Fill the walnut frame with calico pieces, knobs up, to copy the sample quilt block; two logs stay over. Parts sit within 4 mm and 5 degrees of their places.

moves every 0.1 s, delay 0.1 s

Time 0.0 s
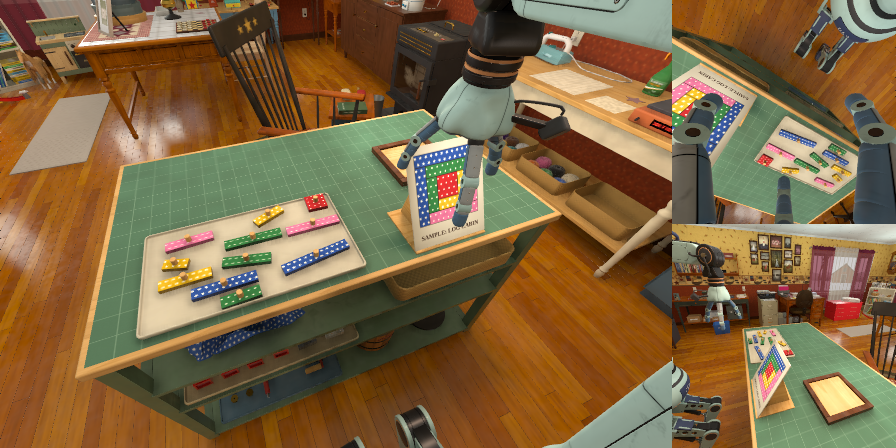C546 R546570341500600500408500461142t500418647i571541647m429541647e544508254

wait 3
R500501500e501495500
Re501491500
Re501488500
Re501488500
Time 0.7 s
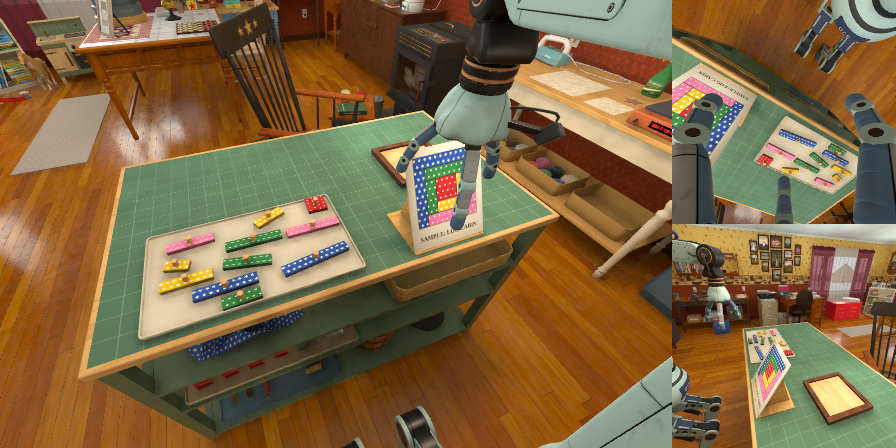C546 R546573342500600500408500460142t500418647i571541647m429541647e544509255

Re501486500
Re501485501
Re501483501
Re501482502
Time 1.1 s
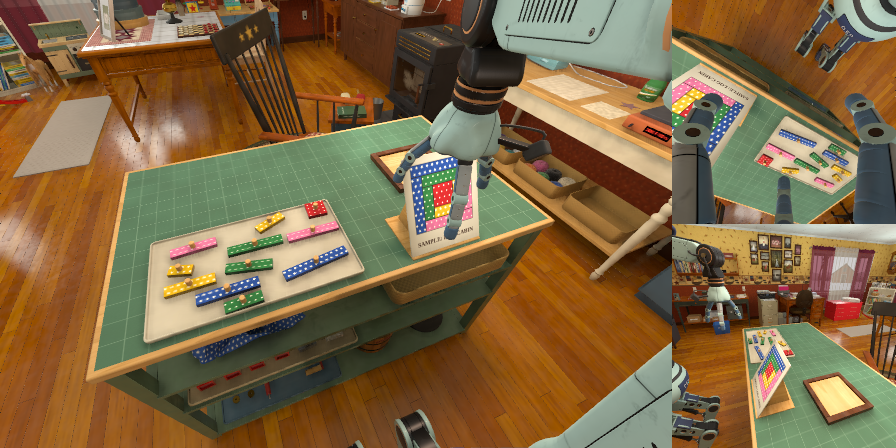C546 R546579343500600500408500460142t500418647i571541647m429541647e544509256

R500501500e501481502
Re501481502
R500500499e501480503
Re501479504
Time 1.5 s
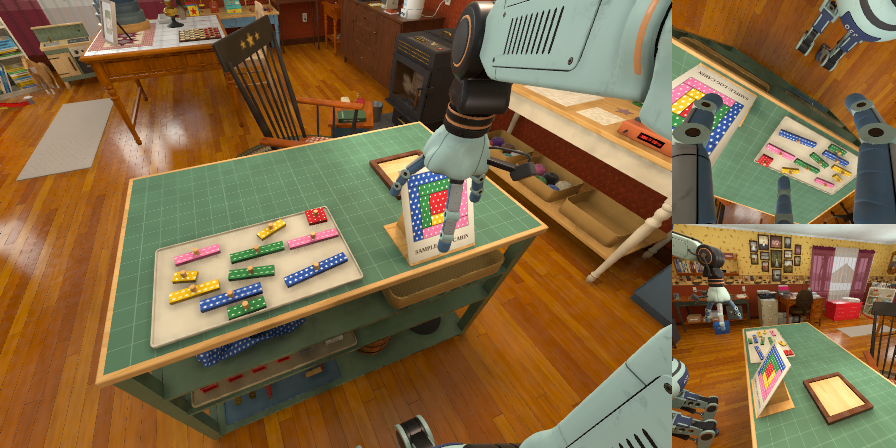C546 R545587343500600500408500460142t500418647i571541647m429541647e544510257

Re501479505
Re501478505
Re501478506
Re501478507
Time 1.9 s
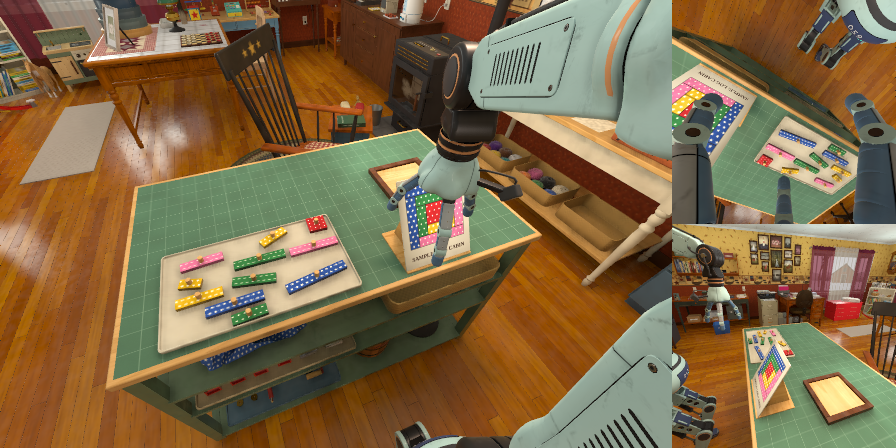C546 R545597343500600500408500460142t500418647i571541647m429541647e544510260

Re501477508
Re501477508
R500500500e501480508
Re501484506
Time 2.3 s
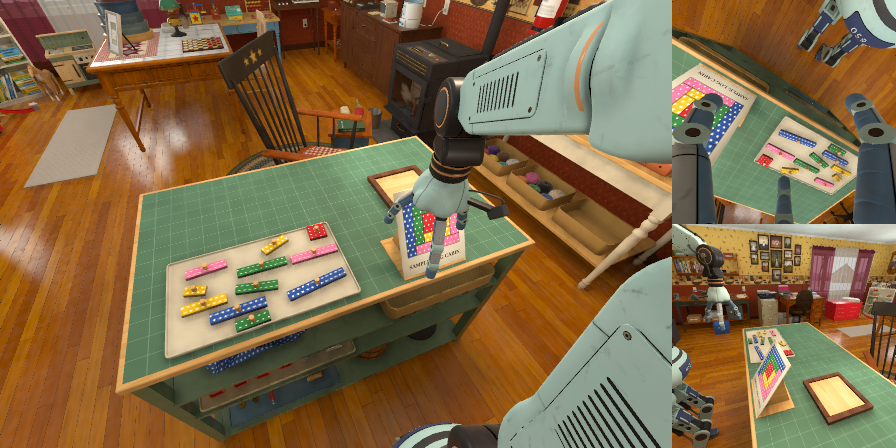C546 R545606344500600500408500460142t500418647i571541647m429541647e544510264

R500499499e501488505
Re500491504
hold
R500499500e500496502
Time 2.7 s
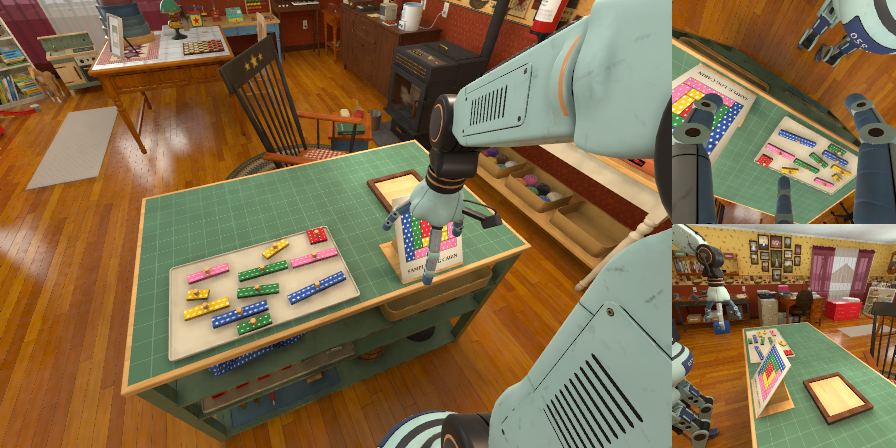C546 R545611344500600500408500460142t500418647i571541647m429541647e544509267

hold
hold
hold
R500499500
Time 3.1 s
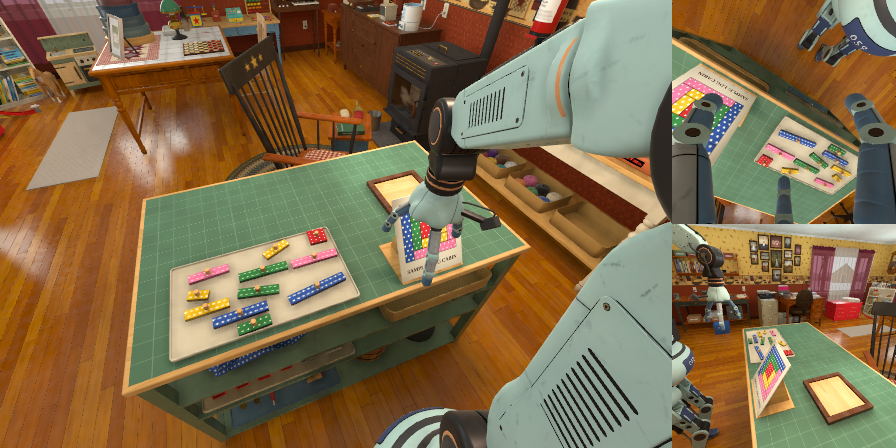C546 R545612344500600500408500460142t500418647i571541647m429541647e544508267

hold
hold
B500498503
B500495508
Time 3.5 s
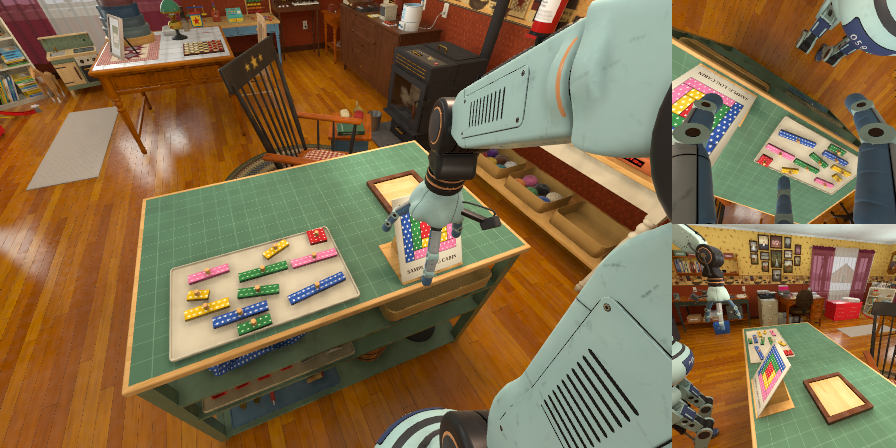C546 R545612344500600500408500460142t500418647i571541647m429541647e544509267

B500490514
B499486519
B499483524
B499480529
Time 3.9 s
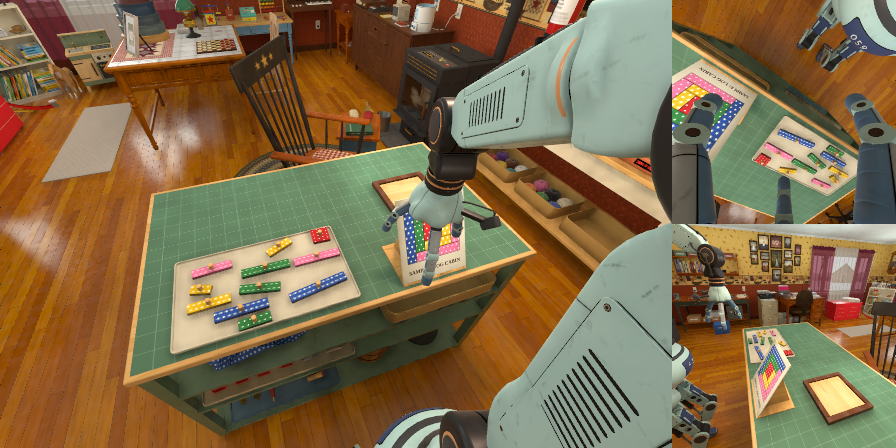C546 R545612344500600500408500460142t500418647i571541647m429541647e544509267

B500476535
B500472540
B500470543
B499468546
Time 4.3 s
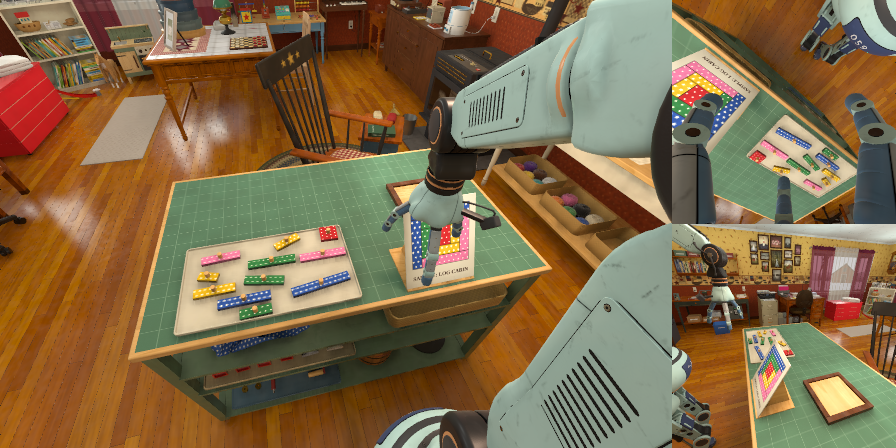C546 R545612344500600500408500460142t500418647i571541647m429541647e543509267

B499467548
B500465551
B500463553
B500461555
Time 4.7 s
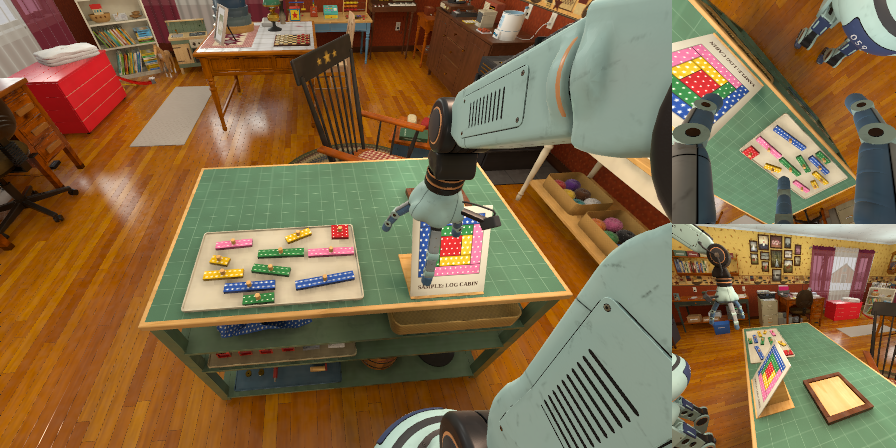C546 R545611345500600500408500460142t500418647i571541647m429541647e543508267

B500462555
B500462556
B500463554
B500463553
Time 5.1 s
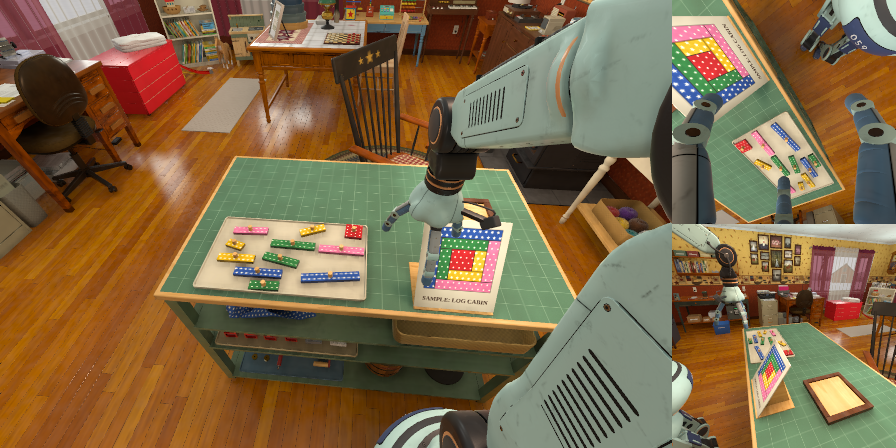C546 R545612345500600500408500460142t500418647i571541647m429541647e542509267

B499464552
B499466549
B500467547
B500470543
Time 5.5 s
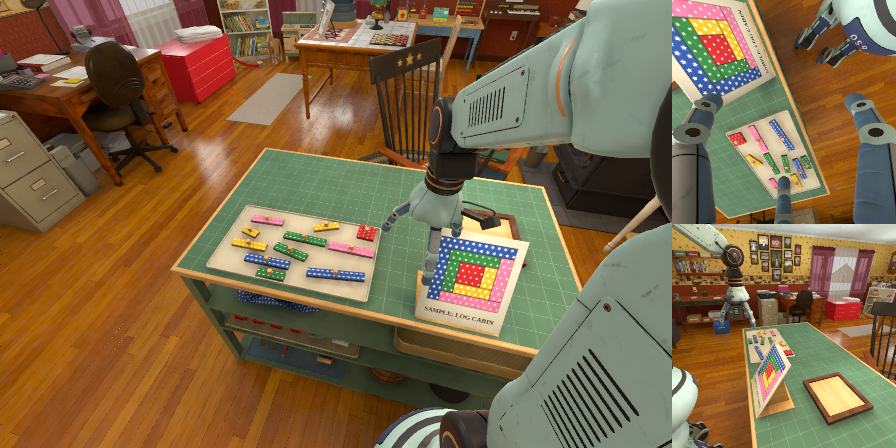C546 R545612345500600500408500460142t500418647i571541647m429541647e543509267

B499473539
B499476536
B499479531
B500482526
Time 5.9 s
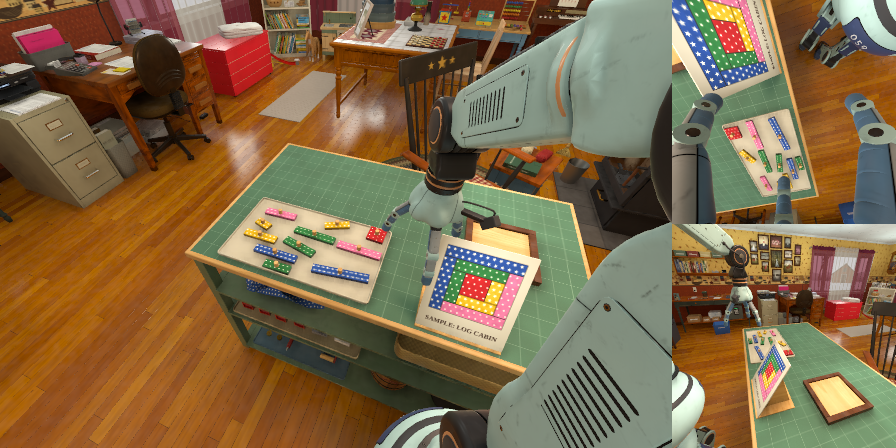C546 R545612345500600500408500460142t500418647i571541647m429541647e543509267

B500486520
B500489515
B499493509
hold
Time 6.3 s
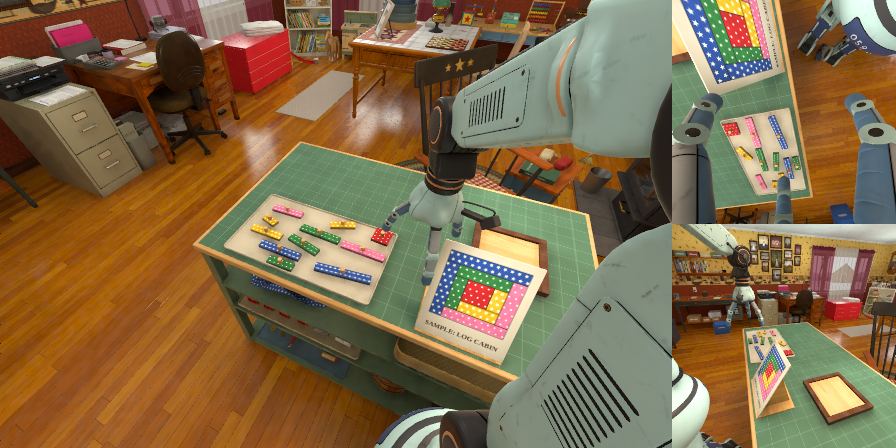C546 R545612344500600500408500460142t500418647i571541647m429541647e544509267

hold
hold
hold
hold
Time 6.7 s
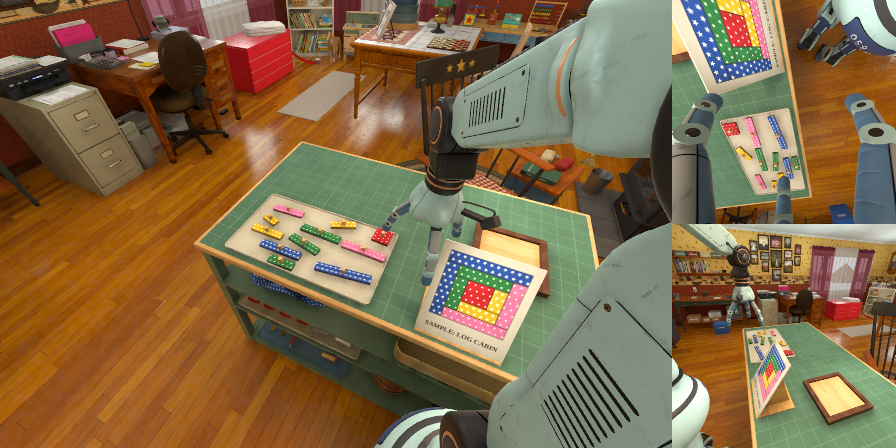C546 R545612345500600500408500460142t500418647i571541647m429541647e545508267

hold
hold
hold
R497504503t500512500i490494500m510494500
R493510506
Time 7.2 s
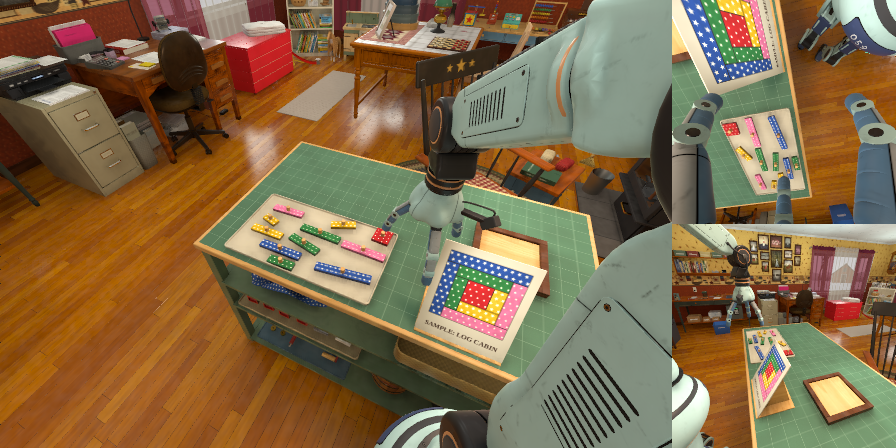C546 R545612345500600500408500460142t500418647i571541647m429541647e544509267

R488517511501499499500t500510499i491495499m509495499
R484522515502498498500t500507499i491495499m509495499
R481525516502498497500t500506500i490495500m510495500
R481525516503497497500t500506500i489494500m510494500
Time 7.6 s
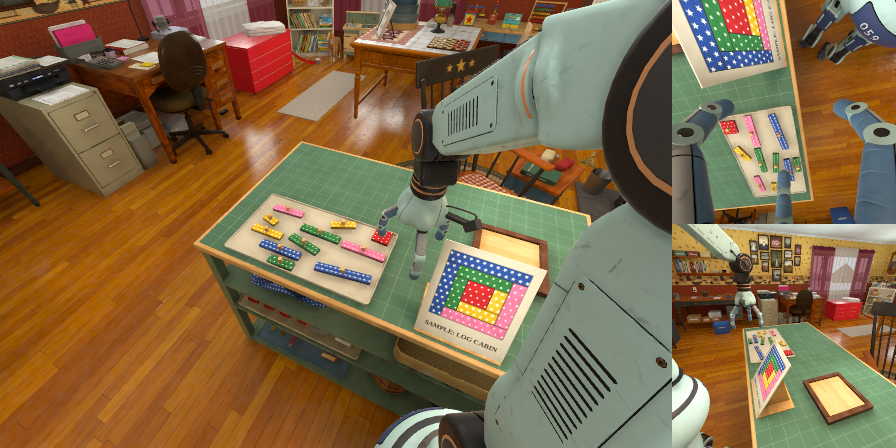C546 R540618349502600501409502459119t500432646i558534647m442534647e543510275

R481526517504496497500t500506500i489494500m511494500
R482525516504496496500t500507500i490494500m510494500
R481526516504496496500t500508500i490494500m510494500
R481525516504496496500t500508500i490494500m510494500
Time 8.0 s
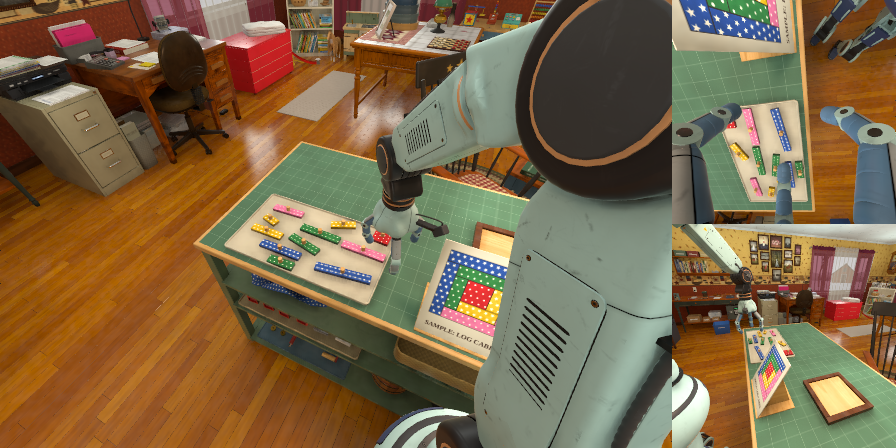C546 R532630356507600506411509455094t500440646i545526647m455526647e540513286

R481526517504496496500t500509500i490494500m510494500
R481525517504496496500t500509500i490494500m510494500
R481525517504497496500t500511500i490494500m510494500
R481525516504497496500t500512500i490494500m511494500
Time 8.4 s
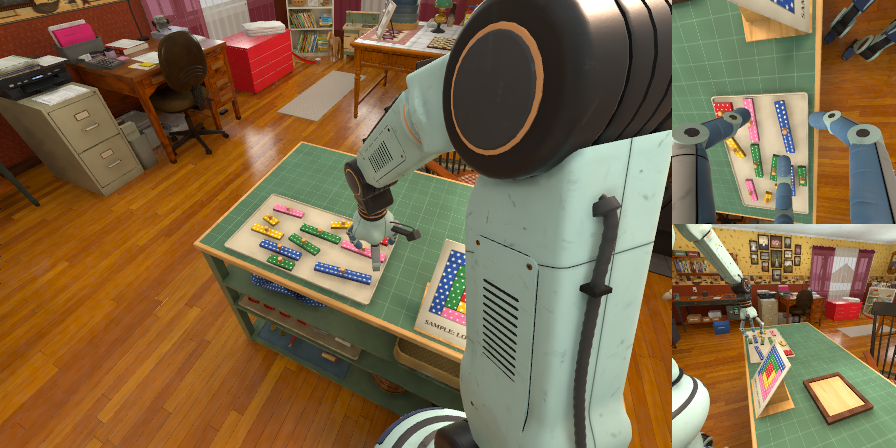C546 R524641364513598511415517450068t500451647i533519647m466519647e534518297

R481526516504496496500t500512500i490494500m511494500
R481526516503496496500t500512500i490494500m510494500
R481526516503496496500t500512500i495497500m505497500
R482526516503496496500t500512500i496498500m504498500
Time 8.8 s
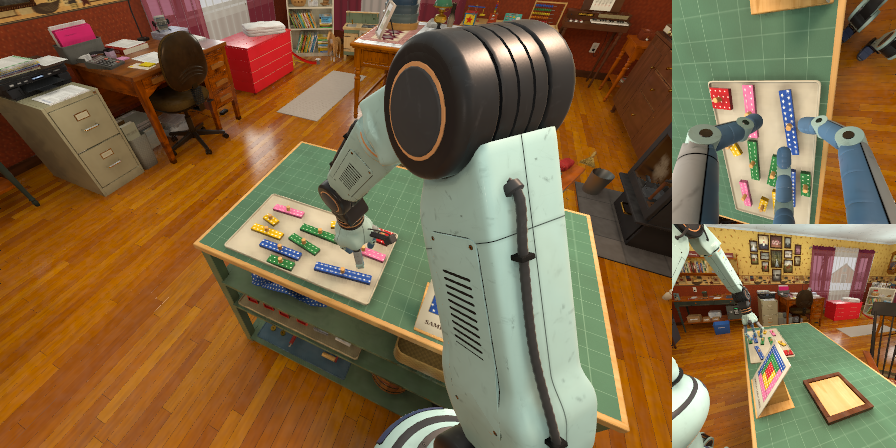C546 R516652371519597517419525447040t500466647i522513647m479512647e526526308

R483527515503497496500t500503499i495497498m505497498
R484527514502498497500t500510496i483490492m517490492
R488527511t500504499i495497498m505497498
R492525507501499500500t500512496i489494494m511494494
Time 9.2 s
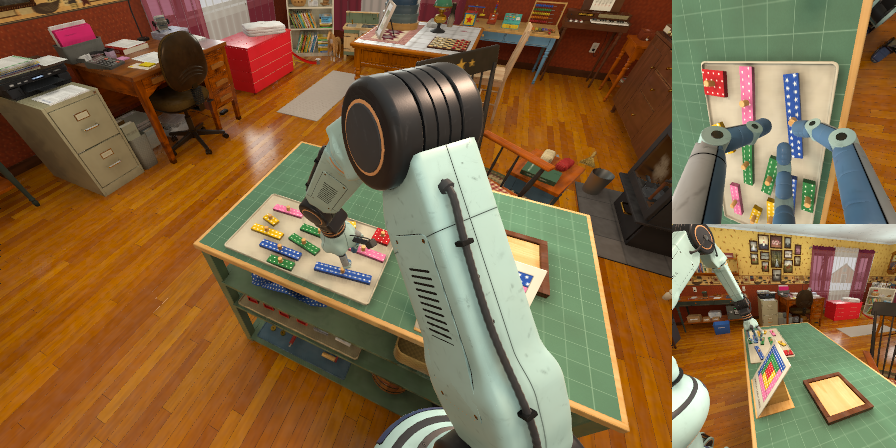C546 R508664378524595521423532444020t500476645i513508645m487508645e517537317

R496519503t500496502i507504504m493504504
R499512501501500500500t500498502i509505504m491505504
R500506500t500496503
R500503500
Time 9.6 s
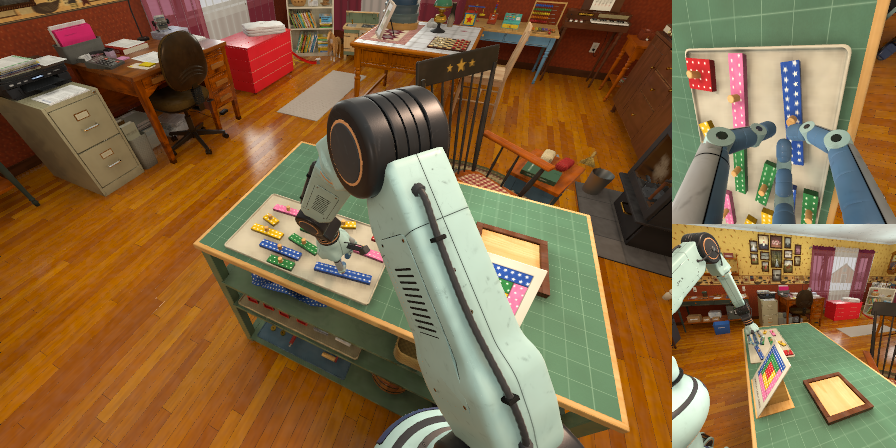C546 R506672380524595522424532444017t500480645i513507645m488507645e514543321

R500501500
hold
hold
R501506501
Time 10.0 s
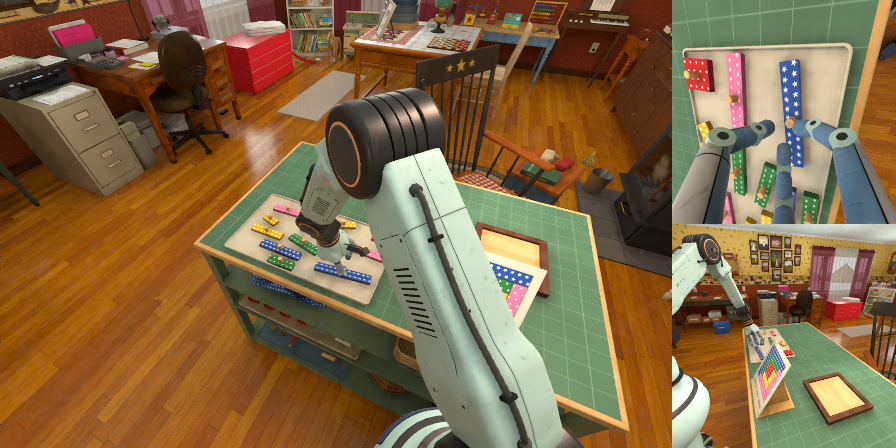C546 R506673380524594522424533444024t500479647i517510646m483510646e514543321

R500513502
R500520502
R500524502
R500519501
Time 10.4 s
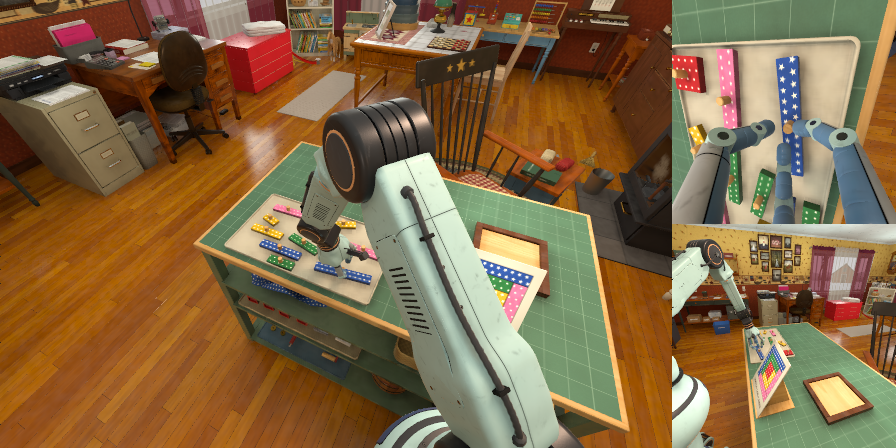C546 R506680381524595522424533444024t500479647i517510646m483510646e513547324

R500512500
hold
R500501500
hold
Rm499502501
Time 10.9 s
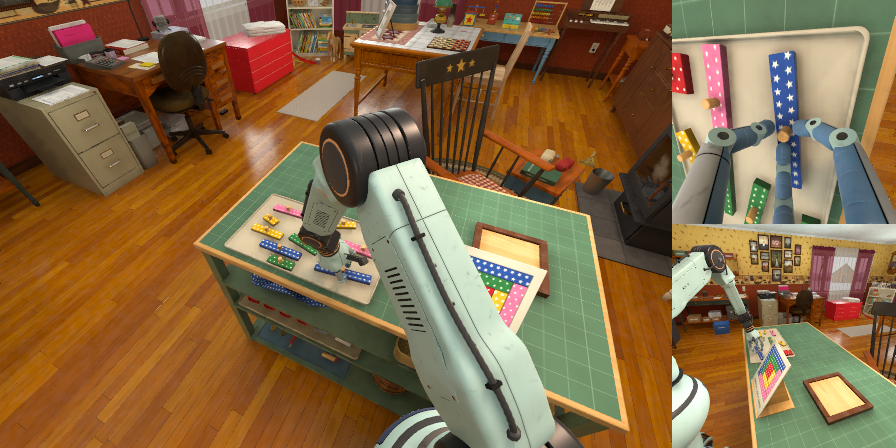C546 R506684381524595522423532444024t500479647i518510646m483509646e512551327

Rt500505500i496498500m503499501
hold
Rt500505500m504499500
Rt500505500i495498500m505498500
Rt500500499i495498500m505498500
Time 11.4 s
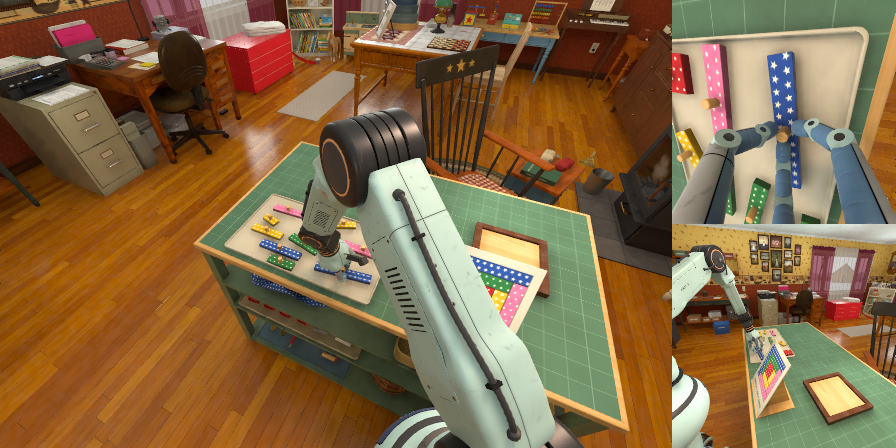C546 R506684381524595522423532444018t500484647i516509647m486507647e512551327

Ri499500500m504498500
Rt500505498i495497498m504498498
Rt500509498i492496496m507497496
hold
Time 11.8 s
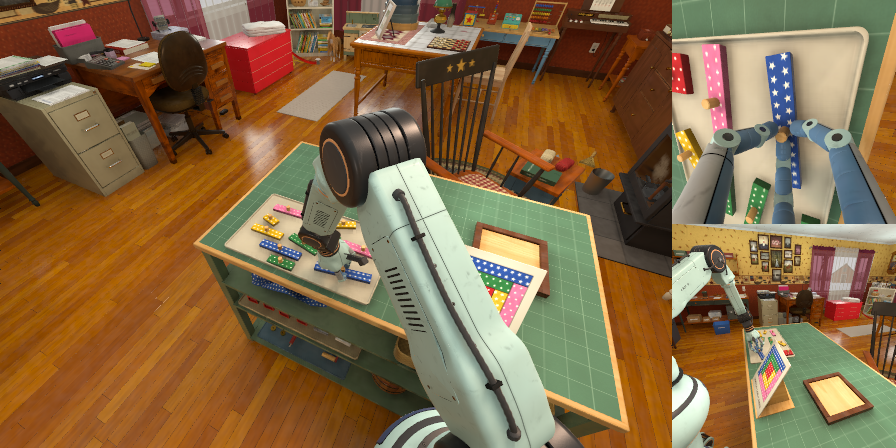C546 R506684381524595522423532444015t500484647i515508647m488506647e512551327

R500495501t500507497i491495496m507497496
R500487501t500507496i491495495m508495495
R500477501t500507496i491495495m509494495
R502470500t500508497i490495495m509493495
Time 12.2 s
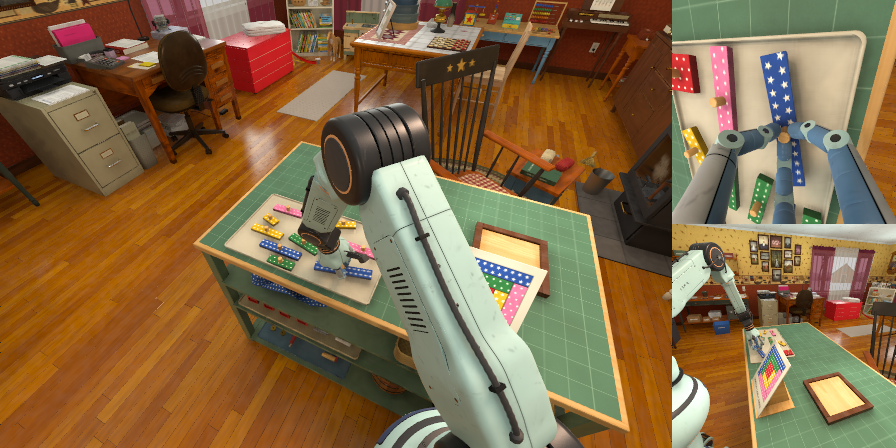C546 R506680381524595522423532444010t500487646i512507646m490506646e512549325

R506469502t500509496m510493494
R511475504t500510496i488494494m511493494
R518482507t500510495i487493493m512492493
R525488510t500511494i486493492m513491492
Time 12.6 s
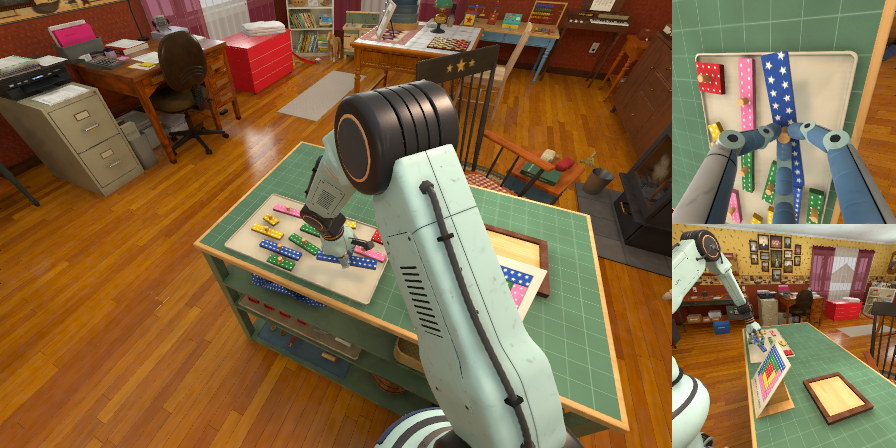C546 R510668382524595522424533444009t500488646i511507646m490506646e516541321

R534494514
R544497517499501501500
R551499520499502501500
R554500521
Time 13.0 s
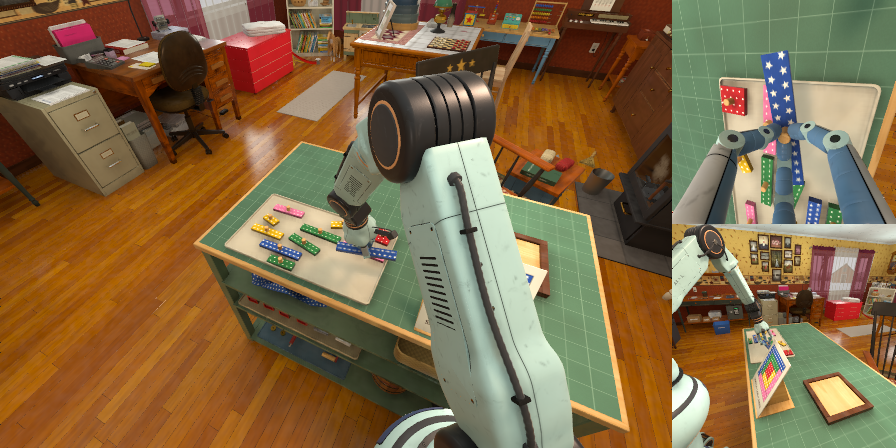C546 R526666389523595521423531445009t500488646i511507646m490506646e525539322

R555500521499501501500t500512494i485492491m514490491
R556500521499502501500t500513493i483491489m516489489
R556500521500502501500t500511495i486493492m513491492
R557500520500502501500
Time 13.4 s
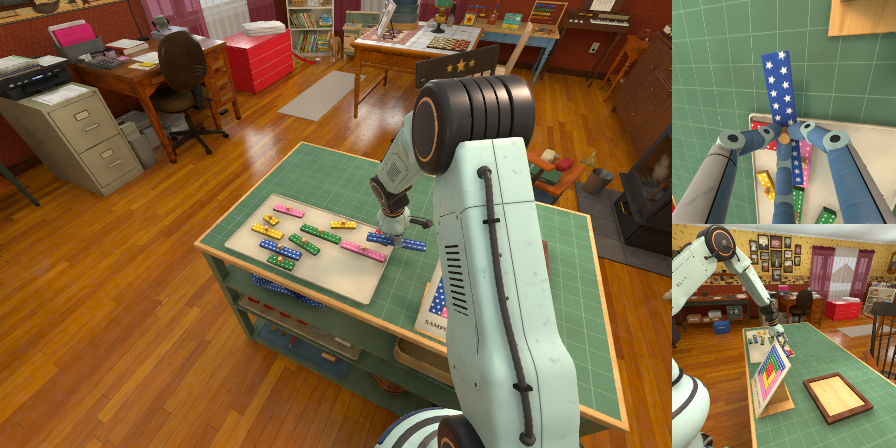C546 R550666398522596519421529446008t500488646i511507645m490506646e538541327

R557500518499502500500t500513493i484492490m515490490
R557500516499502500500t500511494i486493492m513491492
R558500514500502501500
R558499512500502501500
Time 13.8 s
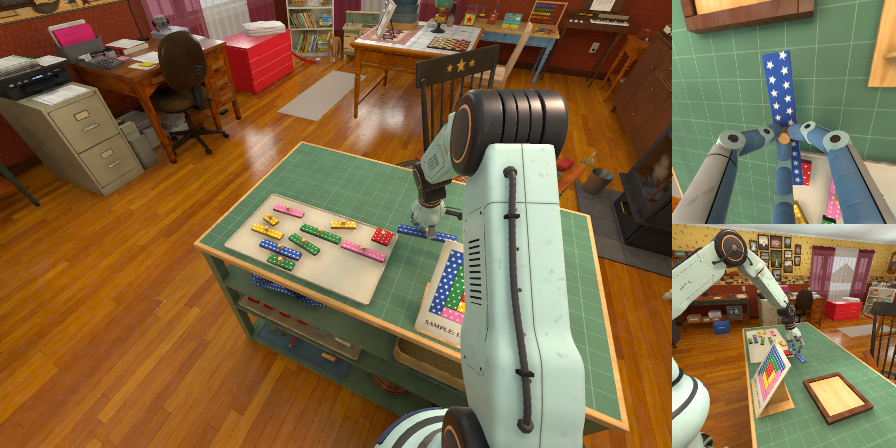C546 R576666405521596517419527448008t500488646i511507645m490506646e552546331

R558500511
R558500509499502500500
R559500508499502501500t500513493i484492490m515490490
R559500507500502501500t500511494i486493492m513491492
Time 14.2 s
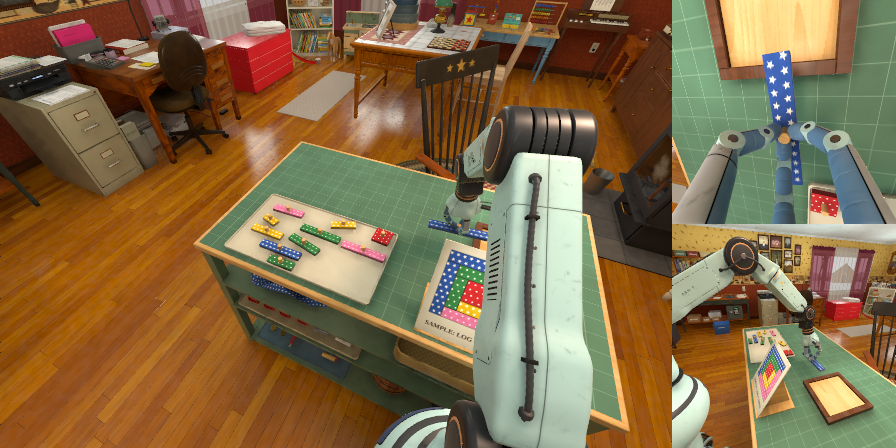C546 R602666409520597515417525450008t500488646i510508645m490505646e565552334

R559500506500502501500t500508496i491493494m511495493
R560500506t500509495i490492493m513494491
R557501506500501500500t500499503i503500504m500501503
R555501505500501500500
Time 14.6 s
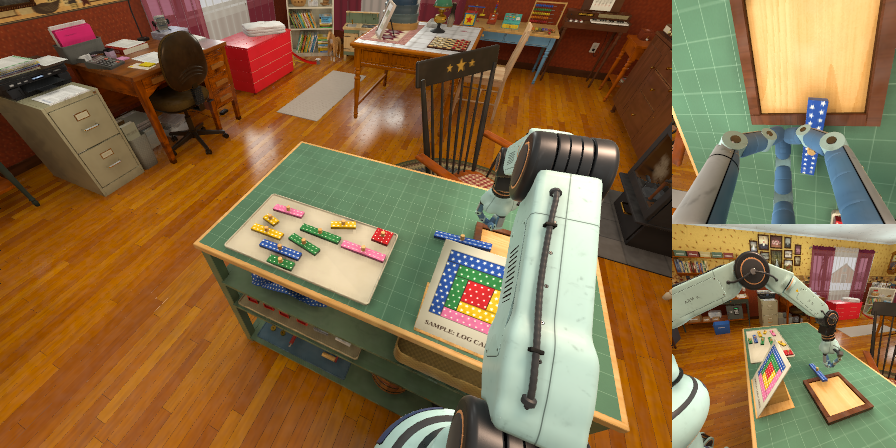C546 R627666412518597513415523452000t500493644i505504643m494502643e579562335

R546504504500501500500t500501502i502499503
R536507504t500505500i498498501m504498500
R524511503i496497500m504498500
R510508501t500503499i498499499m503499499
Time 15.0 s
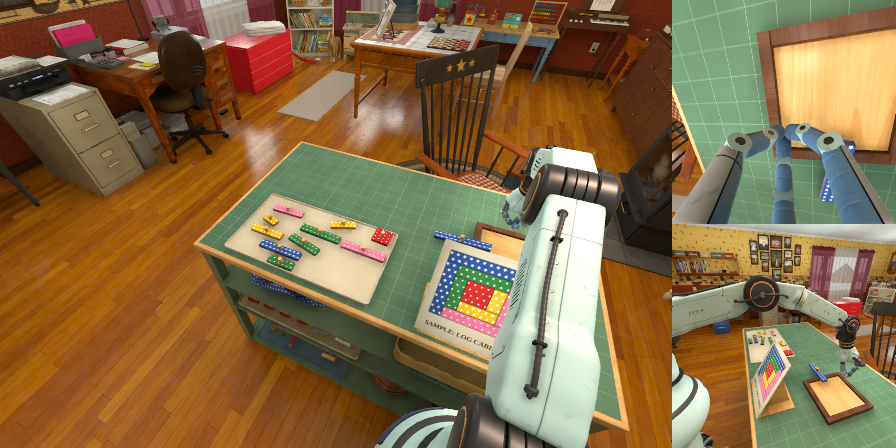C546 R646668413518598513415522452000t500493648i508505647m493504647e591577335

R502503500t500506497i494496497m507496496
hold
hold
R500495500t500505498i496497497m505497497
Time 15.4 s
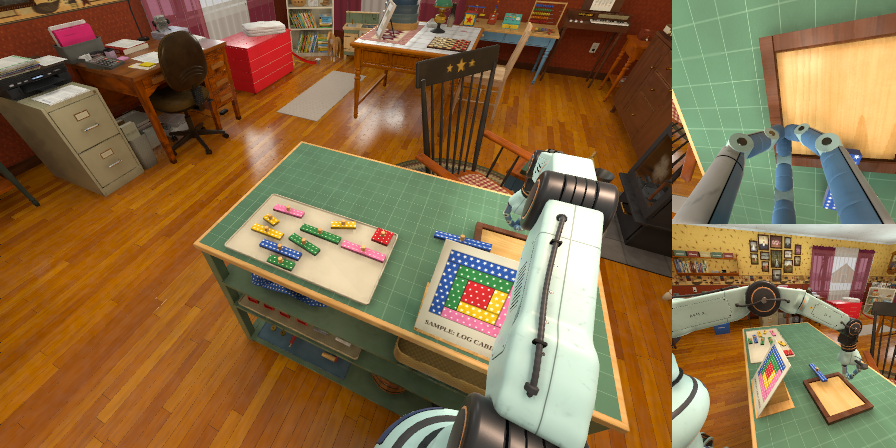C546 R647670414518597513415522453000t500493647i507504647m494504647e592580336

R499490500t500498498i501500498m499500498
R492490499t500490499i508504499m492504499
R483494499500501500500t500487499i511506500m489506499
R468496498503507499500
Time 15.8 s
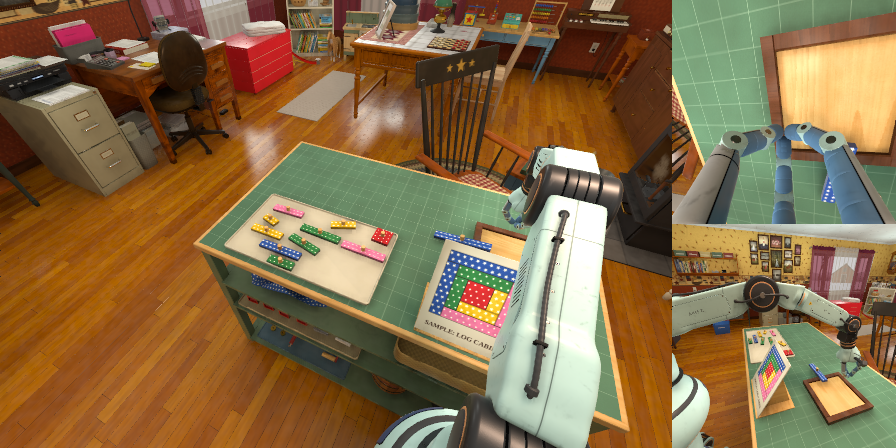C546 R645666413518597513415523453008t500488646i510506646m490506646e591577335

R456498497506513498500
R447498496508518498500
R447500496509520498500
R452501497509518498500
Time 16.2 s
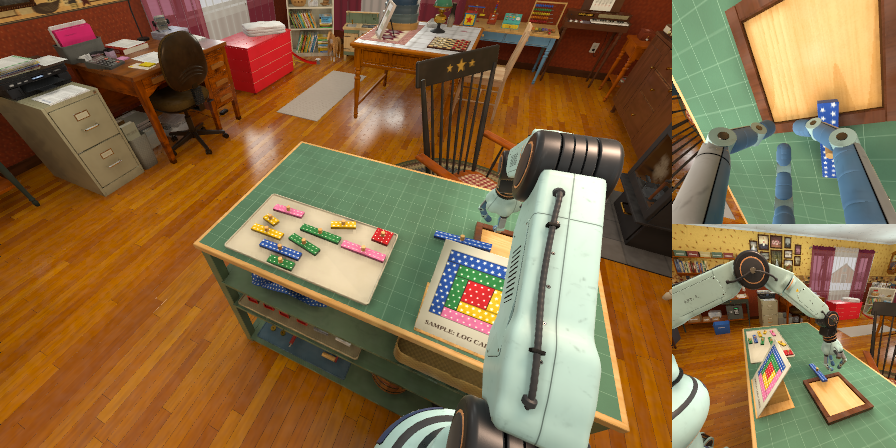C546 R626665412525595518408529474025t500480646i518510647m482510646e580562334

R460502498507514499500
R472504498504508500500
R481507498
R491508499
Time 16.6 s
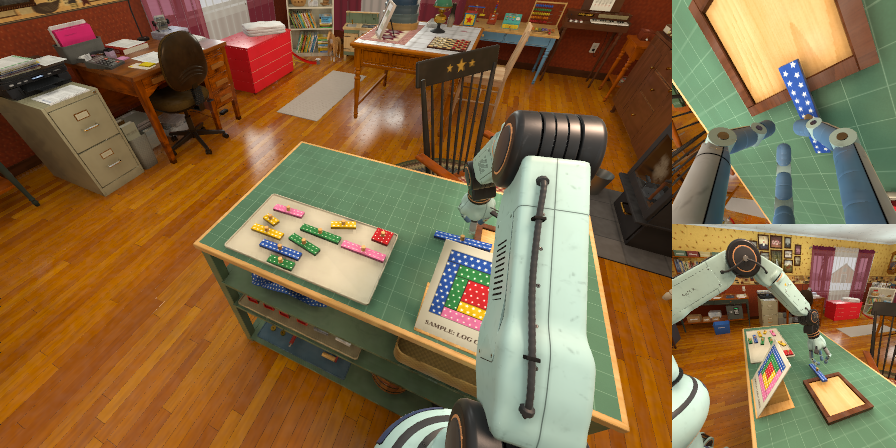C546 R610667412530593522405532493025t500480646i518510647m482510646e569554334

R497509500
R500507501
R500504501
hold
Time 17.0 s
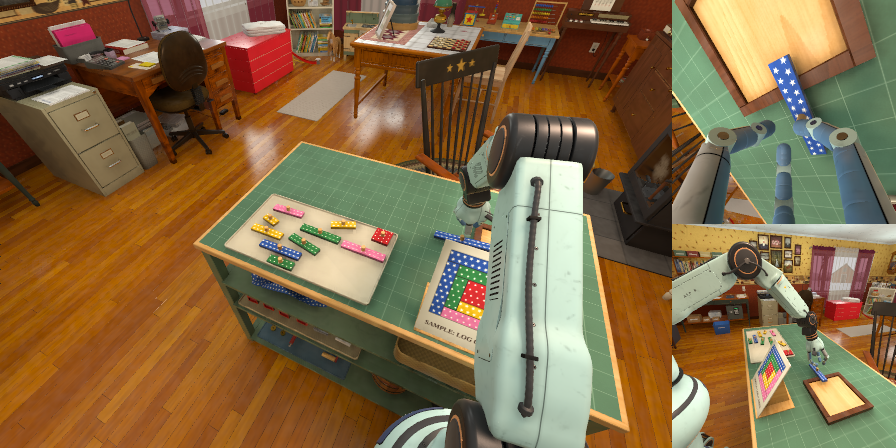C546 R609670412529593522405532493025t500480646i518510647m482510646e568555335

hold
hold
R497506499500502500500
R494512499500505500500
R494519500500506499500
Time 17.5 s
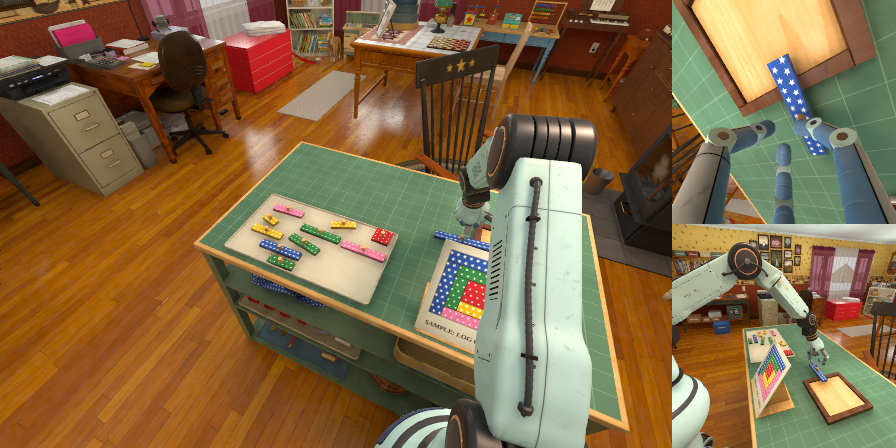C546 R608671412530593522405532494025t500480646i518510647m482510646e568556336

R496522500500507499500
R498519500
R499512500500502500500
R500506500
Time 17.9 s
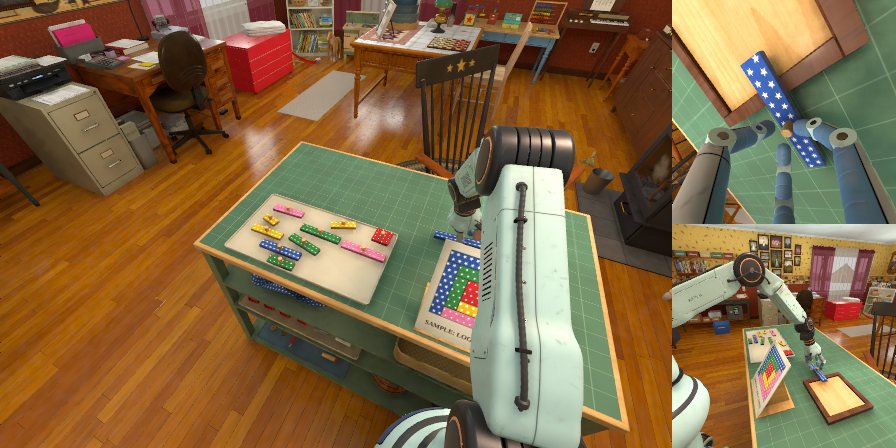C546 R606679411532593519405532502025t500480646i518510647m482510646e567562339

R500502500
hold
hold
Rt500504500i496498500m503498500
hold
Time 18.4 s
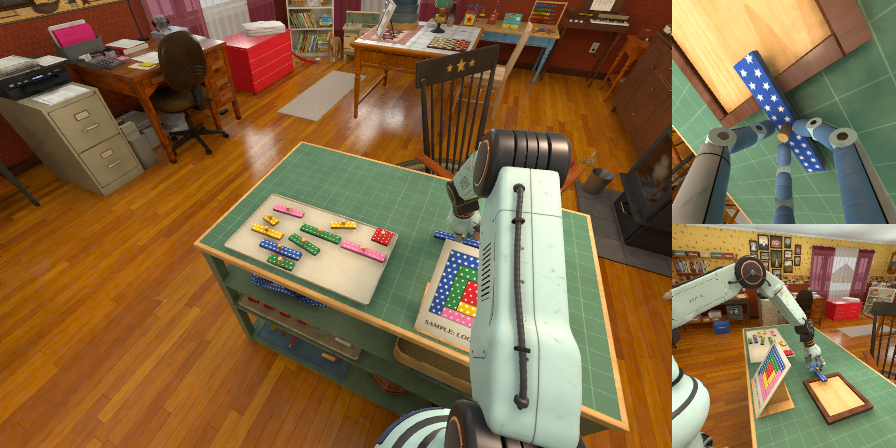C546 R606681411532593519405532503025t500480646i518510647m482510646e567563339

Rt500504500i495497500m503498500
Rt500504500i495497499m504498500
Rt500504500i495497499
Rt500505500i496497500m504498500
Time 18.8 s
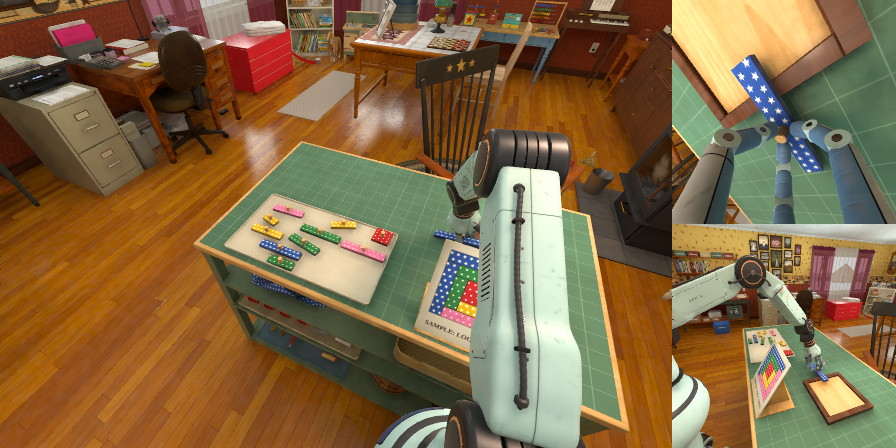C546 R606681411532593519405532503016t500485646i513508647m486508646e567563339

Rt500499500i496498500m499500500
Ri496498501
Rt500505498i496498498m506496498
Rt500512495i489494493m514492493
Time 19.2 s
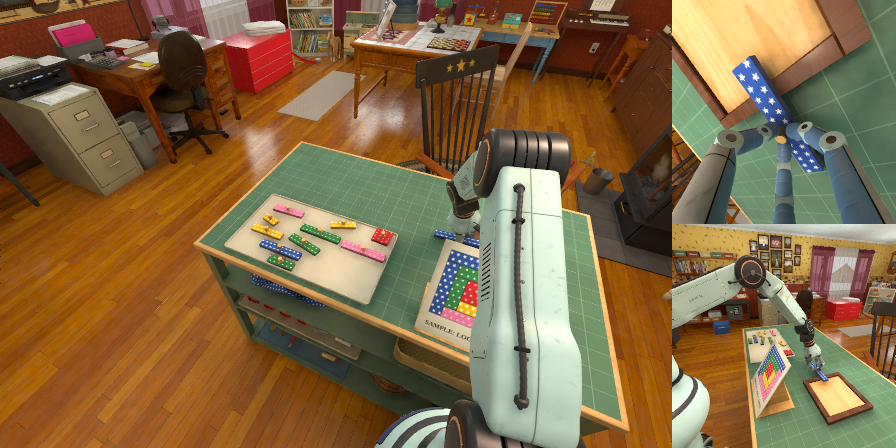C546 R606681411532593519405532503012t500485647i509505647m486508647e567563339

Rt500515493i486492489m517490490
Ri487493491
R500496500t500512494
R500489500i489494493
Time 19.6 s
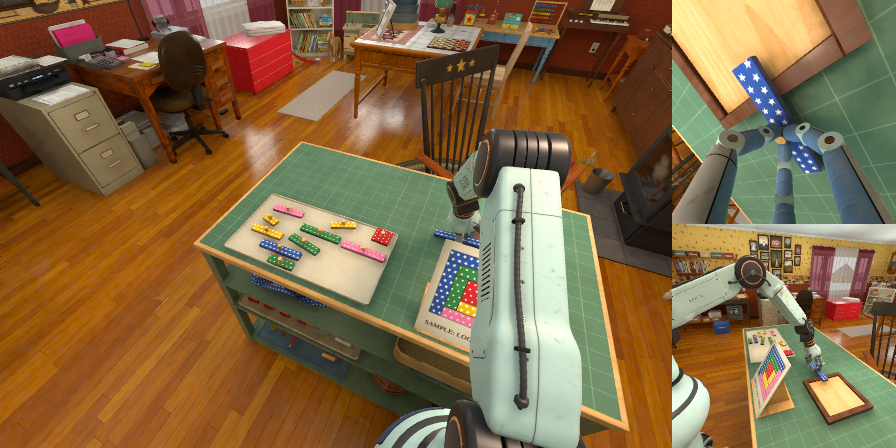C546 R606681411532593519405532503007t500488646i507504645m487508647e567563339

R500480500
R501472500
R507471500500500501500
R516477501500499502500
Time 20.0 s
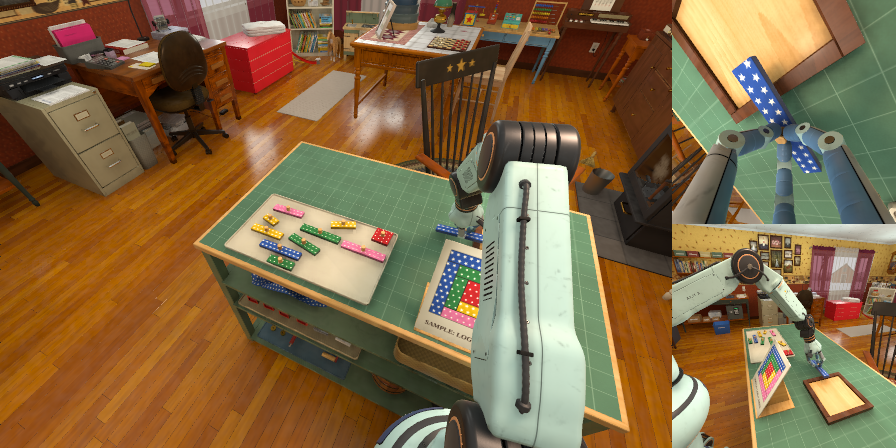C546 R607673411532593519405532503008t500488646i507504645m488508647e566558337

R529485502500498503500
R541493502499497506500i489496493m516489490
R551497502499496509500
R558499503500495510500
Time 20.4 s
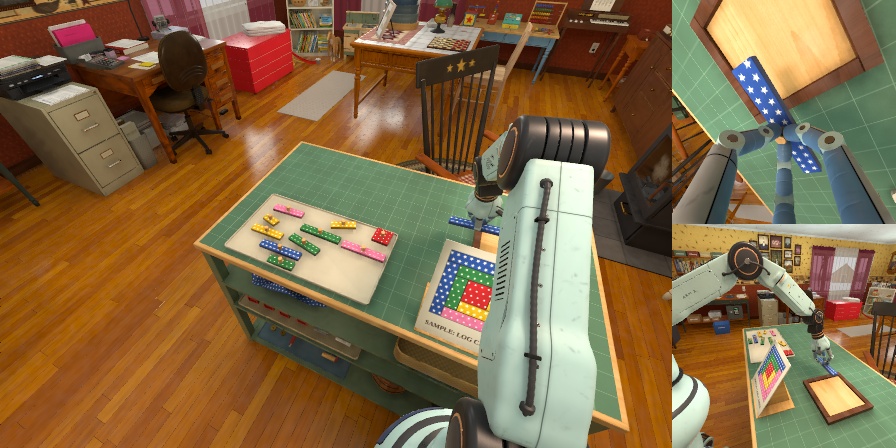C546 R618666412527594519404527500008t500488646i507504645m488508647e574557334

R558501503500495509500
R551504503500496508500t500513493i488495493m517488489
R538509502500497505500t500514493i487495493
R526514501t500515492i486494492m519487487
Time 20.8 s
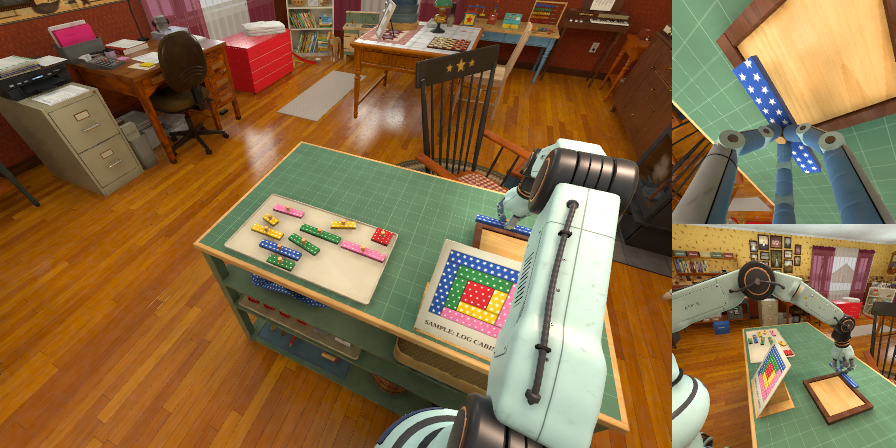C546 R641666413512597520401513493008t500488646i507504645m488508647e590571333

R515516501501500501500i485493491m520486486
R506514501t500516491i484493490m521486485
R501510500m522485485
R499505500t500517490m522485484
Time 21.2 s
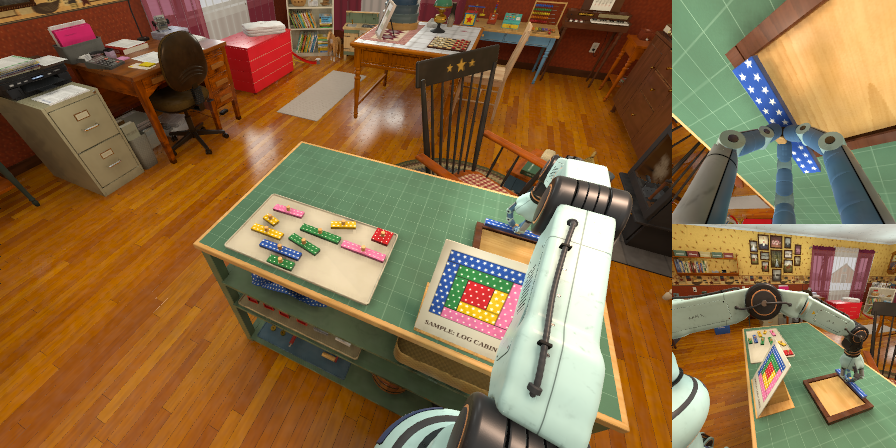C546 R649672413509598520401511492007t500488646i507504645m488508646e596582333

R499502500
R500501500
hold
hold
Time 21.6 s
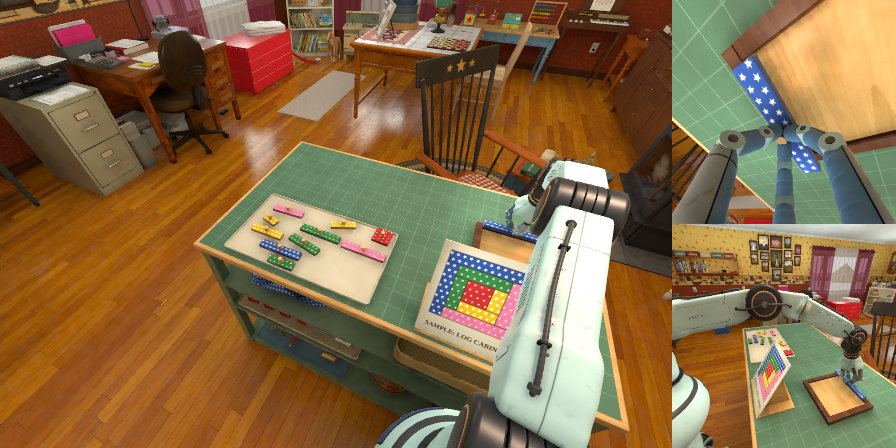C546 R649674413509597520401511492007t500489646i507504645m488508646e596582334

hold
R501504497503498499500
R501507493505497497500
R502507493
R501506496502500499500
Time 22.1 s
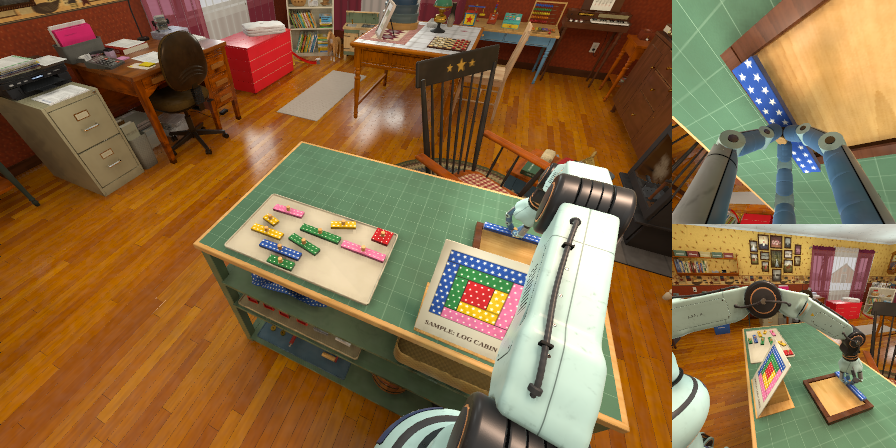C546 R649676412511596524401513490007t500489646i507504645m488508646e596579333

R501508499
R500509500
R500509501i484494491
R501508502
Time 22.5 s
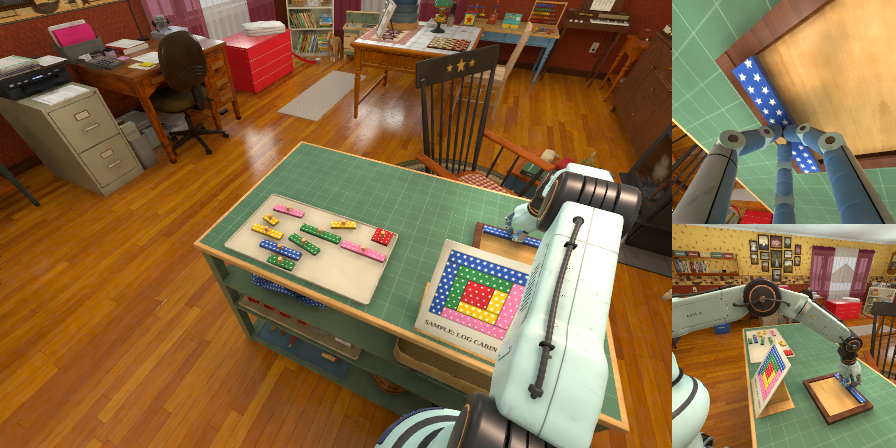C546 R649679411511596526401514491007t500489646i507504645m488508646e597579332

R501505503
R501504502
hold
hold
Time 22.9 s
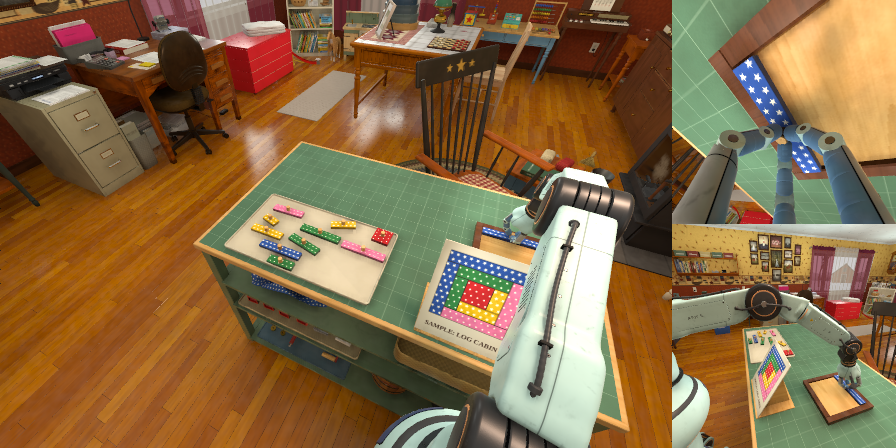C546 R650681412511596526401514490007t500489646i507505645m488508646e597582333

R501502501t500513493i488496493m517487488
Rt500504498i496498498m506495497
Rt500499500i501500500m499500500
Rt500497500i503501500m497501500
Rt500495500i504502500m496502500
Rt500492500i509505500m494502499
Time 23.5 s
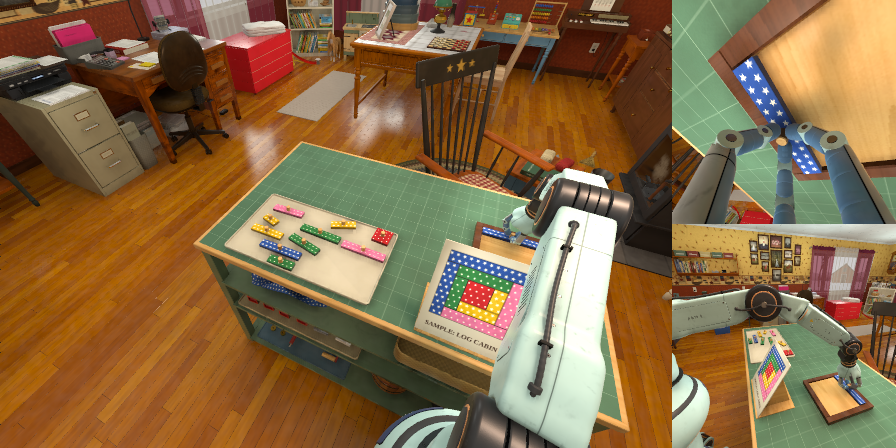C546 R650682412511596526401514490012t500486646i510506645m485510647e597582333

Rt500494501i510506501m496501500
Ri510506501m499500500
R500499500i509505502
R500494500i507504503
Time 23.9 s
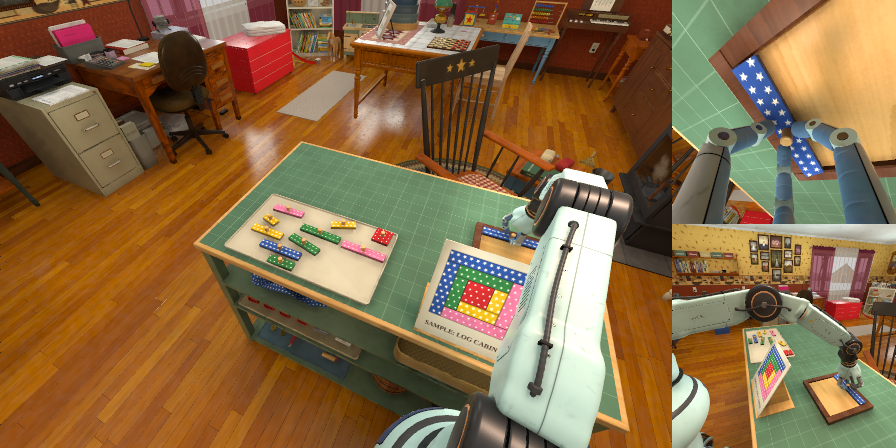C546 R650682412511596526401514490026t500480647i518510645m482511647e597582333

R500486500i500500501
R498477500i496498500
R495471500500499500500
R488473499
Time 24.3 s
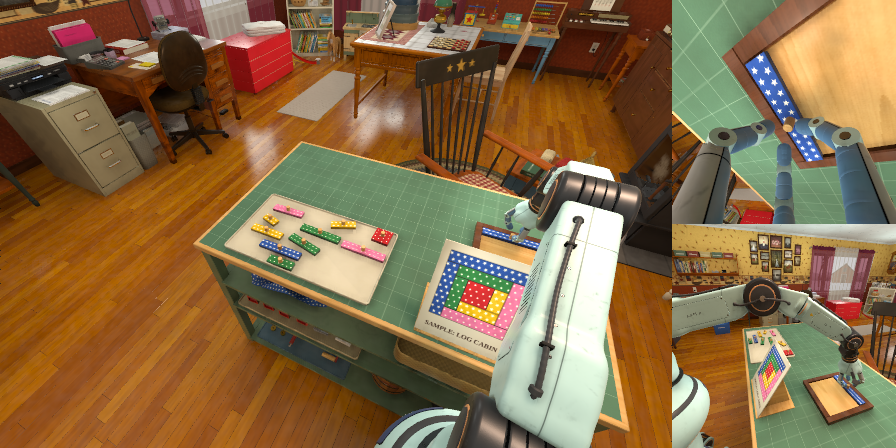C546 R649674412511596526402514490027t500479647i520511647m482511646e596578332

R481480499499499500500
R472486499499498500500
R464493499499498500500
R454497498498496500500
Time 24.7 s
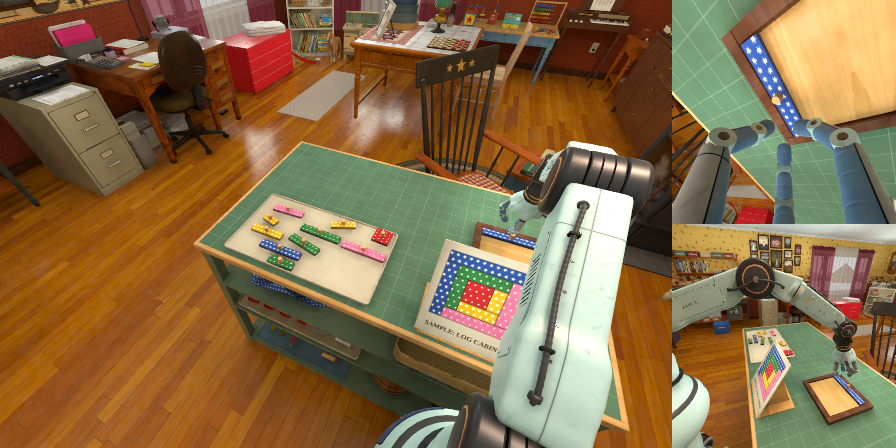C546 R640666412511596526402515488026t500479647i518510646m482511646e591567331

R445500498497494499500
R440500497496492499500
R438500497496490499500
R439500497496489499500
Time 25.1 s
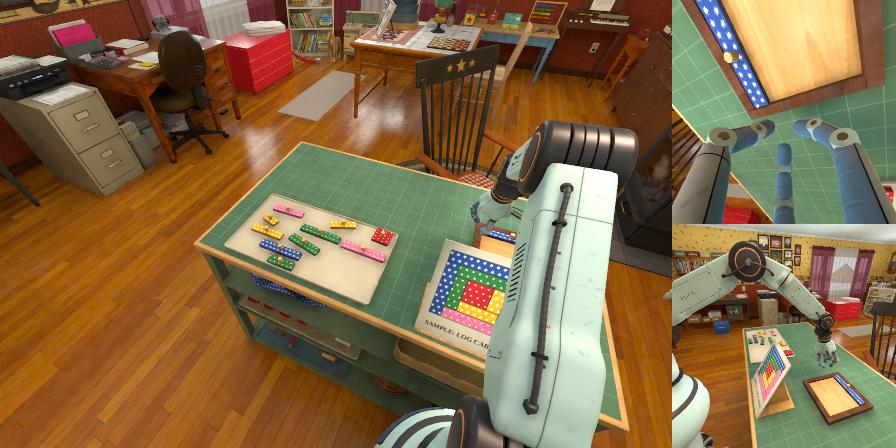C546 R616666411510597523404516478025t500479647i518510646m482511646e579557332

R438500497496489500500
R438500498496489500500
R439500498495488499500
R438500498495488499500
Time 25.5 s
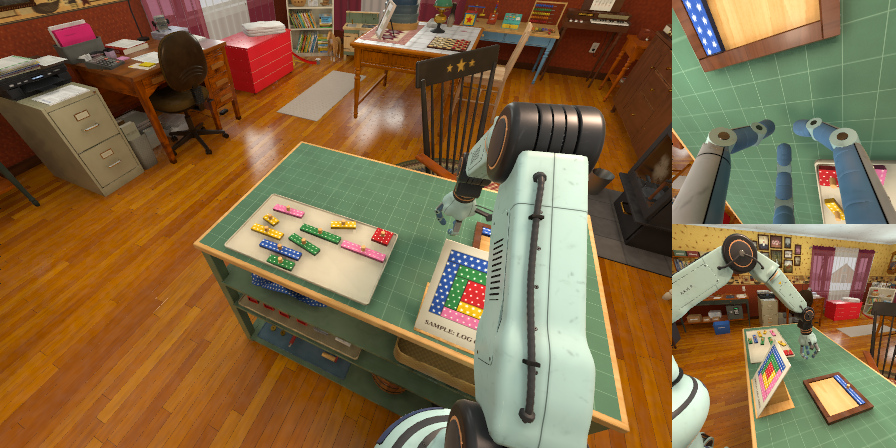C546 R589666410508598519409516461025t500479647i518510646m482511646e566551333

R438500497496489500500
R440499497496489500500
R439500497496489500500
R438501498496489501500
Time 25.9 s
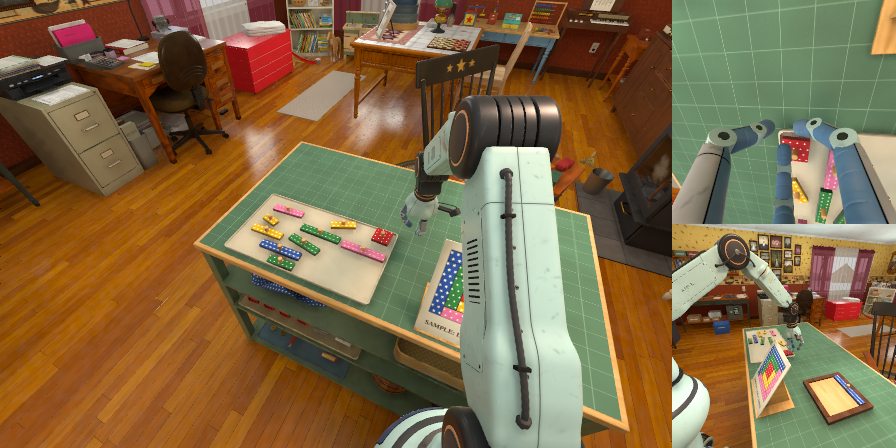C546 R562666409507599514417514445025t500479647i518510646m482511646e552548333

R438500498496488501500
R438500498496488500500
R438500497497489500500
R439500497497489501500
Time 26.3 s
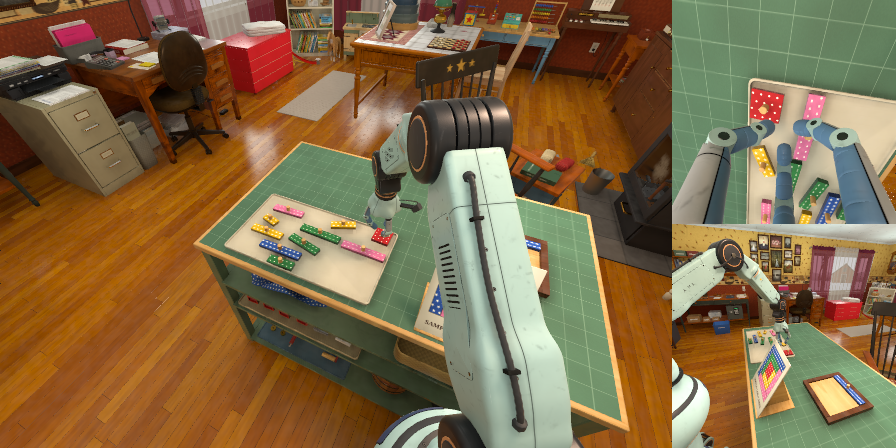C546 R534666408505599510428511431025t500479647i518510646m482511646e539549334

R438500498496488501500
R438501498496488501500
R439501498497489501500
R439500498497489502500
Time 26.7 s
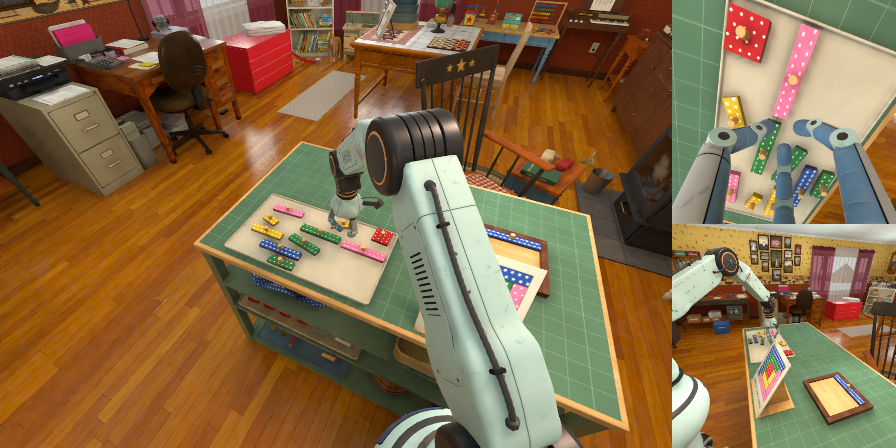C546 R507666406503600505441506419025t500479647i518510646m482511646e526554334

R439500498497489502500
R438500498498490502500
R440500498498492501500
R444501497498494501500
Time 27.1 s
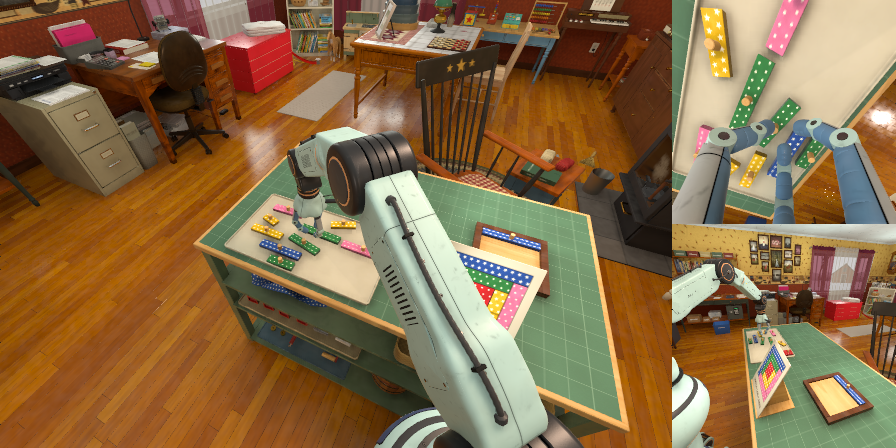C546 R480666405501600502454502411025t500479647i518510646m482511646e513562334

R451503498499496501500
R459506498500497501500
R467511499
R479517500
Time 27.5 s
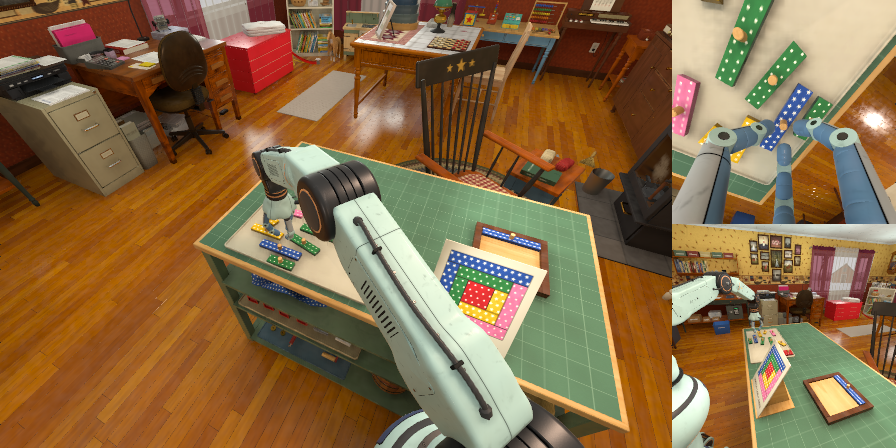C546 R460668404501600500460500408025t500479647i518510646m482511646e502574334

R488521500
R495518500
R498513499
hold
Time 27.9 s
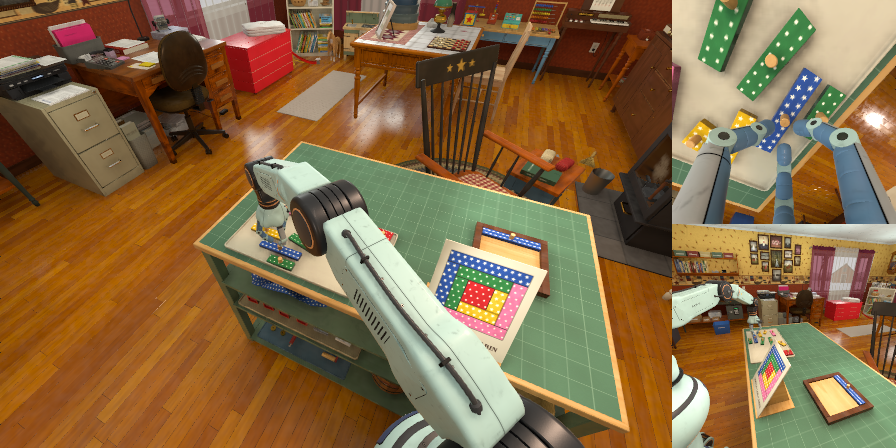C546 R455676404500600500460500408025t500479647i518510646m482511646e499584334

R500502500
hold
hold
R500504500
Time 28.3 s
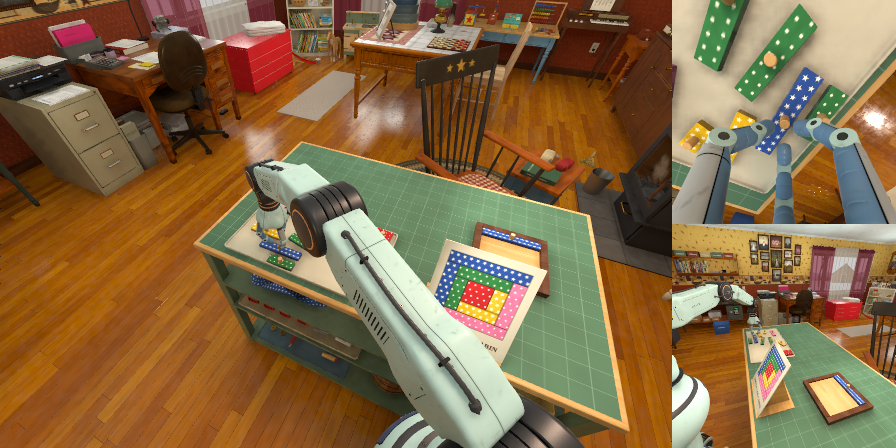C546 R455677404500600500460500408025t500479647i518510646m482511646e498585334

R500508500
R500513500499501500500
R500515499
R500513499
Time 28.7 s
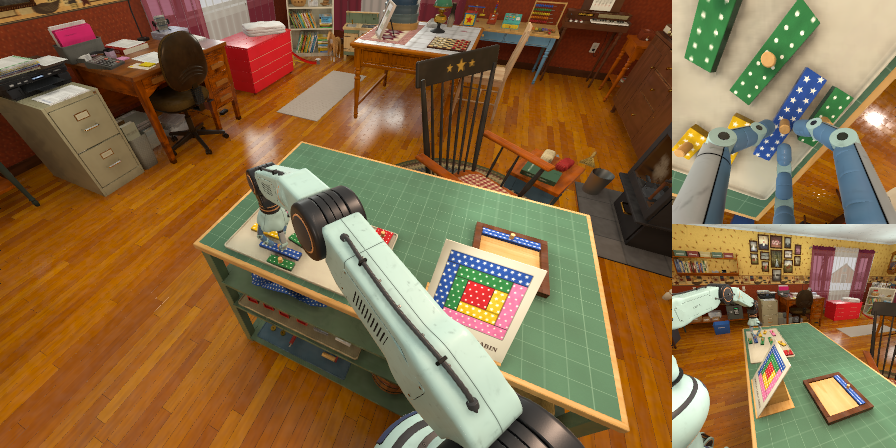C546 R455681404500600499459500409025t500479647i518510646m482511646e498588335

R500508500
hold
hold
hold
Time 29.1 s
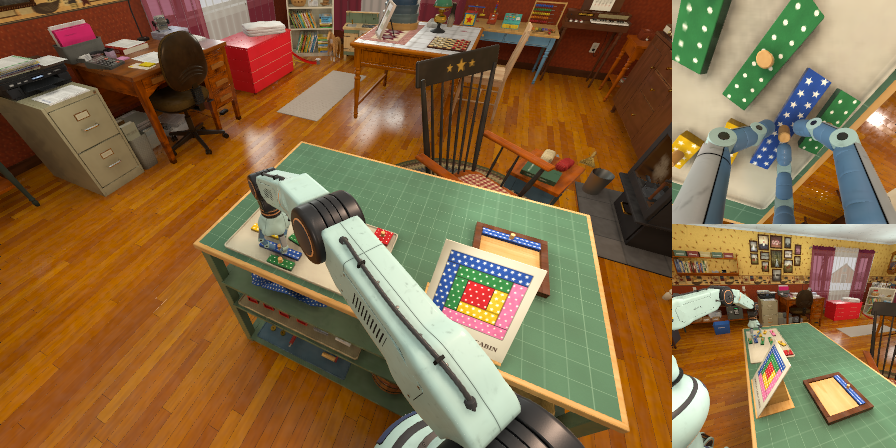C546 R455684404500600500459500409025t500479647i518510646m482511646e498590335

Rt500506500i496498500m504497500
hold
Rt500506500i496497500m504497500
Rt500506500i496497500m504498500
Rt500506500i496497500m504498500
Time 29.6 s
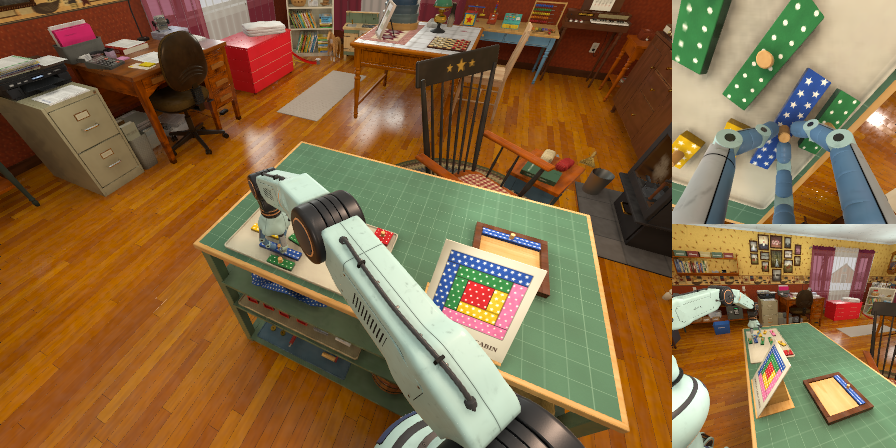C546 R455684404500600500459500409016t500485647i514509647m486508647e498590335

Rt500502500i495497500m505498500
Rt500504498i496498498m504498498
Rt500510494i488493492m512493492
Rt500516491i481489487m519489487
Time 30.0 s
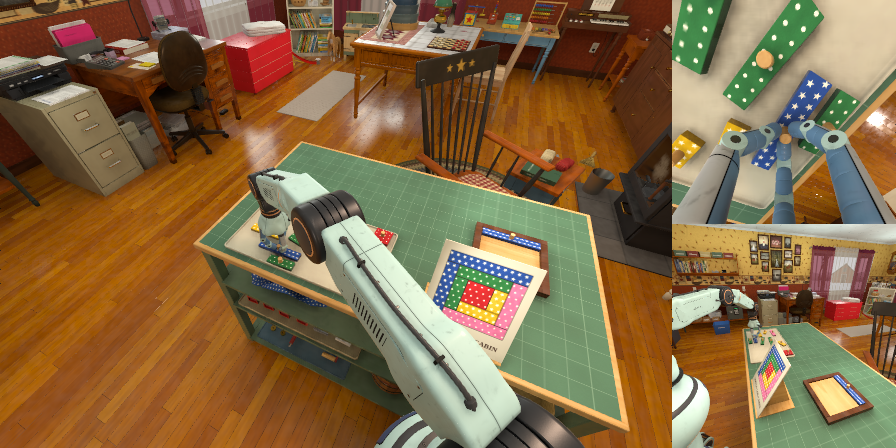C546 R455684404500600500459500409011t500488647i513507648m488507647e498590335

Rt500517490i478488485m521488486
R500497500t500512494i485492491m514492491
R500491500t500511494
R500481500
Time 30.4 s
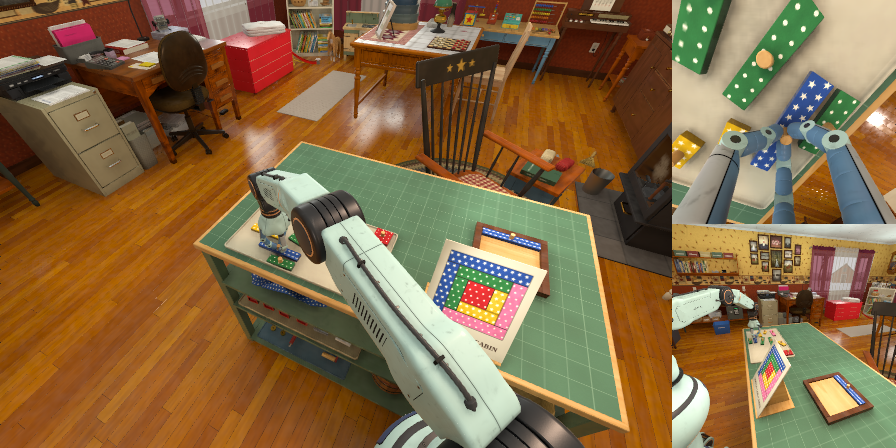C546 R455684404500600500459500409008t500490646i512507646m489506646e498590335

R500473500
R504471500
R511474500500501500500
R521482500500502500500
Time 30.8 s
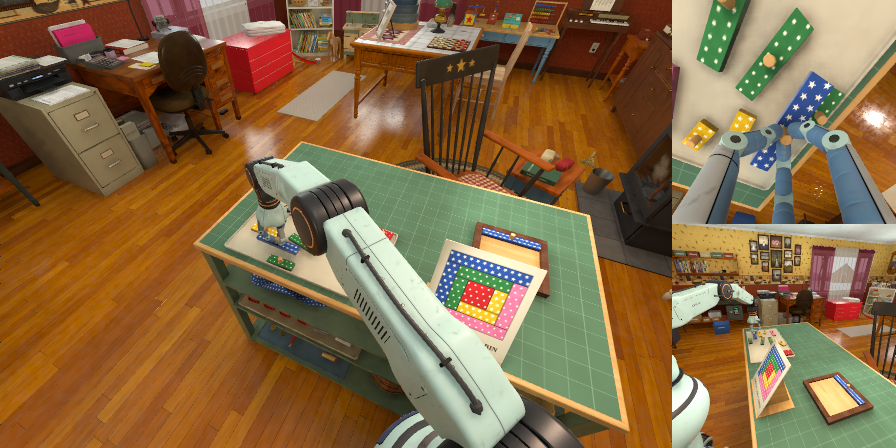C546 R456673404500600500459500409008t500490646i512507646m489506646e499582334

R531488500500503500500
R542493500500505500500
R552497500500508500500
R558498500499512500500t500512494i484491490m516492491
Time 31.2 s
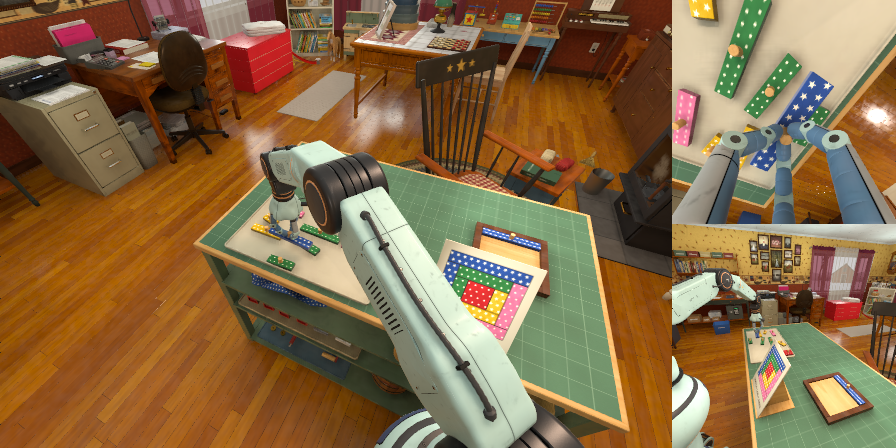C546 R469668404500600500454500411008t500490646i512507646m489506646e506569334

R560498501499515500500t500511495m515493492
R560499501500517499500
R559499500500517499500t500513493i482490489m517492490
R560499500500518499500t500514492i480489487m519490488
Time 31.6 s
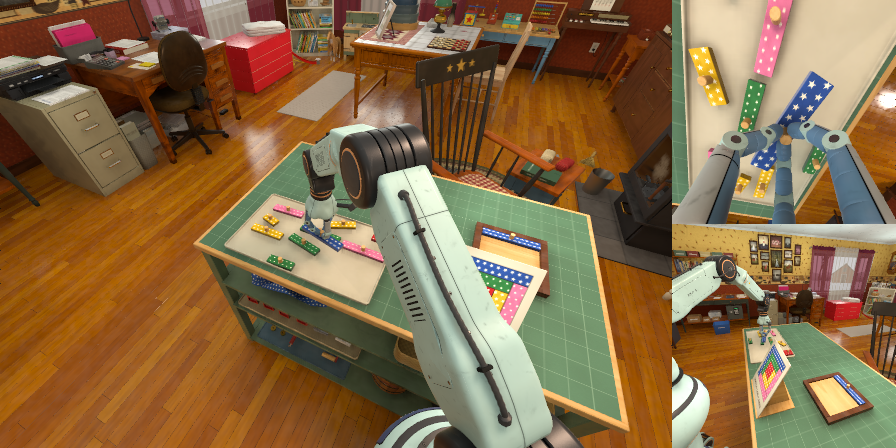C546 R494667404499600500437500423008t500490646i512507646m489506646e519559334

R561499500500518499500t500513493i482490489m517491490
R560499501500518500500t500510494i484492490m515492491
R560499500499518500500
R560498500499518499500
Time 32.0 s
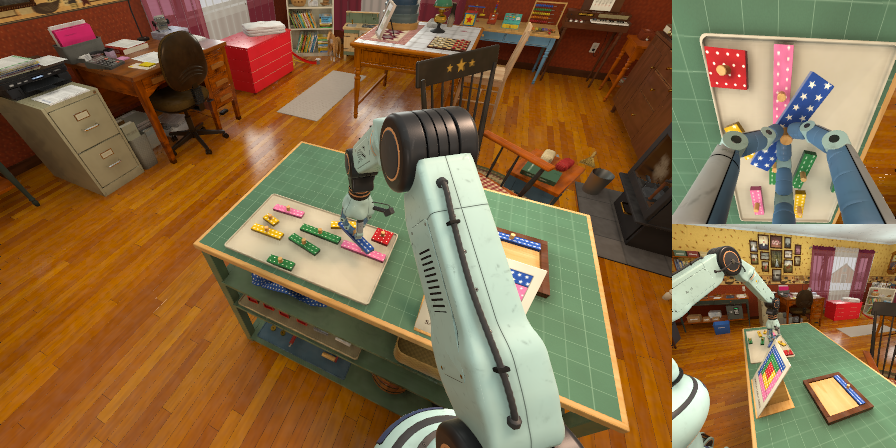C546 R521667404499600500418500442008t500490646i512507646m489506646e532553335

R560499500500518499500m515493491
R560499501500518499500
R559499501500517499500
R560499501500518499500
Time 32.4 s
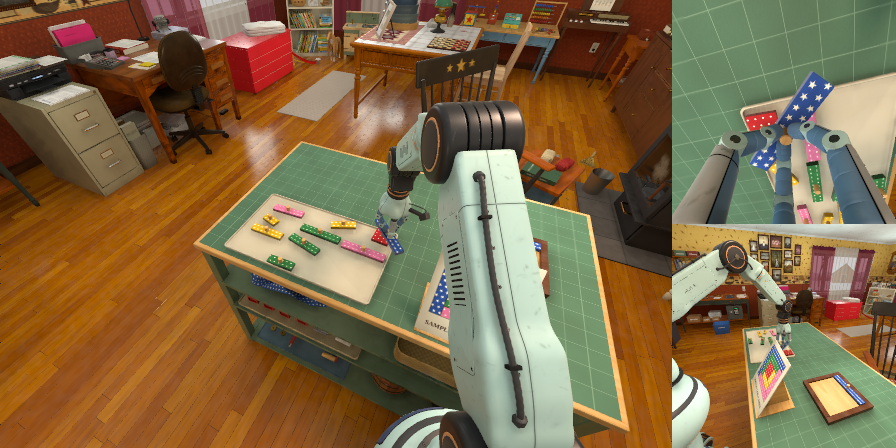C546 R547666404500600500406500467008t500490646i511507646m489506646e545551335

R561499500500518500500
R561499500500518500500
R559499501500518499500
R558499501500517499500
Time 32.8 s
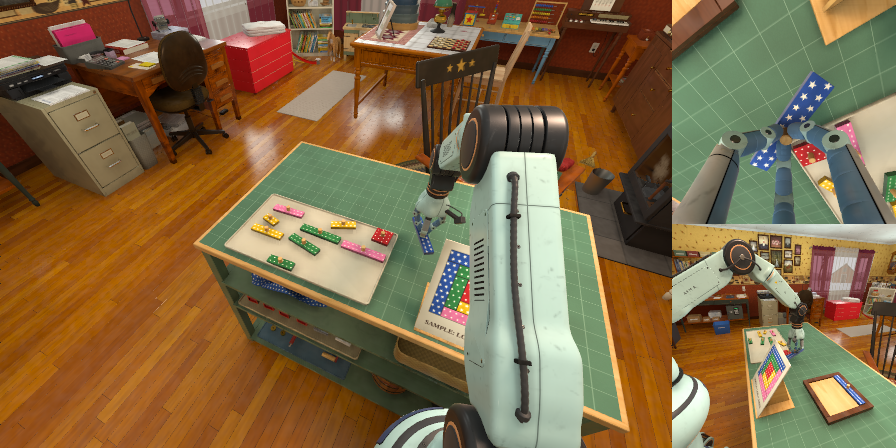C546 R574666404499600500400499493008t500490646i511507646m489506646e559553335

R559500501500515500500
R557499501500512500500t500511494i484491489m516493490
R554499500500509499500t500510495i485491491m516493491
R545499500500505499500
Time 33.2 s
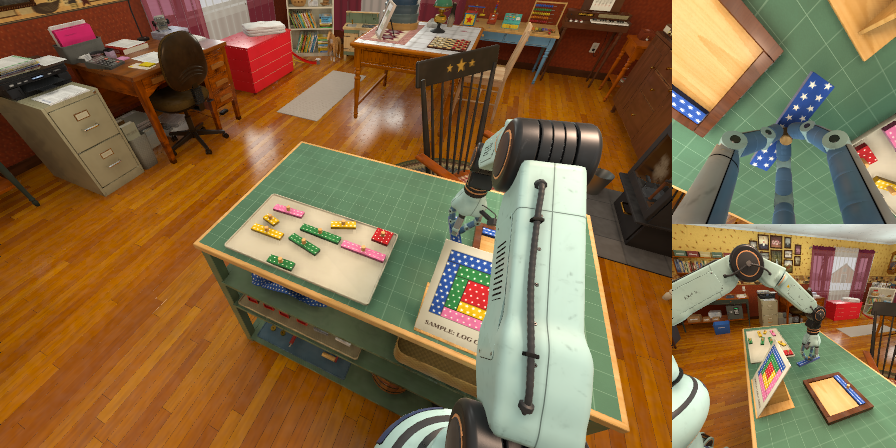C546 R599666405499600500401499516008t500490646i512507646m489506646e572558335

R535500501500502499500t500511495i483491490
R526500501i484492491
R517500500
R509500500m515493491
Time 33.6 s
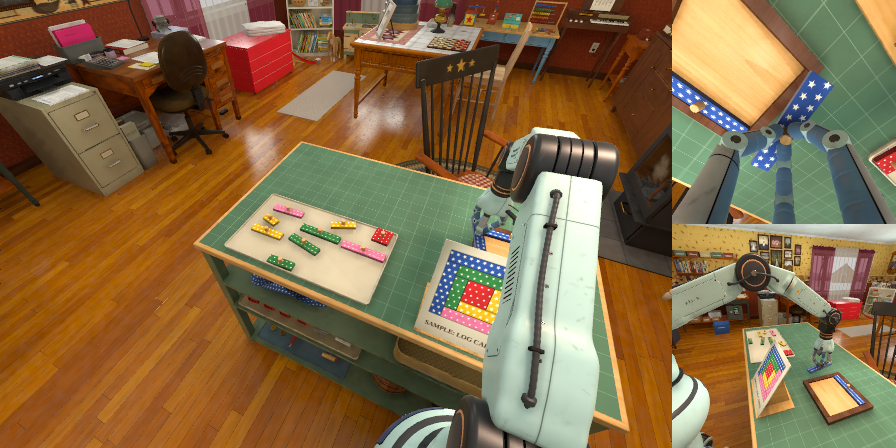C546 R615665405500600500402500521008t500490646i512507646m489506646e581564335

hold
R500500500500501500500
hold
hold
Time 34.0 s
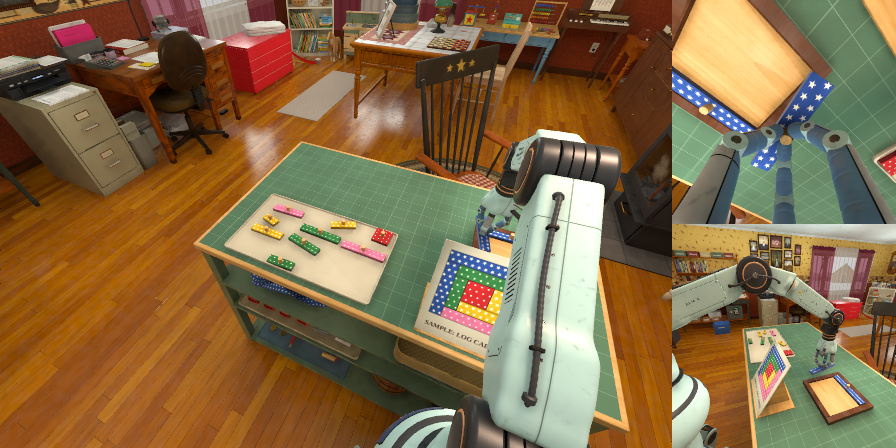C546 R618665405500600500402500521008t500490646i512507646m489507646e582565335

B502502497
B508508487
B517516474
B526523462
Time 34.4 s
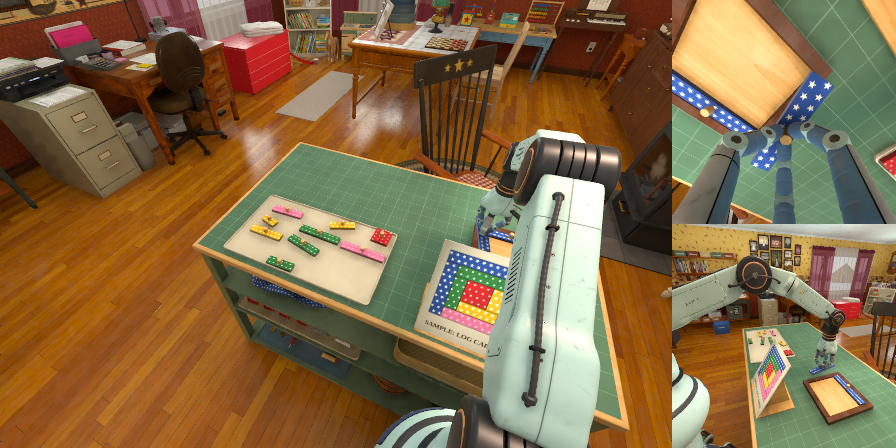C546 R617666405500600500402500522008t500490646i512507646m489507646e581565335

B531528455
B532529454
B529526458
B523521465
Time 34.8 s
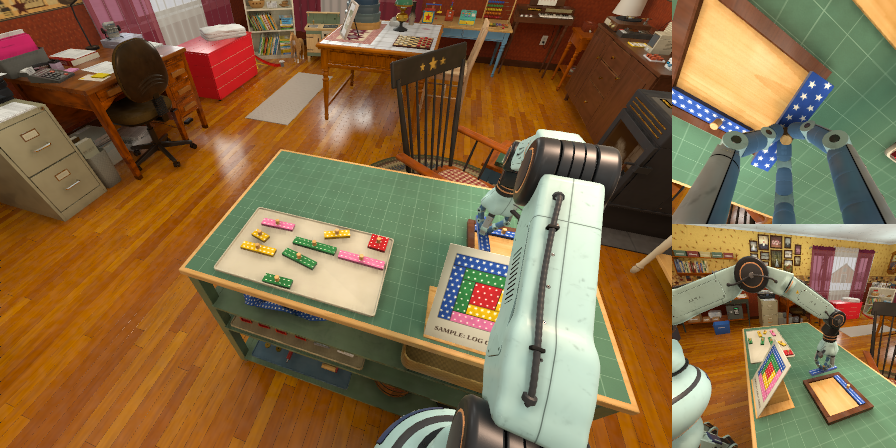C546 R618665405500600500402500522008t500490646i512507646m489507646e583565335

B515514476
B506506490
hold
hold
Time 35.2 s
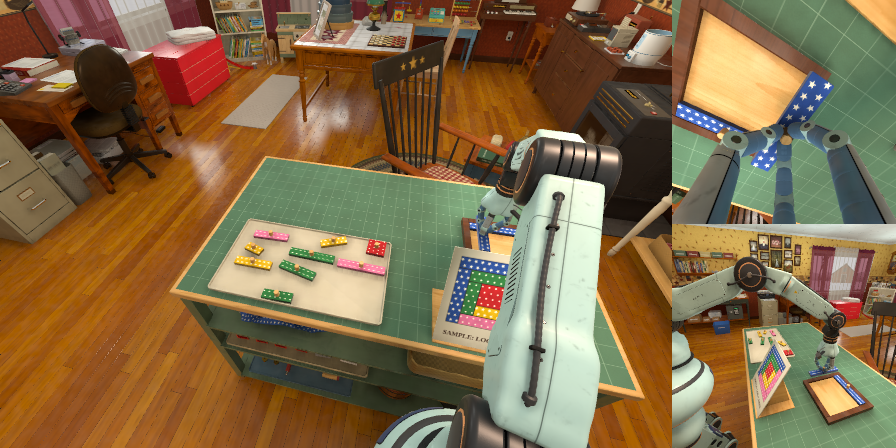C546 R618665404500600500402500522008t500490646i512507646m489507646e583565335

hold
hold
hold
hold
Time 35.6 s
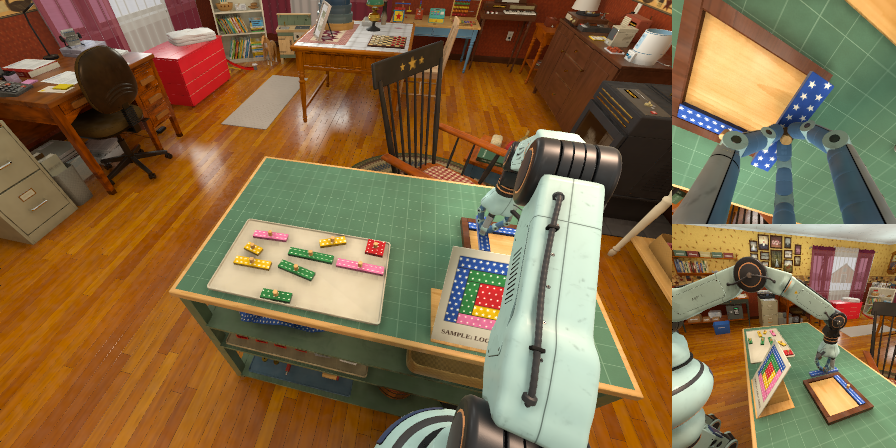C546 R618665405500600500402500522008t500490646i512507646m489507646e582565335

hold
R502505501
R503511503500499500500t500510495i483492490m515494491
R503519503500498501500
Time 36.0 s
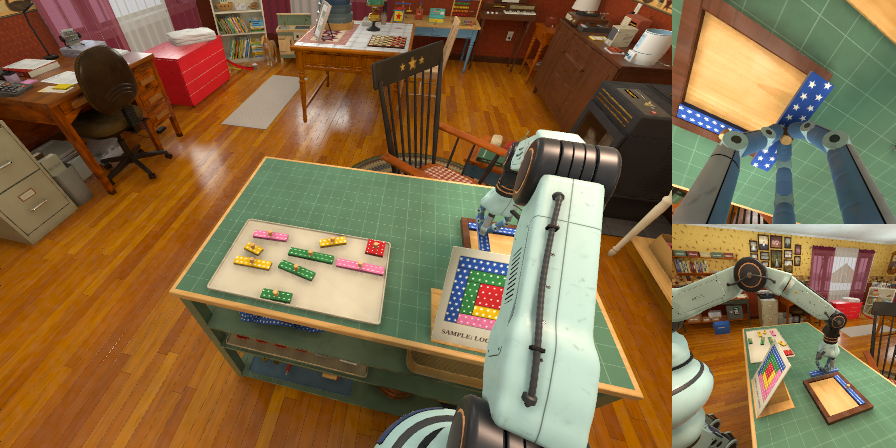C546 R618666405500600500402500522008t500490646i512507646m489507646e582566335

R503522503501498501500
R502518501
R500512500
R500507500
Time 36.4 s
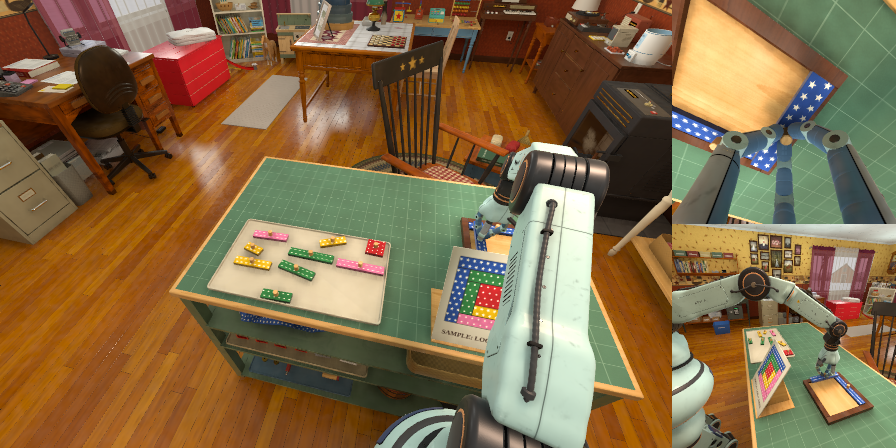C546 R619674406499600500402499519008t500491646i512507646m489507646e584572337

R500504501
hold
hold
hold
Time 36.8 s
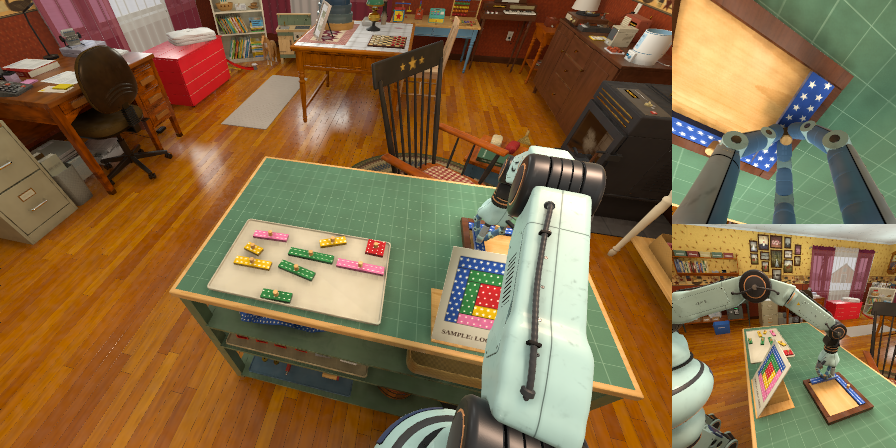C546 R619676406499600500402499519008t500491646i512507646m489507646e584573338

R501502499
R502505500
R501507500
R500509500
R498509500
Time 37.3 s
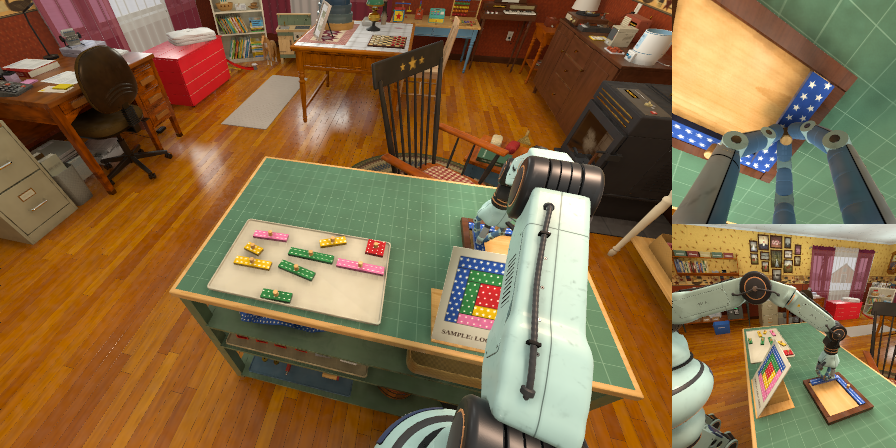C546 R620678406499600500402499519008t500491646i512507646m489507646e585575338

R497507501
R498505501
R498505500t500511494i482491488m516493491
R498506500t500512493i480490487m518492490
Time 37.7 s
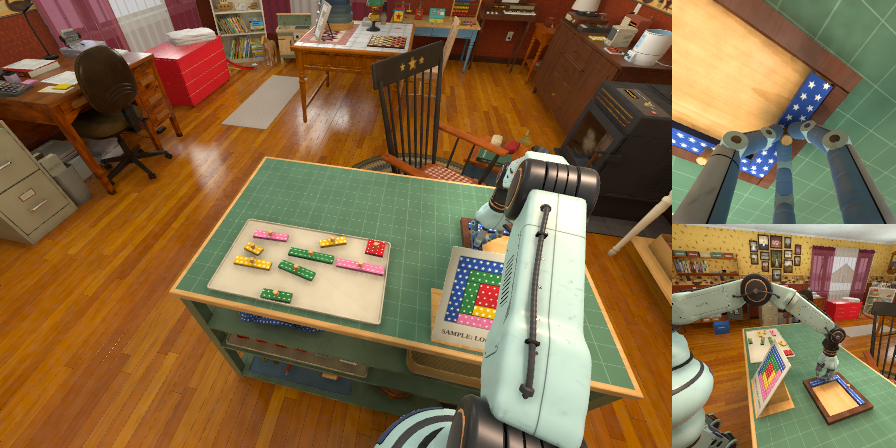C546 R619681406499600501402499519008t500491646i512507646m489506645e585576339

Rt500514492i478489485m520491488
Ri477488485m521491487
hold
R498505500
R499502500
R500498500
R501494499
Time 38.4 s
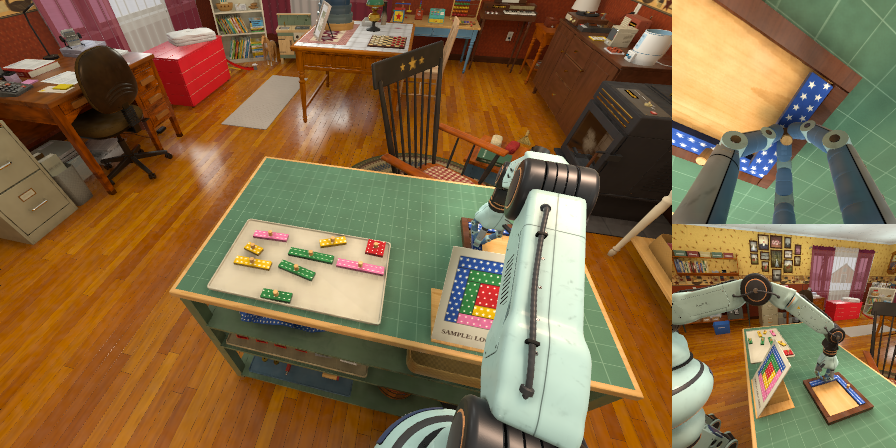C546 R619681406499600500402499519007t500491646i512507646m490506645e584576338

R502491499t501512494i480490487m518493490
R502491499t501509496i483492490m515495493
R501493499t501509495
R501496499m515494492
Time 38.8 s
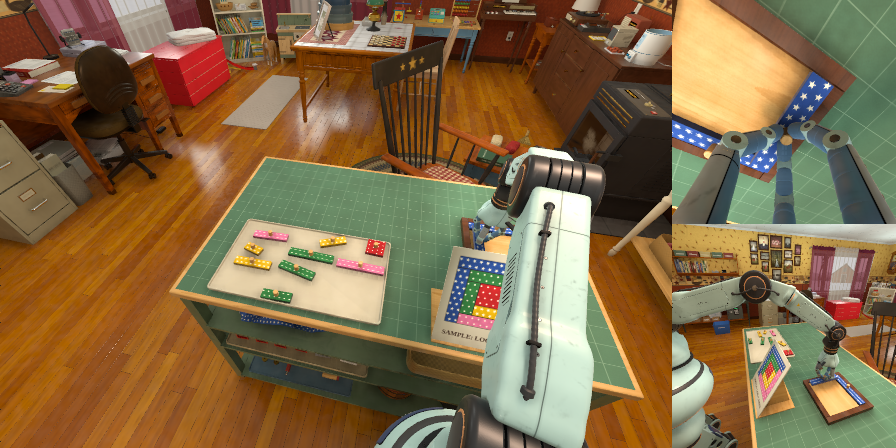C546 R620677406499600501402499519008t500490646i512507646m489507646e584574338

R501497500t501510495
hold
hold
hold
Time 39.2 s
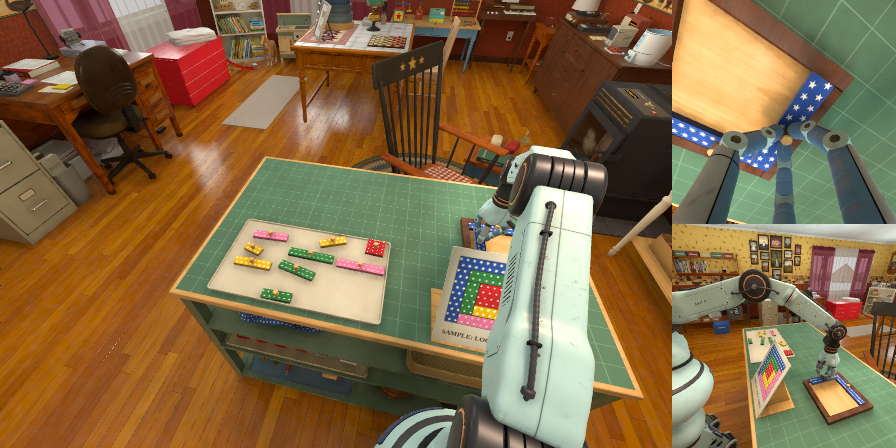C546 R620676406499600500402499519008t500491646i512507646m489507646e585573337

R499502500
R499504500
R500506501
R500508501500501500500
R499509500
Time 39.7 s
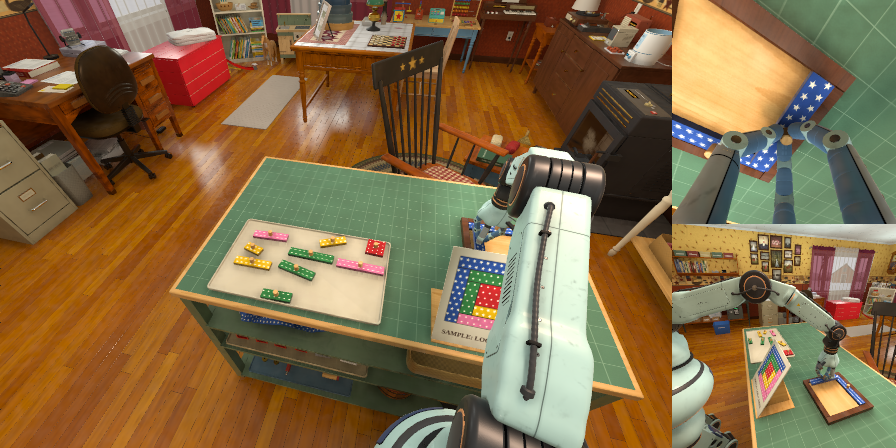C546 R620678406499600500402499519008t500491646i512507646m489507646e585574338

R498508500
R497505500
R497504500
R498504500t501511494i480490487m517493490
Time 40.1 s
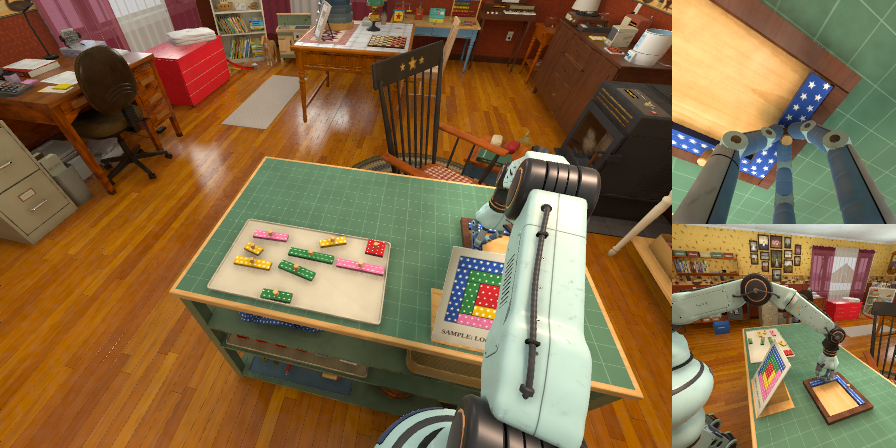C546 R619681406499600500402499520008t500490646i512507646m489506646e584576338

Rt501513493i478490486m519492489
Rt501514492i476488484m521491487
Rt501514492
Rt501514492
R499501500t501514492i477489484
R500497500
R501493500
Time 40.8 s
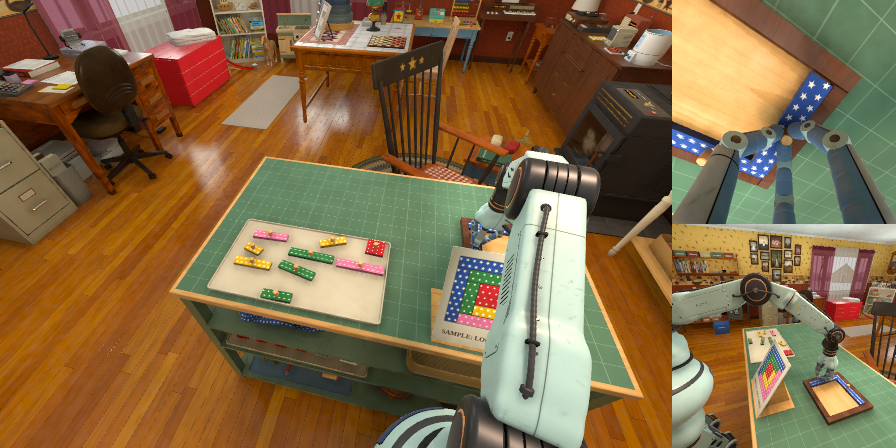C546 R619681406499600501402499520007t500491646i512507646m490506645e584575338

R502490499t501509496i482492490m515495493
R502491499t501509496
R502493500t501509496i482491489m515495492
R501495500t501509495m516494491
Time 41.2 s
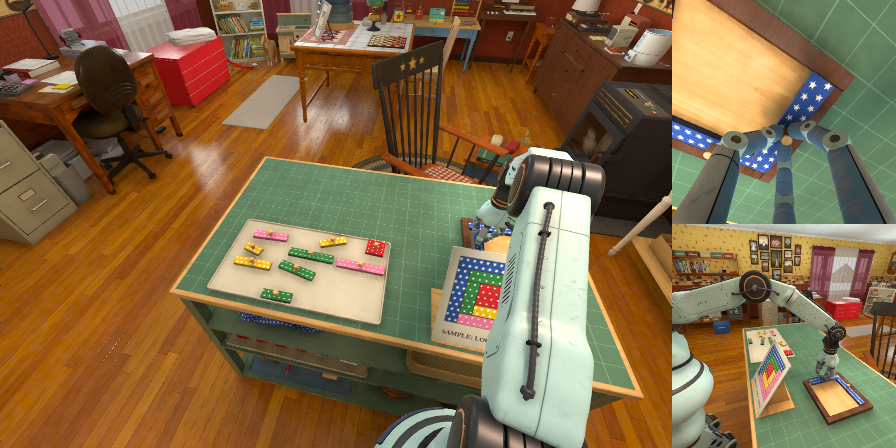C546 R619677406499600500402499520008t500491646i512507646m489507646e584573338

R501497500
hold
hold
hold
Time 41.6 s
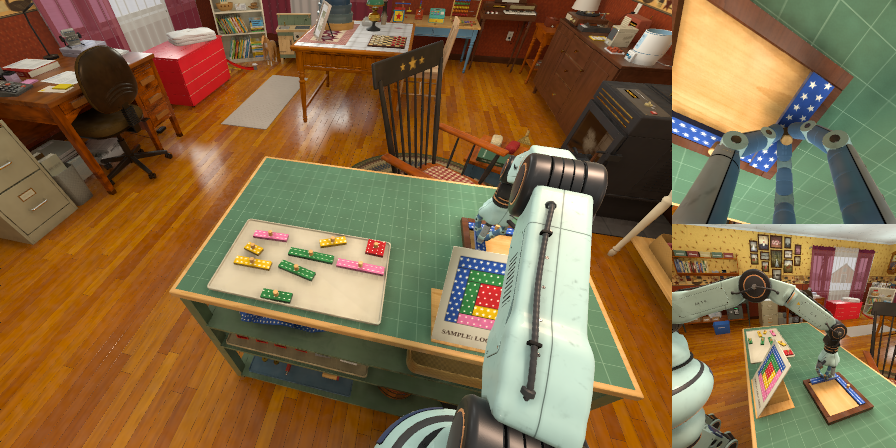C546 R620676406499600500402499520008t500491646i512507646m489507646e584573337

R500502500499499500500
R500505500499498500500
R500508500
R500509500
R499509500
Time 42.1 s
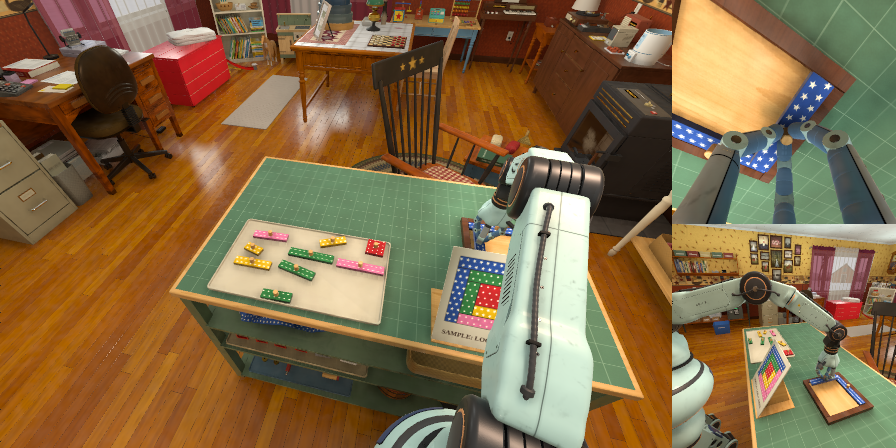C546 R620678406499600499402499518008t500491646i512507646m489507646e585575338

R497507501
R497505501
R498504500
hold
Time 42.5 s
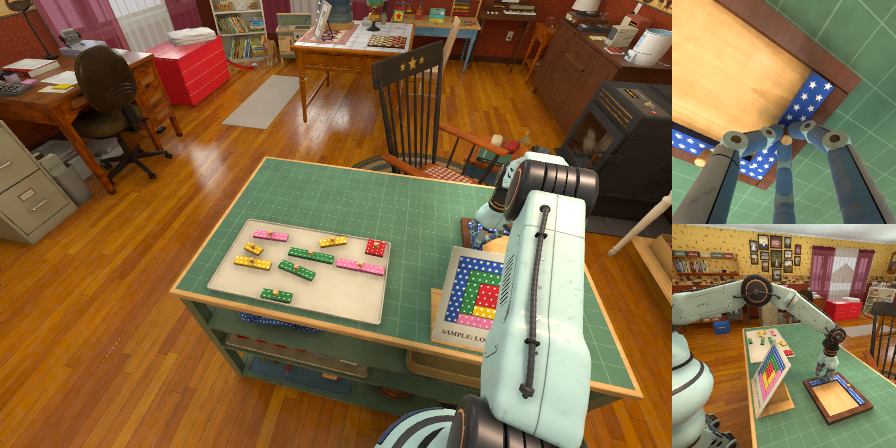C546 R619681406499600499402499518008t500491646i512507646m489507646e584577339

R499501500
hold
R500500500
Rt501506497i485493492m512496494
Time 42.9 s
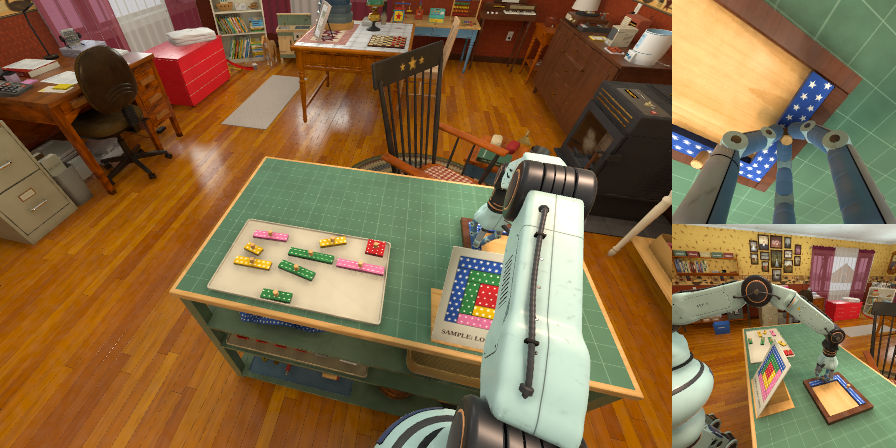C546 R618682406499600499402499518008t500490646i512507646m489507646e584577339

Rt500502499i495498497m504499498
Rt500499500i501501500m499501500
Rt500497500i503502500m497502500
Rt500495500i504502500m496502500
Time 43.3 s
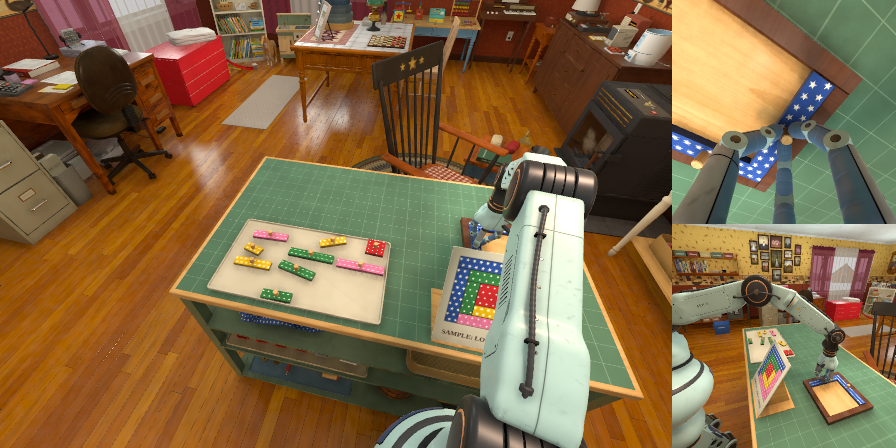C546 R619682406499600499402499518010t500489647i513508646m488507646e584577339

Rt500490500i506503500m493504500
Rt500492500i504502500m496502500
Ri501501500
R500499500t500499500
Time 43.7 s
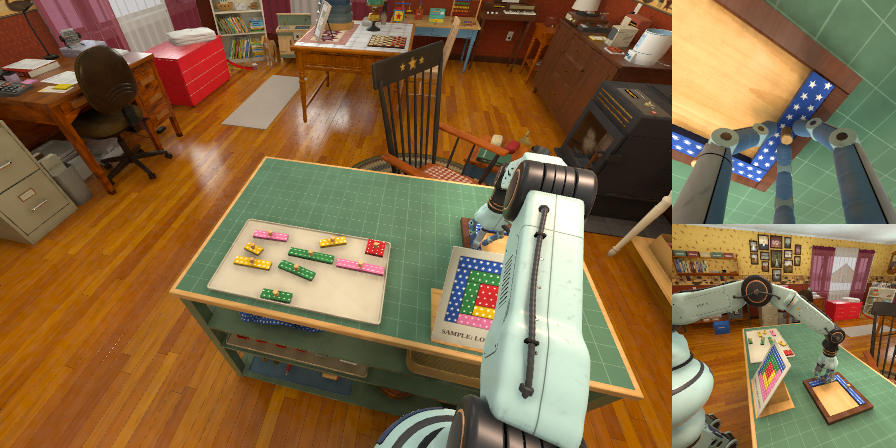C546 R619682406499600499402499518025t500481647i518511646m483510646e584577339

R500494500
R500487500
R498479499
R496474499500499501500
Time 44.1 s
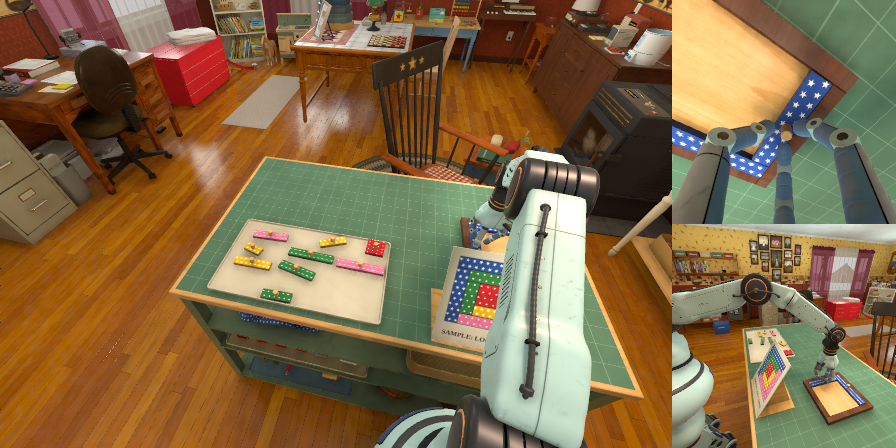C546 R619679406499600500402499518025t500479647i518511646m482510646e584575338

R489477498
R481482496500499500500
R471488494500497500500
R463494493500496500500
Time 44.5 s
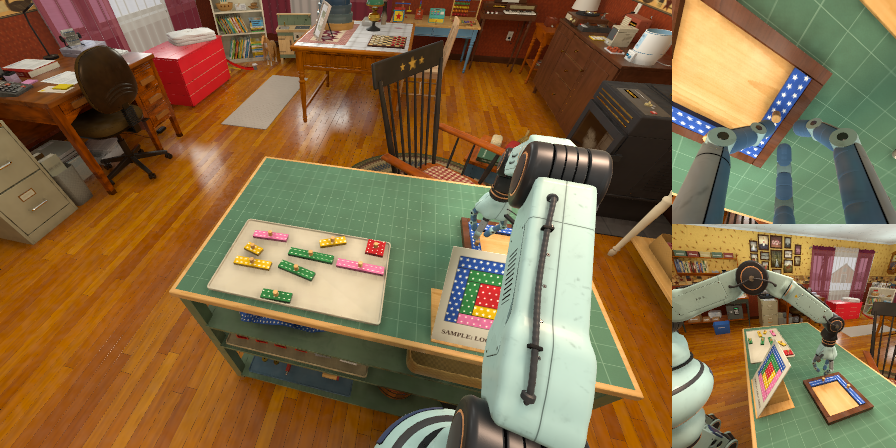C546 R614669405499600500401499517025t500479647i518511646m482510646e581566336

R453498491499494500500
R446499490499492500500
R442500489500490500500
R441500488500490500500
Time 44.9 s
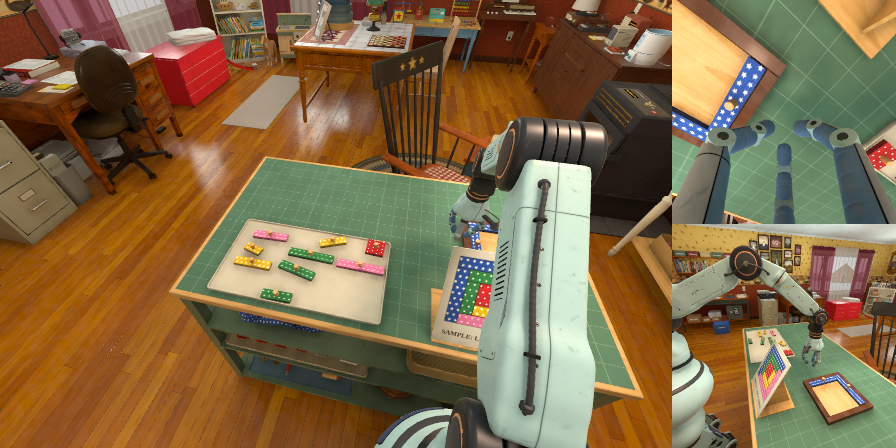C546 R594668401499600499400499508025t500479647i518511646m482510646e570555334

R441500488500491500500
R441500488500491500500
R442500489500490500500
R442500489500490500500
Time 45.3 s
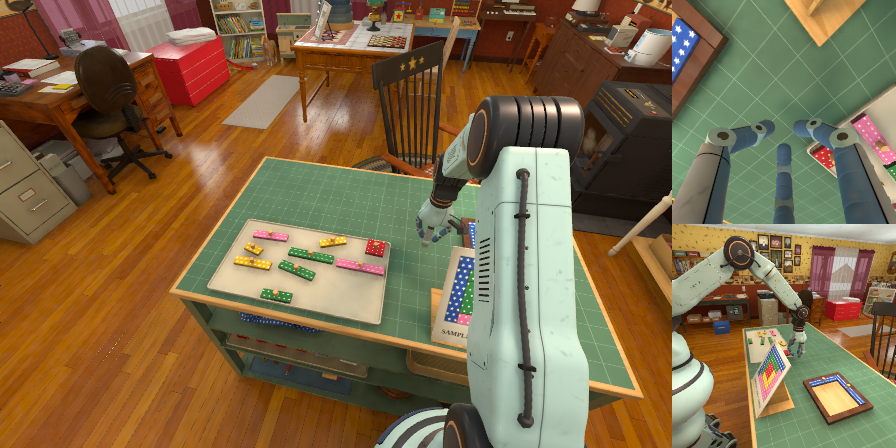C546 R568668396500600500400500494025t500479647i518511646m482510646e556548332

R442500488500491501500
R442499488500491501500
R445500489499492500500
R449501490499493500500
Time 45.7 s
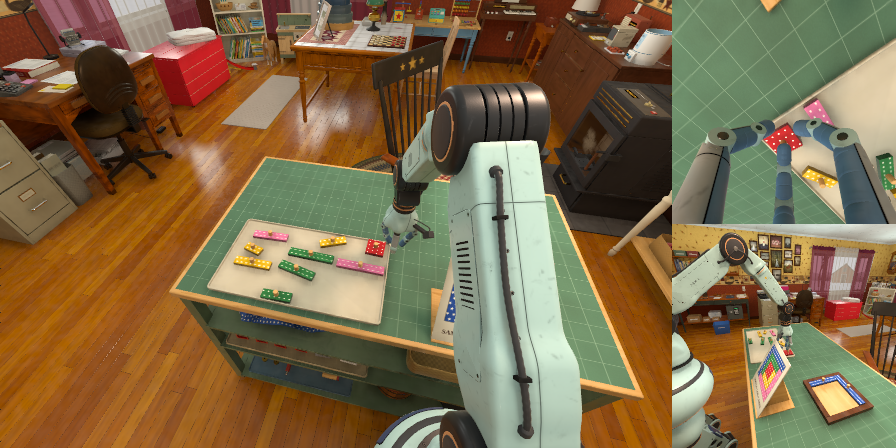C546 R543668391500600500402500480025t500479647i518511646m482510646e543544330

R456504492500495501500
R465508493
R477514495500499500500
R486517497
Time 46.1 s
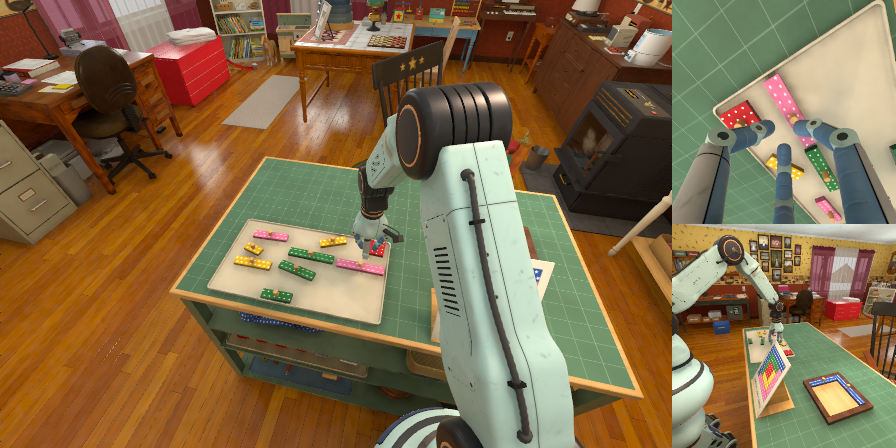C546 R524670388500600500404500473025t500479647i518511646m482510646e533544329

R494515499
R498511500
R500506500
hold
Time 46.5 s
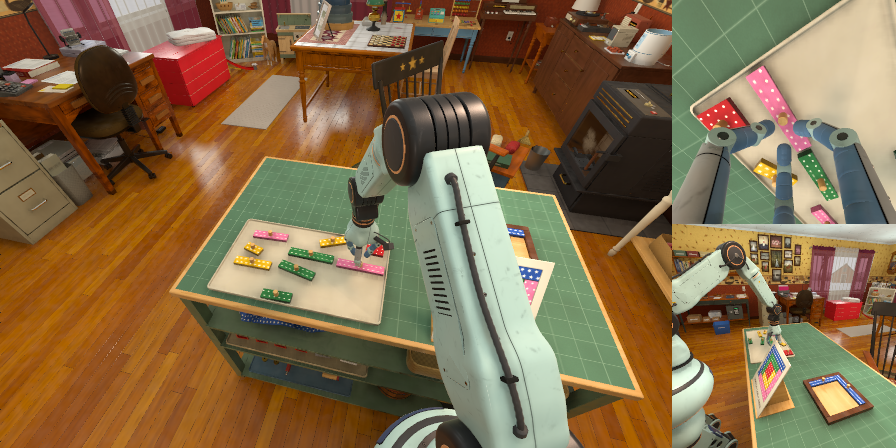C546 R520676387501600500404501472025t500479647i518511646m482510646e530548331

hold
R501504500
R501510500
R501515500
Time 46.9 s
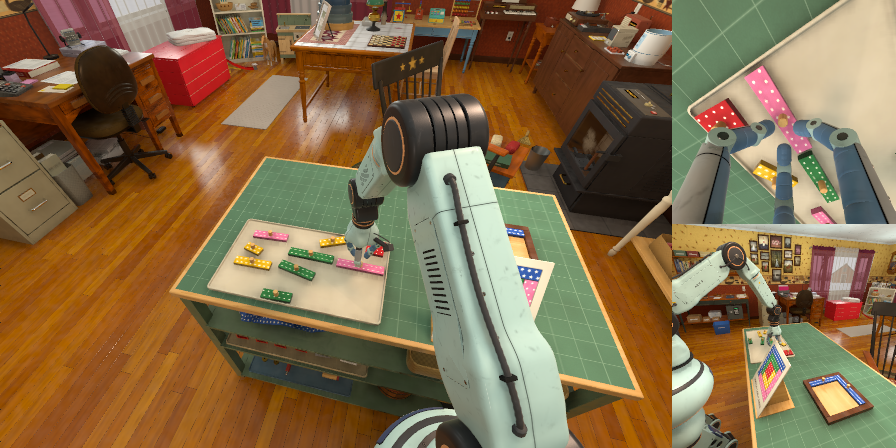C546 R520677387500600500404500472025t500479647i518511646m482510646e530548331

R501517500500499501500
R501514500
R501509500500500500500
hold
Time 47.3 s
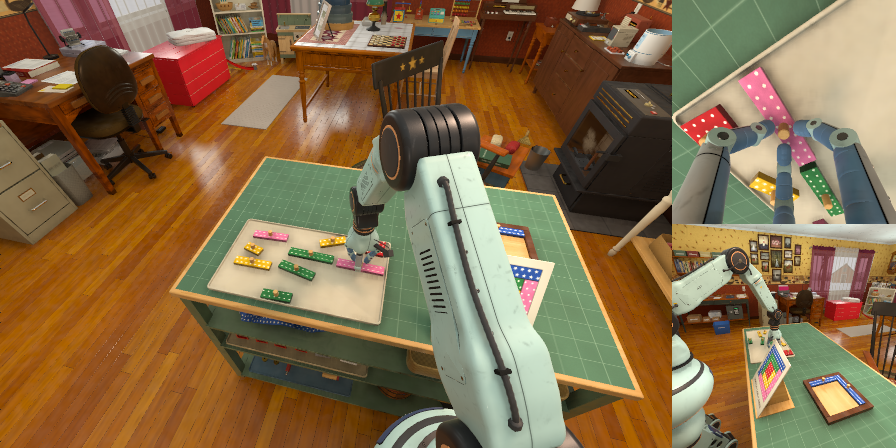C546 R520683387500600500404500471025t500479647i518511646m482510646e530552334

R500501500
hold
hold
Rt500505500i496497500m503498500
hold
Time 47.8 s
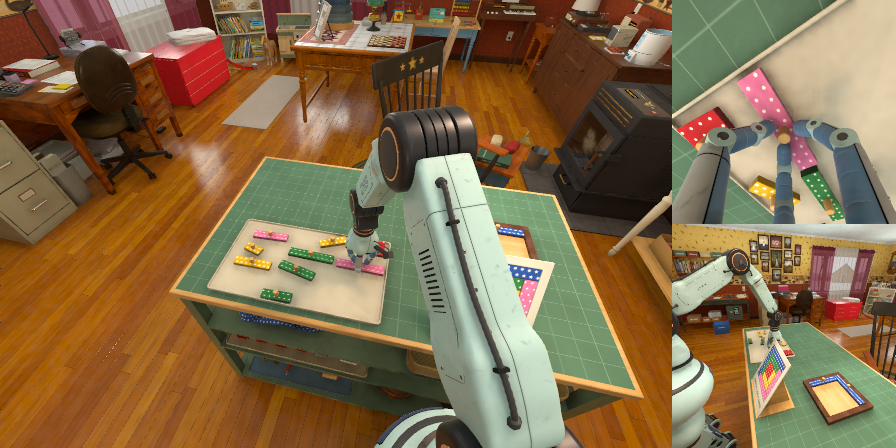C546 R520684387500600500404500471025t500480647i517511646m482510646e530553334

Rt500505500m503498500
Rt500505500i496498500m504498500
Rt500505500i496498500m504498500
Rt500505500i496498500m504498500
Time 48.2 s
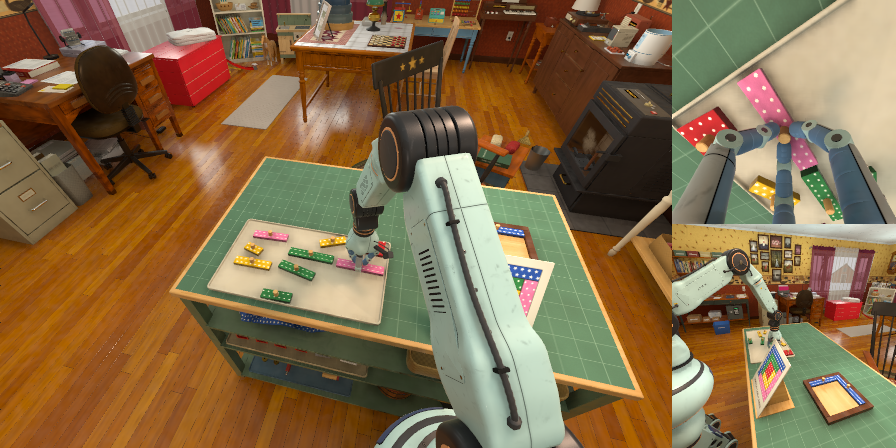C546 R520684387500600500404500471014t500486647i513508647m486508646e530553334

Rt500499500i501500500m504498500
Rt500506497i492495496m507496496
Rt500513493i484491490m514491491
hold
R500496500
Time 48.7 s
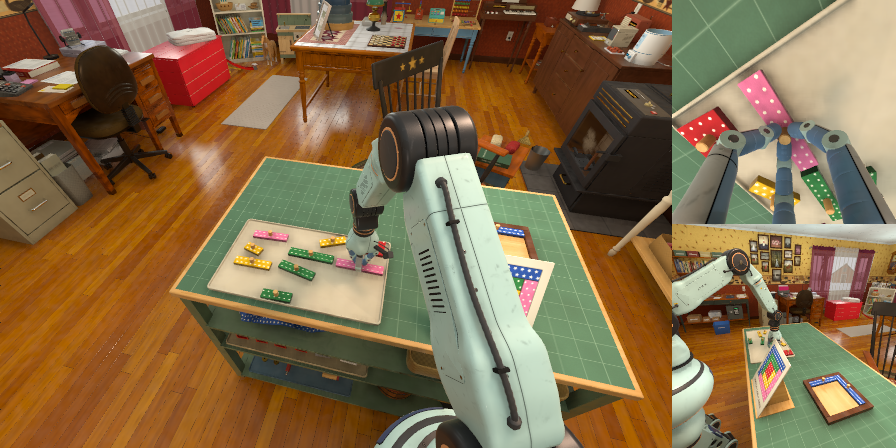C546 R520684387500600500404500471009t500488646i512507647m489506646e530553334

R500490500t500511494m513493492
R501481500i485491491
R501473500
R505470501
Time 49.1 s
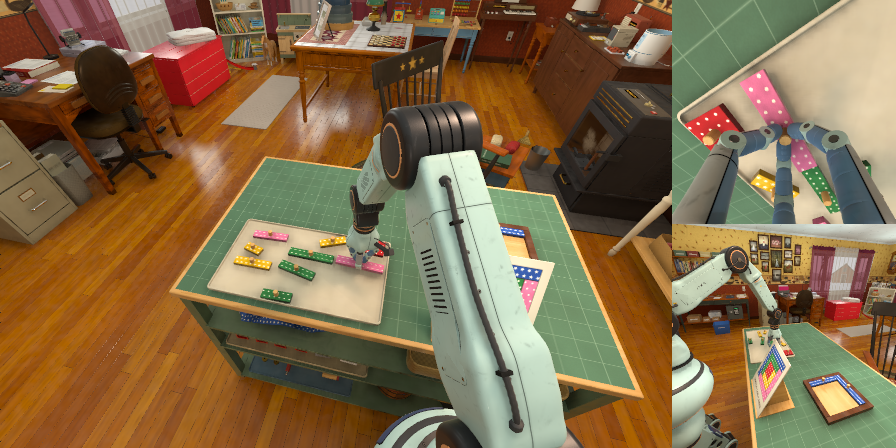C546 R521680387500600500404500471009t500489646i511507646m489506646e531550333

R511475502
R521482504
R530489505
R540494507
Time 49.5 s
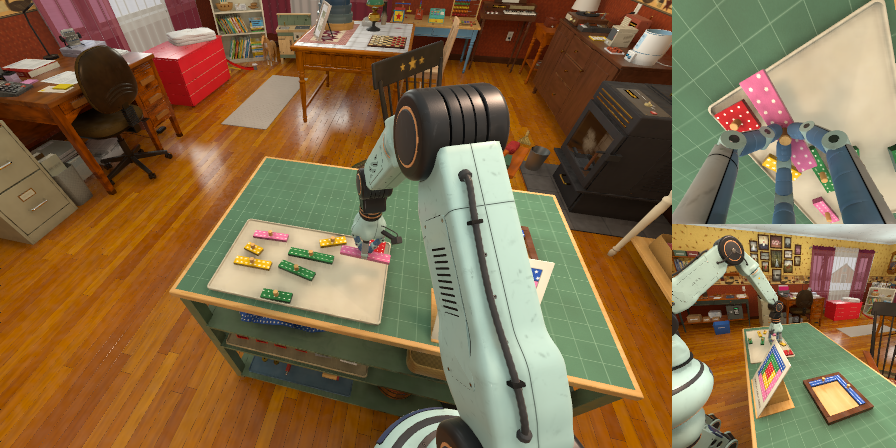C546 R526669388500600500404500471009t500489646i511507646m489506646e534543329

R550498509
R558500510
R561500510
R560500508t500512494i484491490m515493491
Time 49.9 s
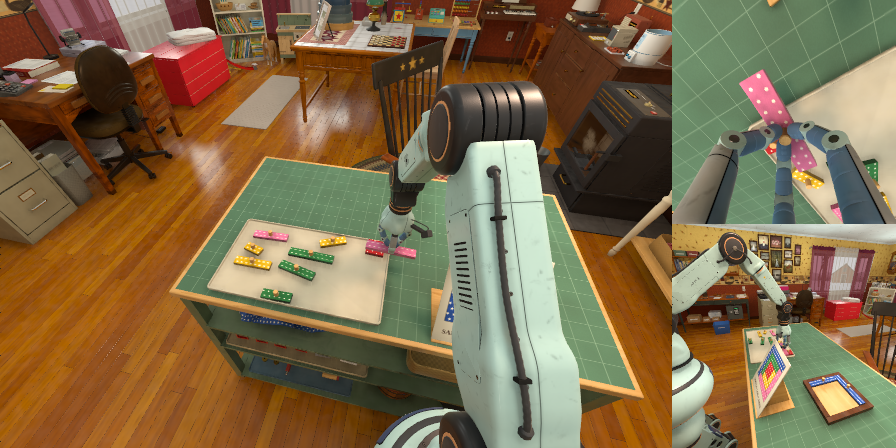C546 R547668391500600500404500471008t500489646i511507646m489506646e545544330

R561500506
R563500504t500511494i485491491m514493492
R561501502i484490490m514492491
R560501500t500513492i482489488m517491489
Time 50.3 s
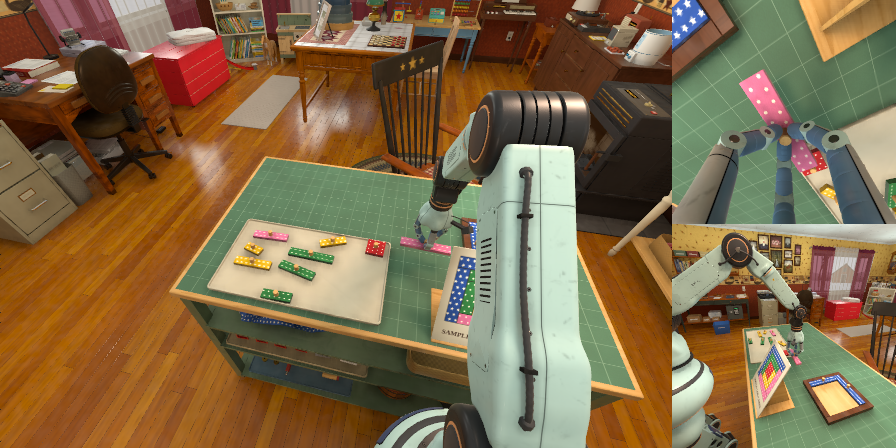C546 R574668394499600500404499471008t500489646i511507646m489507646e559547331

R562500497500499499500t500511494i484491490m515493491
R561500494
R561500492t500510495i485491491m513493492
R560500491
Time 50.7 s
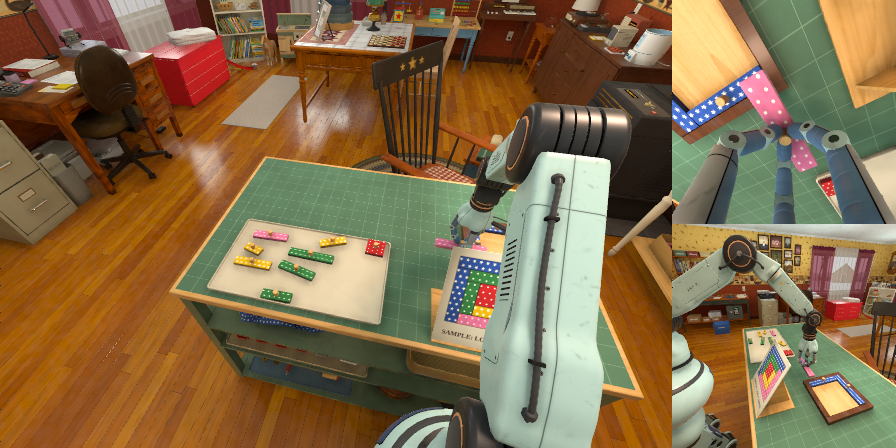C546 R601668393500600500404500470008t500489646i511507646m489506646e573551331

R559500491t500511494i484491490m514493491
R553501491
R545504492i485491491m514494492
R534509494t500510495
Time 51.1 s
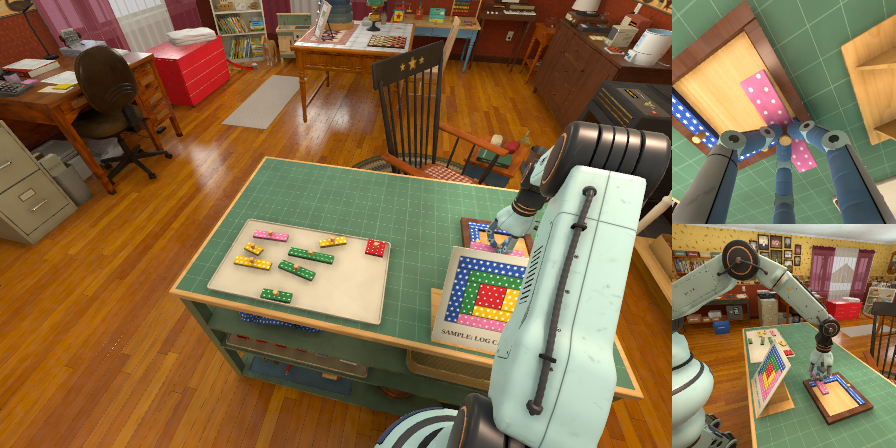C546 R626668388500600500405500470008t500489646i511507646m489506646e586557328

R522514496t500511494i484491490m515493491
R513516498t500510495i485491491m513493492
R505514500
R501509500
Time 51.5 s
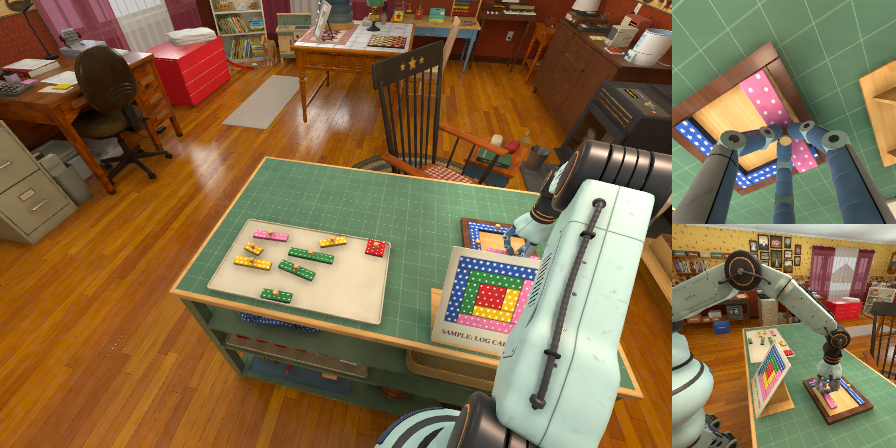C546 R637673386500600499405500470008t500489646i511506646m489507646e593563328

R499505500
R499503500
R500501500
hold
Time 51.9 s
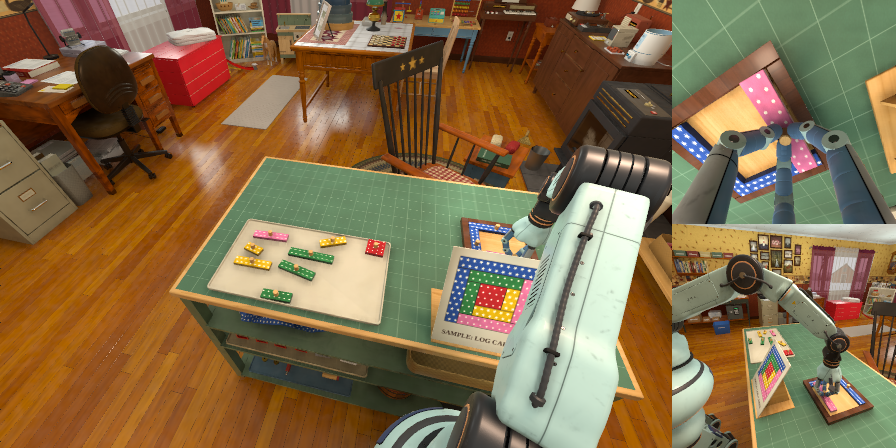C546 R637676386500600500404500470008t500489646i511506646m489506646e594565329

hold
hold
R499504501500498500500
R499508502500496500500
R500509502
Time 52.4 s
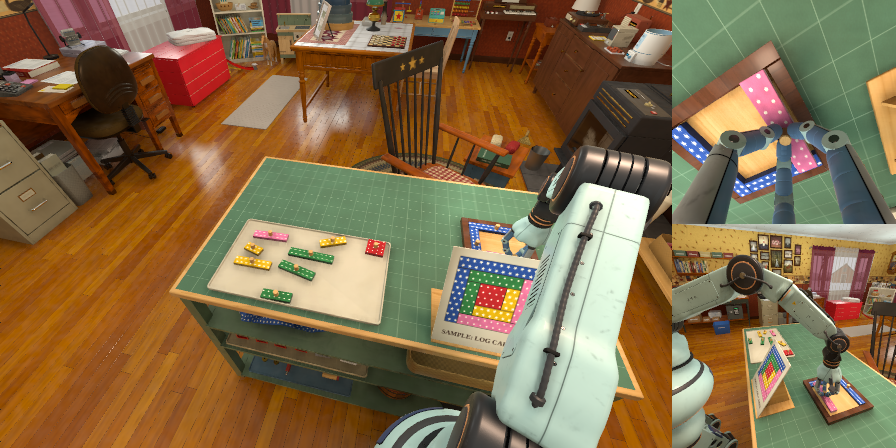C546 R637677387500600500405500469008t500489646i511506646m489506646e594565329

R500509501
R500509499
R499507497
R499505497
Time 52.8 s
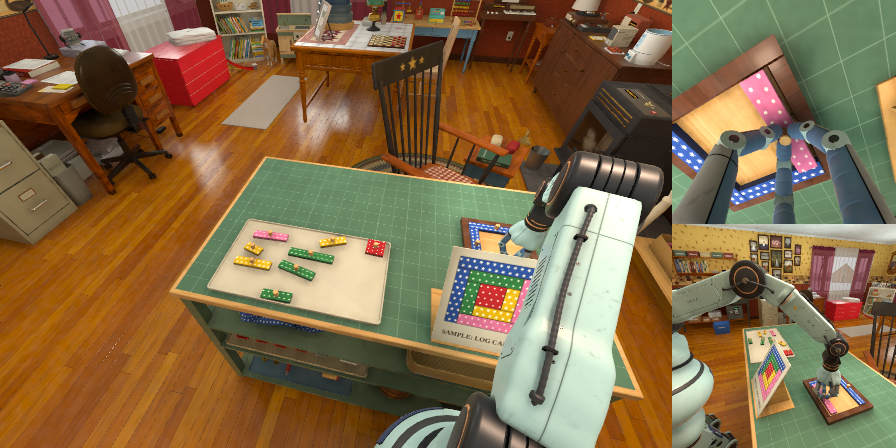C546 R637681387500600500406500467008t500489646i511506646m489506646e594568330

R500504498
hold
R500501499t501511494i484491490m515494492
Rt501513493i482490488m517492490
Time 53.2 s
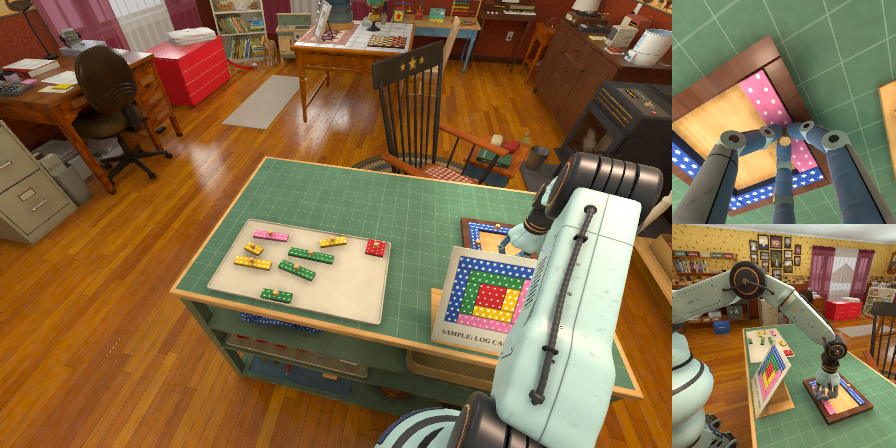C546 R637682386500600500406500467008t500489646i511506646m489506646e594569330

Rt501515492i480488487m519491488
Rt500512494i484491490m515493491
Rt500504498i494497497m505497497
Rt500499500i501501500m499501500
Rt500496500i503502500m497502500
Rt500495500i505502500m496502500
Rt500491500i506503500m494504500
R500501500t500491501i506503501m494504501
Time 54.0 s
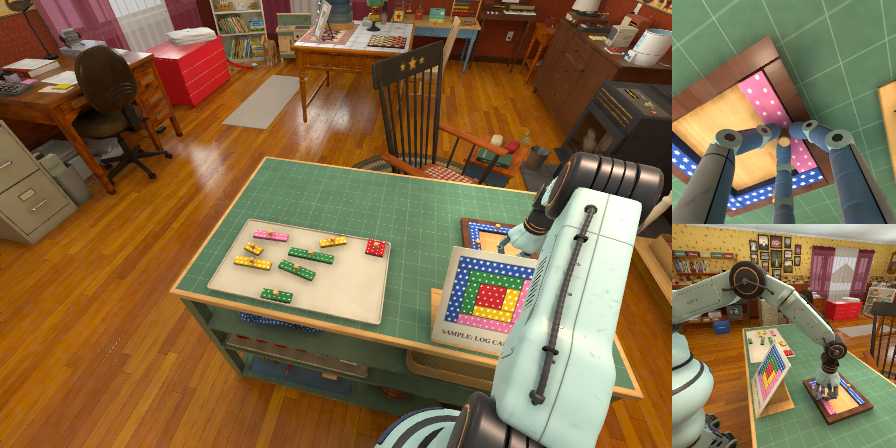C546 R637682386500600500406500467016t500486645i514508646m485508645e594568330

Rt500492501i503502500m494504501
R500500500t500494501i501500500m495503501
R500494500t500499500i498499499m501500500
R500487500t500507498i491495497m508495497
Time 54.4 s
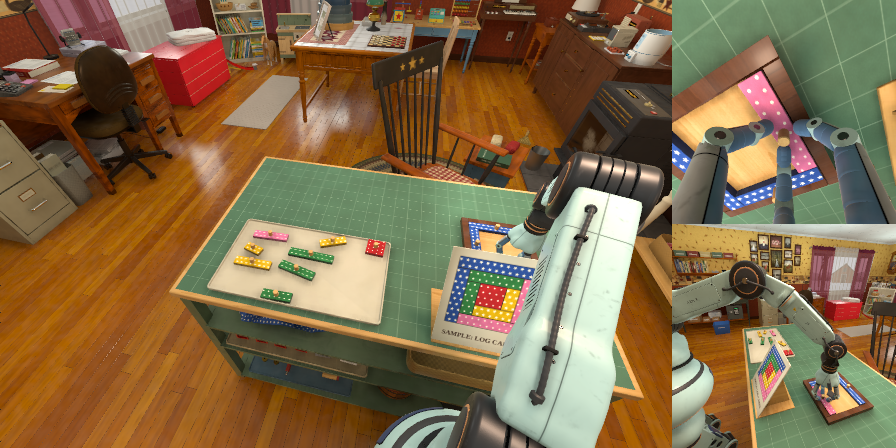C546 R637682386500600500406500467029t500477646i518510646m480512646e594568330

R498477501t500514495i484491492m517490492
R496470501t500517493i481489489m520488489
R489472501500499501500t500495502i507504503m494503503
R482478503t500490505
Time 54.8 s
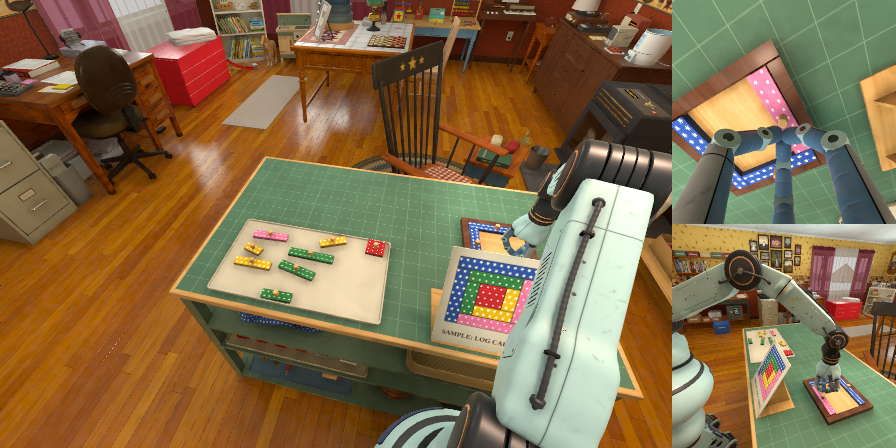C546 R635672386500600500406500467000t500490642i505502640m493503640e593562328

R474486505500498500500m490507506
R466492506501497500500
R455497507501495501500
R445498509501493501500
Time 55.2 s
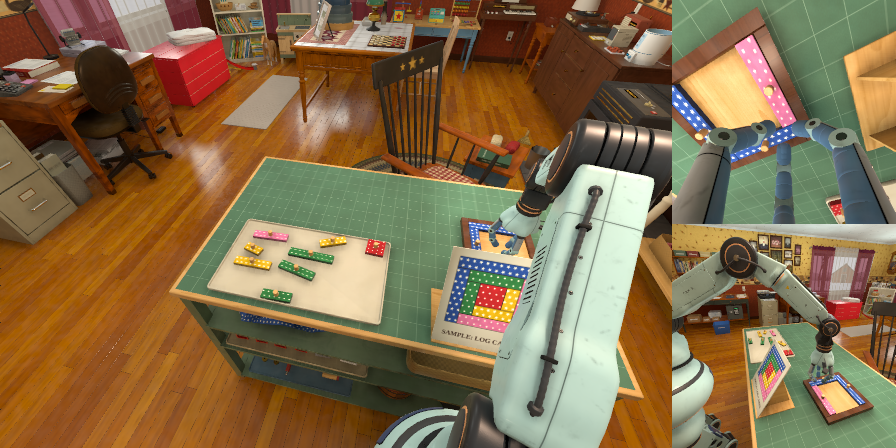C546 R623666388500600501407500463024t500480647i517510646m483510647e586555328

R441499510501490501500
R440500510502489502500
R439500510503488502500
R439500510503487502500
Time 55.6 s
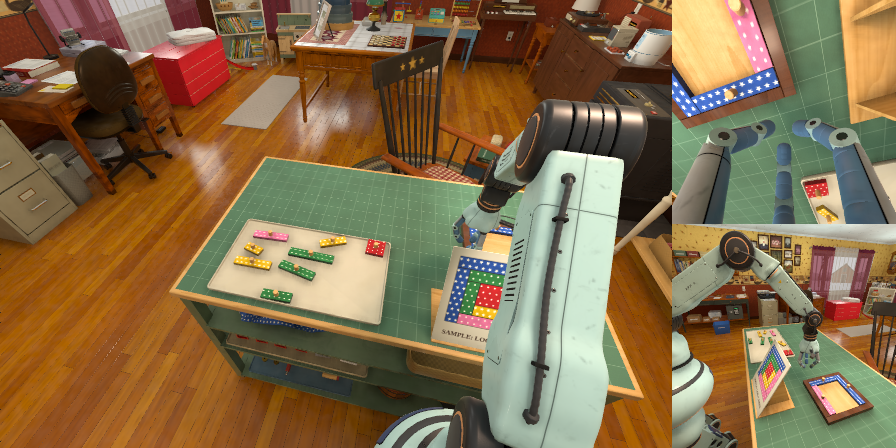C546 R597666393498600504413500450024t500480647i517510646m483510647e573549329

R440500510503487502500
R440500510503487502500
R440500509502488501500
R439500510503488501500
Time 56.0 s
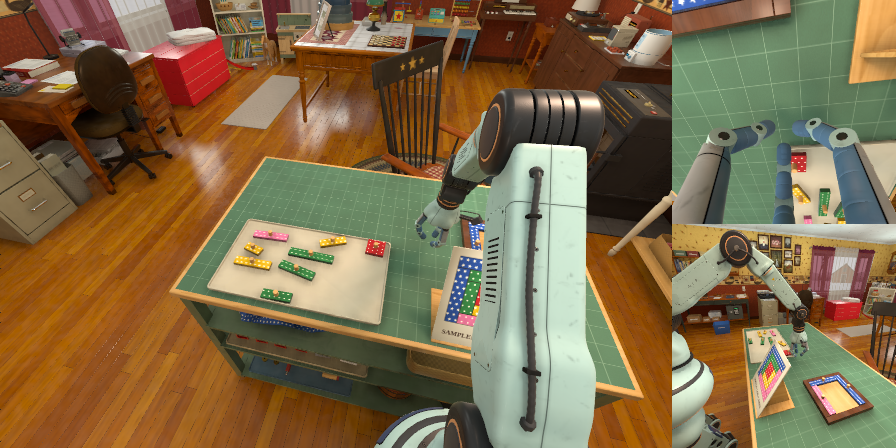C546 R570666397495600507425501434024t500480647i517510646m483510647e560546330

R440500510503487501500
R439500510503487501500
R439500510504487501500
R438500510504487501500
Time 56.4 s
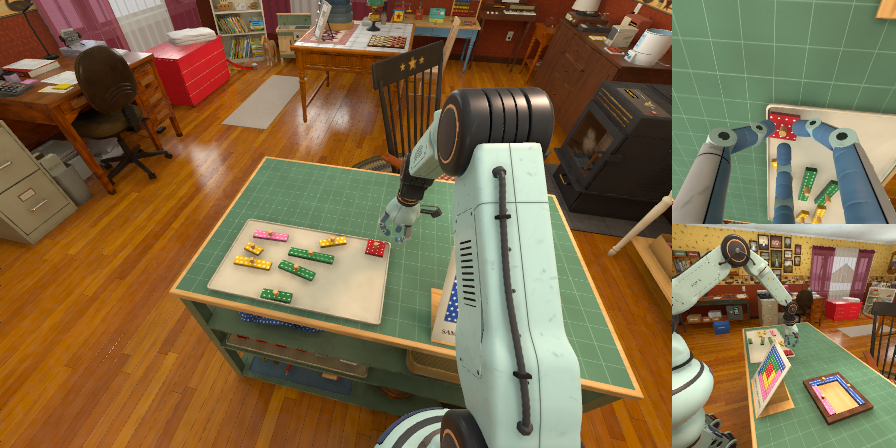C546 R543666402493599510439504421024t500480647i517510646m483510647e547545331

R440499510503488501500
R439500511504487501500
R440501511504487501500
R441500510504488501500
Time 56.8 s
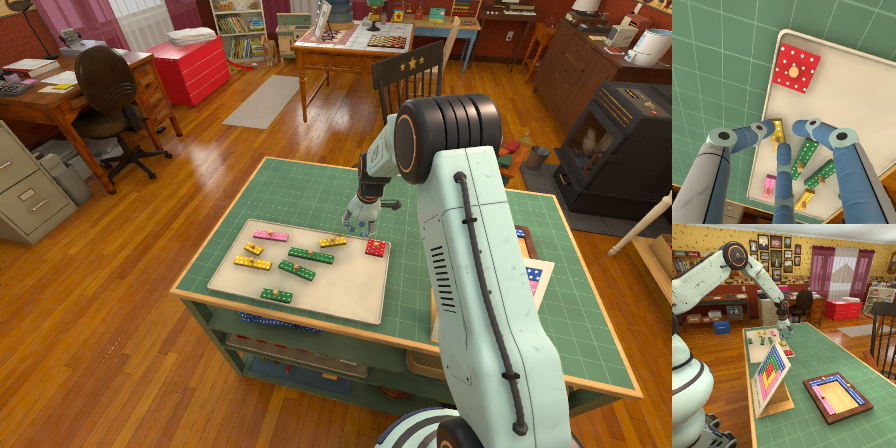C546 R516666407491599514456508411024t500480647i517510646m483510647e534548332

R440500510504488500500
R440500510504488500500
R439500510504487500500
R439500510504488500500
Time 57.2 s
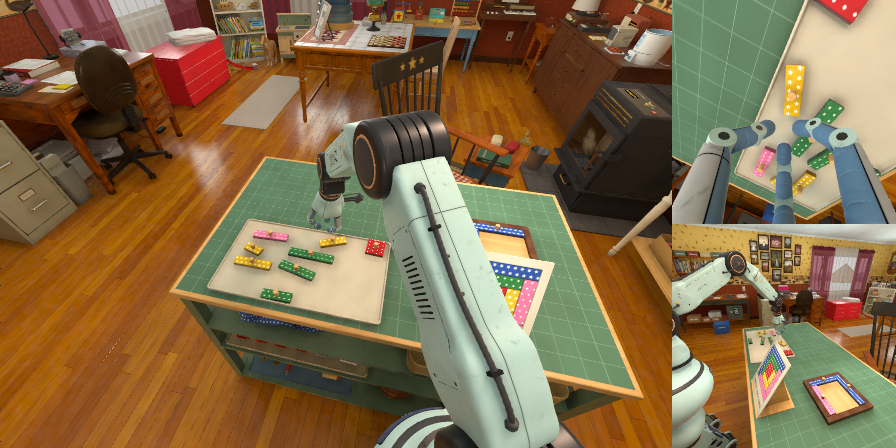C546 R490666411488598517473514405024t500480647i517510646m483510647e522554333

R438500510504489500500
R440500510504491500500
R444501510503493501500
R450502509502495501500
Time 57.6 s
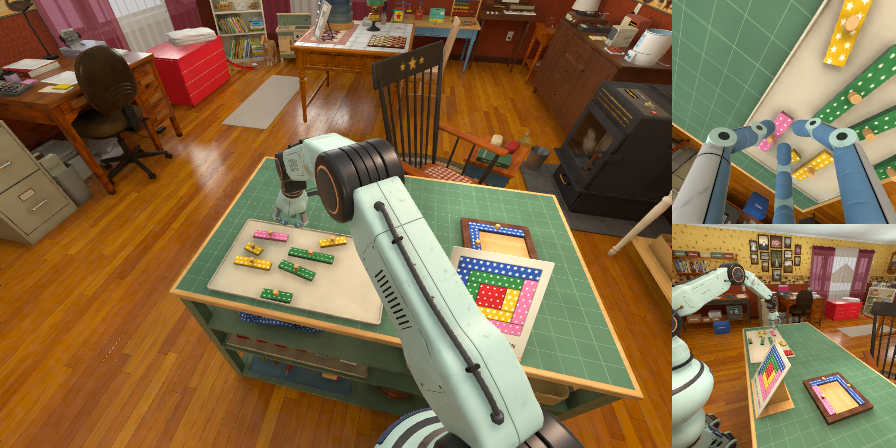C546 R464666416486597520488519403024t500480647i517510646m483510647e509565333

R459506508
R467511506501498500500
R479516504
R488520502
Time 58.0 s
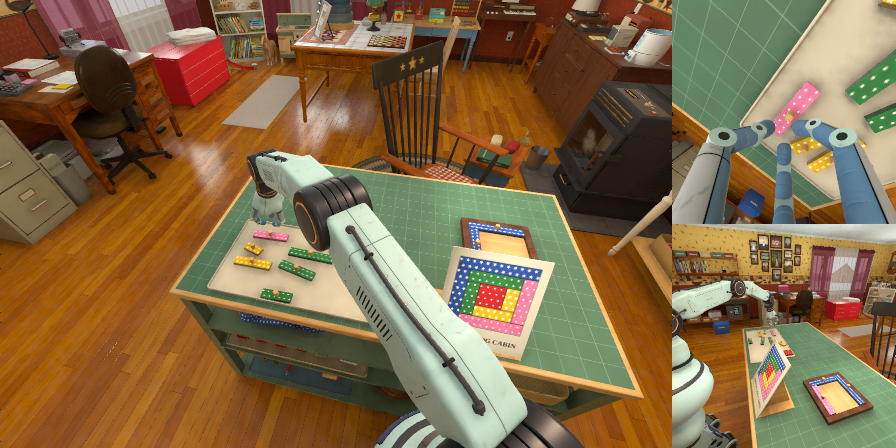C546 R447669419486597521492520402024t500480647i517510646m483510647e500581335

R495518501
R498512501
R500505501
R500502500
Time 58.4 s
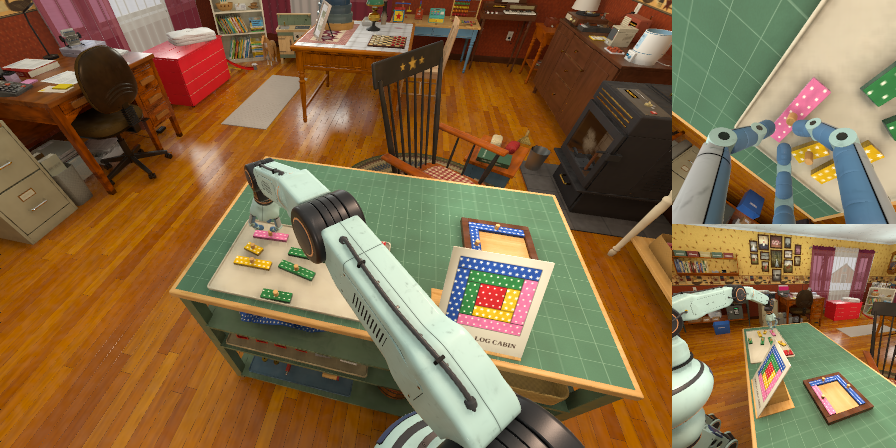C546 R445676419485597521492520402024t500480647i517510646m483510647e498590335

hold
hold
R500505500
R500510500
R500515500
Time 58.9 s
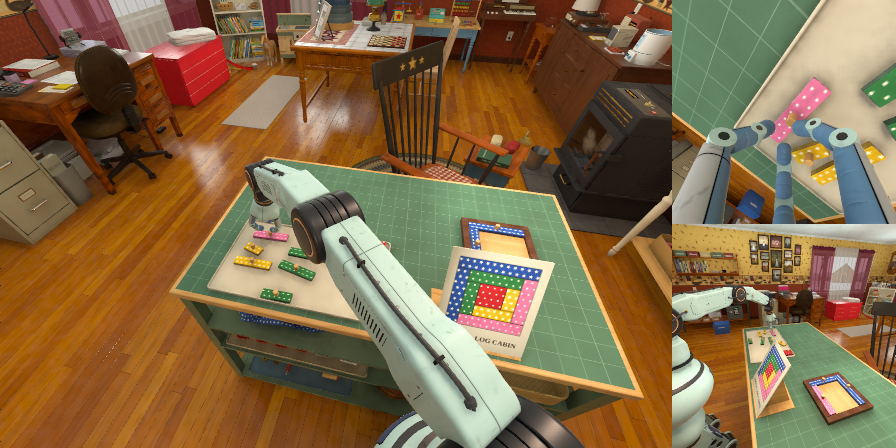C546 R445677419485597521492520402024t500480647i517510646m483510647e498591335

R500516500
R500513500
R500509500500501500500
hold
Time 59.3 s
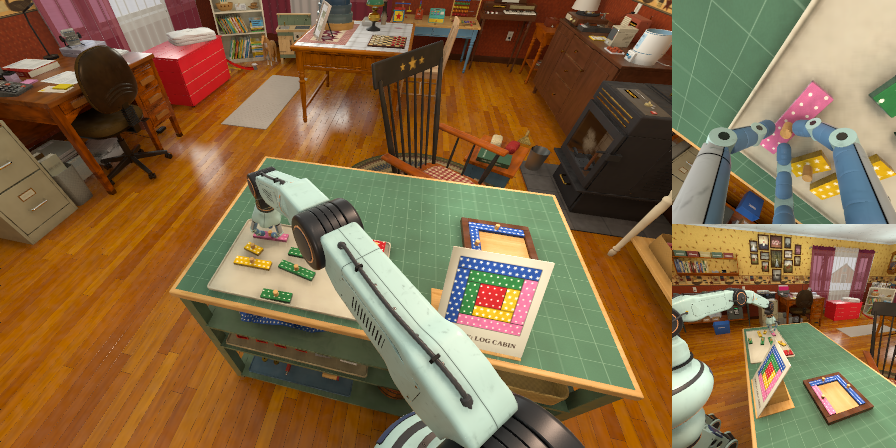C546 R445683419485597521492520402024t500480647i517510646m483510647e498595336

hold
Ri501501501
hold
Rt500505500i498499501m504497500
Ri497499501
Rt500505500i497499501m505497500
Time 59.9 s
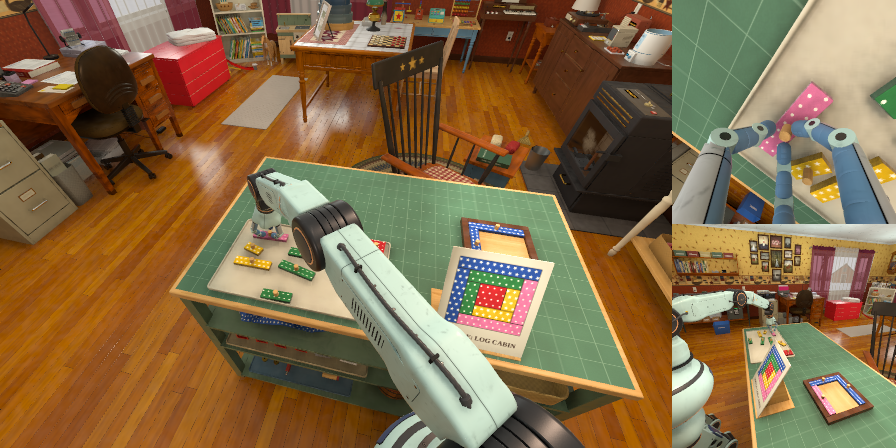C546 R445684419486597521491520402020t500482647i516509646m484509647e498596336

Rt500505500i499500501m505497500
Rt500505500i502501501m505497500
Rt500501500m505497500
Rt500502499i499499500m502499499
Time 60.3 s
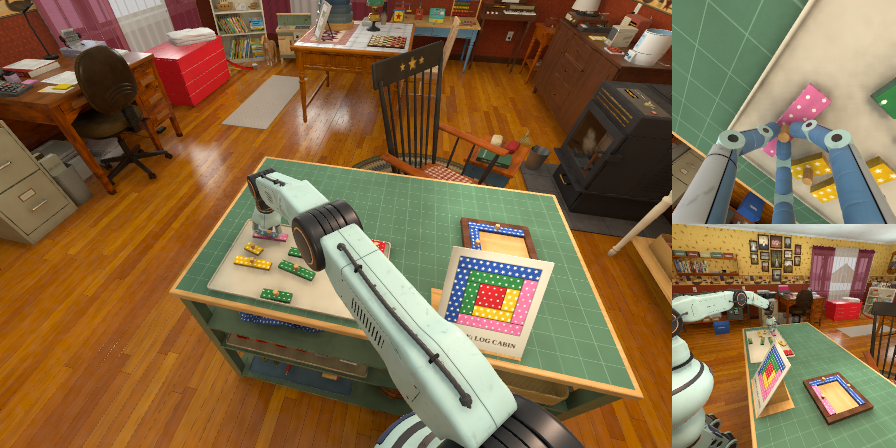C546 R445684419485597521491520402012t500487648i514508646m489506647e498596336

Rt500509495i490494495m509495494
Rt500515492i483490490m517491488
R500501500t500518490i479488487m521488485
R500499500
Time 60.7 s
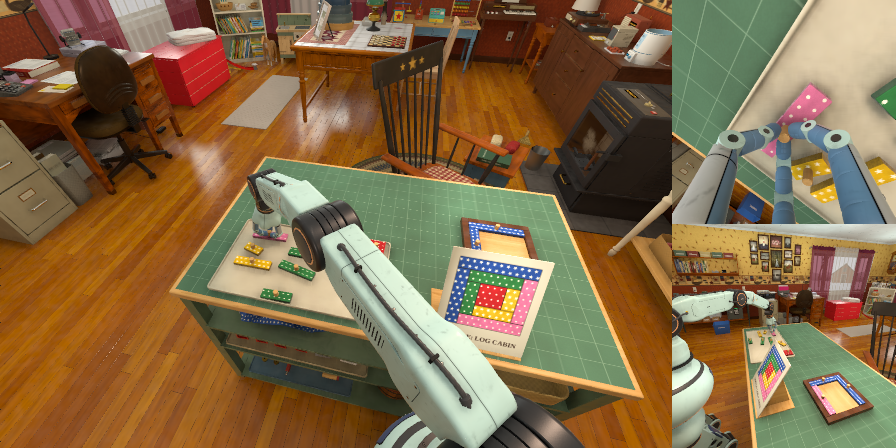C546 R445684419486597521491520402009t500488646i512507646m491505646e498596336

R500493500t500515493i483490490m517491489
R500486500t500512494i486492492m514492491
R501476500
R502468500
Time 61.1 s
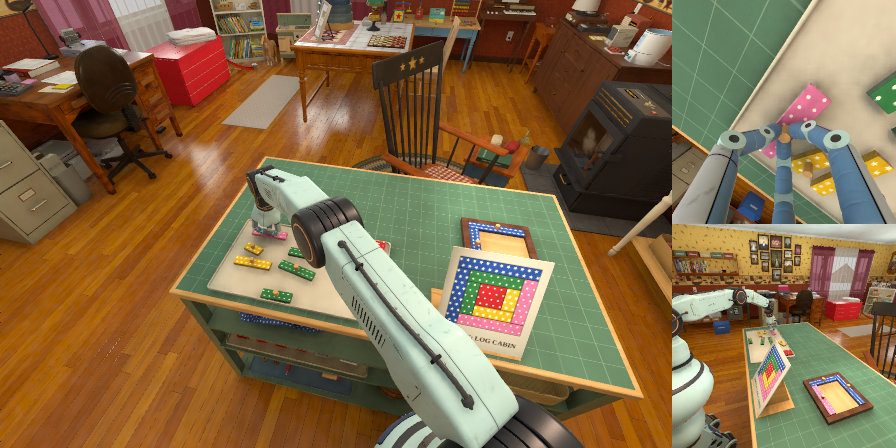C546 R445680419486597521491520402008t500489646i512507646m491505646e498594335

R508469499
R515477498
R524484498500501500500
R533490498500503500500
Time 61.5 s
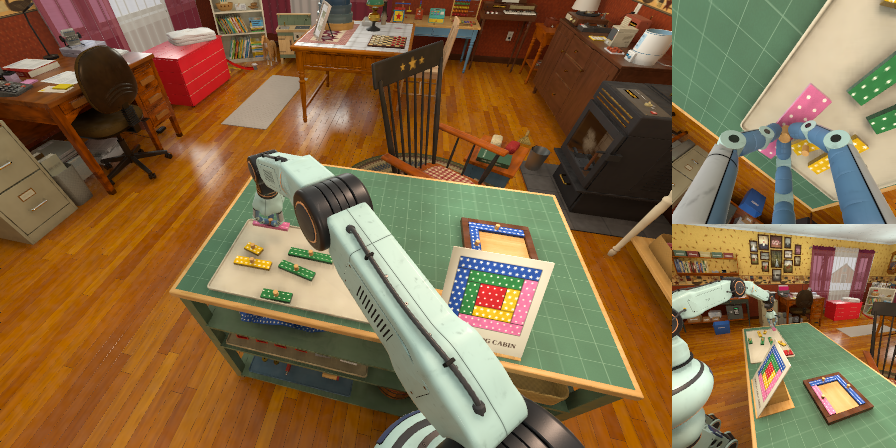C546 R450668418485597521491520402008t500488646i512507646m491505646e500581335

R543495497500505500500
R552499495499507500500
R558500495499510500500
R561500495499512499500i485490490m516492490
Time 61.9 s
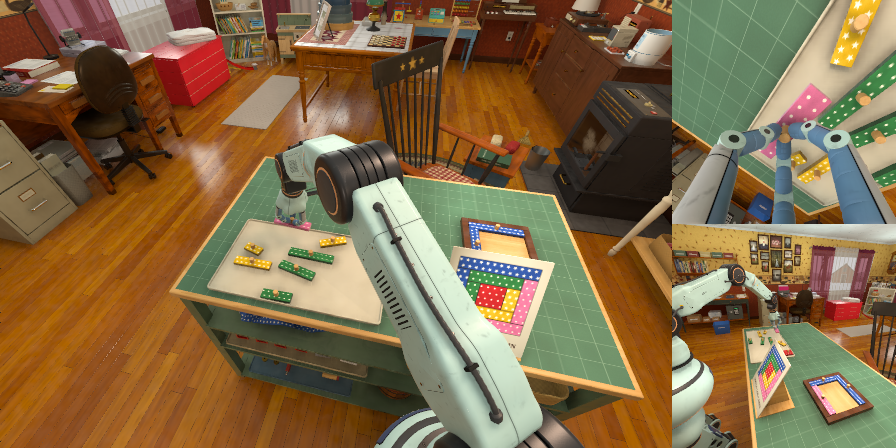C546 R470666417487597523482520404008t500489646i512507646m491505646e509566334

R562500495499514499500t500513493i484490490m517491489
R560500494499516499500t500515492i482489488m519490488
R561500495498517499500t500516491i481488487m520490487
R560500495498516499500i480487487m520489486
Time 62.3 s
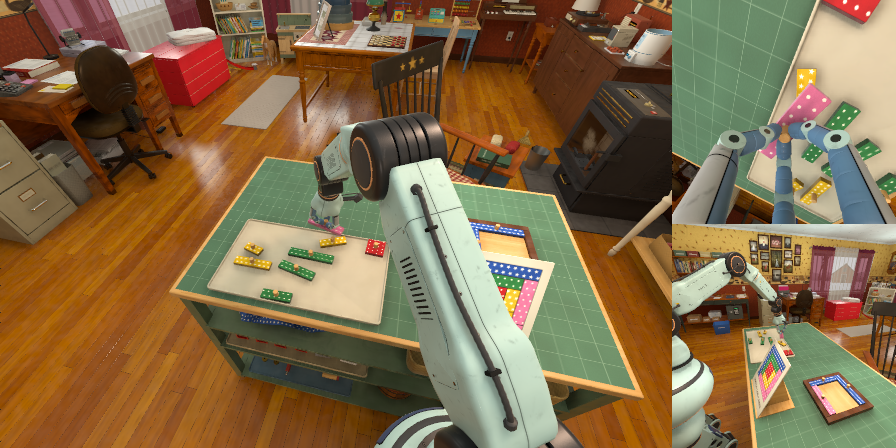C546 R496666415492597524461519410008t500489646i512507646m491505646e521555333

R561500495499517499500
R561499495499517499500
R562500495499517499500
R561500495499517500500t500514492i482489488m518490488
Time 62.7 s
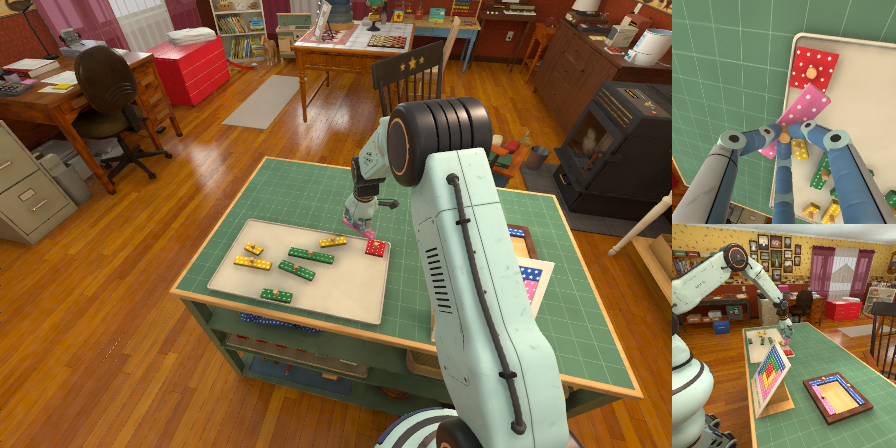C546 R523666412498597523440518422008t500489646i512507646m491505646e532549332

R560500496499517500500t500513493i484490490m516492490
R560500496498516499500t500511494i486491491m514493491
R560500495498516499500t500512494i485490491m516492491
R561500495499517500500t500511494i485491491m515493491
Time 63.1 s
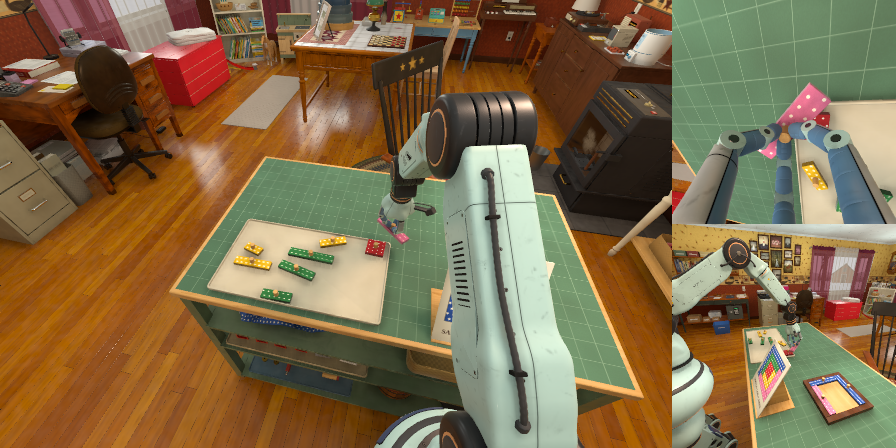C546 R550667410504598521422516439008t500489646i512507646m491505646e544547332

R560500495499517500500
R560501495499516499500
R560500496499516499500
R562500496499517500500
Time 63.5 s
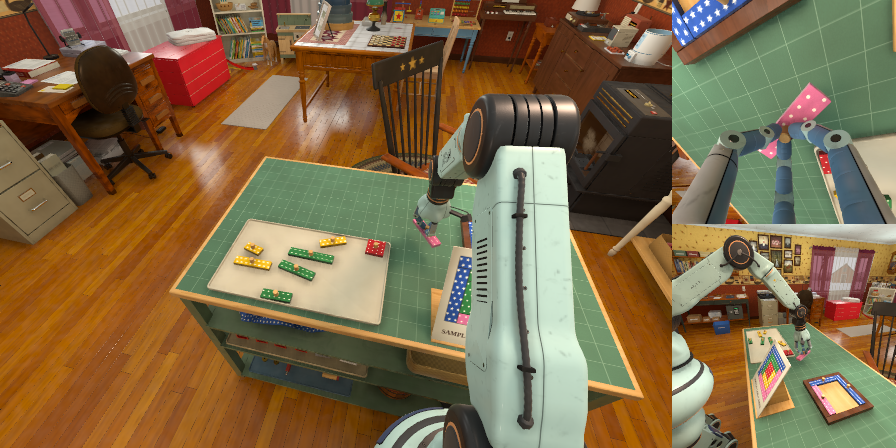C546 R577667408509598518410515460008t500489646i512507646m491506646e556548332

R562500496499517500500t500513493i483490489m517491489
R560500496500516500500t500511494i485491491m515492491
R561500495500517500500
R561500495499516500500
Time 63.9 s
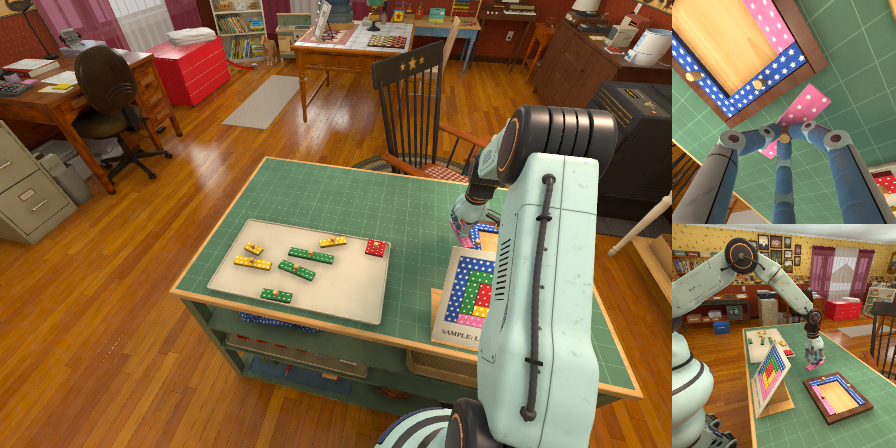C546 R604667406512598515402514484008t500489646i512507646m491505646e569552332

R561501496499515500500
R560501496500513500500
R561500496500510499500
R557500496500507499500t501512494i484490490m516492490
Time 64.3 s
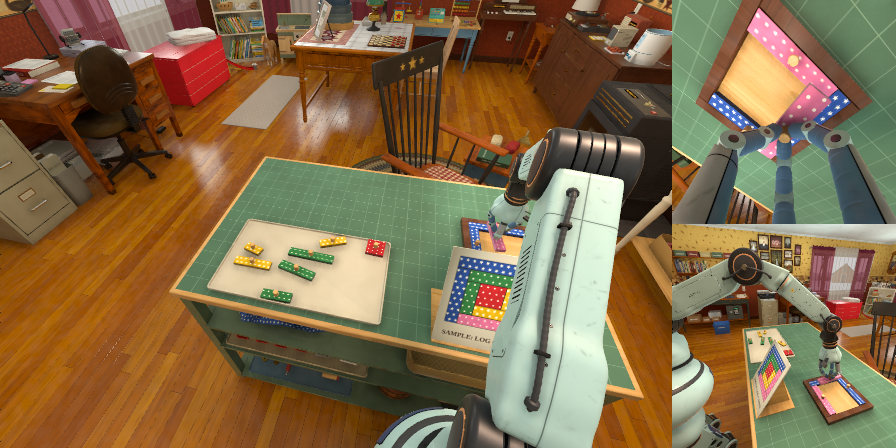C546 R631667403514598511401513505008t500489646i512507646m491505646e583560332

R551503496500505500500t501511494i485490491m515493491
R542506497500503500500
R529512498500502499500t501512494i484490490m516492490
R518516499t501511495i485491491m515493491
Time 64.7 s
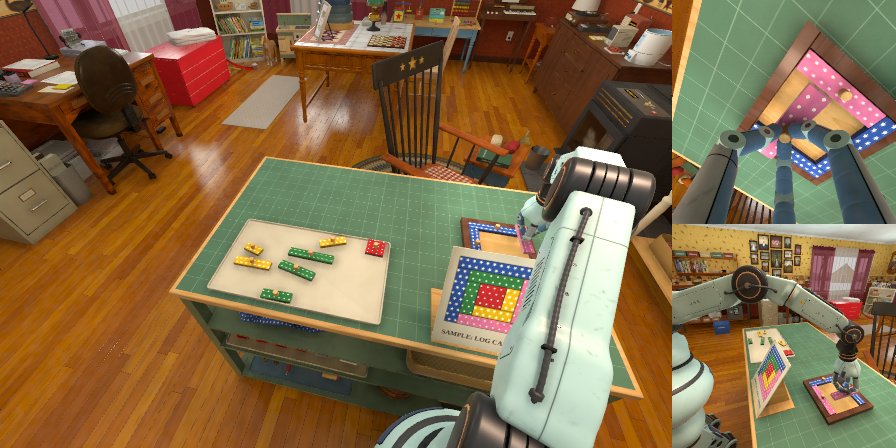C546 R651669402514599509401513511008t500489646i512507646m491506646e595571331

R509515499t501511495
R502511500t501511494
R500507500t501511494
R499504500t501511494
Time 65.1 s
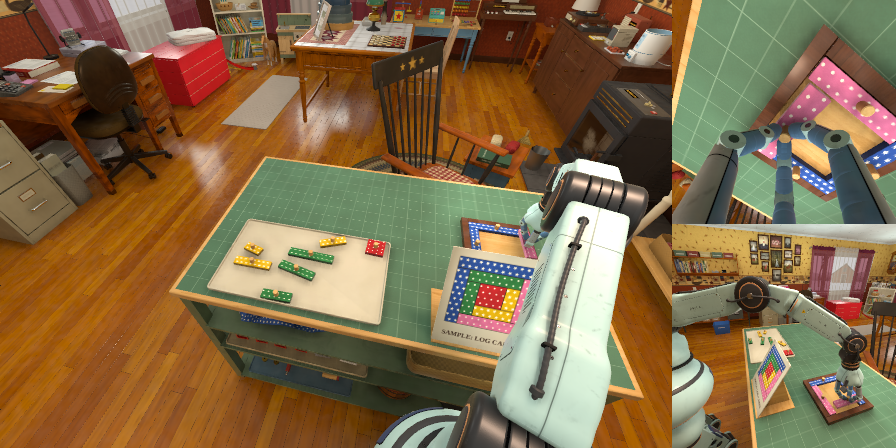C546 R655674401515598509402514512008t500489646i512507646m491506646e598578331

hold
hold
R500500501
hold
R500500500
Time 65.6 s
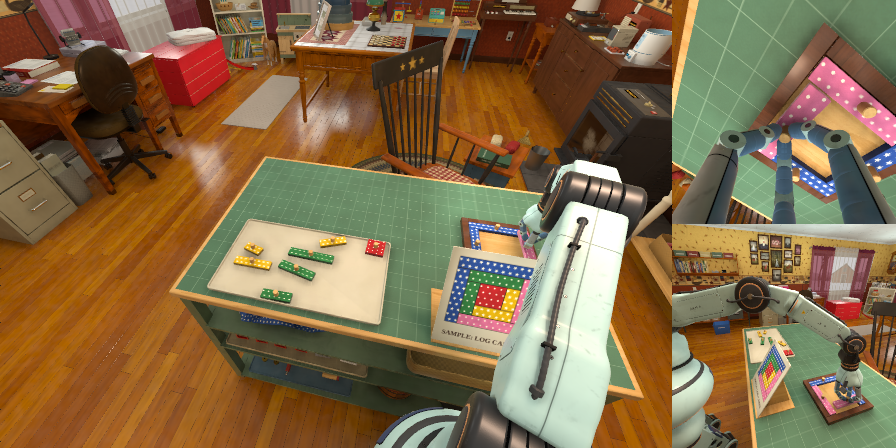C546 R655675401515598510402514512008t500489646i512507646m491506646e598578332

hold
R500503500499500499500
R501507500
R501509500499500499500
R501509499
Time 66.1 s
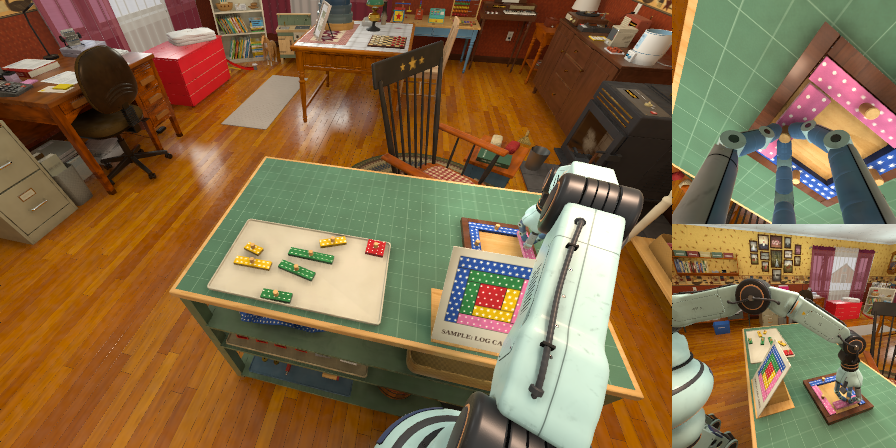C546 R655677401516598509402515512008t500489646i512507646m491506646e598579332

R501508500
R502507500
R502506500
R502505499
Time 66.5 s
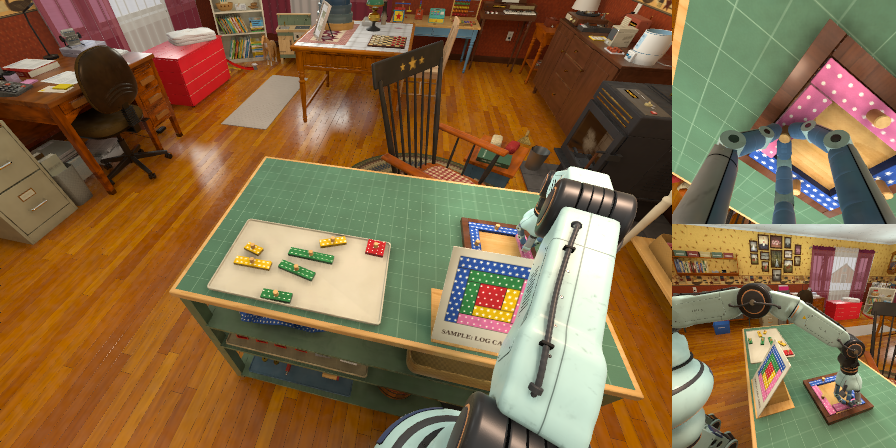C546 R655680401516598508402515512008t500489646i512507646m491506646e598582333

Rt501512493i483489489m517491489
Rt501511494i485490490m514492491
R501500500t501511494i484490489m515492490
Rt501513493i482488488m518491489
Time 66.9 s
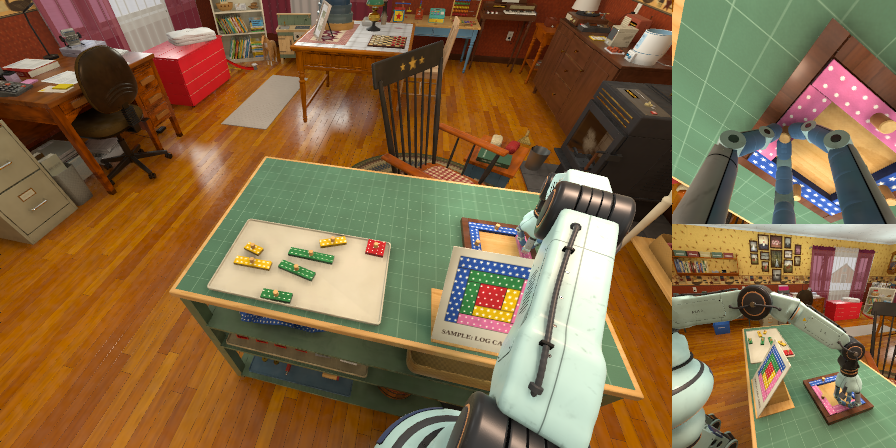C546 R656681401516598508402515512008t500489646i512508646m491505646e599583333

Rt501510495i485491491m514492492
Rt500503499i495497498m505497498
Rt500499500i501500500m499500500
Rt500497500i503501500m497502500
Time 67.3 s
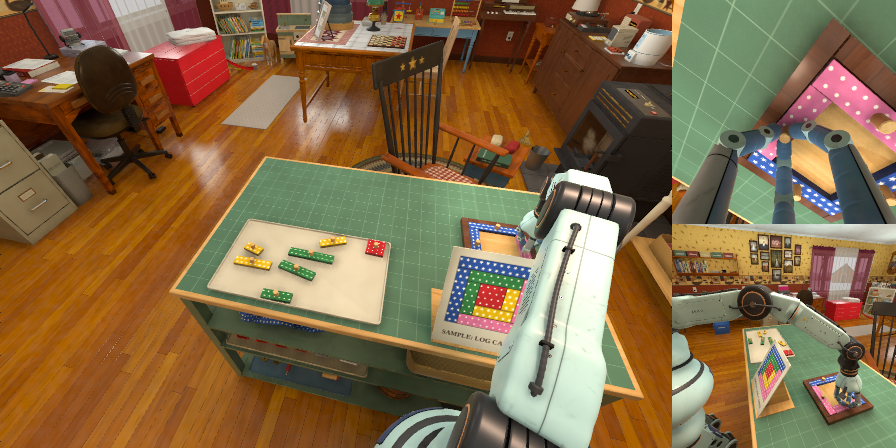C546 R656681401516598508402515512010t500488647i513508646m490506647e599583333

Rt500495500i504502500m496502500
Rt500492500i506503500m493504500
Rt500494500i506503500
Ri501500501m496502500
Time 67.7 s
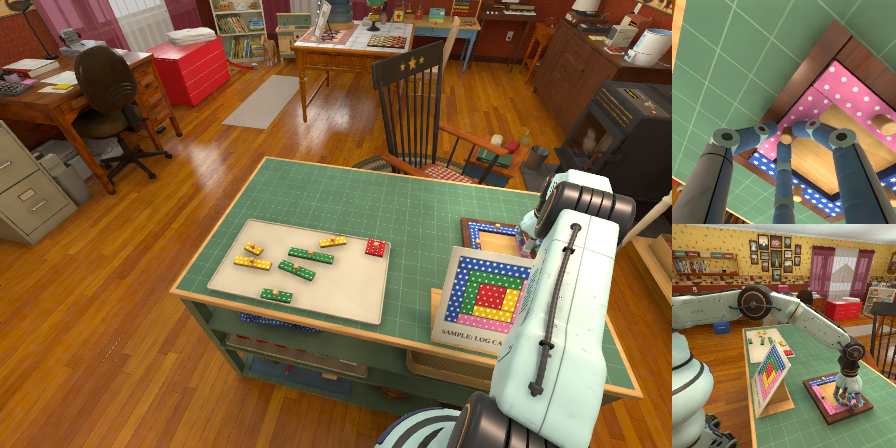C546 R656681401516598508402515512022t500481646i517511646m485509647e599583333

R500499500
R500493500
R500486500
R498477500
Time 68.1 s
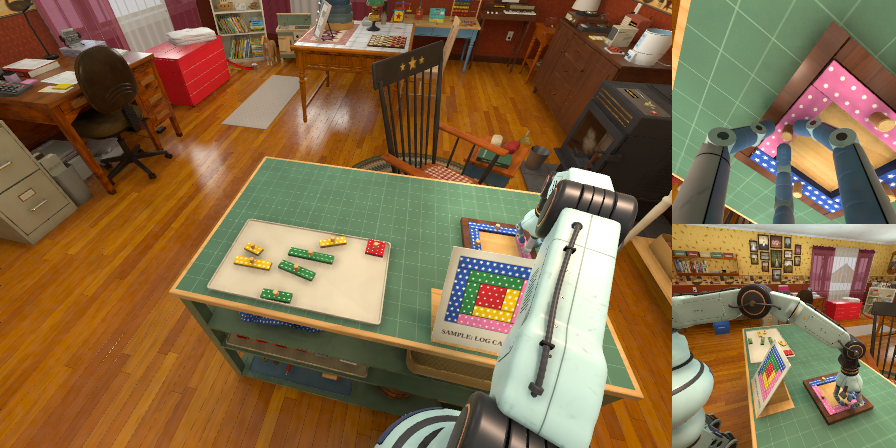C546 R656679401516598508402515512025t500480646i518510647m482510647e598582332

R494472499
R486474499499499500500
R478481498
R468489497499498501500
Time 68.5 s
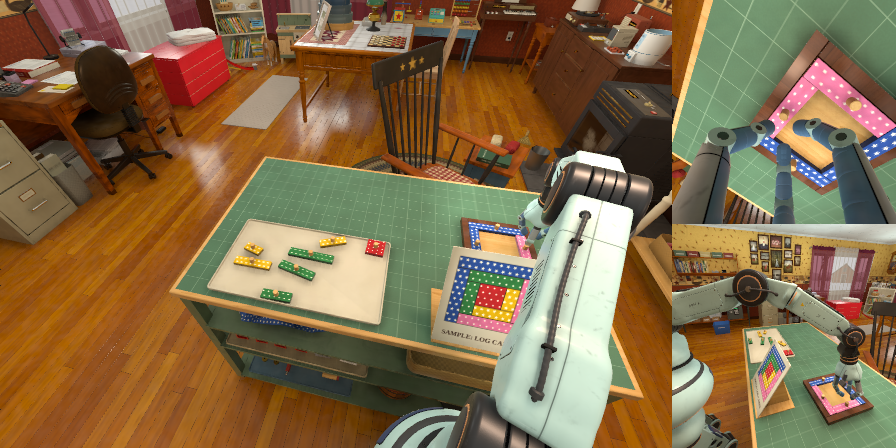C546 R652669401517598508402516511025t500480646i517510647m482510647e596573331

R459495496498496501500
R450498495497494501500
R443499495496492502500
R439499494495490503500
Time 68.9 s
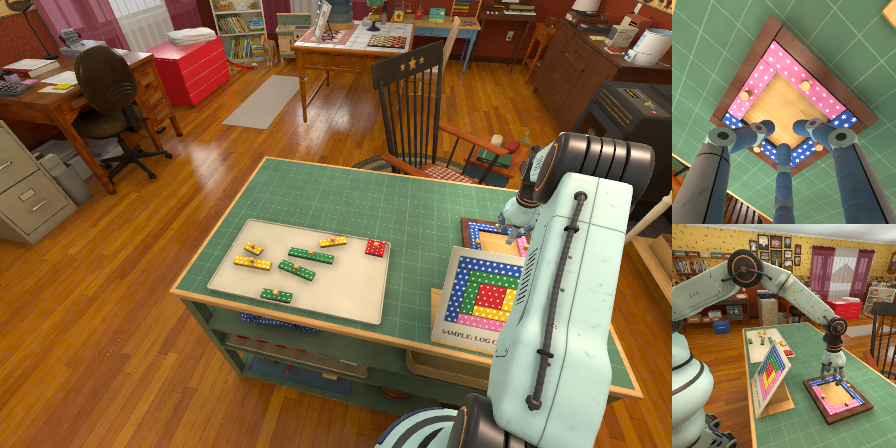C546 R632667399515599506401515504025t500480646i517510647m482510647e586561331

R438500494494488503500
R438500494494487503500
R438500494494487504500
R439499495495487504500
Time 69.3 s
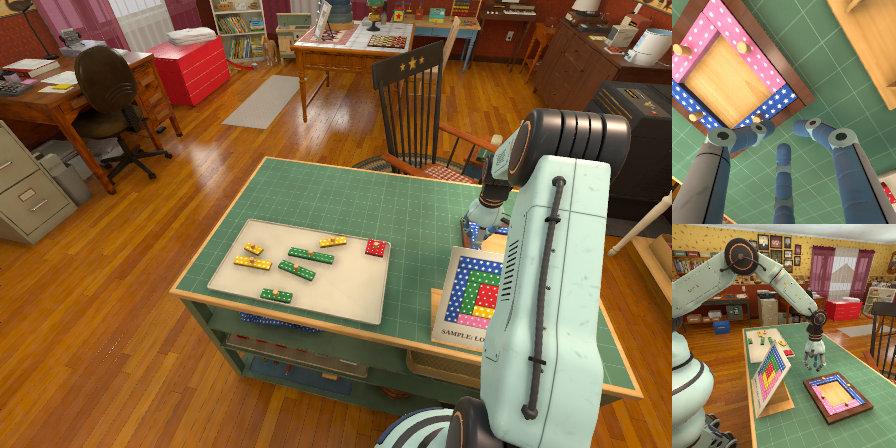C546 R605667396511599501402511485025t500480646i517510647m482510647e573553332

R439500495495487504500
R439500494495487505500
R438500495495487505500
R438500494495487505500
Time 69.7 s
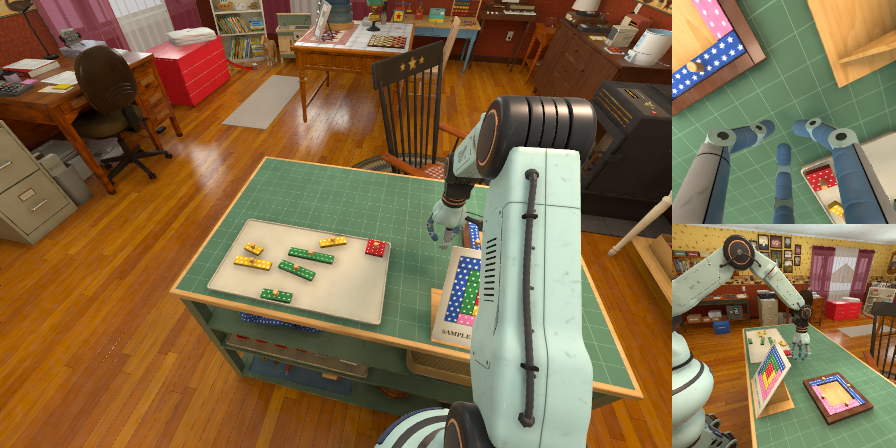C546 R578666394505600495406503465025t500480646i517510647m482510647e561548332

R439500495496487505500
R440499495496487505500
R438500494496487505500
R438500494496487505500
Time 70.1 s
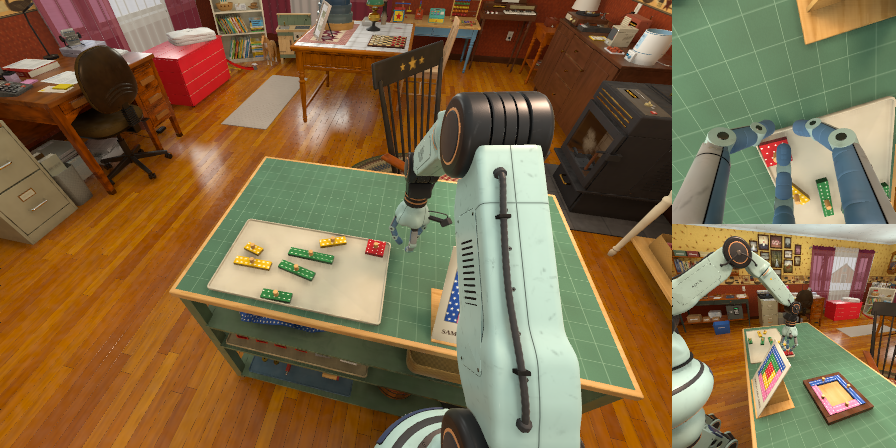C546 R551666391501599490415495447025t500479646i517510647m482510647e549547332

R438500495496487506500
R440500495497487506500
R440500495497488506500
R438500495497488506500
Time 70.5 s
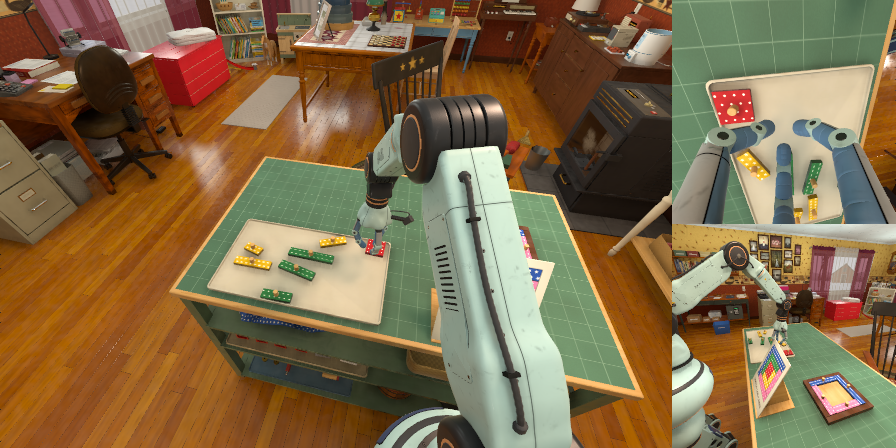C546 R524666389496599484428486432025t500480646i517510647m482510647e536548332

R438500495497487506500
R440500494497489506500
R439500494498490506500
R443501495499492504500
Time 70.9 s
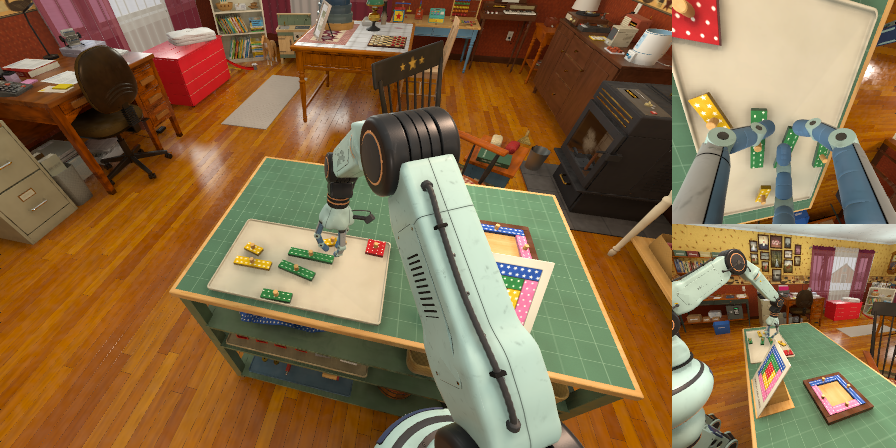C546 R497666386491597479442478421025t500479646i517510647m482510647e524553333

R447502495499495503500
R458506496499497503500
R468510498
R478516499
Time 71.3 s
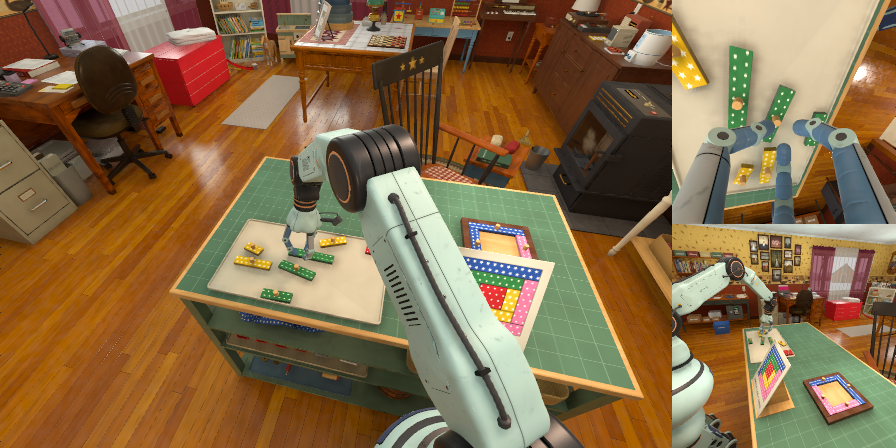C546 R476668384489597477450475417025t500479646i517510647m482510647e513559332

R487520499
R495518499
R499512500
R500506500
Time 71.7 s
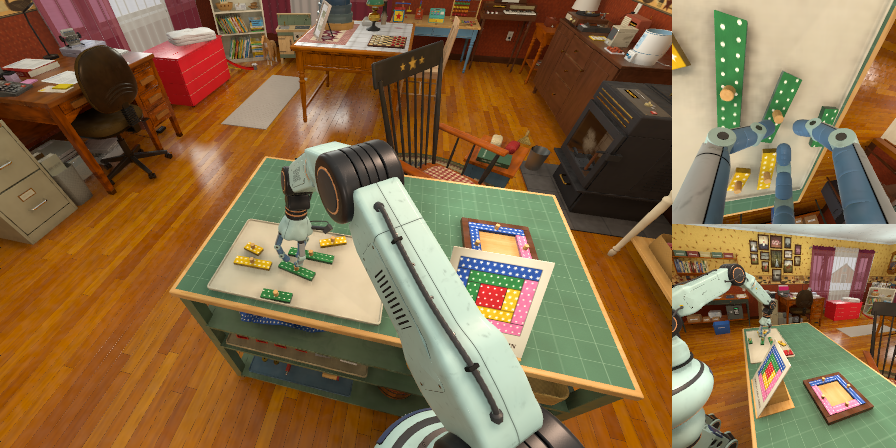C546 R471675384489597477450474418025t500479646i517510647m482510647e509566334

hold
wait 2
R500504500
R500509500
R500514500
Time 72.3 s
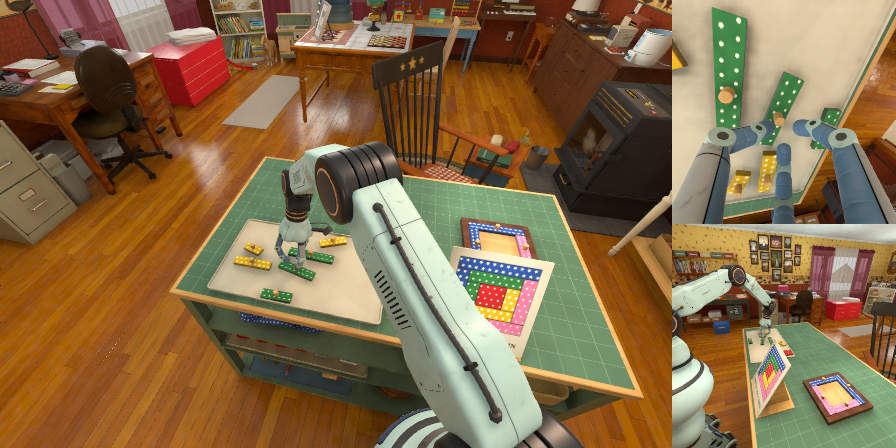C546 R471677384489597477450474417025t500479646i517510647m482510647e509567334

R500516500
R500513500
R500508500
hold
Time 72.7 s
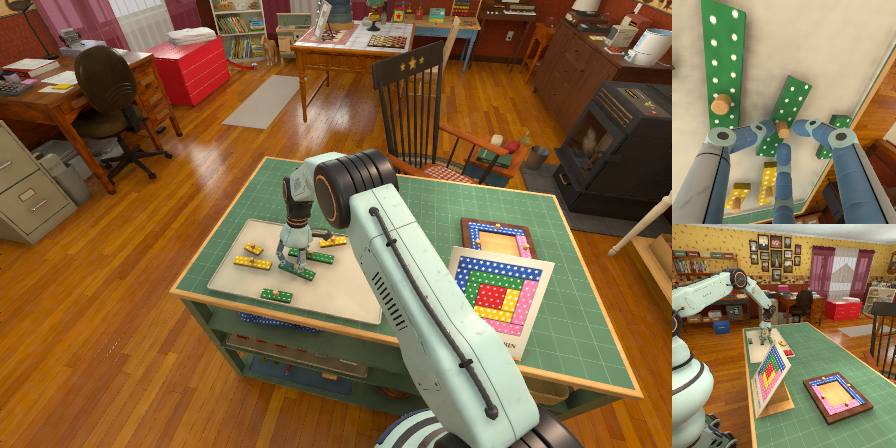C546 R471683384489597477450474418025t500479646i517510647m482510647e508571336

hold
hold
Rt500505500i495497500m504498500
hold
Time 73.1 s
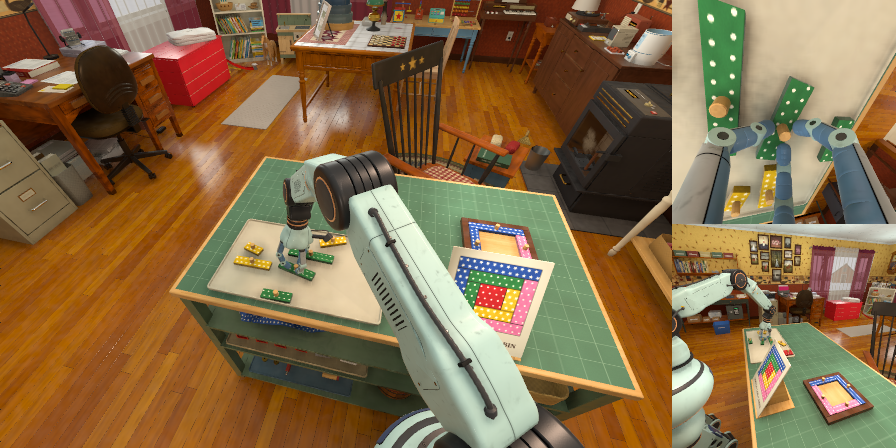C546 R471684384489597477450474418025t500480646i517510647m482510647e508571336

Rt500505500i495497500m504498500
Rt500505500i495497499m505497500
Rt500503500i499499499
R500501500t500499500m505497500
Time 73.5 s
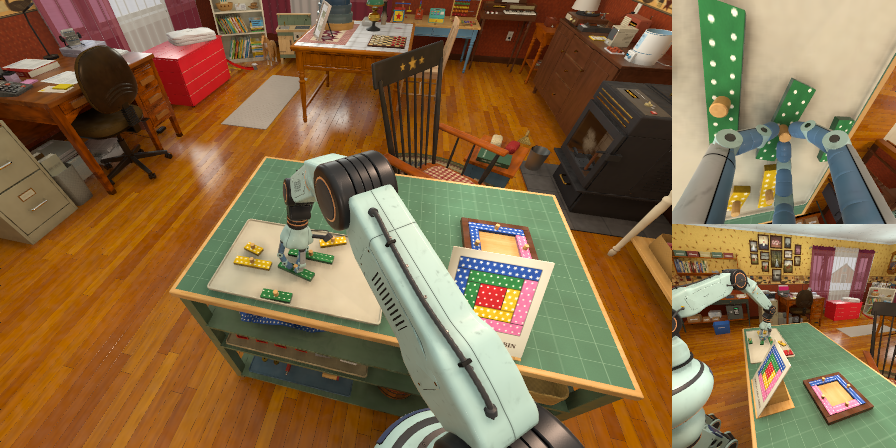C546 R471684384489597477450474417013t500486647i512507647m487507647e508571336

Rt500503498i495497497m505497497
Rt500510495i486492493m512493493
Rt500513493i483490490m514492490
Rt500512494i484491491
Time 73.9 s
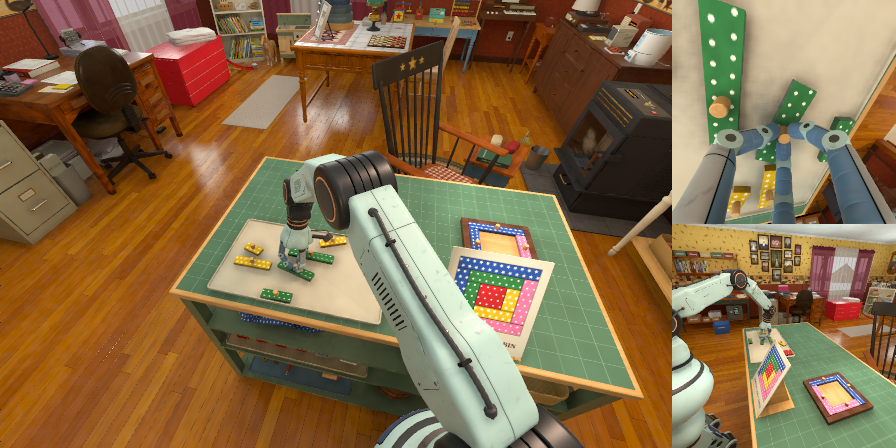C546 R471684384489597477450474417009t500487646i511506646m489506646e508571336

R500496500m514493491
R500489500m515493491
R501480500i484491491m515492491
R501472500t500512494i483491490
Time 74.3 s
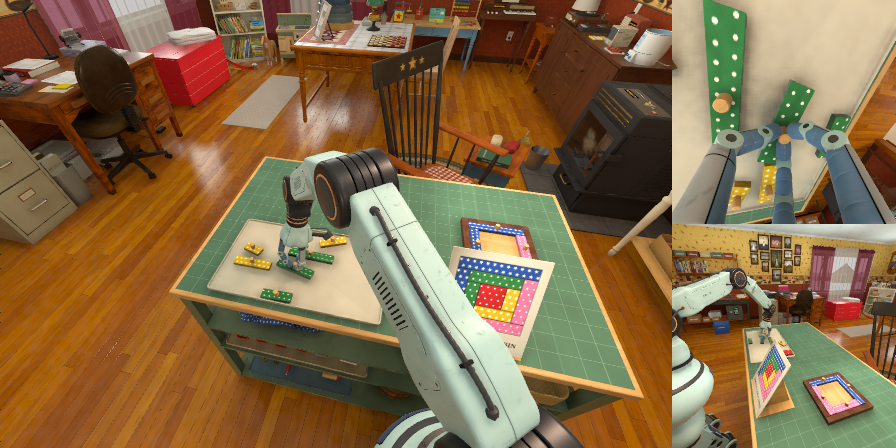C546 R471681384489597477450474417009t500488645i511506646m489506646e508570335

R505469501m515491490
R511473502500501500500t500513494m516491490
R519481504499503500500i482490489
R527488506499505500500t500513493m517491489
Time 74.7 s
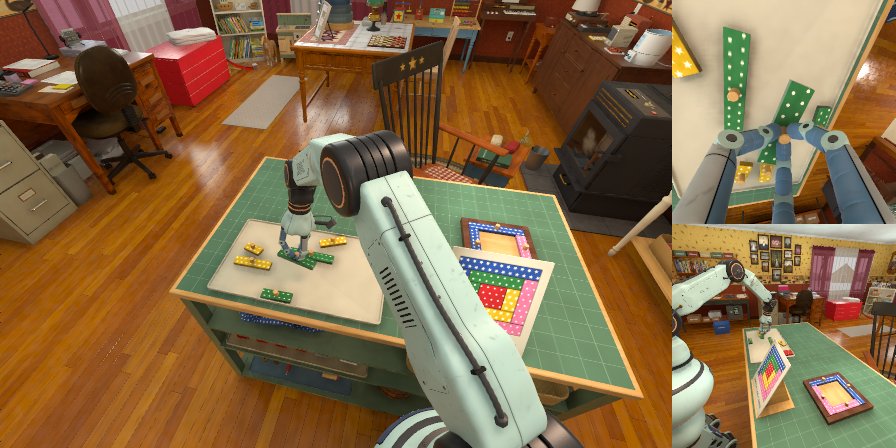C546 R474669385488597477449475418008t500488646i511506646m489506646e511561333

R538493508500509500500t500514493
R548497509500515499500i481489488
R554499510500521499500t500514492m518490488
R558500510501528499500i480489487
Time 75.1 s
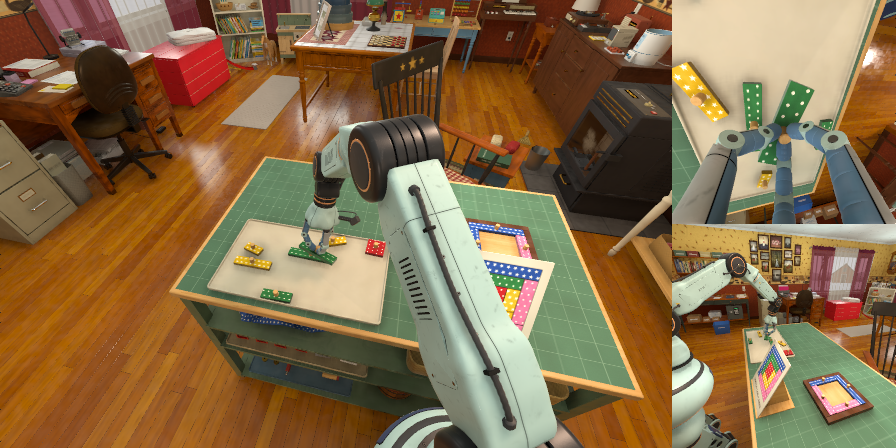C546 R492666388485597479435475429008t500488646i511506646m490506646e520556333

R557500510501531499500t500515491i479488486m519489487
R555499510500533499500
R554500509500533498500t500515492
R553500509500532498500
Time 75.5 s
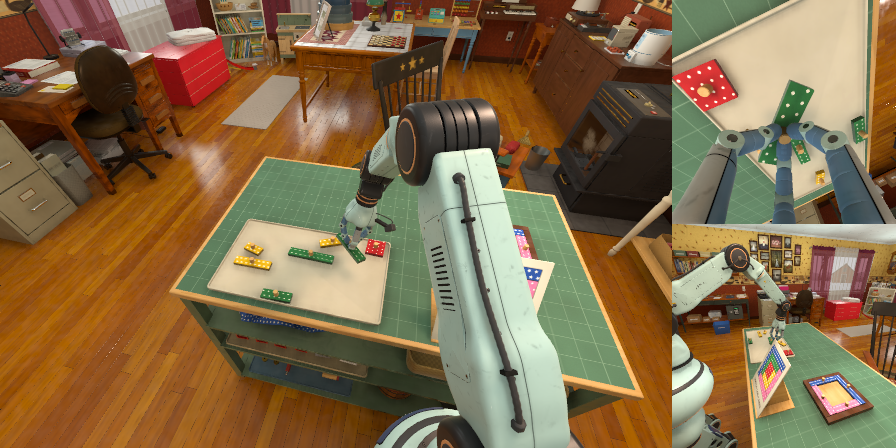C546 R516666393478597489409475467008t500488645i510506646m490506646e535550333

R554500510500533499500
R554500510500533498500
R554500510500533498500
R553500510500533498500
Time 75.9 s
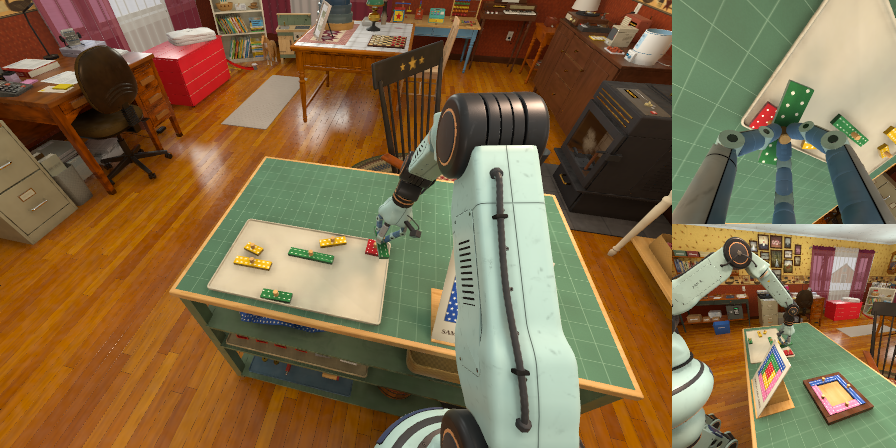C546 R540666397477597500404477514008t500488646i510506646m490506646e547547333

R554500510500533498500
R553500509500532499500
R553500510500533499500
R554500510500533498500
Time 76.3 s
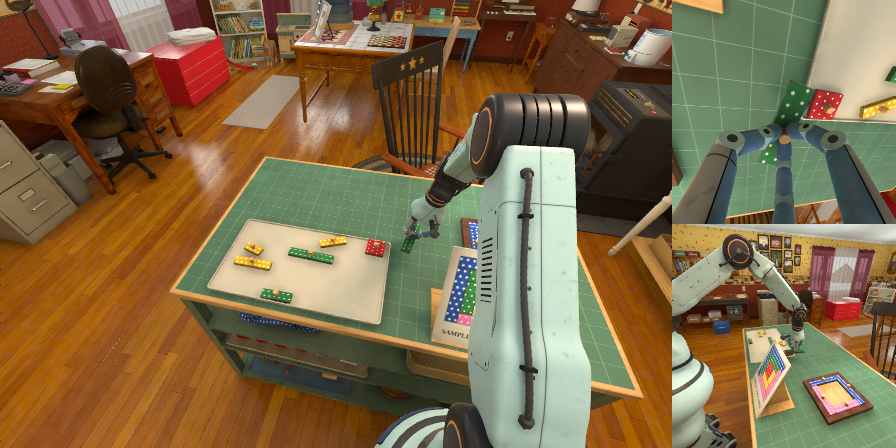C546 R564666402481598511422478559008t500488646i510506646m490506646e559547332

R554500510499533498500
R553500510499533499500
R553500510500533499500
R553501510500533499500
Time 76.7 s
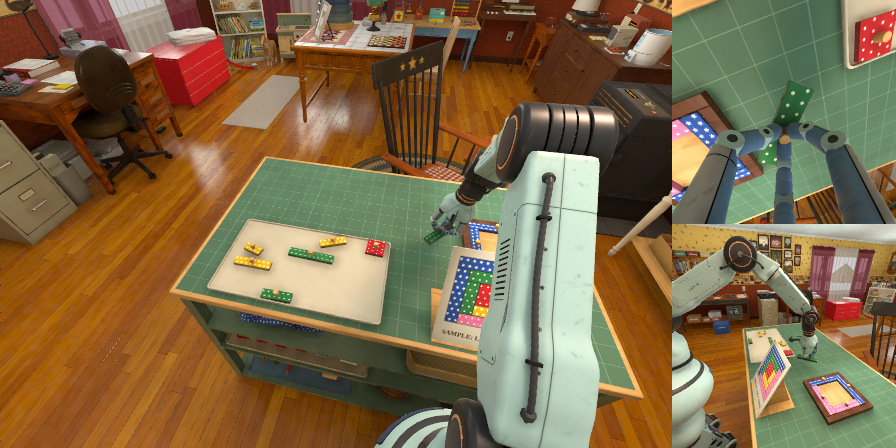C546 R588666406490598517460480590008t500488646i510506646m490506646e568550332

R553500511499533499500
R554500511499532499500
R556500512499529499500
R558500512500525499500
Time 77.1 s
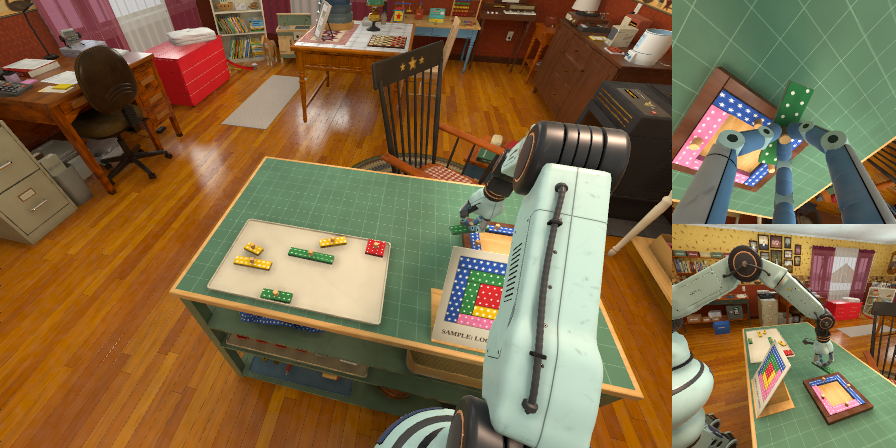C546 R612666411499598518507482598008t500488646i510506646m490506646e578558333

R554502511500518499500
R547505509500511500500
R535510507500506500500
R523515505
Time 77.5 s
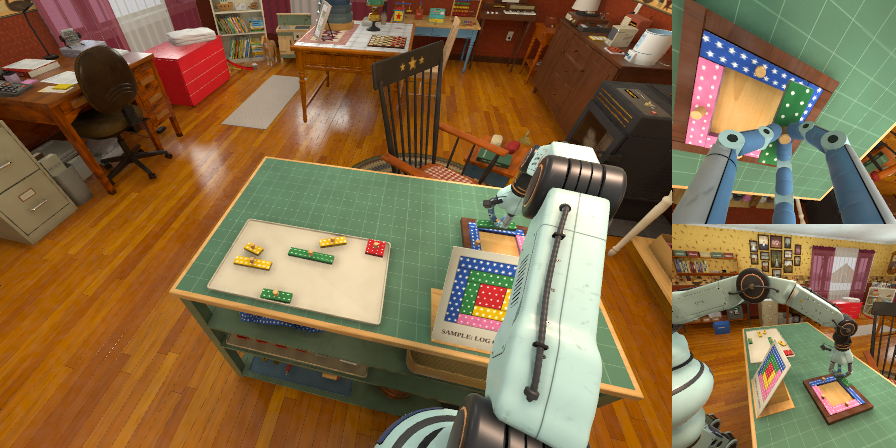C546 R634667415503599517530483594008t500488646i510506646m490506646e589572335

R513516503501501499500
R505513501
R501509501
R500506500
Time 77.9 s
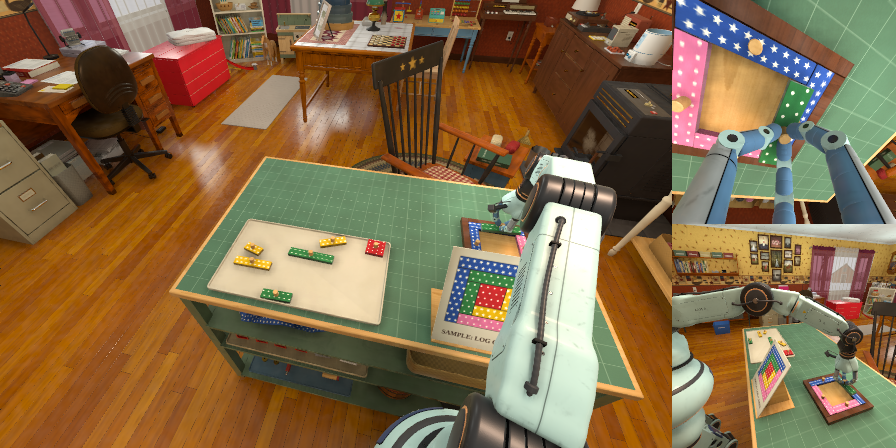C546 R639674416504598517531482593008t500488646i510506646m490506646e593582336

hold
R500500500
hold
hold
R501503501498502502500
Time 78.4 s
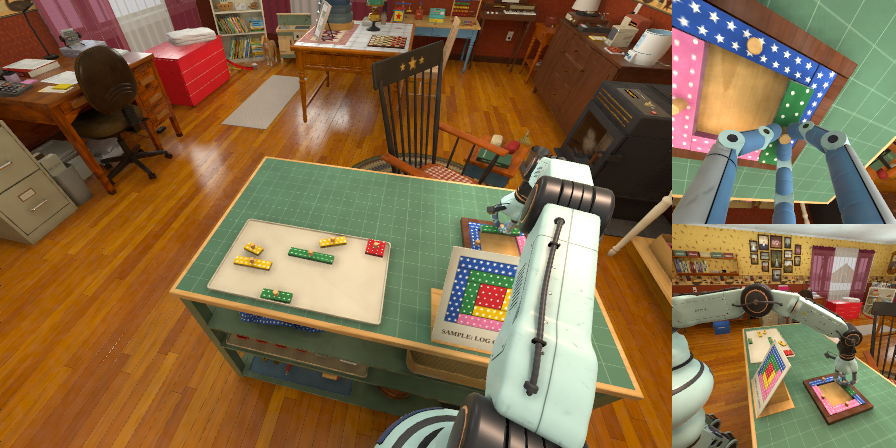C546 R639675416504598517531482593008t500488646i510506646m490506646e593583336

R502505500496503505500
R502507499496502504500t501515491i479489486m519488487
R501507500498501502500
R500508500
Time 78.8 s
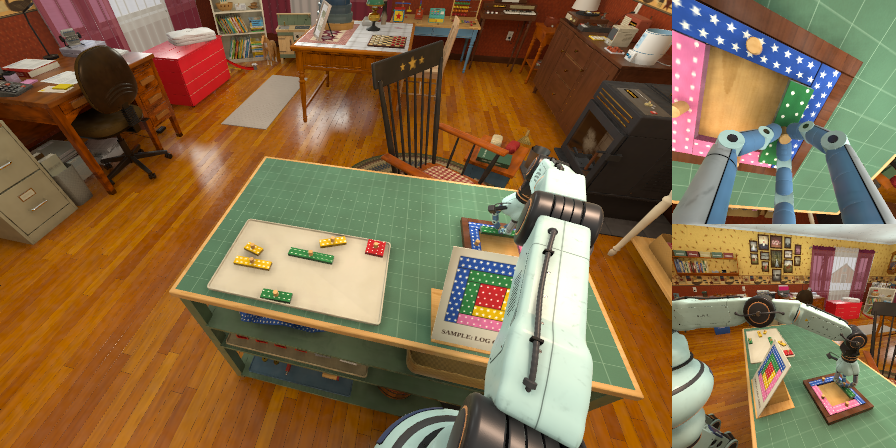C546 R639677416500599513535488593008t500488646i510506646m490506646e594591336

R500509500
R500509501
R500507503
R501505503
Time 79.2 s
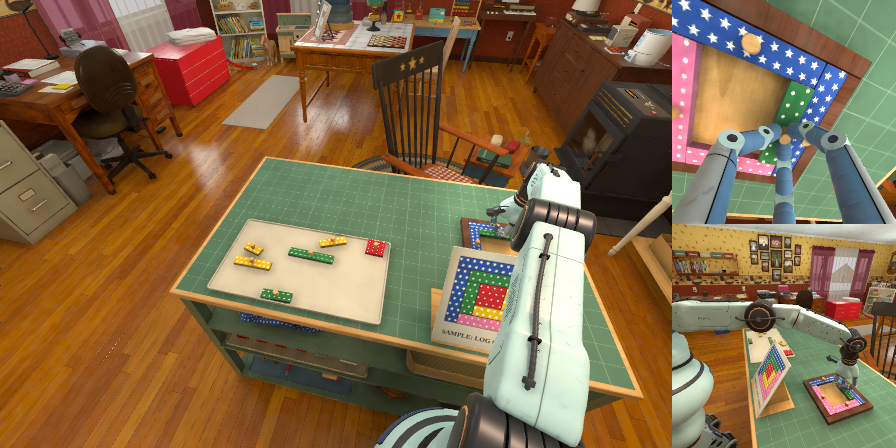C546 R639680416499599513535488593008t500488645i510506646m490506646e595596337

R501504502
R500502502
R500502501
hold
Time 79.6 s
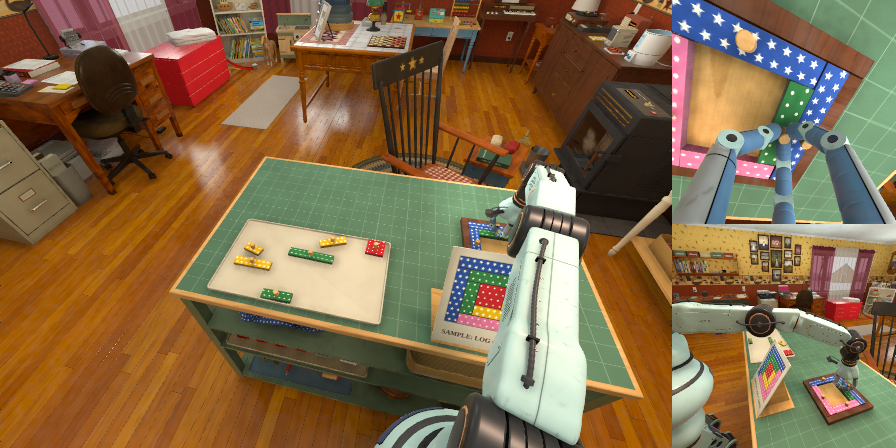C546 R639682417499599513535488593008t500488646i510506646m490505646e595600337

hold
R500501501t500508496i489495494m510494494
Rt500501500i499500500m501500500
Rt500498500i502501500m498501500
Rt500496500i503502500m497502500
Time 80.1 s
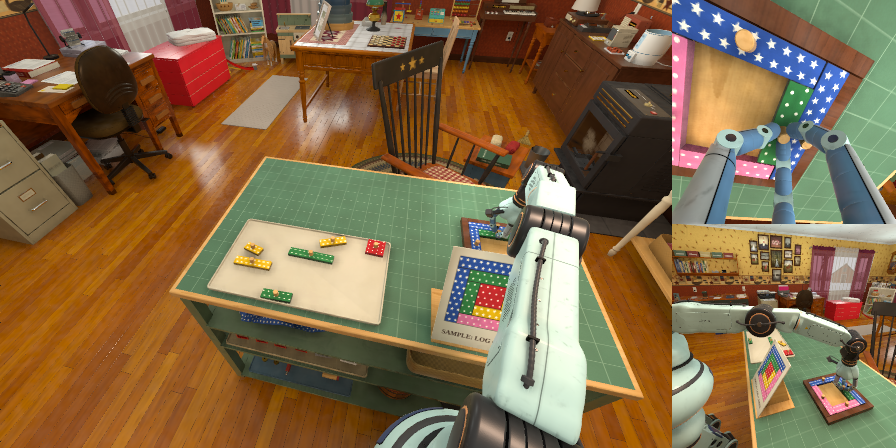C546 R639682417499599513535488593010t500486646i511506646m489505646e595600337

Rt500495500i506504500m495504500
Rt500494500m495504500
hold
Rt500499500
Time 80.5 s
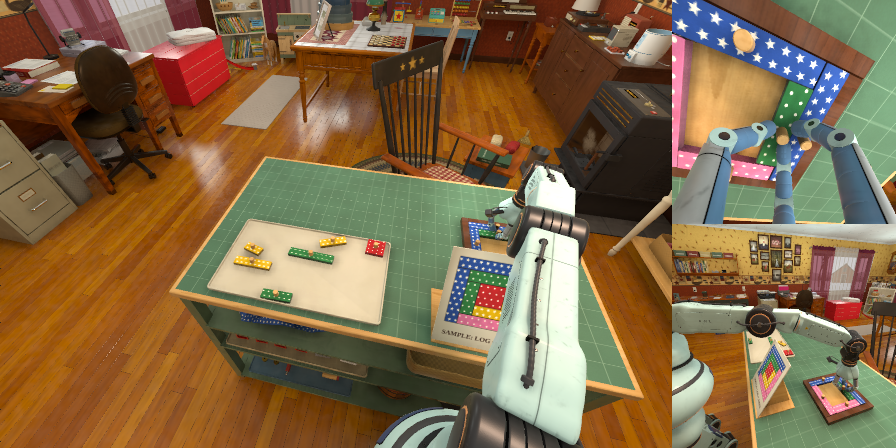C546 R639682417499599513535488593023t500480646i517509646m484509646e595600337

R500496500
R500490500
R499483500
R498476499
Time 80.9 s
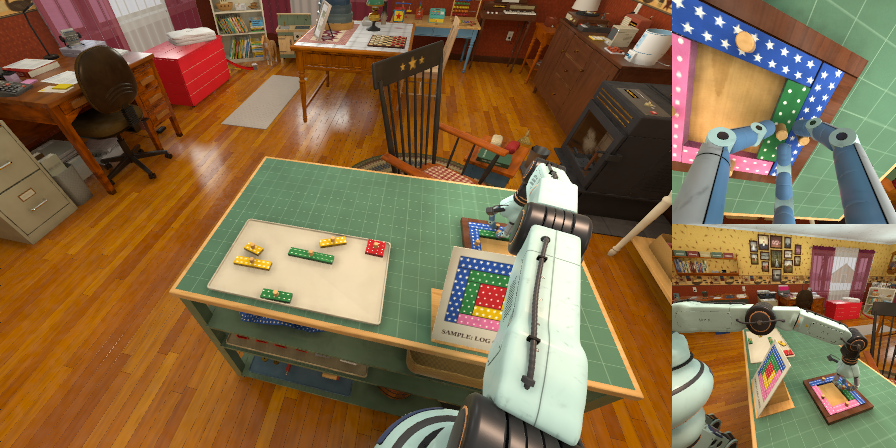C546 R639679417499599513535488593025t500480646i518510646m482510646e595598337

R493473498
R486476496
R478484493499498500500
R471491490499497500500
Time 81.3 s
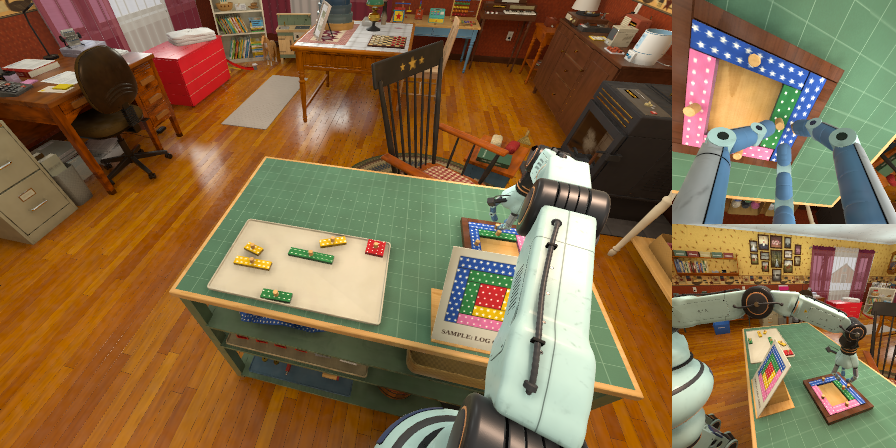C546 R635669416499599513535488593025t500480646i518510646m482510646e593584336

R462495487499496500500
R451497485499494499500
R445499483499491499500
R442500482499488499500
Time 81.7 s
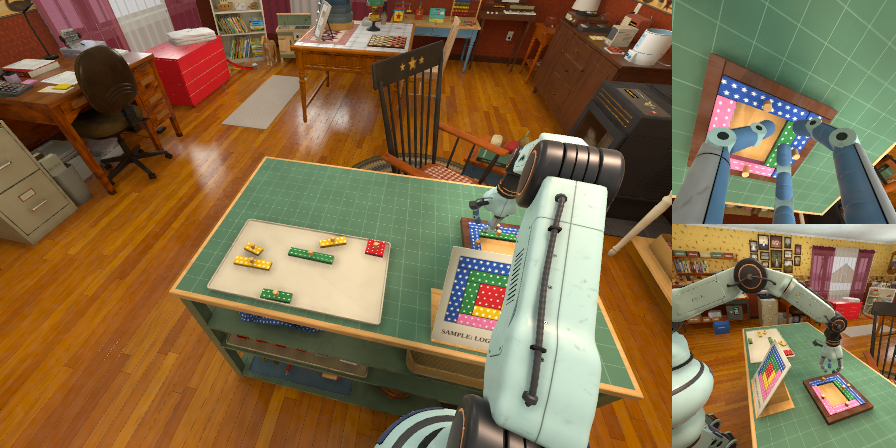C546 R617667410500599512527488596025t500480646i518510646m482510646e583566335

R444500482498486499500
R443500482498485499500
R444500482498486499500
R443499482498486499500
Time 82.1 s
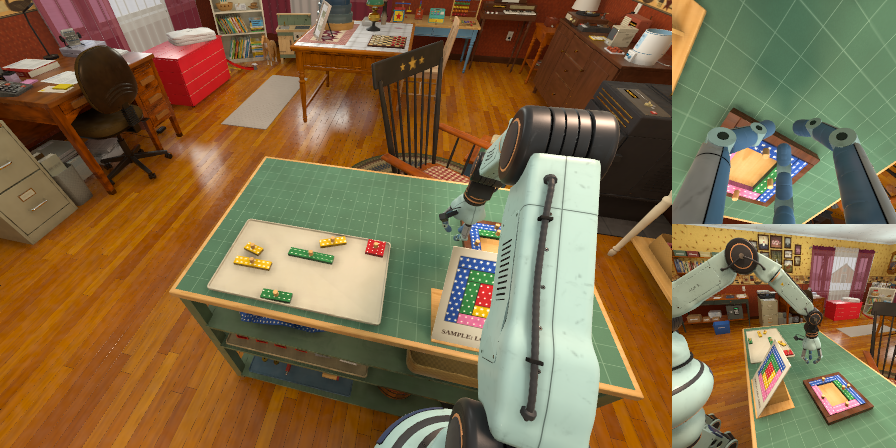C546 R591667402500599511506489599025t500480646i518510646m482510646e570552332

R443499482498486499500
R442500482498485499500
R443500482498485499500
R443500482498486500500
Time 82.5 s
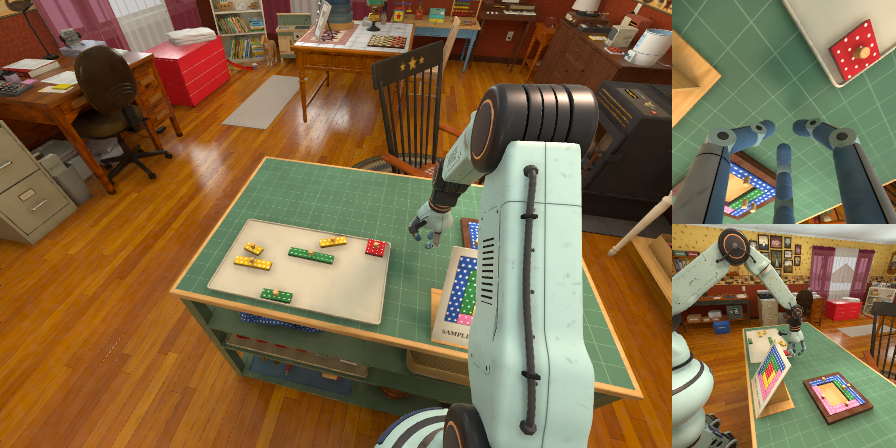C546 R567667395500600509484492598025t500480646i518510646m482510646e557544329

R443500483498486500500
R442500482498485499500
R443500482498485499500
R444500483498486500500
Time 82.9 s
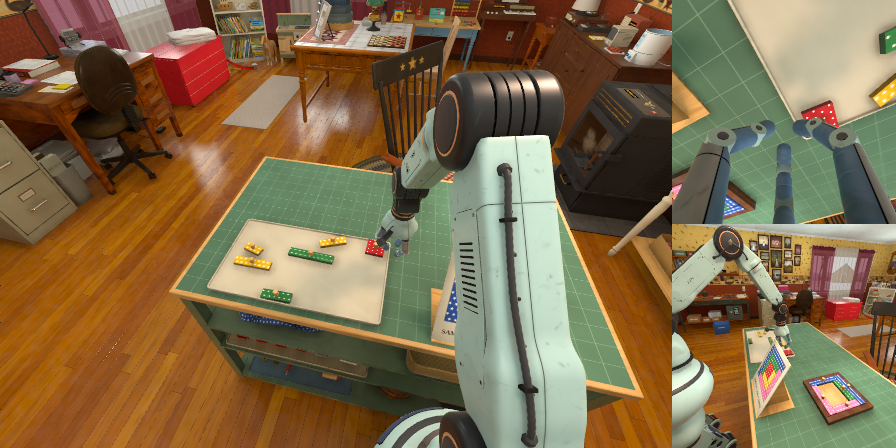C546 R541667387500600506463495593025t500480646i518510646m482510646e544539326

R443500483498486500500
R443500483498486500500
R443500482498486500500
R443500482498485500500
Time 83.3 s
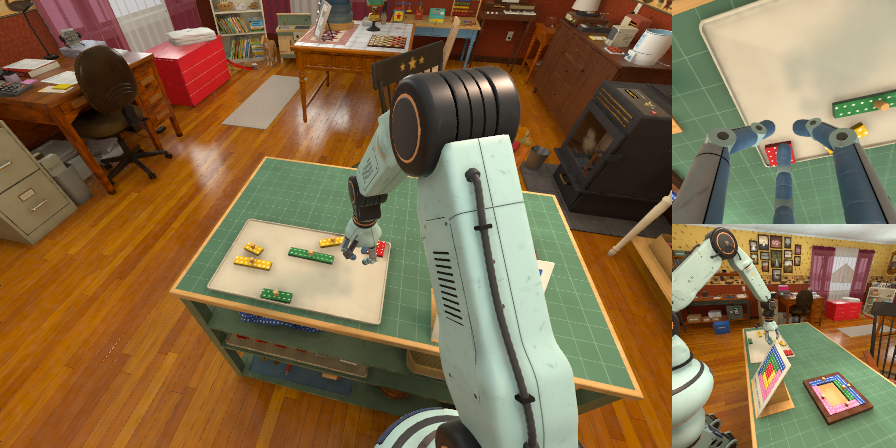C546 R516667379501600504444497583025t500480646i518510646m482510646e531538323

R442500482499485500500
R444500483499486501500
R443500483498487501500
R443500483498488501500
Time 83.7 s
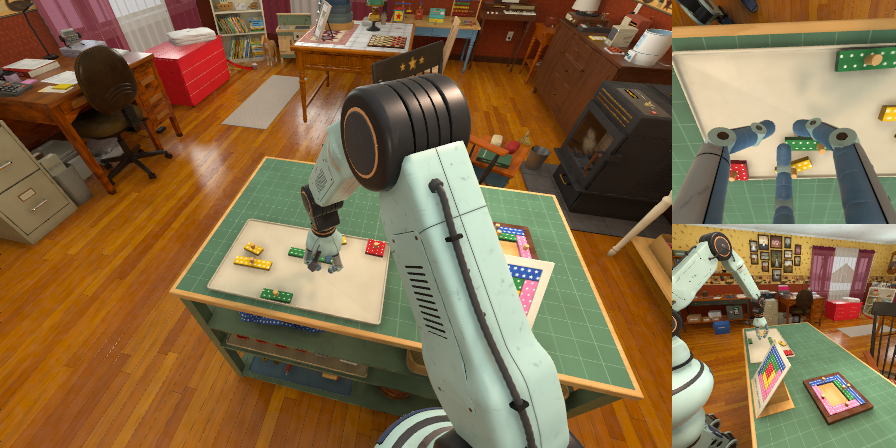C546 R491667372500600502427499569025t500480646i518510646m482510646e518539319

R445500483499491500500
R450501484499494500500
R456503487499495501500
R466507490
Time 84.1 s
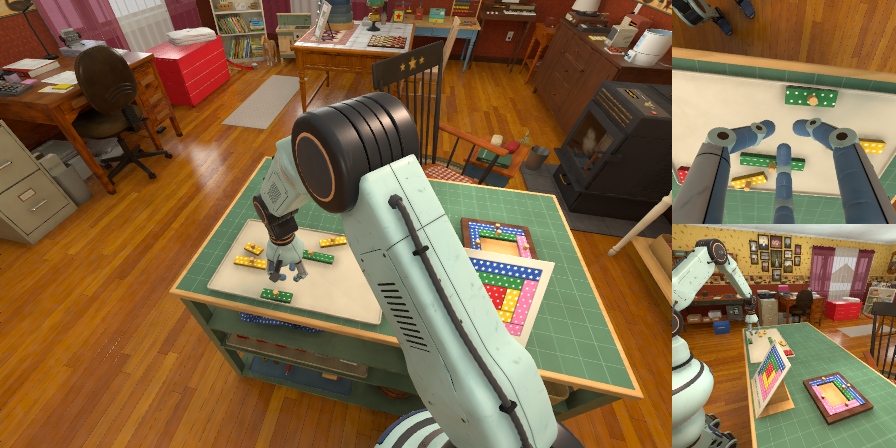C546 R468667364501600500419501559025t500480646i518510646m482510646e506542316

R475512492500499501500
R484518495
R492518498
R497514499
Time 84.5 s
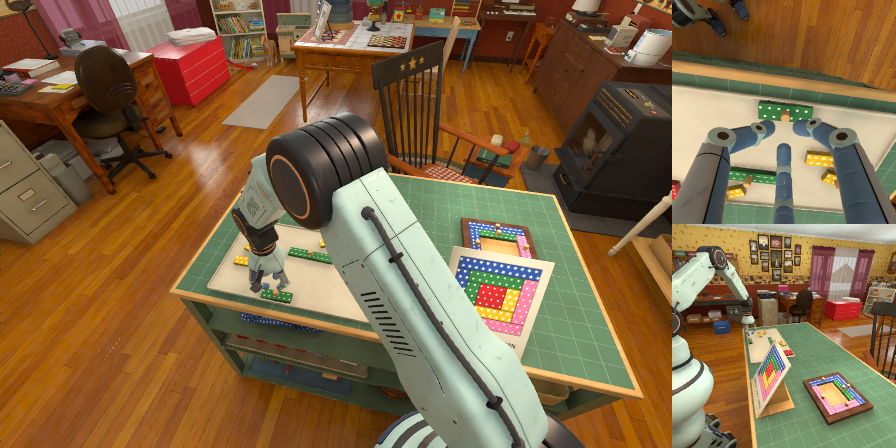C546 R458673361500600500418500558025t500480646i518510646m482510646e499548316

R500508500
hold
R500501500
hold
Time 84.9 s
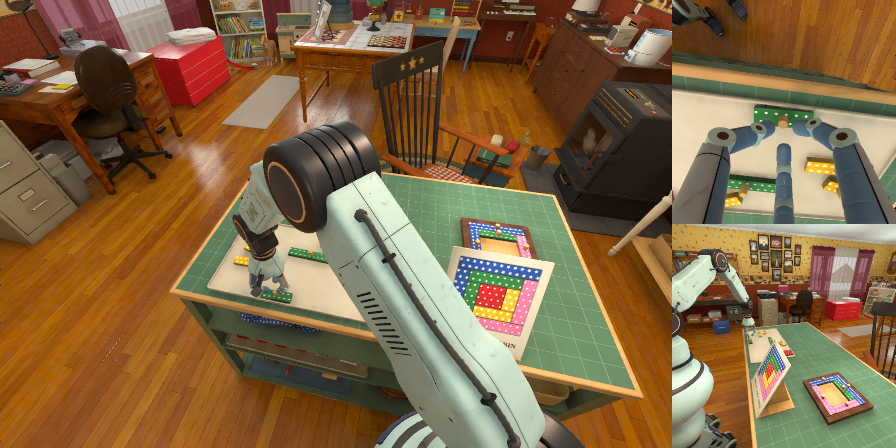C546 R458676361500600500418500558025t500480646i518510646m482510646e497550317

hold
R500504500
R501509501500501500500
R501514501500502500500
R501516501500502500500
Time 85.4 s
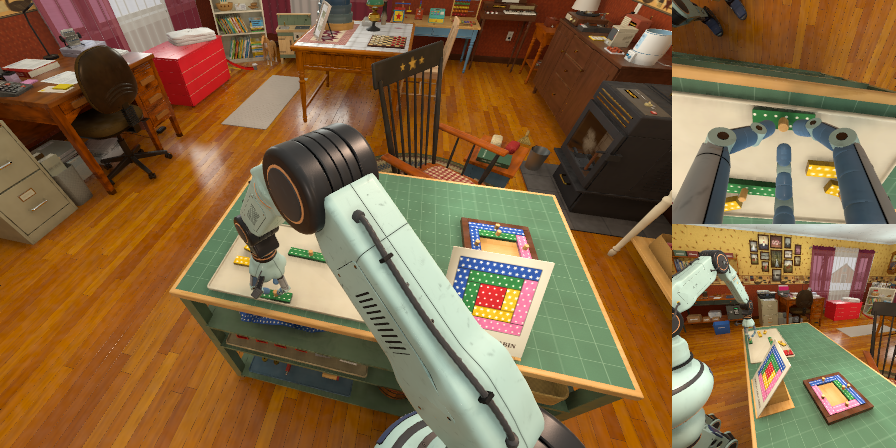C546 R458679362500600500419500558025t500480646i518510646m482510646e497552317

R501514501
R501508501
R500504500
hold
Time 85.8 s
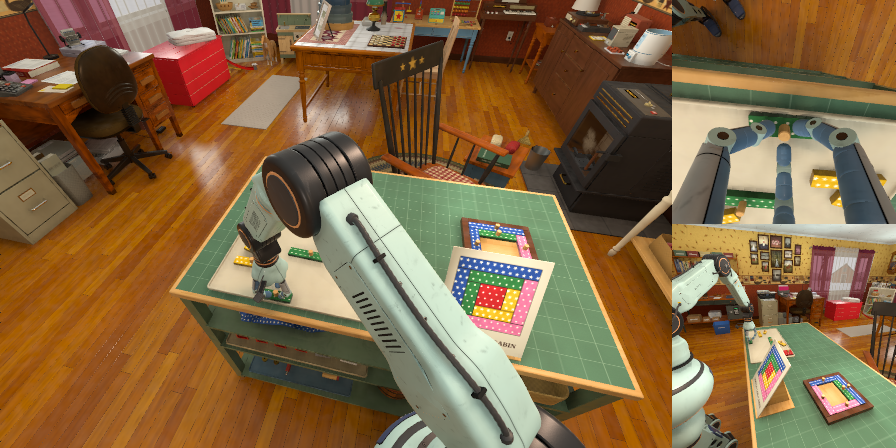C546 R458684362500600500420500560025t500480646i518510646m482510646e496555319

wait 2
Rt500504500i496498500m503498500
hold
Rt500504500i496498500
Rt500504500i496498500m503498500
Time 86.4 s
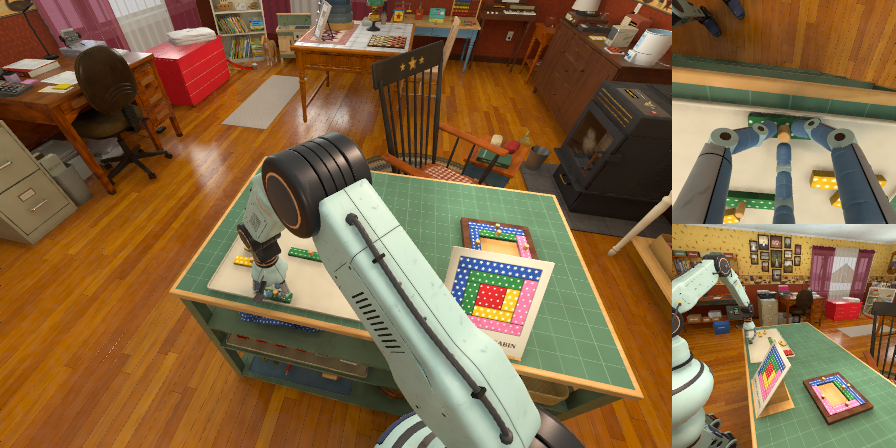C546 R458684362500600500420500560019t500483646i515509647m484509646e496555319

Rt500504500i496498500m503498500
Rt500504500i496497500m503498501
Rt500499500i500499500m503498501
Rm504498500
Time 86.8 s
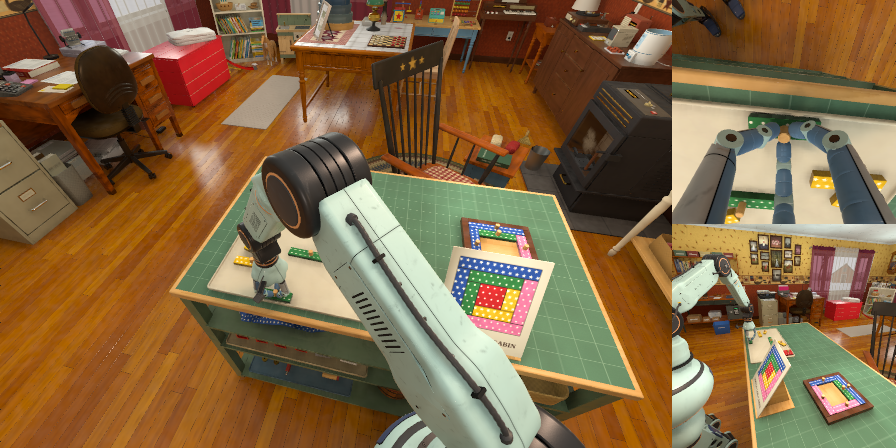C546 R458684362500600500420500560012t500486647i512508647m487507646e496555319

Rm505497500
Rt500503499i495497498m504498498
Rt500510496i486493493m511494493
Rt500515493i480489488m517491488
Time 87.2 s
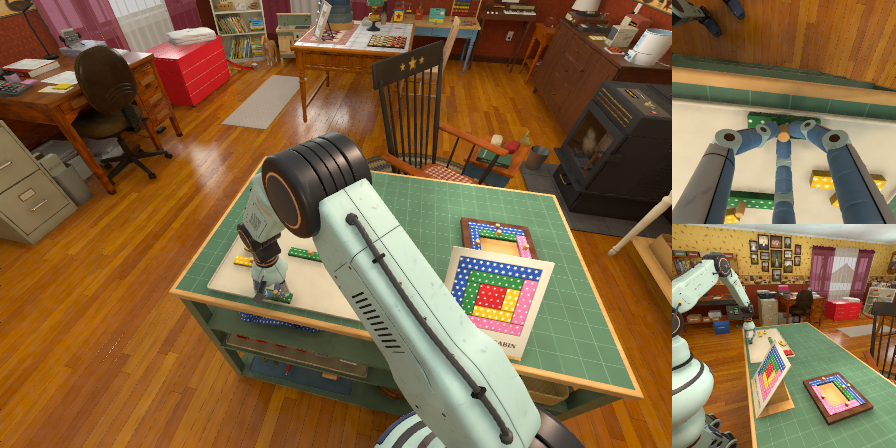C546 R458684362500600500420500560011t500485647i513507647m490505647e496555319

R500496500t500512494i484491490m514492491
R500490500t500512494i485490490
R501481500
R501472500
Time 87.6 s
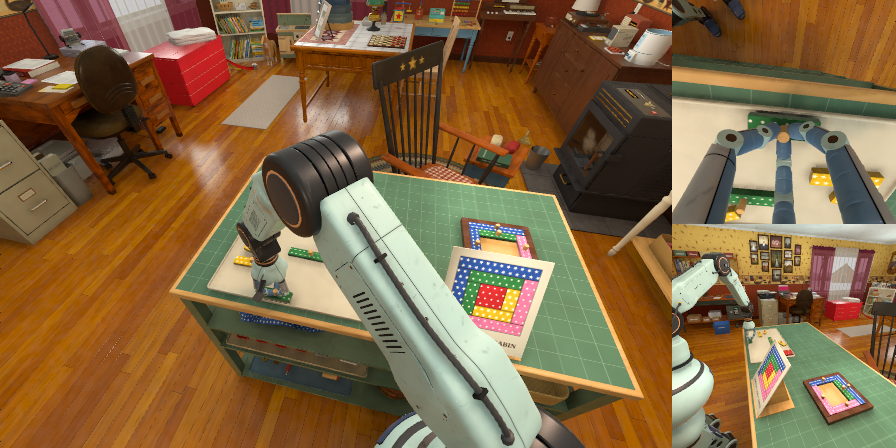C546 R458682362500600500420500560008t500486646i511507647m491505646e496554319

R505470501
R512475503500501500500
R522482506500502500500
R532490508500503499500
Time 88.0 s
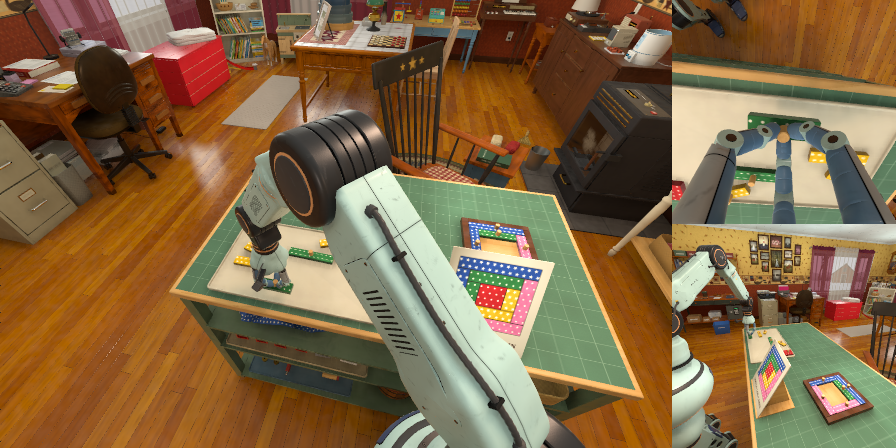C546 R461670363499600500420499560008t500486646i511507647m491505646e501546316

R543495511500506499500
R551498513500509500500
R557500515500513500500
R558500515500516500500
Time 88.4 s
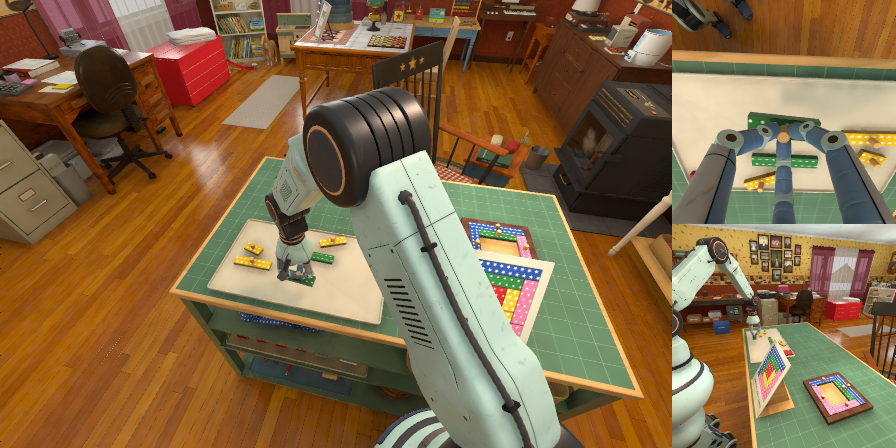C546 R479668367500600500426499567008t500486646i511507647m491505646e510541317

R558500515500518499500t500514493i484488489m515492490
R560500515500520499500t500515492i483487488m516491489
R559500515500520499500t500516491i481486486m518490488
R560500515500520500500t500517490i480486485m518489487
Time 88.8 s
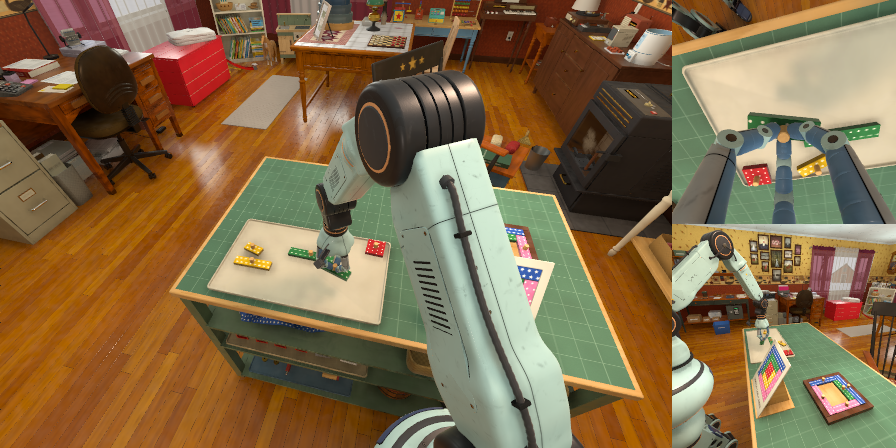C546 R504668373500600500446499584008t500487646i511506647m492505646e523538321

R559500515500520500500
R559500515500520499500t500515492i482487487m516491489
R560500516500520499500t500517491i480486486m518489488
R560500516500520499500
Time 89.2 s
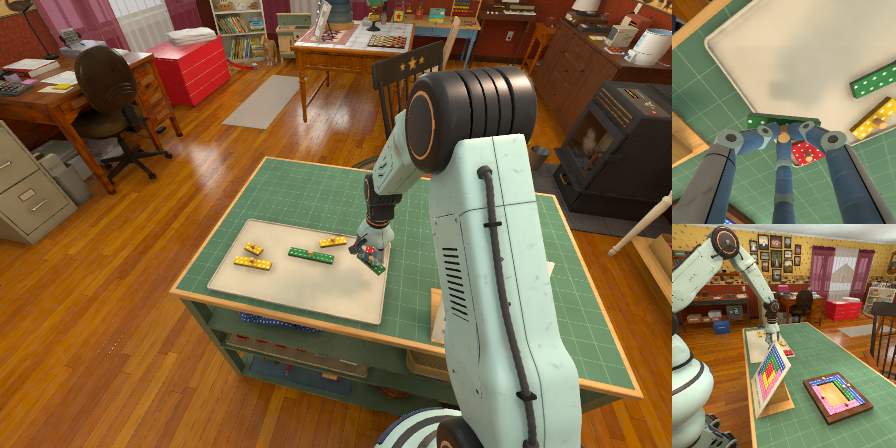C546 R531668380499600500474500596007t500487646i511506646m492505646e537538324

R560500515500520499500
R559500515500520499500
R560500516500520499500
R560500516500520499500
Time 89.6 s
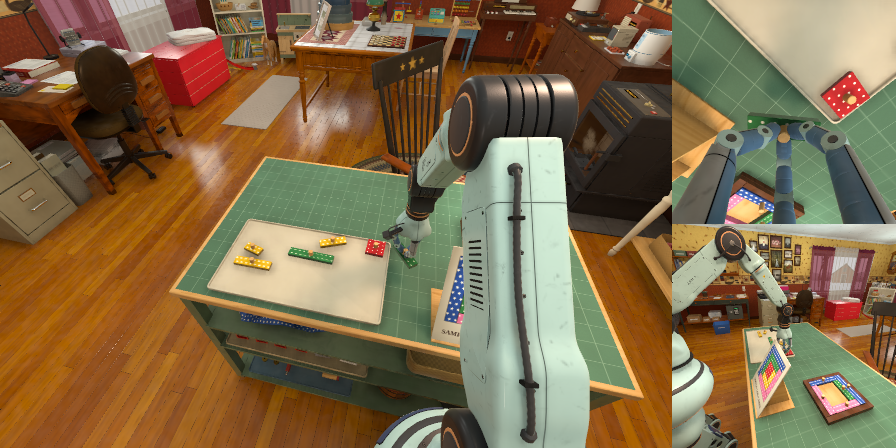C546 R557668386499600500503500600007t500487646i511506646m492505646e550541328

R560500515500520500500
R559500515500519500500
R559500516501519499500
R558501515501518499500
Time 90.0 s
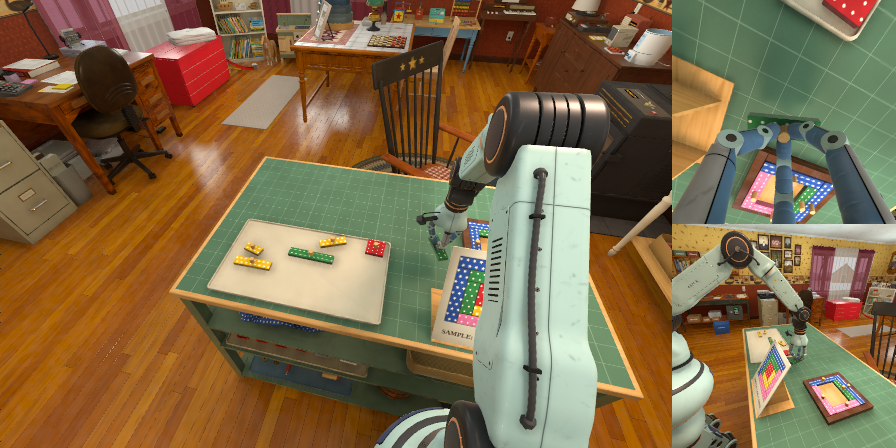C546 R583668393499600500533501594007t500487646i511506646m492505646e564548331

R558500515500516499500
R559500515500513499500i480485485m517490488
R553502514500509499500
R544505512501505499500
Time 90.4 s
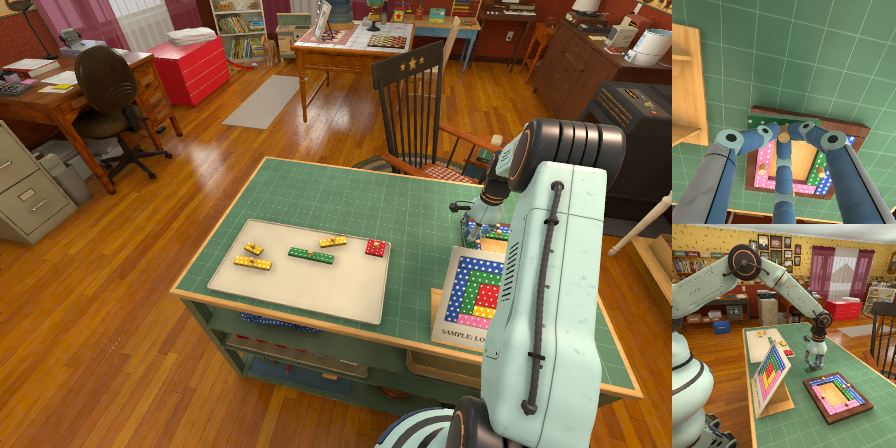C546 R609667399499600500555501584007t500487646i511506646m492505646e578558333

R534509509501503499500
R522514506
R512515503t500515492i483486488m514491491
R504513501t500512493i486488490m511493493
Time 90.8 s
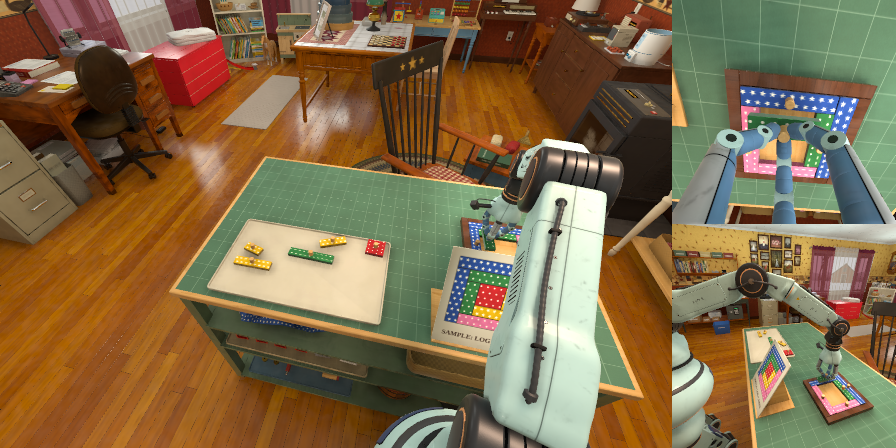C546 R624671403500600500559500581007t500487646i511506646m492505646e586570336

R500509500
R499505501
hold
R500501500
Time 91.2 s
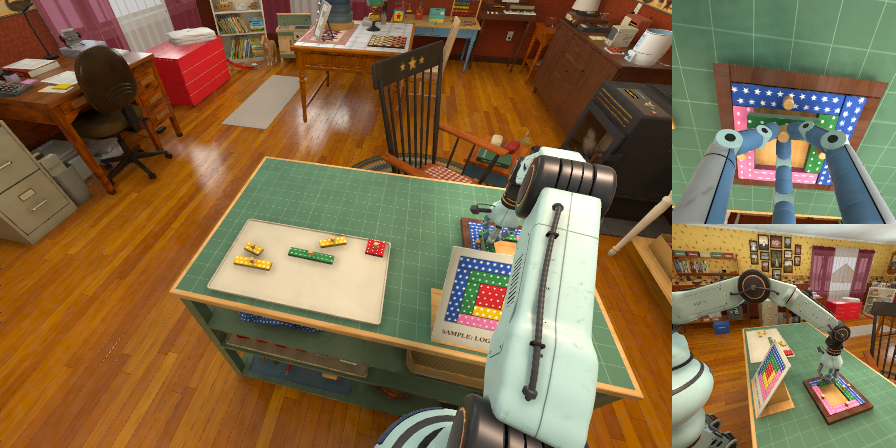C546 R625676404500600500559500581008t500486646i511506646m492504646e587573336

hold
hold
R501503501500501500500
R502506503
R502508502
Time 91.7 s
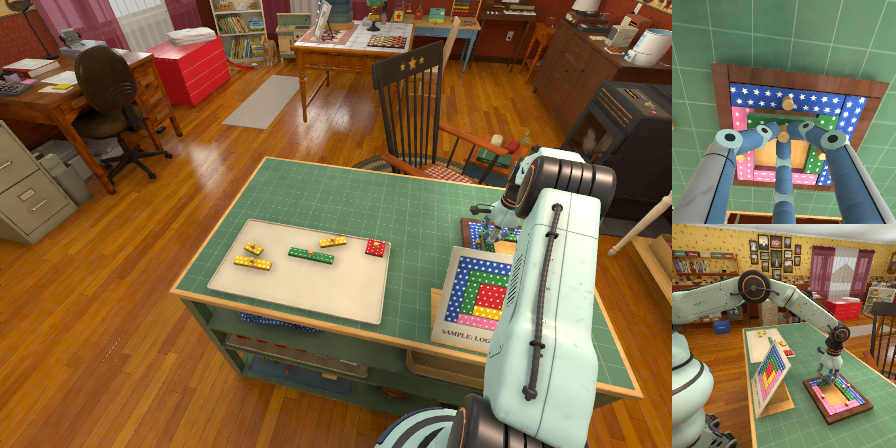C546 R626676404500600500560500580008t500486646i511506646m492504646e587574336

R500509501
R499508500m510494494
R497507500
R497506501
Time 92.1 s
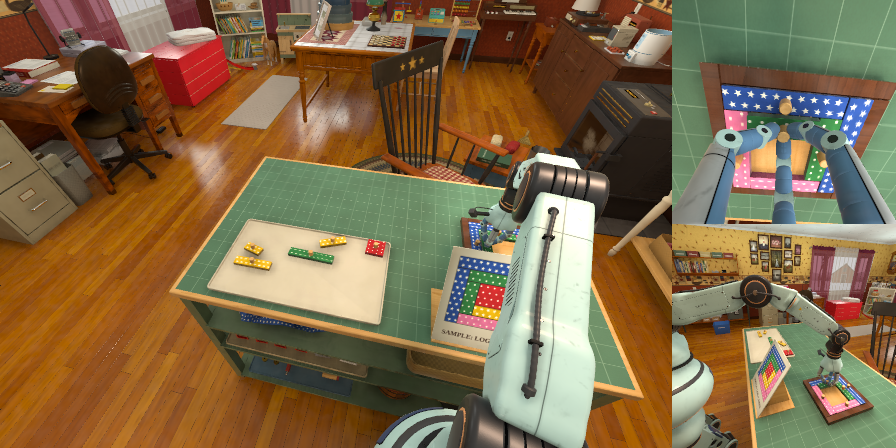C546 R626680404500600500560500580008t500486646i511506646m492504646e588577337

R498504501
R498502500t499514493i486487490m512493493
Rt499516492i484486488m514491491
Rt499517491i482485486m516490490
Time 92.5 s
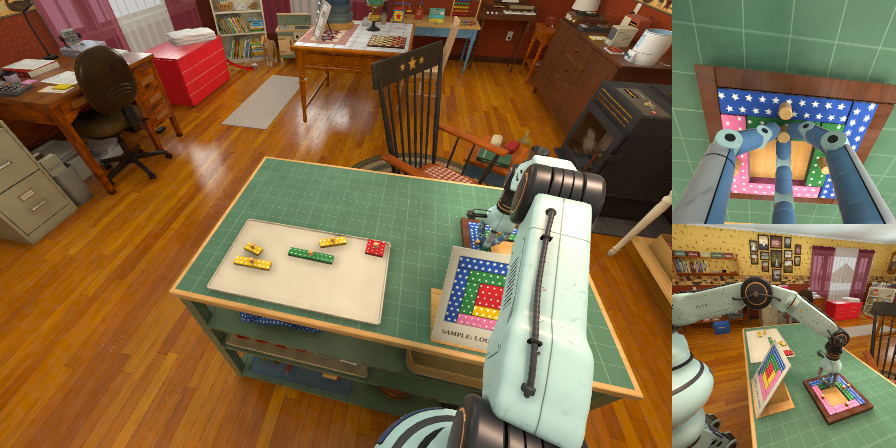C546 R625682405500600500560499580008t500486646i511506646m491505646e587578338

Rt499518490i481484485m517490489
Rt499518490
R500497500t499518490
R500494500
R501491500
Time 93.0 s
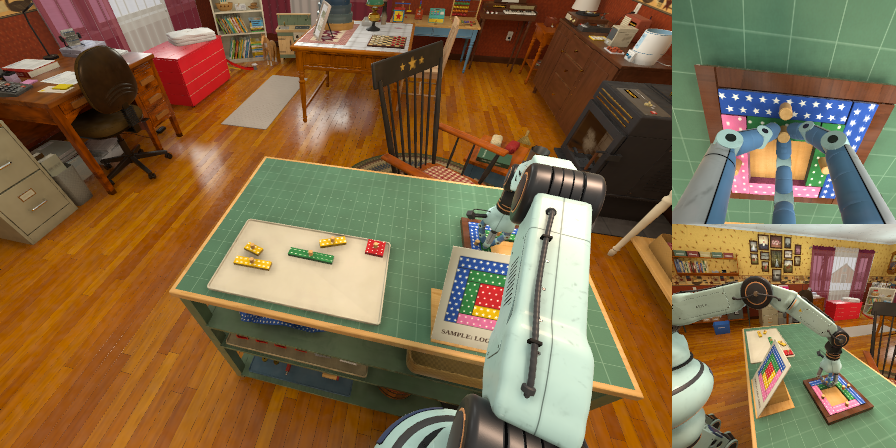C546 R625681404501600500560499580008t500487646i511506646m492505646e587577337

R502490499t499513493i487487490m510493494
R503491499500500501500t499513493
R502493499t499513493
R501495500t499513493i486488490
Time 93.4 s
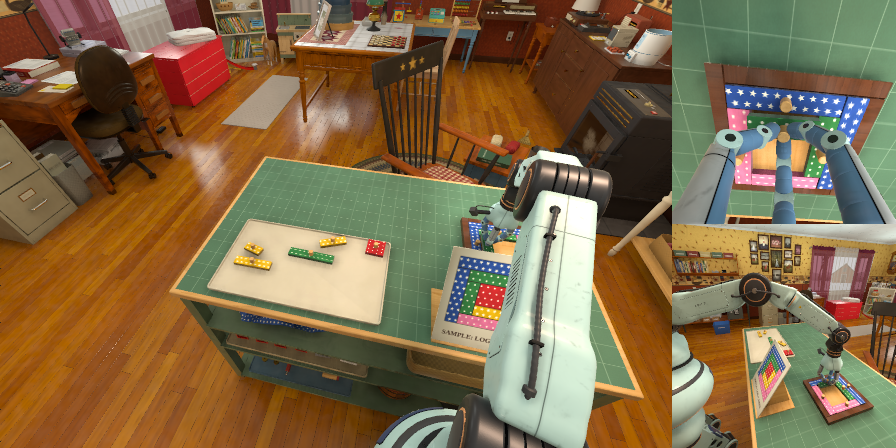C546 R626677404500600500560500580008t500486646i511506646m492504646e588575337

R501497500
hold
hold
hold
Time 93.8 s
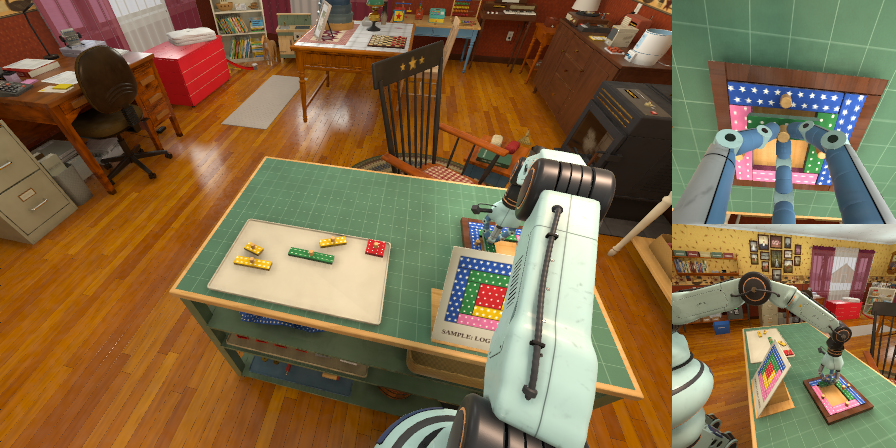C546 R626676404500600500560500580008t500486646i511506646m491504646e588575336

R501500500501501502500
R501501501502501504500
R501503500502501504500
R501505500
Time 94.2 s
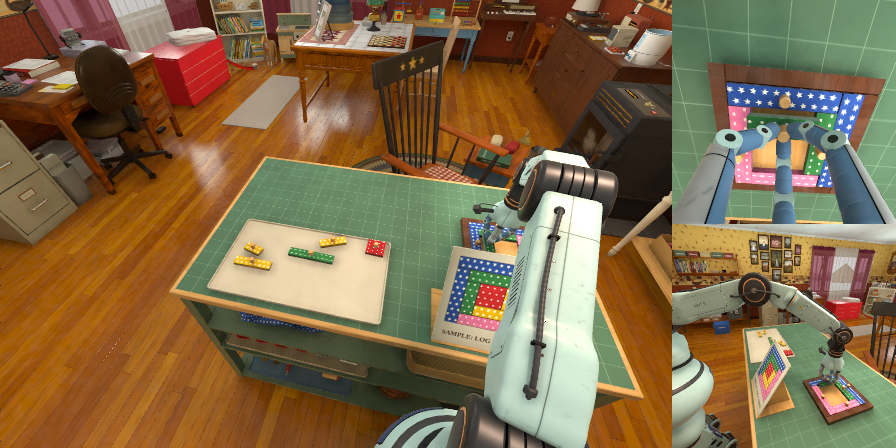C546 R626676404496600502561501580008t500486646i511506646m491504646e589575336

R500507500
R499509500
R499509500
R498507501
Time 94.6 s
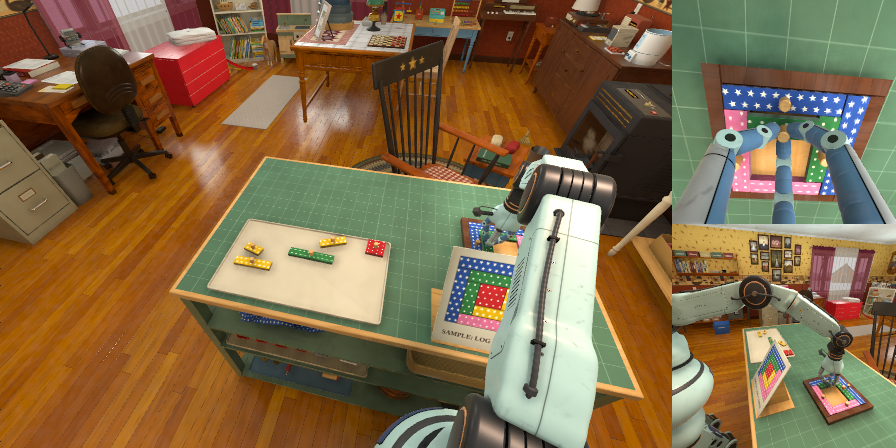C546 R626680404495600503561501579008t500486646i511506646m491504646e590577336

R497505501t499514493m509493494
R498504500
R499502500
hold
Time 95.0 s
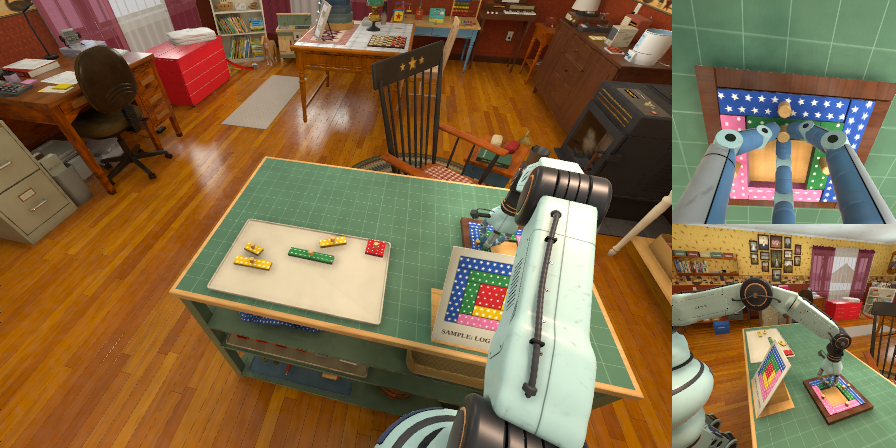C546 R626682405495600503561501579008t500486646i511506646m491504646e589579337

hold
Rt500507497i493494496m505497498
Rt500499500i499500500m501500500
Rt500498500i502501500m498501500
Rt500496500i504502500m496502500
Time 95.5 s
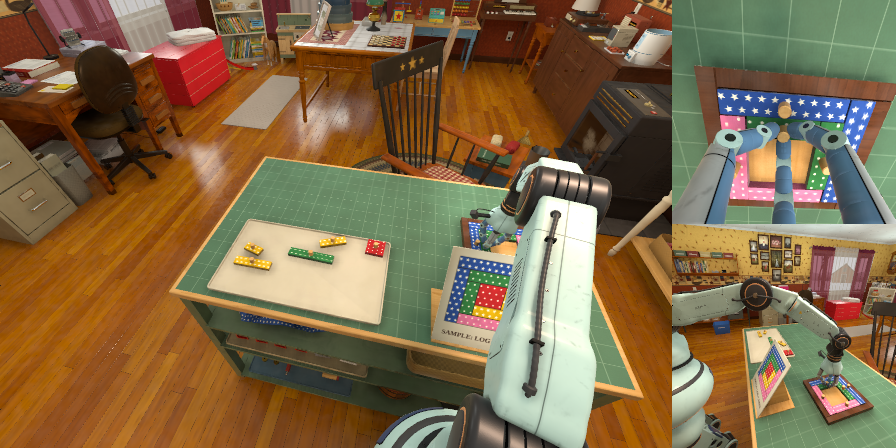C546 R625682405495600503561501579010t500485646i511507647m491505647e589579337

Rt500494500i506503500m492504500
Rm492505500
Rt500498500i503502500m495503500
hold
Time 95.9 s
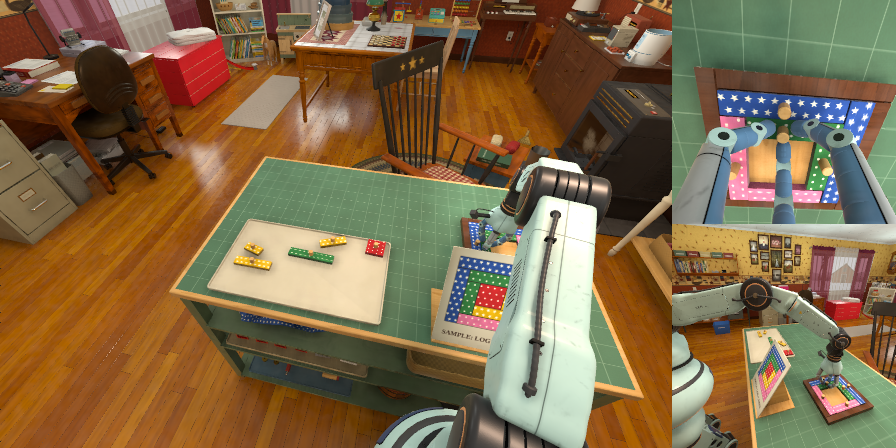C546 R625682405495600503561501579023t500479646i516509647m484509646e589579337

R500497500
R500491500
R499482500
R497474500
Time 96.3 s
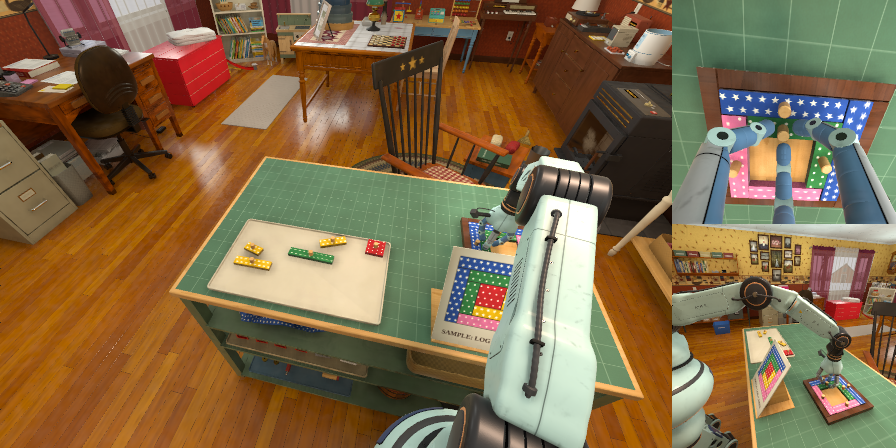C546 R625680405495600503561501579025t500479646i518510647m482510646e589577336

R492474500
R485478501
R476485502
R467491502500501500500
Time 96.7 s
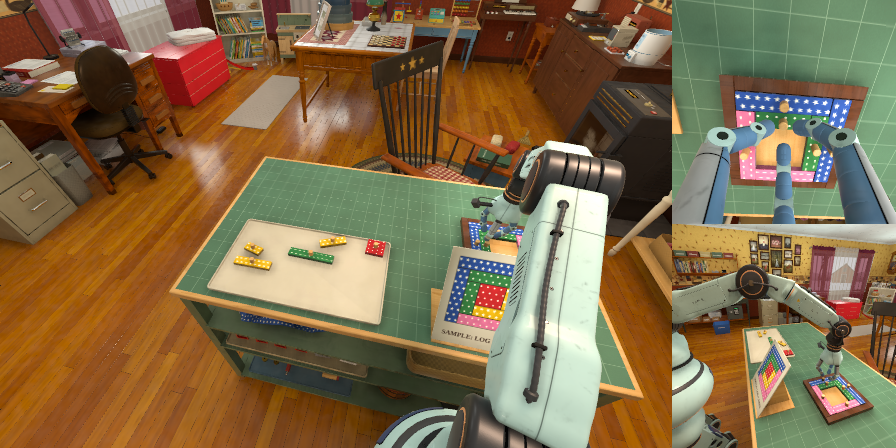C546 R622670405495600503561501579025t500479646i518510647m482510646e586569335

R457496502499502500500
R448499503499502500500
R441500504499503500500
R440499504499503499500
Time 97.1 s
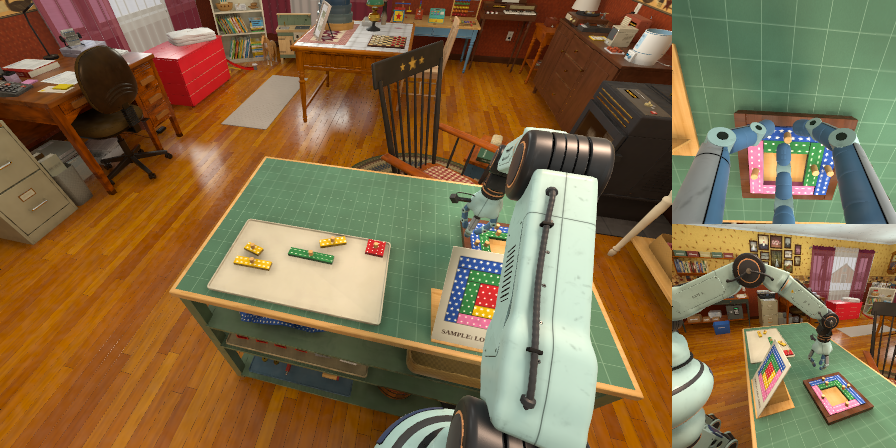C546 R604668406496600503563501578025t500479646i518510647m482510646e576561336

R439500503499503499500
R439500503500504500500
R440500504500504500500
R440500504499503500500
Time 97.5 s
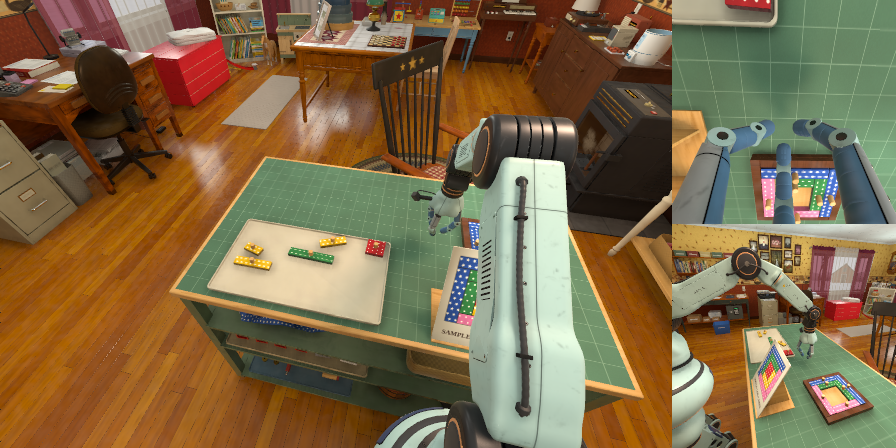C546 R577667408497600502567500574025t500479646i518510647m482510646e562556337

R440500504499503500500
R439499503499503500500
R439500503500503499500
R440500504500503499500
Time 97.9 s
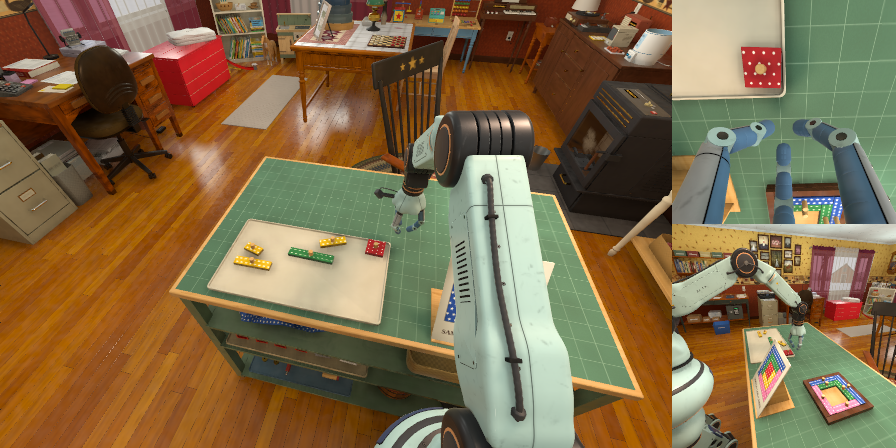C546 R551667409498600501570501571025t500479646i518510647m482510646e548555337

R440500504499504500500
R439500504499504500500
R442501504500503500500
R446501504500502500500
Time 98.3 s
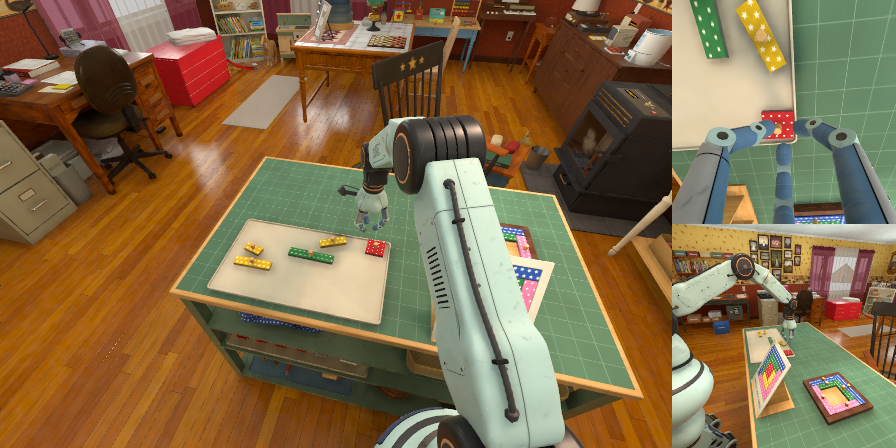C546 R524667411500600500574500567025t500479646i518510647m482510646e534558338

R452503503
R462506502500501500500
R473511501
R482517501
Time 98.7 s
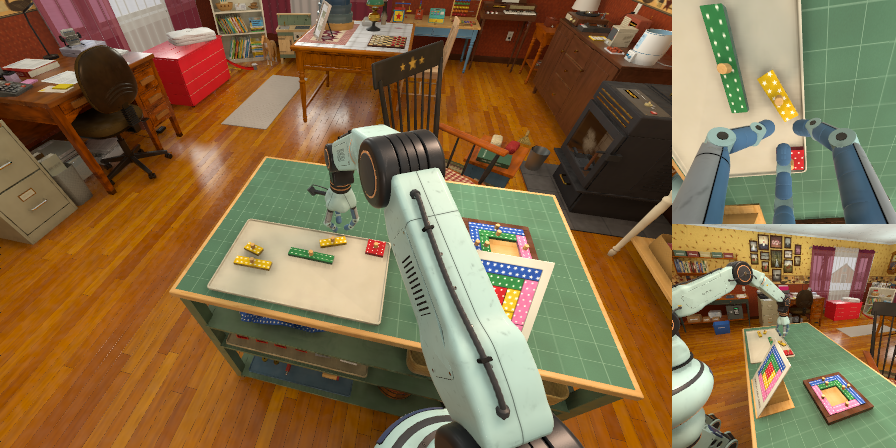C546 R504669412501600500576500565025t500479646i518510647m482510646e523564339

R491518501
R496514500
R499508500
hold
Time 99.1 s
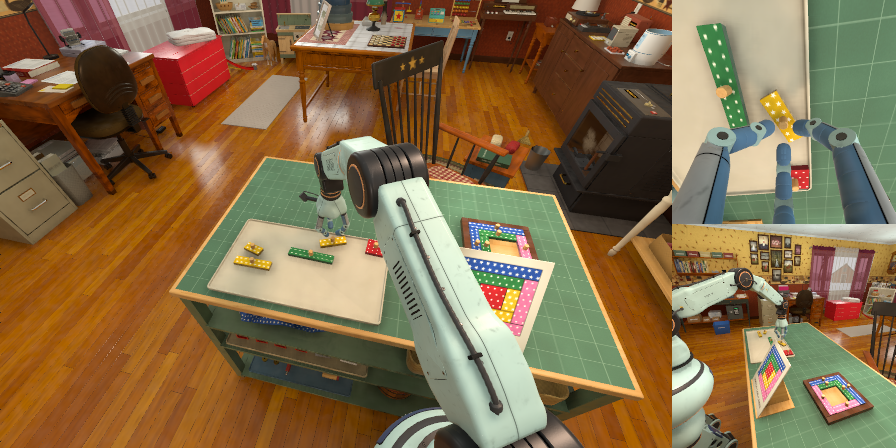C546 R498675413500600500576500565025t500479646i518510647m482510646e520570340

hold
hold
R501504499
R502509499
R503515499
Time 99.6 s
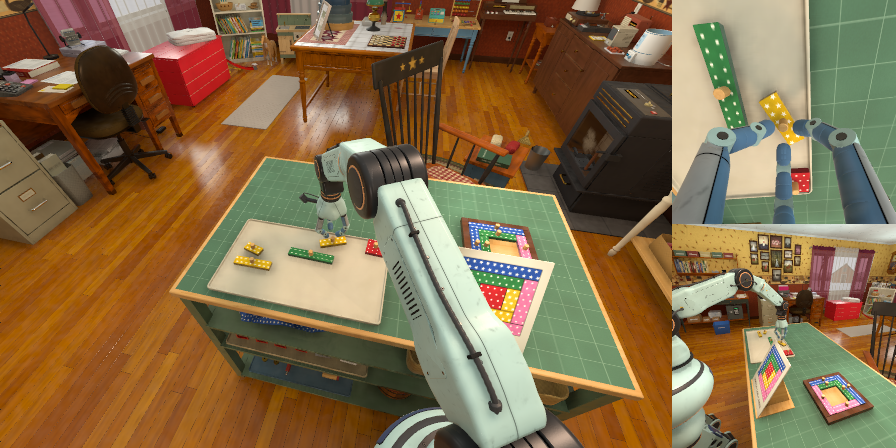C546 R498677413500600500576500565025t500479646i518510647m482510646e520571341

R502517499
R501513499
R500508500
R500504500
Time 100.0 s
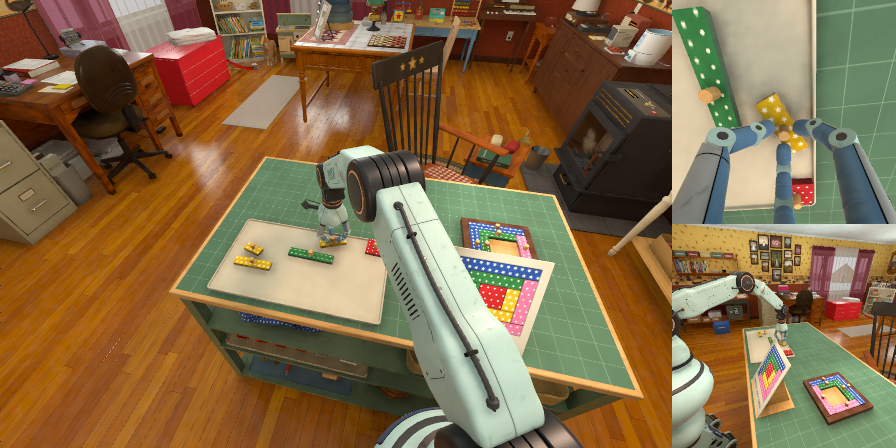C546 R499683412500600500576500565025t500479646i518510647m482510646e520574342

hold
hold
Rt500505500i495497500m504498500
hold
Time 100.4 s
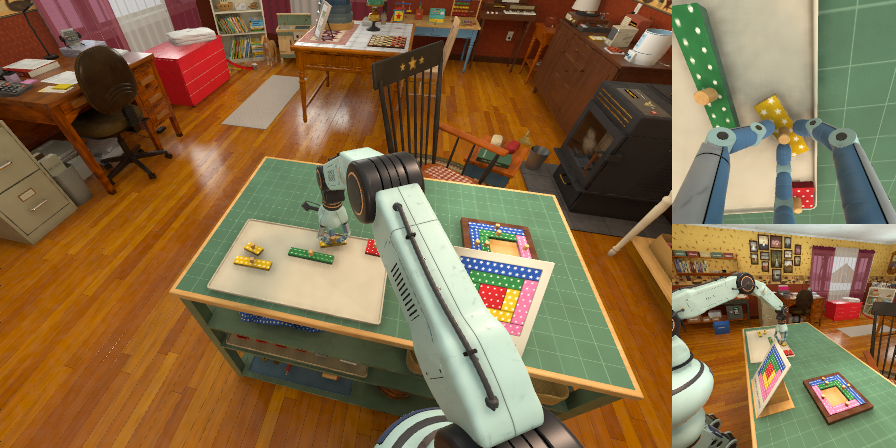C546 R499684412500600500576500565025t500479646i517510647m482510646e520575342

Rt500505500i495497500m504498500
Rt500505500i495497500m504498500
Rt500504500i495497500m504498500
Rt500505500i495497499m504498500
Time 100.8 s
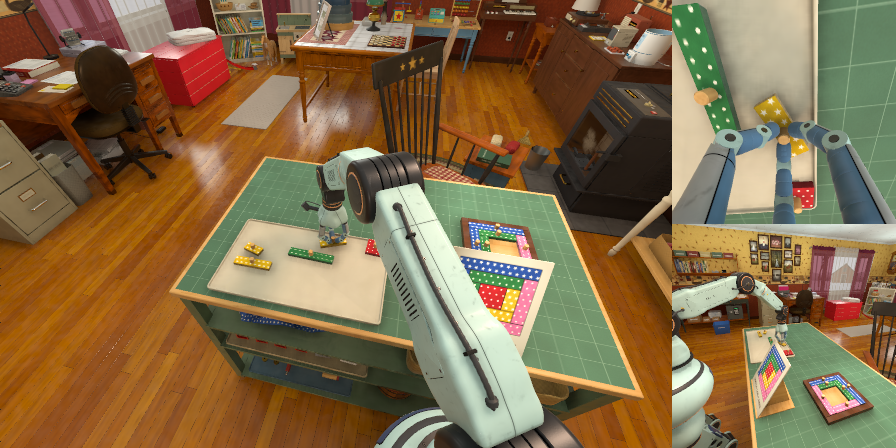C546 R499684412500600500576500565013t500486647i512507647m487507647e520575342

Rt500503499i495497497m504498498
Rt500509495i487493492m512493493
Rt500515491i480488486m519489487
Rt500517490i478488484m521488485
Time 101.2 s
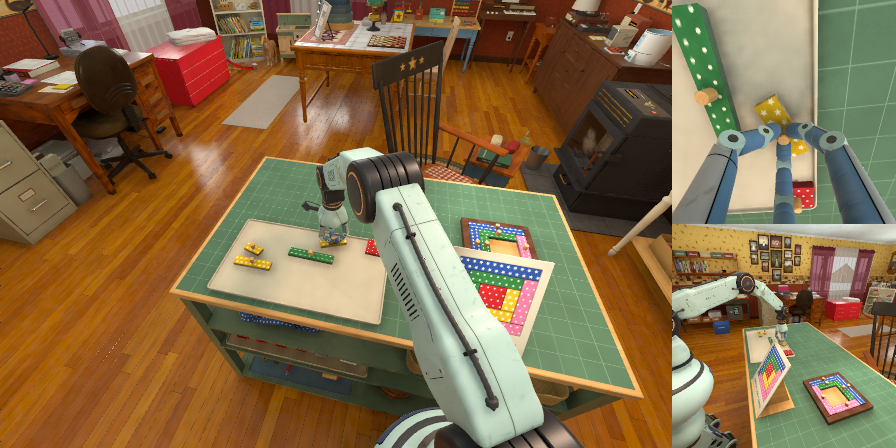C546 R499684412500600500576500565009t500488646i510506647m488507647e520575342

R500499500t500516491i479488485
R500494500t500515491
R500486500
R500476500
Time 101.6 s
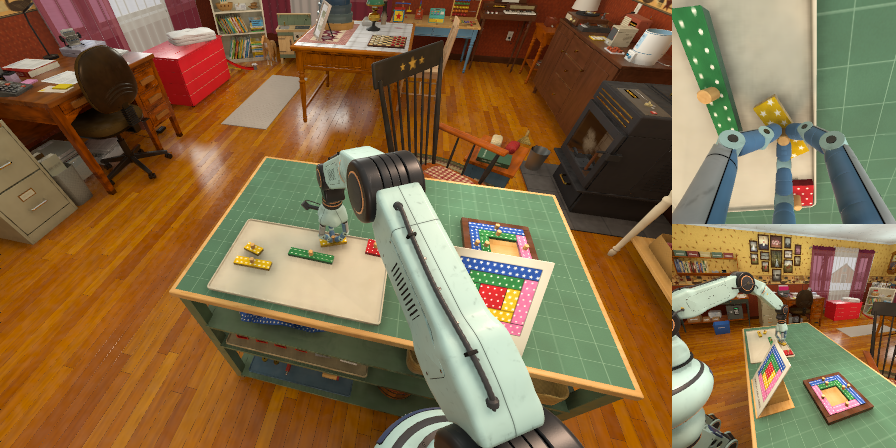C546 R499682412500600500576500565008t500488646i510505646m489507646e520574342

R502470500
R508472499
R516478498
R527486497
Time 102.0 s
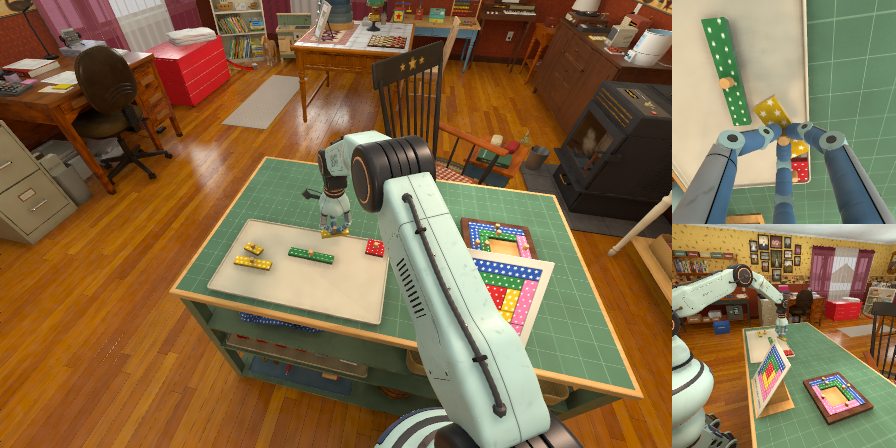C546 R502671412500600500576500565008t500488646i510505646m489506646e522566339

R536492495500501500500
R546497494500503500500
R554499493500504500500
R558500493499505500500
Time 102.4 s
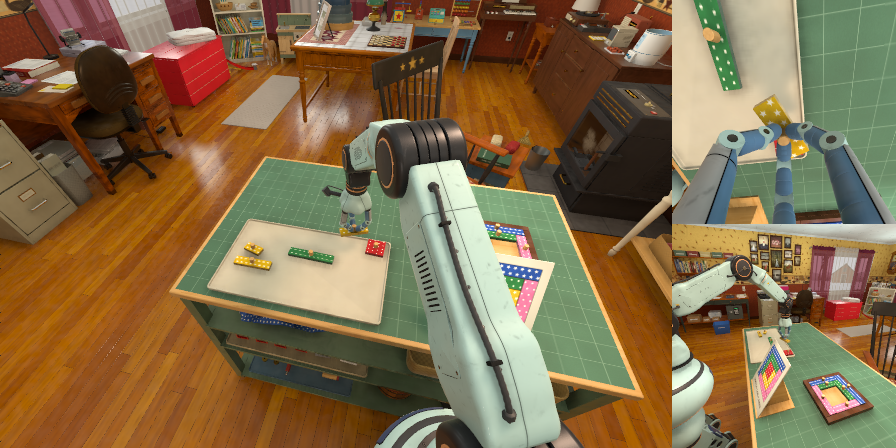C546 R519668410500600501578500563008t500488646i510505646m489506646e530559338

R560500493499506500500
R560500492500506500500i479490486m520488486
R559499492500506499500
R560500492500507499500
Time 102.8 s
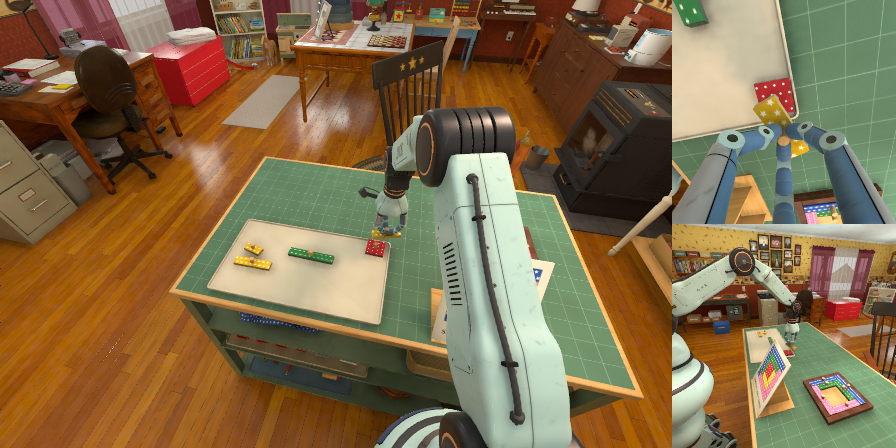C546 R545668406499600500583501556008t500488646i509505646m489506646e543554336

R560500493500506499500
R559500493500506500500
R559500493500506500500
R560500492500506499500
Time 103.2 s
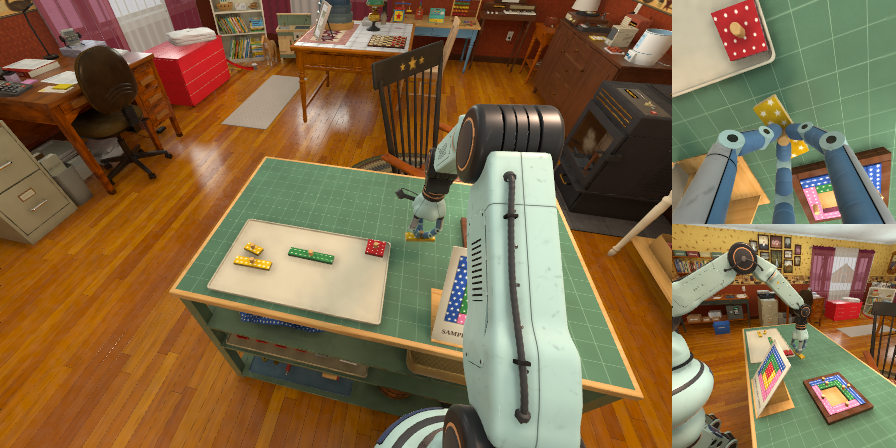C546 R571668403499600500588501548008t500488646i509505646m488506646e556552335

R559500492500506499500
R559500493499506499500
R560500493499506500500
R560500493500506500500
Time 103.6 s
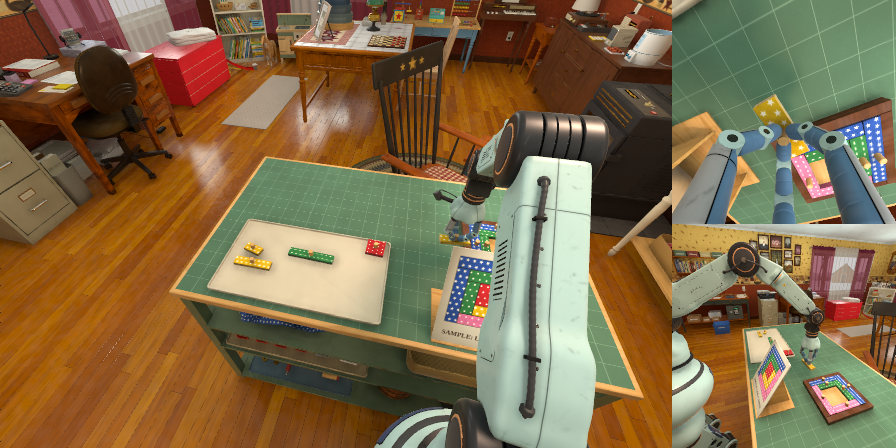C546 R597668400500600500592500540008t500488646i509505646m488506646e570554334

R560500492500506499500
R557500492500505499500
R553501493500504499500
R546504495
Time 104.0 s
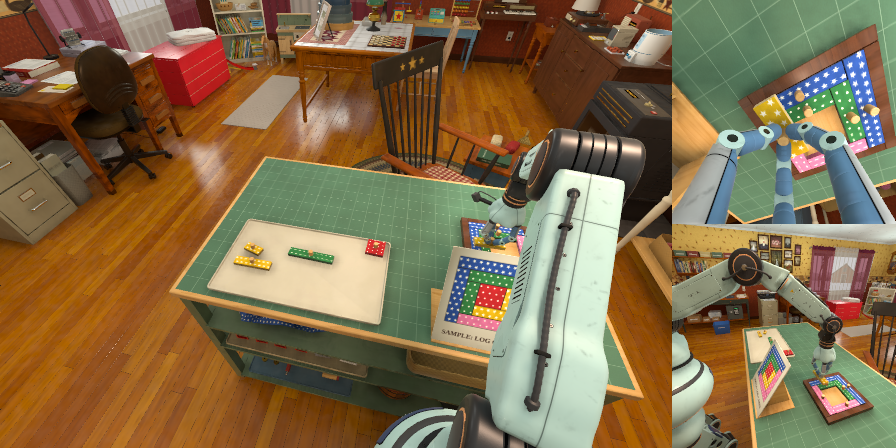C546 R623668396499600500595501532008t500488646i509505646m488506646e584560332

R537508496500501500500
R526514497
R515517498
R507516499
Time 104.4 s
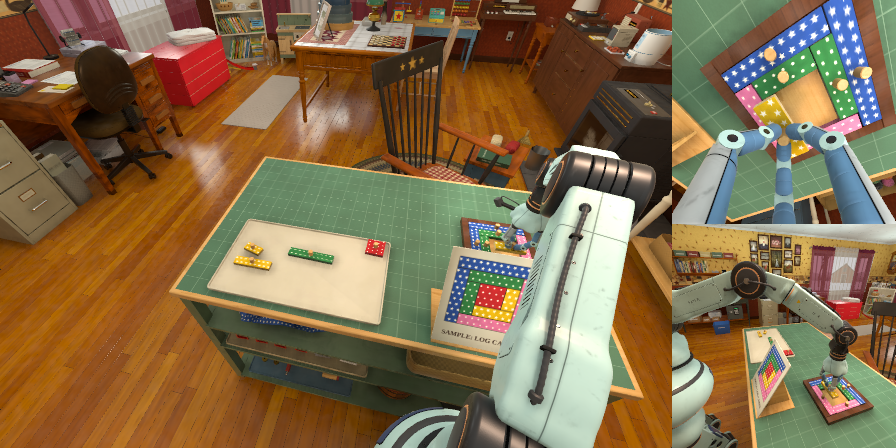C546 R637672394499600499595501530008t500488646i509505646m488506646e593569331

R501511500
R499507500501500499500
R500504500
hold
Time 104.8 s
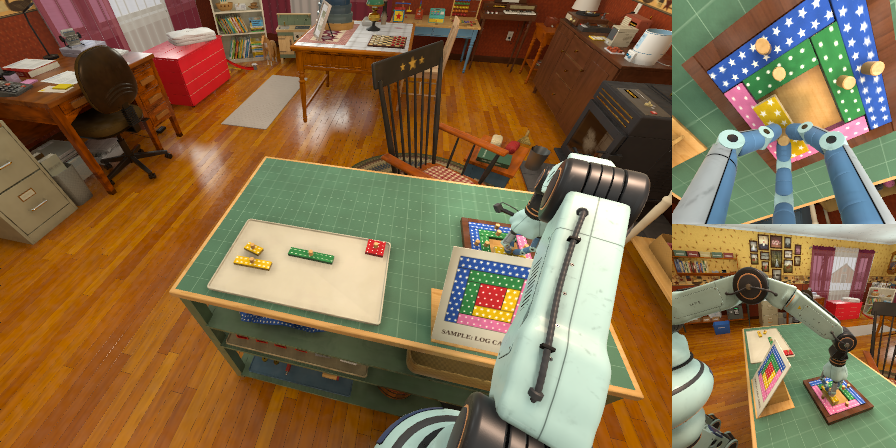C546 R638677394500600500595500530008t500488646i509505646m488506646e594572332

hold
hold
R499502501
R499505501500501500500
R499508501
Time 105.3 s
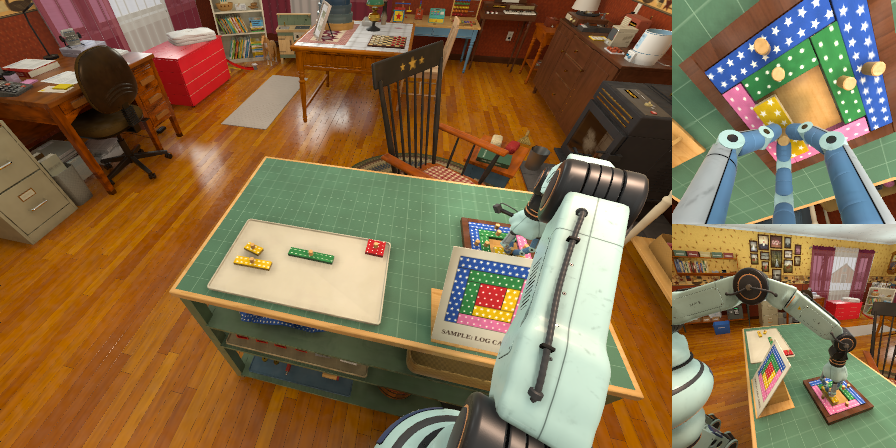C546 R638677394500600500595500530008t500488646i509505646m488506646e594572332

R500509500
R500509499
R500507498
R499505497
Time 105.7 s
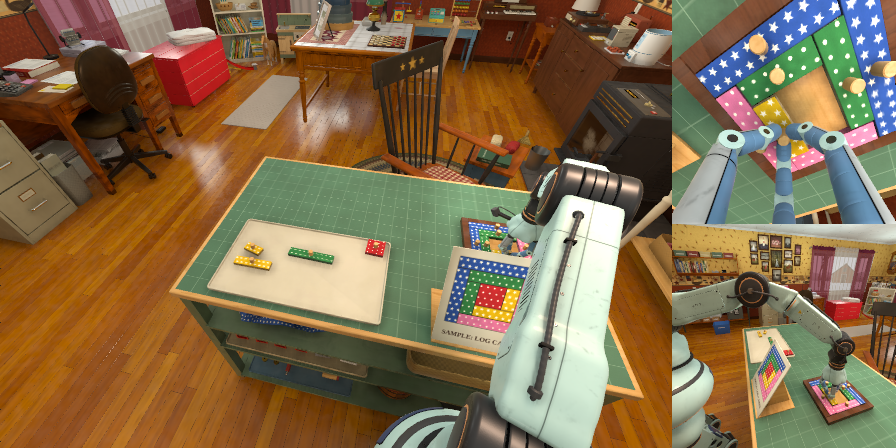C546 R638681394500600500596500529008t500488646i509505646m488506646e595575333

R499504497
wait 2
Rt500511494i484492490m516490490
Rt500504498i494497497m506496497
Rt500499500i501500500m499500500
Rt500497500i502501500m497502500
Rt500495500i504502500m496502500
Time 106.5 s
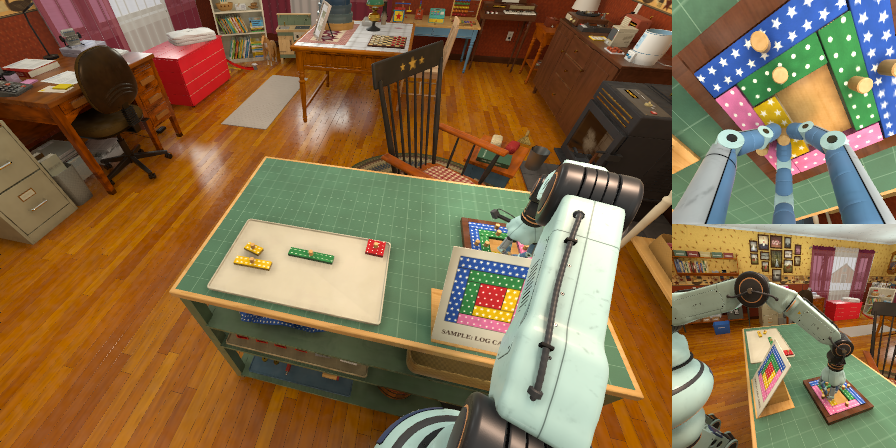C546 R638682393500600500596500529010t500487646i511506647m488507646e595575333

Rt500493500i507504500m494503500
Ri508505500m496502500
R500501500t500497501i508505501m496502501
R500500500i503502500m497502501
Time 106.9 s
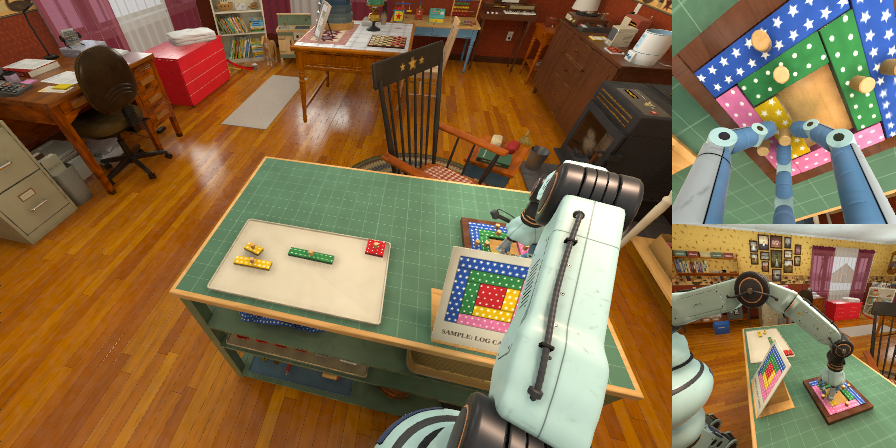C546 R638682393500600500596500529022t500481646i516509646m484509646e595575333

R500494500i499500500
R500487500t500501500i497498499m501500500
R498477501t500499500i498499500m501500500
R495471500t500499500
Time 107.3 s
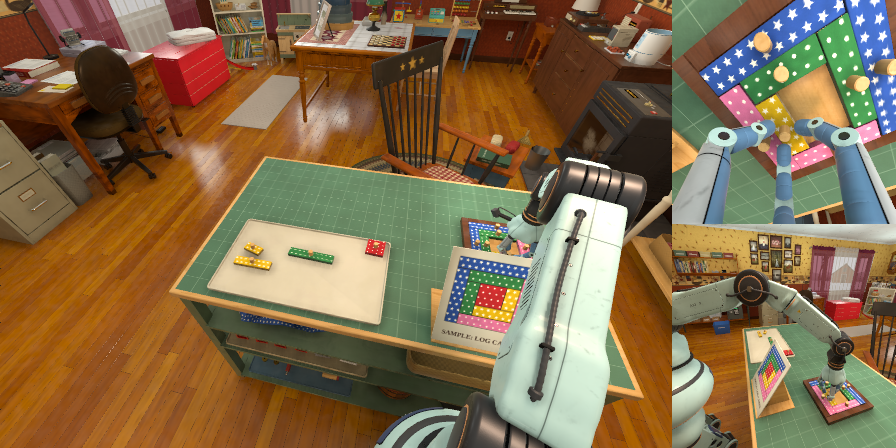C546 R638680393500600500596500530026t500480647i518511646m482511646e594573332

R489473500500499500500t500499500
R483479501
R475487502500499500500
R467493502500498501500
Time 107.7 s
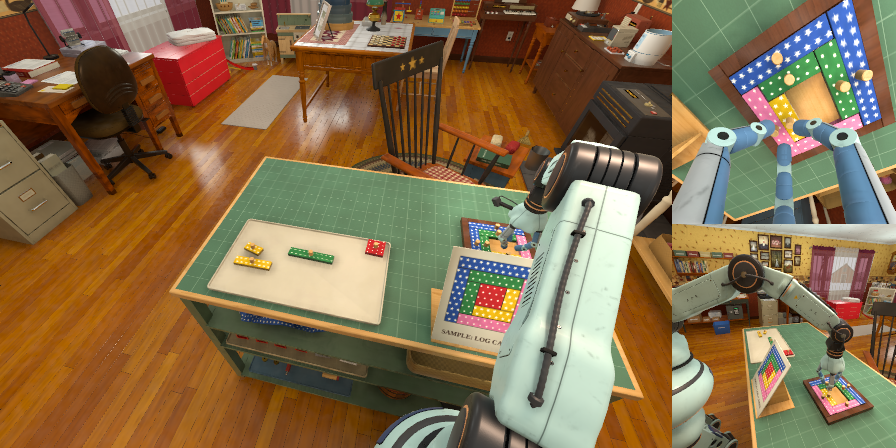C546 R633669394500600501595499530025t500479646i518510646m482510646e590563330

R456497502500497501500
R447499502500496501500
R441499503501495501500
R440499503502494501500
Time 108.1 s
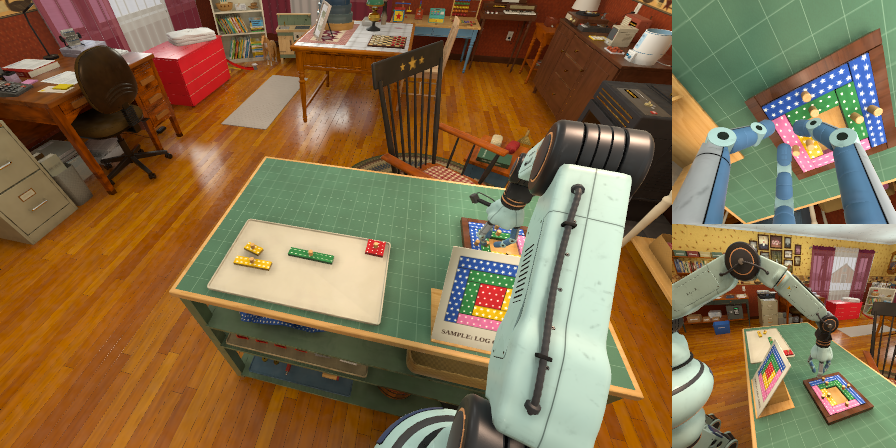C546 R614667395500600501594500535025t500479646i518510646m482510646e580555331

R440500503502493501500
R440500503501492501500
R438500503501492501500
R439500503502492501500
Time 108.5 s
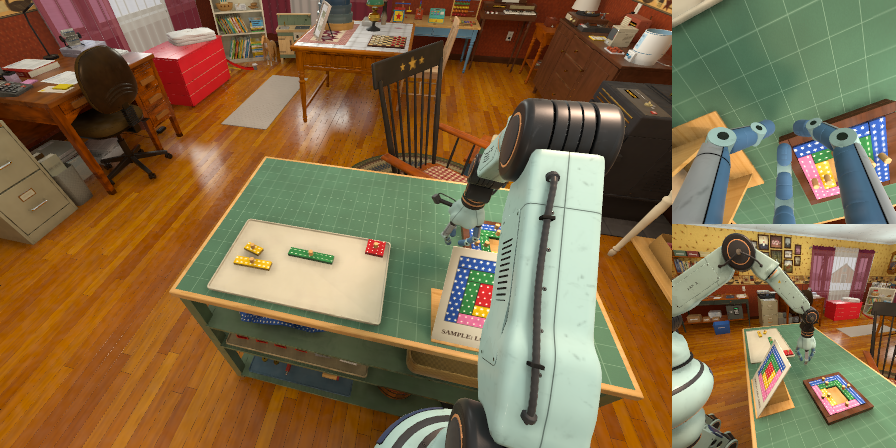C546 R588667396499600504590500544025t500479646i518510646m482511646e567548331

R440500503502492501500
R440500503502493502500
R440500503502492502500
R439500503502492501500
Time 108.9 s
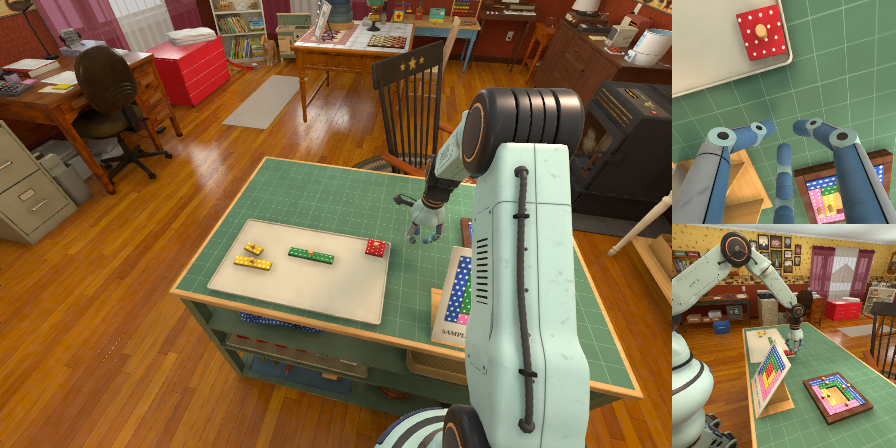C546 R561667398497600506584499554025t500479646i518510646m482511646e553545331

R439499504502492501500
R439500503502492501500
R438500503502492501500
R440500503502492501500
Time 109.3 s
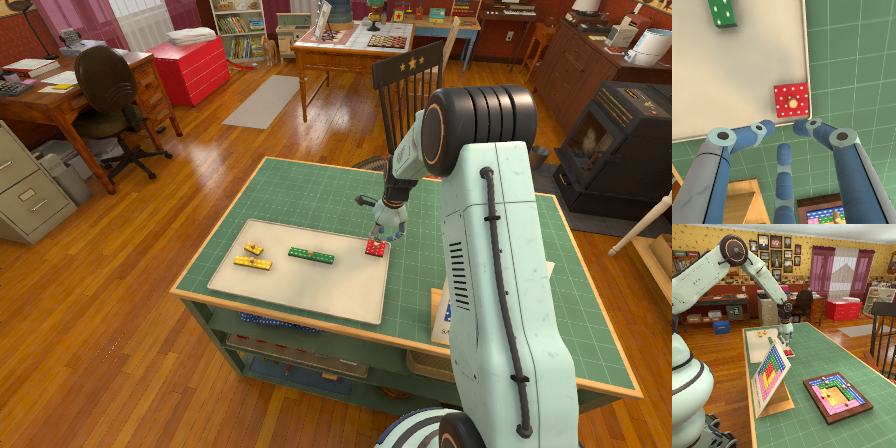C546 R534667399495600509577498564025t500479646i518510646m482511646e540545330

R439500503502492501500
R439500503502492501500
R439500503502493501500
R439500503502492501500
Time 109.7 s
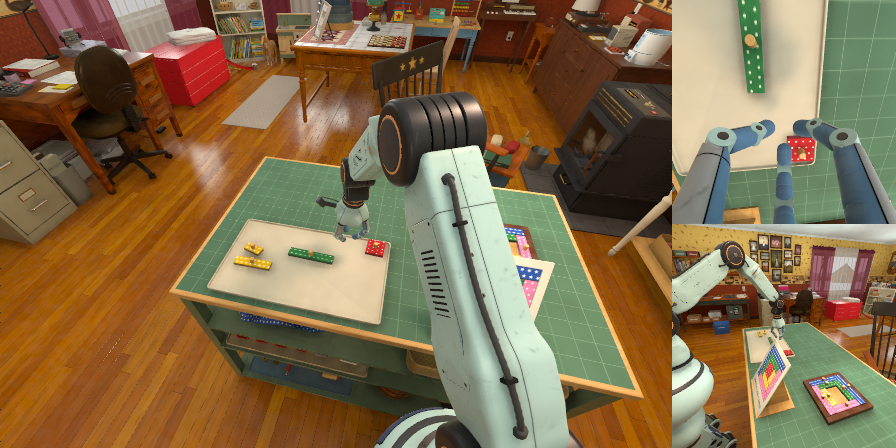C546 R508666401494599511569496573025t500479646i518510646m482511646e527547330

R439500504503492501500
R438501504503492500500
R440500503503493500500
R439500503502493501500
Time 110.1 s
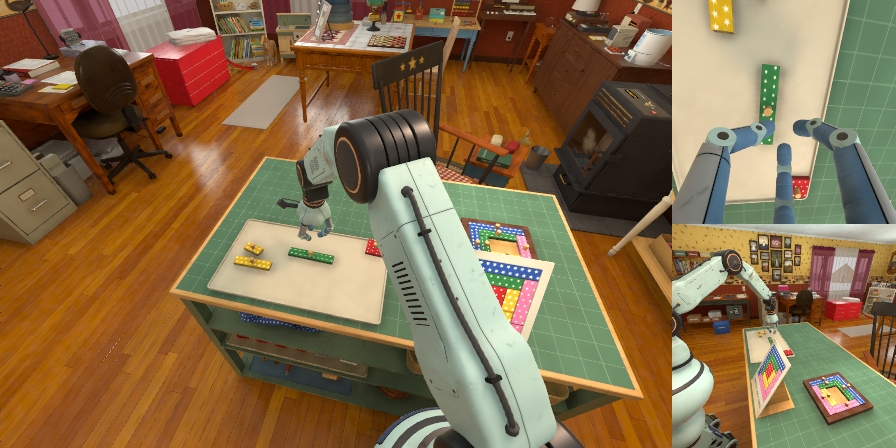C546 R481667402493599513560494580025t500479646i518510646m482511646e514554330

R440500503502493501500
R439501503502494501500
R443501503502496500500
R450502503501497500500
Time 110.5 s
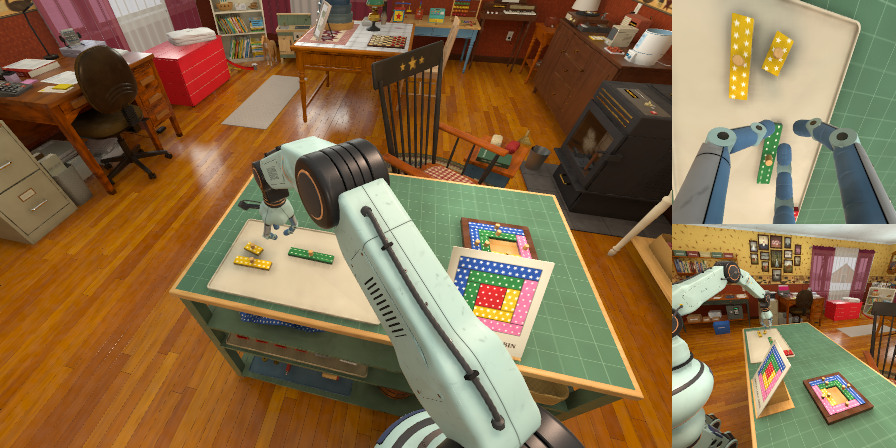C546 R455666404491598515552492585025t500479646i518510646m482511646e501564329

R460506503501498501500
R468511502
R479516502
R487520501
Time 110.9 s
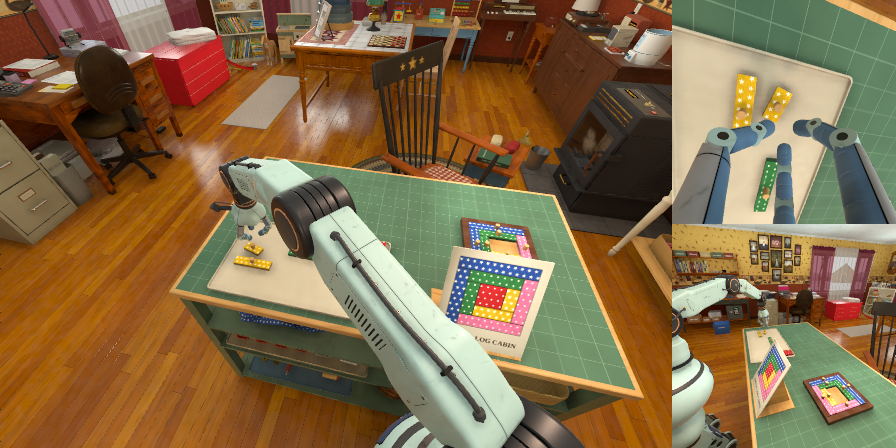C546 R436669405491598516549491586025t500479646i518510646m482511646e492580329

R494518501
R498512501
R500506500
hold
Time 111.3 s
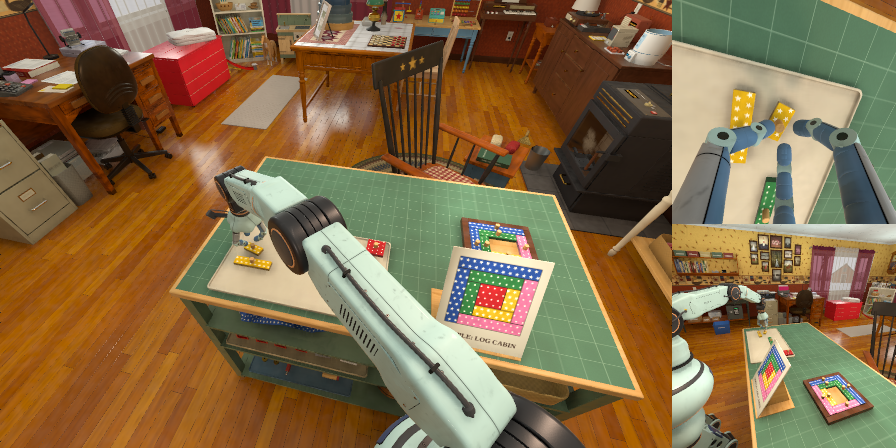C546 R433676405490598516549491586025t500479646i518510646m482511646e490589329

hold
R502504500
R503509499
R502514499
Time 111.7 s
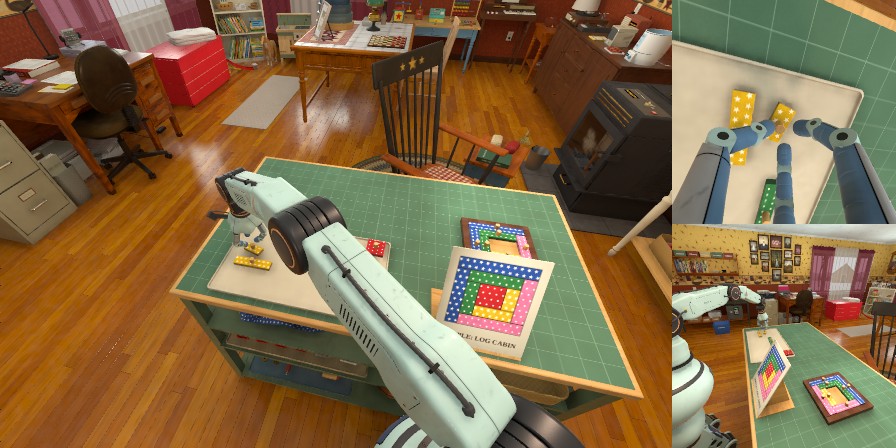C546 R433677405490598516549491586025t500479646i518510646m482511646e490589330

R501517500
R501514500
R500509500
R500504500
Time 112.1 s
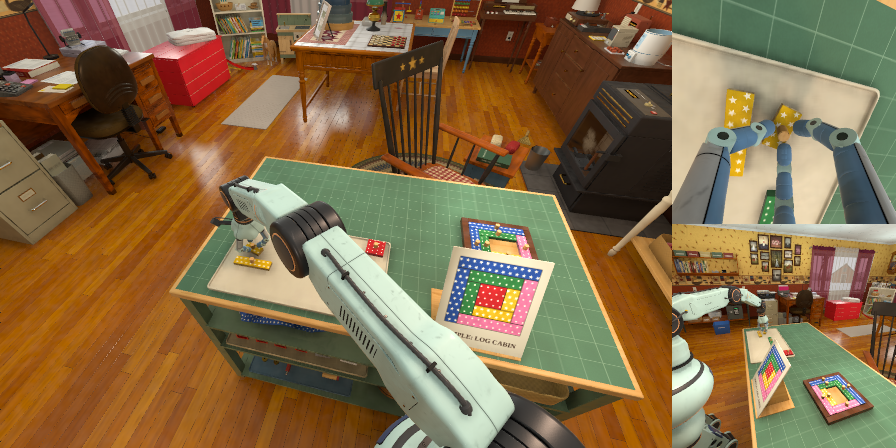C546 R434683405490598516549491586025t500479646i518510646m482511646e490592330

hold
hold
Rm499500501
Rt500505500i496498500m502498501
Rm503498501
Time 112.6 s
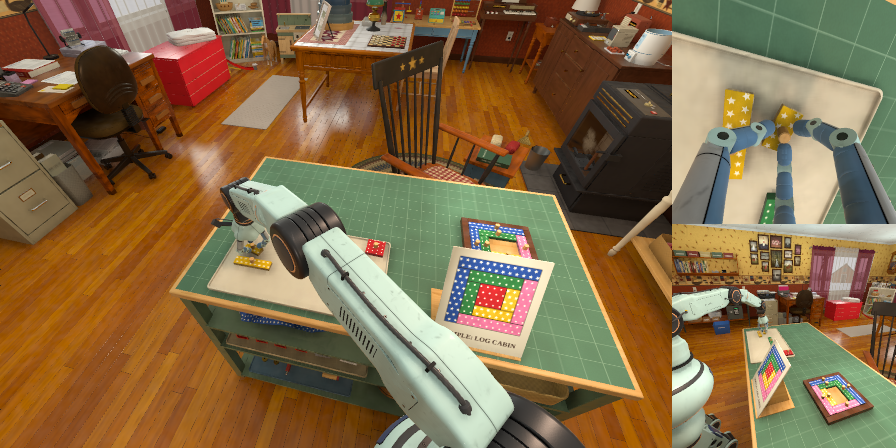C546 R434684405490598516549490586024t500480646i517510646m483510646e490593330

Rt500505500i496498500m503497500
Rt500505500i496497500m504497500
Rt500505500i496497500m504497500
Rt500499500i496497500
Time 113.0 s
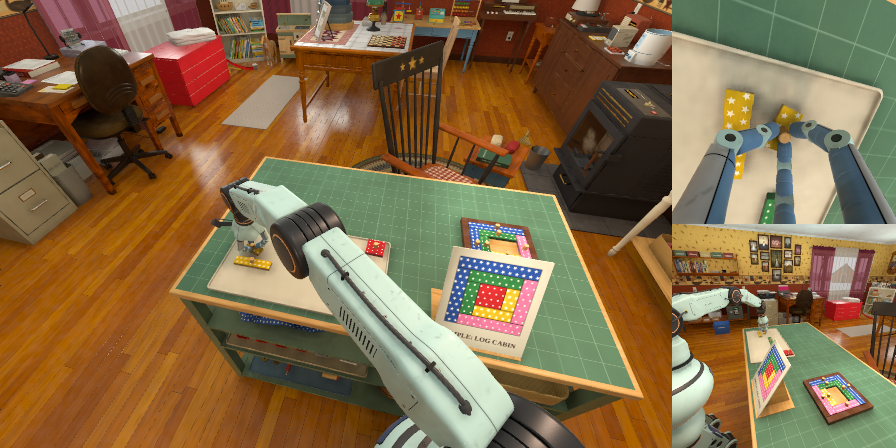C546 R434684405490598516549490586013t500486647i513508647m488508646e490593330

Ri500500499m504497501
Rt500507496i492495495m507496496
Rt500515494i484491490m514492491
Rt500520490i478487485m519489485
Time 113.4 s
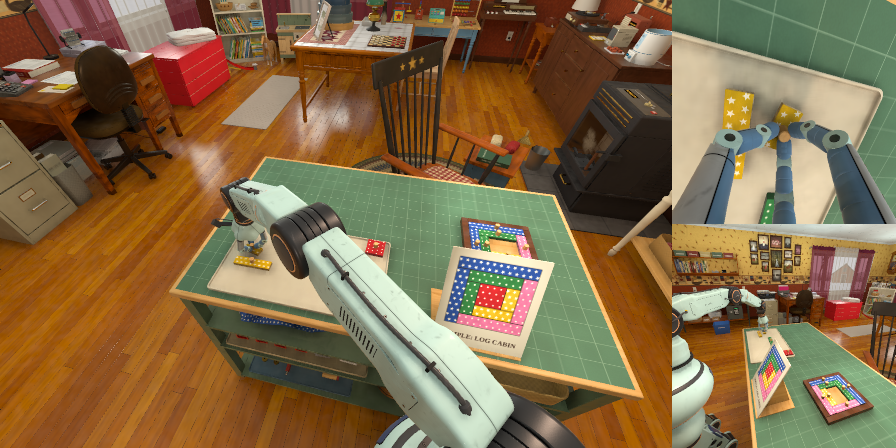C546 R434684405490598516549491586010t500486646i512507646m491506646e490593330

R500500500m518489487
R500495501i479487486m517489487
R500487501t500515492i482489489m514491490
R501475500t500512494i486490491m511492493
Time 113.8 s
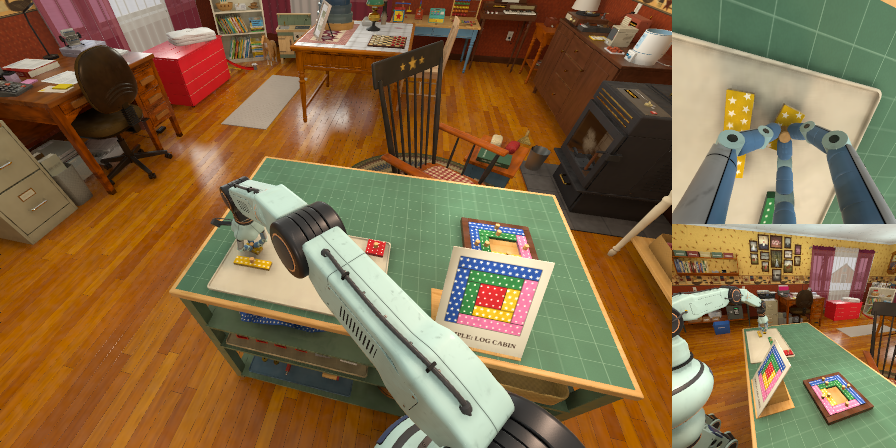C546 R434683405490598516549491586008t500487646i511507646m492506645e490592330

R502468500
R507470500
R513477500
R521484500
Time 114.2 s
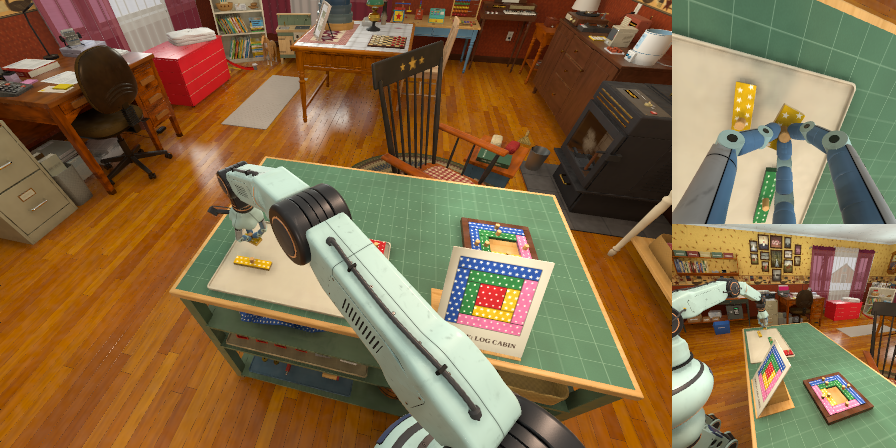C546 R436670405490598517549490586008t500487647i511507646m491506645e492582329

R530489499500501500500
R541495499500503500500
R550498500499505499500
R556499500499507499500
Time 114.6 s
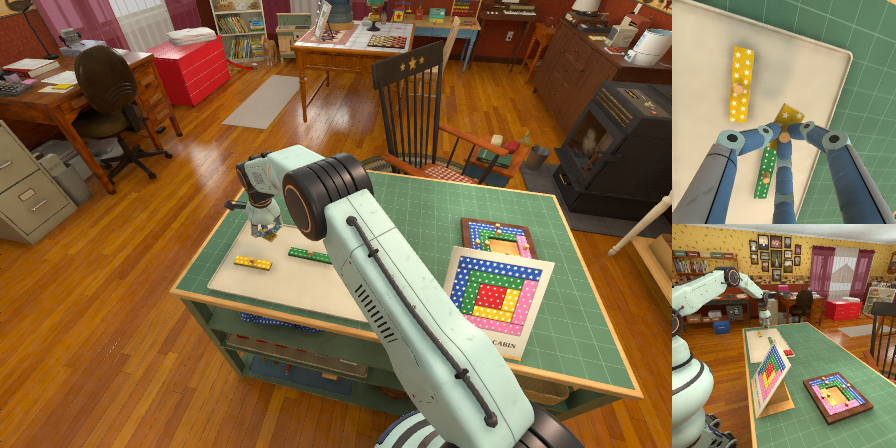C546 R451667405490598517552490585008t500487647i511507646m491505645e498568329

R558500500499509500500t500515492i484489490m513492491
R560500499499511500500t500514493i485489491m512493492
R560500499499512499500
R559499500499512499500
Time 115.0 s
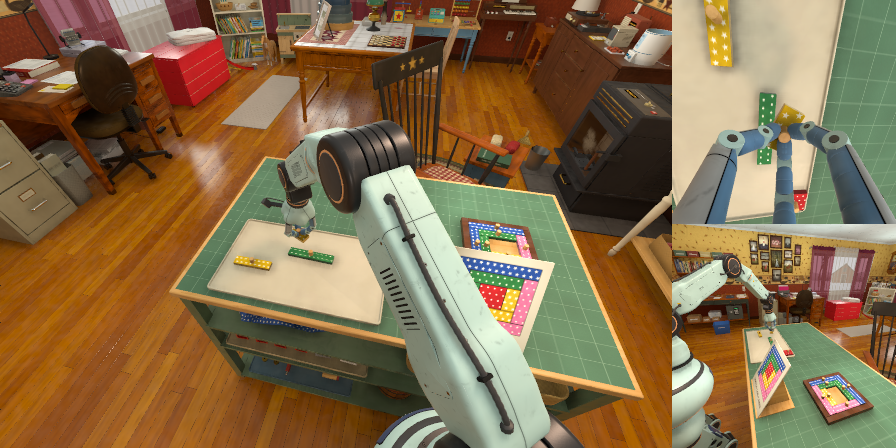C546 R476667404493598517564491577008t500487646i511507646m491506645e510556329

R560500500499513499500t500516492i483488489m514491491
R560500500499513499500t500514492i485489490m512493492
R559500500499512499500t500513493i486490491m511493493
R559500500499512499500
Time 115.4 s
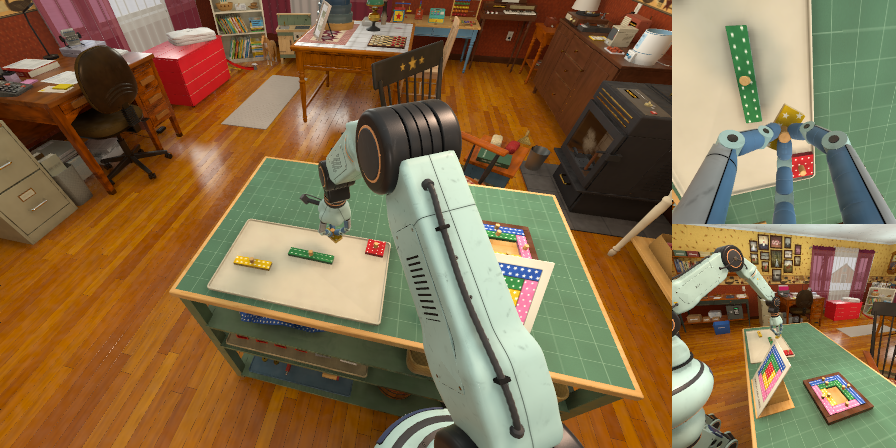C546 R503667404496598517577492563008t500487646i511507646m491506645e522549330

R560500500499513499500
R559500499499513499500
R559500499499513499500i487489491
R559499500500513500500t500515492i484488489m513492491
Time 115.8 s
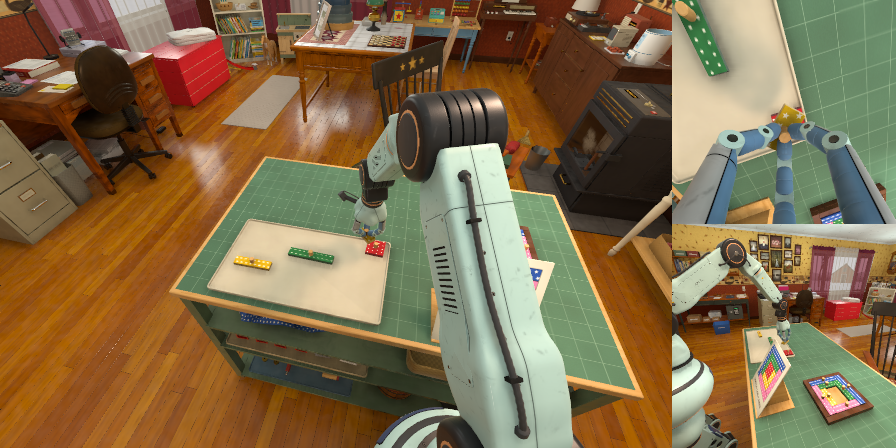C546 R529667404500599516588492548008t500487646i511507646m491506645e534546330

R559500500500512500500t500513493i487489491m511493493
R560500500499512499500
R560500500499513499500
R558500501499513500500t500514493i486488491m512493493
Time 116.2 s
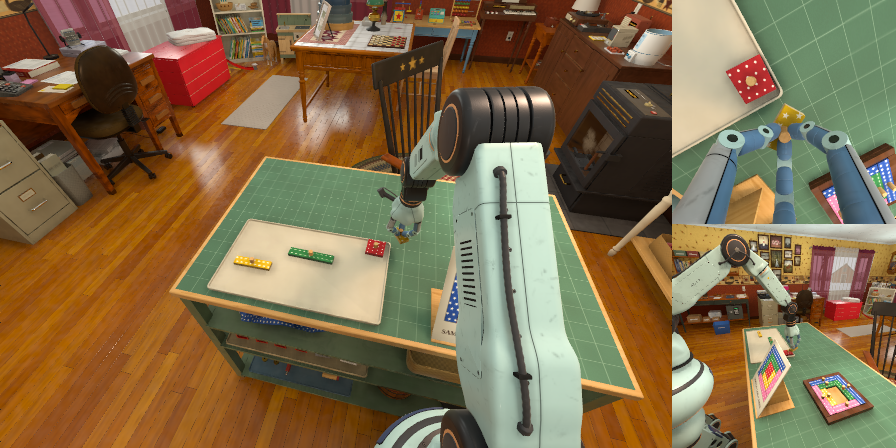C546 R556667404503599515595493530008t500487646i511507646m491506645e547545331

R559500500499513500500t500516491i484487489m514492491
R560500500500512499500t500514493i487489491m511494493
R561500500500513499500
R561500500499513500500i486488491m512493493
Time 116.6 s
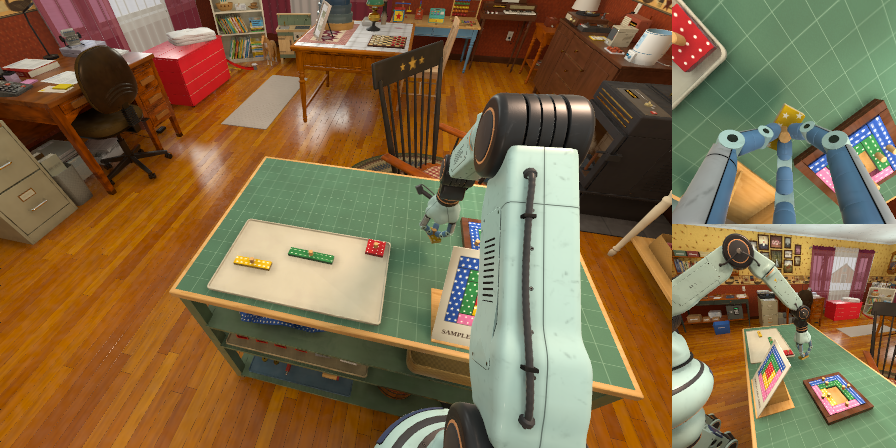C546 R582667404505599514599493512008t500487646i511507646m491506645e560547332

R560501500499513500500i487489491m511493493
R559500501500512499500i486488491m512493493
R560500500500512499500i487489492m511494494
R559500500500510500500
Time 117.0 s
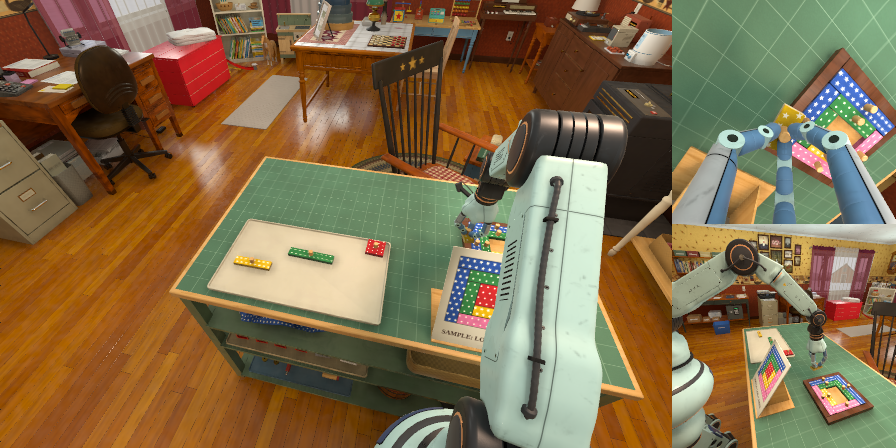C546 R608667404507599511600494493008t500487646i511507646m491506645e573553332

R560500500500509500500i487489491
R557501500500507500500
R551502500500504499500t500514492i485488490m512492492
R543505500500503499500t500516491i483487488m514491491
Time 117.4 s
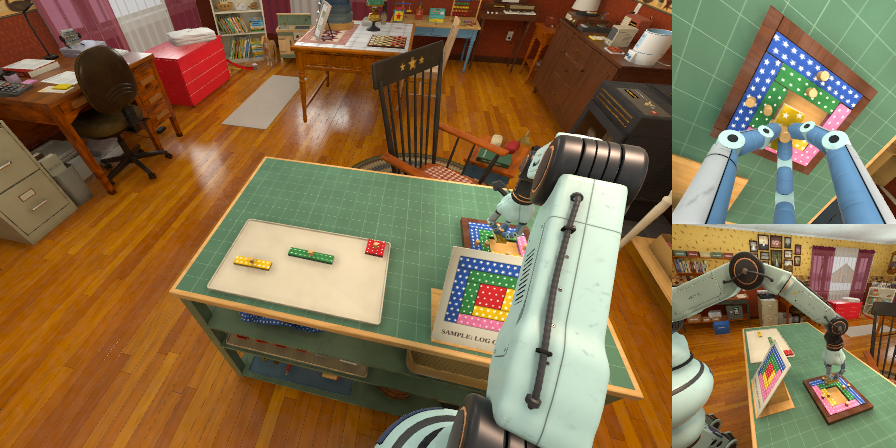C546 R633667403508599510598494481008t500487646i511507646m491506646e586562332

R533509501t500514492i486488490m512493493
R522514501t500514493i487489491m511494494
R513518500
R505517500
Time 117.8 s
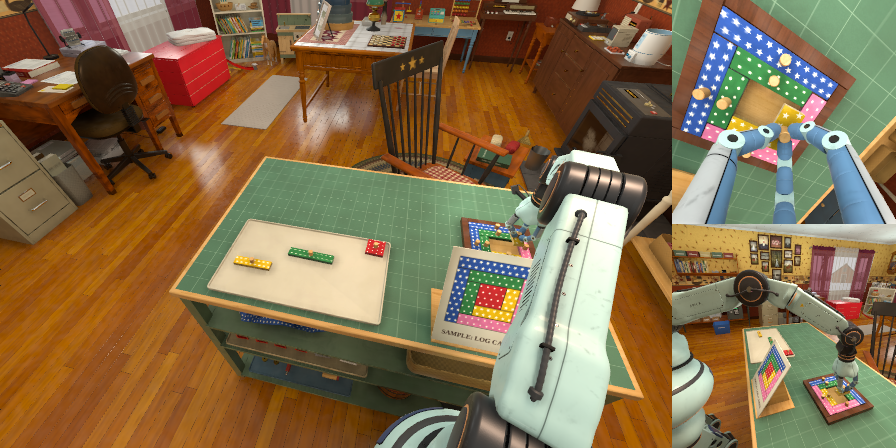C546 R646672403508599509598494479008t500488646i511507646m491506646e595574332

R501512500
R500507500
R500503500
hold
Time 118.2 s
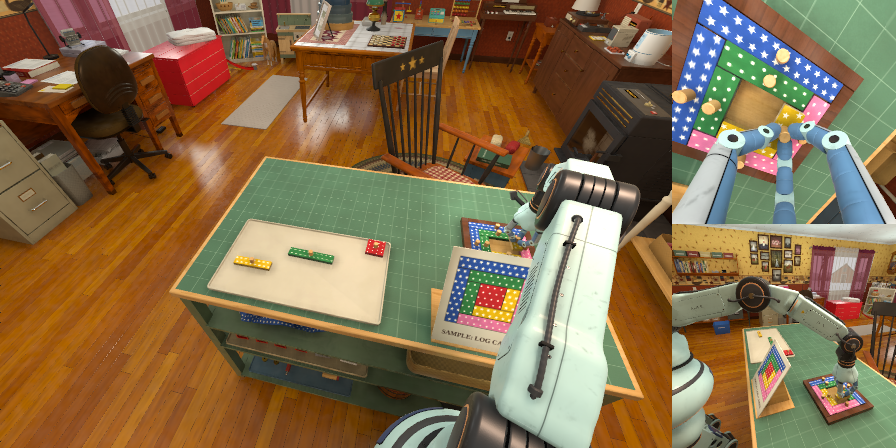C546 R647676403509599510597494479008t500488646i511507646m491506646e596578333

hold
R500500500
hold
R500500500499501500500
R501500500496502502500
R501500500492503504500
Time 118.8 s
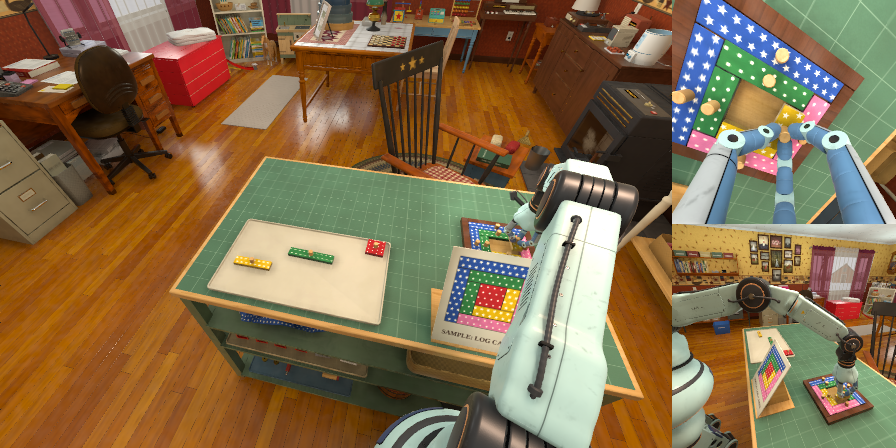C546 R647676403508599508597494478008t500488646i511507646m491506646e596578333

R501502499493502503500
R501504500496501501500t500515492i486488491m511493493
R500506500t500514492i487488491m510493494
R500509500
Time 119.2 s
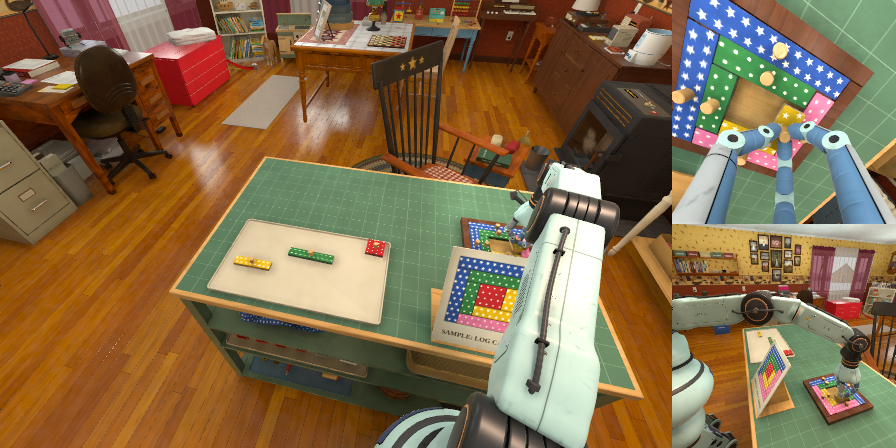C546 R648677403505600500597495476008t500488646i511507646m491506646e597588334

R501509500
R502508500
R503506499
R503504499
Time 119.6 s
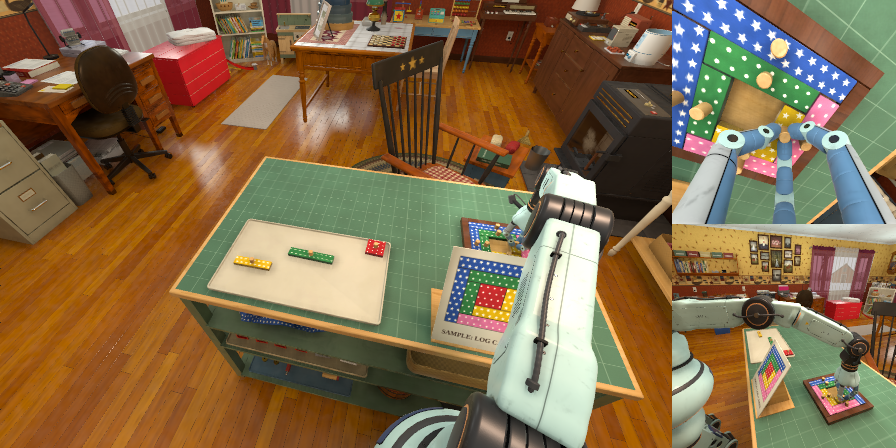C546 R648681403505600500597495476008t500488646i511507646m491506646e598591335

hold
Rt500516491i485488490m513493492
Rt500518490i483487488m515492490
Rt500519489i481486487m517490489
Rt500515492i486489491m512493492
Rt500505498i495496498m504497498
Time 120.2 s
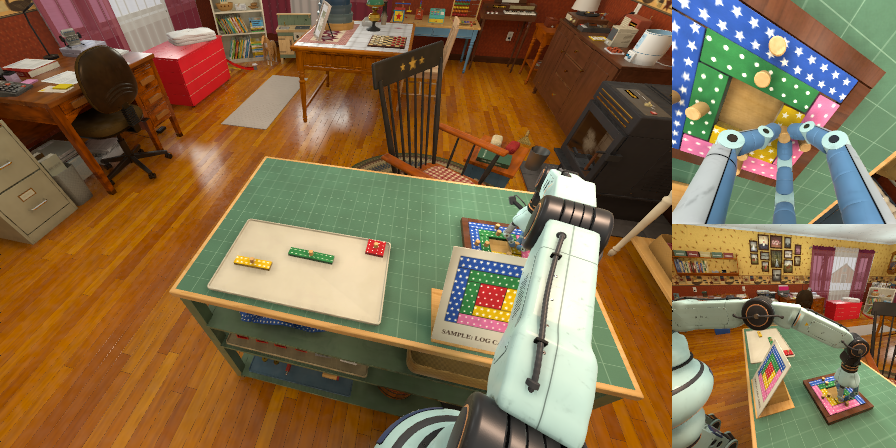C546 R649681403505600500597495476008t500488646i511507646m491506645e598592335

Rt500499500i501501500m499501500
Rt500497500i503502500m497502500
Rt500495500i504502500m496503500
Rt500494499i506503500m493504500
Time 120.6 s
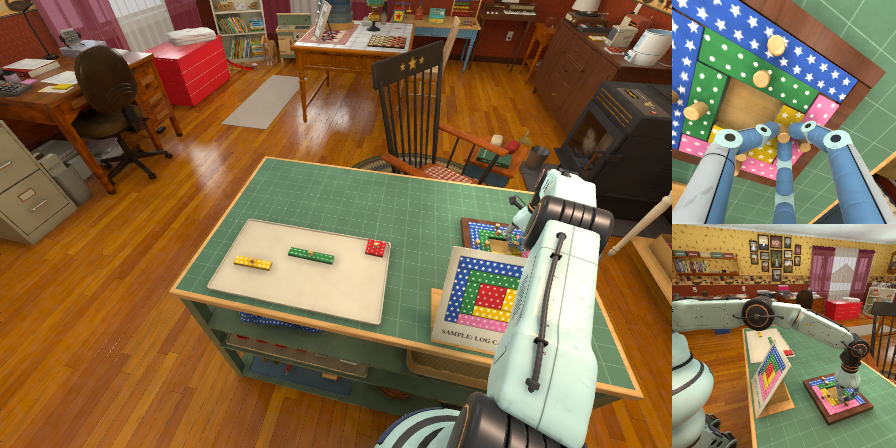C546 R649682402505600500597495476013t500484647i513508646m489507646e598592334

Rt500495500m494503501
Rt500498500i503501500m496501501
R500499500
R500494500
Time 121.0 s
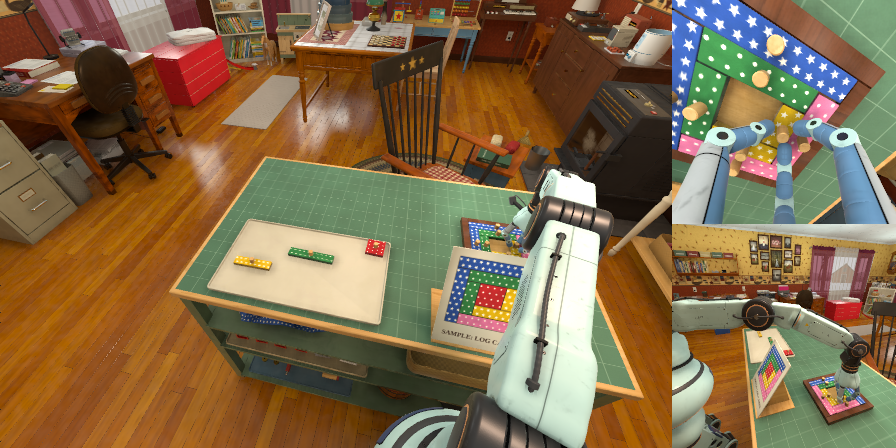C546 R649682402505600500597495476025t500479646i518510646m483510647e598593334

R499487500
R498478500
R495473500
R488476500500498501500
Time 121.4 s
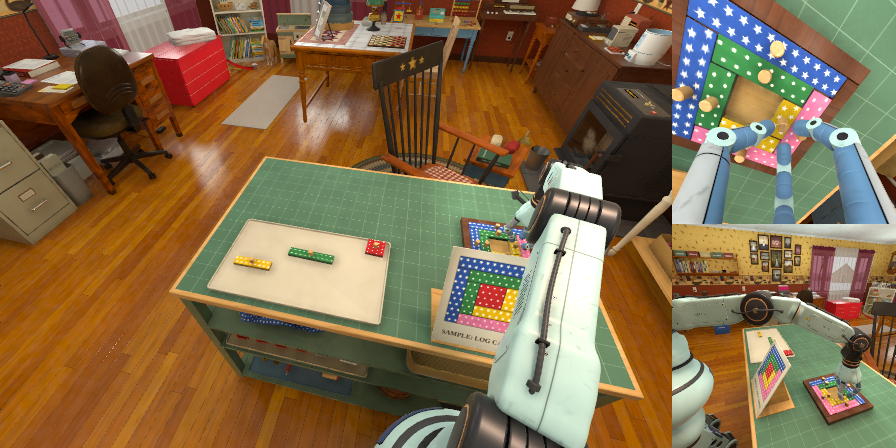C546 R648675403505600500597495476025t500479646i518510646m483510647e598588334

R480481501500496501500
R469488501499493500500
R461494501499489500500
R451498501499482501500
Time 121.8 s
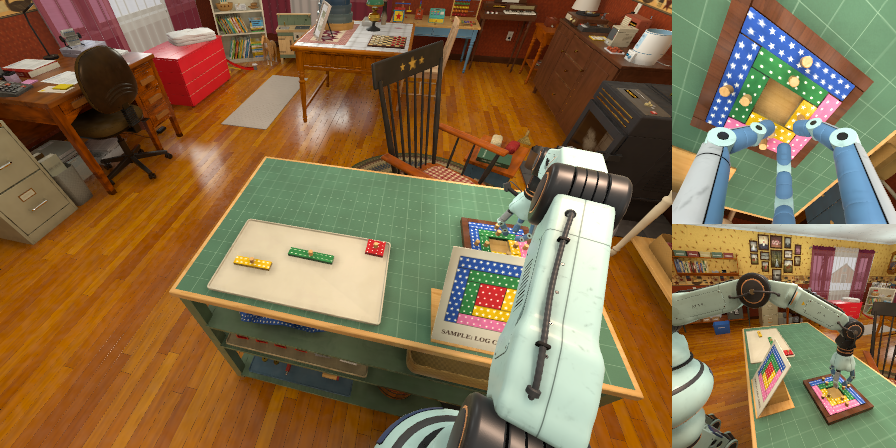C546 R638668403505600500599495484025t500479646i518510646m483510647e592575334

R444499502499476501500
R441499502499474501500
R439500501498473501500
R440500501498473501500
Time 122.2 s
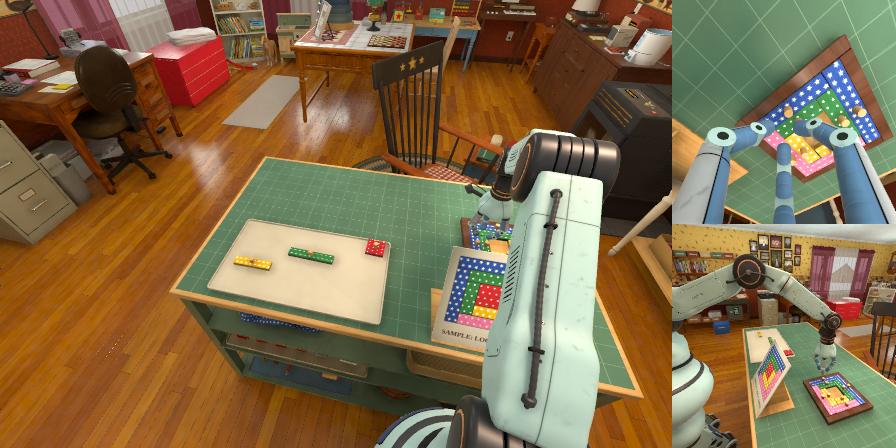C546 R613667404504600501598496519025t500479646i518510646m483510647e580563335

R440500502499472502500
R441499502499473502500
R441500501499473502500
R441500502499473502500
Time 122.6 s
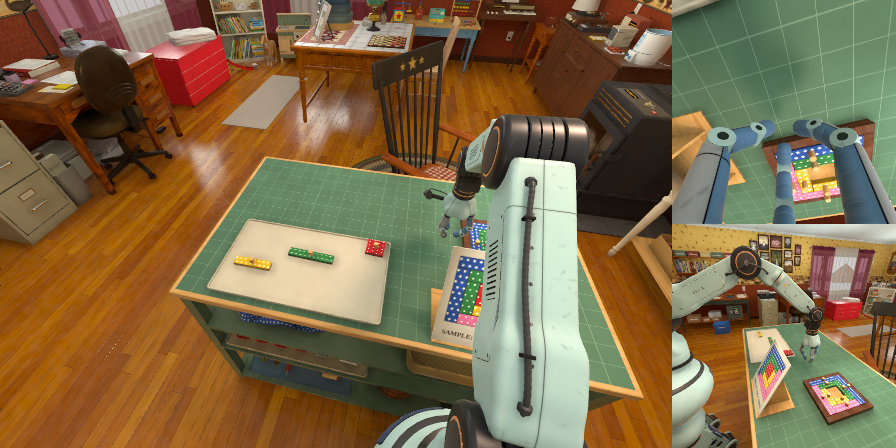C546 R587667405503600500582498558025t500479646i518510646m483510647e567556336

R440500502499473501500
R440499502500473501500
R440500501500474502500
R443500502500477502500
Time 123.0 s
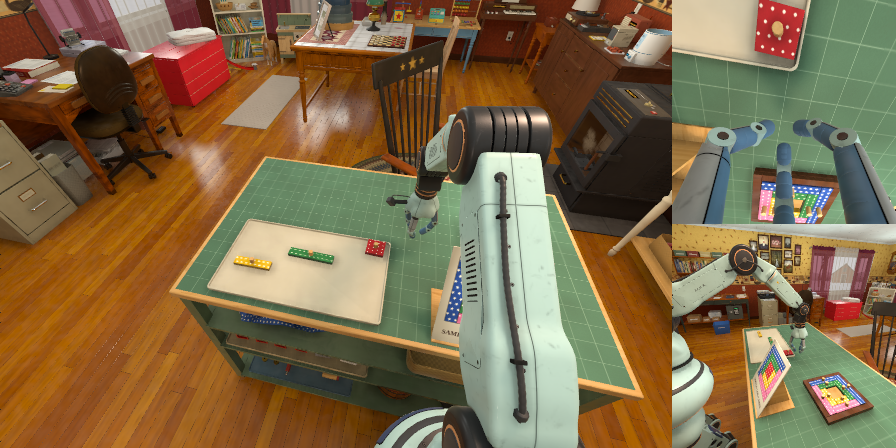C546 R560667405501600500552499586025t500479646i518510646m483510647e553553336

R448501502500482501500
R457504501500488501500
R466508501500494501500
R477514501500498501500
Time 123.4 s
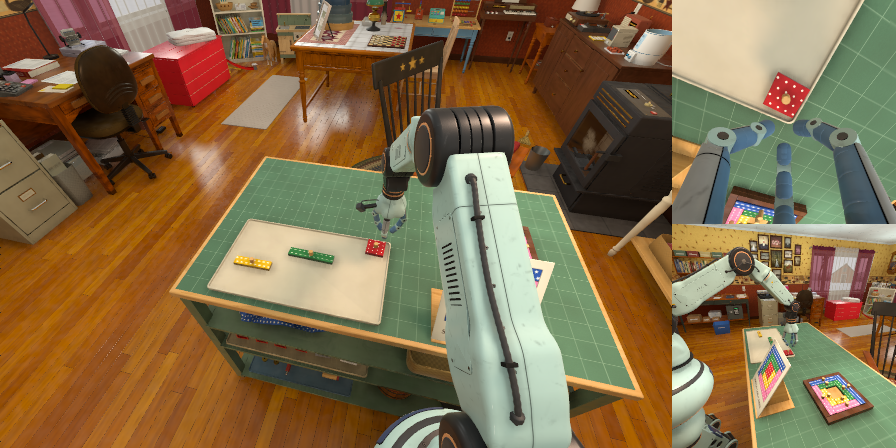C546 R540669406500600500530500595025t500479646i518510646m483510647e542553336

R486519500500499500500
R494516500
R498511500
R500506500
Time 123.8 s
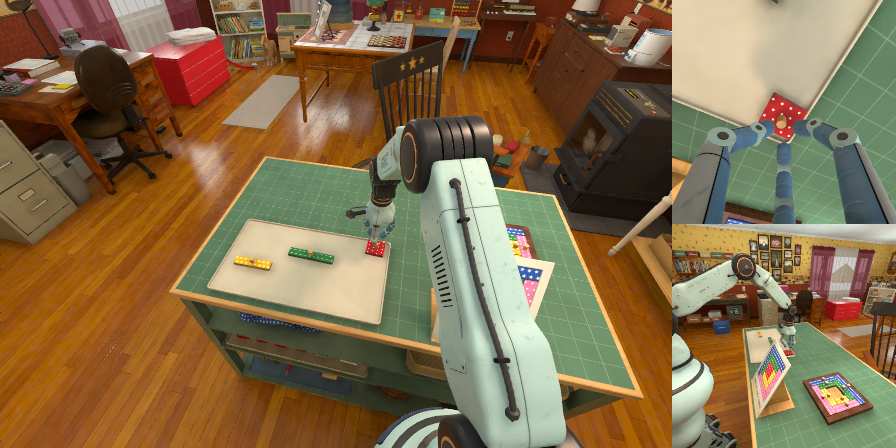C546 R534675406500600500528500596025t500479646i518510646m483510647e538558338

hold
hold
R502504499
R503509499500499500500
R502514499
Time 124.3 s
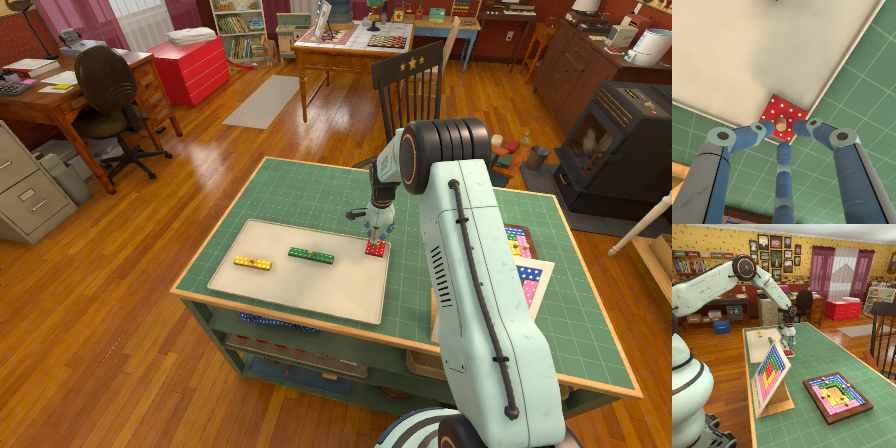C546 R534677406500600500528500596025t500479646i518510646m483510647e538559339

R501517499
R501514499
R500509500
R500504500
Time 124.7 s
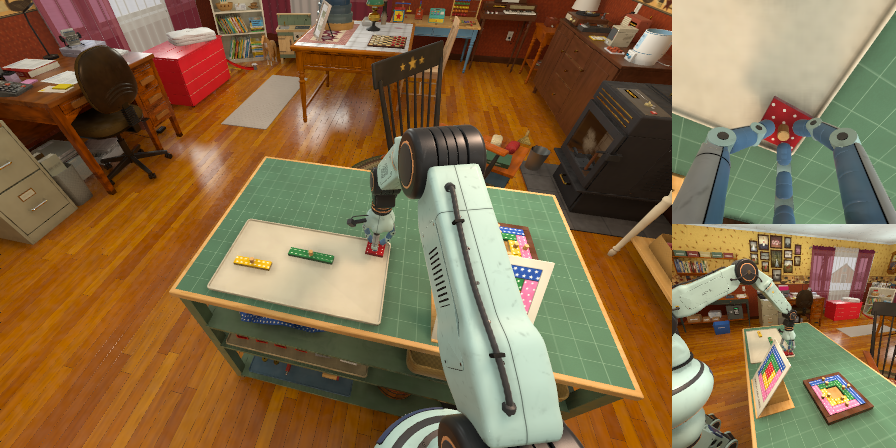C546 R535683406500600500528500596025t500479646i518510646m483510647e539563341

hold
hold
R500500500t500505500i496498500m505497500
hold
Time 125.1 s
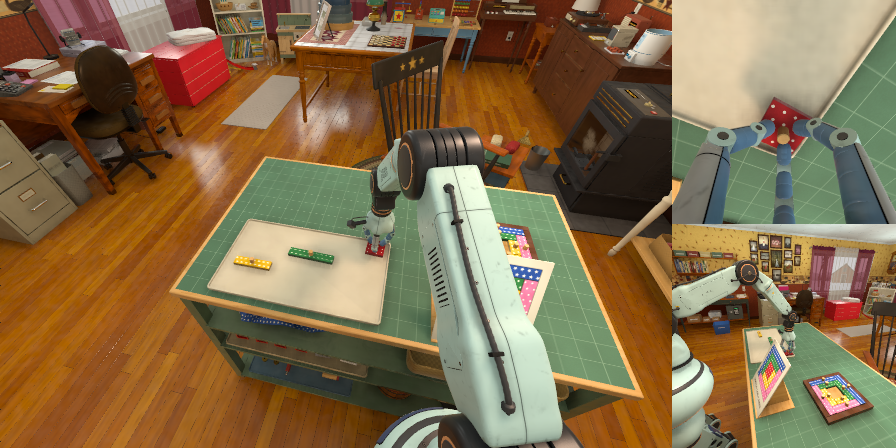C546 R535684406500600500528500596025t500480646i518510646m483510647e539563341

Rt500505500m505497500
Rt500505500i496498500m505497500
Rt500505500i496498500m505497500
Rt500500499i496498500m503498499
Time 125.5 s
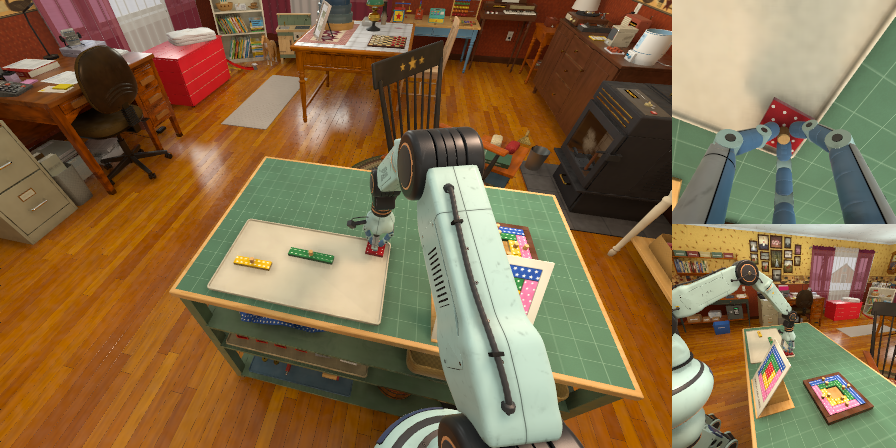C546 R535684406500600500528500596013t500486647i513508646m488507647e539563341

Rt500499499i496497500m500500499
Rt500508497i493496496m509494495
Rt500515494i486492491m517490490
Ri487492491
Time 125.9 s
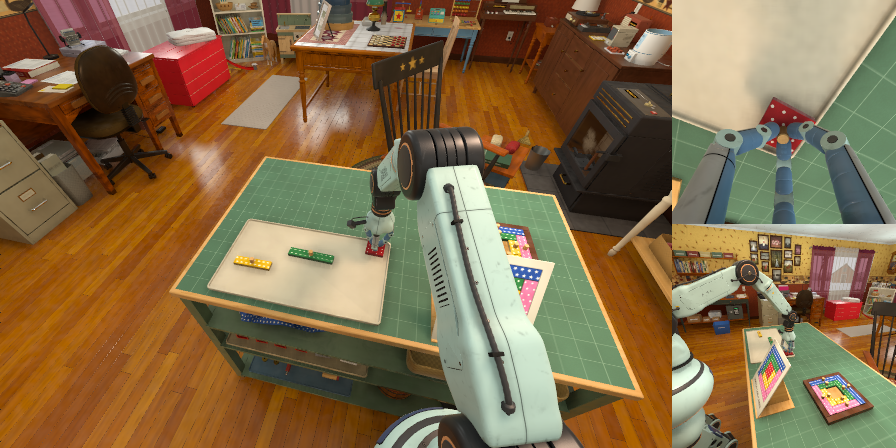C546 R535684406500600500528500596010t500486647i511507647m490506647e539563341

R500496500i487491491
R500490500
R500481500
R501473500
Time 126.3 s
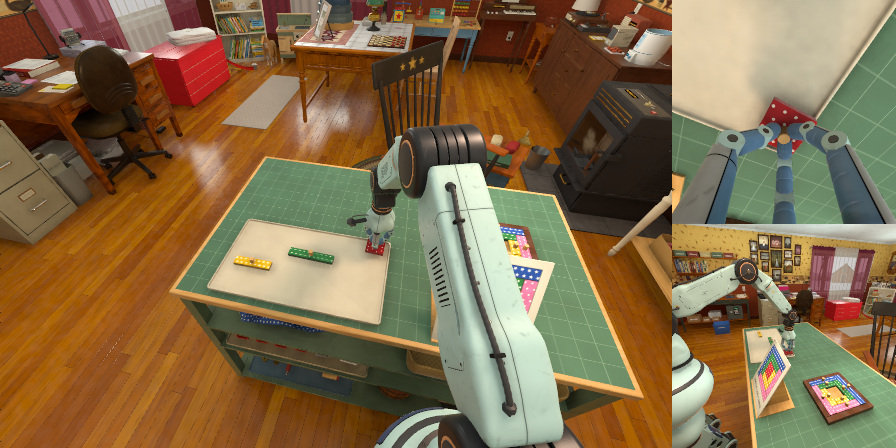C546 R535681406500600500528500596008t500487647i510507646m491506647e539562341

R505471500
R511475500499499500500
R520482500
R529489501m514489491
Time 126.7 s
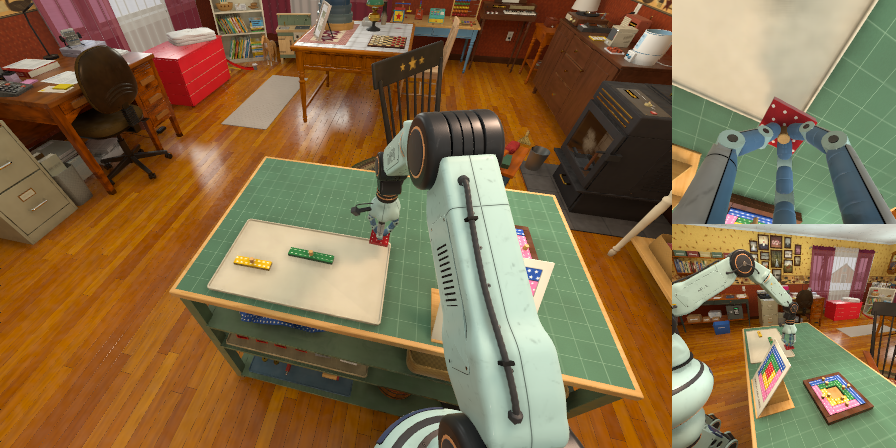C546 R538670406500600500527500596008t500487647i510507646m491506647e540555337

R539494500
R550497500500499500500
R557499500
R560501500500499500500
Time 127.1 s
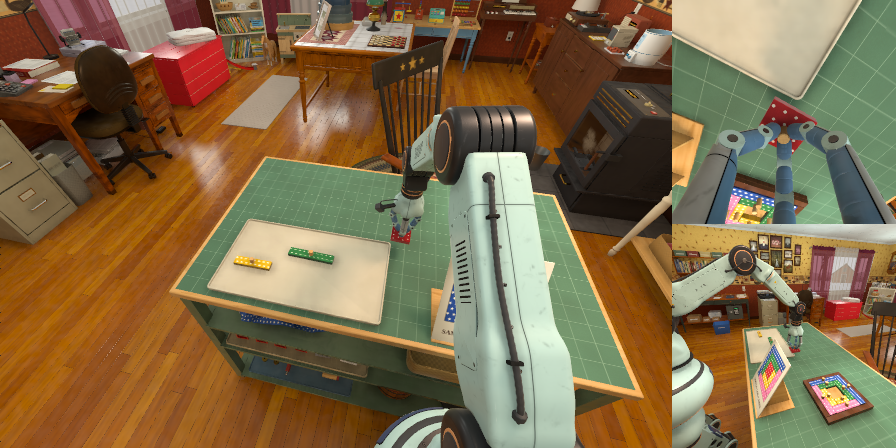C546 R557668406500600500526500597008t500487647i510507646m491506647e549553336

R560501500500499500500
R561501500500499500500
R561500500500499499500
R561500500500499499500t500514493i486489491m515489490
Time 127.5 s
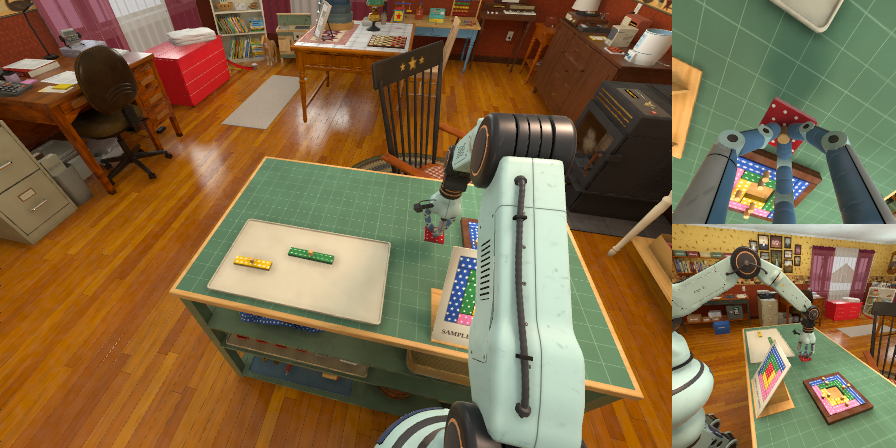C546 R584668406499600500525500597008t500487647i510507646m491506647e563556336

R560500500500499500500t500515492i486489490m516488489
R562500501500498500500t500516492i484488489
R561501501
R560501500500499499500t500517491i483488488m517487488
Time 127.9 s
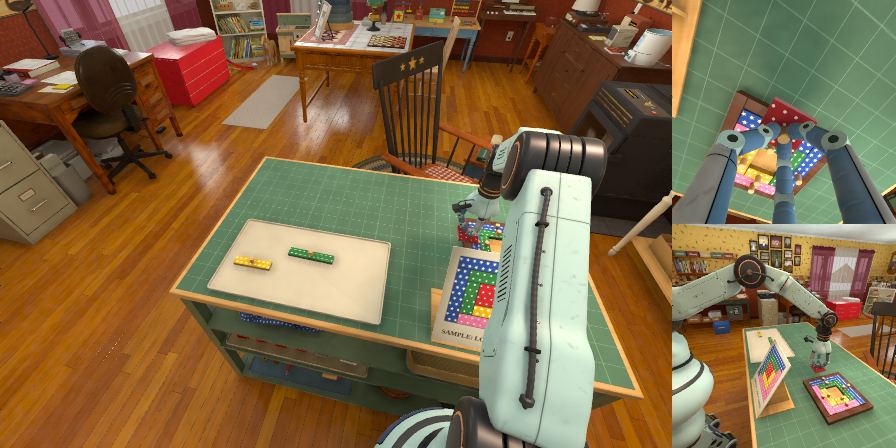C546 R610668406499600500522501597008t500487647i510506646m491506647e577563336

R554502500i483487487m518487487
R545504500t500517490
R535509500t500518490i482487486m519486486
R522515500
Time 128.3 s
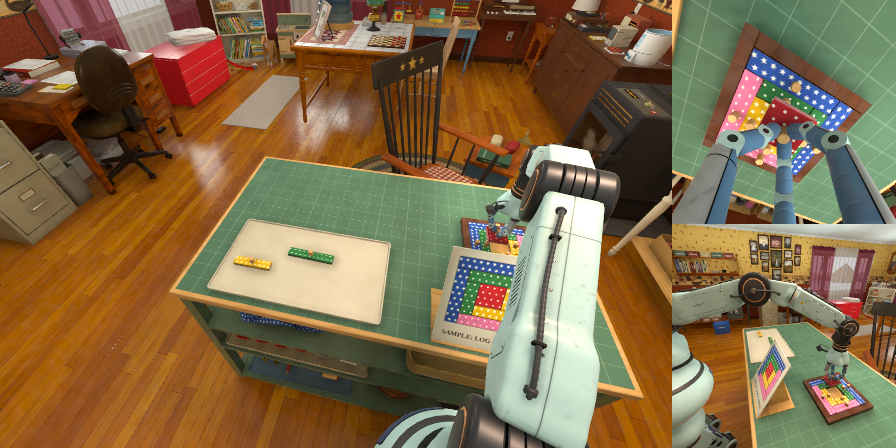C546 R632669405499600499522501598008t500487647i510506646m491505646e589575336

R512516500
R504513501t500513494i488490492m513489492
R501509501
R500506500t500514493
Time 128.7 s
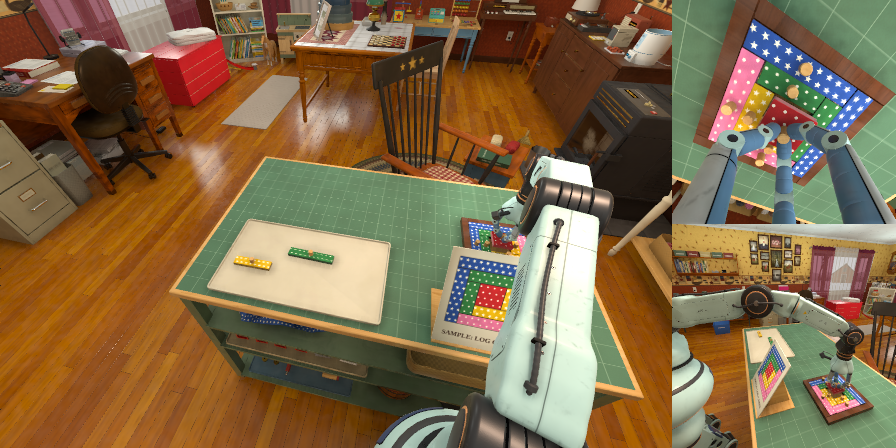C546 R636675405500600499522501598008t500487647i510506646m491505647e593584336

R500503500501499500500
hold
hold
R501504500
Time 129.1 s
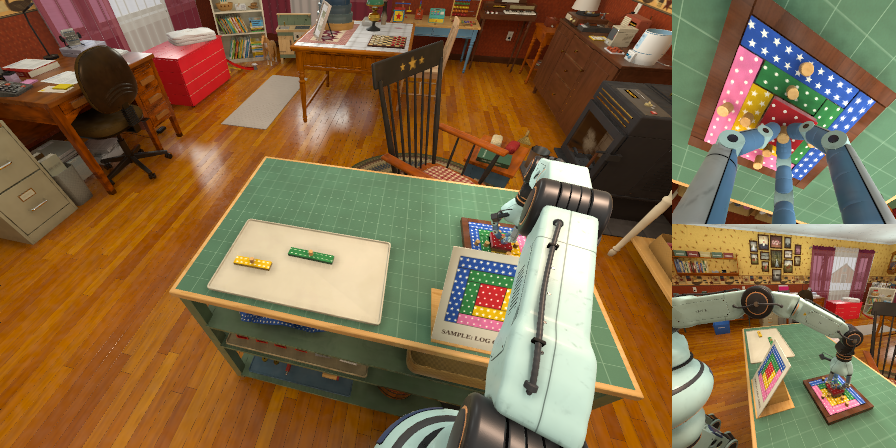C546 R637676405500600500521500598008t500487647i511506646m491505647e593584336

R502508500499500499500
R502509500
R501509501500499500500
R500509500
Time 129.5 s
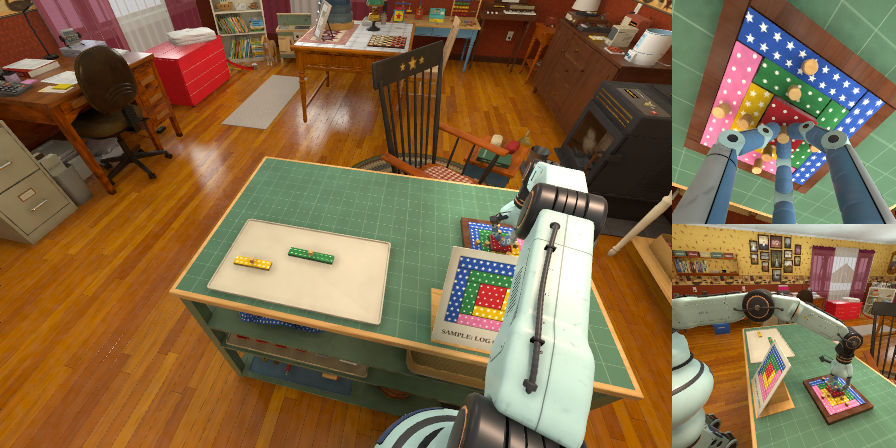C546 R637679405500600499521501598008t500487647i511506646m491505647e593587336

R500508500
R500505500
R500503500
R500503500t500515492i487488491m513489491
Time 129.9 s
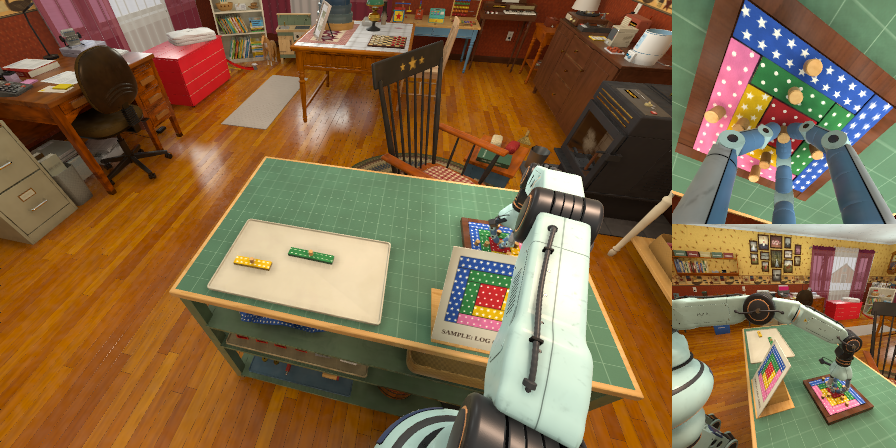C546 R637682406500600500520500598008t500487647i511506646m491505647e594589337

Rt500517491i485487489m515488489
Rt500518490i483486487m517487487
Rt500519489i482486486m518486486
Rt500514492i486489490m514489490
Rt500505498i495496497m505496497
Rt500499500i501501500m499501500
Rt500497500i503502500m497502500
Rt500495500i504502500m496502500
Rt500492500i507504500m491505500
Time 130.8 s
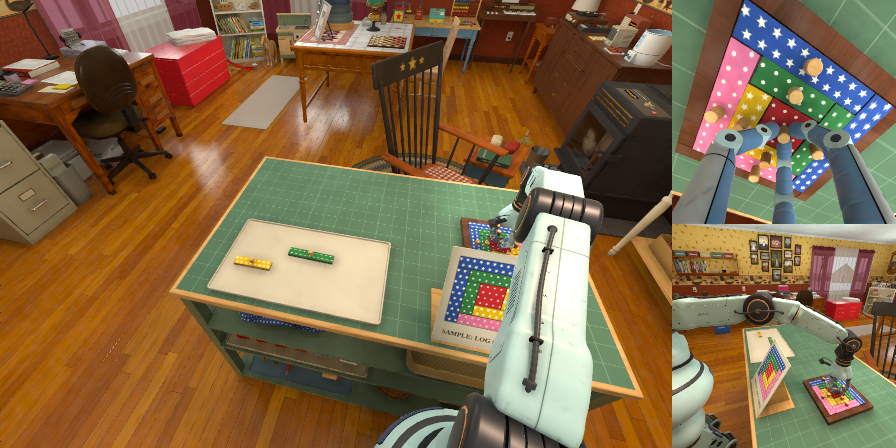C546 R637682406500600500520500598012t500485646i513508646m490506646e594590337

Rt500492500i507504500m490506500
Rt500493501i507504501m490506501
R500501500t500495501i506503501m493504501
R500495500t500501500i499500500m501499500
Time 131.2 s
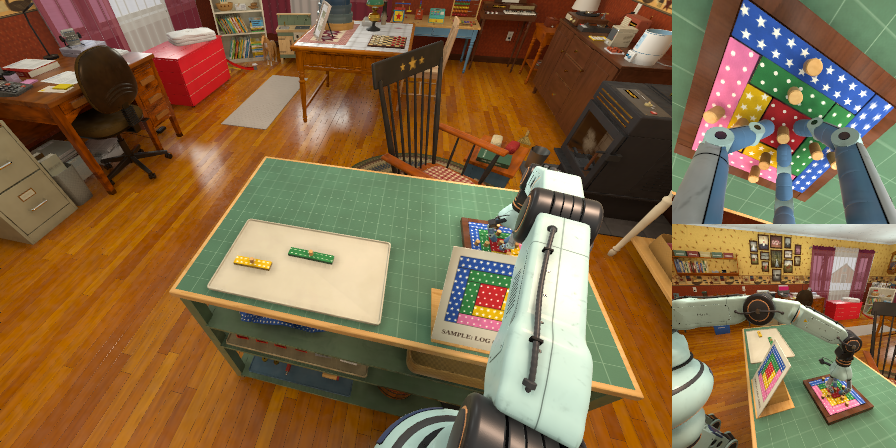C546 R637682406500600500520500598028t500478646i519511646m481511646e594590337

R500486499t500508497i489494496m511493496
R499470498t500515494i481489491m520489491
R497458495t500515493i481489489m520489489
R493453489t500494503i507504504m493504504
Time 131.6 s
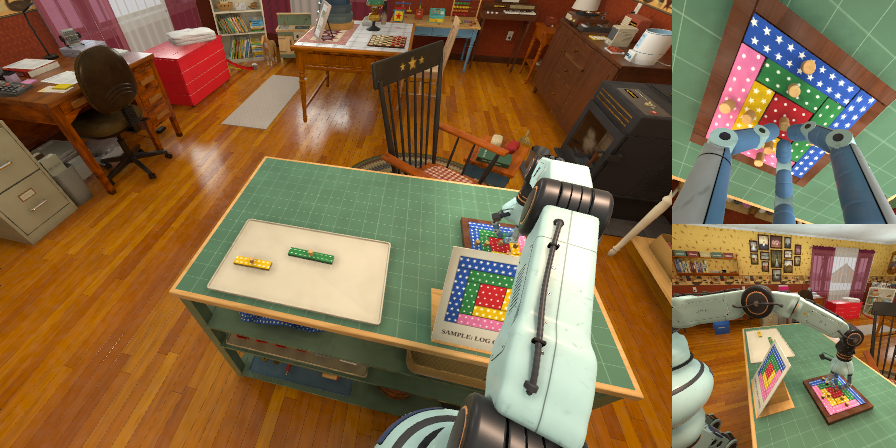C546 R637673405500600500520500598003t500488642i507504641m493504641e593584336

R490452483
R487451478m489507506
R486455476
R488462479
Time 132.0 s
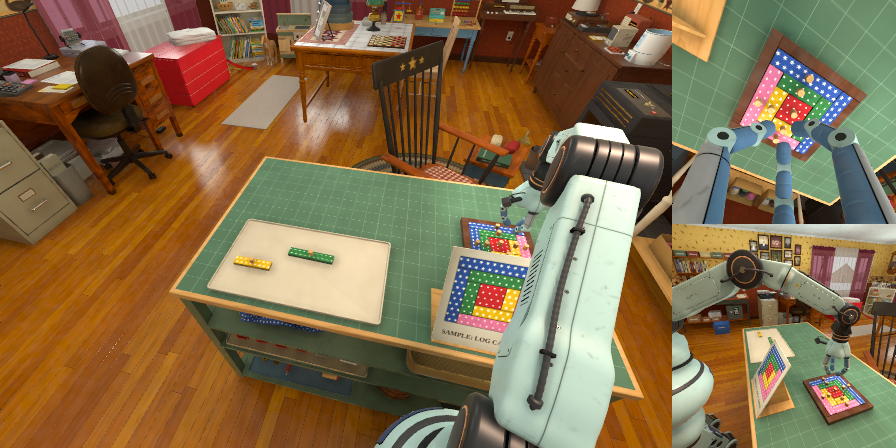C546 R632653397501600500520500598023t500480646i517509646m484509646e589562330

R491470484
R494480489
R496488493500500501500
R498495497
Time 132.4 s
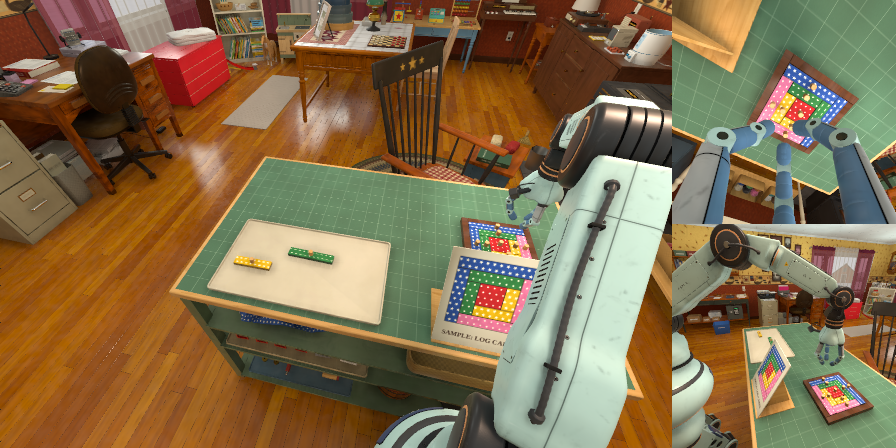C546 R629641391500600500520500598025t500479646i517510646m483510647e584548323

hold
hold
hold
hold
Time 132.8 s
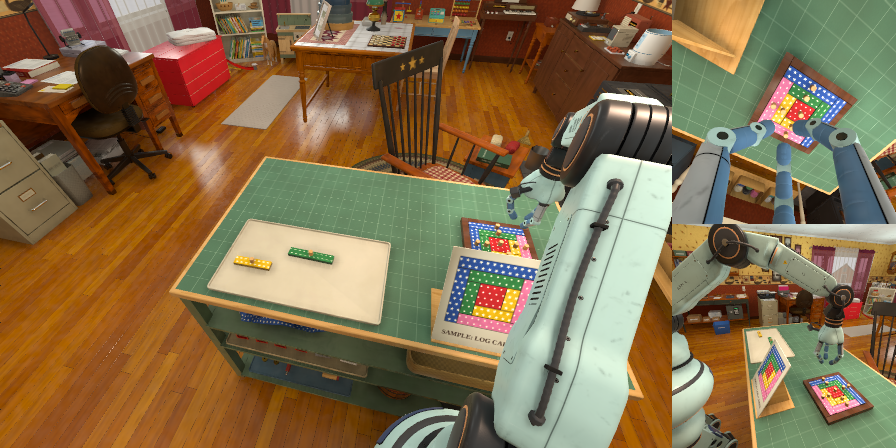C546 R628640390500600500520500598025t500479646i517510646m483510647e584546322

hold
hold
hold
hold
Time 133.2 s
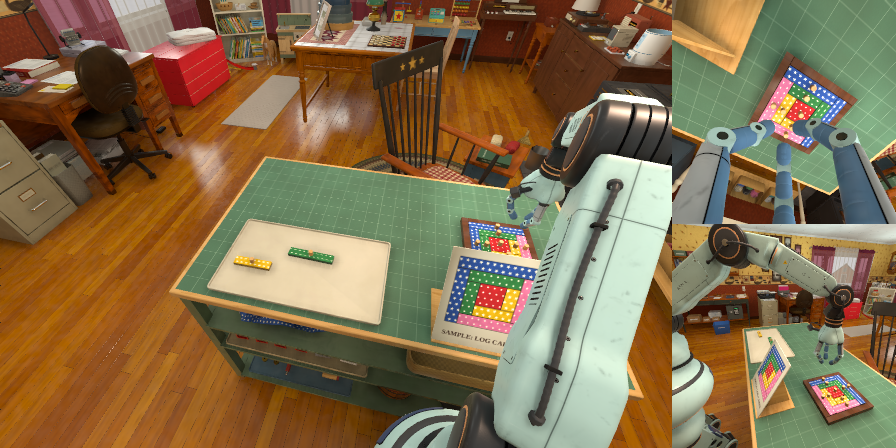C546 R628640391500600500520500598025t500479646i517510646m483510647e584546322

hold
hold
hold
hold
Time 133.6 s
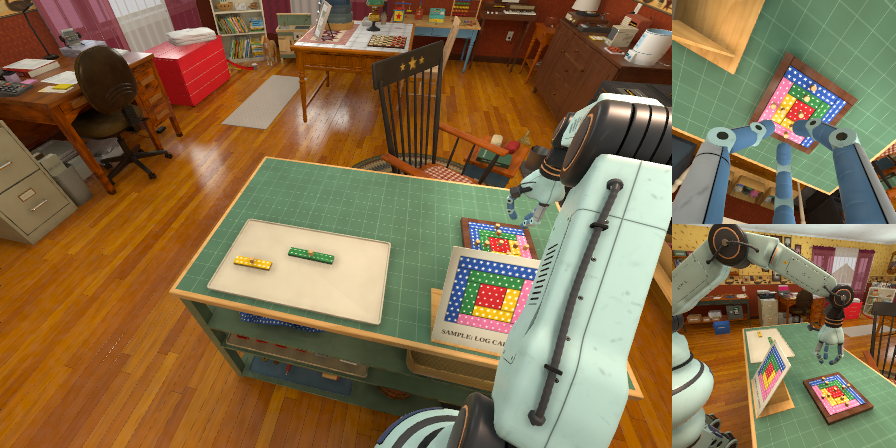C546 R628640391500600500520500598025t500479646i517510646m483510647e584547323

done
